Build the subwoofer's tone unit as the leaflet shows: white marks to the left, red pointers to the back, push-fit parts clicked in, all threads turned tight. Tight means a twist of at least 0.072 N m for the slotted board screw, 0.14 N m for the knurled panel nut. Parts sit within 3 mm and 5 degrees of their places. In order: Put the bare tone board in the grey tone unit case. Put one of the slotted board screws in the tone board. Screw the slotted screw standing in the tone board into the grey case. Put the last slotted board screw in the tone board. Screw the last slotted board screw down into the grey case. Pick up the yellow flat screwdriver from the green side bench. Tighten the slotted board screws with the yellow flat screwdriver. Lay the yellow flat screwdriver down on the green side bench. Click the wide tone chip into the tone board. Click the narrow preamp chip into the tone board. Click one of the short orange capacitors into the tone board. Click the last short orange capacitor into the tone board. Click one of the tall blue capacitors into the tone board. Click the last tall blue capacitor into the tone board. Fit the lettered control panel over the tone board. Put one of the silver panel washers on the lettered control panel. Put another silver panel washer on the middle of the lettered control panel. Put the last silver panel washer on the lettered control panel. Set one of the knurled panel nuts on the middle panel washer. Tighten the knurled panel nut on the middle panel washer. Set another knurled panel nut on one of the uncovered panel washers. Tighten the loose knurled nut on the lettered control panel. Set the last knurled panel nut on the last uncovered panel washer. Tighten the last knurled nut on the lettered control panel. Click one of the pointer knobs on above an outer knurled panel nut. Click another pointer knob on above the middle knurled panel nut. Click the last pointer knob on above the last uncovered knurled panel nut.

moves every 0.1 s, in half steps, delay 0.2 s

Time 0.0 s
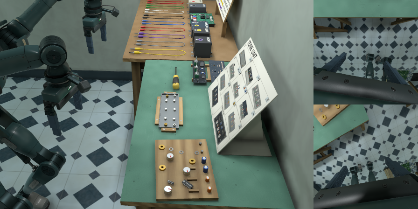C537 R433636421500600500472500404110e361594402 L435635537499600500471499404110e389593594

hold
R500496500 L500496500
R500488500e500488500 L500488500e500488500
R500474500e500474500 L500476500e500474500
R500464500e500462500 L500464500e500464500
R500454500e499458502 L500454500e500458500
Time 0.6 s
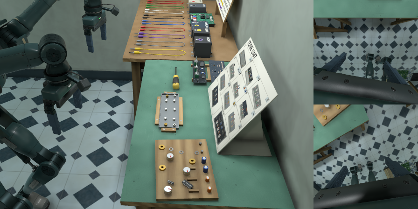C537 R433634421500600500472500404110e361593402 L436633537499600500471499404110e389592594

R500448500e501456503 L500448500e499456497
R500454500e499458502 L500454500e499456497
R500460500e500460500 L500460500e500460500
R500462500e500460500 L500462500e500462500
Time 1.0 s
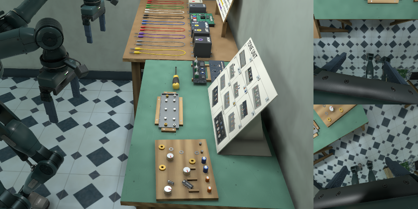C537 R433624421500600500472500404110e361584402 L435622537499600500471499404110e389583593

R500462500e501462498 L500462500e500462500
R500460500e500462500 L500460500e500460500
R500460500e500460500 L500460500e500460500
R500460500e500460500 L500460500e500460500
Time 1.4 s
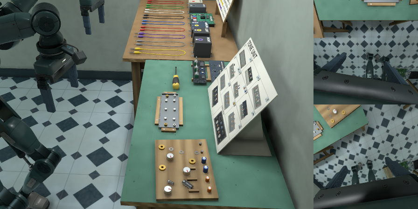C537 R433615421500600500472500404110e361575402 L435614537499600500471499404110e389574593

R500460500e500460500 L500460500e500460500
R500462500e500460500 L500462500e500462500
R500462500e500460500 L500462500e500462500
R500464500e501462498 L500464500e500462500
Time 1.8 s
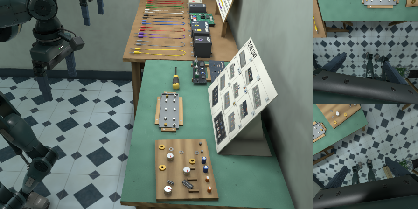C537 R433606421500600500472500404110e362566402 L435605537499600500471499404110e389565593

R500462500e501460498 L500462500e500460500
R500464500e499460497 L500464500e499460502
R500472500e500462496 L500472500e501464503
R500486500e500478496 L500486500e501478503
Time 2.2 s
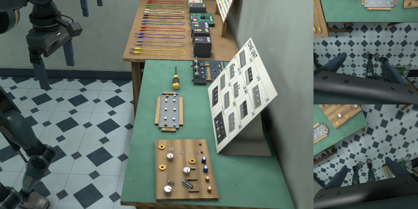C537 R433598421500600500472500404110e362558402 L435597537499600500471499404110e389557593

hold
hold
hold
hold
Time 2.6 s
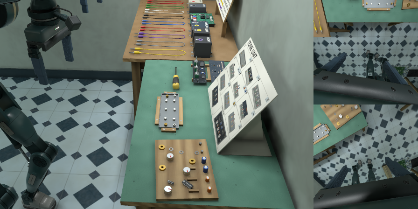C537 R433596421500600500471500404110e361553401 L435594537499600500471500404110e389552594

L500498500
hold
L504500497499500497500
L509504495499502493500
L517508493498504490500
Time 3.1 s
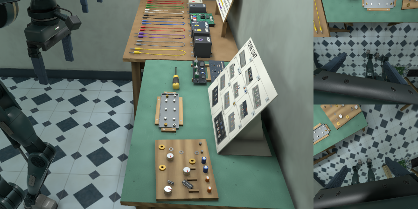C537 R433595421500600500472500404110e361553401 L436594537499600500471499404110e389552594

L524510487498506486500
L531510482498508481500
L535510477496512476500e511514501
L541510471495514473500e513520502
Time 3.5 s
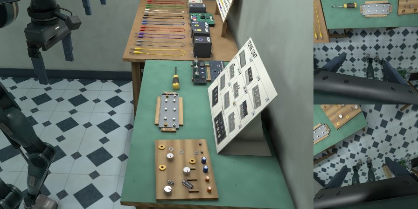C537 R433595421500600500472500404110e361553402 L440596535508600498468501405110e389552594

L546508464493516468500e513518502
L549502457490520464500e510516503
L550496451490524460500e512518503
L549490444490526455500e512522503
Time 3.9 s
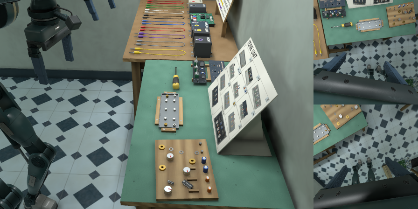C537 R433595421500600500472500404110e361553402 L449598528529595492458505409110e392556594

L545480435488530452500e512524503
L537470427487536449500e513528506
R500498500 L526460417486540447500e513528506
L512450410483544443500e511528505
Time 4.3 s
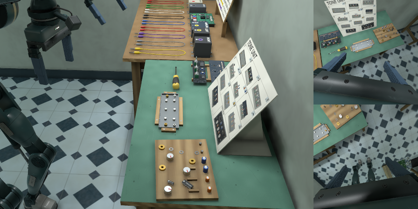C537 R433595421500600500472500404110e361553402 L459595514555579475443515419110e395560594

L495440404482550440500e510532507
L479442410483552443500e509534509
L470460428484550450500e505532513
L471488449486546460500e498528517
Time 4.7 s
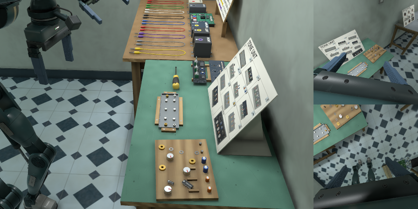C537 R433595421500600500472500404110e361553402 L461584495569547445428534439110e397566595

L474512467488542470500e495530520
L469526476489542472500e495532520
L459528483489542472500e492528521
L454524489491542469500
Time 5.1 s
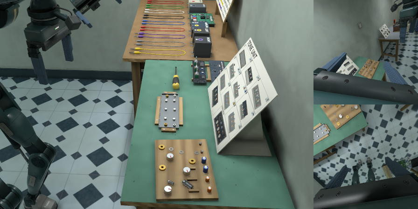C537 R433595421500600500472500404110e361553402 L454582484556522420423550460110e398572598

L468512498493542454500
L477488502498540430500
L453462495502544399500
L409446490503552377500
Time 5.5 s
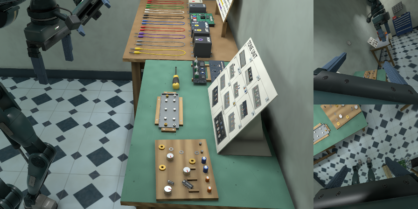C537 R433595421500600500472500404110e361553402 L447586483531503405432571480110e396578602

L376452494501556368500e498494499
L366472507498558366500
L372498521494560369500
L386524534494562375500
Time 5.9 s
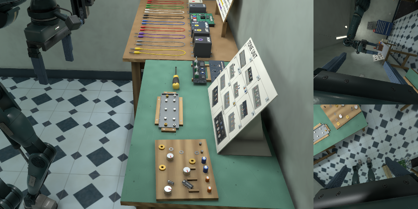C537 R433595421500600500472500404110e361553402 L426576482489493401514599492110e396580602

L402542546495564382500
L422556556496564389500
L444564566496566398500
L465566574499566406500
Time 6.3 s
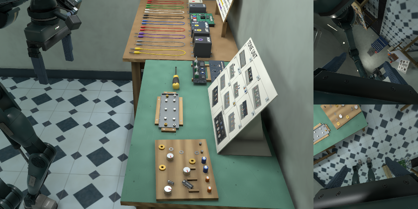C537 R433595421500600500472500404110e361553402 L402582491449519416579550463110e396580602

L483564576503566415500
L498560579507564426500
L512552581510562434500
L522542579511560441500
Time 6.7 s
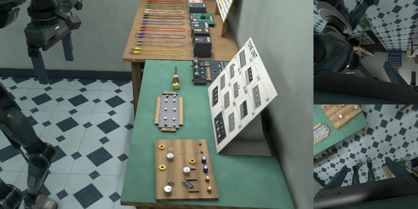C537 R433595421500600500472500404110e361553402 L396597507441558444566496425110e396580603

L526530575513556446500
L528520567515550450500
L528510558514544451500
L526502548513540455500
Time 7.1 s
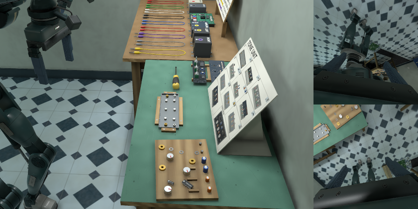C537 R433595421500600500472500404110e361553402 L401605524455585473523482404110e395580603

L523496540511534459500
L521494535511530463500
L519492529510526469500
L516490523509520476500
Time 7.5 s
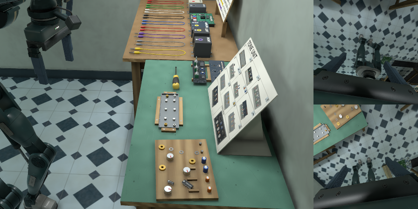C537 R433595421500600500472500404110e361553402 L407606534480598491489488401110e393578605

L513492519510514480500
L509494513507510486500
L505496507504508491500
L503496504
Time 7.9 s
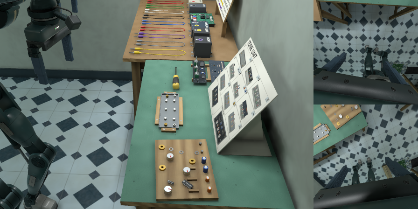C537 R433595421500600500472500404110e361553402 L410604539497600499474498403110e392577606

hold
hold
hold
B502500501
B508502502
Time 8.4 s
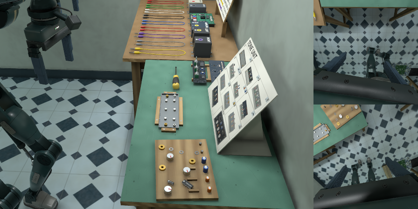C537 R433595421500600500472500404110e361553402 L411604540500600500471500404110e391577606

B516504504
B525505507
B534507510
L503502499 B541508512
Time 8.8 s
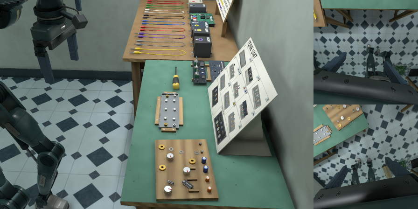C537 R438595421501600500472501404110e365553402 L415603540500600500472500404110e394577606

B548510513
B554511515
B559513516
B562514517
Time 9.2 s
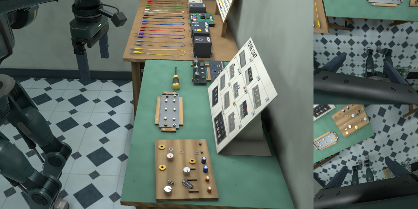C537 R461595424501600500476501403110e386553402 L432604542500600500476500403110e408577608

B565514518
B567514519
B568515520
B567515519
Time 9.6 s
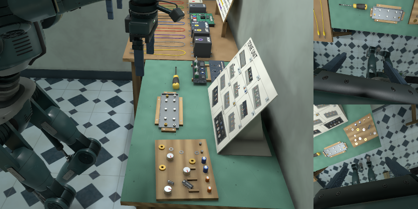C537 R493595431500600500481500402110e419553404 L458604547500600500481500402110e430577611

B565514518
B563513518
B559513517
B553512515
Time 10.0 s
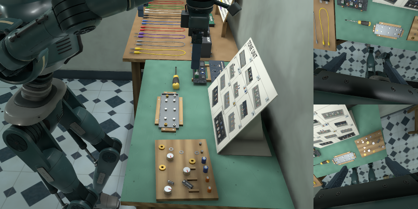C537 R527595439500600500487500401110e455553409 L486604553500600500487500401110e453577615

B548510513
B542508512
B534507510
B526506507
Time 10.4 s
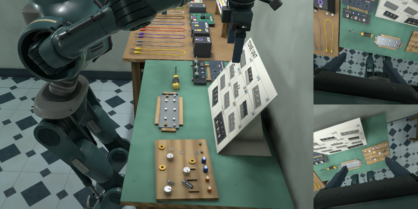C537 R553595448500600500492500400110e483553414 L506604559500600500491500400110e472577620

B518504505
B510502503
hold
hold
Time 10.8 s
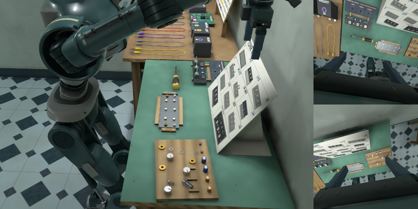C537 R564595452500600500494500400110e498553417 L516604563500600500493500400110e482577623

hold
hold
hold
hold
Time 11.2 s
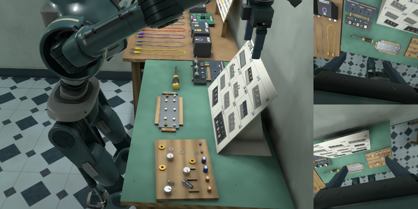C537 R564595452500600500494500400110e499553417 L516604562500600500493500400110e482577623

hold
R488508497 L505510504500500500460
R477518493 L513526511500500500460
R456534485500498500500 L523548518500500500460
R438548481 L533566525500500500460
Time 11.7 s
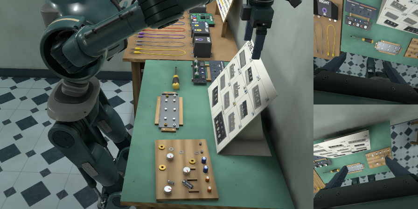C537 R564596451500600500494500400110e498553416 L516605563500600500493500400108e482577623

R424556477500498500500 L540580528500500500460
R422558478e455508432 L541584531501502498460
R420560477500498500500e454510438 L541586531501502498462
R418560476499496502500e455518441 L542586533
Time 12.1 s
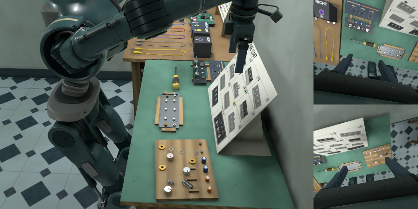C537 R551606448501600500495500400110e491554402 L523618568499600500493500400072e480584625

R421560475501496503500e455522445 L543584532
R421562475501496503500 L543586532
R420560477499496502500 L541586531501502498500
R418560476 L541586531e512514494
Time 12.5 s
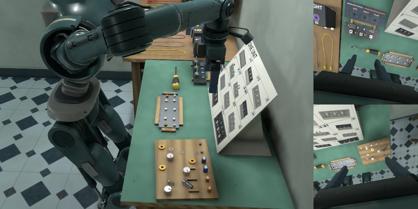C537 R533619442501600500497500400110e480558389 L532637574500600500493500400049e479589627

R418560476500496500500e454546452 L542584529
R420560477e454558452 L538578527
R424558477e456558459 L524568518
R432552481499498502500e457558464 L514558509500502500500
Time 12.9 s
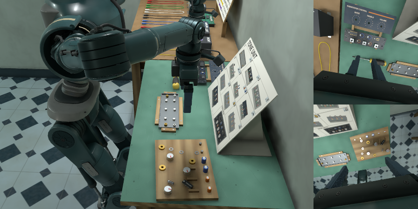C537 R515632437501600500500500400110e470566378 L541656581500600500492500400034e482593625

R448538484e466548475 L507544503
R469522490 L502532501
R485510495 L500516500
hold
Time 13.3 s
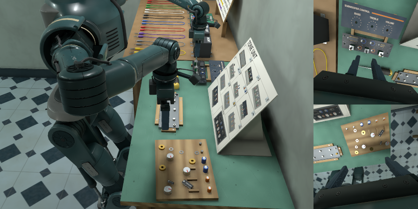C537 R501644433500600500501500400110e461578370 L545668584500600500491500400034e485597624

hold
hold
L500500500
hold
hold
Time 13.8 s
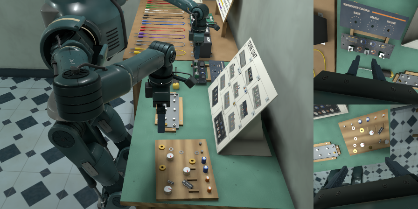C537 R499645433500600500501500400110e460579370 L545671584500600500491500400034e485597624

L501510498
L504522497
L504536495500498500500
L504542497
L501542498
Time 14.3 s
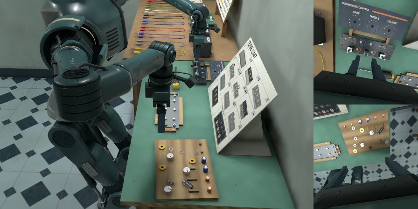C537 R499645433500600500501500400110e460579370 L546674583500600500492500400034e486598623

L501536498
L500534500
L500534500
L500528500
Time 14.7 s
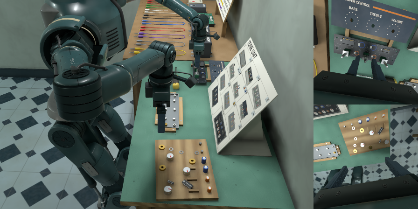C537 R499645433500600500501500400110e460579370 L546682583500600500492500400034e488601622

L498522499
L500512500
hold
L500500500
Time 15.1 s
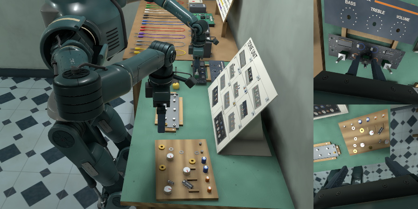C537 R499645433500600500501500400110e460579370 L546688583500600500492500400034e489603621

L500500500500500500466
hold
hold
hold
hold
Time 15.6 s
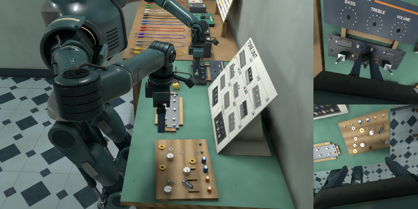C537 R499645433500600500501500400110e460579370 L546688583500600500492500400020e489603620

hold
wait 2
L500484500
L499466497
L496440489
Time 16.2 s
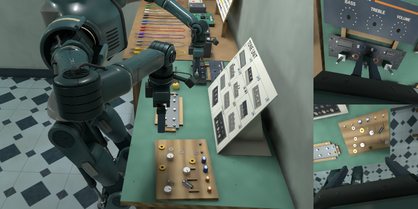C537 R499645433500600500501500400110e460579370 L546688583500600500492500400018e489603620

L488424474
L473442445
L460472417
L453492404e525494485
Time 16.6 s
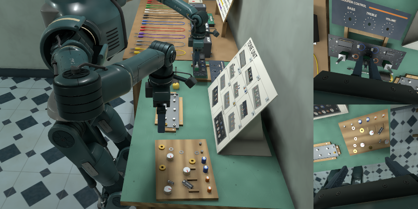C537 R499645433500600500501500400110e460579370 L544675579500600500492500400018e487600622

L452498401
R500500500 L452498401498498499500
L452500401
L450500401
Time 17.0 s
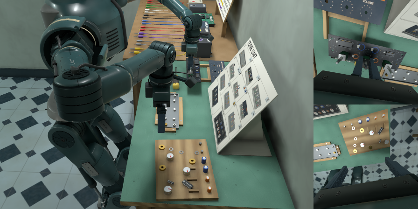C537 R499645433500600500501500400110e460579370 L534673558500600500492500400018e492599619

L452498401
L452498401
L450500401e556510429
L450498401497500501500e552510423
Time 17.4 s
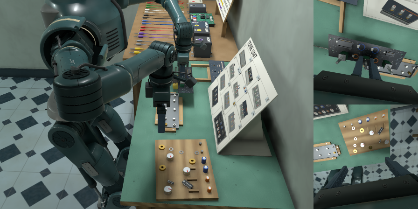C537 R499645433500600500501500400110e460579370 L523673537500600500493500400018e502601609

L451498403e548514414
L452498406
L456500412
L470506439
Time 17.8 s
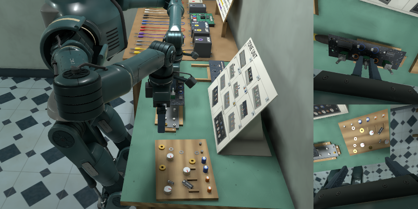C537 R499645433500600500501500400110e460579370 L511673516500600500493500400018e514604592

L484510468
L492508489
hold
L500500500
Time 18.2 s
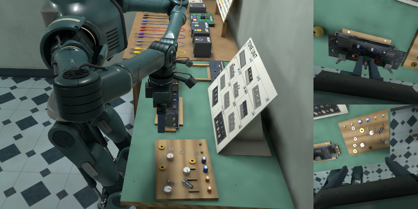C537 R499645433500600500501500400110e460579370 L506674505500600500493500400018e519608578

hold
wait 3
L500512504
L498526508
L497538510
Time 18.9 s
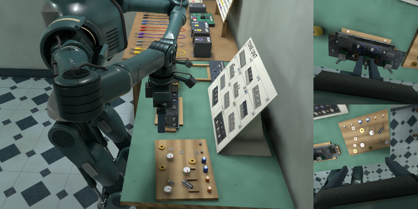C537 R499645433500600500501500400110e460579370 L506675505500600500493500400018e519608578

L498542508
L499538506
L501530503501500498500
L500522500
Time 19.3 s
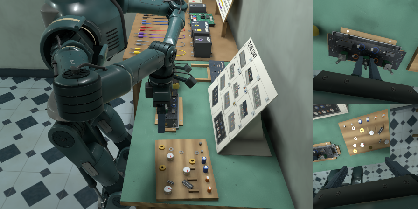C537 R499645433500600500501500400110e460579370 L505682507500600500493500400018e518612579

L498512499
L500508500
L500508500
L500510500
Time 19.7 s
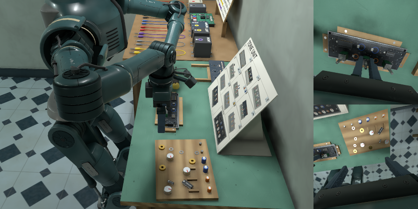C537 R499645433500600500501500400110e460579370 L505687507500600500493500400018e517615578

L500508500
hold
hold
R508506502500510500460 L500502500
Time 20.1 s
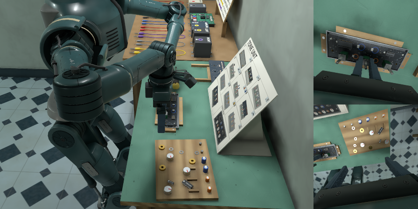C537 R499645433500600500501500400110e460579370 L505689507501600501493501400018e517615578

R515512505500524500460 L500500500500500500513
R523520507500544500460
R528524507500562500460e530492512 L500498500
R530526508501574498460e531492515 L500486500
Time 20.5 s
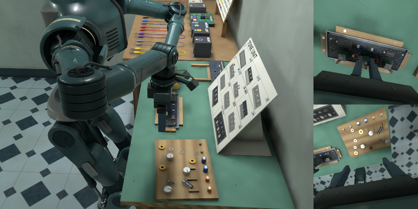C537 R501647433500600500488500401091e462579370 L505689507501600501493501400024e517615578

R530524508501578498460e528508511 L501470503
R527524509500578500460e526516506 L501444507500498500500
R525522508500578500460e528512511 L500424518499496502500
R525520508501578498500e523502511 L502432547500490500500
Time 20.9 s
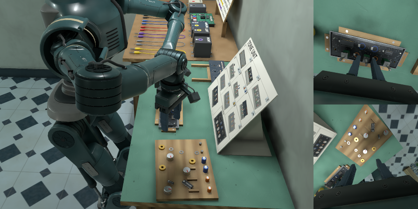C537 R508652435500600500437500422055e468579373 L505684507501600501493501400031e517614579

R523518507501578498500e521498512 L505450578500484500500
R522518506500578500500 L505464596500480500500
R522518506500580500500 L505472600500480500500
R522518506499580497500 L504474602502478501500
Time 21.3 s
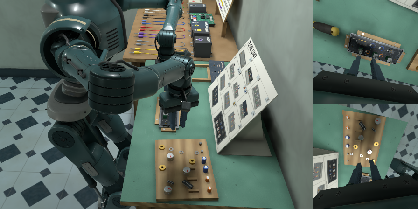C537 R513657436500600500404500471020e474580375 L506670520501600500502500400031e515605590

R522520506499580497500 L506476603502474501500
R522518506500580500500e521502512 L506476603502474501500
R522518506502578501500e520498514 L503476604502474501500
R522518506501578498500 L502476603502474501500
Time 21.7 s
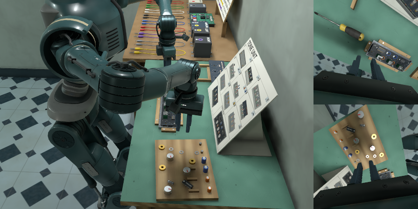C537 R518661438500600500405500531020e479581378 L507665542500600500521500402031e499600613

R522518506499578497500 L504474602502474501500
R523518509500578500500 L504474602502476501500
R523520507500580500500 L504476602500478500500
R522522506500580500500e521502517 L503478599500482500500
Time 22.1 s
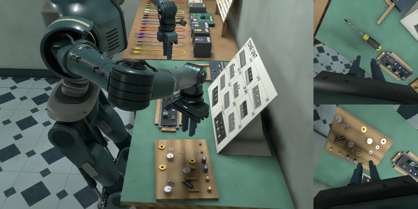C537 R523665439500600500438500579020e483582381 L508659564500600500539500408031e476596628

R523520507500578500500e521502517 L501478589502484501500
R526520506500578500500 L502484565502490501500
R528524507501580498500 L503490539502494501500
R530526508501580498500 L500496518
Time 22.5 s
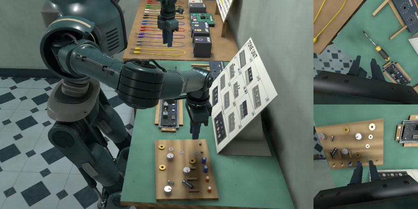C537 R528669441499600500494500600020e488583384 L509654583500600499551499414031e455595634

R529530509500576500500
R523534507500562500500e523512522 L500500500
R518538504500546500500e518512518
R510538503498526499500
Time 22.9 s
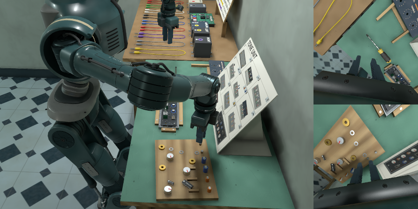C537 R534676442500600501550500587020e493587388 L509653587500600500552500415031e451595634

R504532502
R500518500
hold
hold
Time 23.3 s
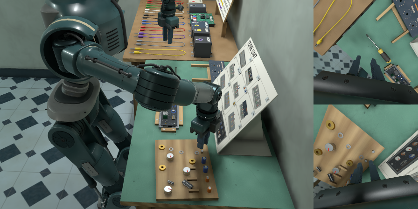C537 R536683443500600500563500577020e496590391 L509653587500600500552500415031e451595634

hold
R500500500
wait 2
R500510500
R500518500
R500522500
R500522500
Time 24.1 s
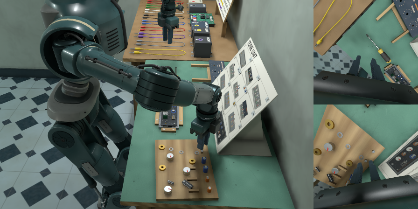C537 R536684443500600500563500578020e496591392 L509653587500600500552500415031e451595634

R500520500
R500516500
R500510500
hold
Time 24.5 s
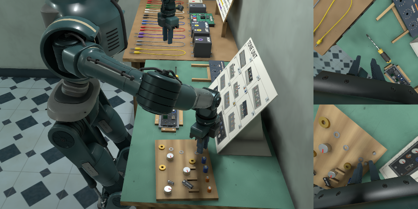C537 R536689443500600500563500578020e497594392 L509653587500600500552500415031e451595634

R500500500
R500500500500500500488
hold
hold
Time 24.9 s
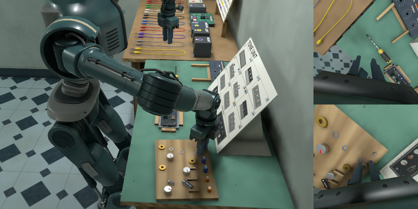C537 R536690443500600500563500578020e497594393 L509653587500600500552500415031e451595634

hold
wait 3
R500498500500500500496
R500496500500500500497
R500492500
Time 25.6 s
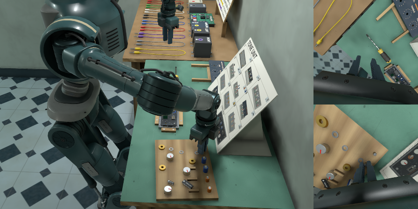C537 R536690443500600500563500578009e497595393 L509653587500600500552500415031e451595634

R500488500
R502488501
R502490501
hold
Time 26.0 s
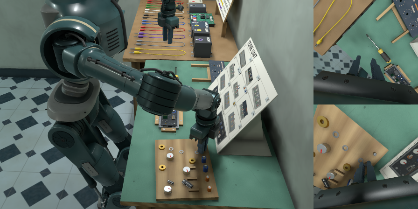C537 R536689443500600500563500578009e497594392 L509653587500600500552500415031e451595634

hold
hold
R500500500
R500502500
R500504500
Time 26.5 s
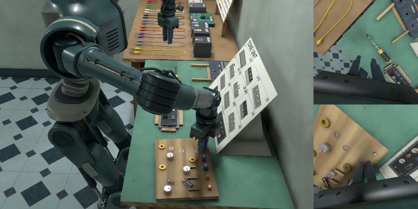C537 R536688443500600500563500578009e497593392 L509653587500600500552500415031e451595634

R500506500
R500506500
R499504502
R499504502
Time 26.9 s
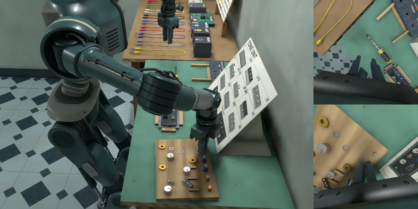C537 R536689443500600500563500578009e497594392 L509653587500600500552500415031e451595634

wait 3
R498500499
hold
hold
R500500500500500500511
hold
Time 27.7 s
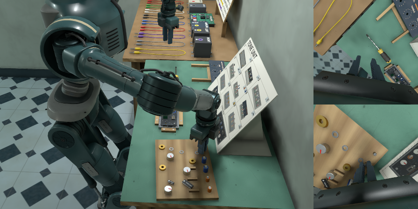C537 R536690443500600500563500578009e497595393 L509653587500600500552500415031e451595634

hold
hold
R500492500
R500480500
R500472500
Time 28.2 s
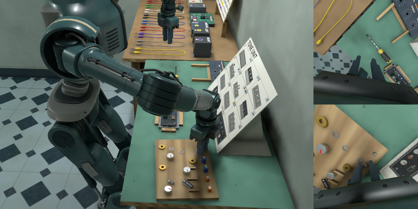C537 R536690443500600500563500578020e497595393 L509653587500600500552500415031e451595634

R500468500
R500476500
R500488500
hold
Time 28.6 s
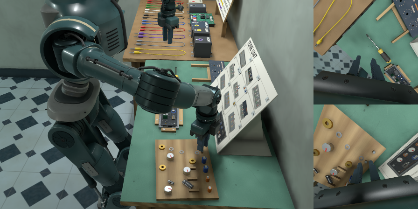C537 R536684443500600500563500578020e496592391 L509653587500600500552500415031e451595634

hold
hold
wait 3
R500510500
R502518501
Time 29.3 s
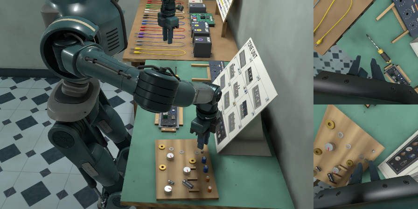C537 R536683443500600500563500578020e496591391 L509653587500600500552500415031e451595634

R502522501
R500522500
R500520500
R500516500
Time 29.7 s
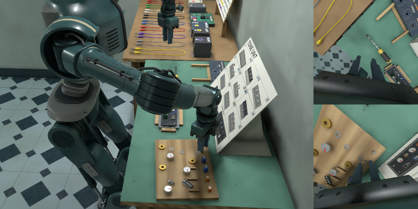C537 R536687443500600500563500578020e497593392 L509653587500600500552500415031e451595634

R500508500
hold
hold
R500500500500500500489
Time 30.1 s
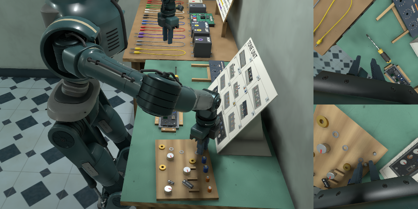C537 R536690443500600500563500578020e497595392 L509653587500600500552500415031e451595634

hold
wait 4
R500498500
R500496500
R502494501e502492501
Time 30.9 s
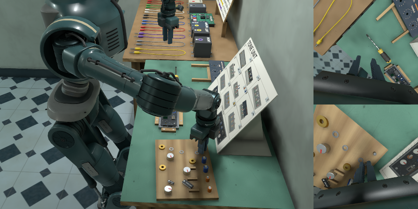C537 R536690443500600500563500578009e497595392 L509653587500600500552500415031e451595634

R500492500e498490499
R500492500e500494500
R500492500e497496496
Re500498500
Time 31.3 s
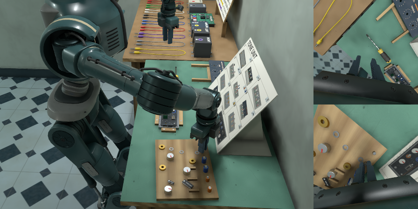C537 R536688443500600500563500578009e497594393 L509653587500600500552500415031e451594634

R500498500
hold
hold
R500486500
R499466502
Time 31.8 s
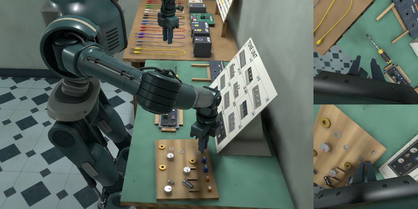C537 R536687443500600500563500578009e497593392 L509653587500600500552500415031e451594634

R497440510
R492426525
R482442556500502500500e513468519
R472470586e531478542
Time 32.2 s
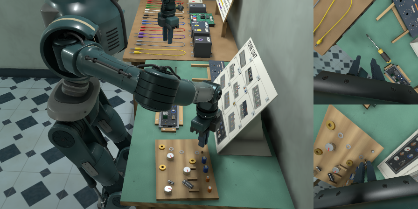C537 R536680444500600500563500578009e496590391 L509653587500600500552500415031e451594634

R468490600e540490555
R469496602e544500565
R466500603502502501500e542498574
R466500603e539502576
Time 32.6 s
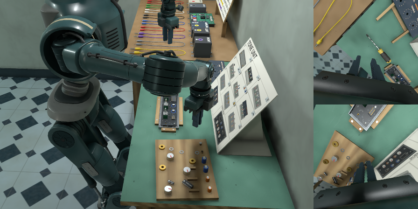C537 R531672460500600500564500577009e501585399 L509653587500600500552500415031e451594634

R466500603e535508579
R468498604500502500500e532506586
R466498603e526504590
R466500603
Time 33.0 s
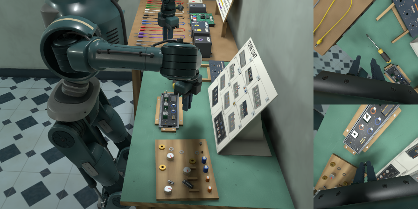C537 R524671483500600500564500577009e510585416 L509653587500600500552500415031e451594634

R466500603
R467498602502502501500
R466498603
R468502600
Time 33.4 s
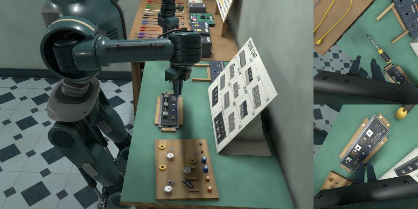C537 R516671506500600499565501576009e515587437 L509653587500600500552500415031e451595634

R473514585
R479528563
R489544537
R497550516
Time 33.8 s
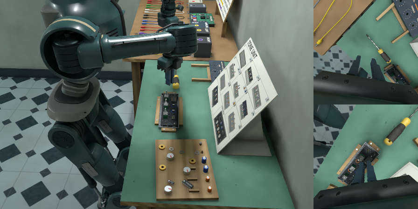C537 R509672527499600500566501575009e514591456 L509653587500600500552500415031e451595634

R498546504
R500536500
R500518500
R500506500
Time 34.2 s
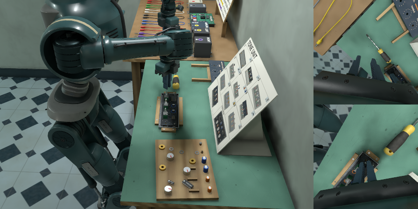C537 R508682532499600500566501575009e513598463 L509653587500600500552500415031e451595634

hold
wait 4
R501502498
R502506496
R502510496
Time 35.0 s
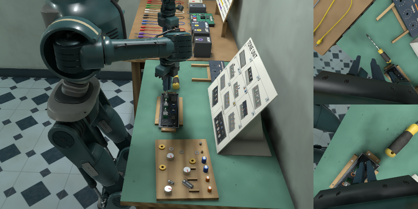C537 R508685532500600500566500575009e513599463 L509653587500600500552500415031e451595634

R502512496
R502510496
R501508498
R500508500
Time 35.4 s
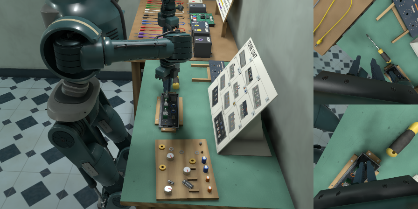C537 R508687531500600500566500575009e513600463 L509653587500600500552500415031e451595634

R500508500
R500508500
R500508500e499512497
R500506500e499518497
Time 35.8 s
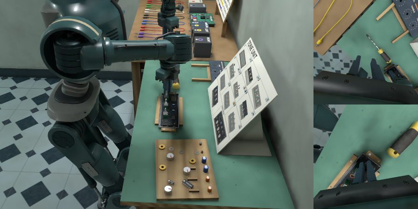C537 R508688531500600500566500575009e512601463 L509653587500600500552500415031e451595634

R500506500e499516497
Re499512497
hold
hold
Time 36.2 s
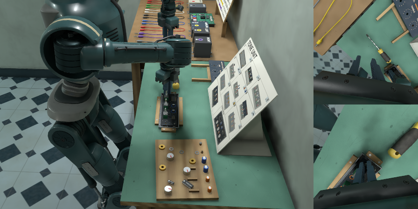C537 R508690531500600500566500575009e512604462 L509653587500600500552500415031e451595634

hold
R500502500500500500507
hold
hold
hold
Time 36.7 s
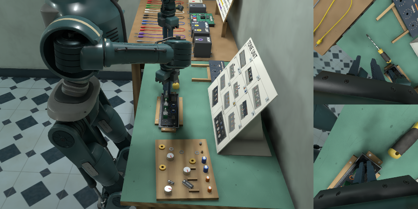C537 R508690531500600500566500575009e512605462 L509653587500600500552500415031e451594634

R500500500500486500500
R500500500500458500500
R500500500500430500500
R500500500500410500500
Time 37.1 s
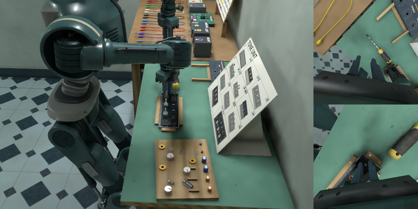C537 R508690531500600500563500578016e512605462 L509653587500600500552500415031e451594634

R500500500500400500500
R500500500500396500500
R500500500500394500500
R500500500500396500500
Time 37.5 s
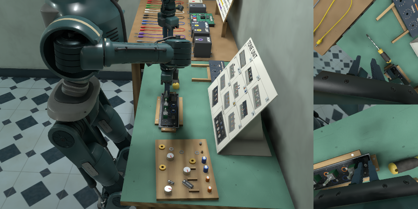C537 R508690531500600500505500600016e512605462 L509653587500600500552500415031e451594634

R500500500500396500500
R500500500500396500500
R500498500500396500500
R500498500500394500500
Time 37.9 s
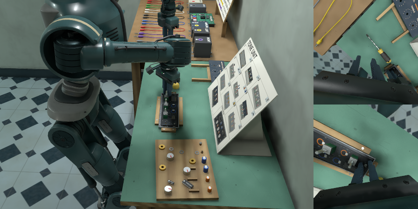C537 R508690531500600500432500573016e512604463 L509653587500600500552500415031e451594634

R500500500500396500500
R500502500500396500500
R500500500500396500500
R500500500500396500500
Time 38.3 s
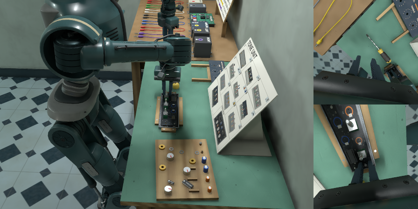C537 R508690531500600500400500503016e512603463 L509653587500600500552500415031e451594634

R500500500499396502500
R500500500499394502500
R502500501500396500500
R500500500500396500500
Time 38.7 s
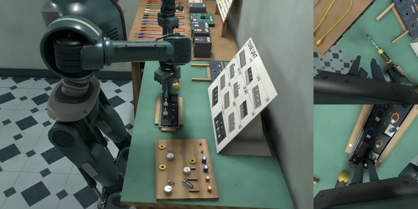C537 R508690531500600500427500431016e512603463 L509653587500600500552500415031e451594634

R500500500500396500500
R500500500500394500500e500508496
R500500500500396500500e501516489
R500500500500396500500
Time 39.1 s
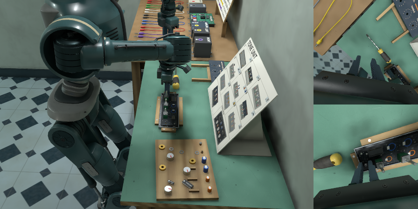C537 R508690531500600500498500400016e512602463 L509653587500600500552500415031e451594634

R501500498500396500500
R500500500500396500500
R500500500498400499500
R500500500498414499500
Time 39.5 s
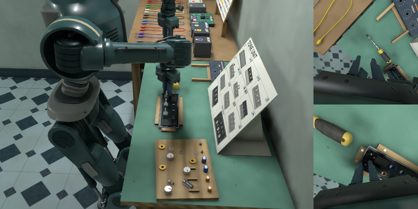C537 R508690531500600500569500428016e512604462 L509653587500600500552500415031e451595634

R500500500499438502500
R500500500499470502500
R500500500500492500500
hold
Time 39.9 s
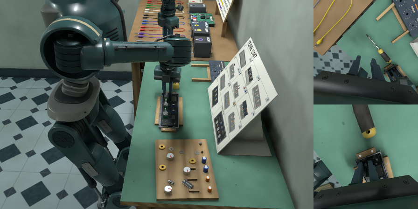C537 R508690531500600500599500483016e512604463 L509653587500600500552500415031e451595634

R500500500500500500484
hold
hold
hold
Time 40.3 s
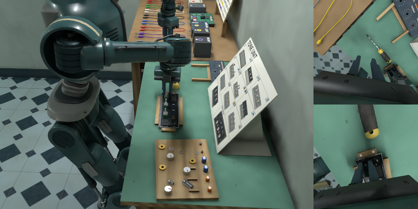C537 R508690531500600500599500487014e512604463 L509653587500600500552500415031e451595634

R500500500500514500500
R500500500500544500500
R500500500501574498500
R500500500501594498500
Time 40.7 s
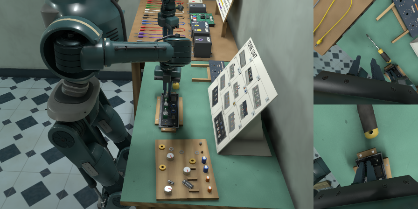C537 R508690531500600500599500483008e512604463 L509653587500600500552500415031e451595634

R500500500500604500500
R500500500500608500500
R500500500500608500500
R500500500500610500500
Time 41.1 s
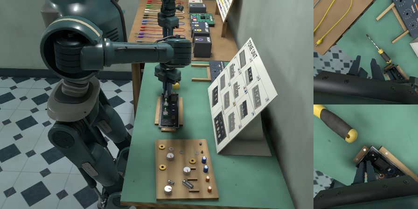C537 R508690531500600500567500426008e512604463 L509653587500600500552500415031e451595634

R500500500500608500500
R500500500501608498500
R500500500501608498500
R500500500500610500500
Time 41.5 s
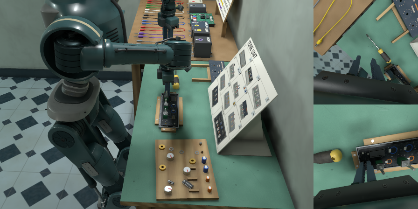C537 R508690531500600500491500400008e512606462 L509653587500600500552500415031e451595634

R500500500500608500500
R500500500500608500500
R500500500500608500500
R500500500501608498500
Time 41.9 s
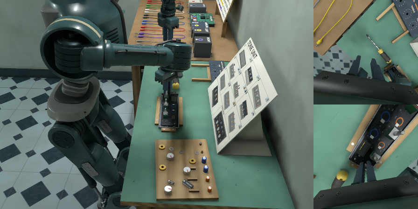C537 R508690531500600500421500438008e512607461 L509653587500600500552500415031e451595634

R500500500501610498500
R500500500500610500500
R500500500500608500500e499504497
R500500500500608500500
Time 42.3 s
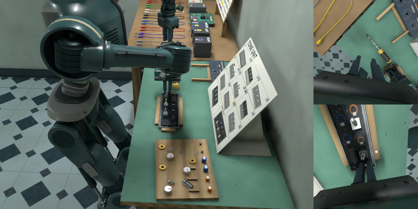C537 R508690531500600500401500516008e512609461 L509653587500600500552500415031e451595634

R500500500500610500500
R500500500500608500500
R500500500500608500500
R500500500500608500500
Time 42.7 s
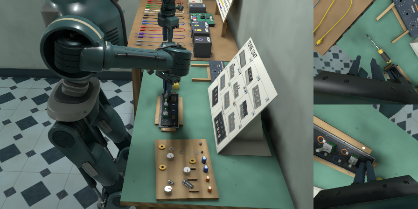C537 R508690531500600500445500583008e512611460 L509653587500600500552500415031e451594634

R500500500500608500500
R500500500498608499500
R500500500498602499500
R500500500500590500500
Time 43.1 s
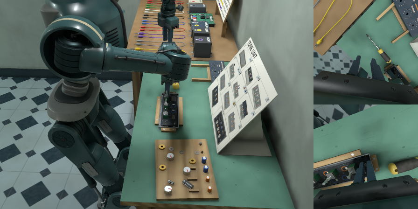C537 R508690531499600500523500597008e511614459 L509653587500600500552500415031e451594634

R500500500500566500500
R498500499500532500500
hold
R500500500
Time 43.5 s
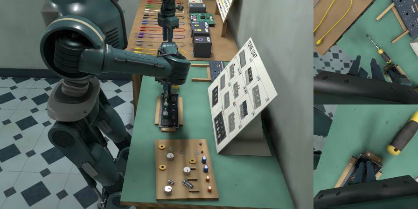C537 R508690531500600500577501563008e510617458 L509653587500600500552500415031e451594634

hold
R500500500500500500510
R500500500500500500508
hold
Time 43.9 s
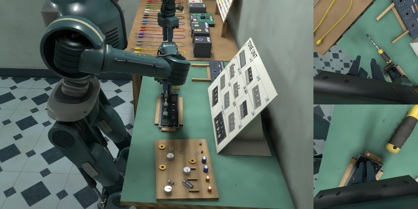C537 R508690531499600500580501560008e510617458 L509653587500600500552500415031e451594634

hold
R500500500500484500500
R500500500500454500500
R500500500500426500500
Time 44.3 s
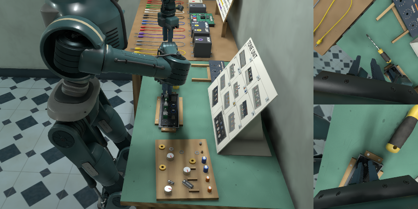C537 R508690531499600500579501562016e510617458 L509653587500600500552500415031e451594634

R500500500500406500500
R500500500500396500500
R500500500500392500500
R500500500500392500500
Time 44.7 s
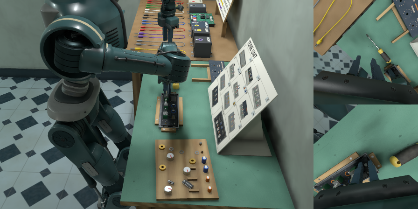C537 R508690531500600500531500595016e511615459 L509653587500600500552500415031e451594634

R500500500500392500500
R500500500500392500500
R499500502499392502500
R500500500499392502500
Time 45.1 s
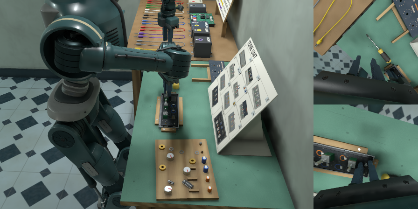C537 R508690531500600500452500588016e511612460 L509653587500600500552500415031e451594634

R500500500500392500500
R500500500502392501500
R500500500501392503500
R501500498500392500500
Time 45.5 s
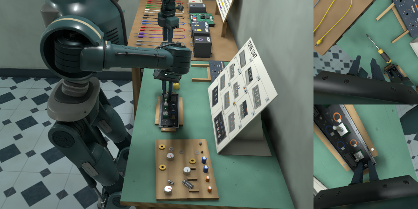C537 R508690531500600500403500525016e512610461 L509653587500600500552500415031e451594634

R500500500500390500500
R500500500500392500500
R502500501500392500500
R499500502500392500500
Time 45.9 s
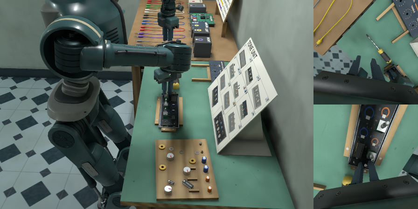C537 R508690531500600500416500446016e512608461 L509653587500600500552500415031e451594634

R500500500500392500500
R500500500500390500500
R500498500500390500500
R500498500500392500500
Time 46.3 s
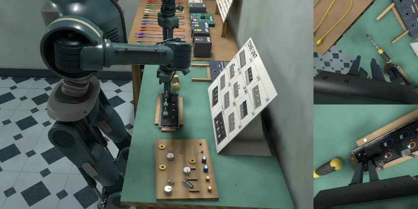C537 R508690531500600500482500402016e512606462 L509653587500600500552500415031e451594634

R500500500499392502500
R500500500497392501500
R500500500500392500500
R500500500500398500500
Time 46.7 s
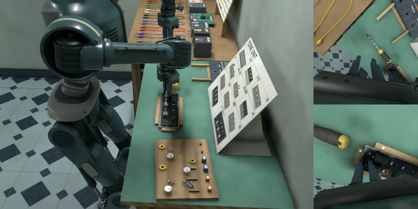C537 R508690531499600500560500420016e512605462 L509653587500600500552500415031e451594634

R501500498500410500500
R500500500500436500500
R500500500500468500500
hold
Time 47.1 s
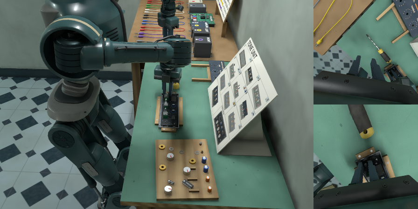C537 R508690531500600500598500479016e512604463 L509653587500600500552500415031e451594634

hold
R500500500500502500484
hold
hold
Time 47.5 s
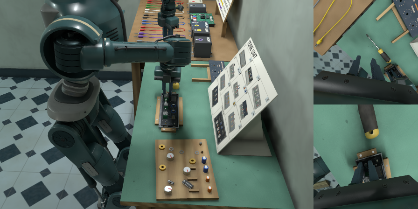C537 R508690531500600500599500487016e512604463 L509653587500600500552500415031e451594634

hold
R500500500500514500500
R500500500500544500500
R500500500500574500500
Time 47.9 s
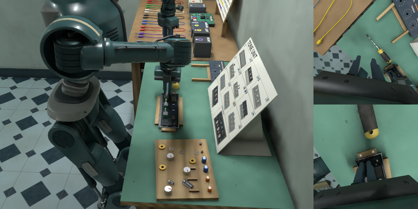C537 R508690531500600500599500485008e512604463 L509653587500600500552500415031e451594634

R500502500500594500500
R500502500500604500500
R500500500500608500500
R500500500500608500500
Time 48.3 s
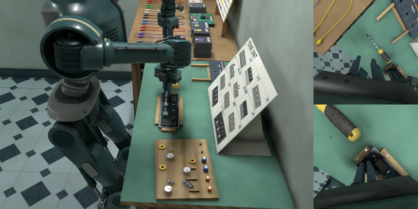C537 R508690531500600500574500433008e512605462 L509653587500600500552500415031e451594634

R500502500501608498500
R500502500501608498500e500500500
R500500500500610500500
R500500500500608500500
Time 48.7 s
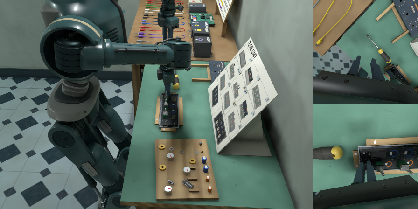C537 R508690531500600500502500400008e512606462 L509653587500600500552500415031e451594634

R500500500500608500500
R500500500500610500500
R500500500500608500500
R500500500500608500500
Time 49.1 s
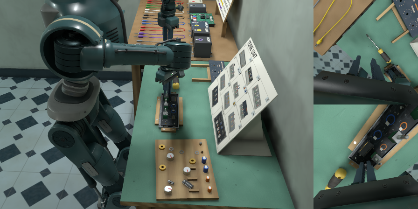C537 R508690531500600500428500431008e512607462 L509653587500600500552500415031e451594634

R500500500500608500500
R500500500500608500500
R500502500501608498500
R500502500501608498500
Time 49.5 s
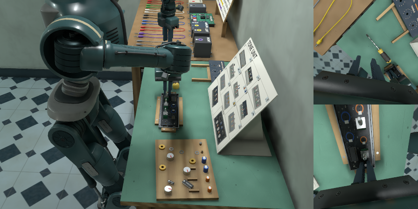C537 R508690531500600500400500505008e512609461 L509653587500600500552500415031e451594634

R500502500500608500500e500502500
R500502500500608500500
R500502500500608500500
R500502500500608500500
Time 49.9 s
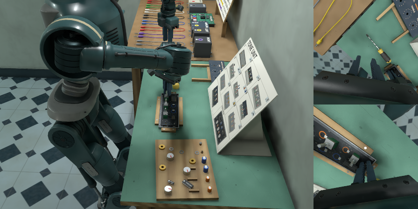C537 R508690531500600500436500577008e512610460 L509653587500600500552500415031e451594634

R500502500500610500500
R500502500500610500500
R500502500500608500500
R500502500500602500500
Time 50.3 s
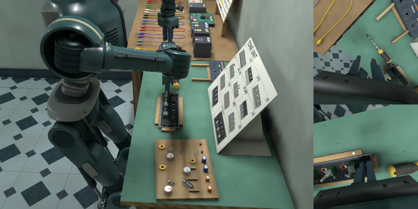C537 R508690531500600500513500599008e511612459 L509653587500600500552500415031e451594634

R500502500500590500500
R500502500500566500500
R500502500500532500500
hold
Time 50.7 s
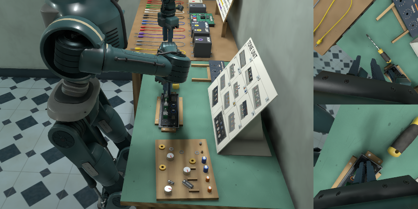C537 R508690531500600500574500567008e511615459 L509653587500600500552500415031e451594634

hold
R500502500500500500510
R500502500500500500508
hold
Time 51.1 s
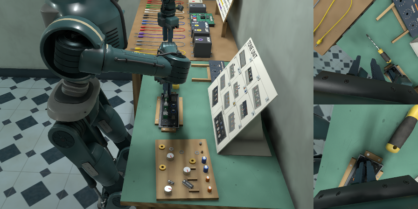C537 R508690531500600500580500560008e511616458 L509653587500600500552500415031e451594634

hold
R500498500500496500500
R500498500500470500500
R500500500500440500500
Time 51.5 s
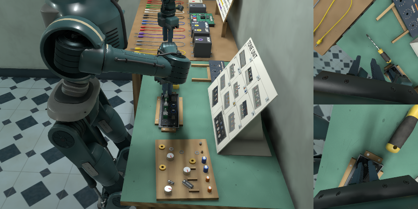C537 R508690531500600500580500560016e511616458 L509653587500600500552500415031e451594634

R500500500500414500500
R500500500500398500500
R500500500500394500500
R500500500499392502500
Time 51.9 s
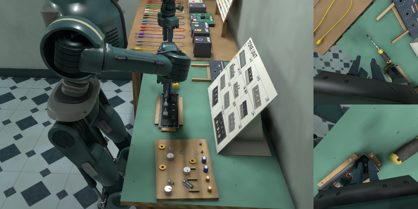C537 R508690531500600500540500591016e511614459 L509653587500600500552500415031e451594634

R500500500500392500500
R499500502500392500500
R499500502500392500500
R500500500500392500500
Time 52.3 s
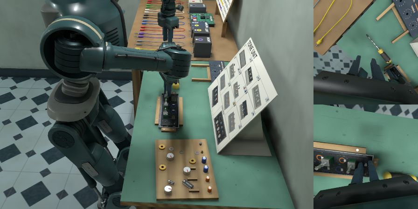C537 R508690531500600500461500592016e512612460 L509653587500600500552500415031e451594634

R501498498500390500500
R500498500499392502500
R500500500499392502500
R500502500500390500500
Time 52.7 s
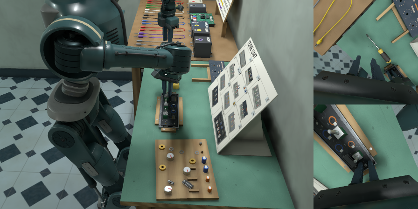C537 R508690531500600500406500534016e512609461 L509653587500600500552500415031e451594634

R500500500500392500500
R500500500500392500500
R500500500500392500500
R500500500499392502500
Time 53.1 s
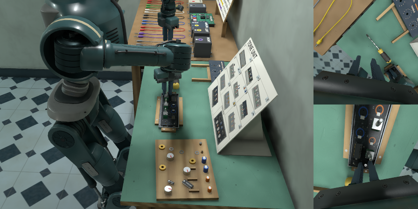C537 R508690531500600500411500455016e512607461 L509653587500600500552500415031e451594634

R500500500499392502500
R500500500500392500500
R500500500500392500500
R500500500500390500500
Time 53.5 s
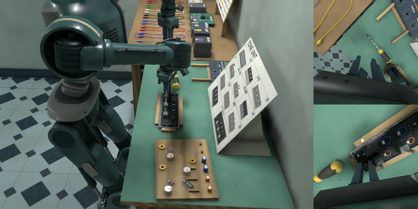C537 R508690531500600500472500404016e512606462 L509653587500600500552500415031e451594634

R500500500500392500500
R500500500499392502500
R500500500499392502500
R500500500500392500500
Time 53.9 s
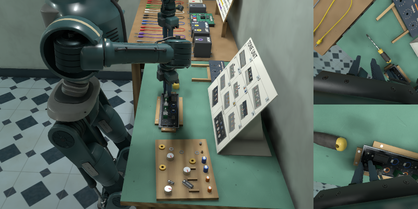C537 R508690531500600500551500414016e512605462 L509653587500600500552500415031e451594634

R500500500500402500500
R500500500500420500500
R500500500500452500500
hold
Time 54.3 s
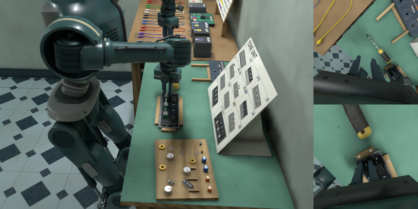C537 R508690531500600500596500473016e512604463 L509653587500600500552500415031e451594634

hold
R502500501500500500484
hold
R500500500
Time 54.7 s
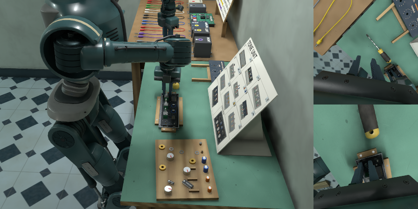C537 R508690531500600500599500487015e512604463 L509653587500600500552500415031e451594634

hold
R500500500500504500500
R500500500500530500500
R500500500500560500500
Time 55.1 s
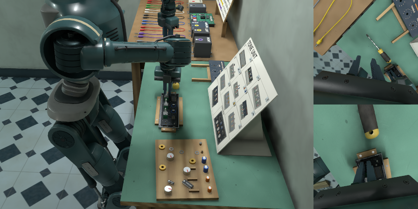C537 R508690531500600500599500487008e512604463 L509653587500600500552500415031e451594634

R500500500500584500500
R500500500500600500500
R500500500500608500500
R500500500500610500500
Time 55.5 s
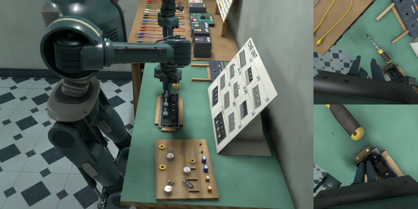C537 R508690531500600500581500441008e512604463 L509653587500600500552500415031e451594634

R500500500500608500500
R500500500501608498500
R500500500501610498500
R500500500500608500500e500500500
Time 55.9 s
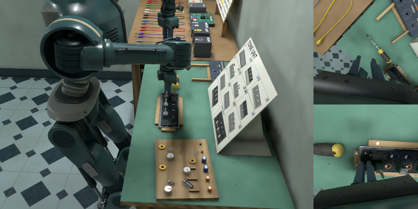C537 R508690531500600500512500401008e512606462 L509653587500600500552500415031e451594634

R500500500500608500500
R500500500500608500500
R500500500500608500500
R500500500500608500500
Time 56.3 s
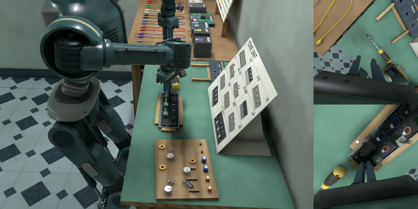C537 R508690531500600500435500424008e512606462 L509653587500600500552500415031e451594634

R500500500501608498500
R500500500501608498500
R500500500500608500500
R500500500500610500500
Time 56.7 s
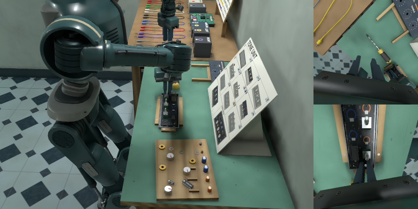C537 R508690531500600500400500495008e512608461 L509653587500600500552500415031e451594634

R500500500500610500500
R500500500500608500500
R500500500500608500500
R500500500500610500500
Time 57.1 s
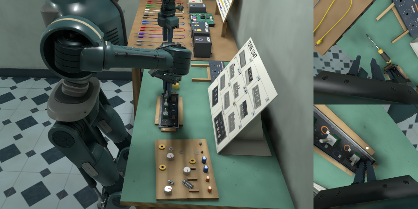C537 R508691531500600500428500570008e512610460 L509653587500600500552500415031e451594634

R500500500500610500500e500502500
R500500500500608500500
R500500500498608499500
R500500500498608499500
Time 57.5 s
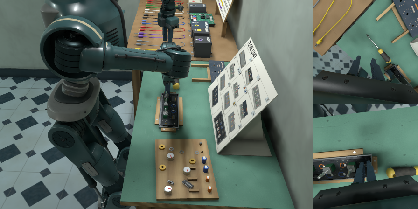C537 R508691531499600500502500600008e511612460 L509653587500600500552500415031e451594634

R500500500500596500500
R500500500500580500500
R500500500500550500500
hold
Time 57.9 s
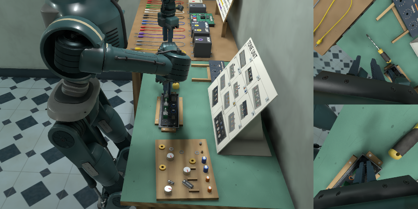C537 R508691531500600500570500572008e511614459 L509653587500600500552500415031e451594634

hold
hold
R500500500500500500510
R500500500500500500508
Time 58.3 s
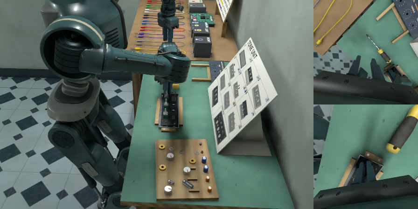C537 R508691531500600500580500560008e511615459 L509653587500600500552500415031e451594634

hold
hold
R500500500500486500500
R500500500500456500500
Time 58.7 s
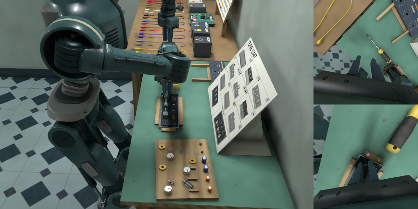C537 R508691531500600500580500560016e511615459 L509653587500600500552500415031e451594634

R500500500500426500500
R500500500500404500500
R498500499500396500500
R498500499500392500500
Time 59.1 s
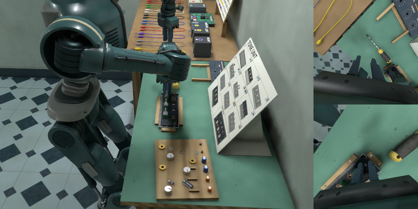C537 R508691531500600500550500587016e511614459 L509653587500600500552500415031e451594634

R500498500500390500500
R499500502500392500500
R500500500500392500500
R503500499500392500500
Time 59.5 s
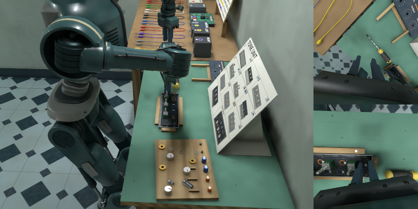C537 R508690531500600500471500596016e512611460 L509653587500600500552500415031e451594634

R502500501499392502500
R500500500499392502500
R500500500500390500500
R500500500500390500500
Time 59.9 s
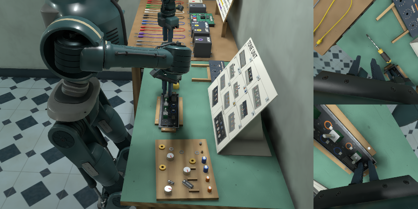C537 R508691531500600500410500544016e512609461 L509653587500600500552500415031e451594634

R500500500500392500500
R500500500500392500500
R497500501499390502500
R500500500499390502500
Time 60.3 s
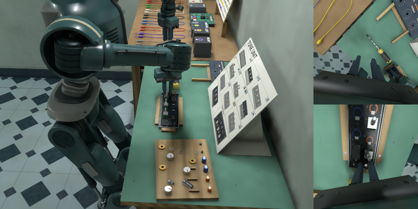C537 R508691531500600500406500465016e512607461 L509653587500600500552500415031e451594634

R502500501500392500500
R500500500500392500500
R498498499500392500500
R500500500499392502500
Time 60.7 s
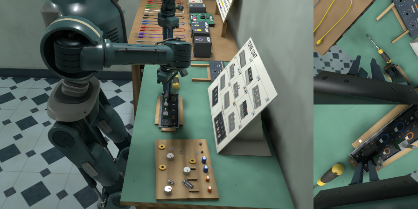C537 R508691531500600500463500407016e512606462 L509653587500600500552500415031e451594634

R500500500499392502500
R500500500500392500500
R500500500500392500500
R500500500500390500500
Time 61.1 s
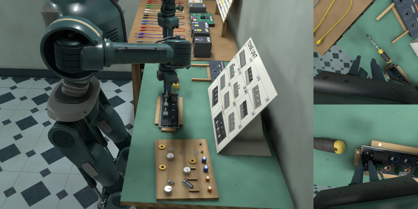C537 R508690531500600500542500409016e512605463 L509653587500600500552500415031e451594634

R500500500500398500500
R500500500500412500500
R500500500500434500500
R500500500500468500500
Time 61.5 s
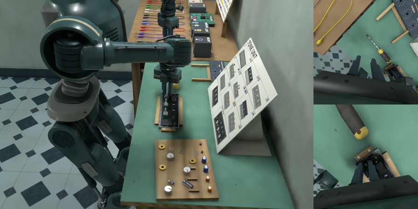C537 R508691531500600500594500465016e512604463 L509653587500600500552500415031e451594634

hold
hold
R502500501500500500484
hold
R500500500
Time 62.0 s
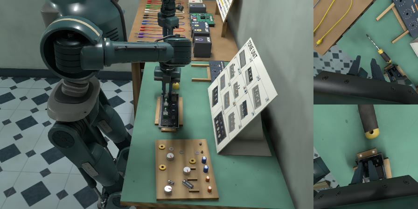C537 R508691531500600500599500487016e512604463 L509653587500600500552500415031e451594634

hold
hold
hold
R500500500500514500500
R500500500500544500500
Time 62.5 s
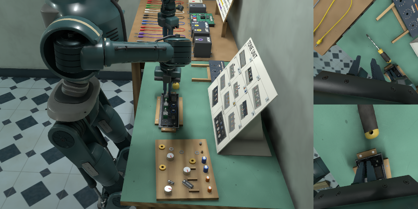C537 R508691531500600500599500487008e512604463 L509653587500600500552500415031e451594634

R500500500500574500500
R498500499500594500500
R498500499500604500500
R500500500500608500500
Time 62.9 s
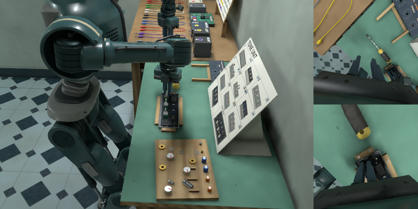C537 R508691531500600500590500457008e512604463 L509653587500600500552500415031e451594634

R500500500500608500500
R500500500500608500500
R500500500500608500500
R500500500500608500500e500500500
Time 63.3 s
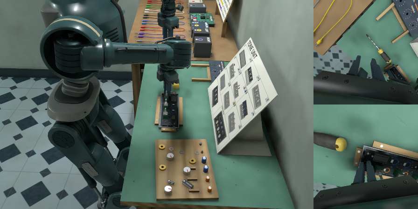C537 R508691531500600500532500405008e512605462 L509653587500600500552500415031e451594634

R500500500501610498500
R500500500501608498500
R500500500500608500500
R500500500500610500500
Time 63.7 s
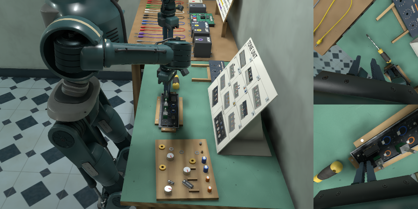C537 R508691531500600499452499412008e512606462 L509653587500600500552500415031e451594634

R502500501501610498500
R500500500501608498500
R499500502500608500500
R499500502500608500500
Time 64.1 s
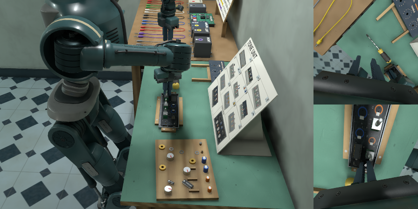C537 R508691531500600500403500475008e512608461 L509653587500600500552500415031e451594634

R500500500501608498500
R500500500501608498500
R500500500500608500500
R500500500500608500500
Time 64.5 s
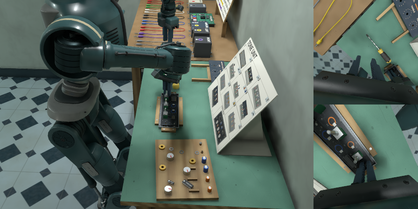C537 R508691531500600500416500554008e512610461 L509653587500600500552500415031e451594634

R500500500500608500500e499504497
R500500500500608500500
R500500500500608500500
R501500498500608500500
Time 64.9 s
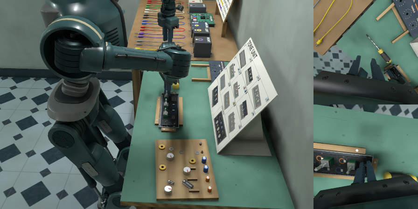C537 R508691531500600500482500598008e511612460 L509653587500600500552500415031e451594634

R501500498500602500500
R501500498500590500500
R500500500500566500500
R500500500500532500500
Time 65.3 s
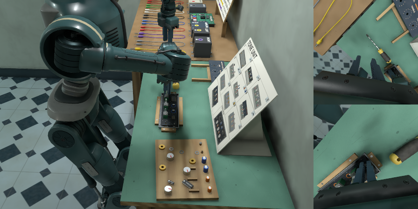C537 R508691531500600500558500581008e511614459 L509653587500600500552500415031e451594634

hold
hold
R500500500500500500510
R500500500500500500508
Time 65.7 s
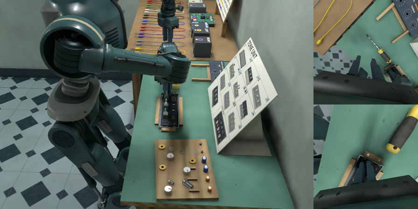C537 R508691531500600500580500560008e511616458 L509653587500600500552500415031e451594634

hold
hold
R498500499500496500500
R500500500500472500500
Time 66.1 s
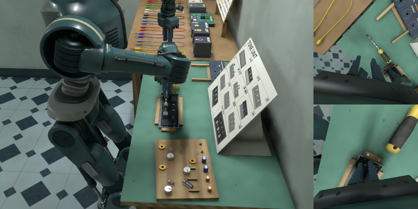C537 R508691531500600500580500560016e511616458 L509653587500600500552500415031e451594634

R500500500500444500500
R500500500500420500500
R500500500500406500500
R500500500500400500500
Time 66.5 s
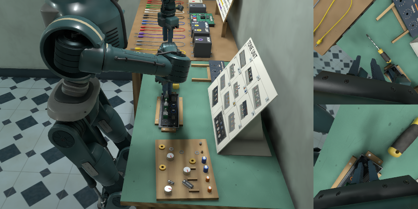C537 R508691531500600500565500576016e511615459 L509653587500600500552500415031e451594634

R500500500500398500500
R500500500500398500500
R499500502500398500500
R500500500500398500500
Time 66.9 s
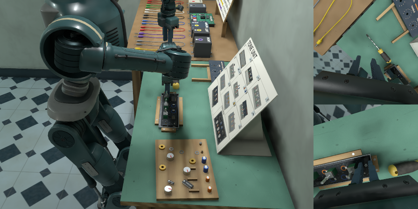C537 R508691531500600500497500600016e511612459 L509653587500600500552500415031e451594634

R500500500500398500500
R500500500500398500500
R500500500500398500500
R500500500500398500500
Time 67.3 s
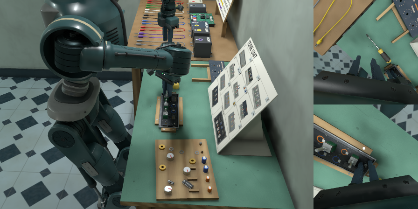C537 R508691531500600500428500569016e512610460 L509653587500600500552500415031e451594634

R500500500500398500500
R500500500500398500500
R500500500500398500500
R500500500499398502500
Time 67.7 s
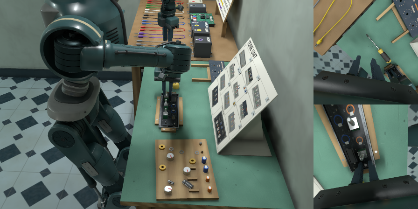C537 R508691531500600500400500500016e512608461 L509653587500600500552500415031e451594634

R500500500499398502500
R500500500500398500500
R500500500500400500500
R500500500500410500500
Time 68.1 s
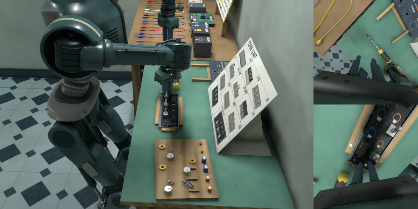C537 R508691531500600500429500430016e512607462 L509653587500600500552500415031e451594634

R500500500500424500500
R500500500500454500500
R500500500500484500500
hold
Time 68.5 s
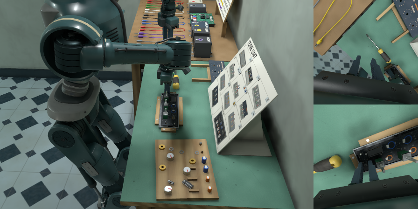C537 R508691531500600500488500401016e512606462 L509653587500600500552500415031e451594634

R500500500500500500484
hold
hold
hold
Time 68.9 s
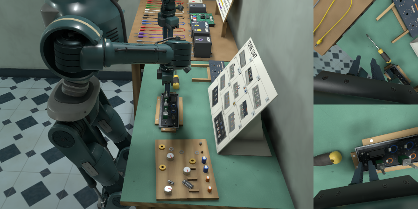C537 R508691531500600500496500400012e512605462 L509653587500600500552500415031e451594634

R500500500500504500500
R500500500500528500500
R500500500500558500500
R500500500500580500500
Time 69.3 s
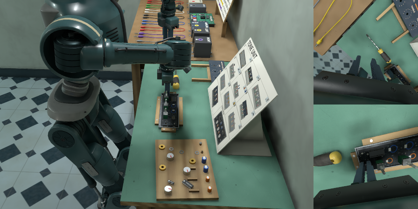C537 R508691531500600500495500400008e512605462 L509653587500600500552500415031e451594634

R500500500500594500500
R500500500500600500500
R500500500500602500500
R500500500500602500500
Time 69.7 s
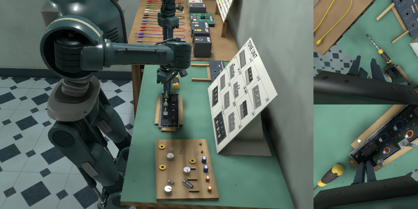C537 R508691531500600500442500418008e512607462 L509653587500600500552500415031e451594634

R500500500500602500500
R500500500500602500500e500502500
R500500500500602500500
R498500499500602500500
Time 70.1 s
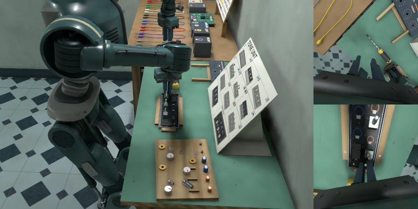C537 R508691531500600500402500481008e512608461 L509653587500600500552500415031e451594634

R498500499500602500500
R500500500500602500500
R500500500500602500500
R500500500500602500500
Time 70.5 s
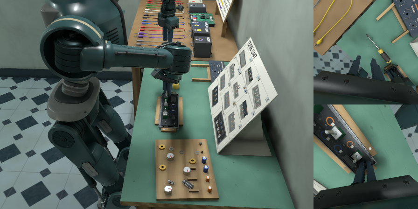C537 R508691531500600500417500555008e512609461 L509653587500600500552500415031e451594634

R500500500500604500500
R500500500500602500500
R500500500500602500500
R500500500500602500500e499506497
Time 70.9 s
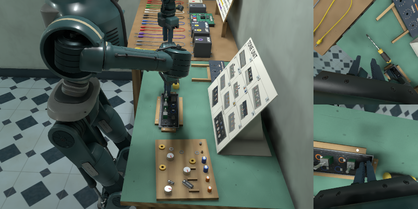C537 R508691531500600500479500598008e511612460 L509653587500600500552500415031e451594634

R500500500500600500500
R500500500500590500500
R500500500500576500500
R500500500500546500500
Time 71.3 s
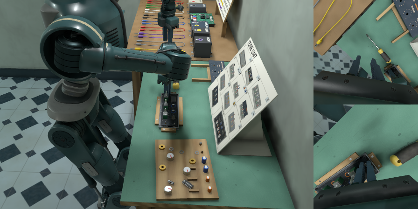C537 R508691531500600500552500585008e511614459 L509653587500600500552500415031e451594634

R500500500500518500500
hold
hold
R500500500500500500510
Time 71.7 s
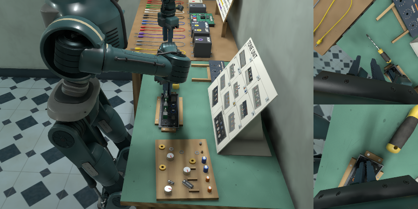C537 R508691531500600500579500561008e511615458 L509653587500600500552500415031e451594634

hold
hold
hold
hold
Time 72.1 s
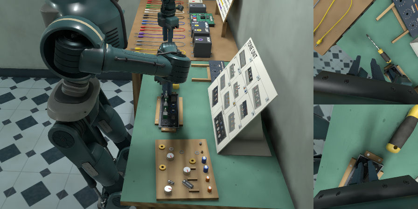C537 R508691531500600500580500561018e511615458 L509653587500600500552500415031e451594634

R500488500
R500472500
R502448496
R505428489500500500503
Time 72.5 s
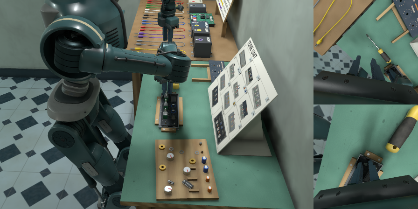C537 R508689531500600500580500561018e511615458 L509653587500600500552500415031e451594634

R516434463
R526456432
R531480413
R534496406
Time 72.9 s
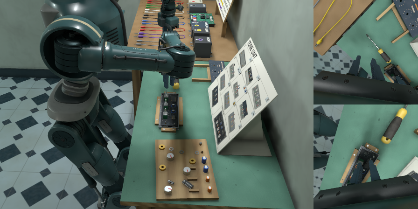C537 R510676525500600500580500561021e514608453 L509653587500600500552500415031e451594634

R535504404499502502500
R536504402
R533504403498502499500
R535504404e481482415
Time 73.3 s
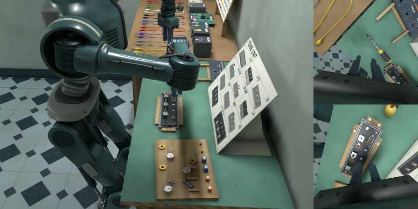C537 R518674505500600501580500560021e514605433 L509653587500600500552500415031e451594634

R534504406
R535504404
R534504406
R535504404500502500500
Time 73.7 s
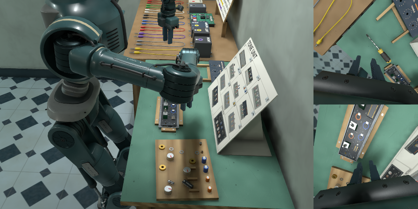C537 R525675483500600500580500559021e510602414 L509653587500600500552500415031e451595634

R533504403
R532506406
R527516426
R520528450
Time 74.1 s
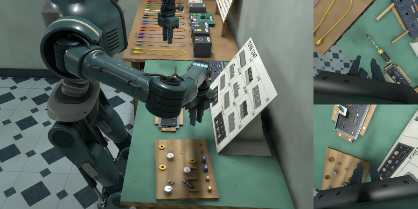C537 R533676462500600501581499559021e501601399 L509653587500600500552500415031e451595634

R510532474
R503530490
R500520500
hold
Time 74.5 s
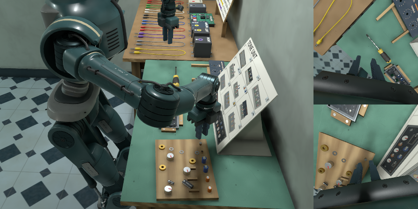C537 R536682453500600501581499559021e497603393 L509653587500600500552500415031e451595634

hold
hold
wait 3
R500508500e503498504
R500518500e504504506
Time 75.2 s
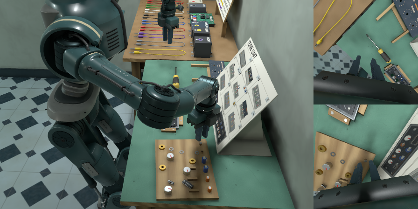C537 R536683453501600500581499559021e497604393 L509653587500600500552500415031e451595634

R500522500e504506506
R498522499e504508506
R500518500e501508503
R500516500
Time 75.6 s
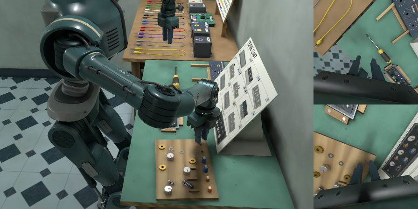C537 R536687453500600500581500559021e497605394 L509653587500600500552500415031e451594634

hold
hold
R500500500500500500488
hold
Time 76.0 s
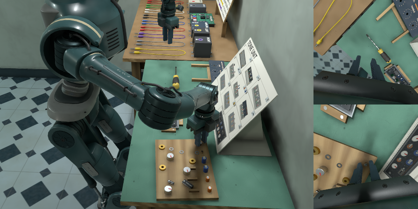C537 R536690453500600500581499559021e498606395 L509653587500600500552500415031e451594634

hold
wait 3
R500498500
R500496500
R502492501
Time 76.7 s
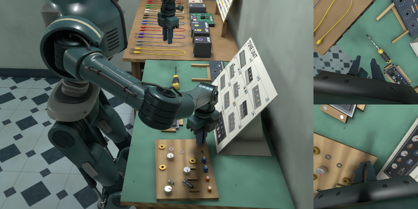C537 R536690453500600500581499559009e498606395 L509653587500600500552500415031e451594634

R500492500
R500492500
R500492500
hold
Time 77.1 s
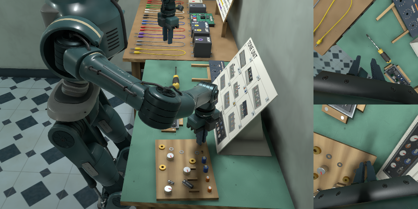C537 R536688453500600500581499559009e498606394 L509653587500600500552500415031e451594634

R500498500
hold
hold
R500486500
R500468500
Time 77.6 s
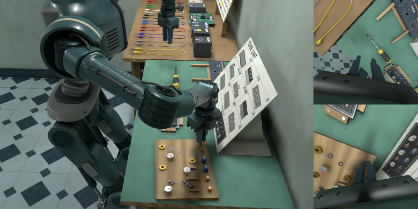C537 R536687453500600500581499559009e497605394 L509653587500600500552500415031e451594634

R495442506
R484428515
R460442536499502502500
R437466558499504502500
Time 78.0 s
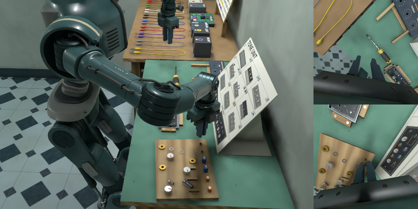C537 R535678454501600500581499559009e497602393 L509653587500600500552500415031e451594634

R427486569500504500500
R424496570500504500500e526500534
R422500571499504502500e530506543
R427502569500504500500e531510550
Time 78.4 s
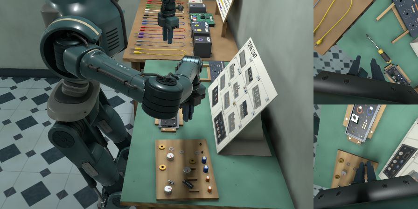C537 R522671466501600500583499556009e499599395 L509653587500600500552500415031e451594634

R440518556502504501500e525516545
R457532539e517524535
R476544522
R489550508
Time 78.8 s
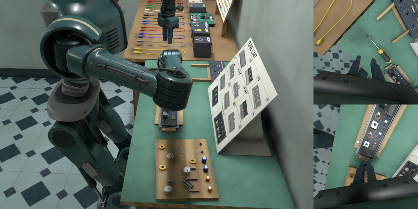C537 R507674480500600500584500554009e506601405 L509653587500600500552500415031e451594634

R497546501
R499536502
R500518500
R500506500
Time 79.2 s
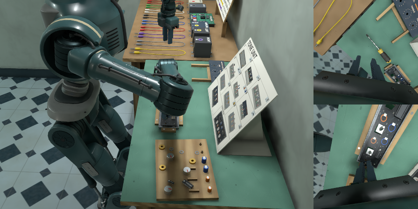C537 R505684482500600500584500554009e506608409 L509653587500600500552500415031e451594634

hold
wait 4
R500502500
R500506500
R500510500
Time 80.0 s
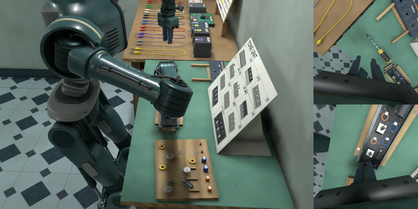C537 R505685482500600500584500554009e506609409 L509653587500600500552500415031e451594634

R500510500
R500508500
R500508500
R500508500
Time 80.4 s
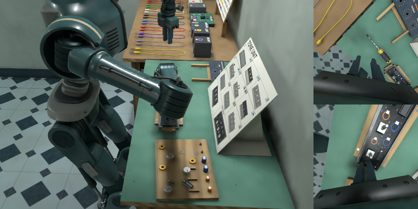C537 R505687482500600500584500554009e506610410 L509653587500600500552500415031e451594634

R500508500
R500506500
R501506498
R501506498
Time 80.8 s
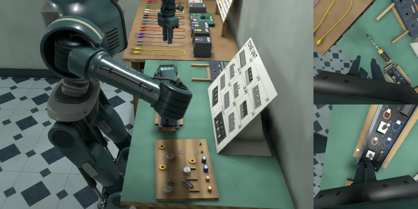C537 R505689482500600500584500554009e506611410 L509653587500600500552500415031e451594634

R498506499
hold
hold
R500502500500500500507
hold
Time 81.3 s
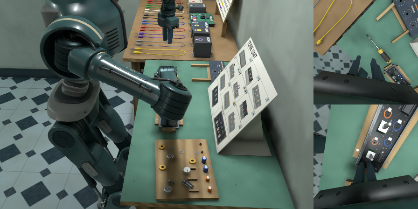C537 R505690482500600500584500554009e506612410 L509653587500600500552500415031e451594634

hold
hold
R500498500500498500500
R500498500500474500500
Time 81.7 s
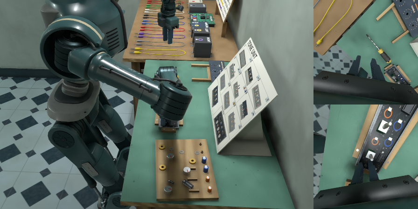C537 R505690482500600500584500554016e506612410 L509653587500600500552500415031e451594634

R500500500500442500500e509478509
R499500502500416500500
R500500500500400500500
R500500500500392500500
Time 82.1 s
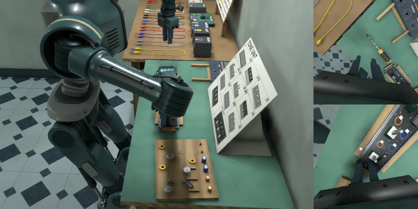C537 R505690481500600500565500576016e507610411 L509653587500600500552500415031e451594634

R500500500500392500500e511468514
R500500500498392499500
R500500500500392500500
R500500500500390500500
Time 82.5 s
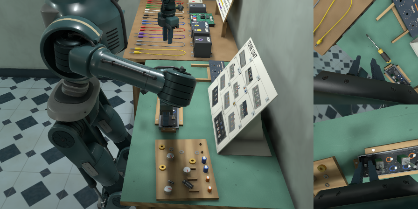C537 R505690481500600500490500600016e509604413 L509653587500600500552500415031e451594634

R500498500500390500500e508468515
R500500500500390500500
R502500501500392500500
R500500500500390500500
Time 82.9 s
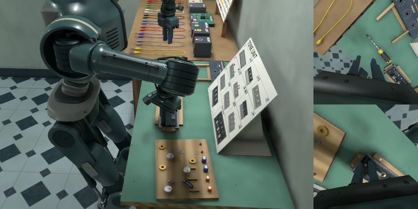C537 R505690482500600500420500560016e511598416 L509653587500600500552500415031e451594634

R500500500500390500500e506472520
R500498500500390500500
R500498500500392500500
R500500500500392500500e500500504
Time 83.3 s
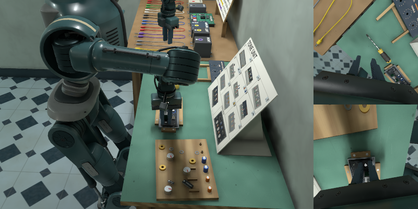C537 R505690482500600501402500482016e512593420 L509653587500600500552500415031e451594634

R500500500498392499500
R500500500498392499500e501500503
R500500500500390500500e499504497
R500502500500390500500
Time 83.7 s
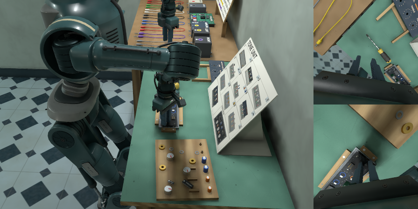C537 R505690482501600500446500416016e512590422 L509653587500600500552500415031e451595634

R500500500500392500500e500500500
R500500500498390499500e500502496
R500500500498390499500
R500500500500390500500e499502497
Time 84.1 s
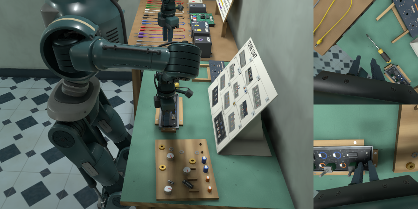C537 R505690482500600501525501403016e512590422 L509653587500600500552500415031e451594634

R500500500500392500500
R498500499498402499500
R500498500498418499500
R500500500500448500500
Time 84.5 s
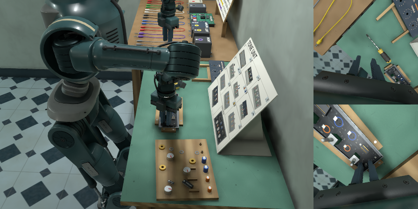C537 R505690481501600501588500452016e512590422 L509653587500600500552500415031e451595634

hold
R500500500
R500500500500500500484
hold
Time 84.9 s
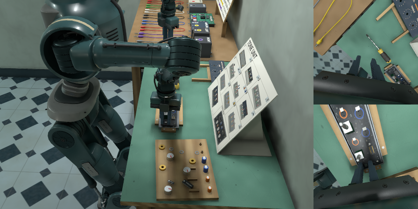C537 R505690481501600501598500482016e513588424 L509653587500600500552500415031e451595634

R500500500
hold
R500500500500502500500
R500500500500526500500
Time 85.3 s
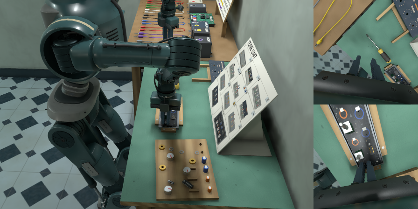C537 R505690481501600501598500482008e513587424 L509653587500600500552500415031e451595634

R500500500500558500500
R500500500500584500500
R500500500502600501500
R500500500502606501500
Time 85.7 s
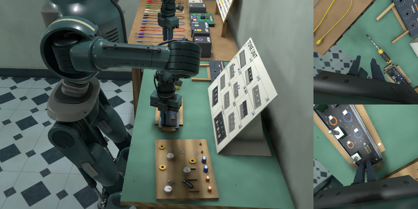C537 R505690481501600500589499454008e513589423 L509653587500600500552500415031e451595634

R500500500502608501500
R500500500502608501500e494524488
R499500502502608501500
R499500502500608500500
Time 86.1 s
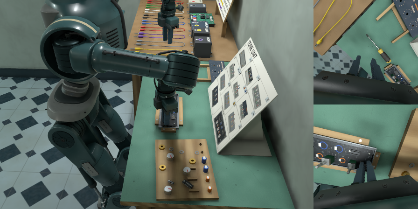C537 R505690481501600501529500404008e512595418 L509653587500600500552500415031e451595634

R500500500502608501500
R500500500502608501500e492526485
R500500500500608500500
R500500500500608500500
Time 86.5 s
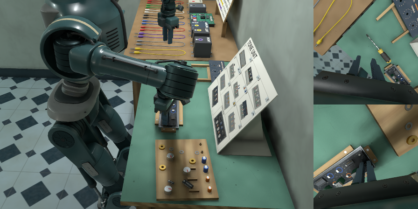C537 R505690481500600501450501414008e510600415 L509653587500600500552500415031e451594634

R500500500502608501500e491524487
R500500500502608501500
R500500500500608500500
R500500500500608500500
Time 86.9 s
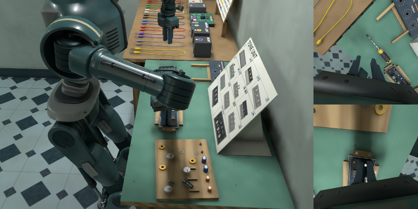C537 R505690481500600501402500478008e508606412 L509653587500600500552500415031e451595634

R499500502500610500500
R500500500501608498500e490524493
R500500500501608498500
R500500500500608500500
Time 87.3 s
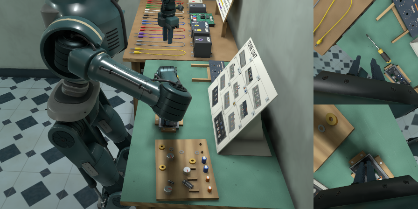C537 R505690482500600500418500557008e506613410 L509653587500600500552500415031e451595634

R498500499500608500500
R498500499502608501500e486526493
R500500500502608501500
R500500500500608500500
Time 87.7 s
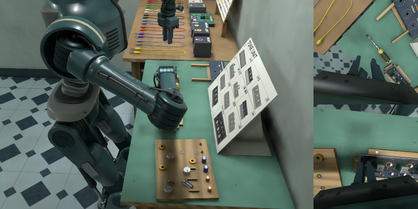C537 R505690481501600500485500599008e503619408 L509653587500600500552500415031e451595634

R500500500500606500500
R500500500500598500500e486526498
R500500500500582500500
R500500500500552500500
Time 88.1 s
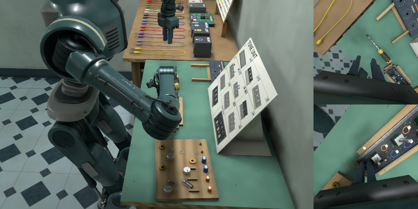C537 R505690482500600500561499579008e499625407 L509653587500600500552500415031e451594634

hold
hold
R498500499500500500510
R498500499500500500508
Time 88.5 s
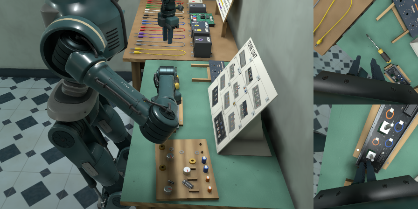C537 R505690482500600500582500557008e498629407 L509653587500600500552500415031e451594634

hold
hold
R500500500500498500500
R500500500500474500500
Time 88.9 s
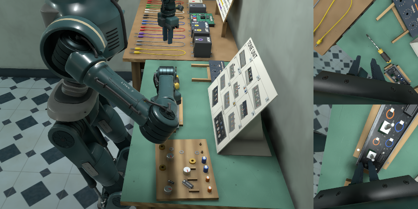C537 R505690481500600500583500556016e497629407 L509653587500600500552500415031e451594634

R500500500500442500500
R502500501500416500500e516472503
R502500501500400500500
R500500500500394500500
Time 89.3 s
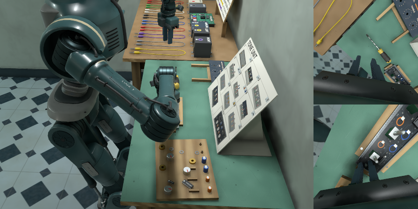C537 R505690481500600500563499578016e498627407 L509653587500600500552500415031e451594634

R500500500500394500500
R499498502500392500500e517466506
R499500502500392500500
R500500500500390500500
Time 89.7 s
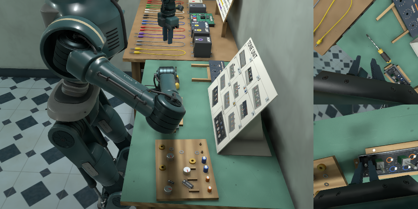C537 R505690481501600501488499599016e502621407 L509653587500600500552500415031e451594634

R501500498498390499500
R500498500498392499500
R500500500500394500500e514468513
R500500500500392500500
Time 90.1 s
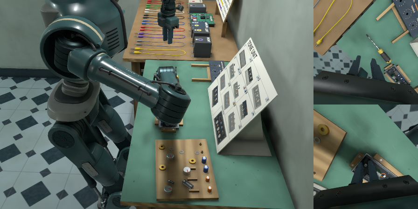C537 R505690481501600500419501558016e505614409 L509653587500600500552500415031e451594634

R500500500500392500500
R500500500499392502500
R502498501499392502500
R502498501500392500500
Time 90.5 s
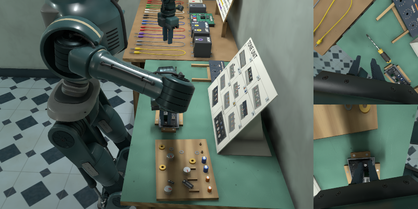C537 R505690481501600501402501481016e508607411 L509653587500600500552500415031e451595634

R500500500500392500500e510468516
R498500499498392499500
R500500500498390499500
R500500500500390500500
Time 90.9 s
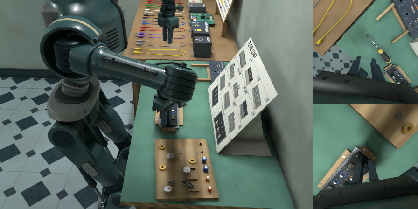C537 R505690481500600500447500415016e510601414 L509653587500600500552500415031e451594634

R500500500500392500500
R500500500500392500500
R499500502500392500500
R502500501498392499500e507470523
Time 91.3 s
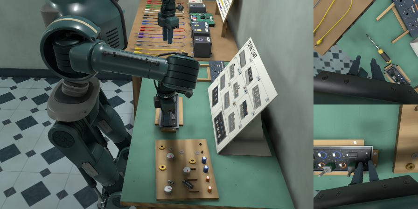C537 R505690481500600501526500404016e511596417 L509653587500600500552500415031e451594634

R500500500498394499500
R500498500500404500500
R500498500500418500500
R500500500498448499500
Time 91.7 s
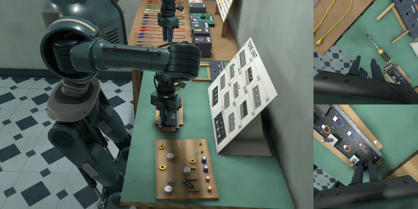C537 R505690482501600501588500452016e512590422 L509653587500600500552500415031e451595634

R500500500498480499500
hold
R500500500500500500484
hold
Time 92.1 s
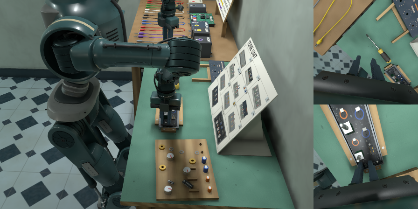C537 R505690482501600500598499482016e513588424 L509653587500600500552500415031e451595634

hold
hold
R500500500500502500500
R500500500502526501500
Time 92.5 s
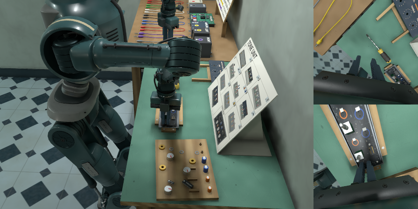C537 R505690482501600500598499482008e513588424 L509653587500600500552500415031e451595634

R500500500502558501500
R500502500500584500500
R498502499500598500500e498518486
R498502499502606501500
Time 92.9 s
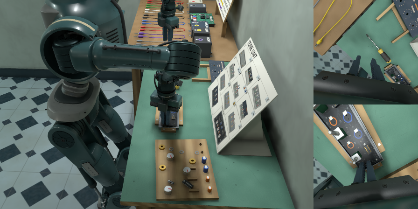C537 R505690482501600501589500454008e513589422 L509653587500600500552500415031e451595634

R500502500502608501500
R498502499502608501500e494526484
R497502501502608501500
R497502501502610501500
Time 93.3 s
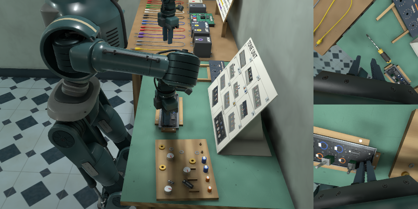C537 R505690481501600500529500404008e512594419 L509653587500600500552500415031e451594634

R497502501502608501500
R499502502502608501500e494522486
R499502502502608501500
R499502502502608501500
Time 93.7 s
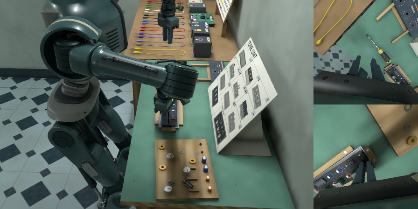C537 R505690481501600500450500414008e510600415 L509653587500600500552500415031e451595634

R499502502502608501500
R499502502503608499500
R499502502503608499500e490526489
R501502503502608501500
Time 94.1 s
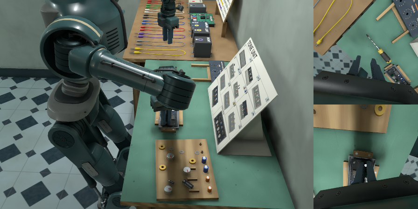C537 R505690481500600500402500478008e508606412 L509653587500600500552500415031e451594634

R501502503502608501500
R501502503501608498500
R501502503501608498500e488528492
R500502500502610501500
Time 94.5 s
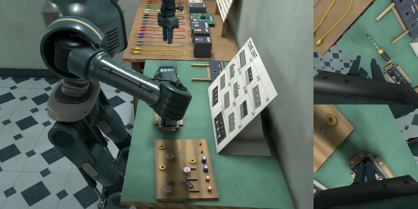C537 R505690481500600500417500556008e506612410 L509653587500600500552500415031e451595634

R500502500502608501500
R500502500500608500500e487528496
R500502500500608500500
R500502500500608500500
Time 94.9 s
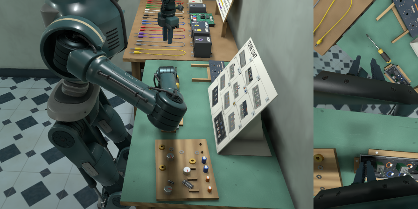C537 R505690482500600501485499599008e503619408 L509653587500600500552500415031e451594634

R501502498500606500500
R501502498500598500500e487524498
R501502498500582500500
R501502498500552500500
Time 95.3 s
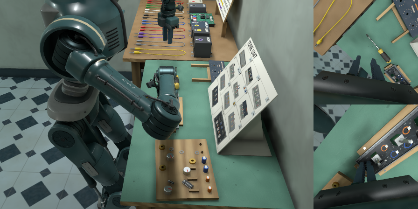C537 R505690482500600501561499579008e499625407 L509653587500600500552500415031e451594634

hold
hold
R499502497500500500510
R499502497500500500508
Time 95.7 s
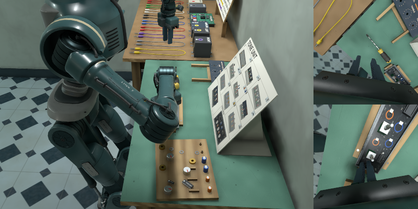C537 R505690482501600501583499556008e498628407 L509653587500600500552500415031e451594634

hold
hold
R499498502500498500500
R501498503500474500500
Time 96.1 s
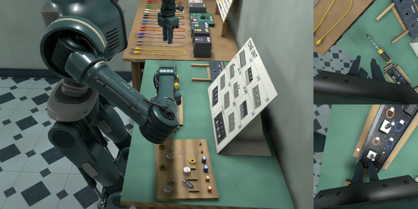C537 R505690481500600501583499556016e497628406 L509653587500600500552500415031e451594634

R502500501498442499500
R500500500498416499500
R500500500500400500500
R500500500500394500500e518466504
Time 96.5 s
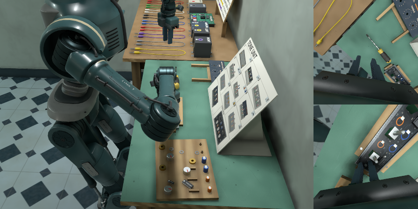C537 R505690481501600500563499578016e499627407 L509653587500600500552500415031e451594634

R500500500500392500500
R499498502500392500500
R499500502500392500500
R500500500500392500500e515468510
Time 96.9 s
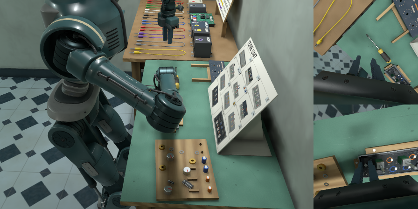C537 R505690481501600501488499599016e502620408 L509653587500600500552500415031e451594634

R503500499498392499500
R500498500498392499500
R500500500500392500500
R500500500499392502500
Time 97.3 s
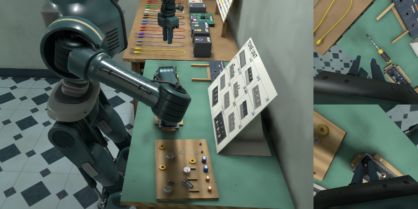C537 R505690481501600500419500558016e505613409 L509653587500600500552500415031e451595634

R500500500499392502500e513468515
R502500501500392500500
R500500500500392500500
R500500500500392500500
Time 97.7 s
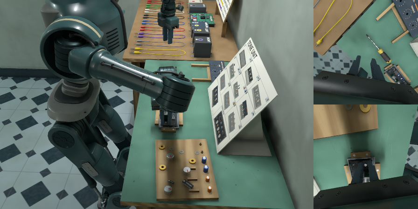C537 R505690482500600500402500480016e508607412 L509653587500600500552500415031e451595634

R500500500500392500500
R500498500500392500500e509468518
R500498500498392499500
R500500500498392499500
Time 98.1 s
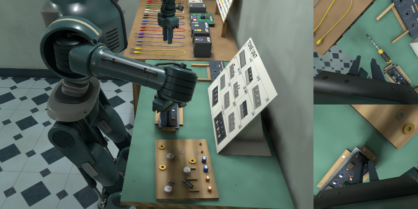C537 R505690481500600501447501415016e510602414 L509653587500600500552500415031e451595634

R500500500500392500500
R500500500500392500500
R500500500498392499500
R500500500498390499500
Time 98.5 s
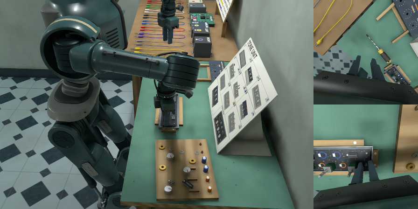C537 R505690481500600501526501403016e511596418 L509653587500600500552500415031e451595634

R500500500500392500500e505470522
R500500500499404502500
R500498500498418499500
R500500500500448500500
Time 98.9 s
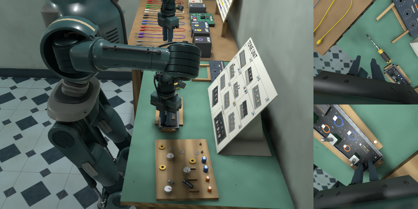C537 R505690481500600501588500452016e512590422 L509653587500600500552500415031e451595634

R500500500500480500500
hold
R500500500500500500484
hold
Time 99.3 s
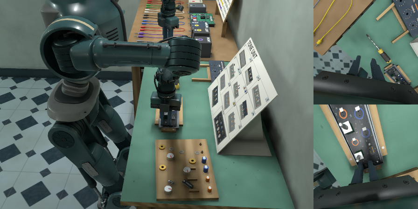C537 R505690481501600501598500482016e513587424 L509653587500600500552500415031e451595634

hold
hold
R500500500500502500500
R500500500500526500500
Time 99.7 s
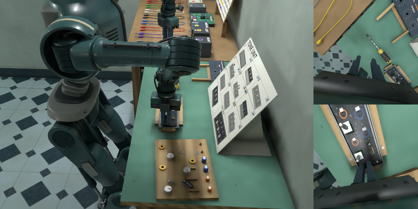C537 R505690481501600501598500482008e513587424 L509653587500600500552500415031e451595634

R500500500500558500500
R500500500500584500500
R500500500502600501500
R500500500502606501500
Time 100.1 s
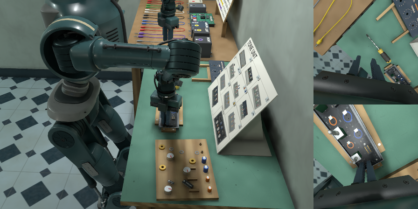C537 R505690481501600500589500454008e513589423 L509653587500600500552500415031e451595634

R497500501502608501500e496522485
R497500501502608501500
R500500500502608501500
R499500502502608501500 L500500500
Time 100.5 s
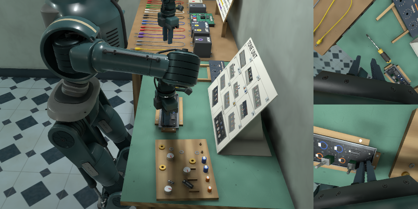C537 R505690481501600500529500404008e512594419 L509653587500600500552500415031e451595634

R499500502502610501500
R499500502502608501500e494520486
R499500502502606501500
R499500502500608500500
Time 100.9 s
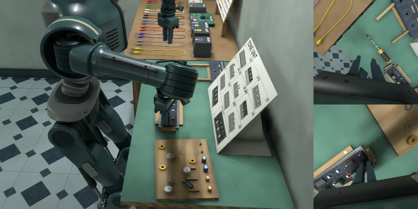C537 R505690481500600500449501414008e510600415 L509653587500600500552500415031e451595634

R500500500500610500500
R500500500502610501500
R500500500502608501500e489526486
R500500500500608500500
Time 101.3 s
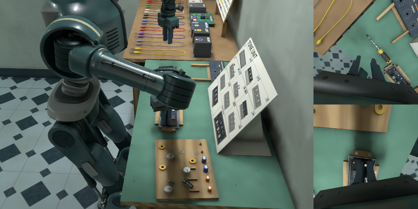C537 R505690481500600500402500478008e508606413 L509653587500600500552500415031e451594634

R500500500500608500500
R500500500500608500500
R500500500500608500500e488528492
R500500500500608500500
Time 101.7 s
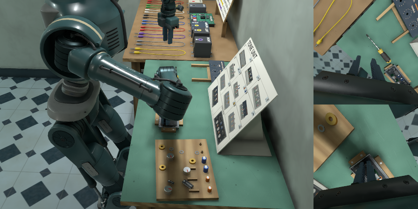C537 R505690482500600500417500556008e506612410 L509653587500600500552500415031e451594634

R500500500501610498500e488524492
R500500500501610498500
R498500499500608500500
R498502499502608501500
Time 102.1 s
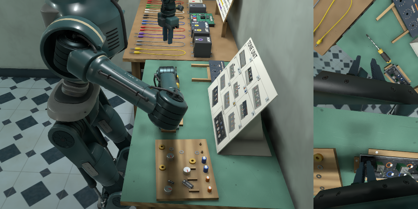C537 R505690482501600500485500599008e503618408 L509653587500600500552500415031e451594634

R500502500502608501500e485528495
R500502500500598500500
R500502500500582500500
R498502499500552500500
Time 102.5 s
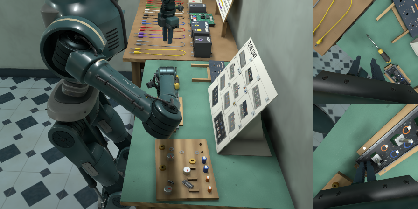C537 R505690482501600501561499579008e500625407 L509653587500600500552500415031e451595634

hold
R498500499499504502500
hold
hold
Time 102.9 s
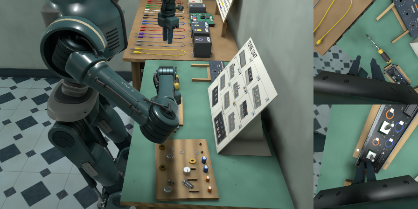C537 R505690482501600501582499557008e498628407 L509653587500600500552500415031e451595634

R500502500500498500510
R500502500500498500508
hold
hold
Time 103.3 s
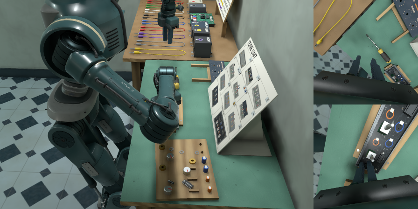C537 R505690482501600500582499557015e498628407 L509653587500600500552500415031e451595634

R500498500500498500500
R500498500500474500500
R500500500500444500500
R500500500500418500500
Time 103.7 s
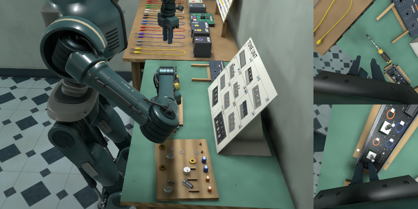C537 R505690482500600500581499559016e498628407 L509653587500600500552500415031e451595634

R500500500500400500500e518466504
R500500500500394500500
R500500500500392500500
R500500500500392500500
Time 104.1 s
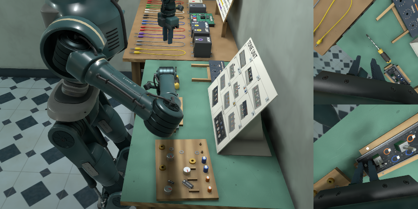C537 R505690481500600500528499596016e500623407 L509653587500600500552500415031e451595634

R500498500500392500500
R502498501500390500500e516466512
R502500501500392500500
R500500500500392500500
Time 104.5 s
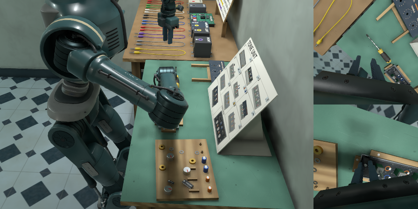C537 R505690481500600501449500586016e503617408 L509653587500600500552500415031e451594634

R500500500500392500500
R500500500498392499500e514468513
R500500500498392499500
R500498500500392500500
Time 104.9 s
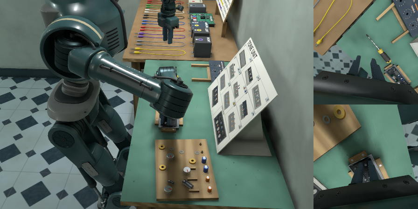C537 R505690482500600501402500522016e506611410 L509653587500600500552500415031e451594634

R500500500500392500500
R500500500500392500500
R500500500499392502500
R500500500500390500500e509470518
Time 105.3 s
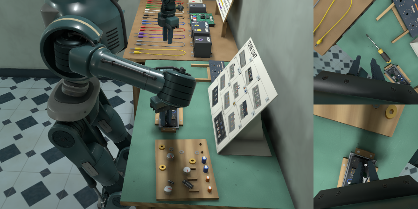C537 R505690481501600501418501443016e509604413 L509653587500600500552500415031e451594634

R500500500500392500500
R500498500498392499500
R500500500498392499500
R500500500500392500500
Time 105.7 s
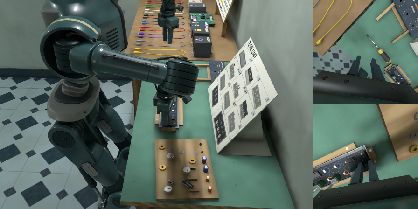C537 R505690481500600501485501401016e511598416 L509653587500600500552500415031e451595634

R500500500500392500500e506472520
R500500500498392499500
R502500501498392499500
R499500502499402502500
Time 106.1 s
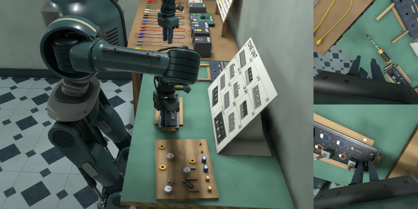C537 R505690481501600501562500422016e512593420 L509653587500600500552500415031e451594634

R500498500500418500500
R500500500500450500500
R500500500500480500500
R500500500
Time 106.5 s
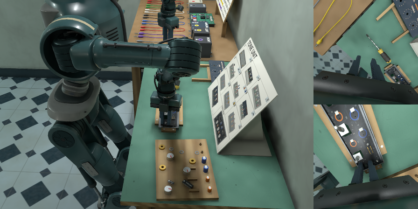C537 R505690482500600501597500478016e513588423 L509653587500600500552500415031e451594634

R500500500500500500484
hold
hold
hold
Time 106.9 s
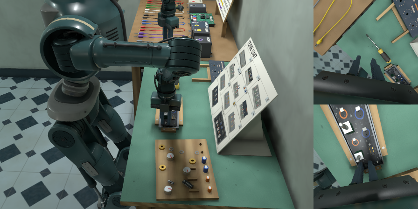C537 R505690482500600501598500482010e513588424 L509653587500600500552500415031e451594634

R500500500500502500500
R500500500500526500500
R500500500500558500500
R500500500500584500500
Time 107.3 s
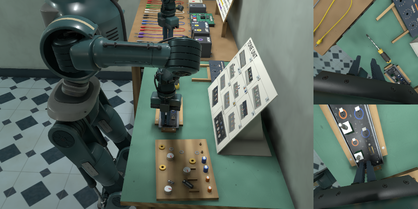C537 R505690482500600501598500479008e513588424 L509653587500600500552500415031e451594634

R500500500500600500500e497518483
R498500499502606501500
R498500499502608501500
R498500499502608501500
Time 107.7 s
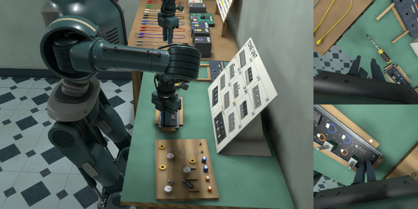C537 R505690481500600500564500424008e512591421 L509653587500600500552500415031e451594634

R497500501500608500500e495524487
R499500502500608500500
R499500502502608501500
R499500502502610501500e493524483
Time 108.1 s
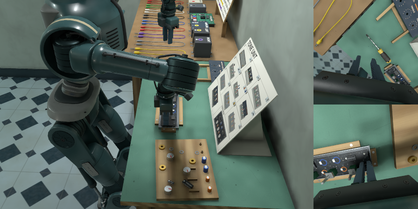C537 R505690481501600500489500401008e511597417 L509653587500600500552500415031e451595634

R499500502502610501500
R499500502502608501500
R499500502502608501500
R500500500503608499500e491524491
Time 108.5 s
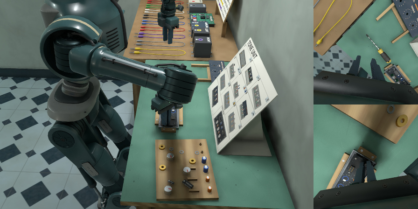C537 R505690481500600500419500441008e510603414 L509653587500600500552500415031e451594634

R500500500501608498500
R500500500500608500500
R500500500502608501500
R500500500502608501500
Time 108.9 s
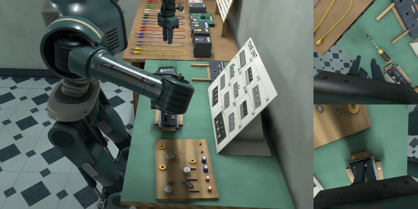C537 R505690481500600500402500519008e507608411 L509653587500600500552500415031e451594634

R500500500500608500500e490524493
R500500500500610500500
R500500500500610500500
R500500500500608500500
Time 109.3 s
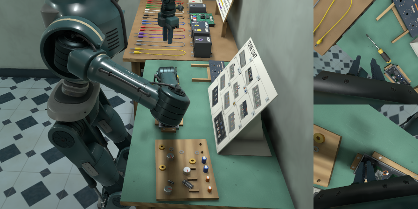C537 R505690482500600501446500584008e505615409 L509653587500600500552500415031e451595634

R500500500500608500500e487526496
R500500500500608500500
R500500500500608500500
R498500499500598500500
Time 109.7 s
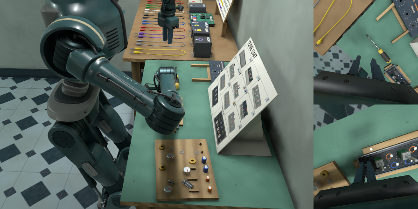C537 R505690482500600501526499597008e501621408 L509653587500600500552500415031e451594634

R498500499500582500500e488520497
R498500499500552500500
hold
hold
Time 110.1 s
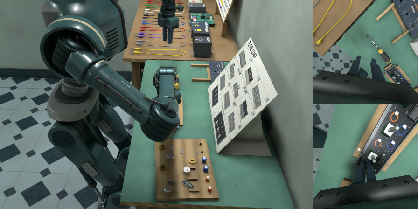C537 R505690482501600500580499560008e498627407 L509653587500600500552500415031e451594634

R498500499500500500510
R498500499500500500508
hold
hold
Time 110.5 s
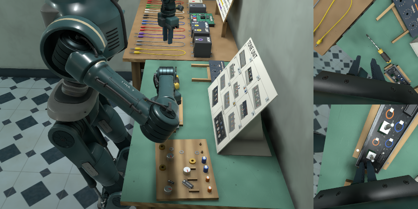C537 R505690482501600500583499556014e498628407 L509653587500600500552500415031e451594634

R500500500500496500500
R500500500500474500500
R500500500500446500500
R502500501499422502500
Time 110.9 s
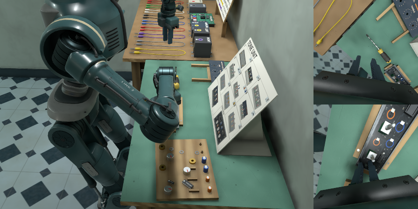C537 R505690482501600500581499559016e498628407 L509653587500600500552500415031e451594634

R502500501499408502500
R500500500500400500500e518468504
R500500500500398500500
R500500500500398500500
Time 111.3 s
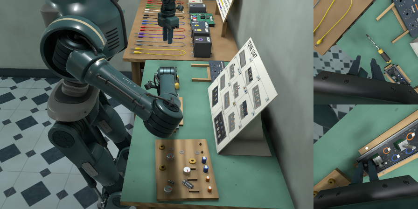C537 R505691482500600500532500595016e500624407 L509653587500600500552500415031e451594634

R500500500500398500500
R500500500500398500500
R500500500500398500500e514468509
R500500500500398500500
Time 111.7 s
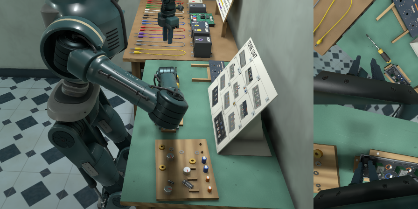C537 R505691482500600500457500590016e503618408 L509653587500600500552500415031e451595634

R500500500500398500500
R500500500500398500500
R500500500500398500500
R500500500498398499500e512472512
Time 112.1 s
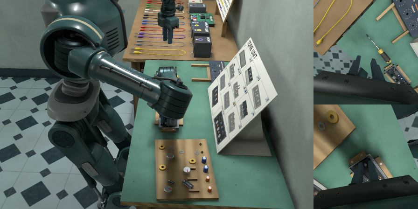C537 R505691482500600501406500535016e506611410 L509653587500600500552500415031e451594634

R500500500498398499500
R500500500500398500500
R500500500500398500500e509472513
R500500500500398500500
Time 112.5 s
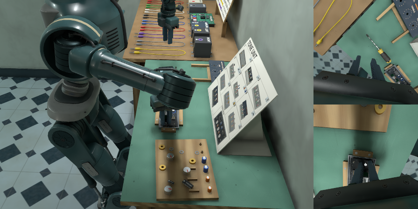C537 R505691482501600500409501460016e509606413 L509653587500600500552500415031e451594634

R500500500500398500500
R500500500500408500500
R500500500498424499500
R500500500498452499500
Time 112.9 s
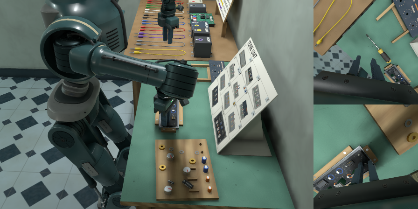C537 R505691482500600501462501408016e510600415 L509653587500600500552500415031e451595634

R501500498500480500500
hold
R500500500500502500484
hold
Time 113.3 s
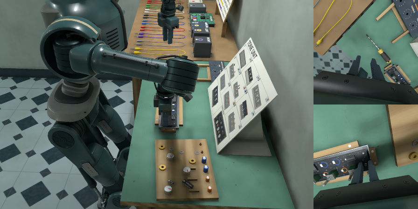C537 R505691481501600501491501400016e511598417 L509653587500600500552500415031e451595634

hold
hold
R502500501500502500500
R502500501500524500500
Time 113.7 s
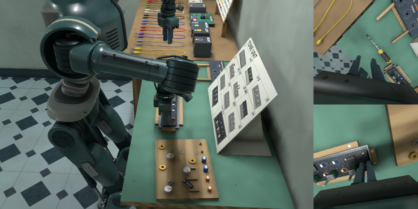C537 R505691481501600501490501400008e511598417 L509653587500600500552500415031e451595634

R500500500500554500500e498508499
R500500500500578500500
R500500500502592501500
R500500500502598501500
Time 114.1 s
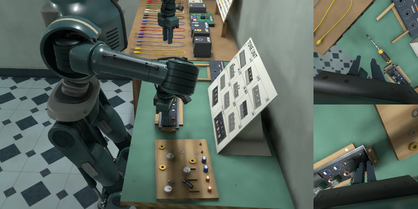C537 R505691481501600500463500407008e511599416 L509653587500600500552500415031e451594634

R500500500500602500500
R500500500500602500500e493522488
R498500499500604500500
R498500499500602500500
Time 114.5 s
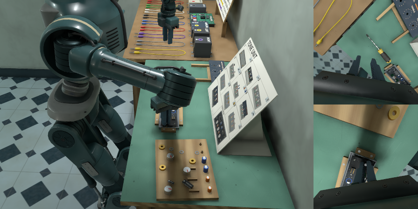C537 R505691482500600500410500457008e509604413 L509653587500600500552500415031e451594634

R500500500500602500500
R500500500500602500500e491524491
R500500500500602500500
R498500499501602498500
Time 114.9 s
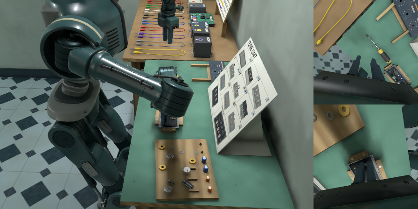C537 R505691482500600500405500532008e507610411 L509653587500600500552500415031e451594634

R498500499501602498500e489522490
R498500499500602500500
R498500499500602500500
R498500499500600500500
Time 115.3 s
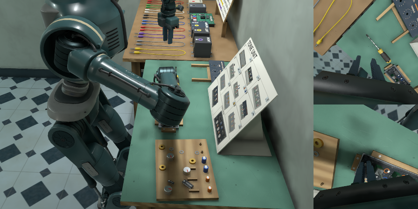C537 R505691482501600501455500589008e504615409 L509653587500600500552500415031e451594634

R498500499500602500500
R498500499502602501500e487524496
R497500501502600501500
R497500501500592500500
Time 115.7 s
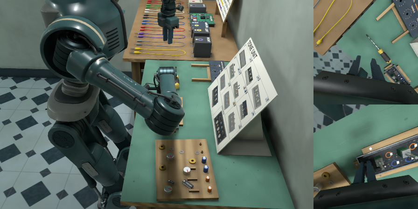C537 R505691481501600500530500596008e501622407 L509653587500600500552500415031e451594634

R499500502500578500500
R500500500500550500500
hold
hold
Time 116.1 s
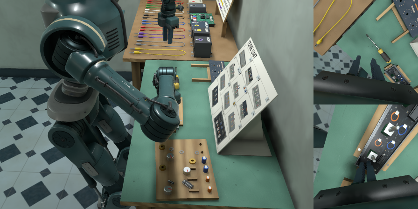C537 R505691482501600500580499560008e498627407 L509653587500600500552500415031e451594634

R500500500500500500510 L506510492500494500515
R500498500 L511520481501482498500
R500486500 L520532467501462498500
R501468498 L525542457498444499500
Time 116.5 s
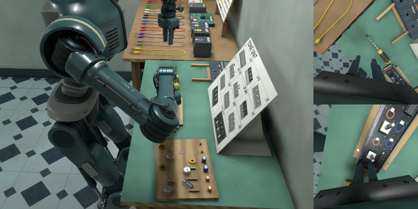C537 R505691482501600500582499557017e498628407 L510655586500600500555500417038e452594634

R500440496500498500500 L529546454498432499500
R501422489500490500500e513456486 L528546456498426499500e566506483
R499430479499462502500 L527548453499428497500e565506480
R496448467499434502500 L526548455499432497500
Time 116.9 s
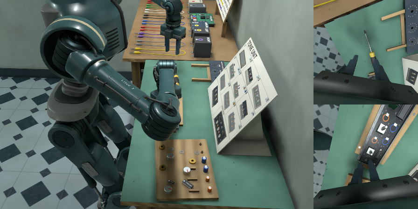C537 R505681481501600501582499558018e499625406 L515664577499600500586501448046e464596632

R497466461500422500500 L519552465498450499500
R496476458500420500500 L512550479498470499500
R494482457499420502500 L504542491500486500500
R496484458499420502500 L502532496
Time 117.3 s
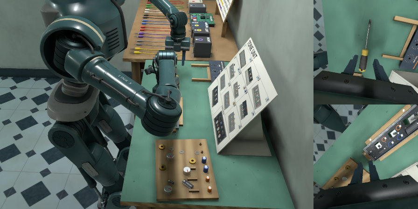C537 R504670473501600501545499589018e499615399 L520675568500600500599500489046e478599627

R498486459500420500500 L501518498
R497486461500420500500
R495486460498420499500e474472467
R496486462498420499500e474472467
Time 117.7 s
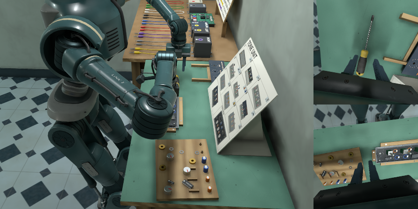C537 R503667464500600501486499599018e493609390 L521681567500600500600500493046e481601626

R496488462499420502500e472476471
R496488462499420502500
R496486462500420500500
R496486462500420500500
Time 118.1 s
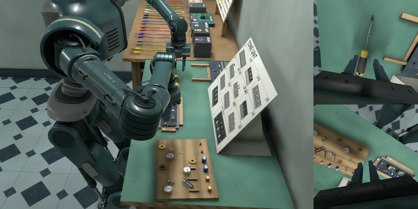C537 R502664456500600500432500573018e487604383 L521681568500600500600500493046e480601626

R497486461500420500500
R497486461500418500500
R497486461499418502500
R496486458497420501500
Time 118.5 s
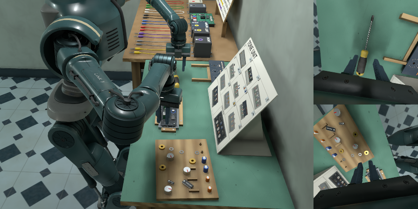C537 R501661447500600501402500521018e479600377 L521681568500600500600500493046e480601626

R495484455500420500500e451480477
R496482454500420500500
R496482449500422500500
R494482448499430502500
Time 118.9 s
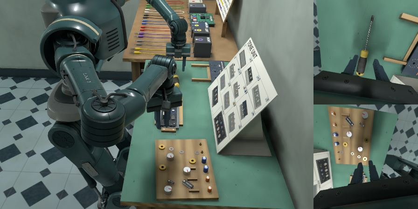C537 R500657438500600501408500462018e469597371 L521681568500600500600500493046e480601626

R494484457499448502500
R499490471500466500500
R501496485500482500500
hold
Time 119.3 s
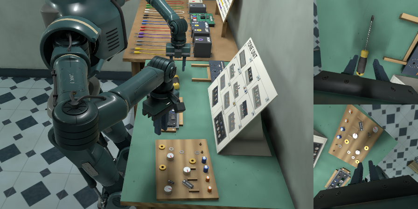C537 R499654428500600501434500425018e456595367 L521681568500600500600500493046e480601626

R500500500
hold
L500502500500498500491
L496510498
L494522495
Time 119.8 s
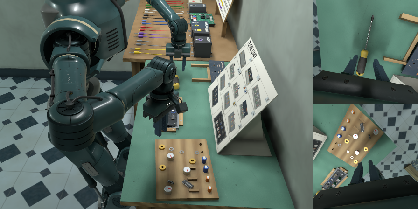C537 R499654427500600501438500422018e454595367 L521681568500600500600500493046e480601626

L494530495
L495534496
L497532496
L498530499
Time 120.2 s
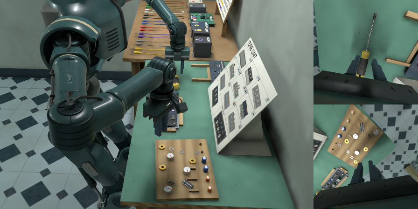C537 R499654427500600501438500422018e454595367 L520685567500600500600500494037e481603625

L500526500
L500522500
L500514500
hold
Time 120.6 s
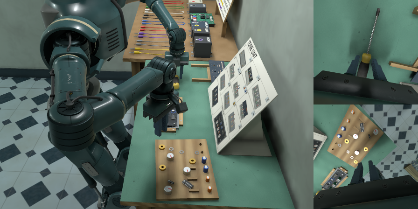C537 R499654427500600501438500422018e454595367 L519691566500600500600500494037e483605624

hold
L500500500500500500463
hold
hold
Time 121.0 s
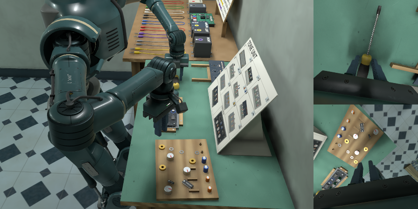C537 R499654427500600501438500422018e454595367 L519693566500600500600500494037e483606624

hold
hold
hold
R500494513503504499537 L500486500
R502488532504508500500 L500472500e498482504
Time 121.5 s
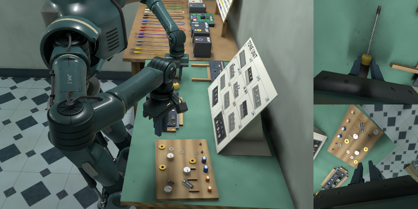C537 R499654427500600501438500422018e454595367 L520693567500600500600500494027e483606624

R506480561513518500500 L502448501
R508472584524528501500 L501430498
R507466592530534503500 L498420490496500500500
R507466592533538505500 L496418480491500500500
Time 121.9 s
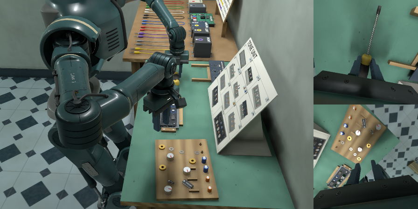C537 R500651434500600506432504427036e459595368 L520687566500600500600500494027e482603625

R508468590534540508500 L491430458479500501500
R508470586535540510500e528492511 L486446438470500503500e492492503
R507470583534538512500 L482462427465500503500e494494504
R507468583535536515500 L481472424462500502500
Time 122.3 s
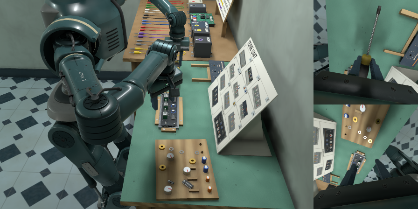C537 R502644454501596528414516451055e468594371 L518670561500600492600500494026e478598627

R508466584537536516500 L479476423462500502500
R509466587536534517500 L481476424462500502500
R509464593534532521500 L480476422462500502500
R508464595532530522500 L481474420463500502500
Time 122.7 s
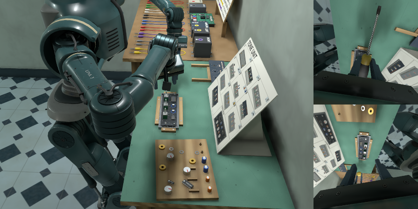C537 R503637473503586551403515481055e475594374 L514663545498594465600500494026e477598628

R506478585524522516500e552500539 L479472419466502501500
R506496567516512508500 L479474423471502501500e523504489
R506512552507506503500 L483480443479500501500e521500488
R504522542 L490488464488500501500e516502490
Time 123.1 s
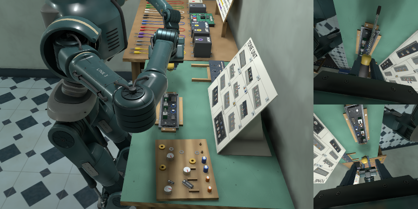C537 R505630492504573568400502504055e486595382 L509657528496581441600500493026e479601627

R500526531 L496496485e506506496
R500522522 L500498496498500499500
R501514512501500498500
hold
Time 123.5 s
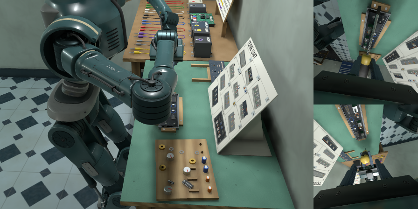C537 R506634502504571570400500506055e494597389 L507654519495575434600501493026e483601625

hold
hold
hold
hold
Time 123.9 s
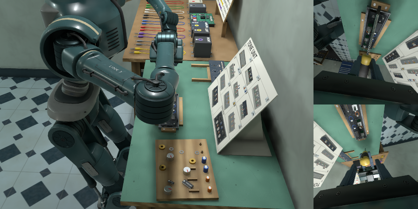C537 R506636504505571571400500506055e495598390 L507654519495574433600500493026e482601625

hold
R503506508
R503514517
R503520521
R504524524498500499500
R503526526
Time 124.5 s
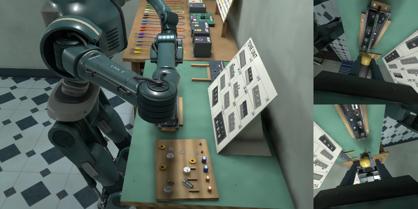C537 R506638506505571571400500506055e496599392 L507654519495574433600500493026e482601625

R501524525
R502524523
R500524522
R501520521
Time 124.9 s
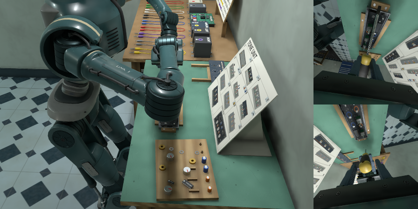C537 R507643511505571570400501506055e500602397 L507654519495574433600500493026e482601625

R501516516
R500510509
hold
hold
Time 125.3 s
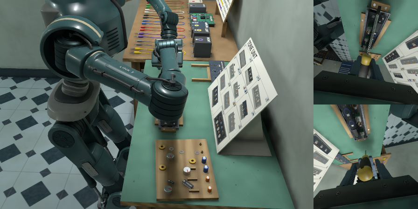C537 R507647516505571570400501506055e503605402 L507654519495574433600500493026e482601625

R500498500500502500460
R500500500500500500460
R500500500500500500460
R501500498500500500460
L500500500
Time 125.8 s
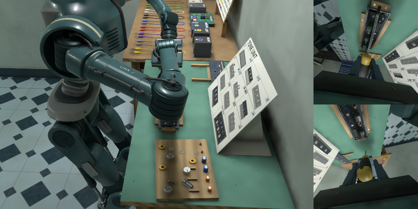C537 R507647516505571570400501507041e503606402 L507654519495574433600500493026e482601625

hold
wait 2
L500500500500500500520
hold
hold
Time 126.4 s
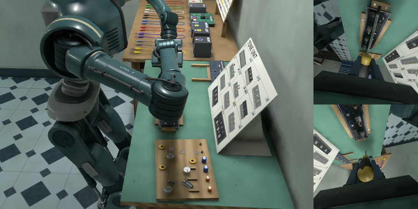C537 R507647516505571570400501507033e503606402 L507654519495574433600500493026e482601625

hold
hold
hold
hold
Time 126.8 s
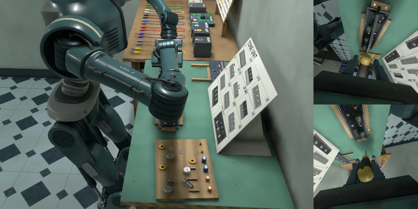C537 R507647515505571570400501507033e503605402 L507654519495574433600500493046e483601625

hold
L500494504
L502486514
L501470529
L503452548
L503450563506502496500
L502466574516510490500
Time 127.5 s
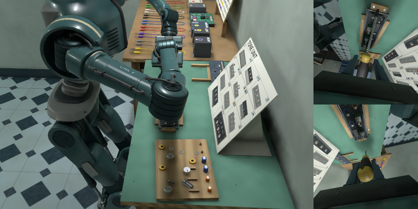C537 R507647515505571570400501507033e503605402 L507651522495574433600500493046e479600627

R499500502498498499500 L501488576524516487500
R499500506494494495500 L504506571528518489500
R502498514487488489500 L504514566528520489500
R503496521481480484500 L503516563528520489500
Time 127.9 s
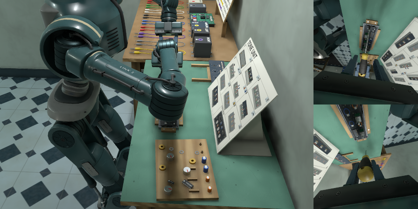C537 R507647516505572570400501506033e503605402 L507643537497581441599494487046e467596631

R502496528475472479500 L500514560528520489500
R501494529473468478500 L501514558528520489500
R500492531472466480500 L501514558527520491500
R502494532473466483500 L501514558526522492500
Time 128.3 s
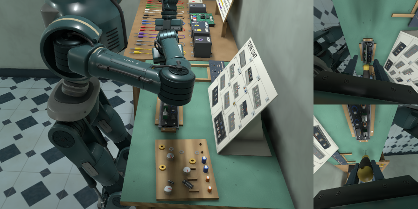C537 R507647520504580560401512490033e509599412 L508646551497591459595490470046e463595632

R501496534473464483500 L500514560528522493500
R501496534474464485500 L501514563528522493500
R501496534473464487500 L501514567527522495500
R501498534472462489500 L500514569526520497500
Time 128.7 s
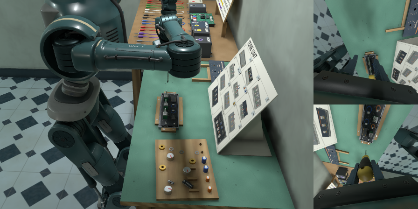C537 R508646527503591542410520461033e514590429 L508650564498598478588491453046e461595633

R500498531474460490500 L501512563521516497500
R500496529473460491500 L500508547514510498500
R499494524474462494500 L500506527509504500500
R499496520475464497500 L501502512
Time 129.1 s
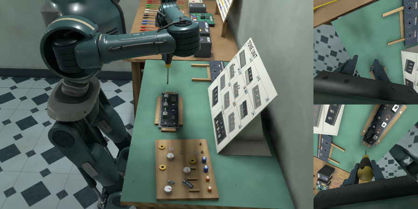C537 R508645534501597522427516433033e515585447 L509653578500600496580498439046e456594634

R500498513480470499500
R498498508487478500500
R498498504492488498500 L499500497
hold
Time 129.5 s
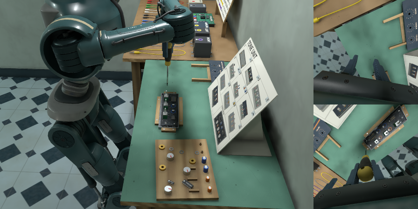C537 R508645539500600504448503414033e512583462 L509653582500600500578500438046e455594634

R500500500500498500500
hold
hold
hold
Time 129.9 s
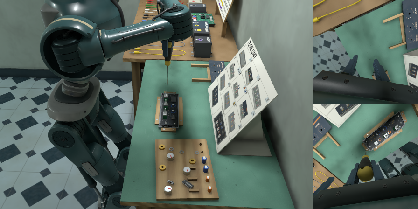C537 R508645539500600500454501411033e512582464 L509653582500600500578500438046e455594634

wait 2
R499502488500502500500
R499504475
R501508465499504502500
R499510464
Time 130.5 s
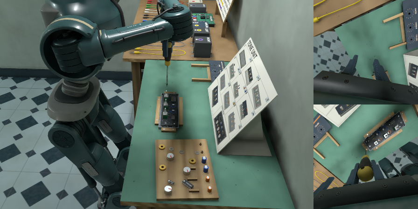C537 R508645538500600501453501412033e512582463 L509653582500600500578500438046e455594634

R501512476
R502514487
hold
hold
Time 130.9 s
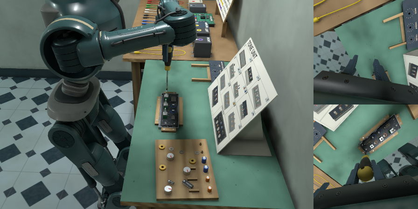C537 R508647532499600500452500412033e513583457 L509653582500600500578500438046e455594634

hold
R500500500
R502502501
R502504501
R500504500
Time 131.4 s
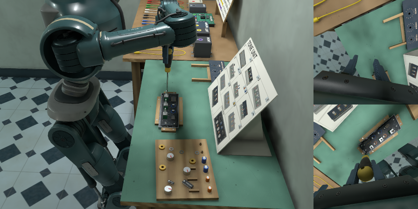C537 R508648531499600500452500412033e513583456 L509653582500600500578500438046e455594634

R500504500
R501504498
R501504498
hold
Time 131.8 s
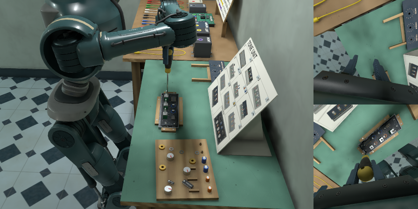C537 R508649531499600500452500412033e514584457 L509653582500600500578500438046e455594634

R500502500
R500504500
hold
R501502498
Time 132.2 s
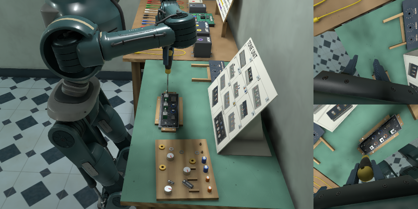C537 R508650531499600500452500412033e514584456 L509653582500600500578500438046e455594634

R501502498
R503504499
R503506499
R500500500
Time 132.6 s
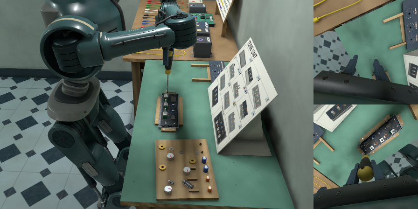C537 R508650531499600500452500412033e514585456 L509653582500600500578500438046e455594634

hold
hold
hold
hold
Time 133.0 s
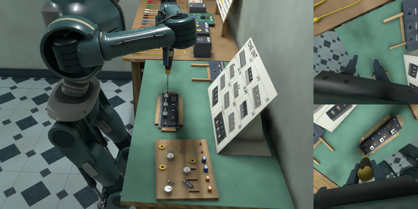C537 R508650531499600500452500412033e514585456 L509653582500600500578500438046e455594634

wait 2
R500502500499498497500
R500502500499486497500
R501502498498478499500
R503502499500496500500
R503502499500520500500
R503502499499532497500
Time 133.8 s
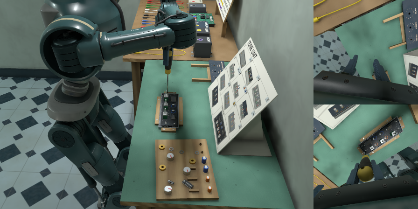C537 R508650531499600500460500409033e514585456 L509653582500600500578500438046e455594634

R503502499499530497500
R503502499499506497500
R503502499499482497500
R503502499499468497500
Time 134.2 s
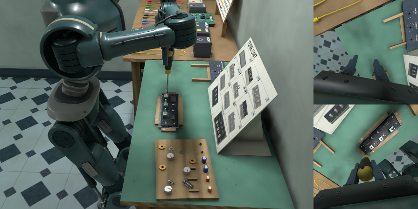C537 R508650531499600500444500417033e514584456 L509653582500600500578500438046e455594634

R503502499498470499500
R503502499498494499500
R503502499499520497500
R504502497499532497500
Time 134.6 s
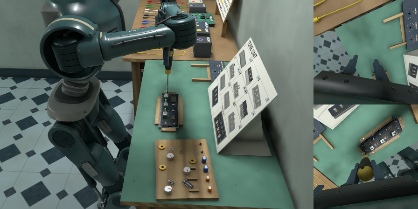C537 R508650531499600500459500409033e514585456 L509653582500600500578500438046e455594634

R504502497499532497500
R503502499499520497500
R503502499
hold
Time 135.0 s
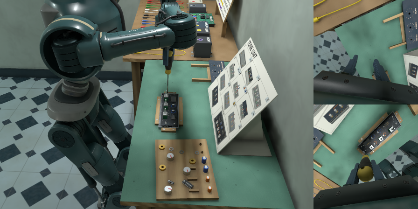C537 R508650531499600501443500418033e514585456 L509653582500600500578500438046e455594634

R503502499499502497500
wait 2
R500502500
hold
R498504499499504497500
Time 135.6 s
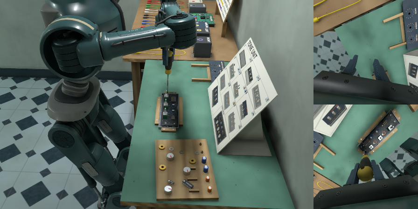C537 R508650531499600501441500420033e514585456 L509653582500600500578500438046e455594634

R500506500498510499500
R500506500498514499500
R501506498500518500500
R501506498500518500500
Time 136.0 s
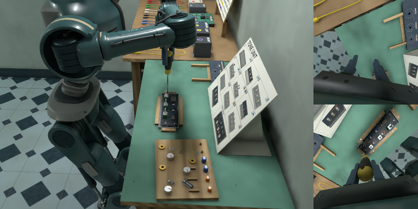C537 R508650531500600500437500422033e514584456 L509653582500600500578500438046e455594634

R500506500500516500500
R500506500
hold
hold
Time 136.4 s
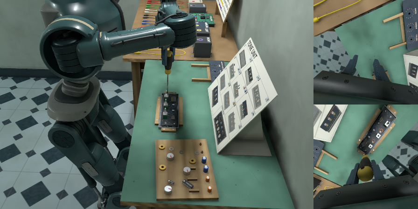C537 R508650531500600500429500429033e514584456 L509653582500600500578500438046e455594634

R500504500498494499500
R500502500498488499500
R500500500500488500500
R501498498500492500500
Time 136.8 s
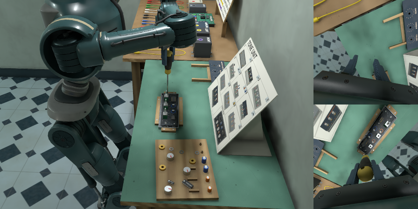C537 R508650531500600500431500427033e514584457 L509653582500600500578500438046e455594634

R500492500
R500486500
R500480500
R500472500
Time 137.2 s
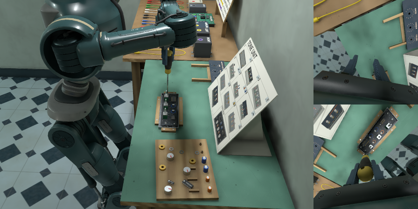C537 R508649531500600500435500424033e514584456 L509653582500600500578500438046e455594634

R502454501
R499440497500498500500
R499440479500494500500
R497450456500492500500
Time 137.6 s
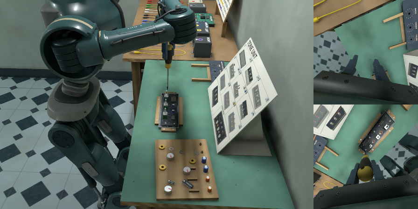C537 R508641531500600500435500424033e513581456 L509653582500600500578500438046e455594634

R495470437500492500500
R493490426499492502500
R493500421499490502500
R493500421499490502500
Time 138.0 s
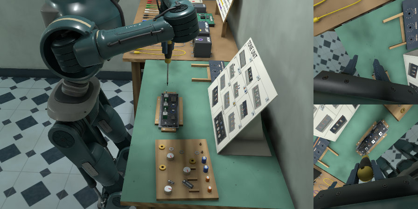C537 R507632520500600500439501420033e513575447 L509653582500600500578500438046e455594634

R493500421498490499500
R494500420498490499500
R494500420500490500500e481500420
R492500421499490502500e476500420
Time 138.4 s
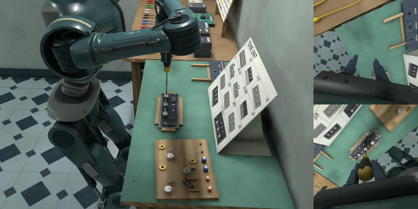C537 R506633503500600500446500416033e512576430 L509653582500600500578500438046e455594634

R492500421499490502500
R494502424497492501500
R496514434498494499500
R496530447500494500500
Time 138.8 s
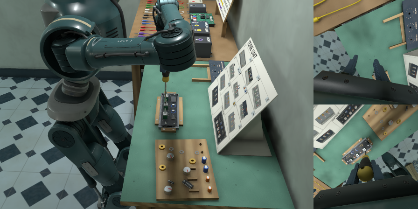C537 R504633485500600501452500412033e507577412 L509653582500600500578500438046e455594634

R497542470
R499548488
R499540497
R500528500
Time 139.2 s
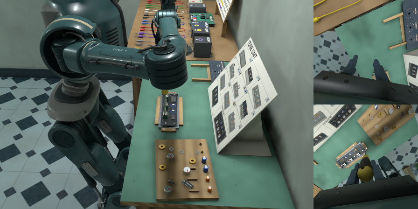C537 R503640476500600500455500411033e502582400 L509653582500600500578500438046e455594634

R500514500
hold
hold
hold
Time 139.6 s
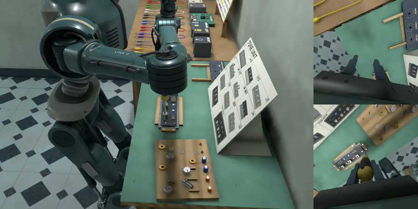C537 R503645475500600500455500411033e502585400 L509653582500600500578500438046e455594634

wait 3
R502500510
R503502521500502500500
R506506529
R506508529500502500500
R505512518500502500500e510498520
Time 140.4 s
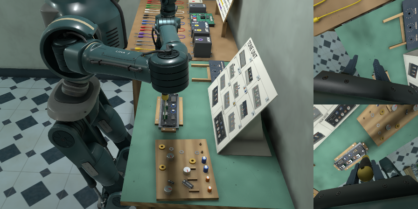C537 R503645478500600500455500411033e504585403 L509653582500600500578500438046e455594634

R504512506
R502506501
hold
hold
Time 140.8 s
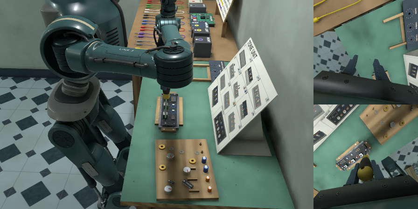C537 R505648482500600500453500412033e506586407 L509653582500600500578500438046e455594634

hold
R501502498
R501504498
R500504500
R500504500
hold
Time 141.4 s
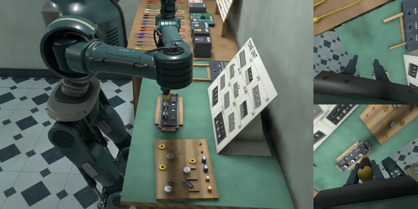C537 R505648482500600500454500411033e506586407 L509653582500600500578500438046e455594634

R501502498
R503504499
hold
R500502500
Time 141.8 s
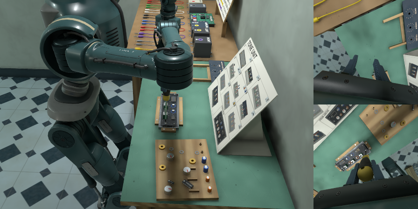C537 R505649481500600500453500411033e506587407 L509653582500600500578500438046e455594634

R500502500
R500504500
R500500500
hold
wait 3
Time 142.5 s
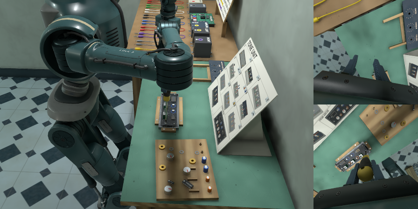C537 R505650481500600500453500411033e506587407 L509653582500600500578500438046e455594634

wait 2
R498502499
R498502499500486500500
R499502502500478500500
R499502502499496502500
R499502502499520502500
R498502499502532501500
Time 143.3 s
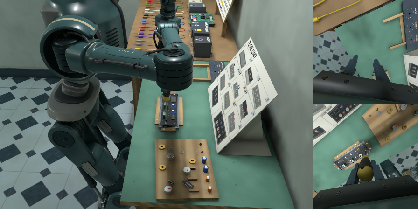C537 R505650481500600500461500408033e506587407 L509653582500600500578500438046e455594634

R498502499502530501500
R498502499500506500500
R497502501499480502500
R497502501499466502500
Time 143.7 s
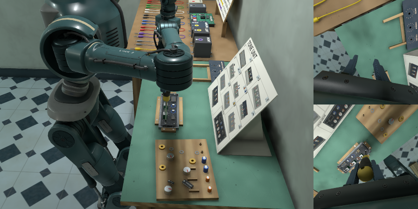C537 R505650481500600500444500417033e506587406 L509653582500600500578500438046e455594634

R497502501499470502500
R498502499501494503500
R498502499502520501500
R497502501502532501500
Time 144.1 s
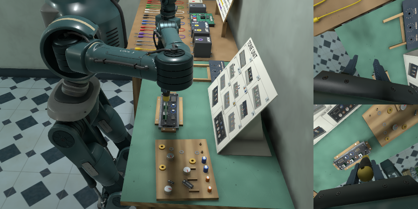C537 R505650482500600500461500408033e506587407 L509653582500600500578500438046e455594634

R499502502499530502500
R500502500499506502500
R498500499502480501500
R497498501502468501500
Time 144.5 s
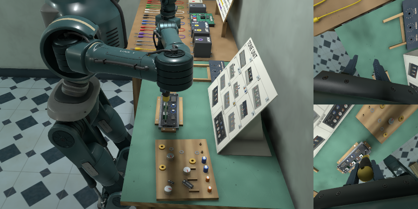C537 R505650482500600500445500417033e506588407 L509653582500600500578500438046e455594634

R499498502499470502500e502494505
R499498502499494502500
R497498501502520501500
R497498501502532501500
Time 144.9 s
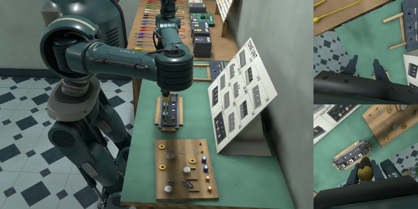C537 R504650482500600500462500408033e507588407 L509653582500600500578500438046e455594634

R499500502501532503500
R499500502501520503500
hold
hold
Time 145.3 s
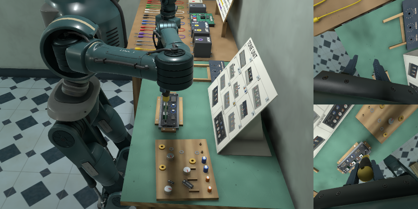C537 R504650482500600500443500418033e507587407 L509653582500600500578500438046e455594634

hold
R500502500
R503504499501502503500
R503506499502506501500
R501508498502508501500
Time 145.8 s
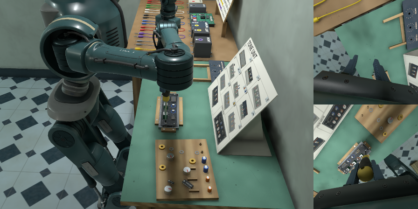C537 R505650482500600500442500418033e507587407 L509653582500600500578500438046e455594634

R501508498500514500500
R501508498500518500500
R501508498500516500500
R501508498500514500500
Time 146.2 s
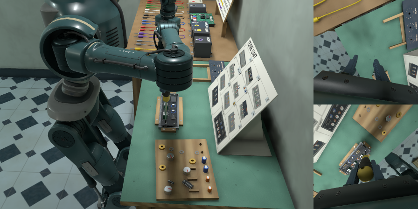C537 R505650482500600500436500423033e506588407 L509653582500600500578500438046e455594634

R501508498500510500500
hold
hold
R500506500500494500500
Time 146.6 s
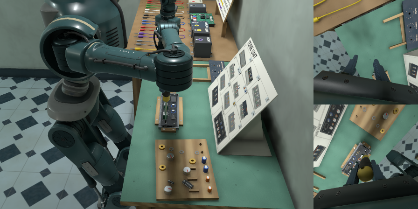C537 R505650481500600500430500428033e506588406 L509653582500600500578500438046e455594634

R500504500500488500500
R500502500500488500500
R500498500500492500500
R500492500500496500500
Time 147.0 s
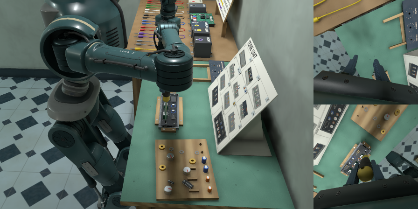C537 R505650481500600500434500425033e506588407 L509653582500600500578500438046e455594634

R500486500
R501478498
R503470499 L499500497
R502450501e495466497 L500496487497496501500
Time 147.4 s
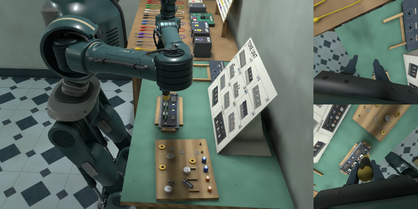C537 R505648482500600500436500423033e506587407 L509653582500600500578500438046e455594634

R501432503502502501500 L500490471492492503500
R500432509511512501500 L498484453484488506500
R501446521520524501500 L497482441476482508500
R502474532524530501500 L499482437473478509500
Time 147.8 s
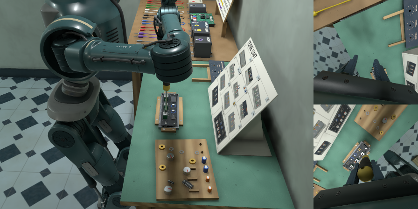C537 R505636482500600502435501424033e505581406 L509652577499600496581499441046e457594634

R504498542528534502500 L500482440473478509500
R503512546531536506500 L499482442471478510500
R502514543532536507500 L498482444471478510500
R503516539531536508500 L499482446471476510500
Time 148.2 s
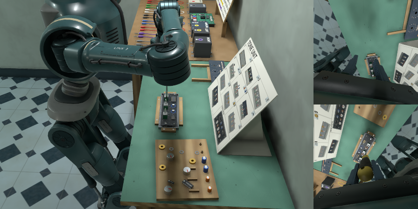C537 R505632490501598521419513443033e503581403 L508647564494597476589495456046e461595633

R503518539532536511500 L499480446472476509500
R502522541533534514500 L500480445472478509500
R503524544532534516500e494542488 L501480443471478510500e500502500
R503526548532532517500e498544495 L501478438472478511500e509502500
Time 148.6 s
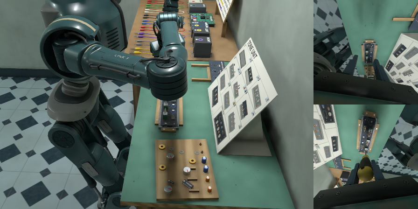C537 R506636499503590544406517471033e502589400 L508643552493589455596495473046e462595633

R502526552530528517500e502548505 L502480436473480509500e514502498
R503526555528524516500e506550512 L500490440479484507500e516500494
R504526553523520513500 L499504446485488504500e521506493
R501528534515514510500 L498516453
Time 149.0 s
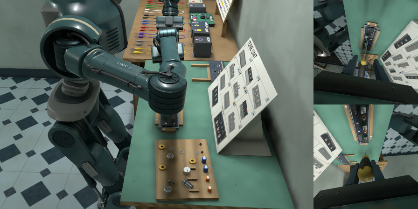C537 R507641509504578562400508497033e502599400 L508639539495578437599499490046e464595632

R500528513510508507500 L498526462
R502518501 L500528469
L498524477
R500500500 L498514490
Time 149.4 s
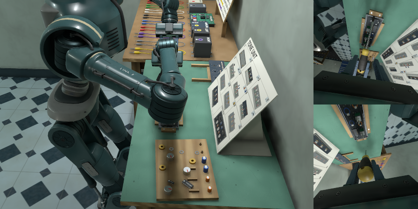C537 R507647516505571570400500507033e503608402 L508643529496575434600500494046e471597630

L499504497
hold
hold
hold
hold
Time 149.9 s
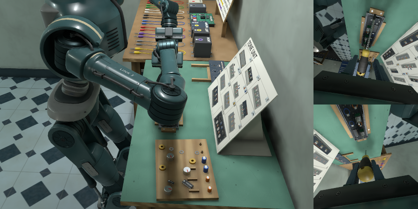C537 R507647516505571570400501507033e502608402 L507645527496575434600500494046e474599629

hold
L501508494498500499494
L501516485
L500520482497502501500
L499522479
L497524479
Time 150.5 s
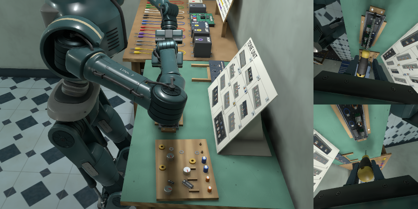C537 R507647516505571570400501507033e502608402 L507648525496574433600499493040e475599628

L499522479
L500520482
L498516486
L499508493
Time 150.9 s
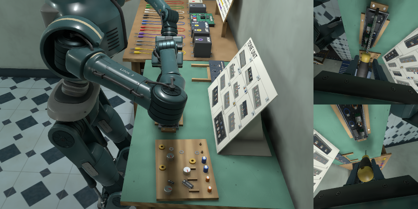C537 R507647516505571570400501507033e502608402 L507653520495574432600500493040e480602626

L499502497
hold
L500500500
L500500500500500500460
hold
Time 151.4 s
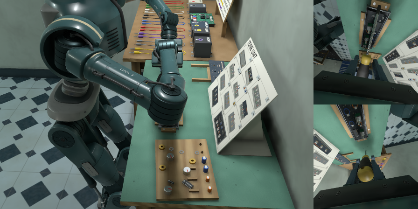C537 R507647516505571570400501507033e502608402 L507654519495574432600500493040e482603625

hold
hold
hold
hold
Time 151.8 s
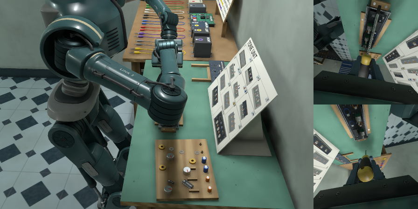C537 R507647516505571570400501507033e502608402 L507654519495574432600500493027e482603625

hold
hold
R500500500500500500519
hold
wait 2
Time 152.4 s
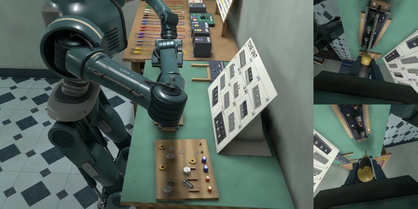C537 R507647516505571570400501507043e502608402 L507654519495574433600500493027e482603625

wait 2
R498494495
R499482484
R497464465
R496446445
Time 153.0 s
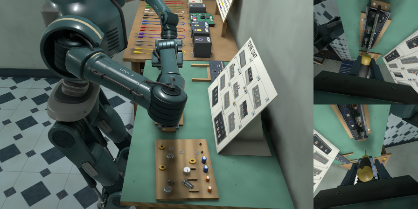C537 R507647515505571570400501507052e502608401 L507654519495574433600500493027e482603625

R493442423496498498500 L504502506503500499500
R485454406487492494500 L507506519505500498500
R481474402479486492500 L511512541513500500500
R479494406473484491500 L515522565524498501500
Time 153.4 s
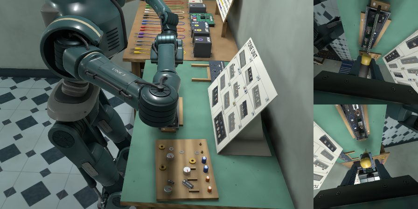C537 R506637503506572569400501507052e495601391 L507655519495574433600500493027e481603625

R480506408469482490500e453470460 L520526578531498500500
R479510414468480489500 L520526578537500498500
R479510419467478491500 L520524574539500497500
R481510420468478493500 L518524573540498499500
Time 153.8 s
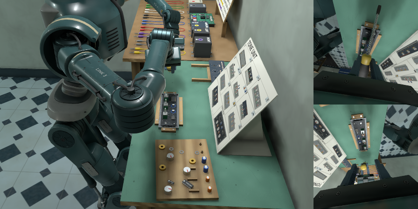C537 R502634483504583555401509495052e482594379 L511659532496584445600500494027e477601627

R483510421468476493500 L517524575540498499500
R483510421468476493500 L519522576538498498500
R482508418469476496500 L519528576538498498500
R484506423471478500500 L518536573538498498500e513498495
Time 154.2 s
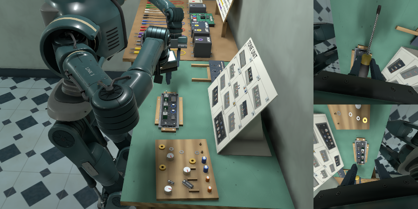C537 R497636465503594535404512476052e474591374 L515664548498596472600500494027e478600627

R491504454482488500500 L513530555528500498500
R497502483491496500500 L507514528514500498500
hold
hold
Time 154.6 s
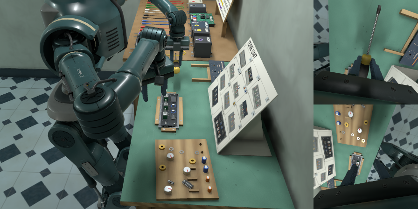C537 R494637451501598518408508461052e467591371 L519671563500600497600500495027e479600626

hold
hold
L501510503
L503524508500502500500
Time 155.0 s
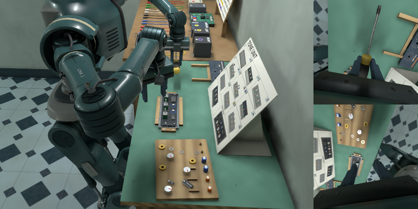C537 R494637450501599516409507460052e468590371 L519671564500600499600500495026e480600626

L504540511502502501500
L504550511
L501552507
L500550504500500500500
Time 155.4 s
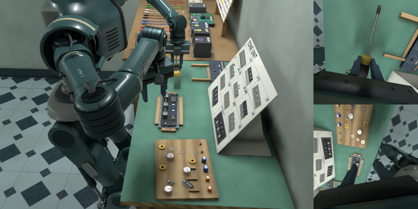C537 R494637450501599516409507460052e468590371 L519678566500600500600500494026e480601626

L499546502
L500542500
L500530500
L500518500
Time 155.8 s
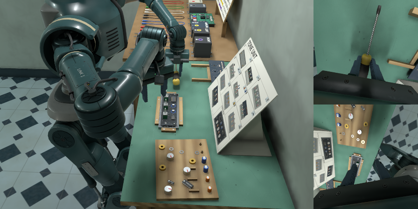C537 R494637450501599516409507460052e468590371 L520688566499600500600501494026e481605625

L500512500
L500510500
L500506500
hold
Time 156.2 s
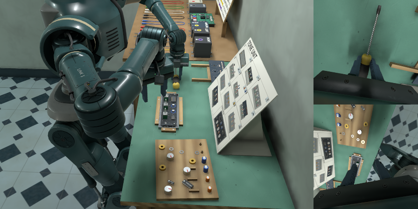C537 R494637450501599516409507460052e468590371 L520693566500600500600500494026e483607624

hold
R509510491500502500497 L500502500500500500511
R518520477499506502500
R526538459496512503500
R533552445495518502500 L498498499
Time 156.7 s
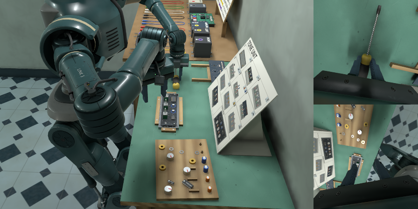C537 R495638450501599516408507461049e467591371 L520693566500600499600500494032e483607624

R540562435494526504500 L500484500
R542564431492532503500e475510492 L500464500
R542564431490534502500e481506493 L499434502
R542562431490534502500 L497412510500506500500
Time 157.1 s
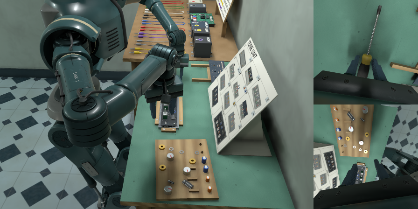C537 R502649439500599513404504473049e461595368 L520692566500600500600500494037e482607624

R542564431492534503500 L491406523502532501500
R542564431492534503500 L483412536502560501500
R544562432490530502500 L476426546501576503500
R542560436491526500500 L472438553501582503500
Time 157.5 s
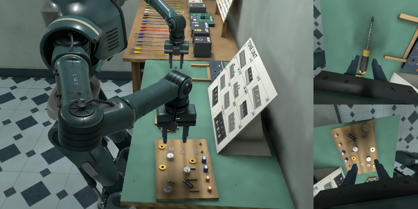C537 R511663424500600507400500499049e458597368 L519675569500600500599500484037e476601628

R532560451494518499500 L472444558501580503500
R519554469496512498500 L472446558502574501500
R509544486 L476456546500552500500
R504532497 L483472532499530502500
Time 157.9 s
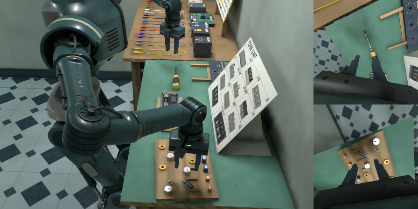C537 R520677410499600501402499518049e461600369 L513660580500600500573500432037e461596633

R502518501 L493486514501514503500
L500496504502504501500
hold
hold
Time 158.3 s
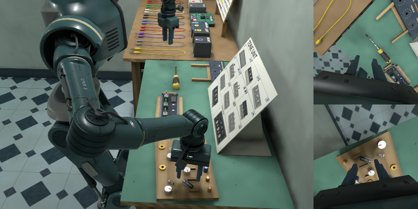C537 R521684408500600500402500521049e462602369 L509653587500600499552500414037e452594634

hold
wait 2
R498510499
R498520499
R500524500
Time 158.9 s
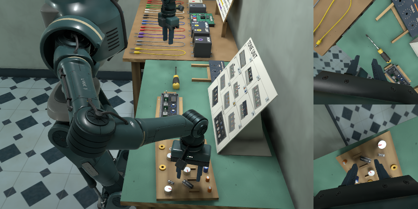C537 R521684408500600500402500521049e462602369 L510653587500600500552500414037e452594634

R502522501
R500520500
R501516498
R500510500
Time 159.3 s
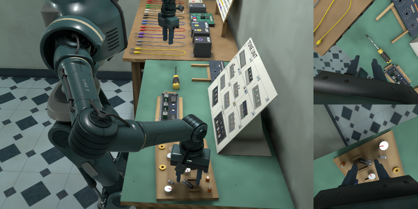C537 R521689408500600500402500521049e463604370 L510653587500600500552500415037e452594634

hold
hold
R500500500500500500484
hold
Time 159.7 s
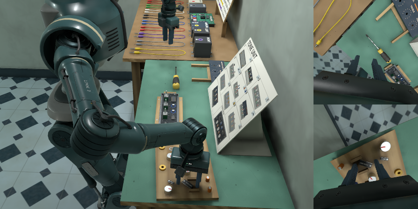C537 R521691408500600500402500521049e464605370 L510653587500600500552500415037e452594634

hold
hold
hold
hold
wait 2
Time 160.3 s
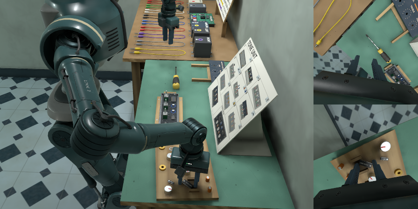C537 R521691408500600500402500521037e464605370 L510653587500600500552500415037e452594634

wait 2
R500484500
R500470504
R500464531e512488503
R504466562e529490509
R505480587
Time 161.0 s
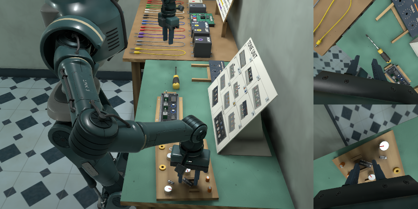C537 R521688409500600500402500521037e463604370 L510653587500600500552500415037e452594634

R504494602
R505500609
R504500606
R503500604
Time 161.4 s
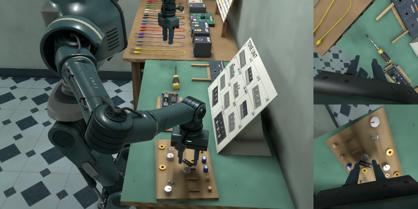C537 R522683426500600500402500521037e473604374 L510653587500600500552500415037e452594634

R504502593
R503512568e544514541
R502524538e525510526
R501528516
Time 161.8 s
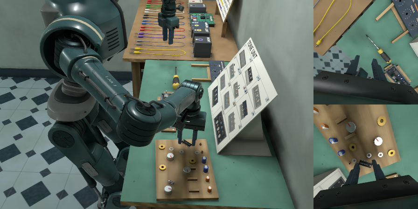C537 R523683448500600500402500521037e487609385 L510653587500600500552500415037e452594634

R500528504
R500522500
R500514500
R500506500
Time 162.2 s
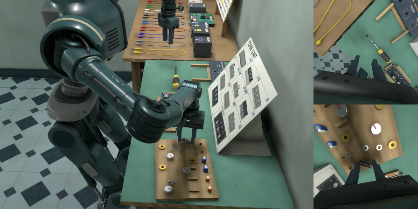C537 R523689454500600500402500521037e491611389 L510653587500600500552500414037e452594634

hold
hold
hold
R500500500500502500513
hold
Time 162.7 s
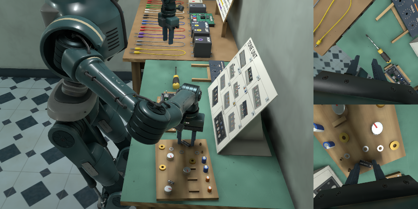C537 R523691454500600500402500521037e491612389 L510653587500600500552500415037e452594634

R500500500500500500500
hold
hold
hold
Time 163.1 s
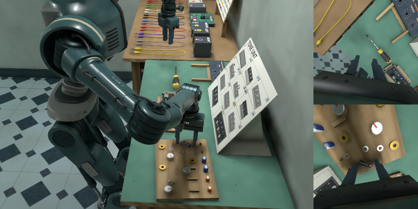C537 R523691454500600500402500521050e491612389 L510653587500600500552500415037e452594634

R500494500
R500482500
R501474498500490500500
R501472498500474500500
R500478500500456500500
R500486500500438500500
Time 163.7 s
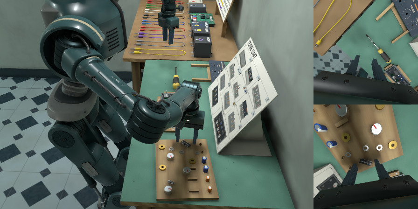C537 R523687453500600500402500518050e491611389 L510653587500600500552500415037e452594634

R498494499500430500477
R500498500500430500500
R501498498500432500500
R501498498500436500500
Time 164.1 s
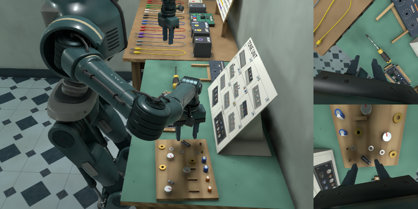C537 R523684453500600500403500476050e491608388 L510653587500600500552500415037e452594634

R499498497500448500500
R499500497500466500500e504488502
R499500497500480500500
hold
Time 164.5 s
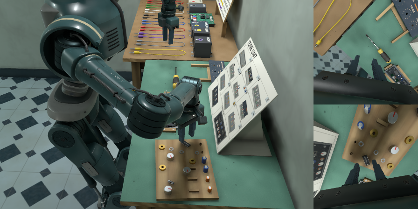C537 R523684453500600501424501435033e491607388 L510653587500600500552500415037e452594634

hold
hold
hold
hold
hold
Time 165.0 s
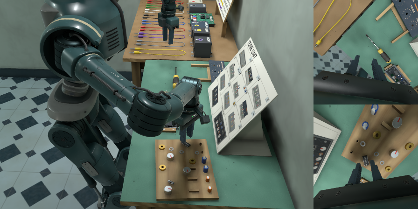C537 R523684453500600501430501428027e492605388 L510653587500600500552500415037e452594634

hold
R500510500499502502500
R500518500
R500522500500502500500
R500522500
R500520500
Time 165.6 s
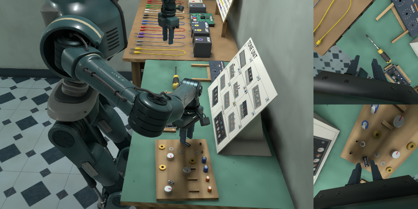C537 R523686453500600500429500429027e492606389 L510653587500600500552500415037e452594634

R500518500
hold
hold
R500500500
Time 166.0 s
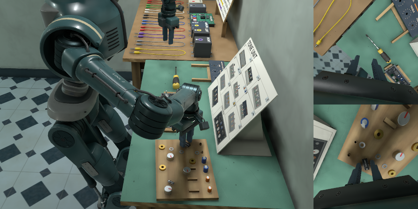C537 R523690453500600500429500429027e492608389 L510653587500600500552500415037e452594634

R500500500500500500473
hold
hold
hold
hold
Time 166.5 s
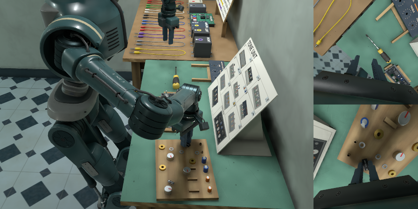C537 R523690453500600500429500429015e492609389 L510653587500600500552500415037e452594634

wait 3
R500486500
R500470500
R499446506500502500500
R498428519500506500500
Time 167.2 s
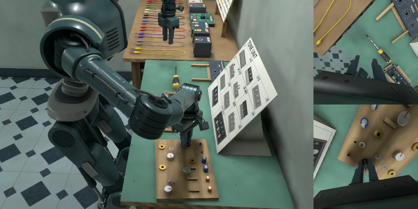C537 R523689453500600500429500429015e492608389 L510653587500600500552500415037e452594634

R495438548500516500500
R491462578500524500500
R490482595500530500500
R488492599500534500500
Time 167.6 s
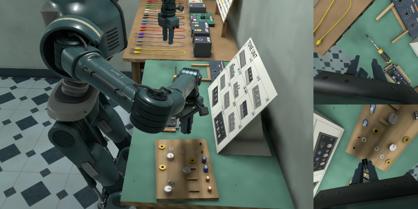C537 R522676458500600501425500434015e494603390 L509653587500600500552500415037e452594634

R488496594500536500500e547508578
R490496591500536500500
R489496588502534501500
R489498588502534501500
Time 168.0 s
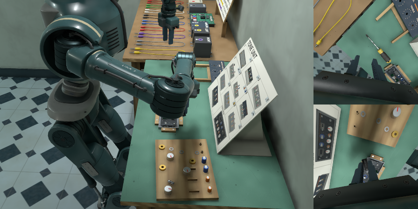C537 R520674478500600500411500454015e505605406 L510653587500600500552500415037e452594634

R488498590501536498500
R489496592501536498500
R489496597500534500500
R488500594500530500500
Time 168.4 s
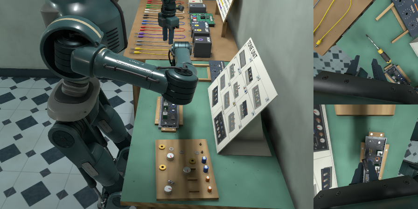C537 R517673498500600500402500479015e512608424 L510653587500600500552500415037e452594634

R490514577501524498500
R494528555501518498500
R497542530
R498548513
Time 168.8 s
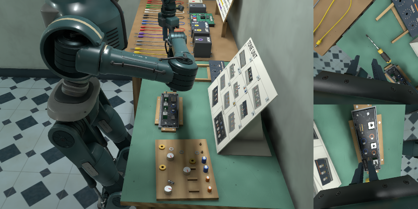C537 R515674517500600499400500502015e514611443 L510653587500600500552500415037e452594634

R499544502
R500532500
R500518500
hold
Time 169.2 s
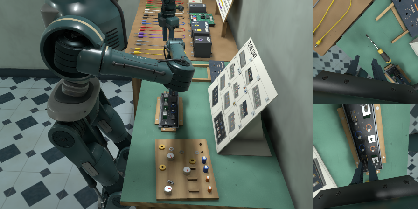C537 R515683522500600500400500506015e512616448 L510653587500600500552500414037e452594634

hold
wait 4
R501508498
R503514499
R502514501
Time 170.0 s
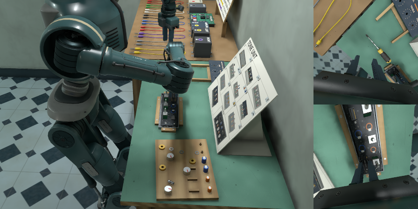C537 R514685522500600500400500506015e512617448 L510653587500600500552500415037e452594634

R500512500
R500510500
R500508500
hold
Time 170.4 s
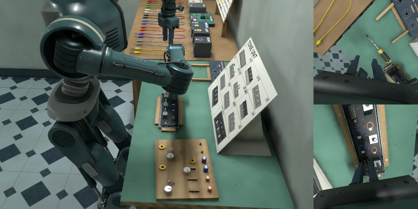C537 R515688522500600500400500506015e511618448 L510653587500600500552500415037e452594634

hold
R498506499
R498510499
R499512497
R499516497 L500500500
R499518497
R499518497
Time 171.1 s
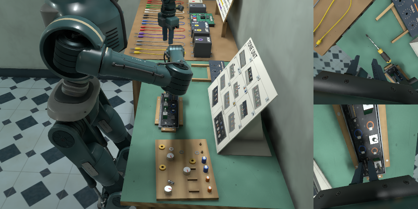C537 R515689522500600500400500506015e511619448 L509653587500600500552500415037e452594634

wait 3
R499512497
R499508497
R500504500
R500500500
R500498500
hold
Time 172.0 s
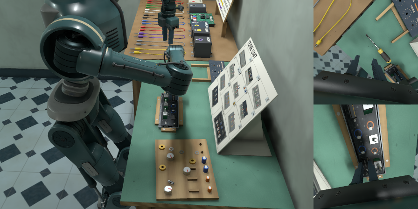C537 R515689522500600500400500506015e511619448 L509653587500600500552500415037e452594634

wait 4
R500498500500500500510
R500500500500500500509
hold
hold
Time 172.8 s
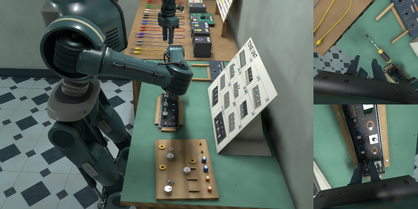C537 R515689522500600500400500506024e511619448 L509653587500600500552500415037e452594634

R500498500
R500486500
R499468497500500500491
R500442491
R500426478500496500500
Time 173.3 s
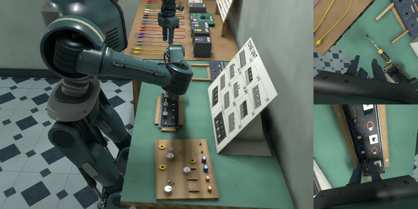C537 R515688522500600500400500506024e511618448 L509653587500600500552500415037e452594634

R497444445500488500500
R495472413499480502500
R495492395499474502500 L500500500
R494500393500472500500
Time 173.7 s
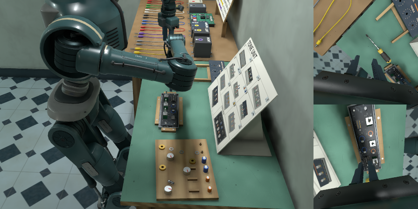C537 R514675516500600500400500502015e513611441 L509653587500600500552500415037e452594634

R494504393500470500500
R494506393499468502500
R492506392499468502500
R491504394499466502500
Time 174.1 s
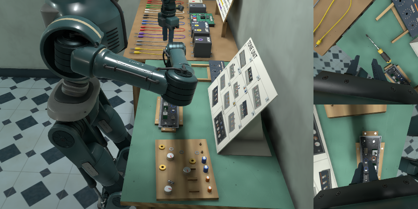C537 R513674493501600501402501481015e510608418 L509653587500600500552500414037e452594634

R493502395498466499500
R494504393498464499500
R494504393499464502500
R493504395499466502500
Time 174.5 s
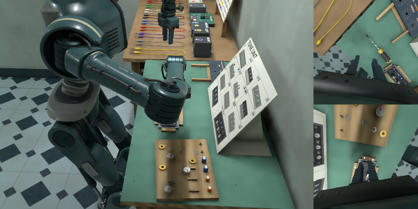C537 R511675469500600501410501457015e499605396 L509653587500600500552500415037e452594634

R493504395498466499500e419476432
R493504395498468499500
R494502393499470502500
R491504394499470502500
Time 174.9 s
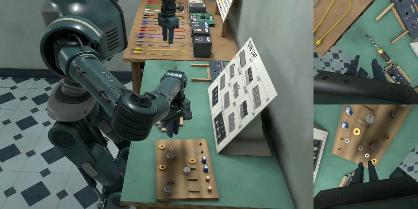C537 R510676446500600501424501435015e482600379 L509653587500600500552500415037e452594634

R493504395499474502500
R494506397499476502500
R496516416498482499500
R495526442498488499500
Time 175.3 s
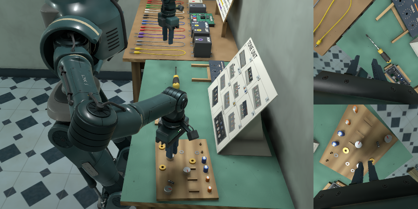C537 R508676423500600501440500420015e461598369 L509653587500600500552500415037e452594634

R497532470
R500530491
R502518501
R500506500
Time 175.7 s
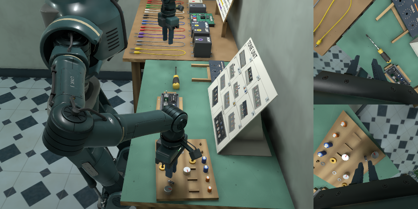C537 R507681409500600500448500415015e452598366 L509653587500600500552500415037e452594634

R500500500500500500500
R500500500
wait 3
R500510500
R502518501500498500500
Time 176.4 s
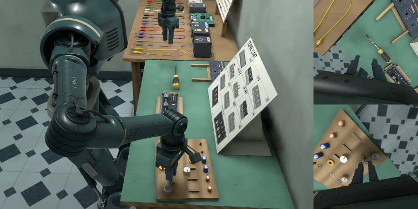C537 R507684409500600500448500415015e453599367 L509653587500600500552500415037e452594634

R502522501
R500522500
R500520500
R500516500
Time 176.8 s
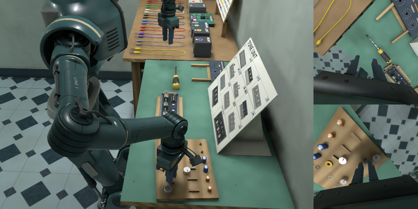C537 R508687409500600500449500414015e455599367 L509653587500600500552500414037e452594634

hold
R500502500
R500500500500500500485
hold
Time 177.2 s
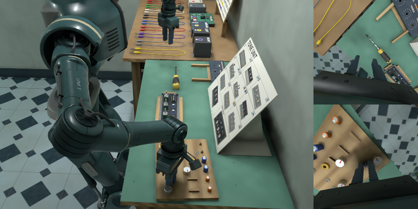C537 R508690409500600500449500414015e456600367 L509653587500600500552500414037e452594634

hold
hold
hold
hold
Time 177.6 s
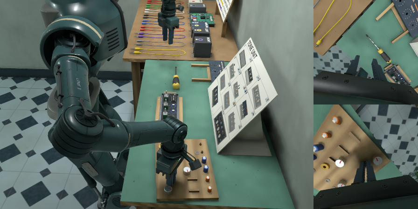C537 R507690409500600500449500414007e456600367 L509653587500600500552500415037e452594634

R502484501
R501466503
R500440509500504500500
R502426523500508500500e496480498
R504442557500520500500e530486508
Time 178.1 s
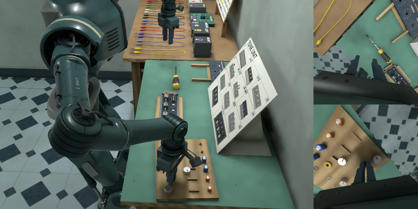C537 R508687410500600500449500414007e455600367 L509653587500600500552500415037e452594634

R507468588500530500500e563496517
R508486599500534500500
R507494597500536500500
R505498591502538501500
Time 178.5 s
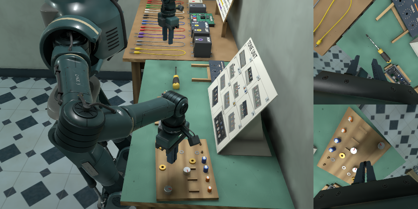C537 R508675421500600500437500422007e460597368 L509653587500600500552500415037e452594634

R505498587503538499500
R504498584501538498500e573506546
R505496582500538500500
R507496583500538500500
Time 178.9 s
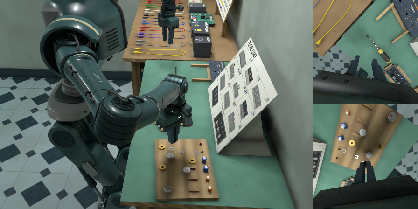C537 R510674441500600500418500442007e477599376 L509653587500600500552500415037e452594634

R505498582500538500500
R506498585501536498500
R506496589503536499500
R505496596502536501500
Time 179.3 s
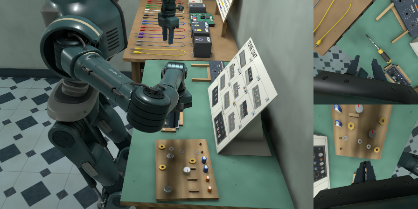C537 R511673459500600499405499468007e493602389 L509653587500600500552500414037e452594634

R506498598500536500500
R506512585500532500500e541516582
R504528566501524498500
R502542538501514498500
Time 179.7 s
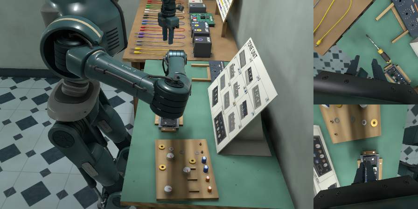C537 R512672480499600500400499495007e505606406 L509653587500600500552500415037e452594634

R501550516
R501546503
R499534502
R500520500
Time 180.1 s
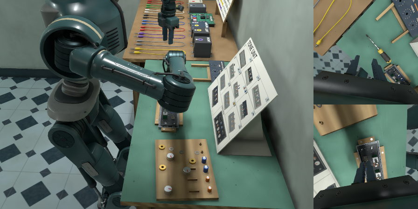C537 R513681489500600500400500507007e509611416 L509653587500600500552500414037e452594634

hold
hold
hold
hold
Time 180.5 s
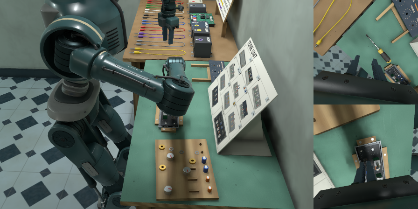C537 R513686490500600500400500507007e508614417 L509653587500600500552500414037e452594634

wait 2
R499506502
R499514502
R500516500
R500512500
R500508500
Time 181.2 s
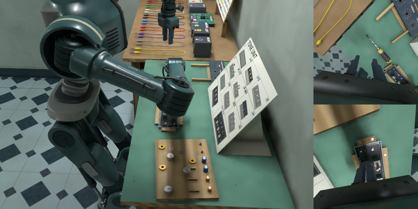C537 R513687490500600500400500506007e508615417 L509653587500600500552500415037e452594634

R500508500
R498508499
hold
hold
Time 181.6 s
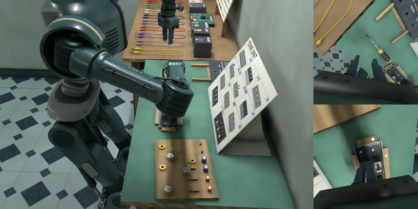C537 R513688490500600500400500506007e508615417 L509653587500600500552500415037e452594634

R499510497
R499514497
R499516497
R499516497
R499516497
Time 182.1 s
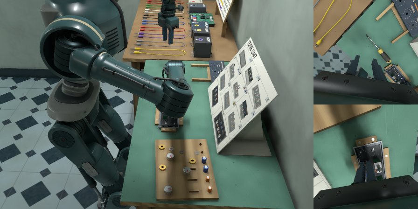C537 R513689490500600500400500506007e508616417 L509653587500600500552500415037e452594634

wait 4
R499512497
R499508497
R498504499
R500500500
R500498500
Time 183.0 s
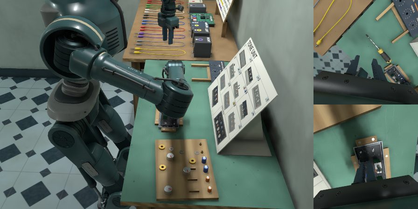C537 R513689490500600500400500506007e508616417 L509653587500600500552500415037e452594634

R500496500
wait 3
R500500500
R500500500500498500510
R500500500500498500509
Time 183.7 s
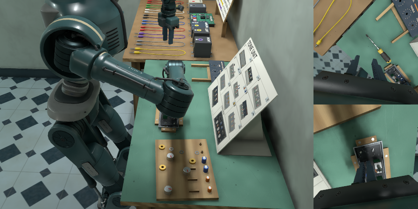C537 R513689490500600500400500506007e508616417 L510653587500600500552500415037e452594634

R500500500500500500500
hold
R500498500
R500484500
R501466498500500500507
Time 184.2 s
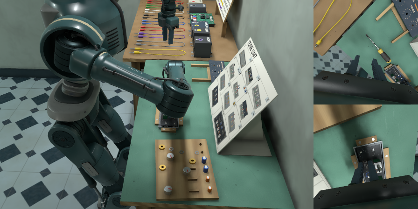C537 R513689490500600500400500506016e508616417 L509653587500600500552500415037e452594634

R503440488
R509424473
R519444442
R527476411
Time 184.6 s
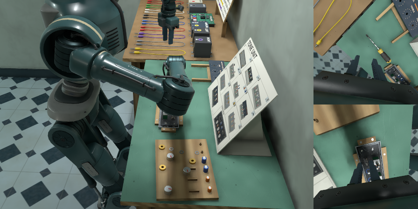C537 R513682489500600500400500506023e508612415 L509653587500600500552500415037e452594634

R531496398500502500500
R533504394
R533506394
R532506396e446484436
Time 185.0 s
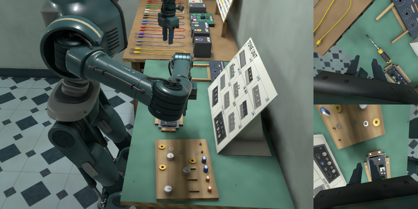C537 R518674472500600500400500506023e501605400 L509653587500600500552500414037e452594634

R532506396499502502500e447482444
R532504396
R533504394
R533504394
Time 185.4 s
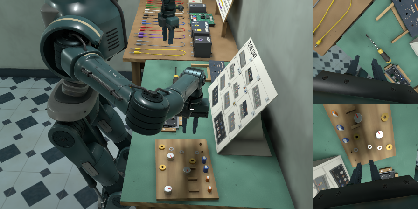C537 R526675449500600501400500507023e489602385 L509653587500600500552500415037e452594634

R531506393
R531508398
R526516417
R518526440
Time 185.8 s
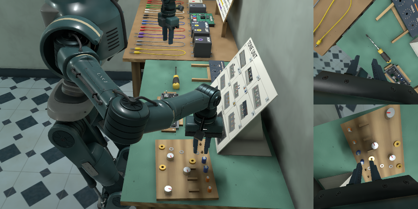C537 R533676425500600501400500508023e479601377 L509653587500600500552500415037e452594634

R509532467
R503532488
R500520500
hold
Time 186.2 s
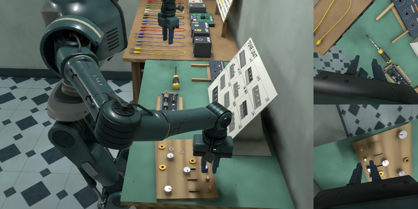C537 R537681412500600501400500508023e475602375 L509653587500600500552500415037e452594634

hold
R502500501
hold
hold
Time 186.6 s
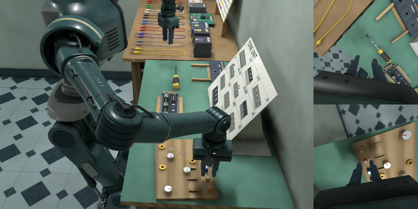C537 R537684412500600500400500508023e476603376 L509653587500600500552500415037e452594634

hold
R500508500
R500518500
R500522500
R500522500e510504507
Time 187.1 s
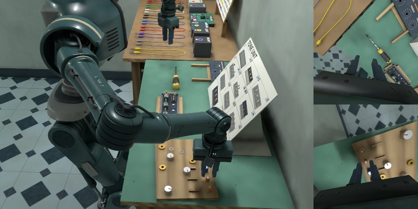C537 R537685412500600500400500508023e476604376 L509653587500600500552500415037e452594634

R500520500e505498503
R500516500e504500502
R500510500e500502500
Re498500499
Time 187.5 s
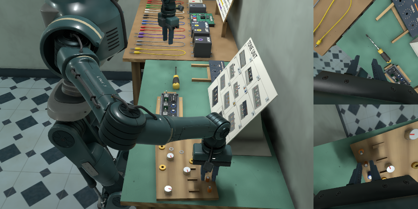C537 R537690412500600500400500508023e478604377 L509654587500600500552500415037e452594634

hold
R500500500500500500477
R500500500
hold
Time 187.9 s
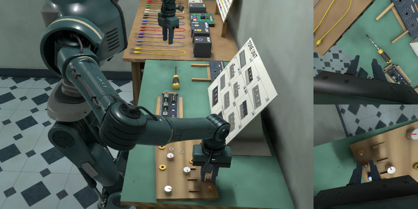C537 R537690412500600500400500508023e478605377 L509653587500600500552500414037e452594634

hold
hold
hold
R500488500
R500474500
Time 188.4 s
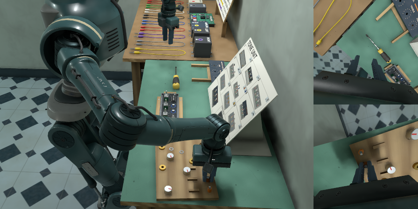C537 R537690412500600500400500508011e478605377 L509653587500600500552500415037e452594634

R500454500
R499438506
R490440535
R481452568
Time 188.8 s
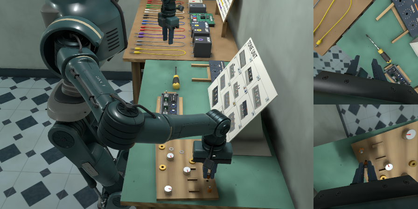C537 R537685412500600500400500508011e476603376 L509653587500600500552500415037e452594634

R475472590
R471490597500502500500
R470496599
R469496601502502501500
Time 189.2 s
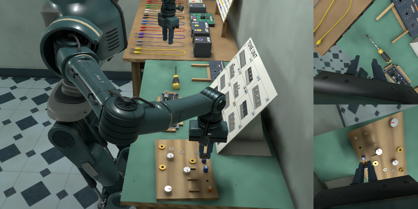C537 R533674425500600500400500508011e478600377 L509653587500600500552500415037e452594634

R469496601502502501500e551502542
R470496599500504500500
R469496601
R468496600
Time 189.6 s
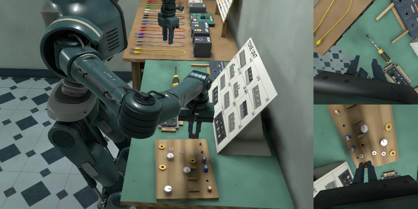C537 R527673446500600500400500509011e488601384 L509653587500600500552500415037e452594634

R469496601500502500500
R469496601
R469496601502502501500
R470496599502504501500
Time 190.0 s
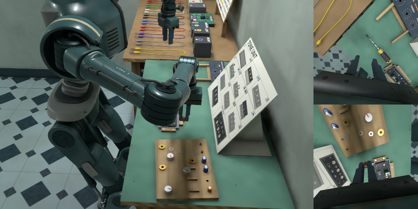C537 R520672468500600500401500511011e500604397 L509653587500600500552500415037e452594634

R469496601e539504594
R469494601
R470496599501502498500
R471502593
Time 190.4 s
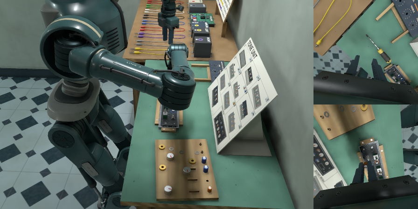C537 R513672490500600500401500513011e510606416 L509653587500600500552500415037e452594634

R477516576
R484532552
R491544527
R496550509
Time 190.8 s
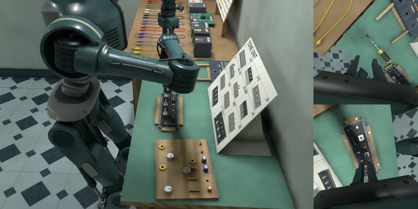C537 R507673510500600499401500514011e514609436 L509653587500600500552500415037e452594634

R499544502
R500534500
R500518500
R500506500
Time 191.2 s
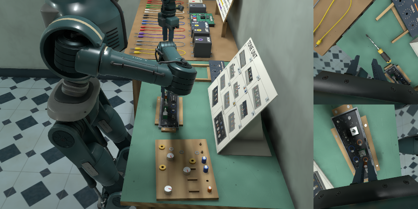C537 R506682514500600500401500514011e513614440 L509653587500600500552500414037e452594634

hold
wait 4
R500508500500502500500
R500516500500504500500
R500516500
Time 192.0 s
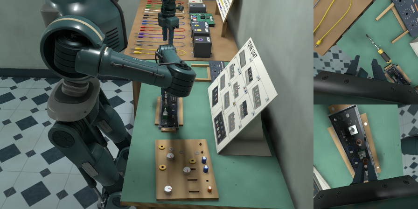C537 R506685514500600500401500514011e512615440 L509653587500600500552500415037e452594634

R500512500
R500510500
R500508500
R500508500
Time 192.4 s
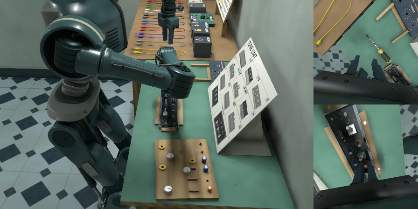C537 R506688514500600500401500516011e512617441 L509653587500600500552500415037e452594634

R499510497
R499512497
hold
R499514497
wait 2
R499508497
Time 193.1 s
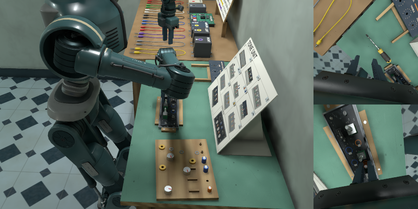C537 R506688514501600500401501516011e512617441 L509653587500600500552500415037e452594634

R499504497
hold
R500504496
hold
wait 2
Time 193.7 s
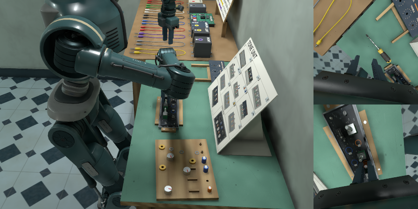C537 R506688514500600501401500516011e512617440 L509653587500600500552500415037e452594634

hold
R501504498
hold
hold
R502504501
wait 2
R501502503
R499502502
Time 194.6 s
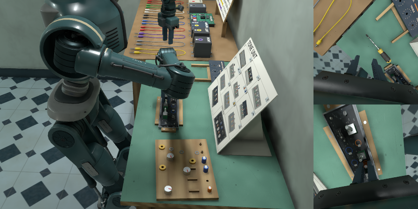C537 R506688514500600500401500516011e512617441 L509653587500600500552500415037e452594634

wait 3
R498504499
hold
R499504497
hold
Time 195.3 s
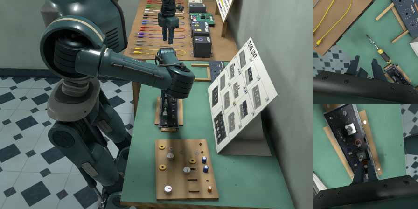C537 R506688514501600500401501516011e512617441 L509653587500600500552500415037e452594634

hold
R500504496
hold
R499504497
hold
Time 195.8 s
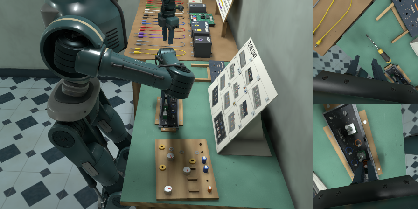C537 R506688514500600501401500516011e512617441 L509653587500600500552500415037e452594634

R500504500
R500506500
R499510497
R499512497
hold
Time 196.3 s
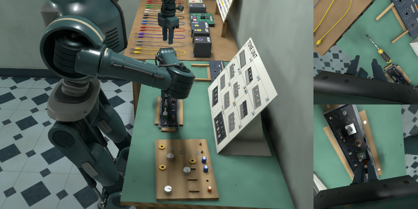C537 R506688514500600500401500516011e512617441 L509653587500600500552500415037e452594634

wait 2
R499512497
R499514497
R499516497
R499514497
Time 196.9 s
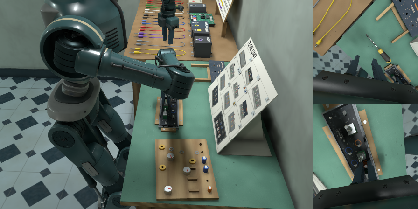C537 R506689514501600500401501516011e512618441 L509653587500600500552500415037e452594634

R499516497
hold
hold
hold
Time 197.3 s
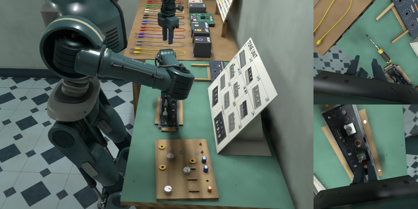C537 R506690514501600500401501516011e512618441 L509653587500600500552500415037e452594634

hold
R499512497
R499508497
R498504499
R500500500
R500498500
hold
R500496500
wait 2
R500498500
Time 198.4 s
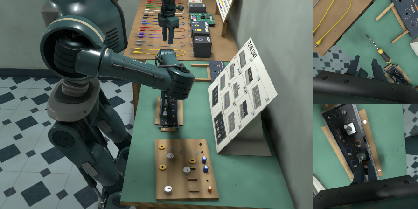C537 R506690514500600500401500516011e512618441 L509653587500600500552500415037e452594634

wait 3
R500500500500500500510
R500500500500500500506
hold
hold
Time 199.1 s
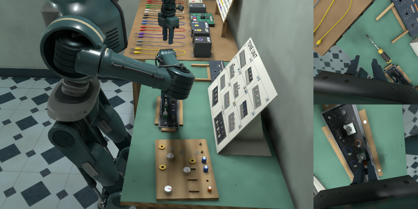C537 R506690514500600500401500516011e512618441 L509653587500600500552500415037e452594634

hold
hold
R500498500
R500486500
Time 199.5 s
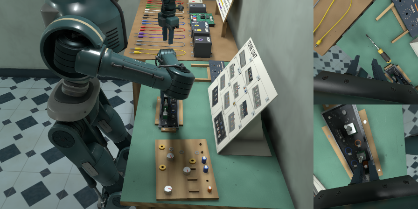C537 R506689514500600500401500516017e512618441 L509653587500600500552500415037e452594634

R501468498500500500506
R503440490
R507424477
R516442443
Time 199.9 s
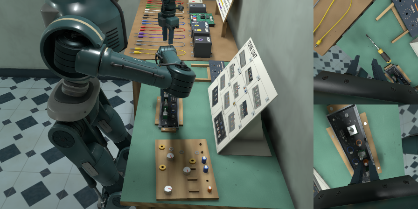C537 R506684514500600500401500516022e512616440 L509653587500600500552500415037e452594634

R525472412
R530494397
R529502394
R528504396
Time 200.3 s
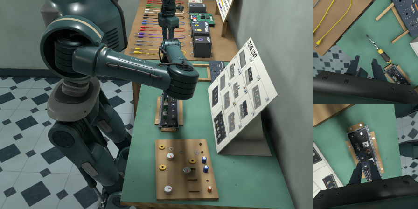C537 R510674499501600500401500516023e513609428 L509653587500600500552500414037e452594634

R531504395499500502500
R531504393
R529504394
R528504396
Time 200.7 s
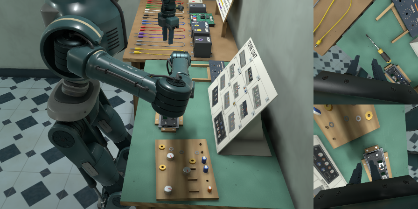C537 R517674476500600501401500516023e505606406 L509653587500600500552500415037e452594634

R529504394
R531504395498502499500
R531502395e448482451
R528502396
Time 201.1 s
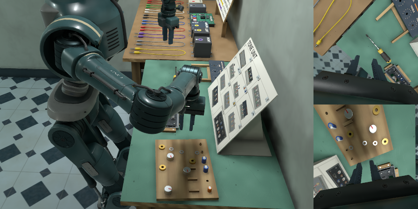C537 R523675453500600501401500516023e493603389 L509653587500600500552500415037e452594634

R529502394
R529504394
R531504395
R530504397
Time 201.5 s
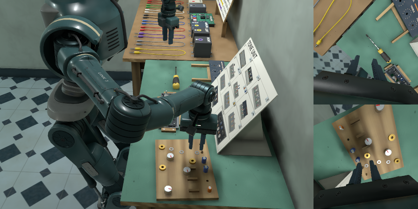C537 R529676430500600500401500517023e481601378 L509653587500600500552500415037e452594634

R528506400
R522516417499500502500
R516526439
R508530469
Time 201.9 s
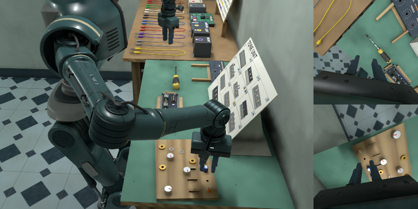C537 R536677408500600500401500517023e473600374 L509653587500600500552500415037e452594634

R503530490
R500520500
hold
R500500500
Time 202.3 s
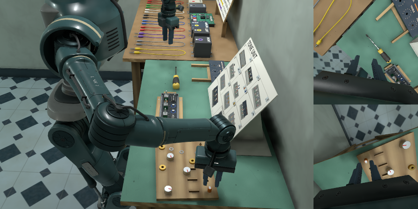C537 R537683402500600500401499517023e473602374 L509653587500600500552500415037e452594634

hold
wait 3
R500510500e504496502
R500518500500498500500
R500520500
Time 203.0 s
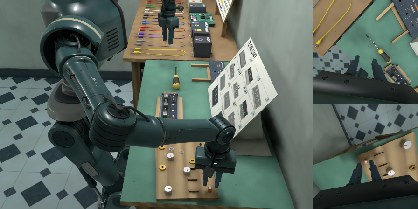C537 R537684402500600500401500517023e473602374 L509653587500600500552500415037e452594634

R498522499
R498520499
R500516500
hold
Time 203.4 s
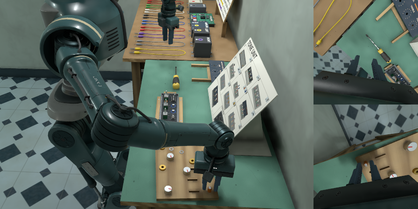C537 R537689402500600500401500516023e474603375 L509653587500600500552500415037e452594634

hold
R500500500500500500477
hold
hold
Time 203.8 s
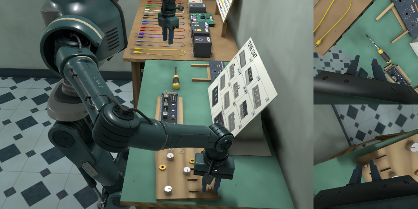C537 R537690402500600500401500516023e474604375 L509653587500600500552500415037e452594634

hold
hold
hold
R500488500
R500474500
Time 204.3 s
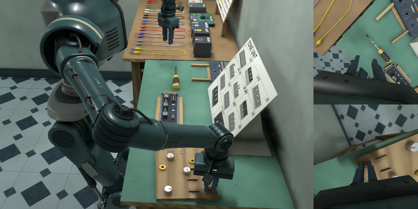C537 R537690402500600500401500516011e474604375 L509653587500600500552500415037e452594634

R501450503
R497432510
R487438540
R475458575500502500500
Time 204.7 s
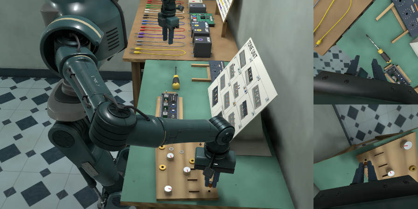C537 R537682402500600500401500516011e473602374 L509653587500600500552500415037e452594634

R470478594
R469490602500502500500e527496513
R466496603e535498519
R466496603502502501500e542502527
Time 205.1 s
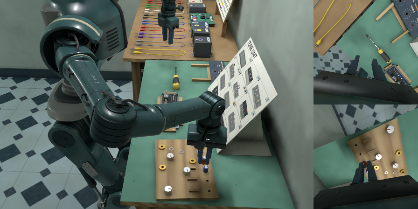C537 R532674419500600500401500517011e473599374 L509653587500600500552500415037e452594634

R465496605502504501500
R466496603
R465496605500502500500
R465496605500502500500
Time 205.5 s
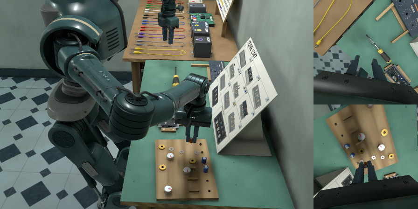C537 R524673441500600500402500519011e483600379 L509653587500600500552500415037e452594634

R466496603501504498500
R466496603e559508571
R465496605502502501500
R466496603502502501500
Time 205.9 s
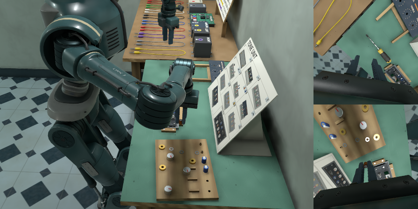C537 R516672464500600500402500521011e495603391 L509653587500600500552500415037e452594634

R466496603
R468498600500502500500
R472514582500502500500
R480530559
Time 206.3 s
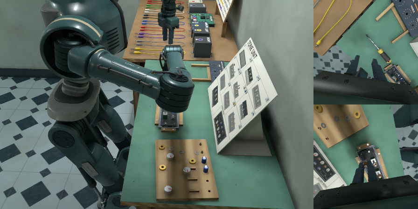C537 R509671487500600500402500522011e507605410 L509653587500600500552500415037e452594634

R488544534
R495552515
R498548504
R500536500
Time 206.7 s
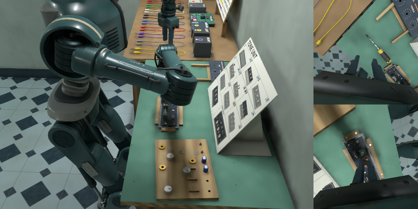C537 R505679498500600500403500523011e511611424 L509653587500600500552500414037e452594634

R500520500
R500506500500502500500
hold
hold
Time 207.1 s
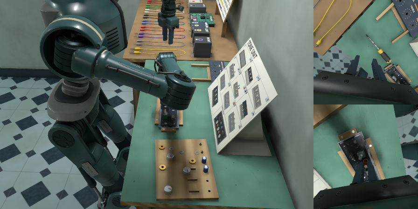C537 R505685498500600500403500523011e510615425 L509653587500600500552500414037e452594634

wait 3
R500508500
R500516500498498499500
R500516500
R500510500
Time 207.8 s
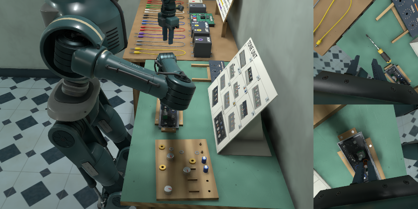C537 R505686498500600500403500524011e510616425 L509653587500600500552500415037e452594634

R500508500
R500510500
R498510499
R499512497
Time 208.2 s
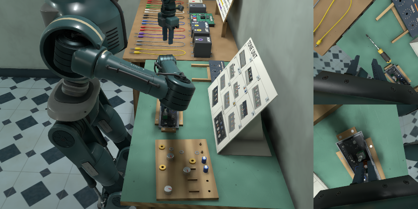C537 R505688498500600499403500523011e510617426 L509653587500600500552500415037e452594634

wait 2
R501508498
R500504500
R499504497
hold
R500504496
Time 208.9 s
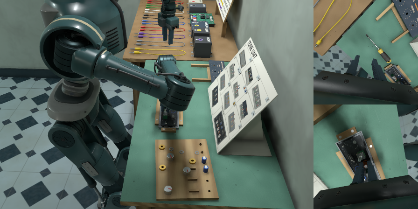C537 R505688498500600499403500523011e510617426 L509653587500600500552500415037e452594634

hold
hold
R501504498
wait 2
R503504499
R502504501
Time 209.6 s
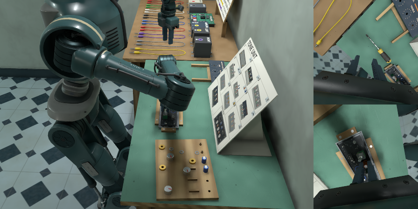C537 R505688498500600499403500523011e510617426 L509653587500600500552500415037e452594634

hold
R501504503
hold
hold
R499504502
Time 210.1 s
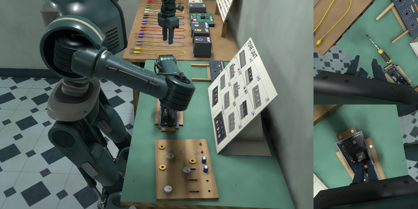C537 R505688498500600499403500523011e510617426 L509653587500600500552500415037e452594634

hold
hold
R498504499
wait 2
R499504497
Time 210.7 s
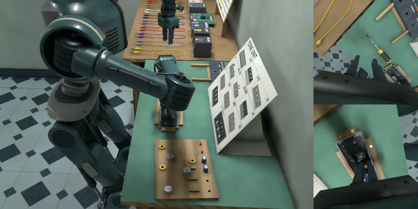C537 R505688498501600499403501523011e510617426 L509653587500600500552500415037e452594634

hold
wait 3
R500504500
hold
R500506500
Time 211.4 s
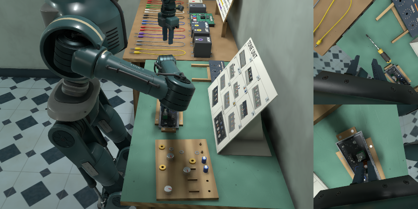C537 R505688498500600499403501523011e510617426 L509653587500600500552500415037e452594634

R500508500
R499512497
hold
hold
hold
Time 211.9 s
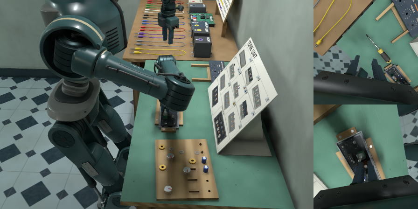C537 R505689498501600499403501523011e510617426 L509653587500600500552500415037e452594634

R499510497
R499514497
R499516497
R499516497
hold
R499516497
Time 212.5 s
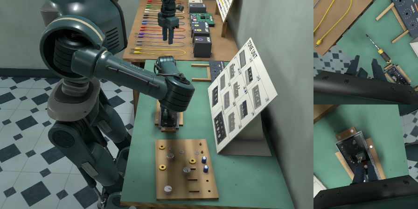C537 R505689498501600499403501523011e510617426 L509653587500600500552500415037e452594634

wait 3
R499510497
R499508497
R500504500
R500500500
R500498500
R500496500e504492502
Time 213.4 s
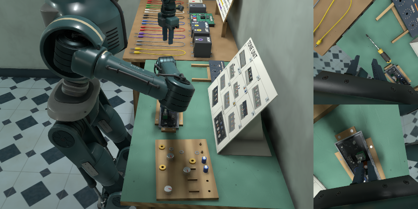C537 R505690498500600499403500523011e510618426 L509653587500600500552500415037e452594634

hold
hold
hold
hold
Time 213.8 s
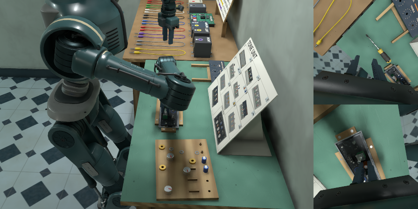C537 R505689498500600499403500523011e510617426 L509653587500600500552500414037e452594634

R500500500500500500510
R500500500500500500506
hold
hold
R500498500
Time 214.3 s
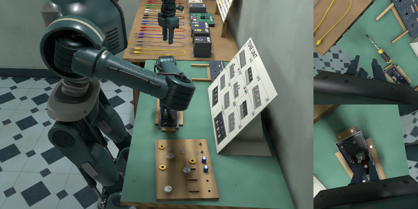C537 R505689498500600499403500523017e510617426 L509653587500600500552500415037e452594634

R500486500
R501466498500500500509
R505440489
R512424475
R523442442500502500500
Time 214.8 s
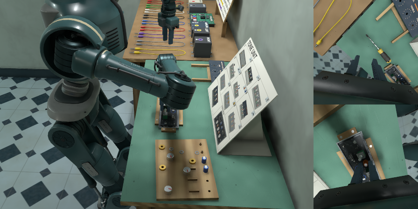C537 R505686498500600499403500523017e511615426 L509653587500600500552500415037e452594634

R535474413
R542496398
R544502395
R541504396
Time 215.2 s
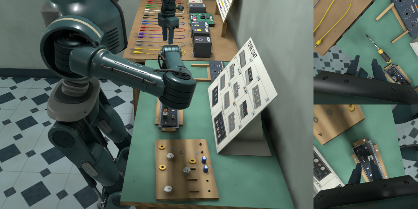C537 R510674487501600499403501524026e508607413 L509653587500600500552500414037e452594634

R543506396500502500500
R543506396
R543504396e450480443
R542504398
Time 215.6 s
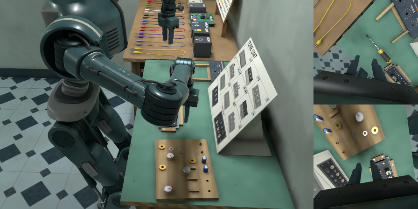C537 R520675464500600500403500524026e497604394 L509653587500600500552500415037e452594634

R542504398
R543504396499502502500
R541506400
R533514418
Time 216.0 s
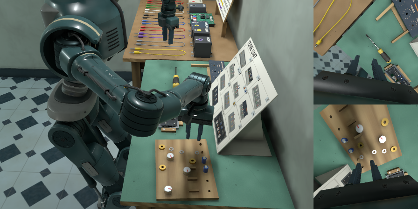C537 R529675441501600500403501525026e486601382 L509653587500600500552500415037e452594634

R524526441
R514532467
R505532489
R500520500
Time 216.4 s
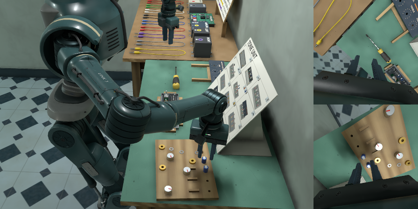C537 R536679423500600500403500525026e480601378 L509653587500600500552500415037e452594634

hold
R500500500
hold
hold
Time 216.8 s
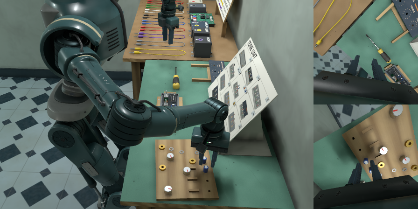C537 R537683422500600500403500525026e481603379 L509653587500600500552500415037e452594634

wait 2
R500508500
R500518500500498500500
R500524500
R500522500
R498520499
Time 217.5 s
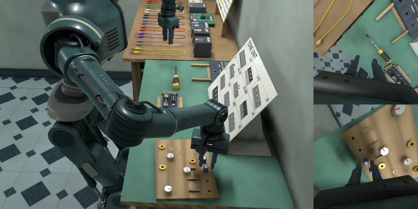C537 R537685422500600500403500525026e481604379 L509653587500600500552500415037e452594634

R500516500
R500510500
hold
hold
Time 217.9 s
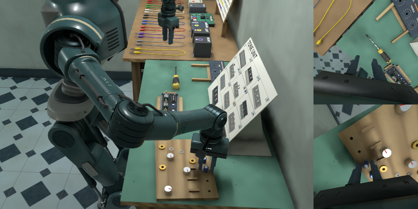C537 R537689422500600500403500525026e482606380 L509653587500600500552500415037e452594634

R500500500500500500474
hold
hold
hold
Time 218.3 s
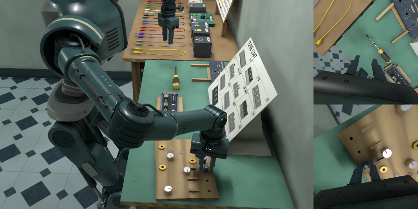C537 R537690422500600500403500525017e482606380 L509653587500600500552500415037e452594634

hold
hold
R500488500
R499472502
R499446502
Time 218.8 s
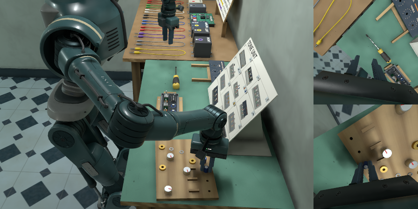C537 R537690422500600500403500525014e482606380 L509653587500600500552500415037e452594634

R497430510e492466489
R490438544
R480458579500502500500
R477478600
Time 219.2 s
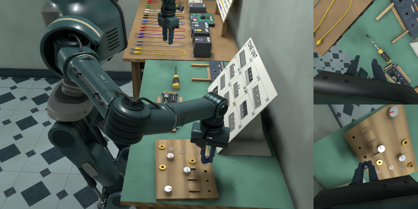C537 R536677424501600500403501525014e480601378 L509653587500600500552500415037e452594634

R474490605502502501500
R472496609502504501500
R472496609e555504555
R472496609500502500500e556502560
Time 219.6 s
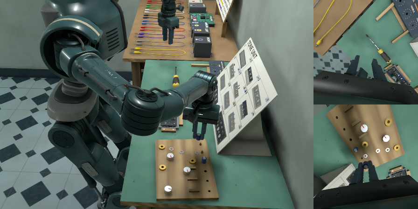C537 R531673445500600500404500526014e488601384 L509653587500600500552500415037e452594634

R473494607500502500500e554508568
R471494606500504500500e551508573
R470496608
R473496607502502501500
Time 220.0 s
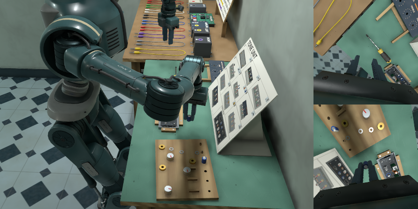C537 R525672469500600500404500528014e500602397 L509653587500600500552500415037e452594634

R472494609502502501500
R472494609501502498500
R473498602501502498500
R477512584
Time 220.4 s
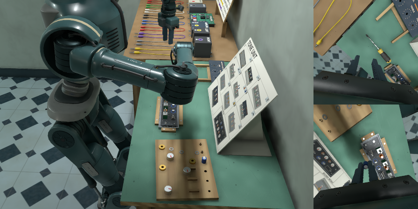C537 R519671493500600500405500530014e510604416 L509653587500600500552500415037e452594634

R483530563502502501500
R492546536
R497552516
R498548504
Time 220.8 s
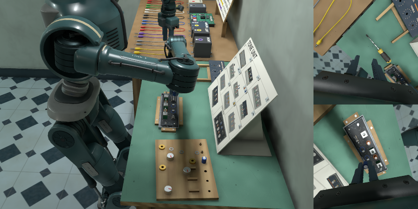C537 R514675510499600500405500532014e514608434 L509653587500600500552500414037e452594634

R500538500
R500520500
hold
hold
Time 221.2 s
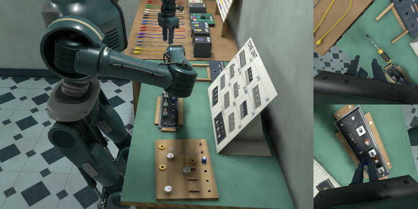C537 R514684511500600500405499532014e513613437 L509653587500600500552500414037e452594634

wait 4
R501510498497500501500
R501518498
R500516500497500501500
R500510500
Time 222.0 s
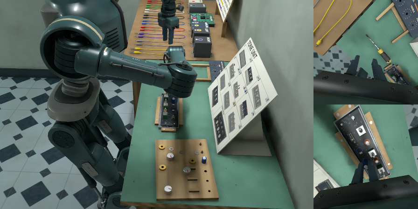C537 R514685511499600500405500532014e513614437 L509653587500600500552500415037e452594634

R500508500
R500510500
R500510500
R499512497
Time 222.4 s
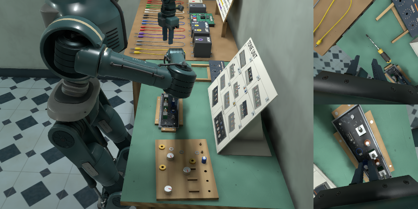C537 R514688511499600498405500532014e512615438 L509653587500600500552500415037e452594634

hold
hold
R499512497
R499514497
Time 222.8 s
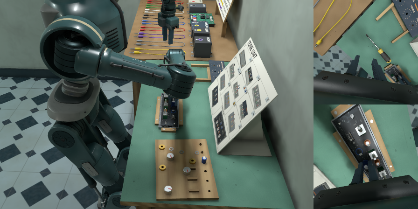C537 R514688511499600499405500532014e512615438 L509653587500600500552500415037e452594634

R499516497
R499514497
R499516497
hold
hold
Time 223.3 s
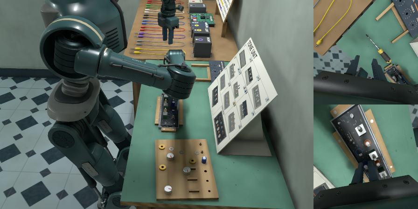C537 R514689511500600499405500532014e512616438 L509653587500600500552500414037e452594634

hold
hold
R499512497
R498508499
R500504500
R500500500
R500498500
hold
R500496500
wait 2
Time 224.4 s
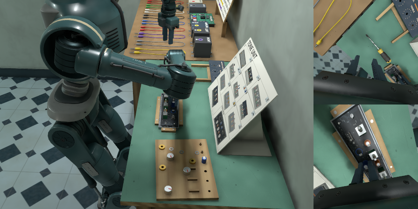C537 R514689511499600498405500532014e512616438 L510653587500600500552500414037e452594634

hold
R500500500
R500500500500500500510
R500500500500500500509
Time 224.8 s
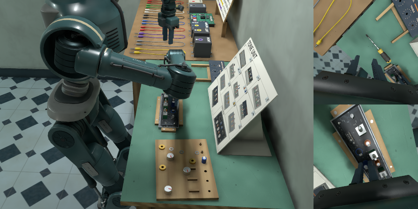C537 R514689511499600498405500532014e512616438 L510653587500600500552500415037e452594634

hold
hold
R500498500
R500484500
R501466498
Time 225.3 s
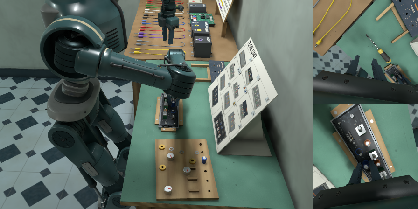C537 R514689511499600499405500532023e512616438 L509653587500600500552500415037e452594634

R503442488500500500503
R507426472500498500500
R518444440500494500500
R527478411500492500500
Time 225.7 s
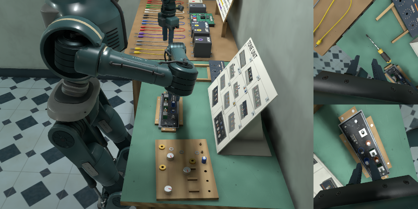C537 R515679509499600499405500531027e513612437 L509653587500600500552500415037e452594634

R531498395500492500500
R530504392500492500500
R531504393500490500500
R531504395500488500500e461480415
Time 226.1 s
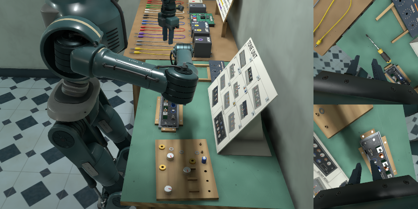C537 R520674489500600499403500526026e511606419 L510653587500600500552500414037e452594634

R531504393500488500500
R531504393499490502500
R531506395499490502500
R531504395500490500500
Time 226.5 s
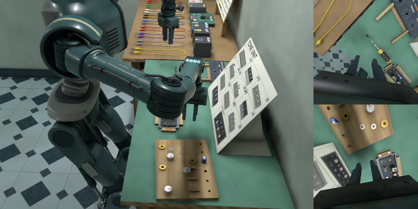C537 R527675466500600500402500518026e502602400 L509653587500600500552500415037e452594634

R531504393500492500500
R530506397500494500500
R523516416500494500500
R517526437
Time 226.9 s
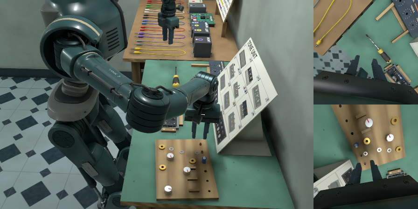C537 R534676443500600500401500511026e491601386 L509653587500600500552500415037e452594634

R509532467498498499500
R503532490
R500520500
R500508500
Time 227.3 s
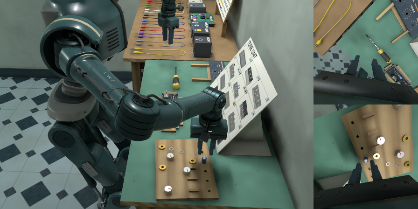C537 R537681431500600500400500508026e485602382 L509653587500600500552500415037e452594634

hold
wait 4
R500508500
R500518500500498500500
R498522499
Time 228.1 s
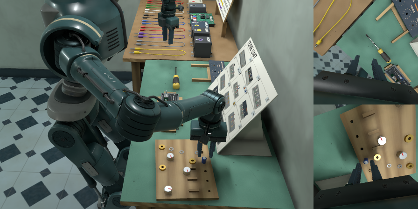C537 R537683432500600500400500509026e486603382 L509653587500600500552500415037e452594634

R499522502
R499520502
R500516500
hold
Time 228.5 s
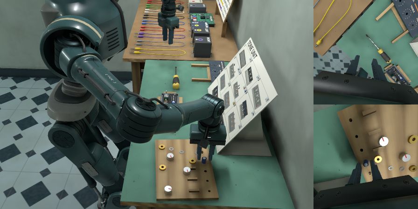C537 R537687432500600500400500508026e486605383 L509653587500600500552500414037e452594634

R500502500
R500500500500500500473
hold
hold
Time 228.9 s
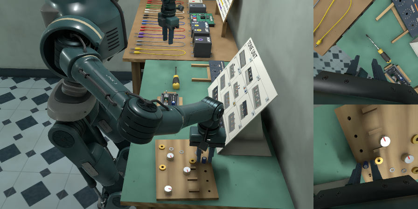C537 R537690432500600500400500508026e486606383 L509653587500600500552500415037e452594634

hold
hold
hold
R500490500e501488498
R500474500
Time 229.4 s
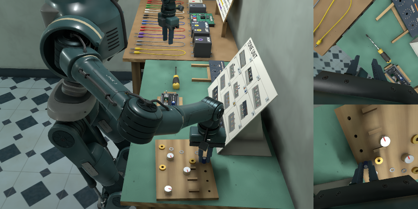C537 R537690432500600500400500508015e486606383 L509653587500600500552500415037e452594634

R500452500
R498436508
R488440534
R477452567502502501500
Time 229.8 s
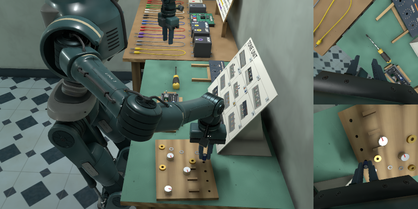C537 R537684432500600500400500508015e486603382 L509653587500600500552500415037e452594634

R471470588
R469486596500502500500
R467494602500504500500e549502550
R466496599e550500557
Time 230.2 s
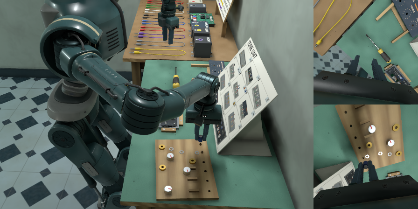C537 R532673444500600500400500508015e489600385 L509653587500600500552500415037e452594634

R466494599500502500500
R468494600500504500500
R467494602
R466494599502504501500
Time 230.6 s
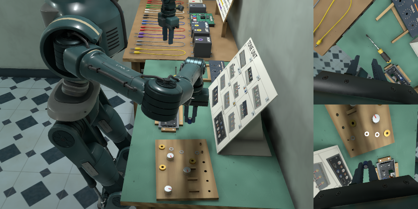C537 R525672466500600500401500511015e500601397 L509653587500600500552500415037e452594634

R466496599
R468500595501502498500
R475514575501502498500
R481530553
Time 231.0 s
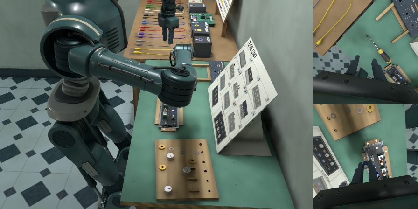C537 R518671488499600500401499513015e509603414 L509653587500600500552500415037e452594634

R491544529
R497550512
R499546502
R500534500
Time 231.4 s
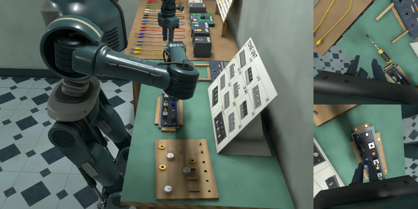C537 R513677500500600500401500514015e512608426 L509653587500600500552500414037e452594634

R501518498500500500500
R500506500
hold
hold
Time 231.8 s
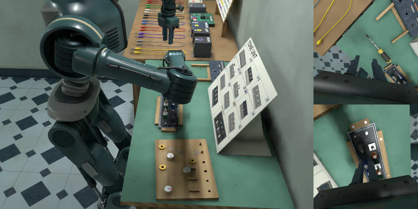C537 R513684501500600500401500514015e512612427 L509653587500600500552500414037e452594634

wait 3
R500508500498500499500
R500516500497502501500
R500518500
R500512500500500500500
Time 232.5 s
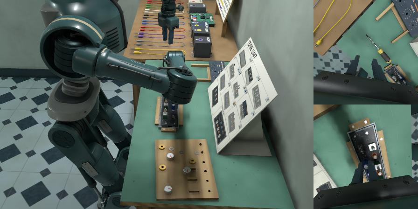C537 R513686501500600499401500515015e512612428 L509653587500600500552500415037e452594634

R498508499
R498510499
R499512497
R499512497
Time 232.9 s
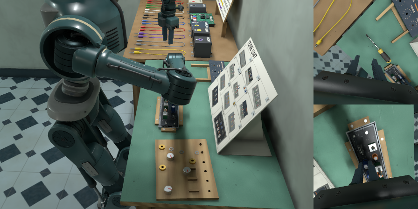C537 R513687501500600499401500515015e511614428 L509653587500600500552500415037e452594634

hold
hold
R499512497
R499514497
R499516497
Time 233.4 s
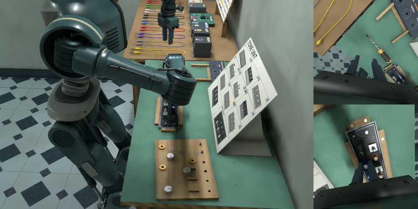C537 R513688501500600499401500515015e511614428 L509653587500600500552500415037e452594634

R499514497
R499516497
hold
hold
R499516497
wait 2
R499512497
R499508497
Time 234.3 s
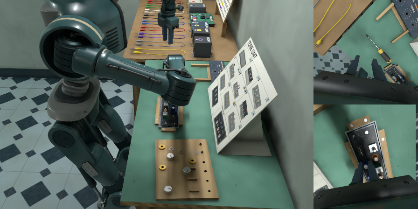C537 R514689501500600499401500515015e511615428 L509653587500600500552500415037e452594634

R498504499
R500500500
R500498500
R500496500
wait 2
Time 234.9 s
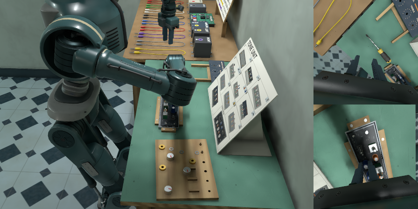C537 R514689501500600499401500515015e511615429 L509653587500600500552500415037e452594634

hold
R500498500 L514506498500496500540
R500500500500500500510 L534512499500490500540
R500500500500500500509 L560520495500482500540
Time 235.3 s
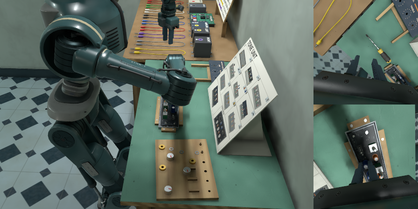C537 R513689501500600499401500515015e511614429 L510653587500600500552500415037e452594634

R500498500 L580526494500472500540
R500486500e504484500 L589530494500466500540e581504483
R499468497 L585528494499464497539
R498438490500496500500 L580524496501462498500
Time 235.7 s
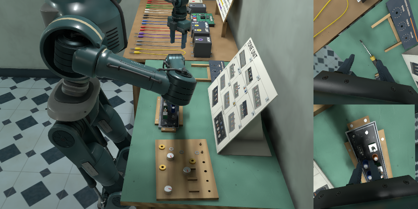C537 R513688501500600499401500515024e511614429 L524658586499600500566500425070e464595632

R496418476500492500500 L575524496500460500500
R491430445500480500500 L576524494501460498500
R484452417499468502500 L574524493499462497500
R482466407499462502500 L574524493499462497500
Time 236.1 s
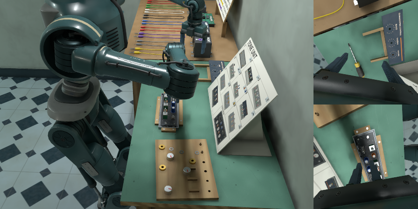C537 R513674497501600499401501510024e512606425 L542664585499600500585501447104e479597627

R482474407499462502500 L580526496501462498500
R483480414499462502500 L587528495501464498500
R483480419499462502500 L588532493501464498500
R485480420499462502500 L573538495500472500500
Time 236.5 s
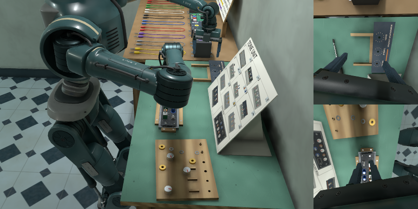C537 R509667477500600500402500483024e506599406 L559669584499600500596501473104e492600619

R485480420500462500500 L550544497500482500500
R485480420500462500500 L527542500501490498500
R483478419499462502500 L508536502
R483478414499462502500 L501520503
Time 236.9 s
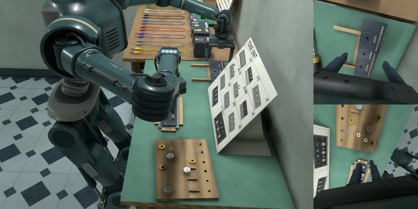C537 R506662460501600500411501455024e494595389 L573678582499600499600501491104e504605607

R483478410500462500500
R482476407499464502500 L500500500
R482476409497468501500
R486482431497478501500 L500500500
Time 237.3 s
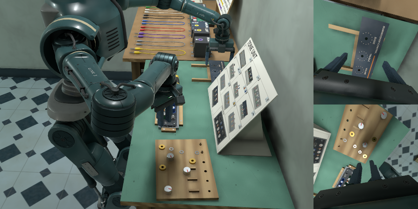C537 R502657441500600501427501432024e474593374 L573681583500600500600500492104e505607605

R493488454500488500500
R497494479
hold
hold
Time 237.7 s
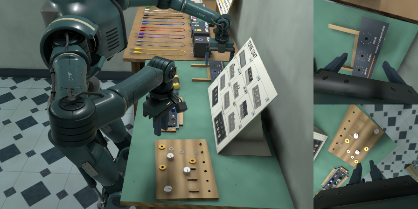C537 R499654427500600501437501422024e455593367 L573681582500600500600500492104e505607605

hold
hold
L503510493
L506522487
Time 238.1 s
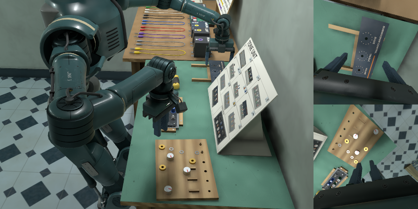C537 R499653427500600500437500422024e454593367 L573681583500600500600500492104e505607605

L504534491
L500538496
R500500500 L498536499
L500530500e504508491
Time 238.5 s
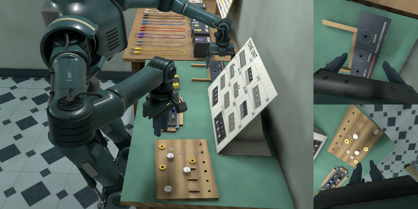C537 R499654427500600500437500422024e454593367 L574687581500600500600500492104e506609603

L500518500
hold
hold
L500500500498500499460
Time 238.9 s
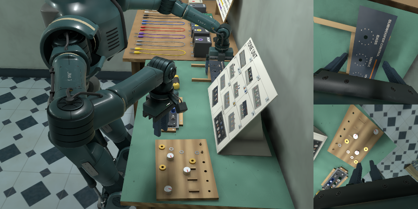C537 R499653427500600500437500422024e454593367 L574692581500600500600500492104e507611601

L500500500500500500460
L500500500500500500460
L500500500500500500460
L500500500500500500460
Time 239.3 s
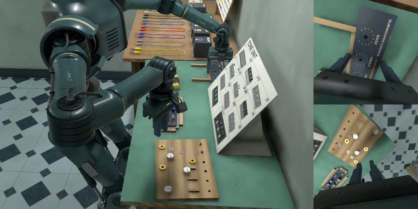C537 R499653427500600500437500422024e454593367 L574692581500600500600500492085e507611601

L500500500500500500490
L500500500500500500490
L500500500500500500490
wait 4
L500486500
L500466500
L495436502
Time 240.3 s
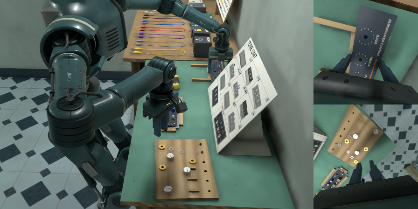C537 R499653427500600500437500422024e454593367 L574692581500600499600500492080e507611601

L484418501
L452432503
L419460508
L400484510
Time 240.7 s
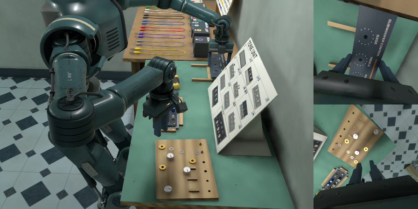C537 R499654427500600500437500422024e454593367 L572680581500600500600500492080e504605606

L395496505
L396502490
L399504474500500500500
L408504451
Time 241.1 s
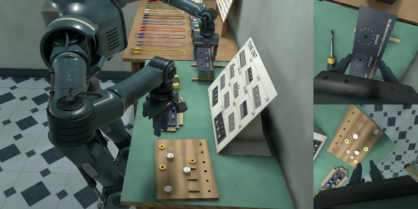C537 R499653427500600500437500422024e454593367 L552674582500600500600500492080e490601620

L420502431e490494506
L434502415
L445502407499498502500
L448502404
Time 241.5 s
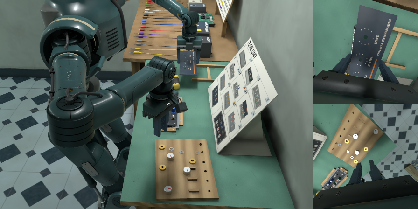C537 R499653427500600500437500422024e454593367 L532675573500600500600499492080e482600625

L452500401498500499500
L452500401498500499500
L451502403
L451502403e564520435
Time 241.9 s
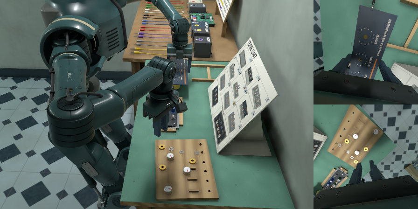C537 R499653427500600500437500422024e455593367 L520675552500600500600500493080e491603619

L452500401498498499500e565520425
L449498402e561522419
L449500402
L449500407499500502500
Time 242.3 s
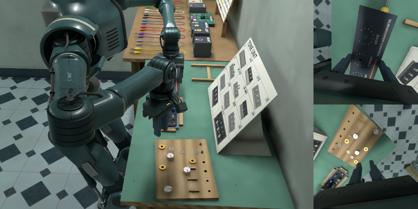C537 R499654427500600500437500422024e455593367 L509676532500600500600500494080e505608605

L455500414
L468500438
L479500461
L491498482
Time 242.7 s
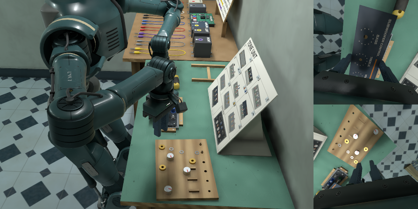C537 R499653427500600500437500422024e455593367 L499676512500600501600500494080e515614584

L498498495
hold
hold
hold
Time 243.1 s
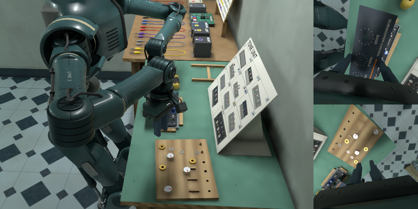C537 R499653427500600500437500422024e455593367 L496676507500600500600500494080e517616578

L500500500
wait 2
L513500500
L529500500
L547500500
L558502499
L548510501
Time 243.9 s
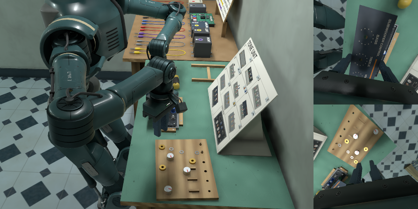C537 R499654427500600500437500422024e454593367 L499676507500600500600500494080e517615579

L529518500
L511522501
L502524501
L500522500
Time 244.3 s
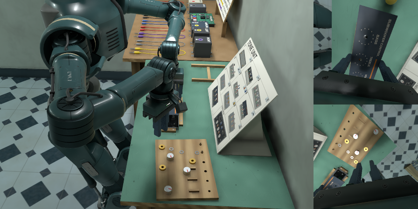C537 R499654427500600500437500422024e454593367 L508678506500600500600500494080e516615580

L500518500
L500516500
L500514500
L500514500
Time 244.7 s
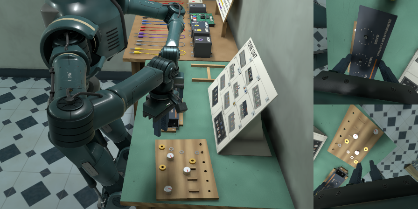C537 R499653427500600500437500422024e454593367 L509683506500600500600500494080e516617580

L500512500
L499508502
hold
hold
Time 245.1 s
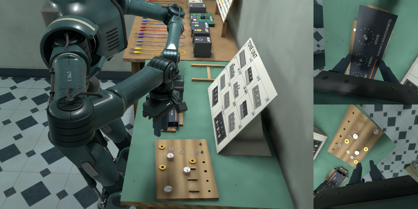C537 R499653427500600500437500422024e454593367 L509686506500600500600500494080e515619580

R505512509500498500503 L499502502
R511526523e535496510 L500500500502502501512
R522546542500496500500
R530562557500494500500 L500498500
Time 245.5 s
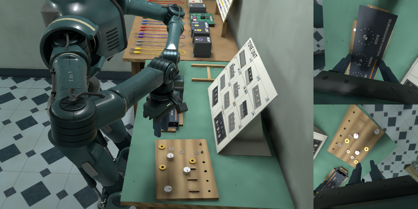C537 R500655429500600501438500421027e456593367 L509686506500600500600500494080e515619580

R531574564500492500500 L500486500
R531576564501492498500 L501468503
R526572552501494498500 L500444513498504499500
R518562535501496498500e548524534 L500430531500508500500
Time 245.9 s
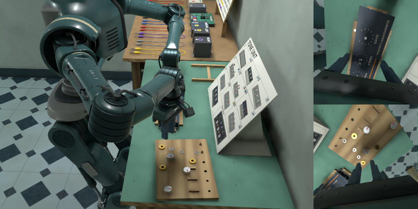C537 R506669441500600500442500419027e473595373 L509684506499600501600501493092e516618580

R507550517 L499440562500518500500
R502536505 L501460591500528500500e466456590
R499520502500500500500 L500470602500532500500
L500476602502534501500
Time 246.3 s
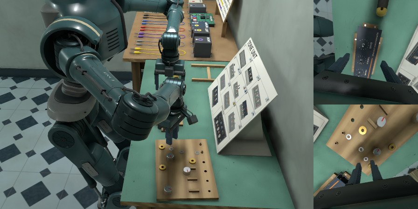C537 R509682447500600500444500417027e484601381 L509671516500600500599500483092e515610588

L501478596503536499500
L501478594503538499500
L500478593502536501500
L501478591502536501500
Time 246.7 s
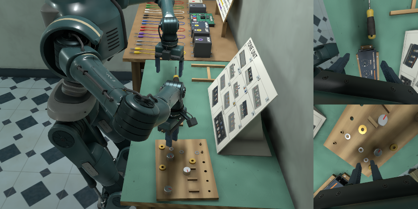C537 R509684447500600500444500417027e485602381 L509665538501600500591499458092e502602610

L499478590502536501500
L501478596502536501500
L501476600502536501500
L498474601502536501500
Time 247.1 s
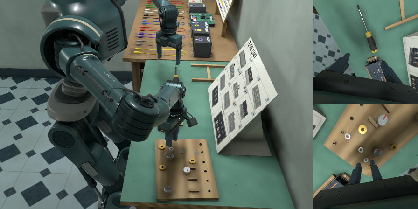C537 R509684447500600500444500417027e485602381 L509661558500600500576500435092e483598625

L499474599502532501500
L498478592502524501500
L498484568502516501500
L500490542502510501500
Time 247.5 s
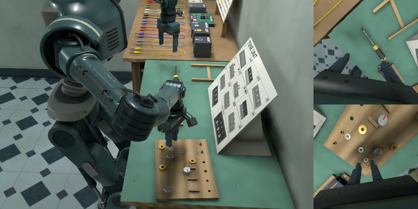C537 R509684447500600500444500417027e485602381 L509655579500600499557499418092e460595633

L501496521
hold
hold
hold
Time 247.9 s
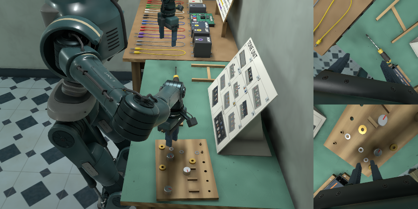C537 R509684447500600500444500417027e485602381 L509653587500600499552499415092e451594634

hold
R500510500500494500500
R501520498500490500500
R499528497500488500500
R498530499500490500500
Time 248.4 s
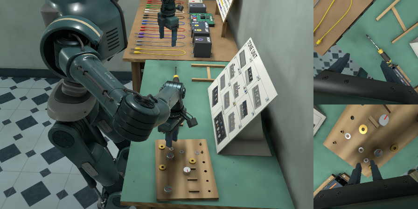C537 R509685447500600500446500416027e485603381 L509653587500600500552500415092e451594634

R500526500
R500520500
R498512499
hold
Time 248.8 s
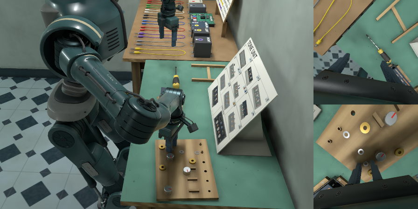C537 R509691447500600500451500413027e485605382 L509653587500600500552500415092e451594634

R500504500
R500504500500500500486
hold
hold
hold
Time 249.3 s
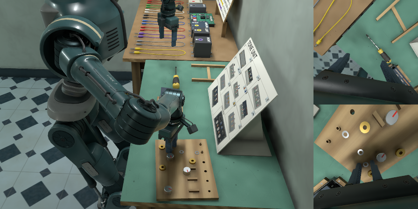C537 R509692447500600500451501413025e485606383 L509653587500600500552500415092e451594634

hold
hold
R500488500
R501468503
R501438512
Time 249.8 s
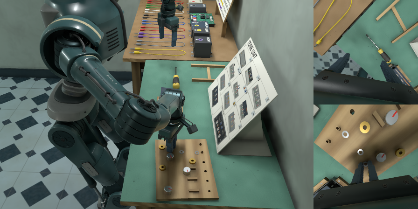C537 R509692447500600500451500413015e485606382 L509653587500600500552500415092e451594634

R500422529500498500500
R497440561499494502500
R495468593499490502500e572494568
R496484609500488500500e579504589
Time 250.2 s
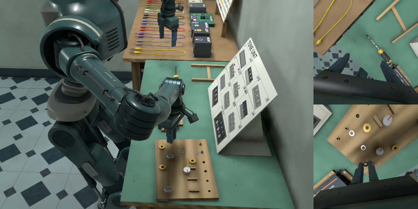C537 R509680450500600501451501413015e486601382 L509653587500600500552500415092e451594634

R496492611500488500500e572510595
R496494611500488500500e564508597
R494494610500488500500
R496494611503486499500
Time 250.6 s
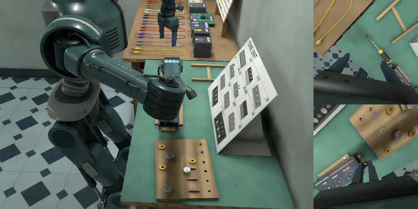C537 R508675472500600500459500409015e502602400 L509653587500600500552500415092e451594634

R496494611503486499500
R496494611500488500500
R494494610500490500500
R494494606502490501500
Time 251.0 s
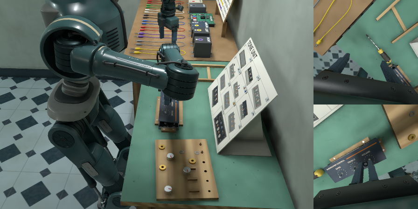C537 R507674496500600500468500405015e512604423 L509653587500600500552500415092e451594634

R496498591503492499500
R498512559
R499522526500498500500
R502518505
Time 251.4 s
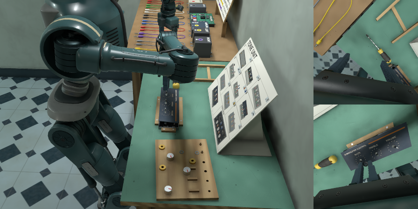C537 R506673519500600500475500403015e515605445 L509653587500600500552500415092e451594634

hold
hold
R500500500
hold
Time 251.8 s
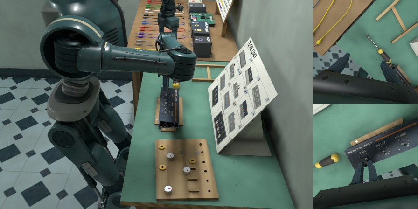C537 R506676522499600500476499403015e514607449 L509653587500600500552500415092e451594634

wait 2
R499510497501500498500
R500518496
R500522496
R501524498
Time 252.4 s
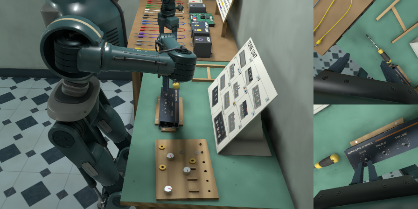C537 R506678522500600500476500403015e514608449 L509653587500600500552500415092e451594634

R500522500
R499516502
R500514500
R500514500
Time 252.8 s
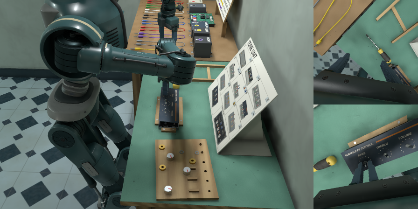C537 R506682522500600500476500403015e514610449 L509653587500600500552500415092e451594634

hold
hold
hold
R500500500500500500507
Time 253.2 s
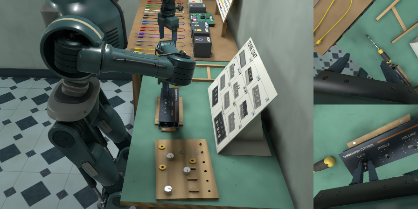C537 R506684522500600500476500403015e513612449 L509653587500600500552500415092e451594634

hold
hold
hold
R500494500
R500480500
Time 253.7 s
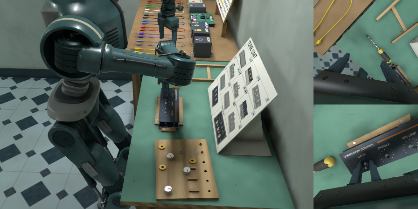C537 R506684522500600500476500403021e513612449 L509653587500600500552500415092e451594634

R502462487500500500504
R506446469
R509454444
R514480416
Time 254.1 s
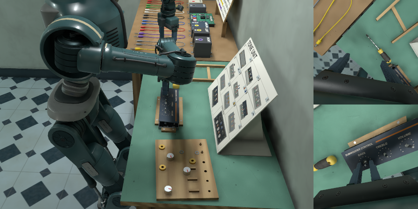C537 R506680521500600500476500403025e514609448 L509653587500600500552500415092e451594634

R517500400
R516506397
R515506399
R516504397
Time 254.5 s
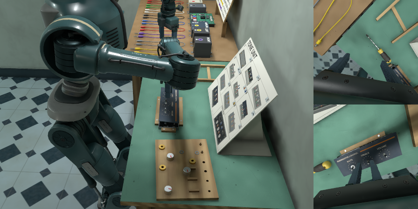C537 R509674504501600501476501403026e514604430 L509653587500600500552500415092e451594634

R516504397
R516506397
R516506397
R516504397499502502500
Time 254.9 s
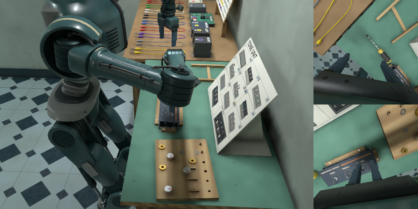C537 R512675482501600501476501403026e507602408 L509653587500600500552500415092e451594634

R514504396
R515504399
R514512411498500499500
R511524432e464496469
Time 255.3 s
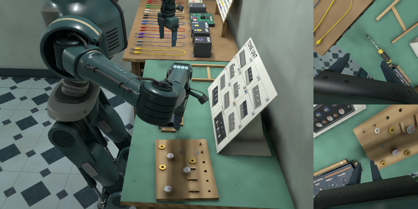C537 R516676459500600501475501403026e494600390 L509653587500600500552500415092e451594634

R506532459
R504532482
R500526496
hold
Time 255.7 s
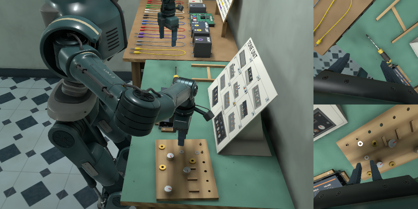C537 R518680444500600500475500403026e485599381 L509653587500600500552500415092e451594634

R499502502
hold
hold
hold
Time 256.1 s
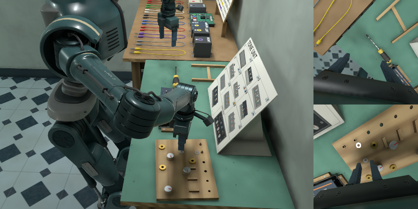C537 R518684443500600500475500403026e485601382 L509653587500600500552500415092e451594634

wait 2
R500512500
R500524500
R500528500
R500526500
R500524500
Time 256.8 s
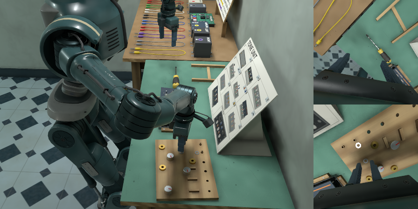C537 R518686443500600500475500403026e486602382 L509653587500600500552500415092e451594634

R500520500
hold
hold
R500502500500500500487
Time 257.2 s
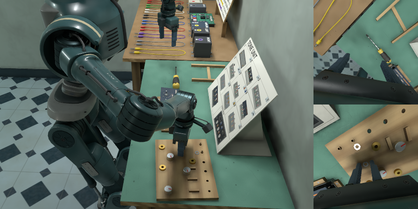C537 R518692443500600500475500403025e486605383 L509653587500600500552500415092e451594634

hold
hold
hold
hold
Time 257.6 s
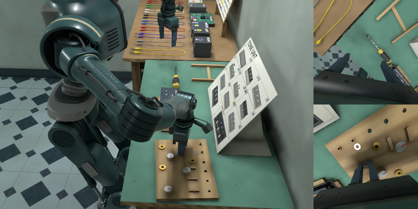C537 R518692444500600500475500403015e486605383 L509653587500600500552500415092e451594634

hold
R501490498
R501474498
R500448504
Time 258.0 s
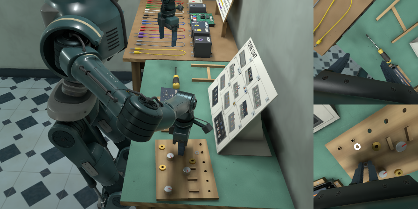C537 R518691443500600500475500403015e486605383 L509653587500600500552500415092e451594634

R497430516
R492438545
R487458574
R483476592e561492558
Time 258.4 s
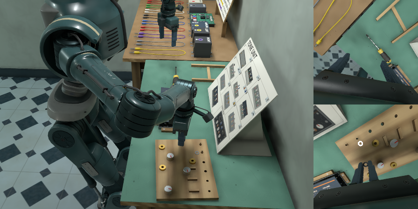C537 R518680446501600500475500403015e486600382 L509653587500600500552500415092e451594634

R480488597
R480494597
R480494597502498501500
R480494597
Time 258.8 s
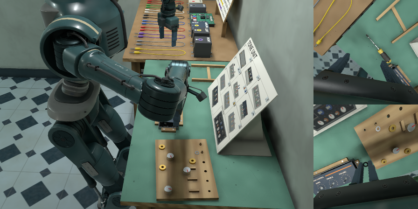C537 R514675466500600500475500403015e497599393 L509653587500600500552500415092e451594634

R480494597
R480492597
R480494597
R482496589
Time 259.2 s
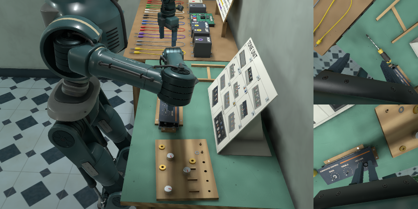C537 R510673487500600500476500403015e508602411 L509653587500600500552500415092e451594634

R485500577
R490512548
R496522518
R501516503501498498500
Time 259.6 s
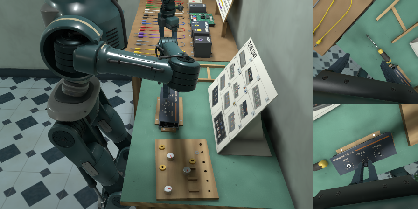C537 R506673505500600500476500403015e514604430 L509653587500600500552500415092e451594634

hold
R500500500
hold
hold
hold
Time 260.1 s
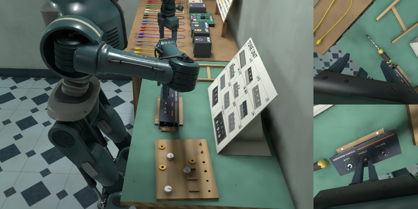C537 R506676506500600500477500403015e514606433 L509653587500600500552500415092e451594634

hold
R500510500
R498520499
R498524499
R500524500
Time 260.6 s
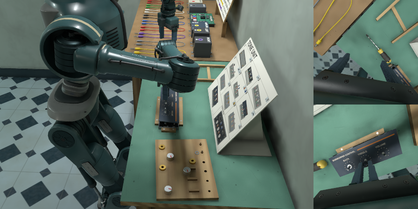C537 R506677506500600500477500403015e514606433 L509653587500600500552500415092e451594634

R500520500
R500516500
R500514500
R500514500
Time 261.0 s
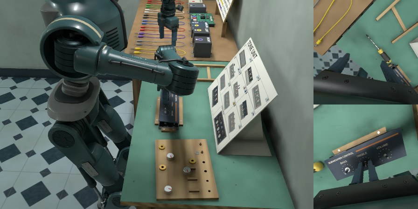C537 R506682506500600500477500403015e513609433 L509653587500600500552500415092e451594634

hold
hold
hold
R501500498500500500507
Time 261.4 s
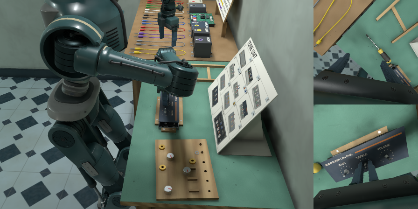C537 R506684506500600500477500403015e513611434 L509653587500600500552500415092e451594634

hold
hold
hold
R500494500
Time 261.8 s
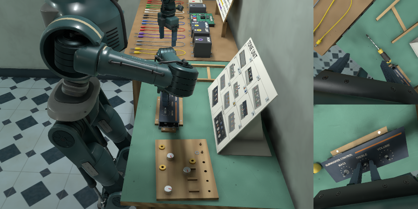C537 R506684506500600500477500403021e513610433 L509653587500600500552500415092e451594634

R500480500
R504462491500500500504
R511446472
R523454447
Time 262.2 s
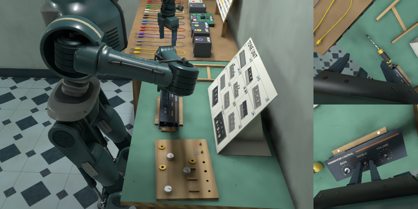C537 R506681506500600500477500403022e513609433 L509653587500600500552500415092e451594634

R534482421
R539500405
R541506400499502502500
R540506404
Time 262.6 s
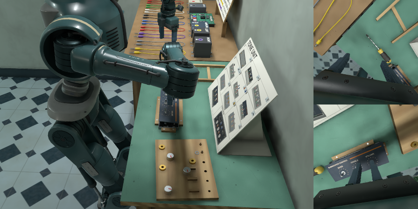C537 R511674492500600500477500403026e512603421 L509653587500600500552500415092e451594634

R540506404
R540506402
R540506402e456484435
R540506402500502500500
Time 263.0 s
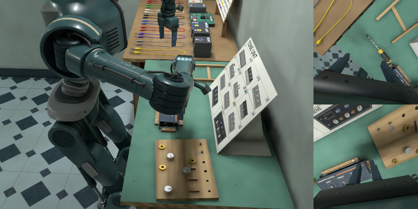C537 R520675471500600501476500403026e504601402 L509653587500600500552500415092e451594634

R540504404
R534512414
R526524437
R516532461
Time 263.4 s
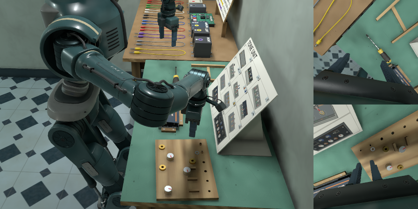C537 R529676449500600501475501403026e493599388 L509653587500600500552500415092e451594634

R508532484
R502524496
R500512500
hold
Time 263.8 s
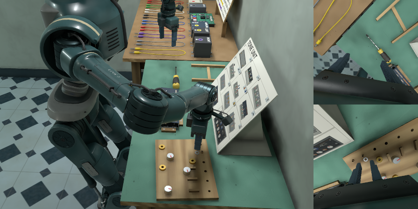C537 R532683442500600501476501403026e490601385 L509653587500600500552500415092e451594634

R499500502
hold
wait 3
R500512500
R500524500
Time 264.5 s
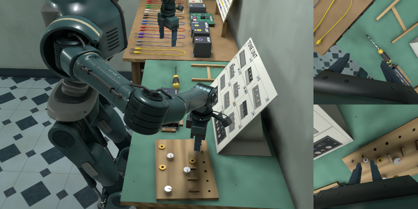C537 R532684442500600501475501403026e490602386 L509653587500600500552500415092e451594634

R500528500
R500528500
R500524500
R500518500
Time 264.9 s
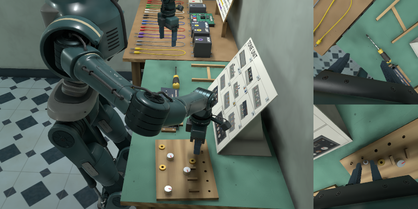C537 R532688442500600501475501403026e491604386 L509653587500600500552500415092e451594634

R500510500
hold
hold
R500502500500500500487
hold
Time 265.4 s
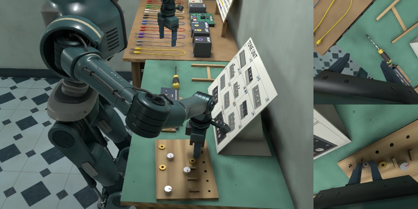C537 R532692442500600501475501403026e491606387 L509653587500600500552500415092e451594634

hold
hold
hold
hold
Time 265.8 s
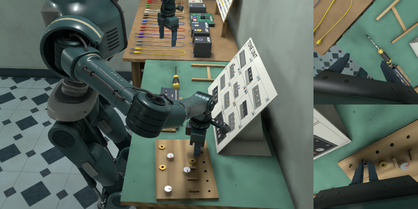C537 R532692443500600501475501403014e491606387 L509653587500600500552500415092e451594634

R500490500
R500472500
R497444505
R490428515e497464492
R477438542e512470508
R463458569e527482526
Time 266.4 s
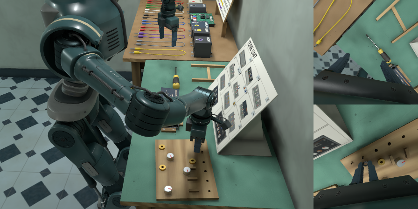C537 R532685443500600501475501403015e490603386 L509653587500600500552500415092e451594634

R454478582
R451488588500498500500
R450492589
R450492589
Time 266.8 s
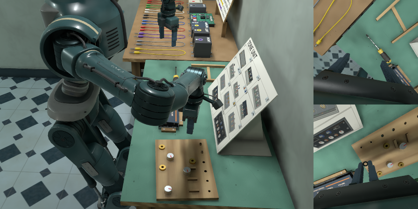C537 R524675456500600500475500403015e495598390 L509653587500600500552500415092e451594634

R449494588
R449494587500498500500
R454494582
R459498571
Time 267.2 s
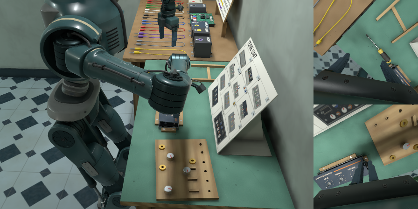C537 R513674475500600500476500403015e504600403 L509653587500600500552500415092e451594634

R475512543
R491522518
R498516504
hold
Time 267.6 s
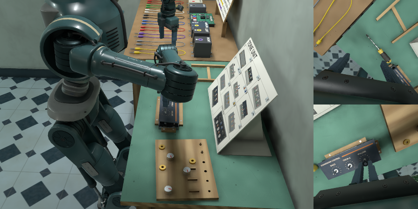C537 R505674490500600500477500403015e510603417 L509653587500600500552500415092e451594634

hold
hold
hold
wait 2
R499510502
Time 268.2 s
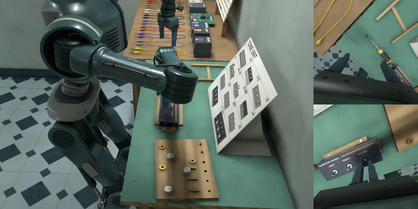C537 R505676490500600500477500403015e510604417 L509653587500600500552500415092e451594634

R496520503
R496524503
R497522501
R498520499
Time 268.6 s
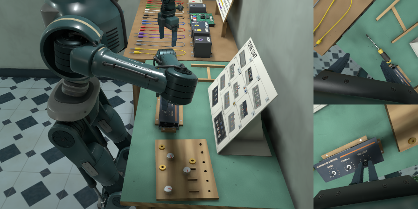C537 R504679491500600500477500403015e510606418 L509653587500600500552500415092e451594634

R500518500
R502516501
R500512500
R500508500
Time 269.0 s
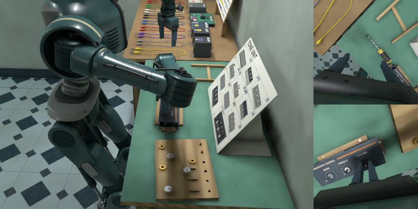C537 R504683491500600500477500403015e510608418 L509653587500600500552500415092e451594634

hold
hold
R500500500500500500507
hold
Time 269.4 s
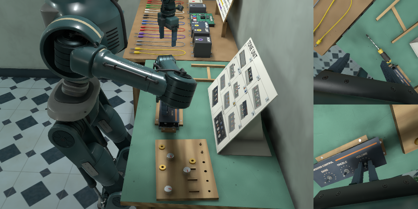C537 R504684491500600500477500403015e510609419 L509653587500600500552500415092e451594634

hold
hold
R500498500
R500486500
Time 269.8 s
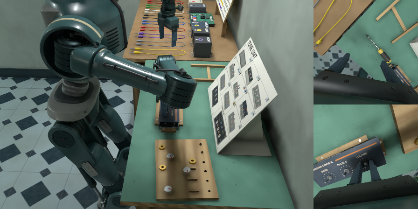C537 R504684491500600500477500403021e510609419 L509653587500600500552500415092e451594634

R501472498500502500510
R500456491500516500500e501472485
R499450479500536500500e496470471
R499466466500556500500e488484461
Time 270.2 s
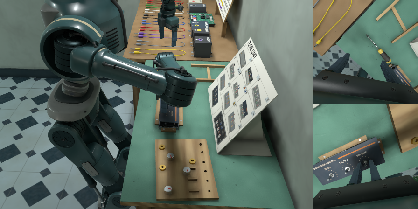C537 R504680490500600500475500403027e510608418 L509653587500600500552500415092e451594634

R498488459500572500500
R496500458500578500500
R496504458500578500500
R498504459500578500500
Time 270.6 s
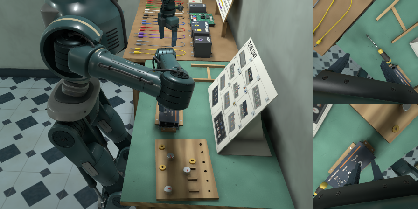C537 R504674483500600500435500424032e508604410 L509653587500600500552500415092e451594634

R497504461500578500500
R496504462500580500500
R498502463500580500500
R498502463500578500500e473504465
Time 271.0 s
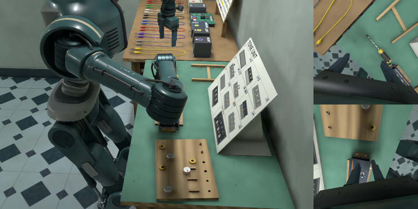C537 R503675474500600500403500474032e502607401 L509653587500600500552500415092e451594634

R498504463500578500500e473500465
R498504463500578500500
R496504462500578500500
R497504461500578500500
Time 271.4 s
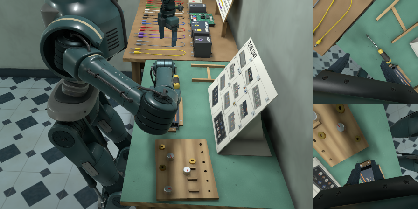C537 R502675466500600500406500533032e496608393 L509653587500600500552500415092e451594634

R498504459500578500500
R497504456500578500500
R496506454500576500500
R498516459500564500500
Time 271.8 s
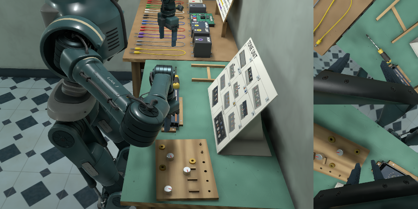C537 R502676457500600501441500581032e487610385 L509653587500600500552500415092e451594634

R498528468500548500500e473500483
R497532483499526502500e487506494
R501530494e497510501
R500518500500500500500
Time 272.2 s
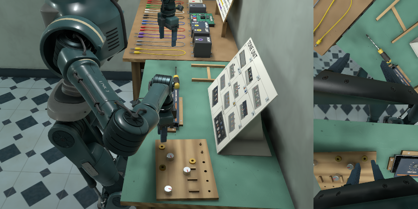C537 R501681449500600501480499598032e479611379 L509653587500600500552500415092e451594634

R500506500
hold
hold
hold
hold
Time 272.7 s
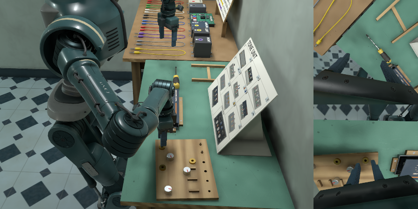C537 R501684449500600501481499598032e478612379 L509653587500600500552500415092e451594634

hold
R500510500
R500522500
R498526499
R498526499
R500524500
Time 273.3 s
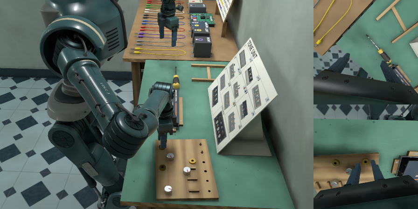C537 R501687449500600500481500598032e478613379 L509653587500600500552500415092e451594634

R500518500
R500508500
hold
hold
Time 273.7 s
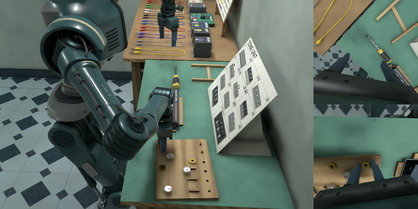C537 R501691449500600500481499598032e478616380 L509653587500600500552500415092e451594634

R500500500500500500468
hold
hold
hold
hold
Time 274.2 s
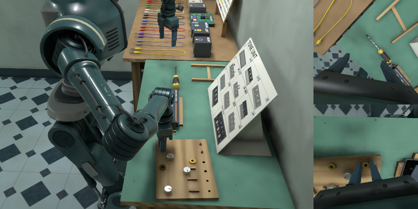C537 R501691449500600500481499598021e478616380 L509653587500600500552500415092e451594634

hold
R500486500
R501468503
R502444510
R502428519
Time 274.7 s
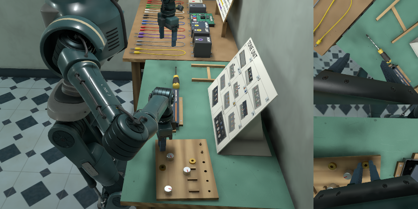C537 R501690449500600500481499598019e478615380 L509653587500600500552500415092e451594634

R504436551
R507460583e576504563
R510478600500502500500e585512585
R508488604e578516593
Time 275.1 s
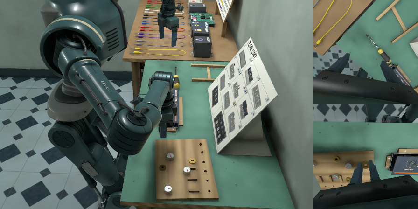C537 R501677454500600501481499598019e483612382 L509653587500600500552500415092e451594634

R508492604500502500500
R510492605500502500500
R508492604
R507492601501502498500
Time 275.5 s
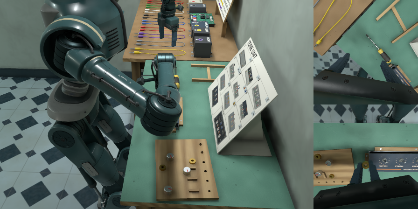C537 R503673477500600500482500598019e500615402 L509653587500600500552500415092e451594634

R507494597
R508498586
R505510554
R503520521
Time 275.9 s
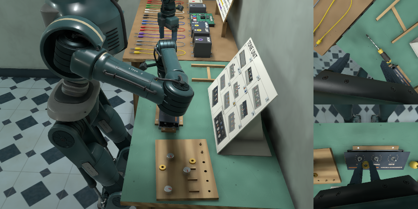C537 R505672499500600499484501599019e509618424 L509653587500600500552500415092e451594634

R500516504
R500506500
hold
hold
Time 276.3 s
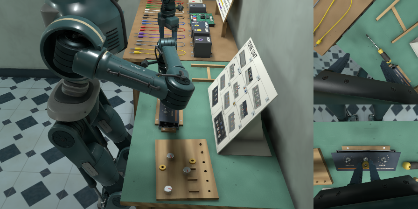C537 R506675506500600500484500599019e510619431 L509653587500600500552500415092e451594634

hold
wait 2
R500510500
R498518499
R498522499
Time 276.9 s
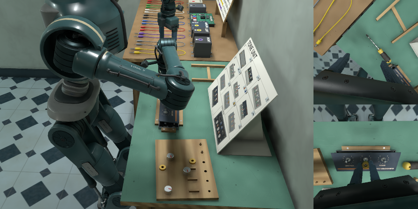C537 R506675506500600500484500599019e510620431 L509653587500600500552500415092e451594634

R500522500
R500518500
R500514500
R500512500
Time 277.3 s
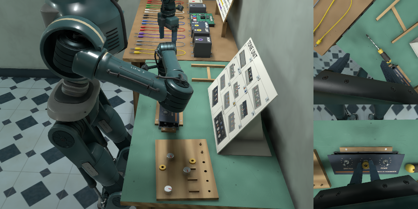C537 R506680506500600500484500599019e509622431 L509653587500600500552500415092e451594634

R500510500
R500508500
R500508500
hold
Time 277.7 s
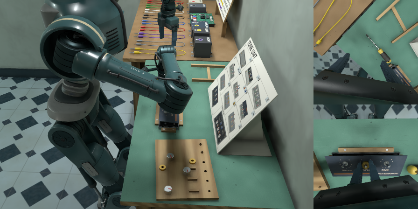C537 R506682506500600500484500599019e509623431 L509653587500600500552500415092e451594634

hold
R500502500501524503500
R500502500502552501500
R500502500500570500500
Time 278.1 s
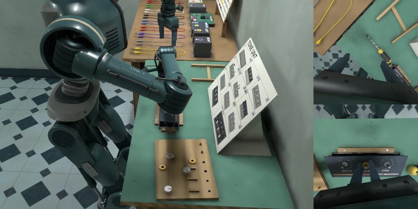C537 R506683506500600500486500599019e509623431 L509653587500600500552500415092e451594634

R500502500500582500500
R500502500500586500500
R498502499500584500500
R498502499500576500500e491516500
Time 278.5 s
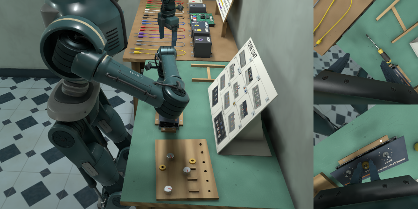C537 R506683506500600501539500592019e507627431 L509653587500600500552500415092e451594634

R499502497499562502500
R499502497499538502500
hold
hold
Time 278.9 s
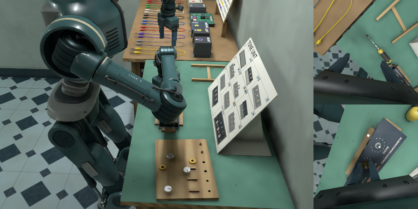C537 R506683506500600501579500561019e505631431 L509653587500600500552500415092e451594634

hold
R500500500500500500500
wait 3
R500500500500500500510
R500500500500500500507
hold
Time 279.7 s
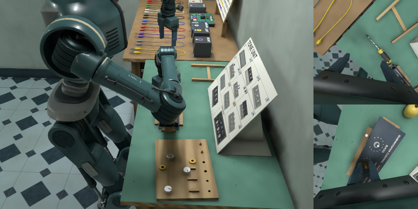C537 R506683506500600501581500559019e504632431 L509653587500600500552500415092e451594634

hold
R500500500500488500500
R500502500500460500500
R499502497500432500500
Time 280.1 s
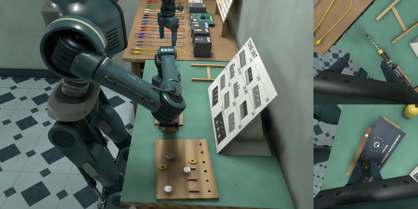C537 R506683506500600501580500560026e504632431 L509653587500600500552500415092e451594634

R500500500500412500500
R500500500500402500500
R500500500500398500500
R500500500500398500500
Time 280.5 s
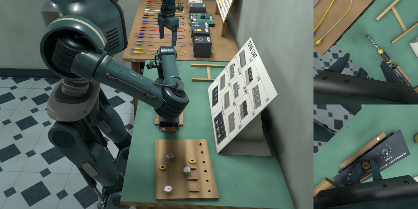C537 R506683506500600500537500593026e506628431 L509653587500600500552500415092e451594634

R500500500500396500500
R500500500500396500500
R500498500500396500500
R500498500500398500500
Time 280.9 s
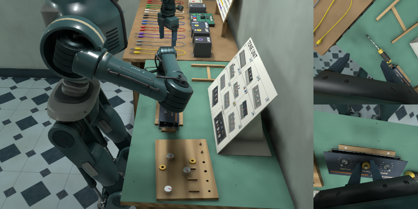C537 R506683506500600500461500592026e509622431 L509653587500600500552500415092e451594634

R500500500500398500500
R500500500502396501500
R500500500499396502500
R502500501500398500500
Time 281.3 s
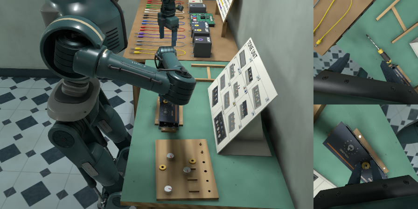C537 R506683506500600500408500538026e511616432 L509653587500600500552500415092e451594634

R500500500500398500500
R500500500500396500500
R500500500500396500500
R500500500500396500500
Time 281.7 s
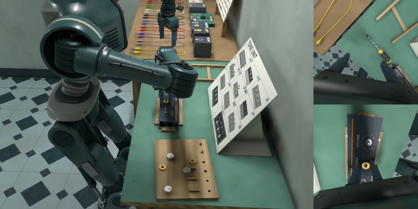C537 R506683506500600500407500462026e513611433 L509653587500600500552500415092e451594634

R500500500500396500500
R500498500500398500500
R500500500499398502500
R500500500499398502500
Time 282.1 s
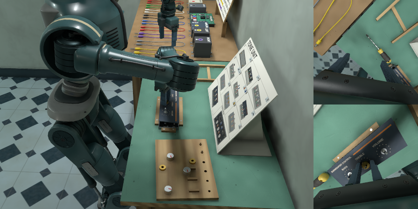C537 R506683506500600500461500408026e514607434 L509653587500600500552500415092e451594634

R500500500500396500500
R500500500500396500500
R500500500500398500500
R500500500500402500500
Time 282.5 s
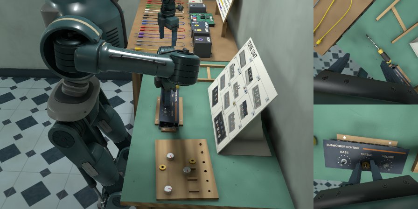C537 R506683506500600500537500407026e515603436 L509653587500600500552500415092e451594634

R500500500500414500500
R500500500500434500500
R500500500500466500500
hold
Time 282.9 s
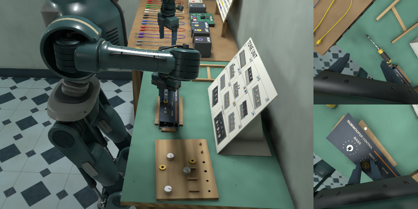C537 R506683506500600500588500452026e515600437 L509653587500600500552500415092e451594634

hold
R500500500500500500473
hold
hold
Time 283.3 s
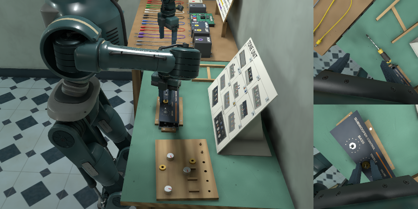C537 R506683506500600500592500460026e515599437 L509653587500600500552500415092e451594634

hold
R500500500500512500500
R500500500500540500500
R500500500500568500500
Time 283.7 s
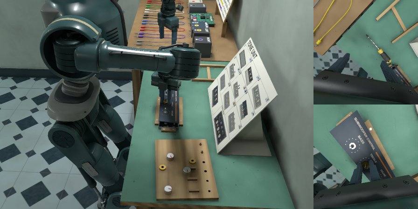C537 R506683506500600500591500459021e515599437 L509653587500600500552500415092e451594634

R500500500500590500500
R500500500500600500500
R500500500500604500500
R500500500500604500500
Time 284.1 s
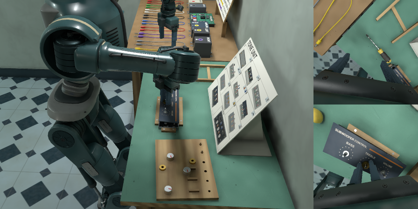C537 R506683506500600500556500417021e515601436 L509653587500600500552500415092e451594634

R500500500500604500500e498512495
R500500500500604500500
R500500500500606500500
R500500500500606500500
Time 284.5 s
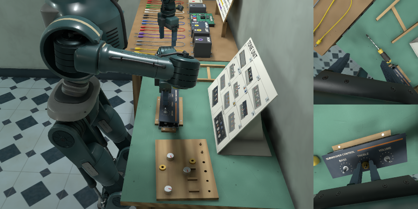C537 R506683506500600500481500402021e514605435 L509653587500600500552500415092e451594634

R500500500500606500500
R500500500500604500500
R500500500500604500500
R500500500500604500500
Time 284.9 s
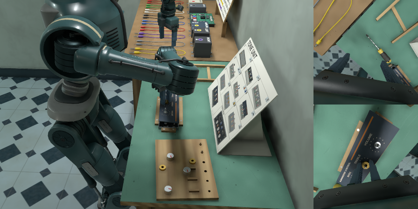C537 R506683506500600500416500445021e513609434 L509653587500600500552500415092e451594634

R500500500500604500500
R500500500500604500500e495516496
R498500499500604500500
R498500499500606500500
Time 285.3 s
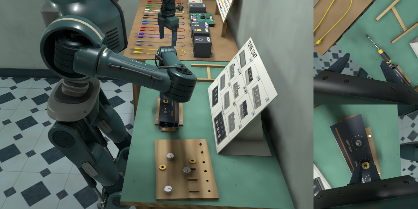C537 R506683506500600500402500520021e512614432 L509653587500600500552500415092e451594634

R498500499500604500500
R498500499500604500500
R498500499500606500500
R498500499500606500500
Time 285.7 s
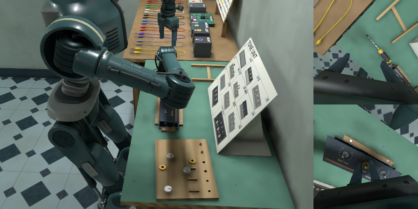C537 R506683506500600500446500584021e511619432 L509653587500600500552500415092e451594634

R498500499500604500500
R498500499499604502500
R498500499499604502500
R498500499500600500500
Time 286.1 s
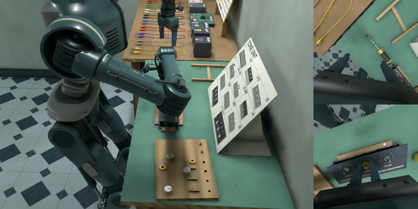C537 R506683506500600500522500598021e508625431 L509653587500600500552500415092e451594634

R498500499500588500500
R498500499500566500500
R498500499500534500500
hold
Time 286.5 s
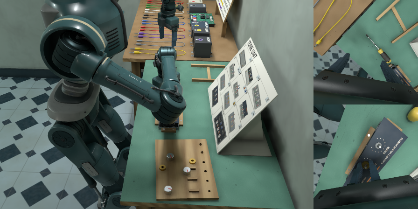C537 R506683506500600500580500561021e505632431 L509653587500600500552500415092e451594634

hold
R498500499500498500510
R498500499500498500506
hold
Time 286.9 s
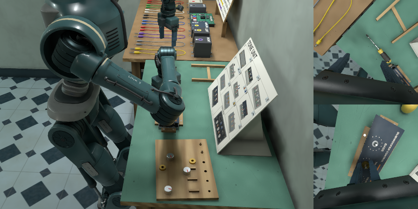C537 R506683506500600501585500553021e504633431 L509653587500600500552500415092e451594634

hold
R502500501500498500500
R502500501500476500500
R500500500500446500500
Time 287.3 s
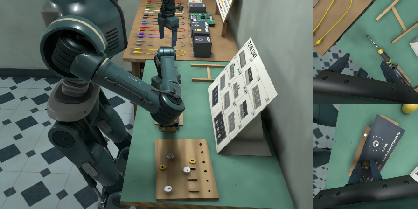C537 R506683506500600501584500554027e504633431 L509653587500600500552500415092e451594634

R500500500500420500500
R500500500500404500500e517466502
R500500500500400500500
R500500500500398500500
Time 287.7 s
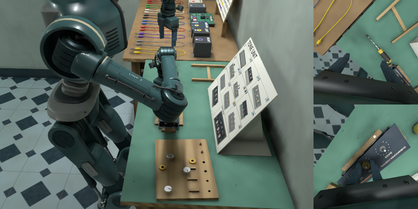C537 R506683506500600500552500586027e506630431 L509653587500600500552500415092e451594634

R500500500500396500500
R499500502500398500500
R499500502500398500500
R500500500500396500500
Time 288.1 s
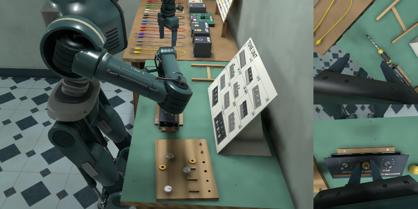C537 R506683506500600500477500597027e509623431 L509653587500600500552500415092e451594634

R500498500499396502500
R500498500499396502500
R502500501502398501500
R500500500502396501500
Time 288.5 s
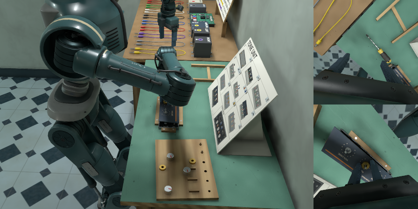C537 R506683506500600500415500553027e511617432 L509653587500600500552500415092e451594634

R501500498500396500500
R500500500500398500500
R500500500500398500500
R500500500500396500500
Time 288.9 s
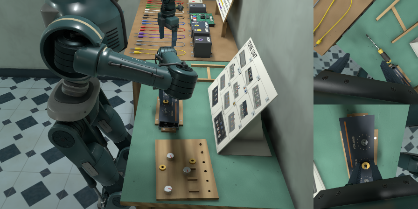C537 R506683506500600500402500478027e513612433 L509653587500600500552500415092e451594634

R500500500500396500500
R500500500500396500500
R500498500500396500500
R500500500500398500500
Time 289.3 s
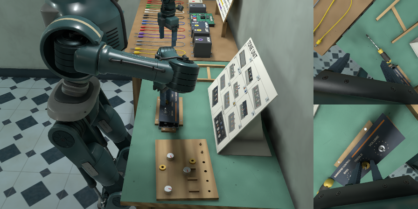C537 R506683506500600500447500415027e514608434 L509653587500600500552500415092e451594634

R500500500500398500500
R500500500499396502500
R500498500500398500500
R500500500500398500500
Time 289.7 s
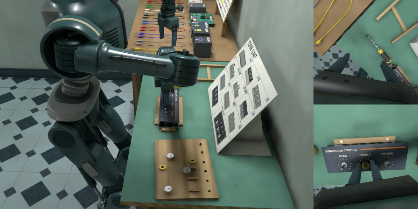C537 R506683506500600500521500402027e515604435 L509653587500600500552500415092e451594634

R500500500500406500500
R502500501500422500500
R500500500500452500500
R500500500500480500500
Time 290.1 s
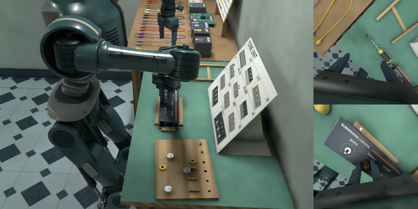C537 R506683506500600500581500441027e515600437 L509653587500600500552500415092e451594634

hold
R500500500500500500473
hold
hold
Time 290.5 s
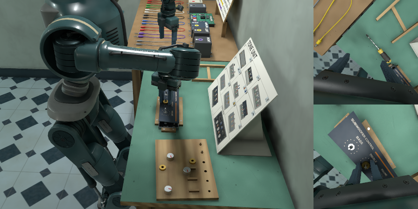C537 R506683506500600500589500454027e515600437 L509653587500600500552500415092e451594634

hold
R500500500500504500500
R500500500500526500500
R500500500500554500500
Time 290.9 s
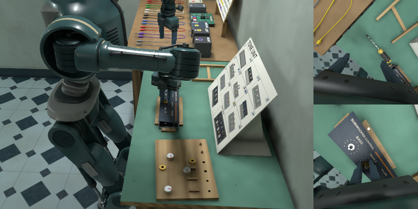C537 R506683506500600500589500454021e515600437 L509653587500600500552500415092e451594634

R500500500500578500500
R500500500500594500500
R500500500500602500500
R500500500500604500500e499508497
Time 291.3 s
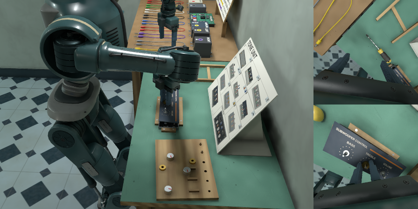C537 R506683506500600500559500419021e515601436 L509653587500600500552500415092e451594634

R500500500500604500500
R500500500500604500500
R500500500500602500500
R500500500500604500500
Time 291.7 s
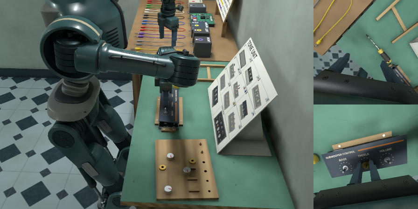C537 R506683506500600500485500401021e514604435 L509653587500600500552500415092e451594634

R500500500500604500500
R500500500500602500500
R500500500500602500500
R500500500500604500500
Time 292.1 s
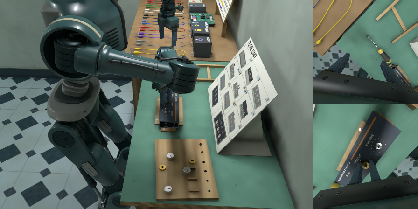C537 R506683506500600500420500440021e514608434 L509653587500600500552500415092e451594634

R500500500500604500500
R500500500500604500500
R500500500500602500500
R500500500500602500500
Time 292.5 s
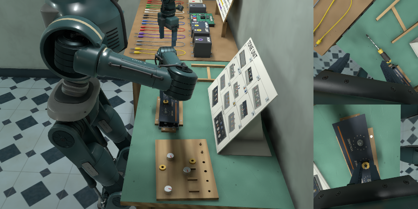C537 R506683506500600500401500514021e512613433 L509653587500600500552500415092e451594634

R500500500500604500500
R500500500500604500500
R500500500500604500500
R500500500500602500500e492520498
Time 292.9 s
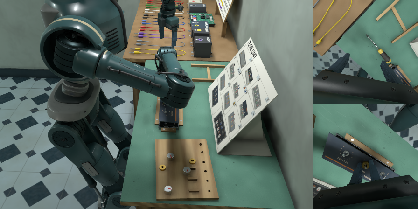C537 R506683506500600500440500580021e511619432 L509653587500600500552500415092e451594634

R500500500500604500500
R500500500500602500500
R498500499500602500500
R498502499500602500500
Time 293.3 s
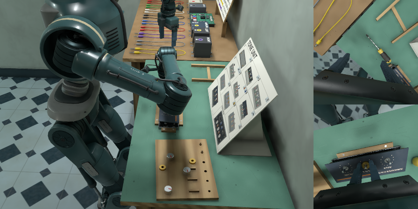C537 R506683506500600500513500599021e508624431 L509653587500600500552500415092e451594634

R498502499500594500500
R498500499500580500500
R498500499500548500500
R498500499500518500500
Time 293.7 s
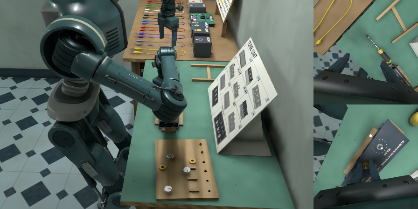C537 R506683506500600500576500565021e505630431 L509653587500600500552500415092e451594634

hold
hold
R498500499500498500510
R498500499500498500506
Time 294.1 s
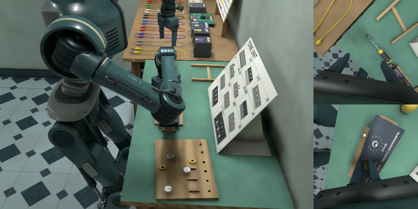C537 R506683506500600500585500553021e504633431 L509653587500600500552500415092e451594634

hold
hold
R502502501500488500500
R502500501500460500500
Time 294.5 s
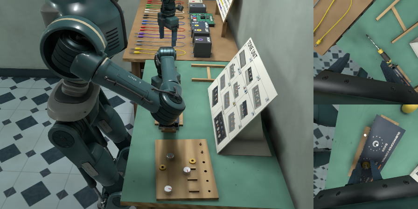C537 R506683506500600500585500553027e504633431 L509653587500600500552500415092e451594634

R500500500500432500500
R500500500500412500500
R500500500500402500500
R500500500500398500500
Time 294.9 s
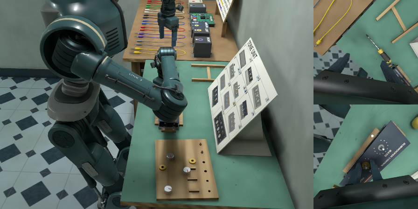C537 R506684506500600500560500580027e506630431 L509653587500600500552500415092e451594634

R500498500500398500500
R500498500500396500500
R500500500500396500500
R499500502499396502500
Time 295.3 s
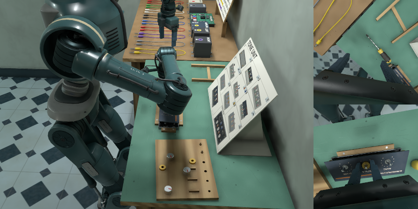C537 R506683506500600500487500599027e509624431 L509653587500600500552500415092e451594634

R500500500500398500500
R500500500500396500500
R500500500502396501500
R500500500500396500500
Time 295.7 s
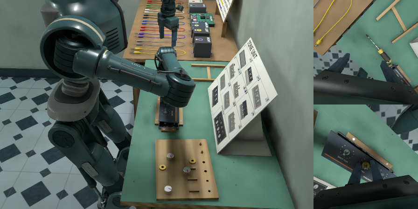C537 R506684506500600500421500561027e511618432 L509653587500600500552500415092e451594634

R501500498500396500500
R500500500499398502500
R500500500500398500500
R499500502500396500500
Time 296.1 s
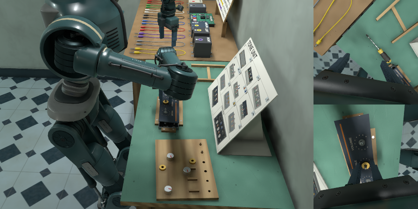C537 R506684506500600500401500488027e512613433 L509653587500600500552500415092e451594634

R500498500500396500500
R500500500500398500500
R500500500500396500500
R500500500499396502500
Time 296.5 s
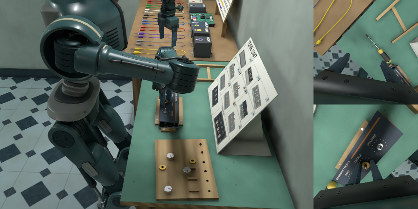C537 R506683506500600500438500421027e514608434 L509653587500600500552500415092e451594634

R502498501500398500500
R500500500500398500500
R500500500500396500500
R500500500500396500500
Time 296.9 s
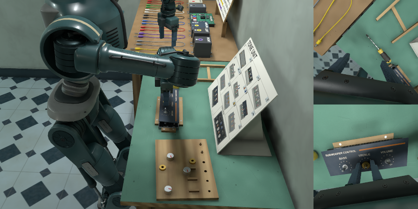C537 R506683506500600500511500401027e514604435 L509653587500600500552500415092e451594634

R500500500500402500500
R500500500500414500500
R500500500500436500500
R500500500500468500500
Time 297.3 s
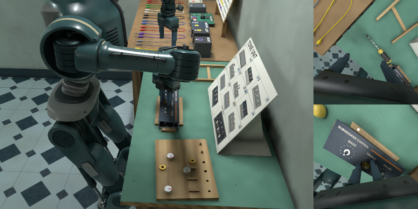C537 R506683506500600500576500435027e515601437 L509653587500600500552500415092e451594634

R500500500500490500500
hold
R500500500500500500473
hold
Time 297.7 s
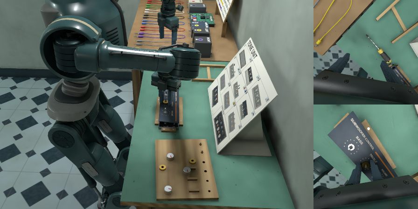C537 R506684506500600500589500454027e515600437 L509653587500600500552500415092e451594634

hold
hold
R500500500500512500500
R500500500500540500500
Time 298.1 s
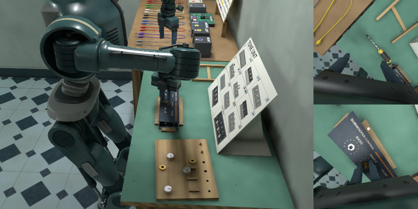C537 R506684506500600500589500454020e515600437 L509653587500600500552500415092e451594634

R500500500500568500500
R500500500500588500500
R500500500500600500500e499508497
R500500500500602500500
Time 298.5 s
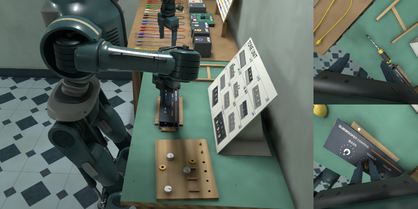C537 R506684506500600500566500425019e515601437 L509653587500600500552500415092e451594634

R500500500500602500500
R500500500500604500500
R500500500500604500500
R500500500500602500500
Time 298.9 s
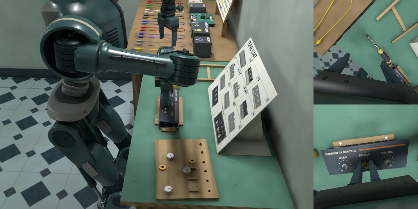C537 R506684506500600500495500400019e515603436 L509653587500600500552500415092e451594634

R500500500500602500500
R500500500500604500500
R500500500500604500500
R500500500500602500500
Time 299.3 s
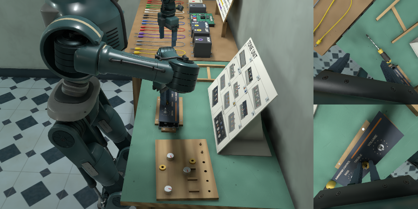C537 R506684506500600500426500433019e514608434 L509653587500600500552500415092e451594634

R500500500500602500500
R500500500500604500500e495516496
R500500500500604500500
R500500500500604500500
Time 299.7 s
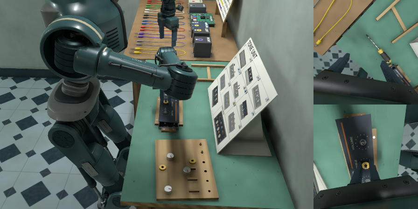C537 R506684506500600500400500504019e513613433 L509653587500600500552500415092e451594634

R500500500500602500500
R500500500500602500500
R500500500500604500500
R500500500500604500500
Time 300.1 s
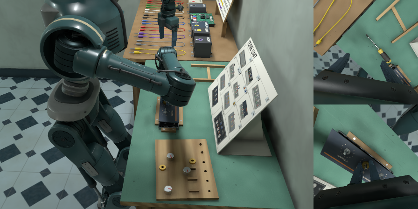C537 R506684506500600500432500573019e511617432 L509653587500600500552500415092e451594634

R500500500500604500500
R498500499500604500500
R498500499500604500500
R498500499500602500500
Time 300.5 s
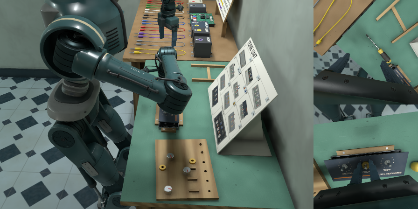C537 R506684506500600500503500600019e509623431 L509653587500600500552500415092e451594634

R498500499500598500500e488522501
R498500499500586500500
R498500499500566500500
R498500499500532500500
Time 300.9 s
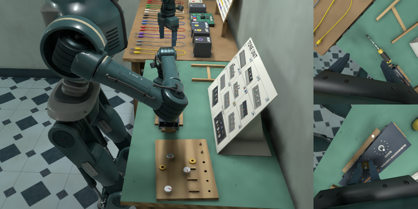C537 R506684506500600501571500571019e506629431 L509653587500600500552500415092e451594634

hold
hold
R498500499500500500510
R498500499500500500507
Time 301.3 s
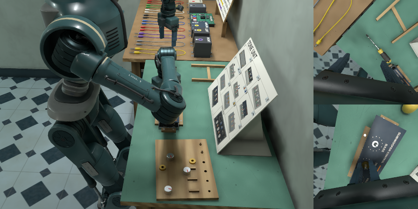C537 R506684506500600501584500554019e504632431 L509653587500600500552500415092e451594634

hold
hold
R502500501500496500500
R502500501500474500500
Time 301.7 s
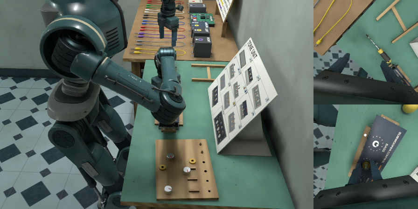C537 R505684506500600501585500553026e504632431 L509653587500600500552500415092e451594634

R500500500500444500500
R500500500500418500500
R500500500500402500500
R500500500500396500500
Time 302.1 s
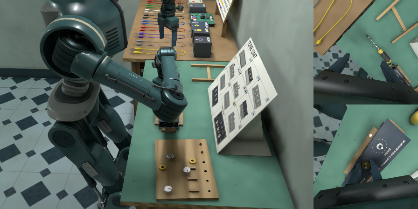C537 R506684506500600500566500575026e505630431 L509653587500600500552500415092e451594634

R500500500500394500500
R500500500500394500500
R500500500500394500500
R500498500500394500500
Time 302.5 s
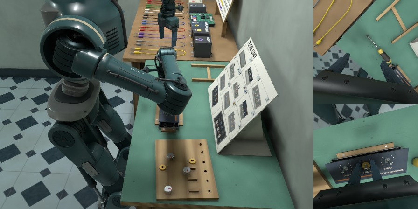C537 R506684506500600500493500600026e509624431 L509653587500600500552500415092e451594634

R500498500500392500500
R500500500500392500500
R500500500500394500500
R500500500499394502500
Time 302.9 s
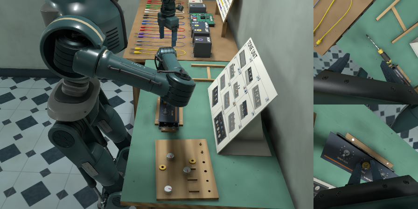C537 R506684506500600500423500564026e511618432 L509653587500600500552500415092e451594634

R500500500499394502500
R499500502502394501500
R500500500502394501500
R500500500500394500500
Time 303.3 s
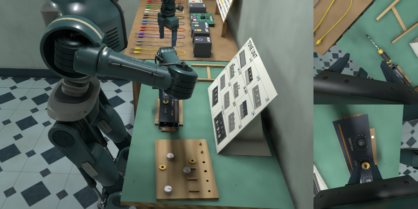C537 R506684506500600500401500489026e513612433 L509653587500600500552500415092e451594634

R502500501500394500500
R500500500500394500500
R500498500500394500500
R500498500500404500500
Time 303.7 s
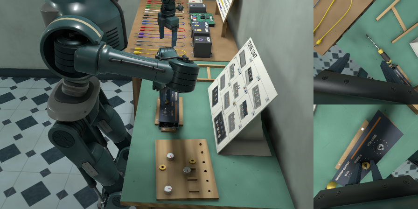C537 R506684506500600500439500421026e514608434 L509653587500600500552500415092e451594634

R500500500500420500500
R500502500500450500500
R500500500500480500500
hold
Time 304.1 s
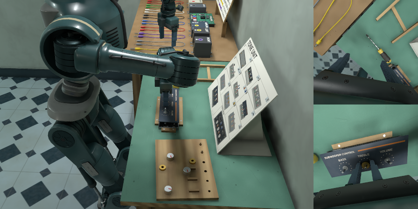C537 R506684506500600500500500400026e514604436 L509653587500600500552500415092e451594634

R500500500500500500473
hold
hold
hold
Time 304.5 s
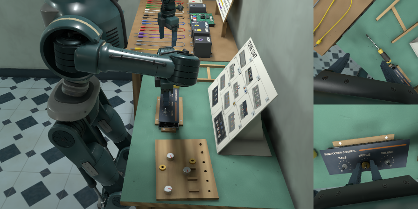C537 R506684506500600500505500400022e515604436 L509653587500600500552500415092e451594634

R500500500500504500500
R500500500500526500500
R500500500500552500500
R500500500500576500500
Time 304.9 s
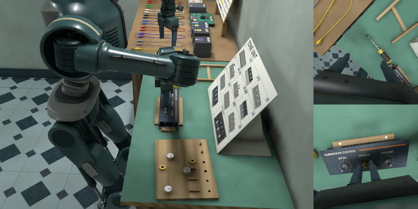C537 R506684506500600500501500400021e515604436 L509653587500600500552500415092e451594634

R500500500500592500500
R500500500500600500500e498512495
R500500500500602500500
R500500500500600500500
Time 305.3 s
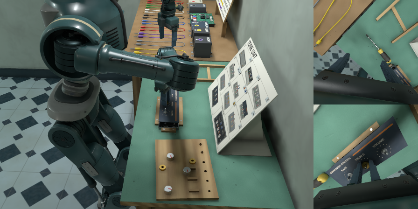C537 R506684506500600500444500417021e514607435 L509653587500600500552500415092e451594634

R500500500500600500500
R500500500500602500500
R500500500500600500500
R500500500500590500500
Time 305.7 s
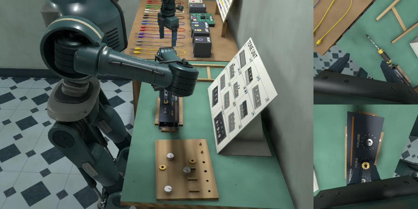C537 R506684506500600500402500478021e513610434 L509653587500600500552500415092e451594634

R500500500500578500500
R500500500500566500500
R500500500500552500500
R500500500500542500500
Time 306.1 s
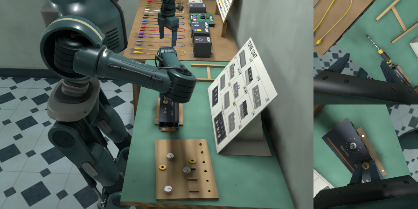C537 R506684506500600500409500541020e512615432 L509653587500600500552500415092e451594634

R500500500500536500500
R500500500500530500500
R500500500500526500500
R500500500500516500500
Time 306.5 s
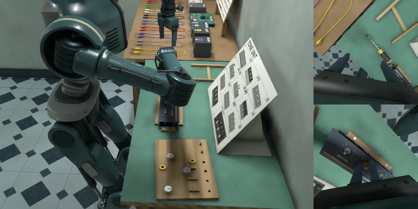C537 R506684506500600500426500567019e511617432 L509653587500600500552500415092e451594634

R500500500500506500500
hold
hold
R500500500500506500500
R500500500500510500500
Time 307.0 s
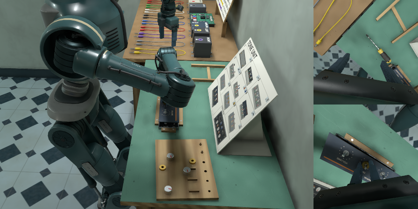C537 R506684506500600500432500573019e511618432 L509653587500600500552500415092e451594634

R500500500500512500500
R500500500500512500500
hold
hold
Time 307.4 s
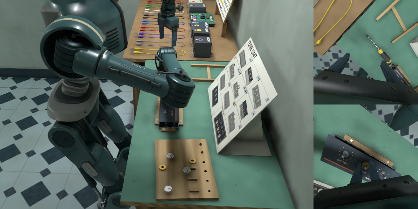C537 R506684506500600500436500577020e511618432 L509653587500600500552500415092e451594634

R500500500500502500510
hold
hold
hold
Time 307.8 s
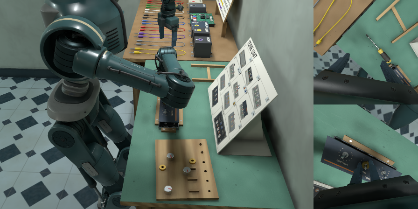C537 R506684506500600500438500578020e511619432 L509653587500600500552500415092e451594634

R500498500
R500486500
R500470496
R498456477500502500503
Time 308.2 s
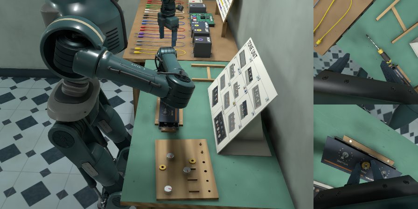C537 R506683506500600500439500579030e511619432 L509653587500600500552500415092e451594634

R498450453500506500500
R496468425500510500500e489472426
R496492403500512500500
R495504395500512500500
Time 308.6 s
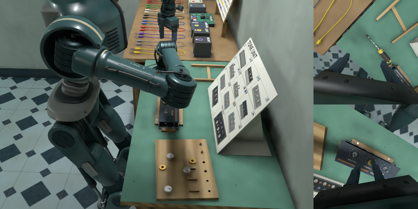C537 R505674499500600501441500581033e511614426 L509653587500600500552500415092e451594634

R494506393499514502500
R493506395499516502500
R493506395498516499500
R494506393498516499500
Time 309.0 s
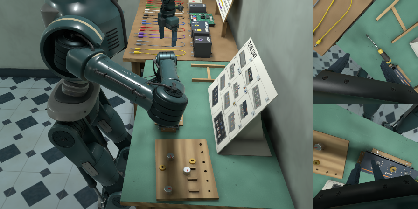C537 R504675476500600501450499586033e503611404 L509653587500600500552500415092e451594634

R494504393499518502500
R496504394499516502500e409474421
R495506395500514500500e406472433
R493506395498514499500e402474442
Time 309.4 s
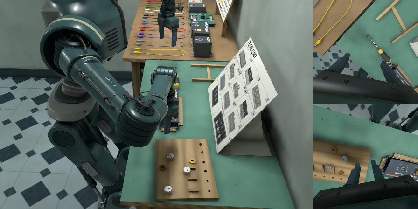C537 R503676453500600501461499592033e485608383 L509653587500600500552500415092e451594634

R493506399498512499500
R495516418499510502500
R497528441499506502500
R500532469
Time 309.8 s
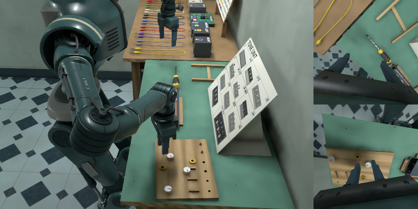C537 R501677430500600501470499596033e464602370 L509653587500600500552500415092e451594634

R501530489
R499520502
hold
R500500500
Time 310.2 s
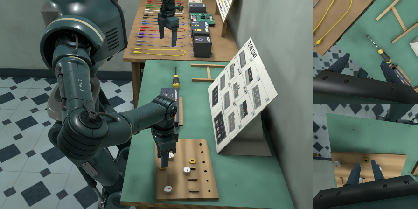C537 R501684425500600500472499596033e458603368 L509653587500600500552500415092e451594634

hold
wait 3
R500510500
R500520500500502500500
R500526500
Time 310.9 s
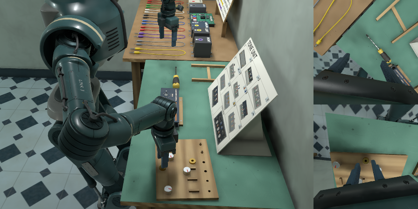C537 R501684425500600500472500596033e459603368 L509653587500600500552500415092e451594634

R502524501
R502522501
R500518500
R500510500
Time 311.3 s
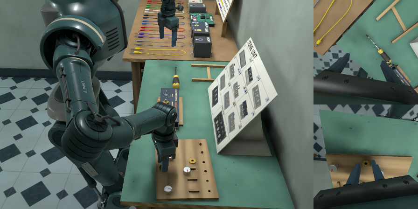C537 R501689425500600500473500596033e460605369 L509653587500600500552500415092e451594634

hold
hold
R500500500500500500467
hold
hold
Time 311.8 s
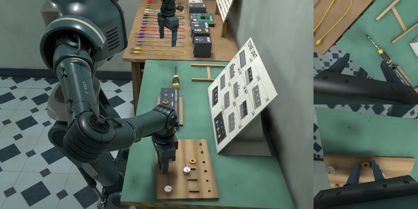C537 R501691425500600500473500596033e461606369 L509653587500600500552500415092e451594634

hold
hold
hold
hold
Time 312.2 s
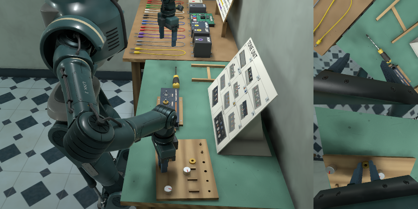C537 R501691425500600500473500596020e461606369 L509653587500600500552500415092e451594634

hold
R500484500
R499466502
R499440511
R503424526
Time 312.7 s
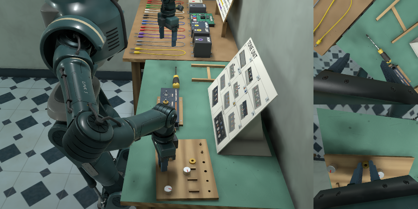C537 R501689425500600500473500596020e460605369 L509653587500600500552500415092e451594634

R505440558e546492515
R506468589500502500500e584506534 L500500500
R507484605e601516548
R505492609e603524563
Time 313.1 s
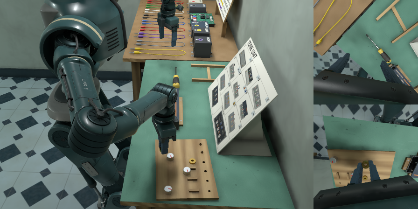C537 R502676434500600500473500596020e463602370 L509653587500600500552500415092e451594634

R505496609500502500500e600524573
R505496609e595522583
R507494610503502499500
R506494607503502499500
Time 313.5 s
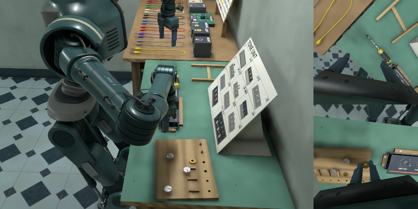C537 R503674458500600500474500597020e486607383 L509653587500600500552500415092e451594634

R505494609500502500500
R505494609500502500500
R505494609
R505496609503502499500
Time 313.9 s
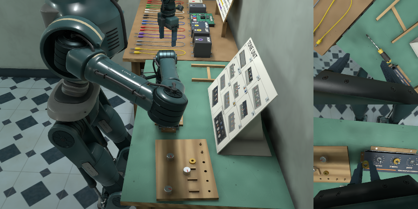C537 R504673481500600499476501597020e503611404 L509653587500600500552500415092e451594634

R505496609e529502607
R506494607500502500500
R507496601
R504500588
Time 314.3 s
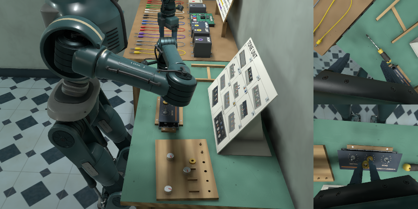C537 R506672505500600500477500597020e511614427 L509653587500600500552500415092e451594634

R502512556
R502522523
R502516505
R500506500
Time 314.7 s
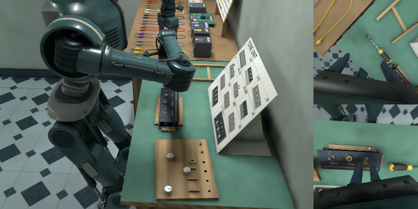C537 R506673521500600499478501597020e513614446 L509653587500600500552500415092e451594634

hold
hold
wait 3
R500510500
R503518499
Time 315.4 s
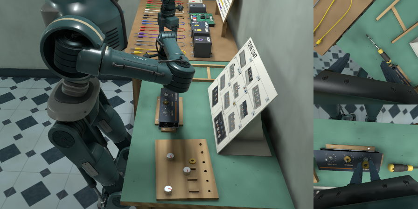C537 R507675522500600500477500597020e512616447 L509653587500600500552500415092e451594634

R502522501
R502520501
R500518500
R500516500
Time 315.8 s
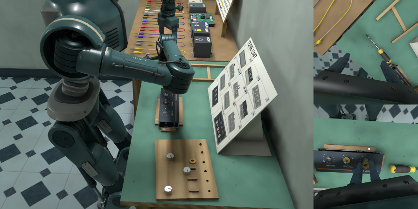C537 R507678521500600500477500597020e512617447 L509653587500600500552500415092e451594634

R500512500
R500510500
R500508500
R500508500
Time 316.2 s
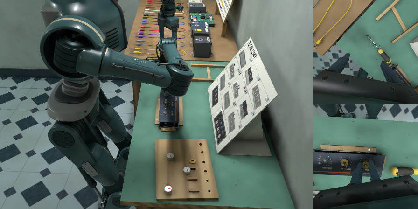C537 R507682522500600500477500597020e511619447 L509653587500600500552500415092e451594634

hold
hold
R500502500500526500500
R500502500500554500500
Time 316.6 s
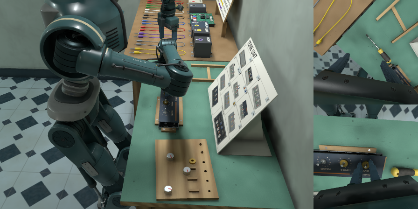C537 R507683522500600500477500597020e511619447 L509653587500600500552500415092e451594634

R500502500500574500500
R500502500500586500500
R500504500500590500500
R500504500500588500500
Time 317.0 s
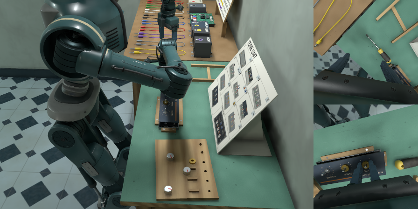C537 R507683522500600500512500599020e510622447 L509653587500600500552500415092e451594634

R500504500500580500500
R500504500500566500500
R500502500500538500500
R500502500500514500500
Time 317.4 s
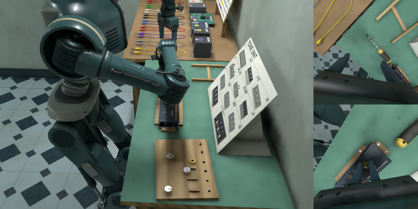C537 R507683521500600500569500573020e508626446 L509653587500600500552500415092e451594634

hold
hold
R500504500500500500510
R500504500500500500507
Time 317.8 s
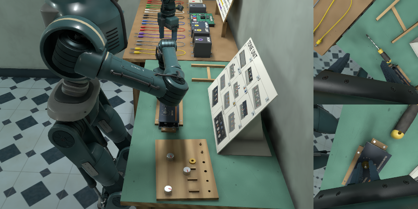C537 R507683521500600500580500560020e508628446 L509653587500600500552500415092e451594634

hold
R500500500
R500498500500496500500
R500498500500470500500
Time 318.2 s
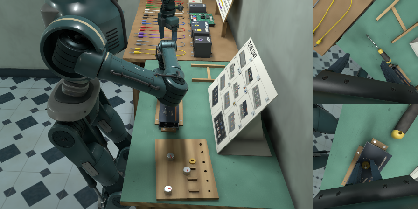C537 R507683521500600500580500560027e508628446 L509653587500600500552500415092e451594634

R500500500500440500500
R500500500500418500500
R500500500500404500500
R500500500502396501500
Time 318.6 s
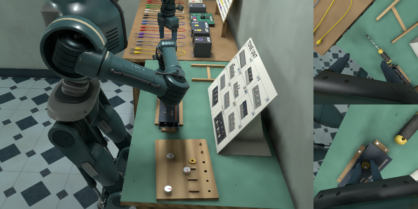C537 R507683521500600500564500577027e508626446 L509653587500600500552500415092e451594634

R500500500500396500500
R500500500500398500500
R502500501500398500500
R500500500500396500500
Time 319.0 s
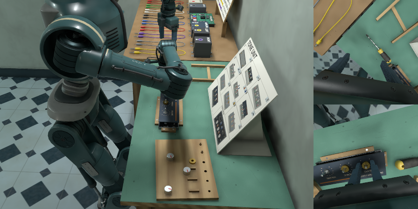C537 R507683521500600500494500600027e511621447 L509653587500600500552500415092e451594634

R500500500500396500500
R500498500500396500500
R499498502500396500500
R499500502499398502500
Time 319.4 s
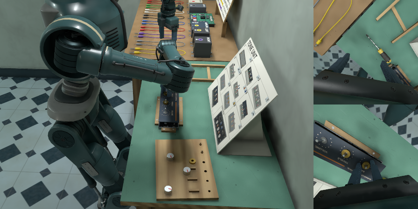C537 R507683521500600500426500567027e512616447 L509653587500600500552500415092e451594634

R500500500499398502500
R501500498500396500500
R500500500500396500500
R500500500500398500500
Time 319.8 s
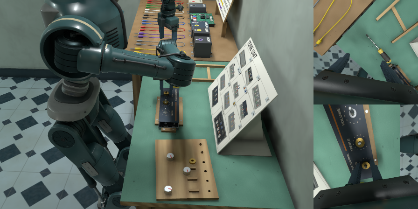C537 R507683522500600500400500496027e513611449 L509653587500600500552500415092e451594634

R500500500500398500500
R500500500500396500500
R502500501500396500500
R500500500499398502500
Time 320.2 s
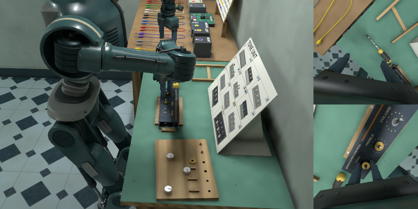C537 R507683521500600500432500426027e514608449 L509653587500600500552500415092e451594634

R500500500499398502500
R500500500500396500500
R500500500500396500500
R500500500500396500500
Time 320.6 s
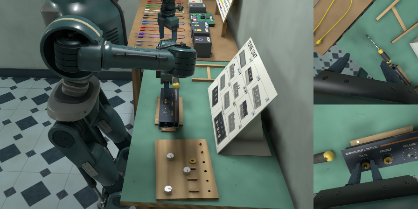C537 R507683521500600500504500400027e514605450 L509653587500600500552500415092e451594634

R500500500500400500500
R500500500500410500500
R500500500500426500500
R500500500500458500500
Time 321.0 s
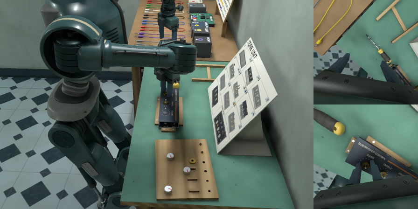C537 R507683521500600500572500431027e514603451 L509653587500600500552500415092e451594634

R500500500500486500500
hold
R500500500500500500473
hold
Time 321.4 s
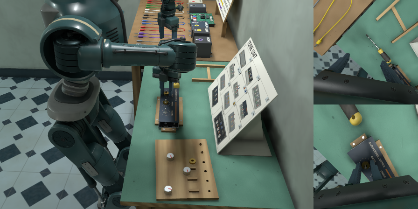C537 R507683521500600500592500461027e515602451 L509653587500600500552500415092e451594634

hold
hold
R500500500500506500500
R500500500500532500500
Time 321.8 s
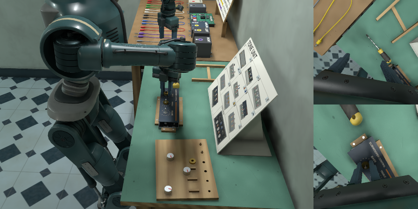C537 R507683522500600500592500461021e515602451 L509653587500600500552500415092e451594634

R500500500500560500500
R500500500500584500500
R500500500500596500500
R500500500500602500500
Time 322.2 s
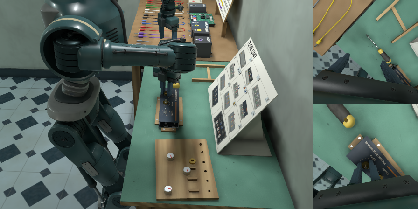C537 R507683522500600500580500440021e515602451 L509653587500600500552500415092e451594634

R500500500500604500500
R500500500500606500500
R500500500500606500500
R500500500500604500500
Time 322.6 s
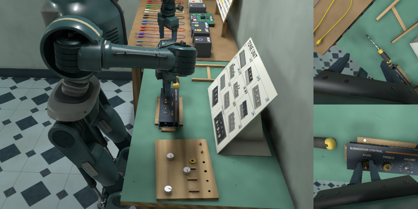C537 R507683521500600500518500402021e514605451 L509653587500600500552500415092e451594634

R500500500500604500500
R500500500500604500500
R500500500500604500500
R500500500500604500500
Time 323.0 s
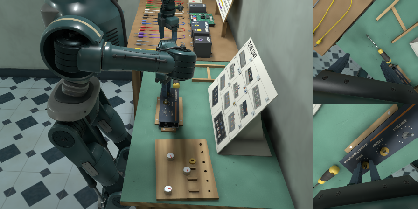C537 R507683521500600500442500419021e514608450 L509653587500600500552500415092e451594634

R500500500500604500500
R500500500500604500500
R500500500500604500500
R500500500500604500500
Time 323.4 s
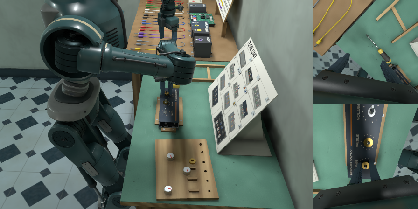C537 R507683521500600500401500483021e513611449 L509653587500600500552500415092e451594634

R500500500500604500500
R500500500500604500500
R500500500500604500500
R500500500500606500500
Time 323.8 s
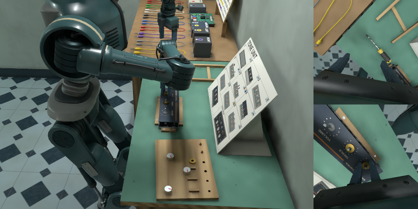C537 R507683521500600500419500558021e512615448 L509653587500600500552500415092e451594634

R500500500500606500500
R500500500500604500500
R500500500500604500500
R500500500500604500500
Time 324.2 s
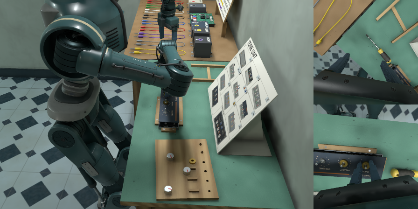C537 R507683522500600500484500599021e511620447 L509653587500600500552500415092e451594634

R500500500500602500500
R501500498498592499500
R501500498500574500500
R501500498500542500500
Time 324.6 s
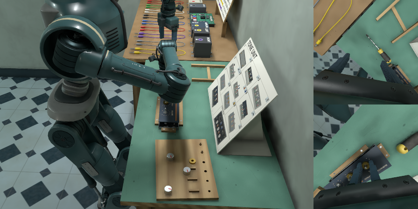C537 R507683522500600501558500581021e509625446 L509653587500600500552500415092e451594634

hold
R500500500498502499500
hold
hold
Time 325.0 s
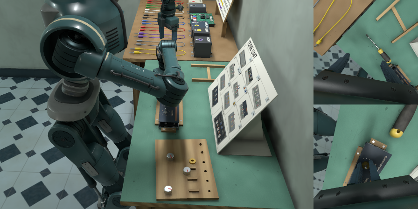C537 R507683522500600501583500556021e507628446 L509653587500600500552500415092e451594634

R499500497500500500510
R499500497500500500506
R500500500
hold
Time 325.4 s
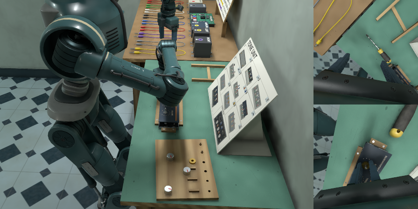C537 R507683522500600500583500556023e507628446 L509653587500600500552500415092e451594634

R499500502500494500500
R500500500500468500500
R500500500500440500500
R500500500500418500500
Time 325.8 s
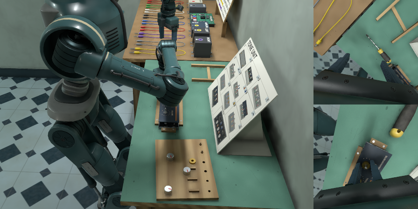C537 R507683522500600500582500557027e508628446 L509653587500600500552500415092e451594634

R500500500500404500500
R500498500500398500500
R500500500499398502500
R500500500499398502500
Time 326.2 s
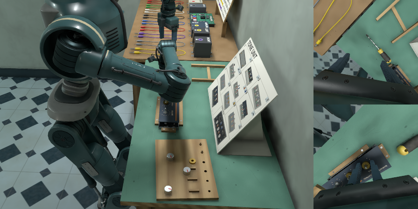C537 R507683522500600500538500593027e510623447 L509653587500600500552500415092e451594634

R500500500500396500500
R500500500502396501500
R500500500502398501500
R500500500500398500500
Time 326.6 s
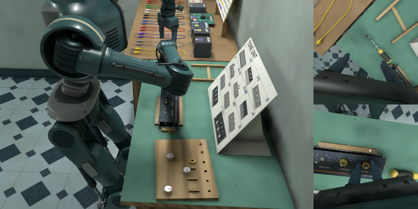C537 R507683521500600500461500592027e511618447 L509653587500600500552500415092e451594634

R499500502500396500500
R500498500500396500500
R500500500500398500500
R500500500500398500500
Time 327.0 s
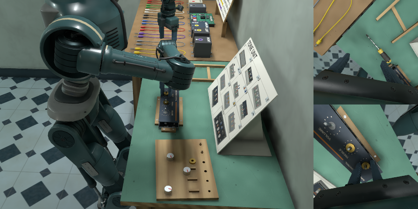C537 R507684522500600500408500538027e513614448 L509653587500600500552500415092e451594634

R500500500500396500500
R500498500500396500500
R500500500500396500500
R500500500500396500500
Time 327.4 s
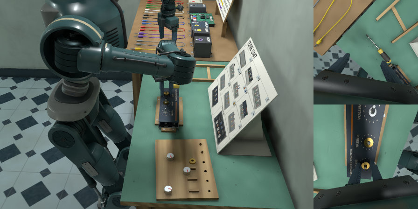C537 R507683521500600500407500462027e514610449 L509653587500600500552500415092e451594634

R502500501500396500500
R500500500500398500500
R500500500500398500500
R500500500500398500500
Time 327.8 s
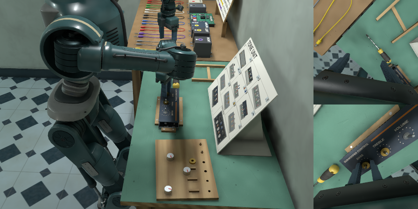C537 R507683522500600500461500408027e514606450 L509653587500600500552500415092e451594634

R500500500500398500500
R500500500498398499500
R500500500498398499500
R500500500500410500500
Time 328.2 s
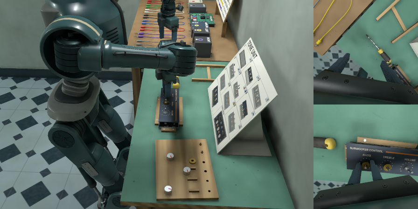C537 R507683521500600501537501407027e514604451 L509653587500600500552500415092e451594634

R500500500499426502500
R500500500500456500500
hold
hold
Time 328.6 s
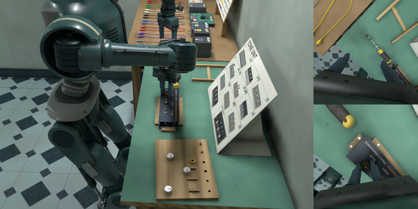C537 R507683521500600500587500450027e515602452 L509653587500600500552500415092e451594634

R500500500500500500473
hold
hold
R500500500
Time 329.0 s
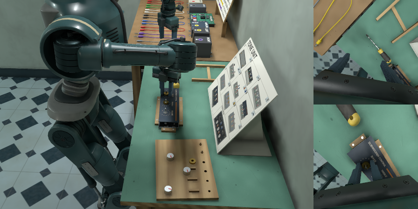C537 R507683522500600500590500457026e515602452 L509653587500600500552500415092e451594634

R500500500499506502500
R500500500499532502500
R500500500500560500500
R500500500500582500500
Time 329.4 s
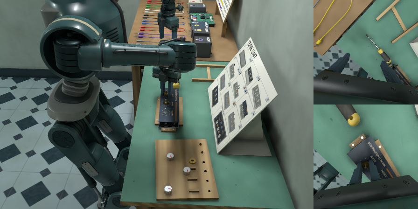C537 R507683522500600500589500455021e515602452 L509653587500600500552500415092e451594634

R500500500500596500500
R500500500500602500500
R500500500500604500500
R500500500500604500500
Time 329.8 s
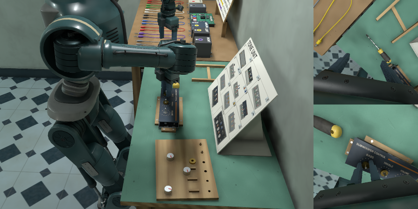C537 R507684522500600500550500414021e514603451 L509653587500600500552500415092e451594634

R500500500500604500500
R500500500500604500500
R500500500500602500500
R500500500500602500500
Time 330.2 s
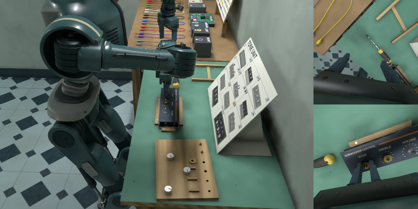C537 R507684521500600500475500403021e514606450 L509653587500600500552500415092e451594634

R500500500500604500500
R500500500500604500500
R500500500500602500500
R500500500500602500500
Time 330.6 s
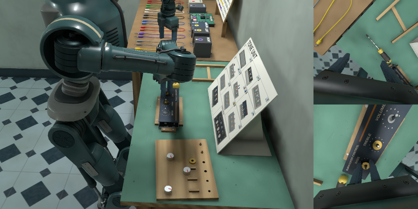C537 R507684521500600500414500449021e514609449 L509653587500600500552500415092e451594634

R500500500500604500500
R500500500500604500500
R500500500500602500500
R500500500500602500500
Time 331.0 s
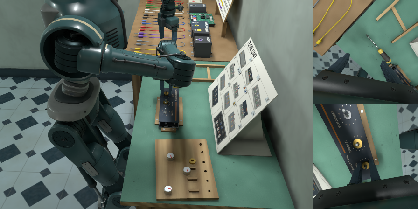C537 R507684521500600500403500524021e513613448 L509653587500600500552500415092e451594634

R500500500500604500500
R500500500500602500500
R500500500500602500500
R500500500500604500500
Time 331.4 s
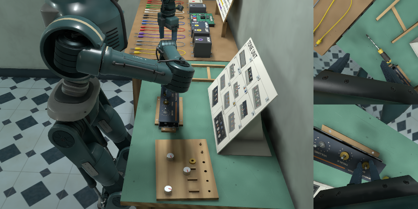C537 R507684522500600500449500586021e512617447 L509653587500600500552500415092e451594634

R500500500500604500500
R500500500500602500500
R500500500500600500500
R500500500500590500500
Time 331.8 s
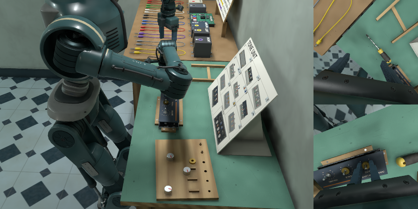C537 R507684522500600500524500597021e510622447 L509653587500600500552500415092e451594634

R498500499500574500500
R498500499500544500500
hold
hold
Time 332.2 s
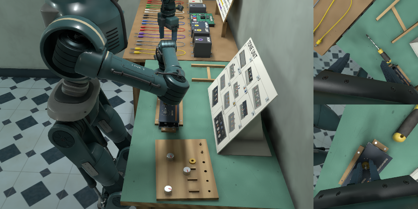C537 R507684522500600500579500562021e508627446 L509653587500600500552500415092e451594634

hold
R500500500500500500510
R501500498500500500506
hold
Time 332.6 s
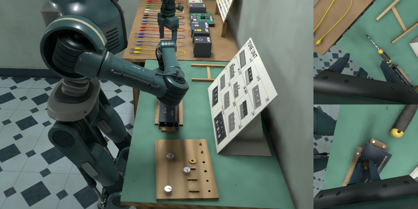C537 R507684522500600500583500556021e508627446 L509653587500600500552500415092e451594634

R500500500
R499500502500484500500
R499500502500454500500
R500500500500428500500
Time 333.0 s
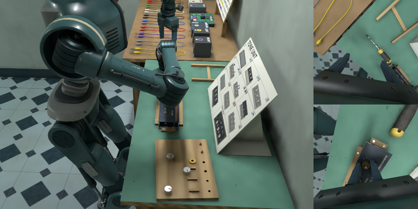C537 R507684521500600500582500557027e508627446 L509653587500600500552500415092e451594634

R500500500499410502500
R500498500500400500500
R500500500500398500500
R500500500500396500500
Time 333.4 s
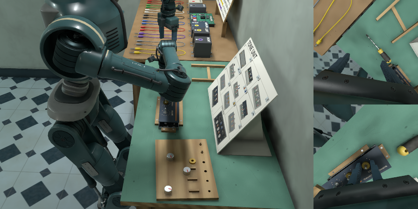C537 R507684522500600500537500593027e509624447 L509653587500600500552500415092e451594634

R500500500500396500500
R500500500500398500500
R502500501500398500500
R500500500500396500500
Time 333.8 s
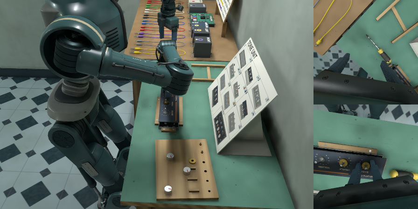C537 R507684521500600500461500592027e511618447 L509653587500600500552500415092e451594634

R500500500500396500500
R500498500499396502500
R500498500499396502500
R500500500500398500500
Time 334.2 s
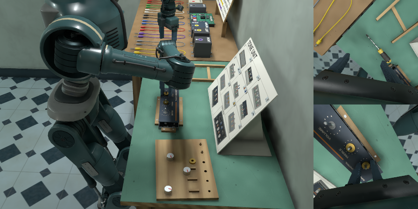C537 R507684521500600500407500538027e513614448 L509653587500600500552500415092e451594634

R500502500500398500500
R500500500500396500500
R500498500500398500500
R500500500500396500500
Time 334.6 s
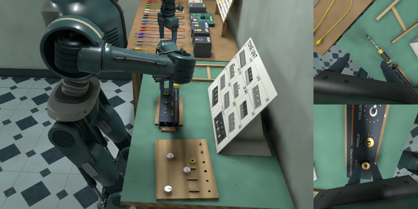C537 R507684521500600500408500462027e514610449 L509653587500600500552500415092e451594634

R500500500500396500500
R500500500499398502500
R500500500499398502500
R502500501500398500500
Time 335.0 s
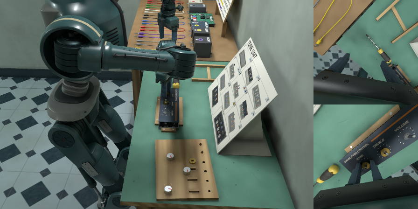C537 R507684521500600500462500408027e514607450 L509653587500600500552500415092e451594634

R500500500500396500500
R498500499500396500500
R500500500500398500500
R502500501500404500500
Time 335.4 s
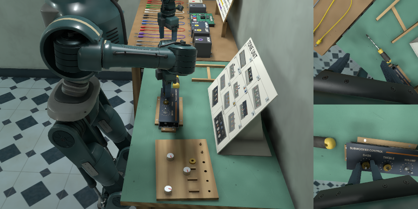C537 R507684521500600500538500407027e514604451 L509653587500600500552500415092e451594634

R500500500500416500500
R500500500500442500500
R500500500500472500500
hold
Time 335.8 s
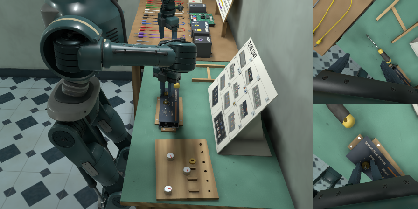C537 R507684521500600500587500451027e515602452 L509653587500600500552500415092e451594634

hold
R500500500500502500473
hold
hold
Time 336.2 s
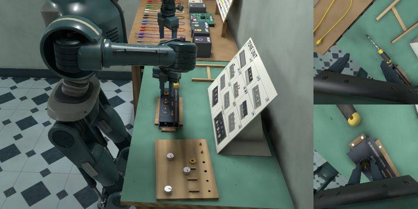C537 R507684521500600500590500457027e515602452 L509653587500600500552500415092e451594634

hold
R500500500500516500500
R500500500500546500500
R500500500500572500500
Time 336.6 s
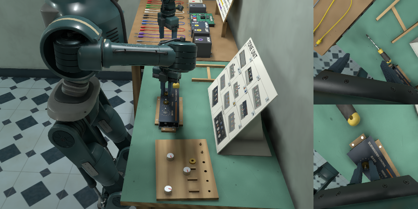C537 R507684522500600500589500455019e515602452 L509653587500600500552500415092e451594634

R500500500500590500500
R500500500500600500500
R500500500500602500500
R500500500500604500500
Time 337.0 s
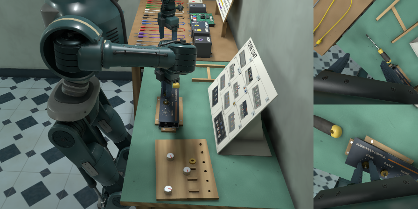C537 R507684521500600500551500414019e514603451 L509653587500600500552500415092e451594634

R500500500500604500500
R500500500500604500500
R500500500500604500500
R500500500500604500500
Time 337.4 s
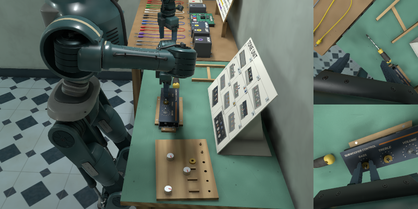C537 R507684521500600500475500403019e514606450 L509653587500600500552500415092e451594634

R500500500500604500500
R500500500500602500500
R500500500500602500500
R500500500500604500500
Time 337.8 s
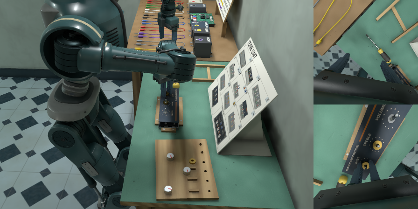C537 R507684521500600500414500449019e514609449 L509653587500600500552500415092e451594634

R500500500500604500500
R500500500500602500500
R500500500500602500500
R500500500500604500500
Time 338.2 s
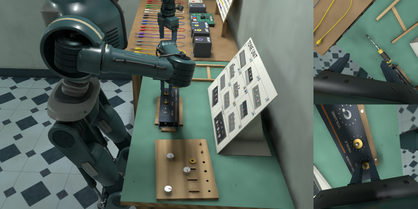C537 R507684521500600500403500524019e513612448 L509653587500600500552500415092e451594634

R500500500500604500500
R500500500500604500500
R500500500500604500500
R500500500500604500500
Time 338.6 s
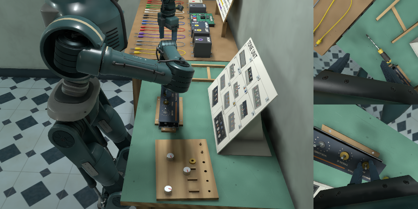C537 R507684522500600500448500585019e512616447 L509653587500600500552500415092e451594634

R500500500500602500500
R500500500500604500500
R500500500500604500500
R498500499500596500500
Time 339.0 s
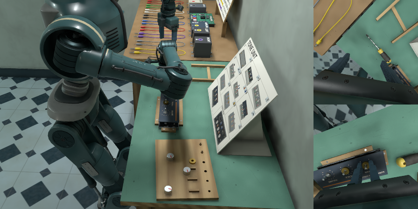C537 R507684522500600500523500597019e510621447 L509653587500600500552500415092e451594634

R498500499500582500500
R500500500500558500500
R500500500500528500500
hold
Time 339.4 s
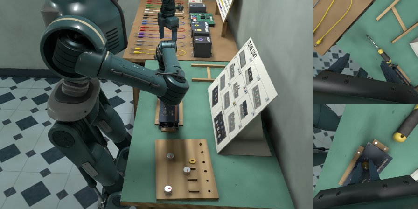C537 R507684522500600501579500562019e508627446 L509653587500600500552500415092e451594634

hold
R500500500500500500510
R500500500500500500507
hold
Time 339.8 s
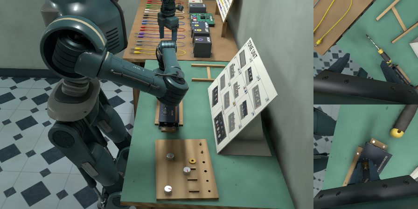C537 R507684522500600501583500556019e508628446 L509653587500600500552500415092e451594634

hold
R500500500500494500500
R500500500500468500500
R500500500500438500500
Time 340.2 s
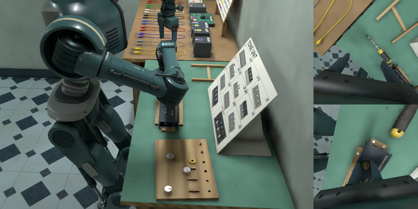C537 R507684522500600501582500557026e508628446 L509653587500600500552500415092e451594634

R500500500500414500500
R500500500500400500500
R500500500500396500500
R500500500500394500500
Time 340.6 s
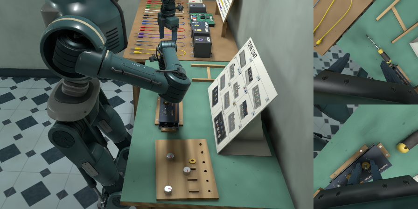C537 R507684522500600500544500590026e509624446 L509653587500600500552500415092e451594634

R500500500500394500500
R500498500500394500500
R500500500500392500500
R500500500500392500500
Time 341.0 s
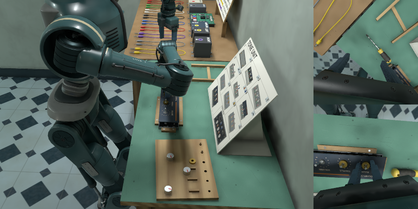C537 R507684522500600500467500594026e511619447 L509653587500600500552500415092e451594634

R500500500500394500500
R500500500500394500500
R500500500500394500500
R500498500500394500500
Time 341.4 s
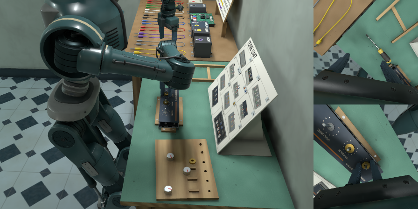C537 R507684521500600500409500541026e513614448 L509653587500600500552500415092e451594634

R500500500500394500500
R500500500500394500500
R500500500500394500500
R500500500499392502500
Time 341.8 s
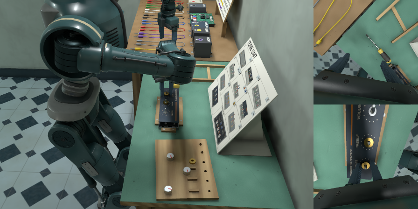C537 R507684522500600500407500463026e514610449 L509653587500600500552500415092e451594634

R500500500499392502500
R500500500500396500500
R500500500500408500500
R500498500500424500500
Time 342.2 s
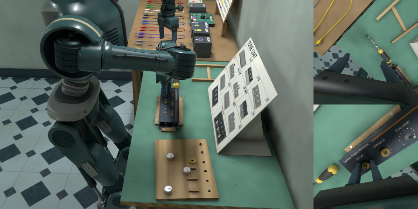C537 R507684521500600500463500407026e514607450 L509653587500600500552500415092e451594634

R500500500500456500500
R500500500
R500500500500498500500
R500500500500500500473
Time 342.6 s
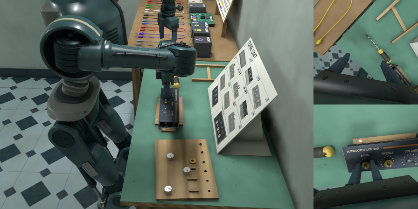C537 R507684522500600500508500400026e514605451 L509653587500600500552500415092e451594634

hold
hold
hold
R500500500500506500500
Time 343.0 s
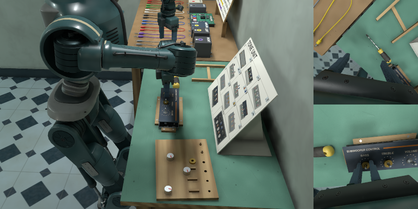C537 R507684521500600500508500400021e514605451 L509653587500600500552500415092e451594634

R500500500500530500500
R500500500500558500500
R500500500500580500500
R500500500500592500500
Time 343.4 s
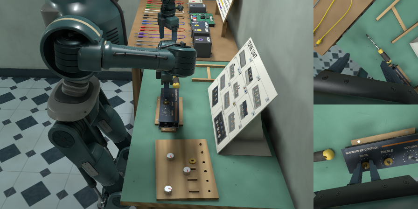C537 R507684522500600500492500400021e514605451 L509653587500600500552500415092e451594634

R500500500500598500500
R500500500500600500500
R500500500500600500500
R500500500500598500500
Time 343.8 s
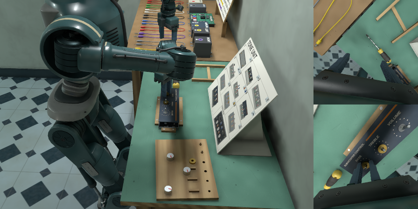C537 R507684522500600500430500429021e514608450 L509653587500600500552500415092e451594634

R500500500500598500500
R500500500500598500500
R500500500500588500500
R500500500500574500500
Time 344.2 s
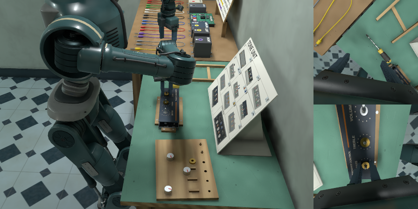C537 R507684522500600500400500495021e513611449 L509653587500600500552500415092e451594634

R500500500500560500500
R500500500500550500500
R500500500500540500500
R500500500500534500500
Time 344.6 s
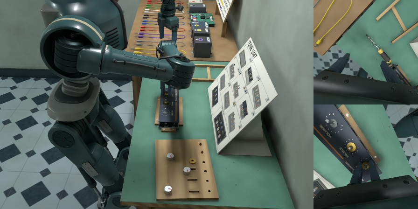C537 R507684522500600500411500546020e513614448 L509653587500600500552500415092e451594634

R500500500500530500500
R500500500500524500500
R500500500500514500500
hold
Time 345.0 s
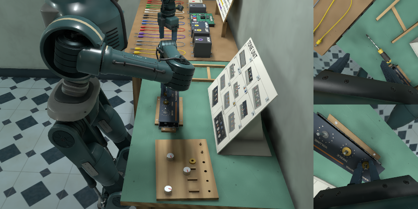C537 R507684522500600500425500567019e512615448 L509653587500600500552500415092e451594634

hold
R500500500500506500500
R500500500500510500500
R500500500500512500500
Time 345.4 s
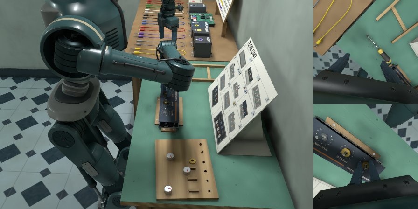C537 R507684522500600500428500570019e512615448 L509653587500600500552500415092e451594634

R500500500500510500500
R500500500500506500500
hold
hold
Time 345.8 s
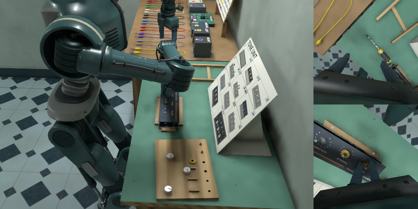C537 R507684522500600500433500574019e512616448 L509653587500600500552500415092e451594634

R500500500500502500510
hold
hold
hold
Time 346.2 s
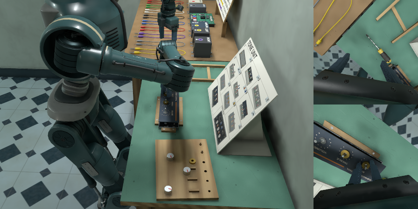C537 R507684522500600500434500575029e512616448 L509653587500600500552500415092e451594634

R500494500
R500480500
R503462488
R507448468500500500503
R512456442500498500500
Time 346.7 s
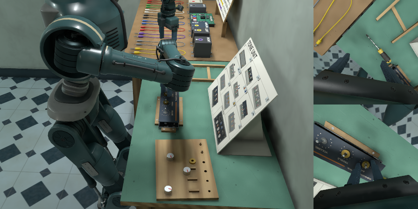C537 R507682522500600500434500575029e512615447 L509653587500600500552500415092e451594634

R520480416
R523498400500498500500
R523504398500498500500
R523506398499496502500
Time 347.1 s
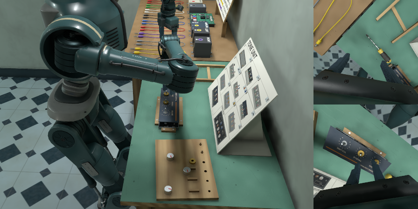C537 R509674509500600500433500574032e513610435 L509653587500600500552500415092e451594634

R523506398
R523504398498498499500
R524504399498496499500e459482414
R524504399e455478418
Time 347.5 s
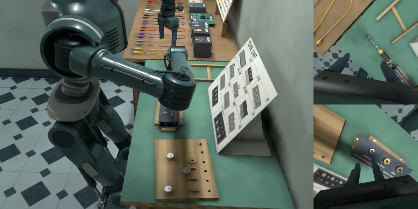C537 R514675487499600501432499573032e508608412 L509653587500600500552500415092e451594634

R523504398
R523504396500498500500
R523504398500496500500
R523504398
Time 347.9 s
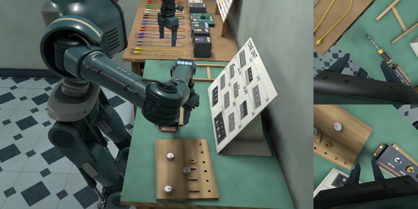C537 R519676464500600500430500572032e498604394 L509653587500600500552500415092e451594634

R524504399497498501500
R521510410
R515522432
R508532460
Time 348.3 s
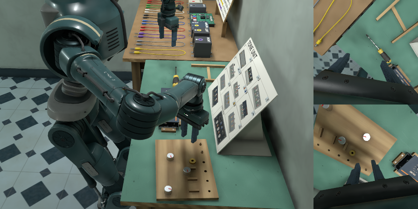C537 R524676442500600500429500570032e485602381 L509653587500600500552500415092e451594634

R504534482500498500500
R500526496
hold
hold
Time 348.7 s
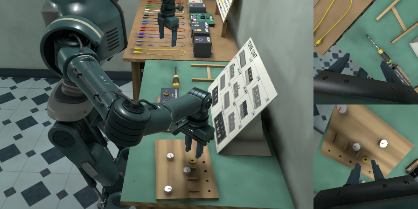C537 R527682432500600500428500570032e480603378 L509653587500600500552500415092e451594634

hold
hold
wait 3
R500510500e504498502
R500522500e506504505
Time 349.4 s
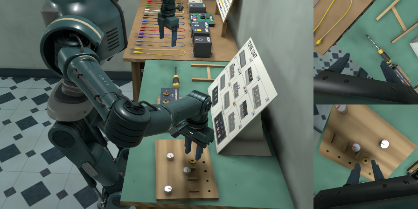C537 R527684432500600500428500569032e480604378 L509653587500600500552500415092e451594634

R500526500e505508504
R500526500
R500522500
R500516500
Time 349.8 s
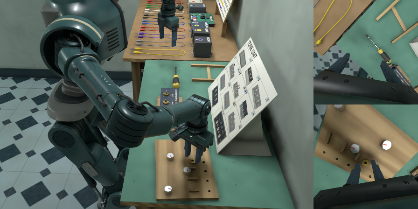C537 R527688432500600500428500569032e481605379 L509653587500600500552500415092e451594634

R500510500
hold
R500500500
R500500500500500500467
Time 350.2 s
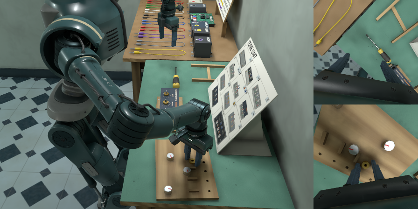C537 R527691432500600500428500569032e482606380 L509653587500600500552500415092e451594634

hold
hold
hold
hold
hold
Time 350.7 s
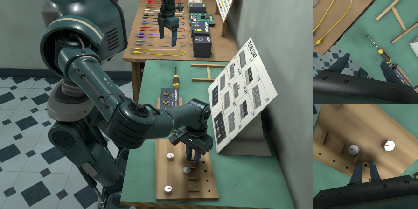C537 R527691432500600500428500569021e482606380 L509653587500600500552500415092e451594634

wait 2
R500486500
R499468502
R497444505500502500500
R494428517500506500500
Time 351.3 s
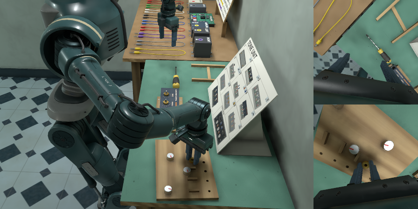C537 R527689432500600500428500569020e482606380 L509653587500600500552500415092e451594634

R484438548500518500500
R473460576500528500500
R468480589500532500500e545500535
R468490589500534500500e551500542
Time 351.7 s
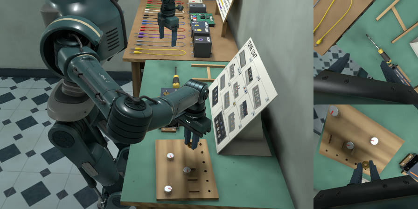C537 R524676439500600500435500576020e481602379 L509653587500600500552500415092e451594634

R468492585500536500500
R469494583500536500500
R469494583502536501500
R469494583502536501500
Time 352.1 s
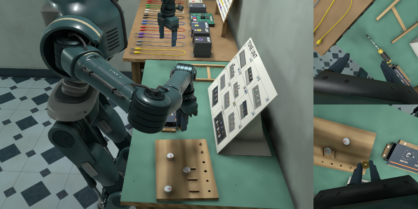C537 R517674458500600500457500590020e492602387 L509653587500600500552500415092e451594634

R467494586500536500500
R466494590500534500500
R467494588501530498500
R472498577503524499500
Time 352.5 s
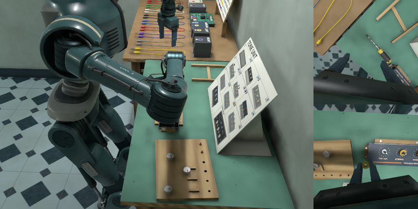C537 R510672477500600500482500598020e502606401 L509653587500600500552500415092e451594634

R482512547502514501500e518508546
R493522519e507508523
R498516504
R498506499500500500500
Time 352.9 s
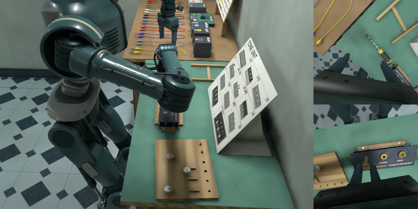C537 R505674490500600500497500600020e509610415 L509653587500600500552500415092e451594634

hold
R500500500
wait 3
R502510501
R502522501
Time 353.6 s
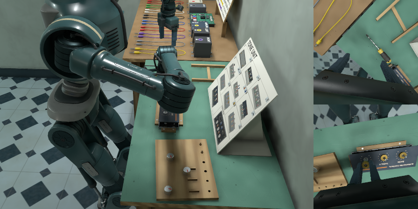C537 R505675491500600500497500600020e509611416 L509653587500600500552500415092e451594634

R500526500
R500524500
R500518500
R500514500
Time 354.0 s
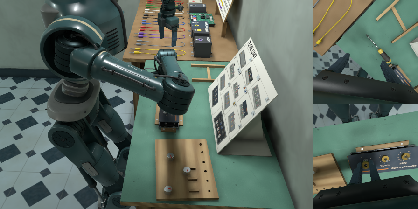C537 R505679491500600500497500600020e508613416 L509653587500600500552500415092e451594634

R500510500
R500510500
hold
hold
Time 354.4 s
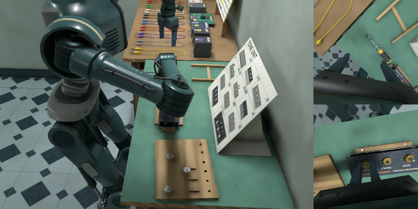C537 R505682491500600500497500600020e508615416 L509653587500600500552500415092e451594634

R500500500500532500500
R500500500500566500500
R500500500500588500500
R500500500500598500500
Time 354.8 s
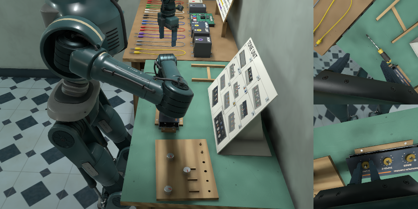C537 R505683491500600500506500600020e508616416 L509653587500600500552500415092e451594634

R500500500500592500500e491520500
R500500500500576500500
R500500500500544500500
R500500500500516500500
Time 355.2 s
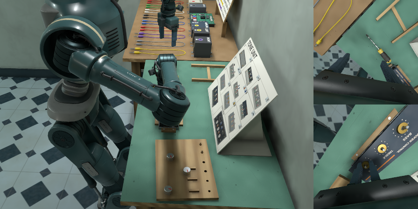C537 R505683491500600500568500573020e505621416 L509653587500600500552500415092e451594634

hold
hold
R500502500500500500510
R500502500500500500507
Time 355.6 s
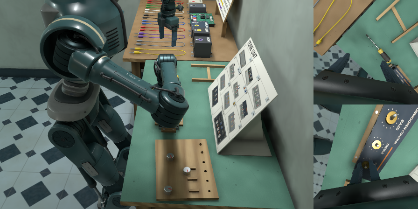C537 R505683491500600500581500558020e505622415 L509653587500600500552500415092e451594634

R500500500
hold
R500500500500484500500
R500500500500454500500
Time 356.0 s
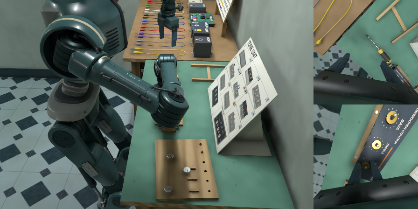C537 R505683491500600500581500558027e505623415 L509653587500600500552500415092e451594634

R502500501500428500500
R499500502500410500500
R500500500500400500500
R500500500500396500500e513468506
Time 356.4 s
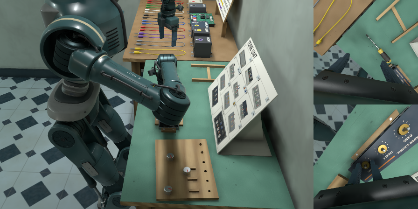C537 R505683491500600500552500585027e506620416 L509653587500600500552500415092e451594634

R500500500500396500500
R500498500499398502500
R500498500499398502500
R500500500500398500500
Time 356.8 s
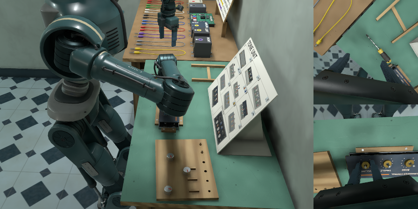C537 R505683491500600500477500597027e508614417 L509653587500600500552500415092e451594634

R500500500500396500500
R500500500502396501500
R500500500502398501500e507472508
R500500500500398500500
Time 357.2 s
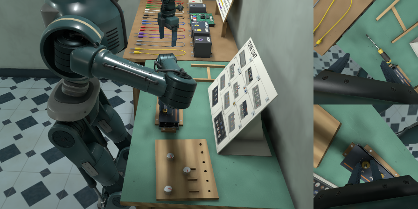C537 R505683491500600500415500553027e510609418 L509653587500600500552500415092e451594634

R500500500500396500500
R500500500499396502500
R500500500500396500500
R500500500500396500500
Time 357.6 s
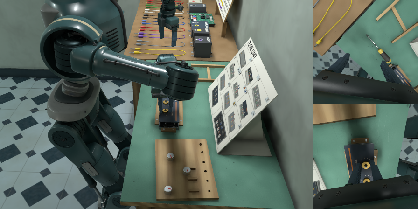C537 R505683491500600500402500478027e511604420 L509653587500600500552500415092e451594634

R499498502500396500500
R502500501500398500500
R500500500499396502500
R500500500499398502500e505474509
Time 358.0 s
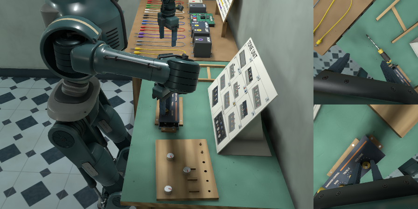C537 R505683491500600500447500415027e512600422 L509653587500600500552500415092e451594634

R500500500500398500500
R500500500500398500500
R500500500500398500500
R500498500500396500500
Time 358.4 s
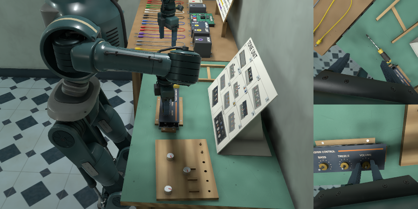C537 R505683491500600500521500402027e513595424 L509653587500600500552500415092e451594634

R500500500499404502500
R500500500499416502500
R500500500500440500500
R500500500500472500500
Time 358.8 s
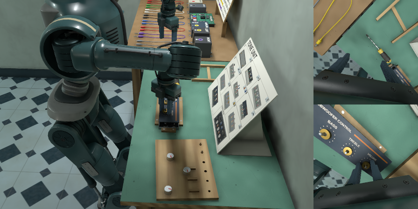C537 R505683491500600500582500442027e513592425 L509653587500600500552500415092e451594634

hold
hold
R500500500500502500473
hold
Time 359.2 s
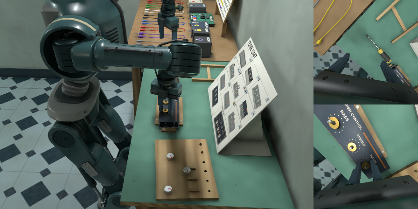C537 R505683491500600500591500459027e514591426 L509653587500600500552500415092e451594634

hold
hold
R500500500500516500500
R500500500500546500500
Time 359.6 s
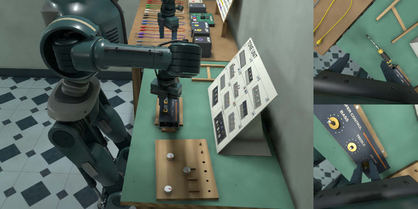C537 R505683491499600500591500459021e514591426 L509653587500600500552500415092e451594634

R500500500500572500500
R500500500500592500500e499508493
R500500500500600500500
R500500500500604500500
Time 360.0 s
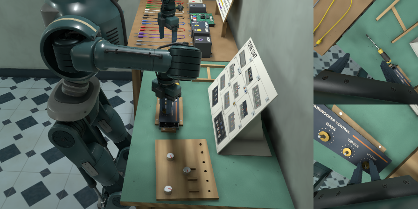C537 R505683491499600500568500426021e513593425 L509653587500600500552500415092e451594634

R500500500501604498500
R499500502498604499500
R499500502500604500500
R499500502500604500500
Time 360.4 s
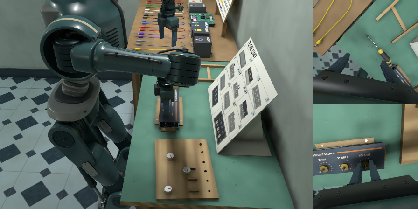C537 R505683491500600500496500400021e513596423 L509653587500600500552500415092e451594634

R499500502500604500500e497516492
R500500500501606498500
R499500502501606498500
R500500500500604500500
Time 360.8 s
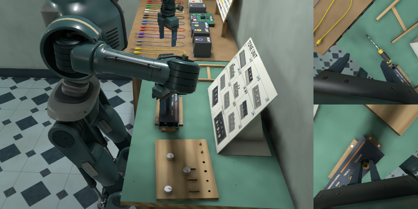C537 R505683491499600500427499432021e512600421 L509653587500600500552500415092e451594634

R502500501500602500500e495518491
R502500501501604498500
R501500503501604498500
R499500502500604500500
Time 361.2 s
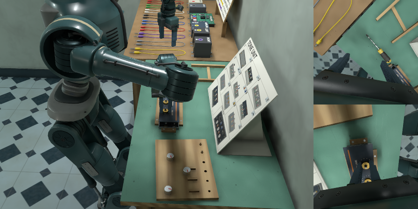C537 R505683491499600500400499504021e511605420 L509653587500600500552500415092e451594634

R502502501500604500500e494522495
R502502501500604500500
R502502501498604499500
R502502501498604499500
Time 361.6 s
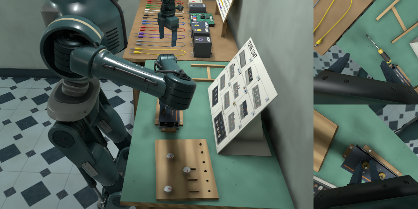C537 R505683491499600500433499574021e510610418 L509653587500600500552500415092e451594634

R502502501499604497500e493522497
R503502499499604497500
R503502499500606500500
R501502498500606500500
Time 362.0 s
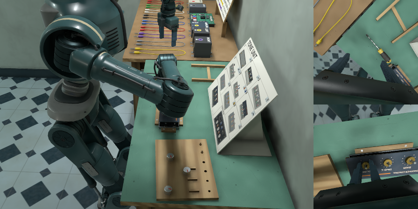C537 R505683491500600500504500600021e508615417 L509653587500600500552500415092e451594634

R501502498498598499500e492520498
R501502498498584499500
R502502496498560499500
hold
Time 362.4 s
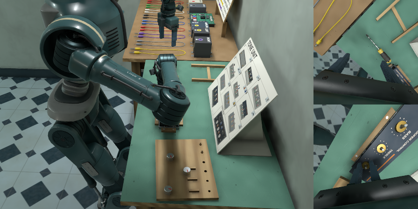C537 R505683491500600500572500570021e506621416 L509653587500600500552500415092e451594634

R502502496500506500500
hold
hold
R500500500500500500500
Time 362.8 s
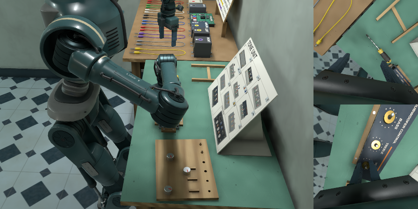C537 R505683491500600501584500555021e505623416 L509653587500600500552500415092e451594634

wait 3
R500500500500498500510
R500500500500498500506
R500500500500500500500
hold
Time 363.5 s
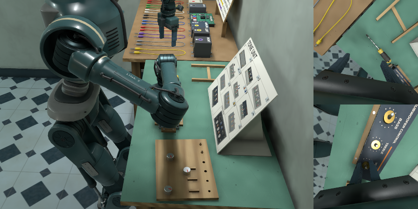C537 R505683491500600501584500555023e505623416 L509653587500600500552500415092e451594634

R500500500498488499500
R501500498498460499500
R501500498500432500500
R501500498500412500500
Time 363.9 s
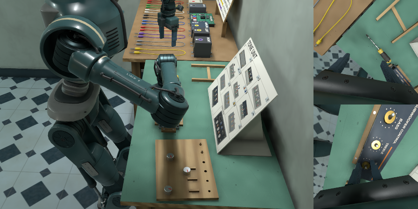C537 R505683491500600500582500558027e505623416 L509653587500600500552500415092e451594634

R498500499500402500500
R499500502499398502500
R500500500499398502500e513470506
R500500500502398501500
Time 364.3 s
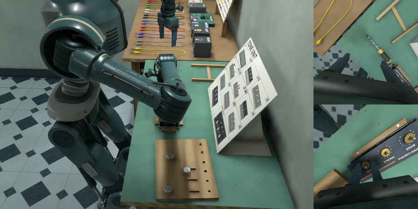C537 R505683491500600500533500594027e507618416 L509653587500600500552500415092e451594634

R500500500502398501500
R500500500500396500500
R500500500500396500500
R500500500500396500500
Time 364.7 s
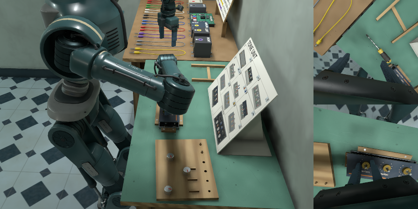C537 R505683491500600500458500591027e509612417 L509653587500600500552500415092e451594634

R500500500500396500500e509468509
R500500500500398500500
R500498500500398500500
R500500500499398502500
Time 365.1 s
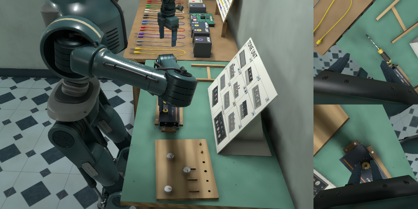C537 R505683491500600500406500534027e511607419 L509653587500600500552500415092e451594634

R500500500499396502500
R500500500500396500500
R500500500502396501500
R500500500500398500500
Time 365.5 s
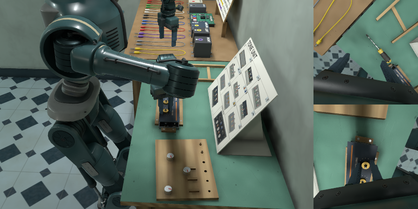C537 R505683491500600499409500458027e512602421 L509653587500600500552500415092e451594634

R500500500500398500500
R500498500499396502500
R500500500499396502500
R502500501500396500500e504478515
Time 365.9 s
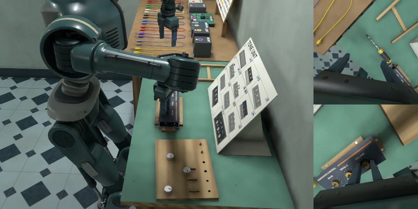C537 R505683491500600500465500406027e513598422 L509653587500600500552500415092e451594634

R500500500500398500500
R500500500500398500500
R500500500500402500500
R500500500500412500500
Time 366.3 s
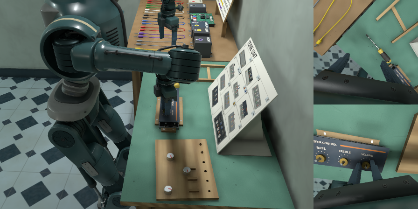C537 R505683491500600500541500409027e513594425 L509653587500600500552500415092e451594634

R500500500500434500500
R500500500499468502500
R500500500499492502500
hold
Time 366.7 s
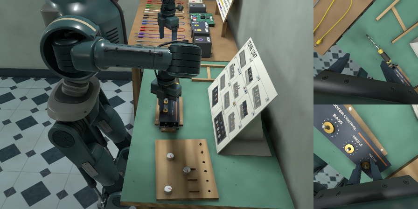C537 R505683491500600500588500452027e514591426 L509653587500600500552500415092e451594634

R500500500500500500473
hold
hold
hold
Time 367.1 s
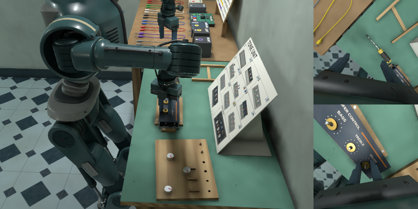C537 R505683491499600500589500455026e514591426 L509653587500600500552500415092e451594634

R500500500500512500500
R500500500500540500500
R500500500500568500500
R500500500501588498500
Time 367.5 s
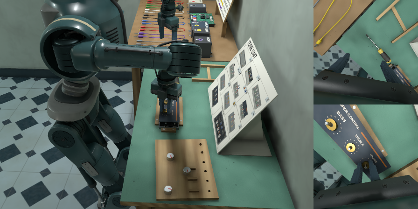C537 R505683491499600500588500452019e514591426 L509653587500600500552500415092e451594634

R500500500500598500500e499510493
R500500500500602500500
R500500500500604500500
R500500500500604500500
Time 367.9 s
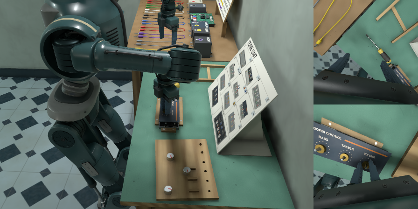C537 R505683491499600500544500410019e513594424 L509653587500600500552500415092e451594634

R500500500500604500500
R500500500498604499500
R500500500498602499500e498514495
R500500500500602500500
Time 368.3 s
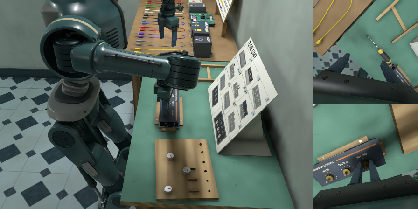C537 R505683491500600500467500405019e513598422 L509653587500600500552500415092e451594634

R500500500500604500500
R500500500500604500500
R500500500500602500500
R500500500500602500500e495516491
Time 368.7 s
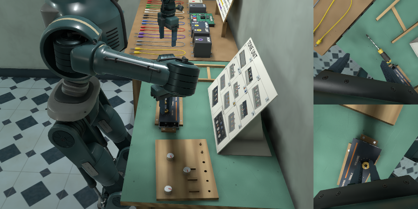C537 R505683491500600500410500456019e512602421 L509653587500600500552500415092e451594634

R500500500500604500500
R500500500500604500500
R500500500498602499500
R500500500498602499500
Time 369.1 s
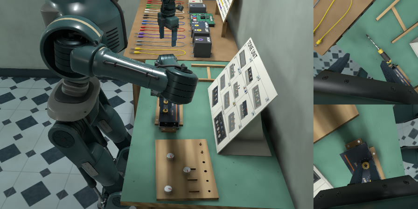C537 R505683491499600500405499532019e511607419 L509653587500600500552500415092e451594634

R500500500500604500500e494520495
R500500500501604498500
R500500500498602499500
R500500500500604500500
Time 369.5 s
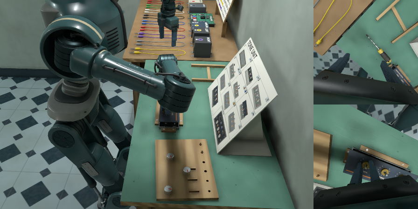C537 R505683491499600500455500589019e509612418 L509653587500600500552500415092e451594634

R500500500500604500500
R500500500500604500500
R500500500498598499500e492520498
R501500498498586499500
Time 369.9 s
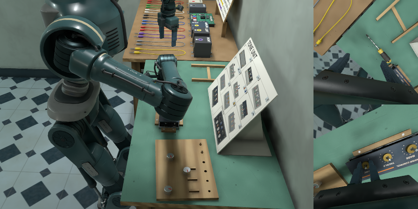C537 R505683491499600500531500595019e507618416 L509653587500600500552500415092e451594634

R501500498500566500500
R501500498500534500500
hold
hold
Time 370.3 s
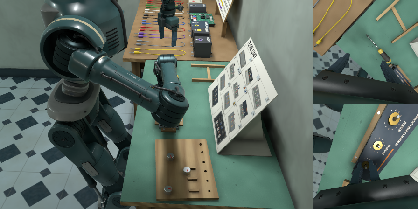C537 R505683491500600500581500558019e505623416 L509653587500600500552500415092e451594634

R500500500500500500510
R499500497500500500507
hold
hold
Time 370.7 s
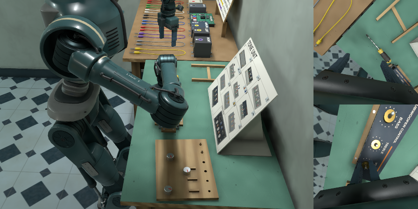C537 R505683491500600500584500554021e504623416 L509653587500600500552500415092e451594634

R499500502500496500500
R499500502500474500500
R500500500500446500500
R502500501500422500500
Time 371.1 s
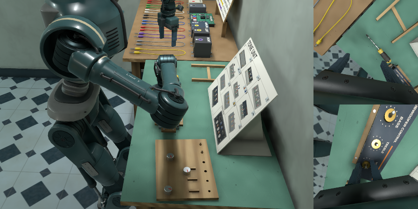C537 R505683491500600500583500555026e504623415 L509653587500600500552500415092e451594634

R502500501500406500500
R500500500500398500500e513470506
R500500500500396500500
R499498502500396500500
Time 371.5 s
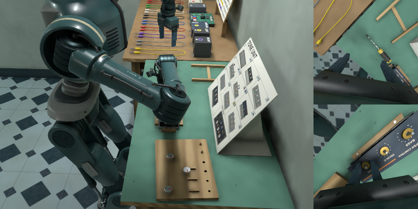C537 R505683491500600500543500590026e506619416 L509653587500600500552500415092e451594634

R499500502500398500500
R500500500500398500500
R501500498499396502500e510470507
R500500500499398502500
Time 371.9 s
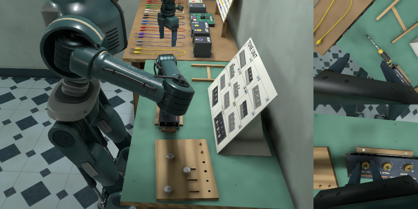C537 R505683491500600500466500594026e509613417 L509653587500600500552500415092e451594634

R500500500502398501500
R500500500502396501500
R500498500500398500500
R499498502500396500500
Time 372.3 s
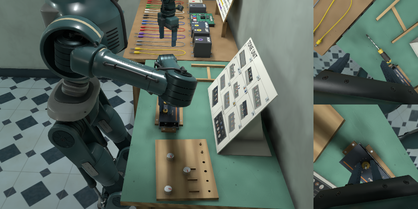C537 R505683491500600500410500543026e510608419 L509653587500600500552500415092e451594634

R500500500500396500500e506474510
R500500500500396500500
R500500500500398500500
R500500500499398502500
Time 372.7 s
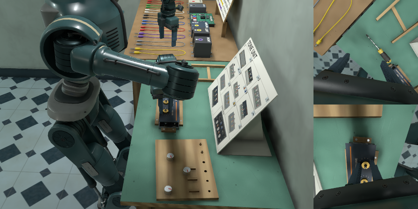C537 R505683491500600500406500467026e512603421 L509653587500600500552500415092e451594634

R500500500499396502500
R500500500500396500500
R500500500500396500500
R500500500500398500500
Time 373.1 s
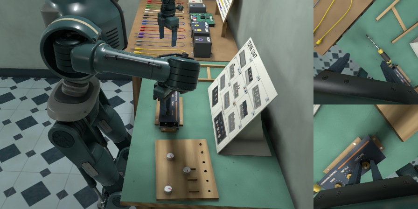C537 R505683491500600500456500410026e513599422 L509653587500600500552500415092e451594634

R500500500500398500500e504476511
R500500500499396502500
R500498500499398502500
R500500500500408500500
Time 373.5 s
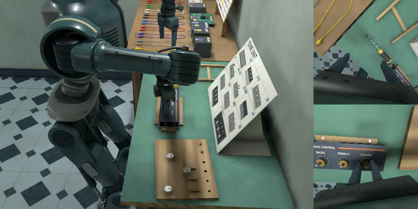C537 R505683491500600500532500405026e513594424 L509653587500600500552500415092e451594634

R500500500500422500500
R500500500500450500500
R500500500500480500500
hold
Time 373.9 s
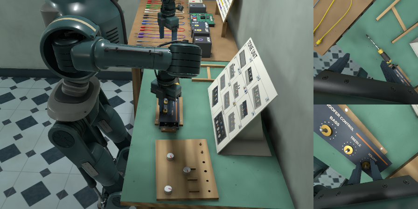C537 R505683491500600500585500447026e514591426 L509653587500600500552500415092e451594634

R500500500500500500473
hold
hold
hold
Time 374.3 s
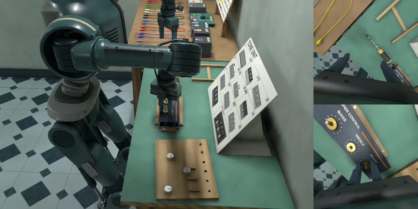C537 R505683491500600500589500455021e514591426 L509653587500600500552500415092e451594634

R500500500500504500500
R500500500500526500500
R500500500500554500500
R500500500500578500500
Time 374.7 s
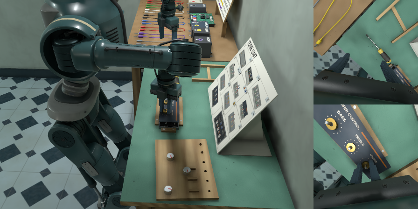C537 R505683491500600500589500454021e514591426 L509653587500600500552500415092e451594634

R500500500500596500500e499510493
R500500500500602500500
R500500500500602500500
R500500500500602500500
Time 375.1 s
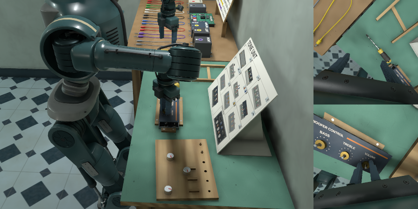C537 R505683491500600500552500415021e513593425 L509653587500600500552500415092e451594634

R500500500500604500500
R500500500500604500500
R500500500500602500500e497514492
R500500500500604500500
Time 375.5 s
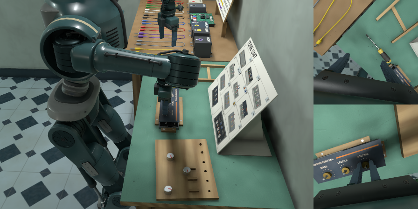C537 R505683491499600500477500403021e513598423 L509653587500600500552500415092e451594634

R500500500500604500500
R500500500498604499500
R500500500498602499500
R500500500500602500500e495518496
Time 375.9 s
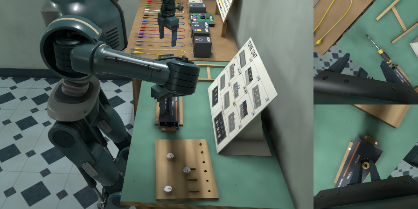C537 R505683491499600500415500447021e512602421 L509653587500600500552500415092e451594634

R500500500501604498500
R500500500501604498500
R500500500500604500500
R500500500500602500500
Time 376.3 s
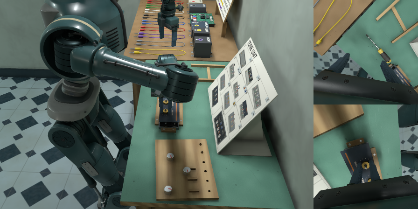C537 R505683491500600500402500522021e511606419 L509653587500600500552500415092e451594634

R500500500500602500500e494520495
R500500500500604500500
R500500500500604500500
R500500500498604499500
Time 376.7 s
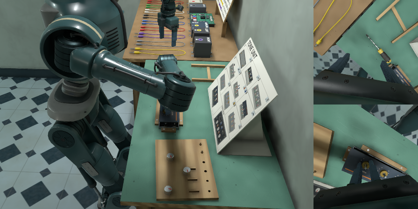C537 R505684491500600500446500584021e509611418 L509653587500600500552500415092e451594634

R500500500498604499500e493522497
R500500500500602500500
R500500500500602500500
R500500500500594500500
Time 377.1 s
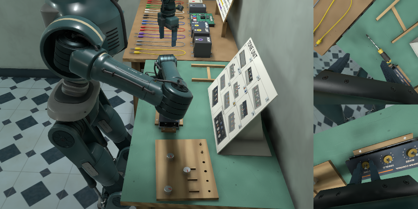C537 R505684491500600500522500598021e507617417 L509653587500600500552500415092e451594634

R500500500500578500500
R500500500500548500500
R500500500500518500500
hold
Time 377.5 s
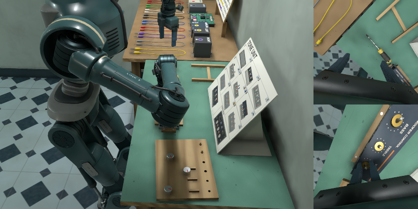C537 R505684491500600500579500561021e505623416 L509653587500600500552500415092e451594634

hold
R498500499500500500510
R498500499500500500506
hold
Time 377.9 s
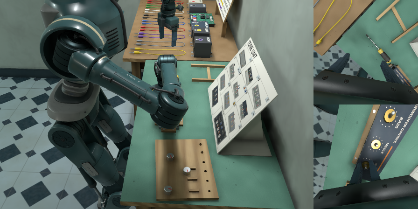C537 R505684491500600500584500555021e504623416 L509653587500600500552500415092e451594634

hold
R500500500500488500500
R500500500500460500500e508482502
R500500500500430500500
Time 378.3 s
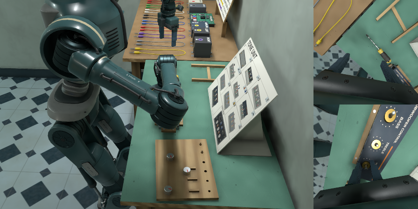C537 R505684491500600500583500555027e504624416 L509653587500600500552500415092e451594634

R502500501500408500500
R502500501500398500500
R500500500500396500500
R500500500500394500500
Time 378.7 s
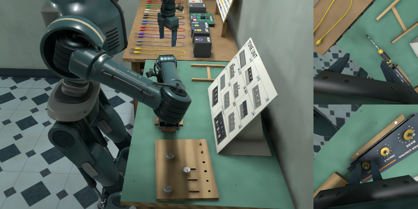C537 R505684491500600500541500591027e506619416 L509653587500600500552500415092e451594634

R500500500500394500500e512468508
R500498500499394502500
R500498500499394502500
R500500500502392501500
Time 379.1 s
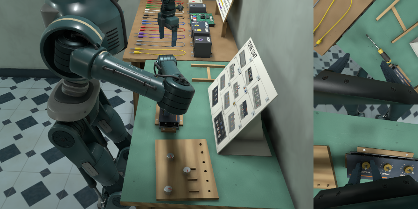C537 R505684491500600500463500593027e509613417 L509653587500600500552500415092e451594634

R500500500502392501500
R500500500500394500500
R500500500500394500500
R499500502500394500500e507472508
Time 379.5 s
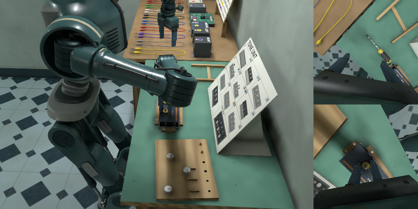C537 R505684491500600500407500537027e510608419 L509653587500600500552500415092e451594634

R500500500500394500500
R500500500499392502500
R500500500499394502500
R502500501500394500500
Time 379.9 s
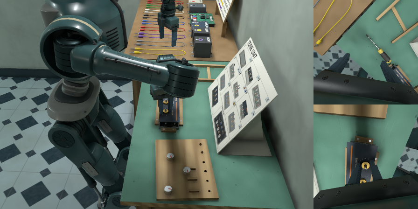C537 R505684491500600500409500459027e512603421 L509653587500600500552500415092e451594634

R502498501502394501500
R500500500500398500500
R500500500500410500500
R500500500499434502500
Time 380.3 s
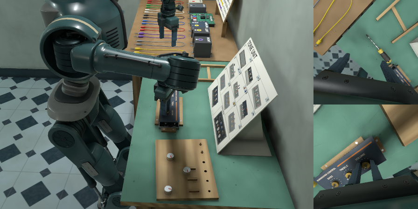C537 R505684491500600500466500406027e513599422 L509653587500600500552500415092e451594634

R500500500500466500500
hold
hold
R500500500500500500473
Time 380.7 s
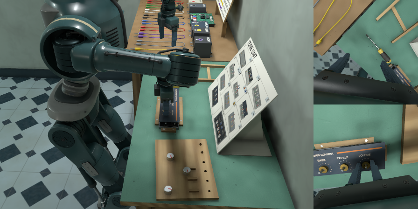C537 R505684491500600500506500400027e513596424 L509653587500600500552500415092e451594634

hold
hold
hold
R500500500500512500500e501494503
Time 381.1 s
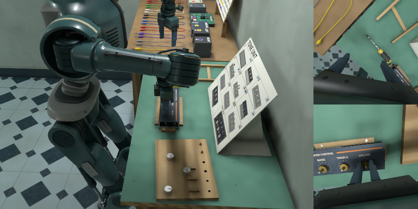C537 R505684491500600500506500400020e513596423 L509653587500600500552500415092e451594634

R500500500500542500500
R500500500500572500500
R500500500500592500500
R500500500500602500500
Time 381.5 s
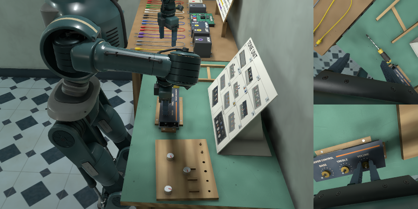C537 R505684491500600500484500401019e513596424 L509653587500600500552500415092e451594634

R500500500500608500500
R500500500500608500500e496518494
R500500500500608500500
R500500500500608500500
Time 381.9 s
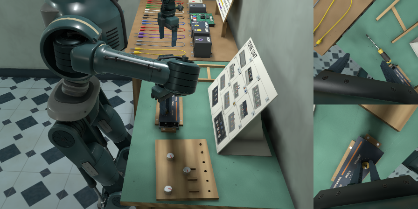C537 R505684491500600500420500440019e512601421 L509653587500600500552500415092e451594634

R500500500500608500500
R500500500500604500500e495518496
R500500500500590500500
R500500500500574500500
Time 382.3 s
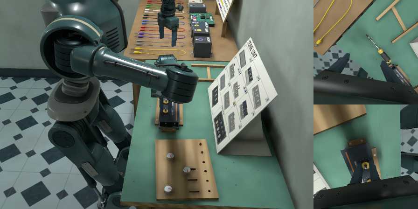C537 R505684491500600500401500517019e511606420 L509653587500600500552500415092e451594634

R500500500500562500500
R500500500500550500500
R500500500500540500500
R500500500500530500500
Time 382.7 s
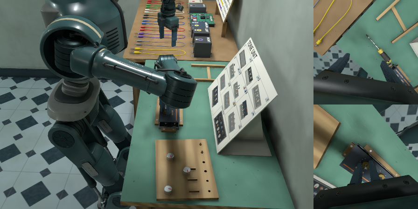C537 R505684491500600500424500565019e510609418 L509653587500600500552500415092e451594634

R500500500500520500500
R500500500500512500500
R500500500500510500500
R500500500500510500500
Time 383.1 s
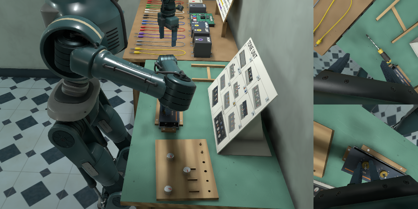C537 R505684491500600500437500578020e509611418 L509653587500600500552500415092e451594634

R500500500500500500500
hold
hold
hold
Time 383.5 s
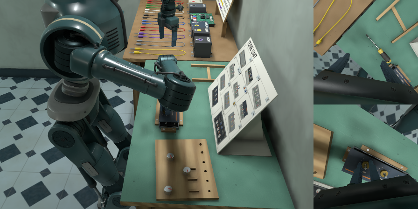C537 R505684491500600500439500579020e509611418 L509653587500600500552500415092e451594634

hold
R500500500500504500500
R500500500500508500500
R500500500500512500500
R500500500500500500500
hold
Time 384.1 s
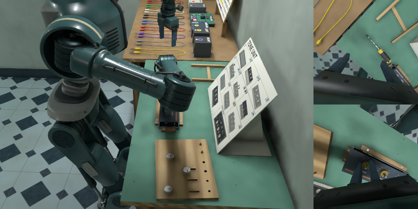C537 R505684491500600500440500580020e509611418 L509653587500600500552500415092e451594634

hold
hold
hold
R500500500500500500510
hold
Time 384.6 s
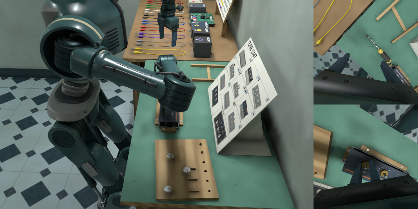C537 R505684491500600500441500580020e509611418 L509653587500600500552500415092e451594634

hold
hold
hold
R500492500
R500478500500500500504
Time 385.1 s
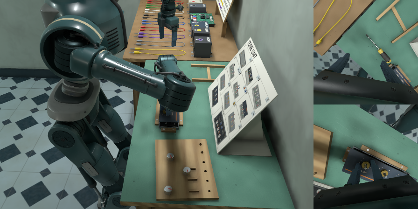C537 R505684491500600500441500581030e509611418 L509653587500600500552500415092e451594634

R500460487
R500448467
R500458440
R501484414
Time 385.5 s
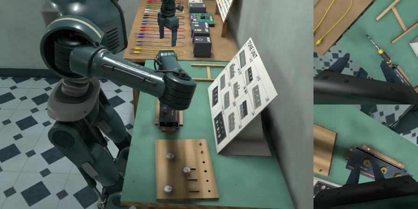C537 R505677489500600500441500580034e509609416 L509653587500600500552500415092e451594634

R502500399
R501504396500498500500
R499504395e428480410
R498506397e424478419
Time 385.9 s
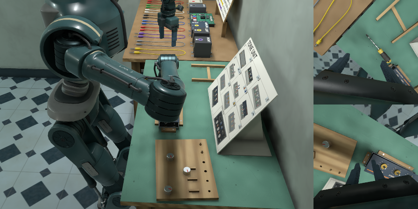C537 R505674470500600501441499580034e501604399 L509653587500600500552500415092e451594634

R501504396
R501504396
R499504395497500501500
R499504395
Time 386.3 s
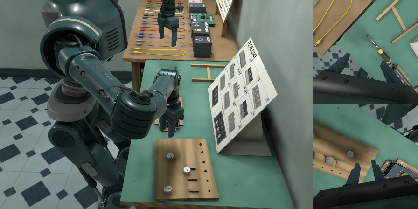C537 R505675447500600501440499580034e484600380 L509653587500600500552500415092e451594634

R500504398
R501504396500498500500
R500504398
R501504396
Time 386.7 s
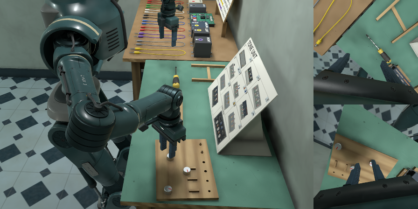C537 R505676424500600501440499580034e463598369 L509653587500600500552500415092e451594634

R500512411
R498524435
R499532464
R500532487
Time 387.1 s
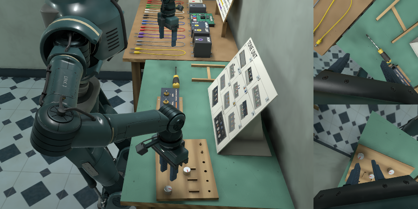C537 R505678404500600501439499579034e446597366 L509653587500600500552500415092e451594634

R501524498
R500510500
hold
hold
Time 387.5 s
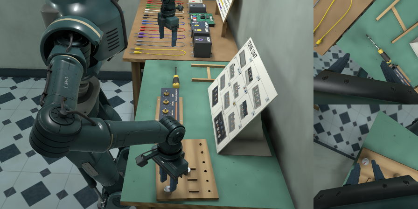C537 R505684401500600501439499579034e446598366 L509653587500600500552500415092e451594634

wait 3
R500510500500498500500
R500518500499496502500
R500522500
R500522500500498500500e511500501
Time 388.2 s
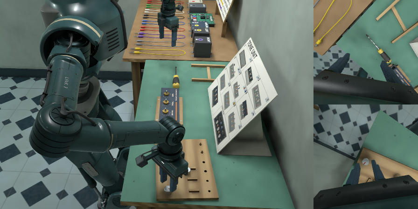C537 R505684401500600501439500579034e446598366 L509653587500600500552500415092e451594634

R500520500e511496501
R500514500
R500508500
hold
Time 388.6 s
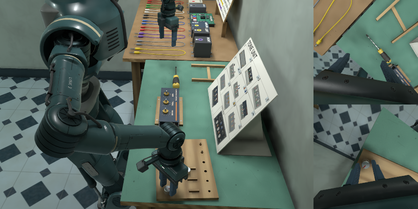C537 R505689401500600500437499578034e449598366 L509653587500600500552500415092e451594634

hold
R500500500500500500466
hold
hold
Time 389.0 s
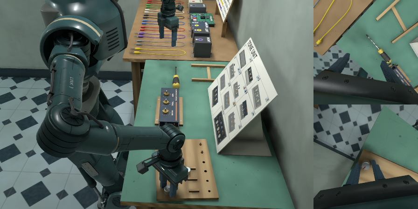C537 R505690401500600500438499578033e450598366 L509653587500600500552500415092e451594634

hold
hold
hold
R500486500
R501466503
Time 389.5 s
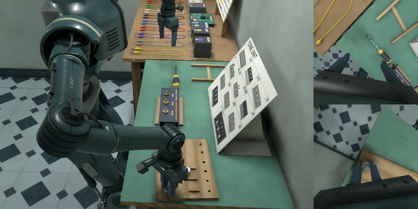C537 R505690401500600500438499578023e450598366 L509653587500600500552500415092e451594634

R501440512
R499424526
R501440558500498500500
R501468589500496500500
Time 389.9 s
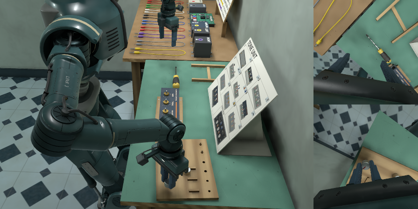C537 R505680403500600500437500578023e447597366 L509653587500600500552500415092e451594634

R503486606500494500500
R503494610500494500500e593502524
R501496609500494500500e598500532
R502494607500494500500e598506540
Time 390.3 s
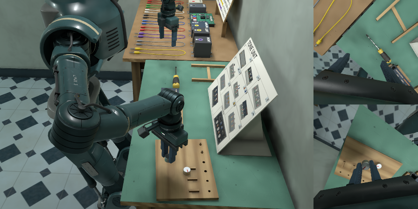C537 R505674422500600500435500576023e456597367 L509653587500600500552500415092e451594634

R501494609502494501500e599508552
R501496609503494499500e599508566
R503496610501492498500
R503494610500492500500
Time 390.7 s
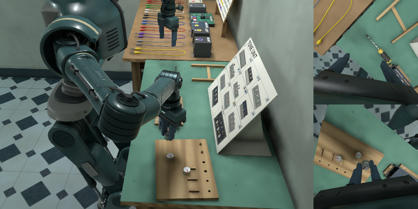C537 R506672446500600500432500573023e478598376 L509653587500600500552500415092e451594634

R501494609502494501500
R499496608502494501500
R501496609503492499500e563506599
R501494609501492498500
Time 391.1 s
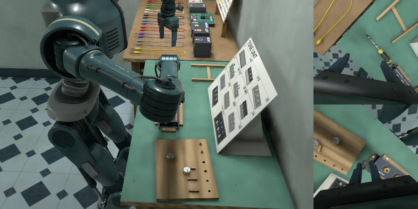C537 R506671470500600500428500569023e498600394 L509653587500600500552500415092e451594634

R502494607500494500500
R502496607502494501500
R502496607503494499500
R500494606501496498500
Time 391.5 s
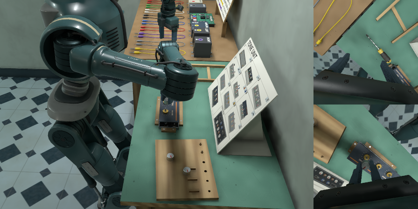C537 R506670494500600499424500565023e511602417 L509653587500600500552500415092e451594634

R500496602500496500500
R501500589500496500500
R501512558
R499522524
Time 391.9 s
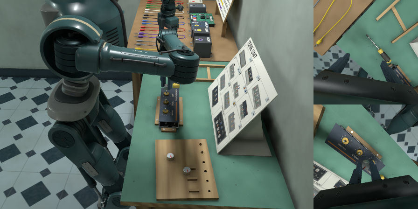C537 R507670516500600499422500563023e515604440 L509653587500600500552500415092e451594634

R500518504
hold
hold
hold
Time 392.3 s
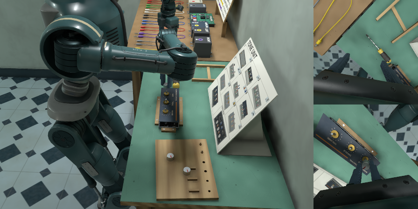C537 R507673522500600500422500562023e514606448 L509653587500600500552500415092e451594634

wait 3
R503510499500498500500
R503520499502498501500
R500520500
R500514500
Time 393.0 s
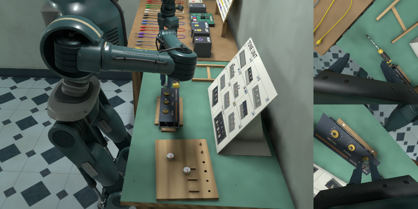C537 R507674522500600500421500562023e514607448 L509653587500600500552500415092e451594634

R500512500
R500512500
R500512500
R500510500
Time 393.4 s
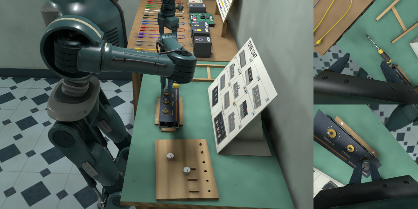C537 R507677522500600500421499561023e514609448 L509653587500600500552500415092e451594634

R500508500
R500506500
hold
hold
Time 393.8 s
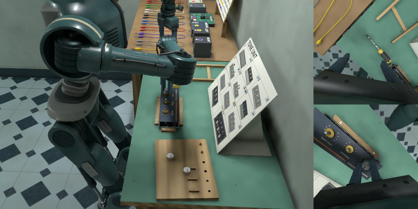C537 R507680522500600500421499561023e514610448 L509653587500600500552500415092e451594634

R500506500
R498510499
R499512497
R499516497
R499518497
hold
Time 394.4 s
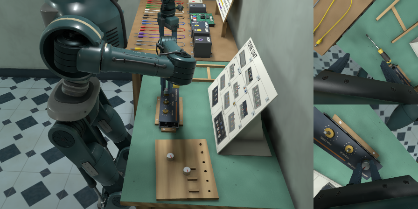C537 R507680522500600501421499561023e514610448 L509653587500600500552500415092e451594634

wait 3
R499512497
R498508499
R500504500
R500500500
R500498500
R500496500
hold
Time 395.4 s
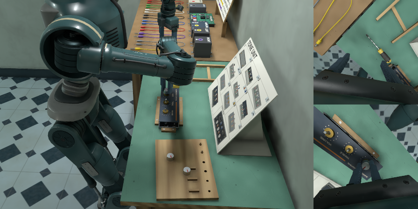C537 R507680522500600501421499561023e514610448 L509653587500600500552500415092e451594634

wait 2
R500498500
R500498500500500500510
R500498500498500499509
hold
R500502500
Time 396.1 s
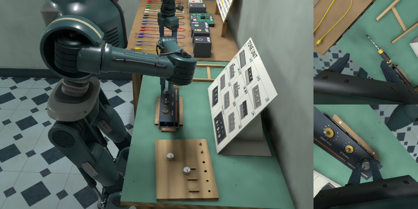C537 R507680522500600501421499561031e514610448 L509653587500600500552500415092e451594634

R500500500
R500486500
R499472493
R500472462500500500503
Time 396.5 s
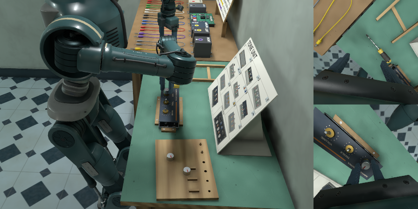C537 R507679522500600500421500561032e514610448 L509653587500600500552500415092e451594634

R502480430
R503492406
R501500396
R503504393
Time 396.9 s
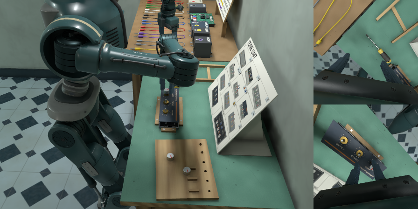C537 R507674511500600500421500561035e514606440 L509653587500600500552500415092e451594634

R503504393
R502506394e466484395
R503506393e457482400
R503504393499502502500e447484402
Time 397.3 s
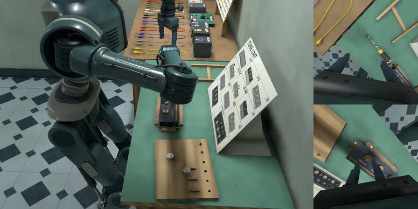C537 R507674488500600500421500561035e510604417 L509653587500600500552500415092e451594634

R503504393e438486403
R501504392e429488408
R501504392e423486416
R500504394498500499500e418486425
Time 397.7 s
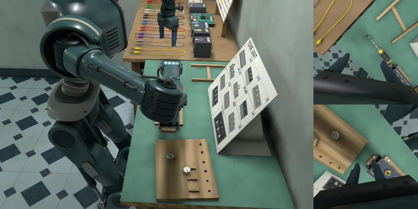C537 R508675464500600501422499562035e499601395 L509653587500600500552500415092e451594634

R502506399e418490436
R500516416e433494455
R502528441
R501532470
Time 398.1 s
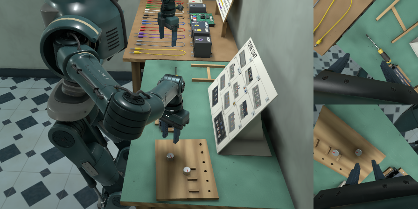C537 R508677442500600500422500562035e480598378 L509653587500600500552500415092e451594634

R501532489
R501520498
hold
hold
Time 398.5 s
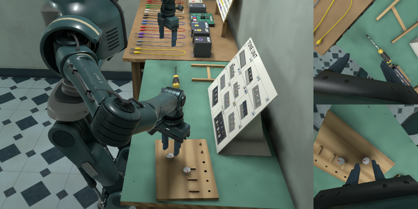C537 R508683436500600500422500562035e475600375 L509653587500600500552500415092e451594634

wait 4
R498508499
R498518499
R498524499
R498522499
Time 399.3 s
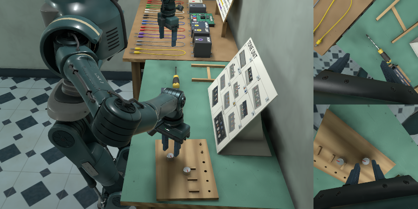C537 R508684436500600500422500562035e475600375 L509653587500600500552500415092e451594634

R498520499
R500516500
hold
hold
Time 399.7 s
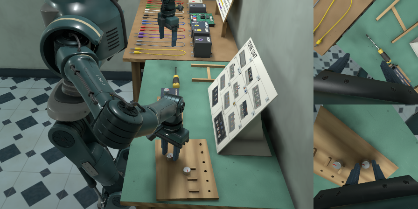C537 R508689436500600500422500562035e476602375 L509653587500600500552500415092e451594634

R500500500500500500465
hold
hold
hold
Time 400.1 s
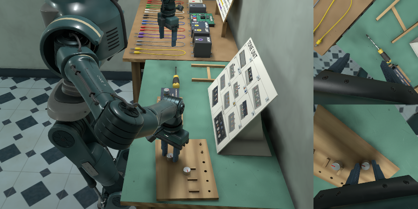C537 R508690436500600500422500562034e476603376 L509653587500600500552500415092e451594634

hold
hold
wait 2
R500486500
R501468503
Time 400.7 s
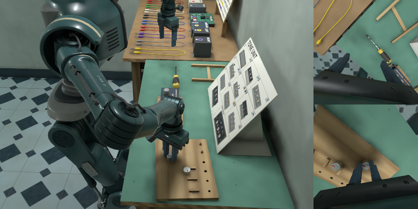C537 R508690436500600500422500562023e476603376 L509653587500600500552500415092e451594634

R500442509500496500500
R500424522500490500500
R498438555500476500500e537476520
R499464586500460500500e571488545
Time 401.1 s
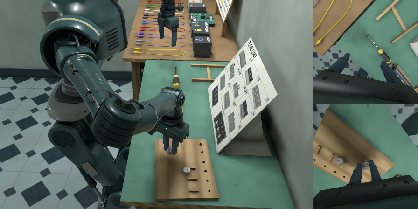C537 R508681437501600500420500560023e475600375 L509653587500600500552500415092e451594634

R499480604499450502500e590492563
R497488607501446503500
R497492607502442501500
R496492605501440498500
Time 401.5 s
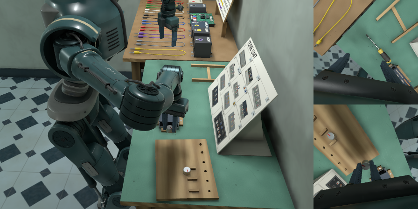C537 R507673456500600500406500533023e488597383 L509653587500600500552500415092e451594634

R495492607501438498500
R495492607500440500500
R497492607502444501500e547498605
R496492605502448501500e537496602
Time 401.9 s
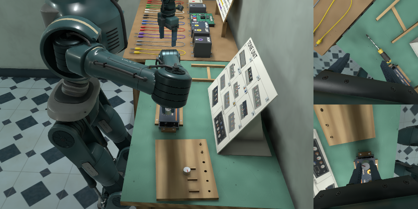C537 R507671479500600500401500487023e505598403 L509653587500600500552500415092e451594634

R497494598500456500500e528498598
R496498587500468500500
R500510555503480499500
R500520522
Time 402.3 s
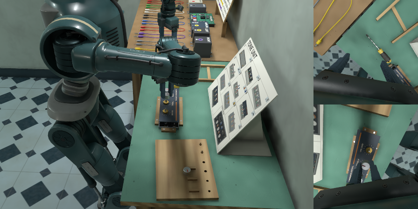C537 R506670501500600499412500453023e514597426 L509653587500600500552500415092e451594634

R500516504
R500506500500500500500
hold
hold
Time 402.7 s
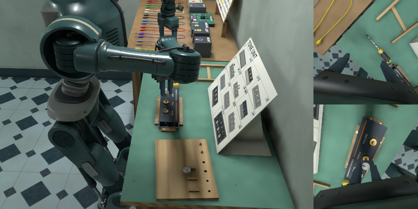C537 R506673506500600501415500448023e515599434 L509653587500600500552500415092e451594634

hold
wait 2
R500510500
R498520499500502500500
R498520499
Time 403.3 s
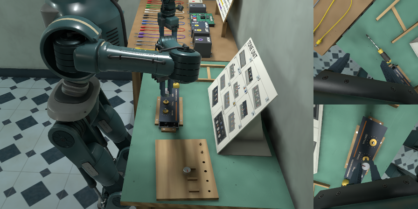C537 R506673506500600500415500447023e515599434 L509653587500600500552500415092e451594634

R501516498
R501514498
R500512500
R500510500
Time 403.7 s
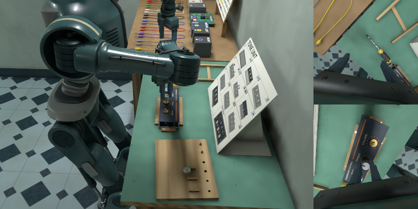C537 R506677506500600500414500448023e515602434 L509653587500600500552500415092e451594634

R500512500
R498510499
R498506499
hold
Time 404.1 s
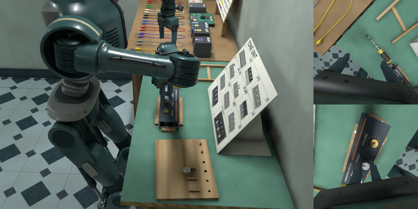C537 R506679506500600500414500448023e514603434 L509653587500600500552500415092e451594634

hold
R498506499
R499510497
R499512497500500500500
R499516497
R499518497
hold
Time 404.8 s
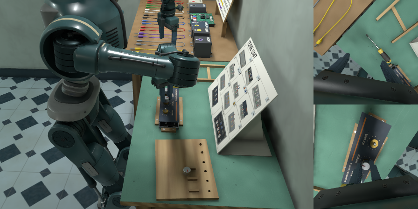C537 R506680506501600501415501448023e514604434 L509653587500600500552500415092e451594634

hold
R499518497
hold
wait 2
R499512497
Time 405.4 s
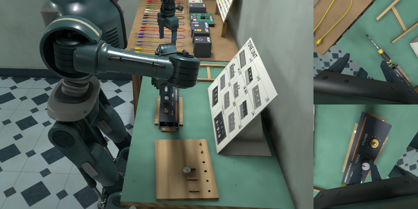C537 R506680506501600501414501448023e514604434 L509653587500600500552500415092e451594634

R499508497
R499504497
R500500500
R500498500
R500496500
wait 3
R500498500
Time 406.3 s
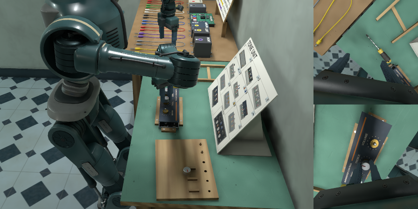C537 R506680506500600501414501448023e514604434 L509653587500600500552500415092e451594634

R500498500498500499510
R500498500498500499509
hold
hold
R500500500
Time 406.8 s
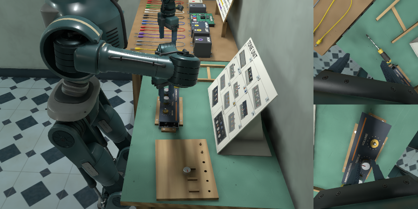C537 R506680506501600500414501448032e514604435 L509653587500600500552500415092e451594634

R500486500
R501472494
R507472463500506500503
R512478428500514500500
R516488406502518501500
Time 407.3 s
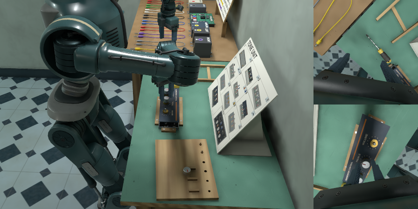C537 R506677506501600500414501448032e515602434 L509653587500600500552500415092e451594634

R517500395502522501500
R518506393499524502500
R520504394497526501500e455488405
R519504391498528499500e445488407
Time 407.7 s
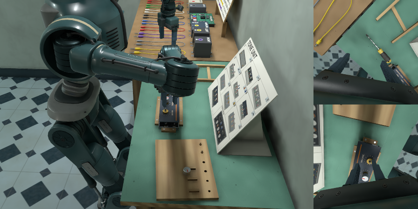C537 R509674487501600501408501460035e510599414 L509653587500600500552500415092e451594634

R519506391500530500500e437492410
R518506393499530502500e433492417
R520504394499528502500e431492427
R518504393500528500500e427490434
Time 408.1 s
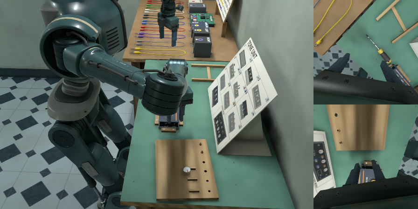C537 R513675463500600501402501480035e498597393 L509653587500600500552500415092e451594634

R519506391498528499500
R518504393497524501500
R518506398499520502500
R516516417500516500500
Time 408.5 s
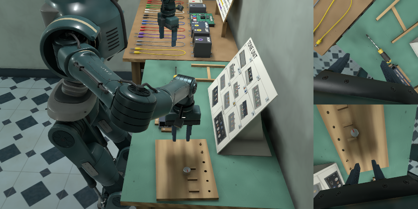C537 R517676440500600501400500502035e482595378 L509653587500600500552500415092e451594634

R510526438498510499500
R505532467
R501532489500502500500
R502520501
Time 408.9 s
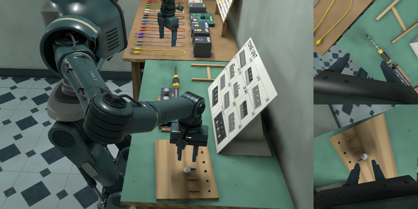C537 R521679421500600501401500514035e471596372 L509653587500600500552500415092e451594634

hold
hold
hold
R500500500
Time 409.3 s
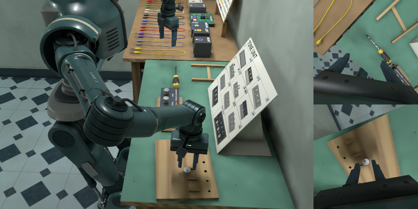C537 R521684420500600501401500515035e471597373 L509653587500600500552500415092e451594634

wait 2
R500510500
R500518500
R500522500
R498522499
R500520500
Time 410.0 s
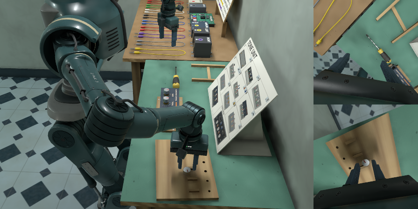C537 R521686420500600501401500515035e472598373 L509653587500600500552500415092e451594634

R500516500
hold
R500502500
hold
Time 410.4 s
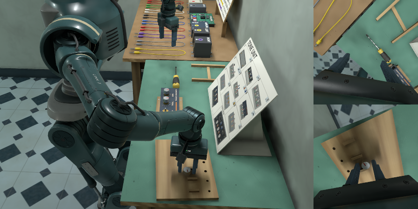C537 R521690420500600501401500515035e473600374 L509653587500600500552500415092e451594634

R500500500500500500465
hold
hold
hold
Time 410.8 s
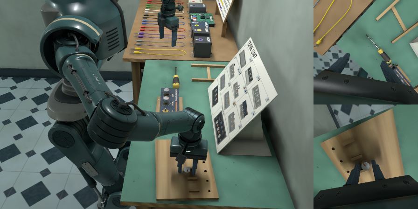C537 R521690420500600501401500515029e473600374 L509653587500600500552500415092e451594634

hold
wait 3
R500486500
R499466502
R499440511500496500500e494472495
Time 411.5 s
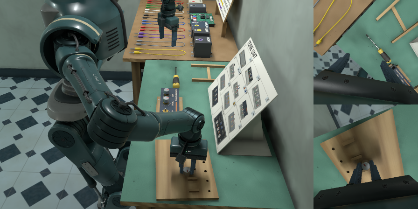C537 R521690420500600501401500515022e473600374 L509653587500600500552500415092e451594634

R497424525500490500500
R488438557499474502500
R479464585499456502500
R478482601500446500500
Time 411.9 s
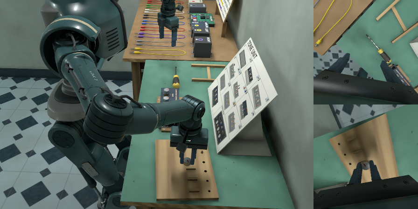C537 R520678423501600501401501511022e471595373 L509653587500600500552500415092e451594634

R478490605500442500500
R476492606500438500500e574492558
R476492606500436500500
R476492606502436501500
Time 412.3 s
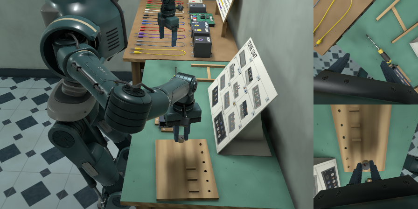C537 R516673443500600500404500473022e483594380 L509653587500600500552500415092e451594634

R476492606502436501500
R476492606502440501500
R477492604502446501500
R477494598500454500500
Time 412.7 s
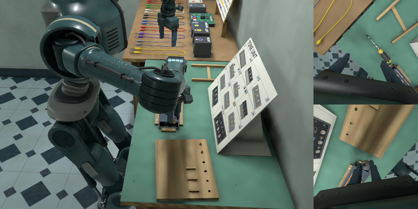C537 R510671466500600500428500431022e500593396 L509653587500600500552500415092e451594634

R480496588500464500500
R487510556502478501500e521504557
R495522524
R500516504501498498500
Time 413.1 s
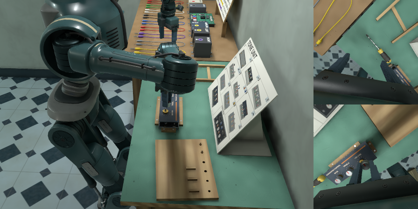C537 R506670487500600499457499410022e511594416 L509653587500600500552500415092e451594634

R500506500
hold
R500500500
hold
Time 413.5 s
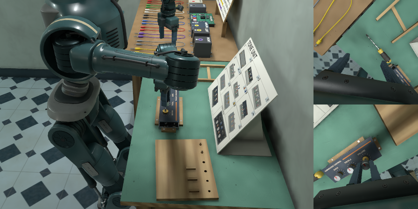C537 R505673491500600500461500408022e512596419 L509653587500600500552500415092e451594634

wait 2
R500510500
R500520500502500501500
R500520500
R500514500
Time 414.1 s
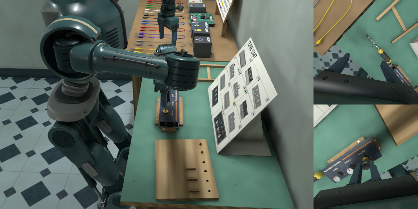C537 R505674491500600500460500408022e512596419 L509653587500600500552500415092e451594634

R500512500
R500512500
R500512500
R500512500
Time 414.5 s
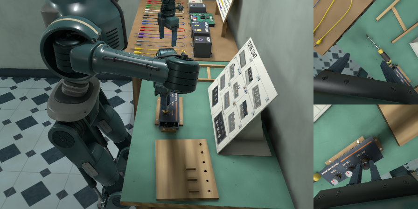C537 R505678491500600501460500408022e512598420 L509653587500600500552500415092e451594634

R500508500
R500506500
hold
hold
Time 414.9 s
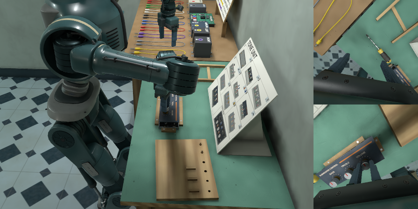C537 R505680491500600501460501408022e512600420 L509653587500600500552500415092e451594634

R500506500
R498508499
R498512499
R498516499
hold
R499516497499500502500
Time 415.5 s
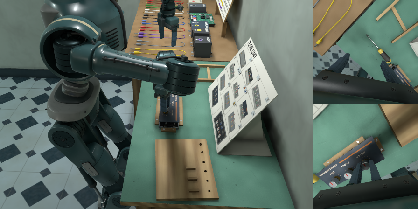C537 R505680491500600501460501408022e512600420 L509653587500600500552500415092e451594634

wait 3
R498512499
R498508499
R500504500
R500500500
R500498500
R500496500
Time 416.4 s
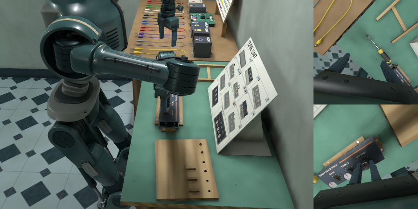C537 R505680491500600501460500408022e512600420 L509653587500600500552500415092e451594634

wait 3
R500498500
R500500500500500500510
R500500500500500500509
hold
hold
R500498500
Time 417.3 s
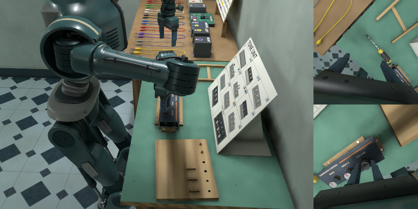C537 R505680491500600501460500408032e512600420 L509653587500600500552500415092e451594634

R500484500
R499466497500500500523
R494440484
R489422468
R483424443
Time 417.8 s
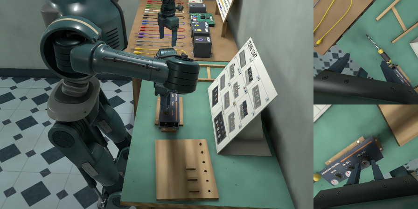C537 R505676491500600500460500408034e512598419 L509653587500600500552500415092e451594634

R475434422
R473442414
R475448419e441464419
R480460439
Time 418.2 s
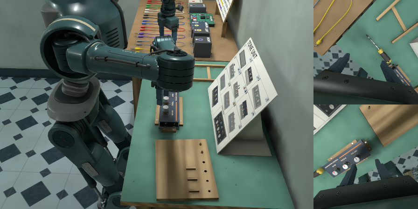C537 R501660479500600501460501408054e506588405 L509653587500600500552500415092e451594634

R487476463
R495490482
hold
hold
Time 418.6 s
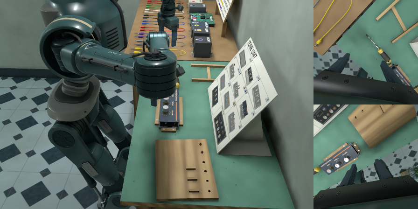C537 R497651466500600501461501408054e495582391 L509653587500600500552500415092e451594634

hold
hold
hold
hold
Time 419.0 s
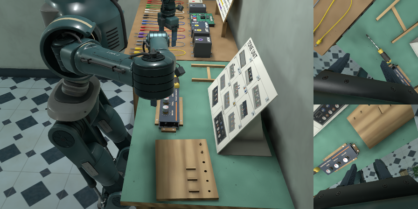C537 R497651465500600500460500408054e495582391 L509653587500600500552500415092e451594634

hold
hold
hold
hold
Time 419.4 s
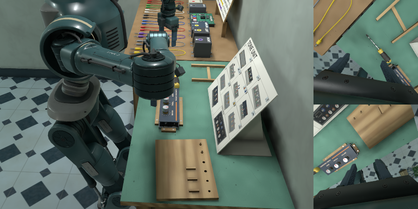C537 R497651465500600500460500408054e495582391 L509653587500600500552500415092e451594634

done
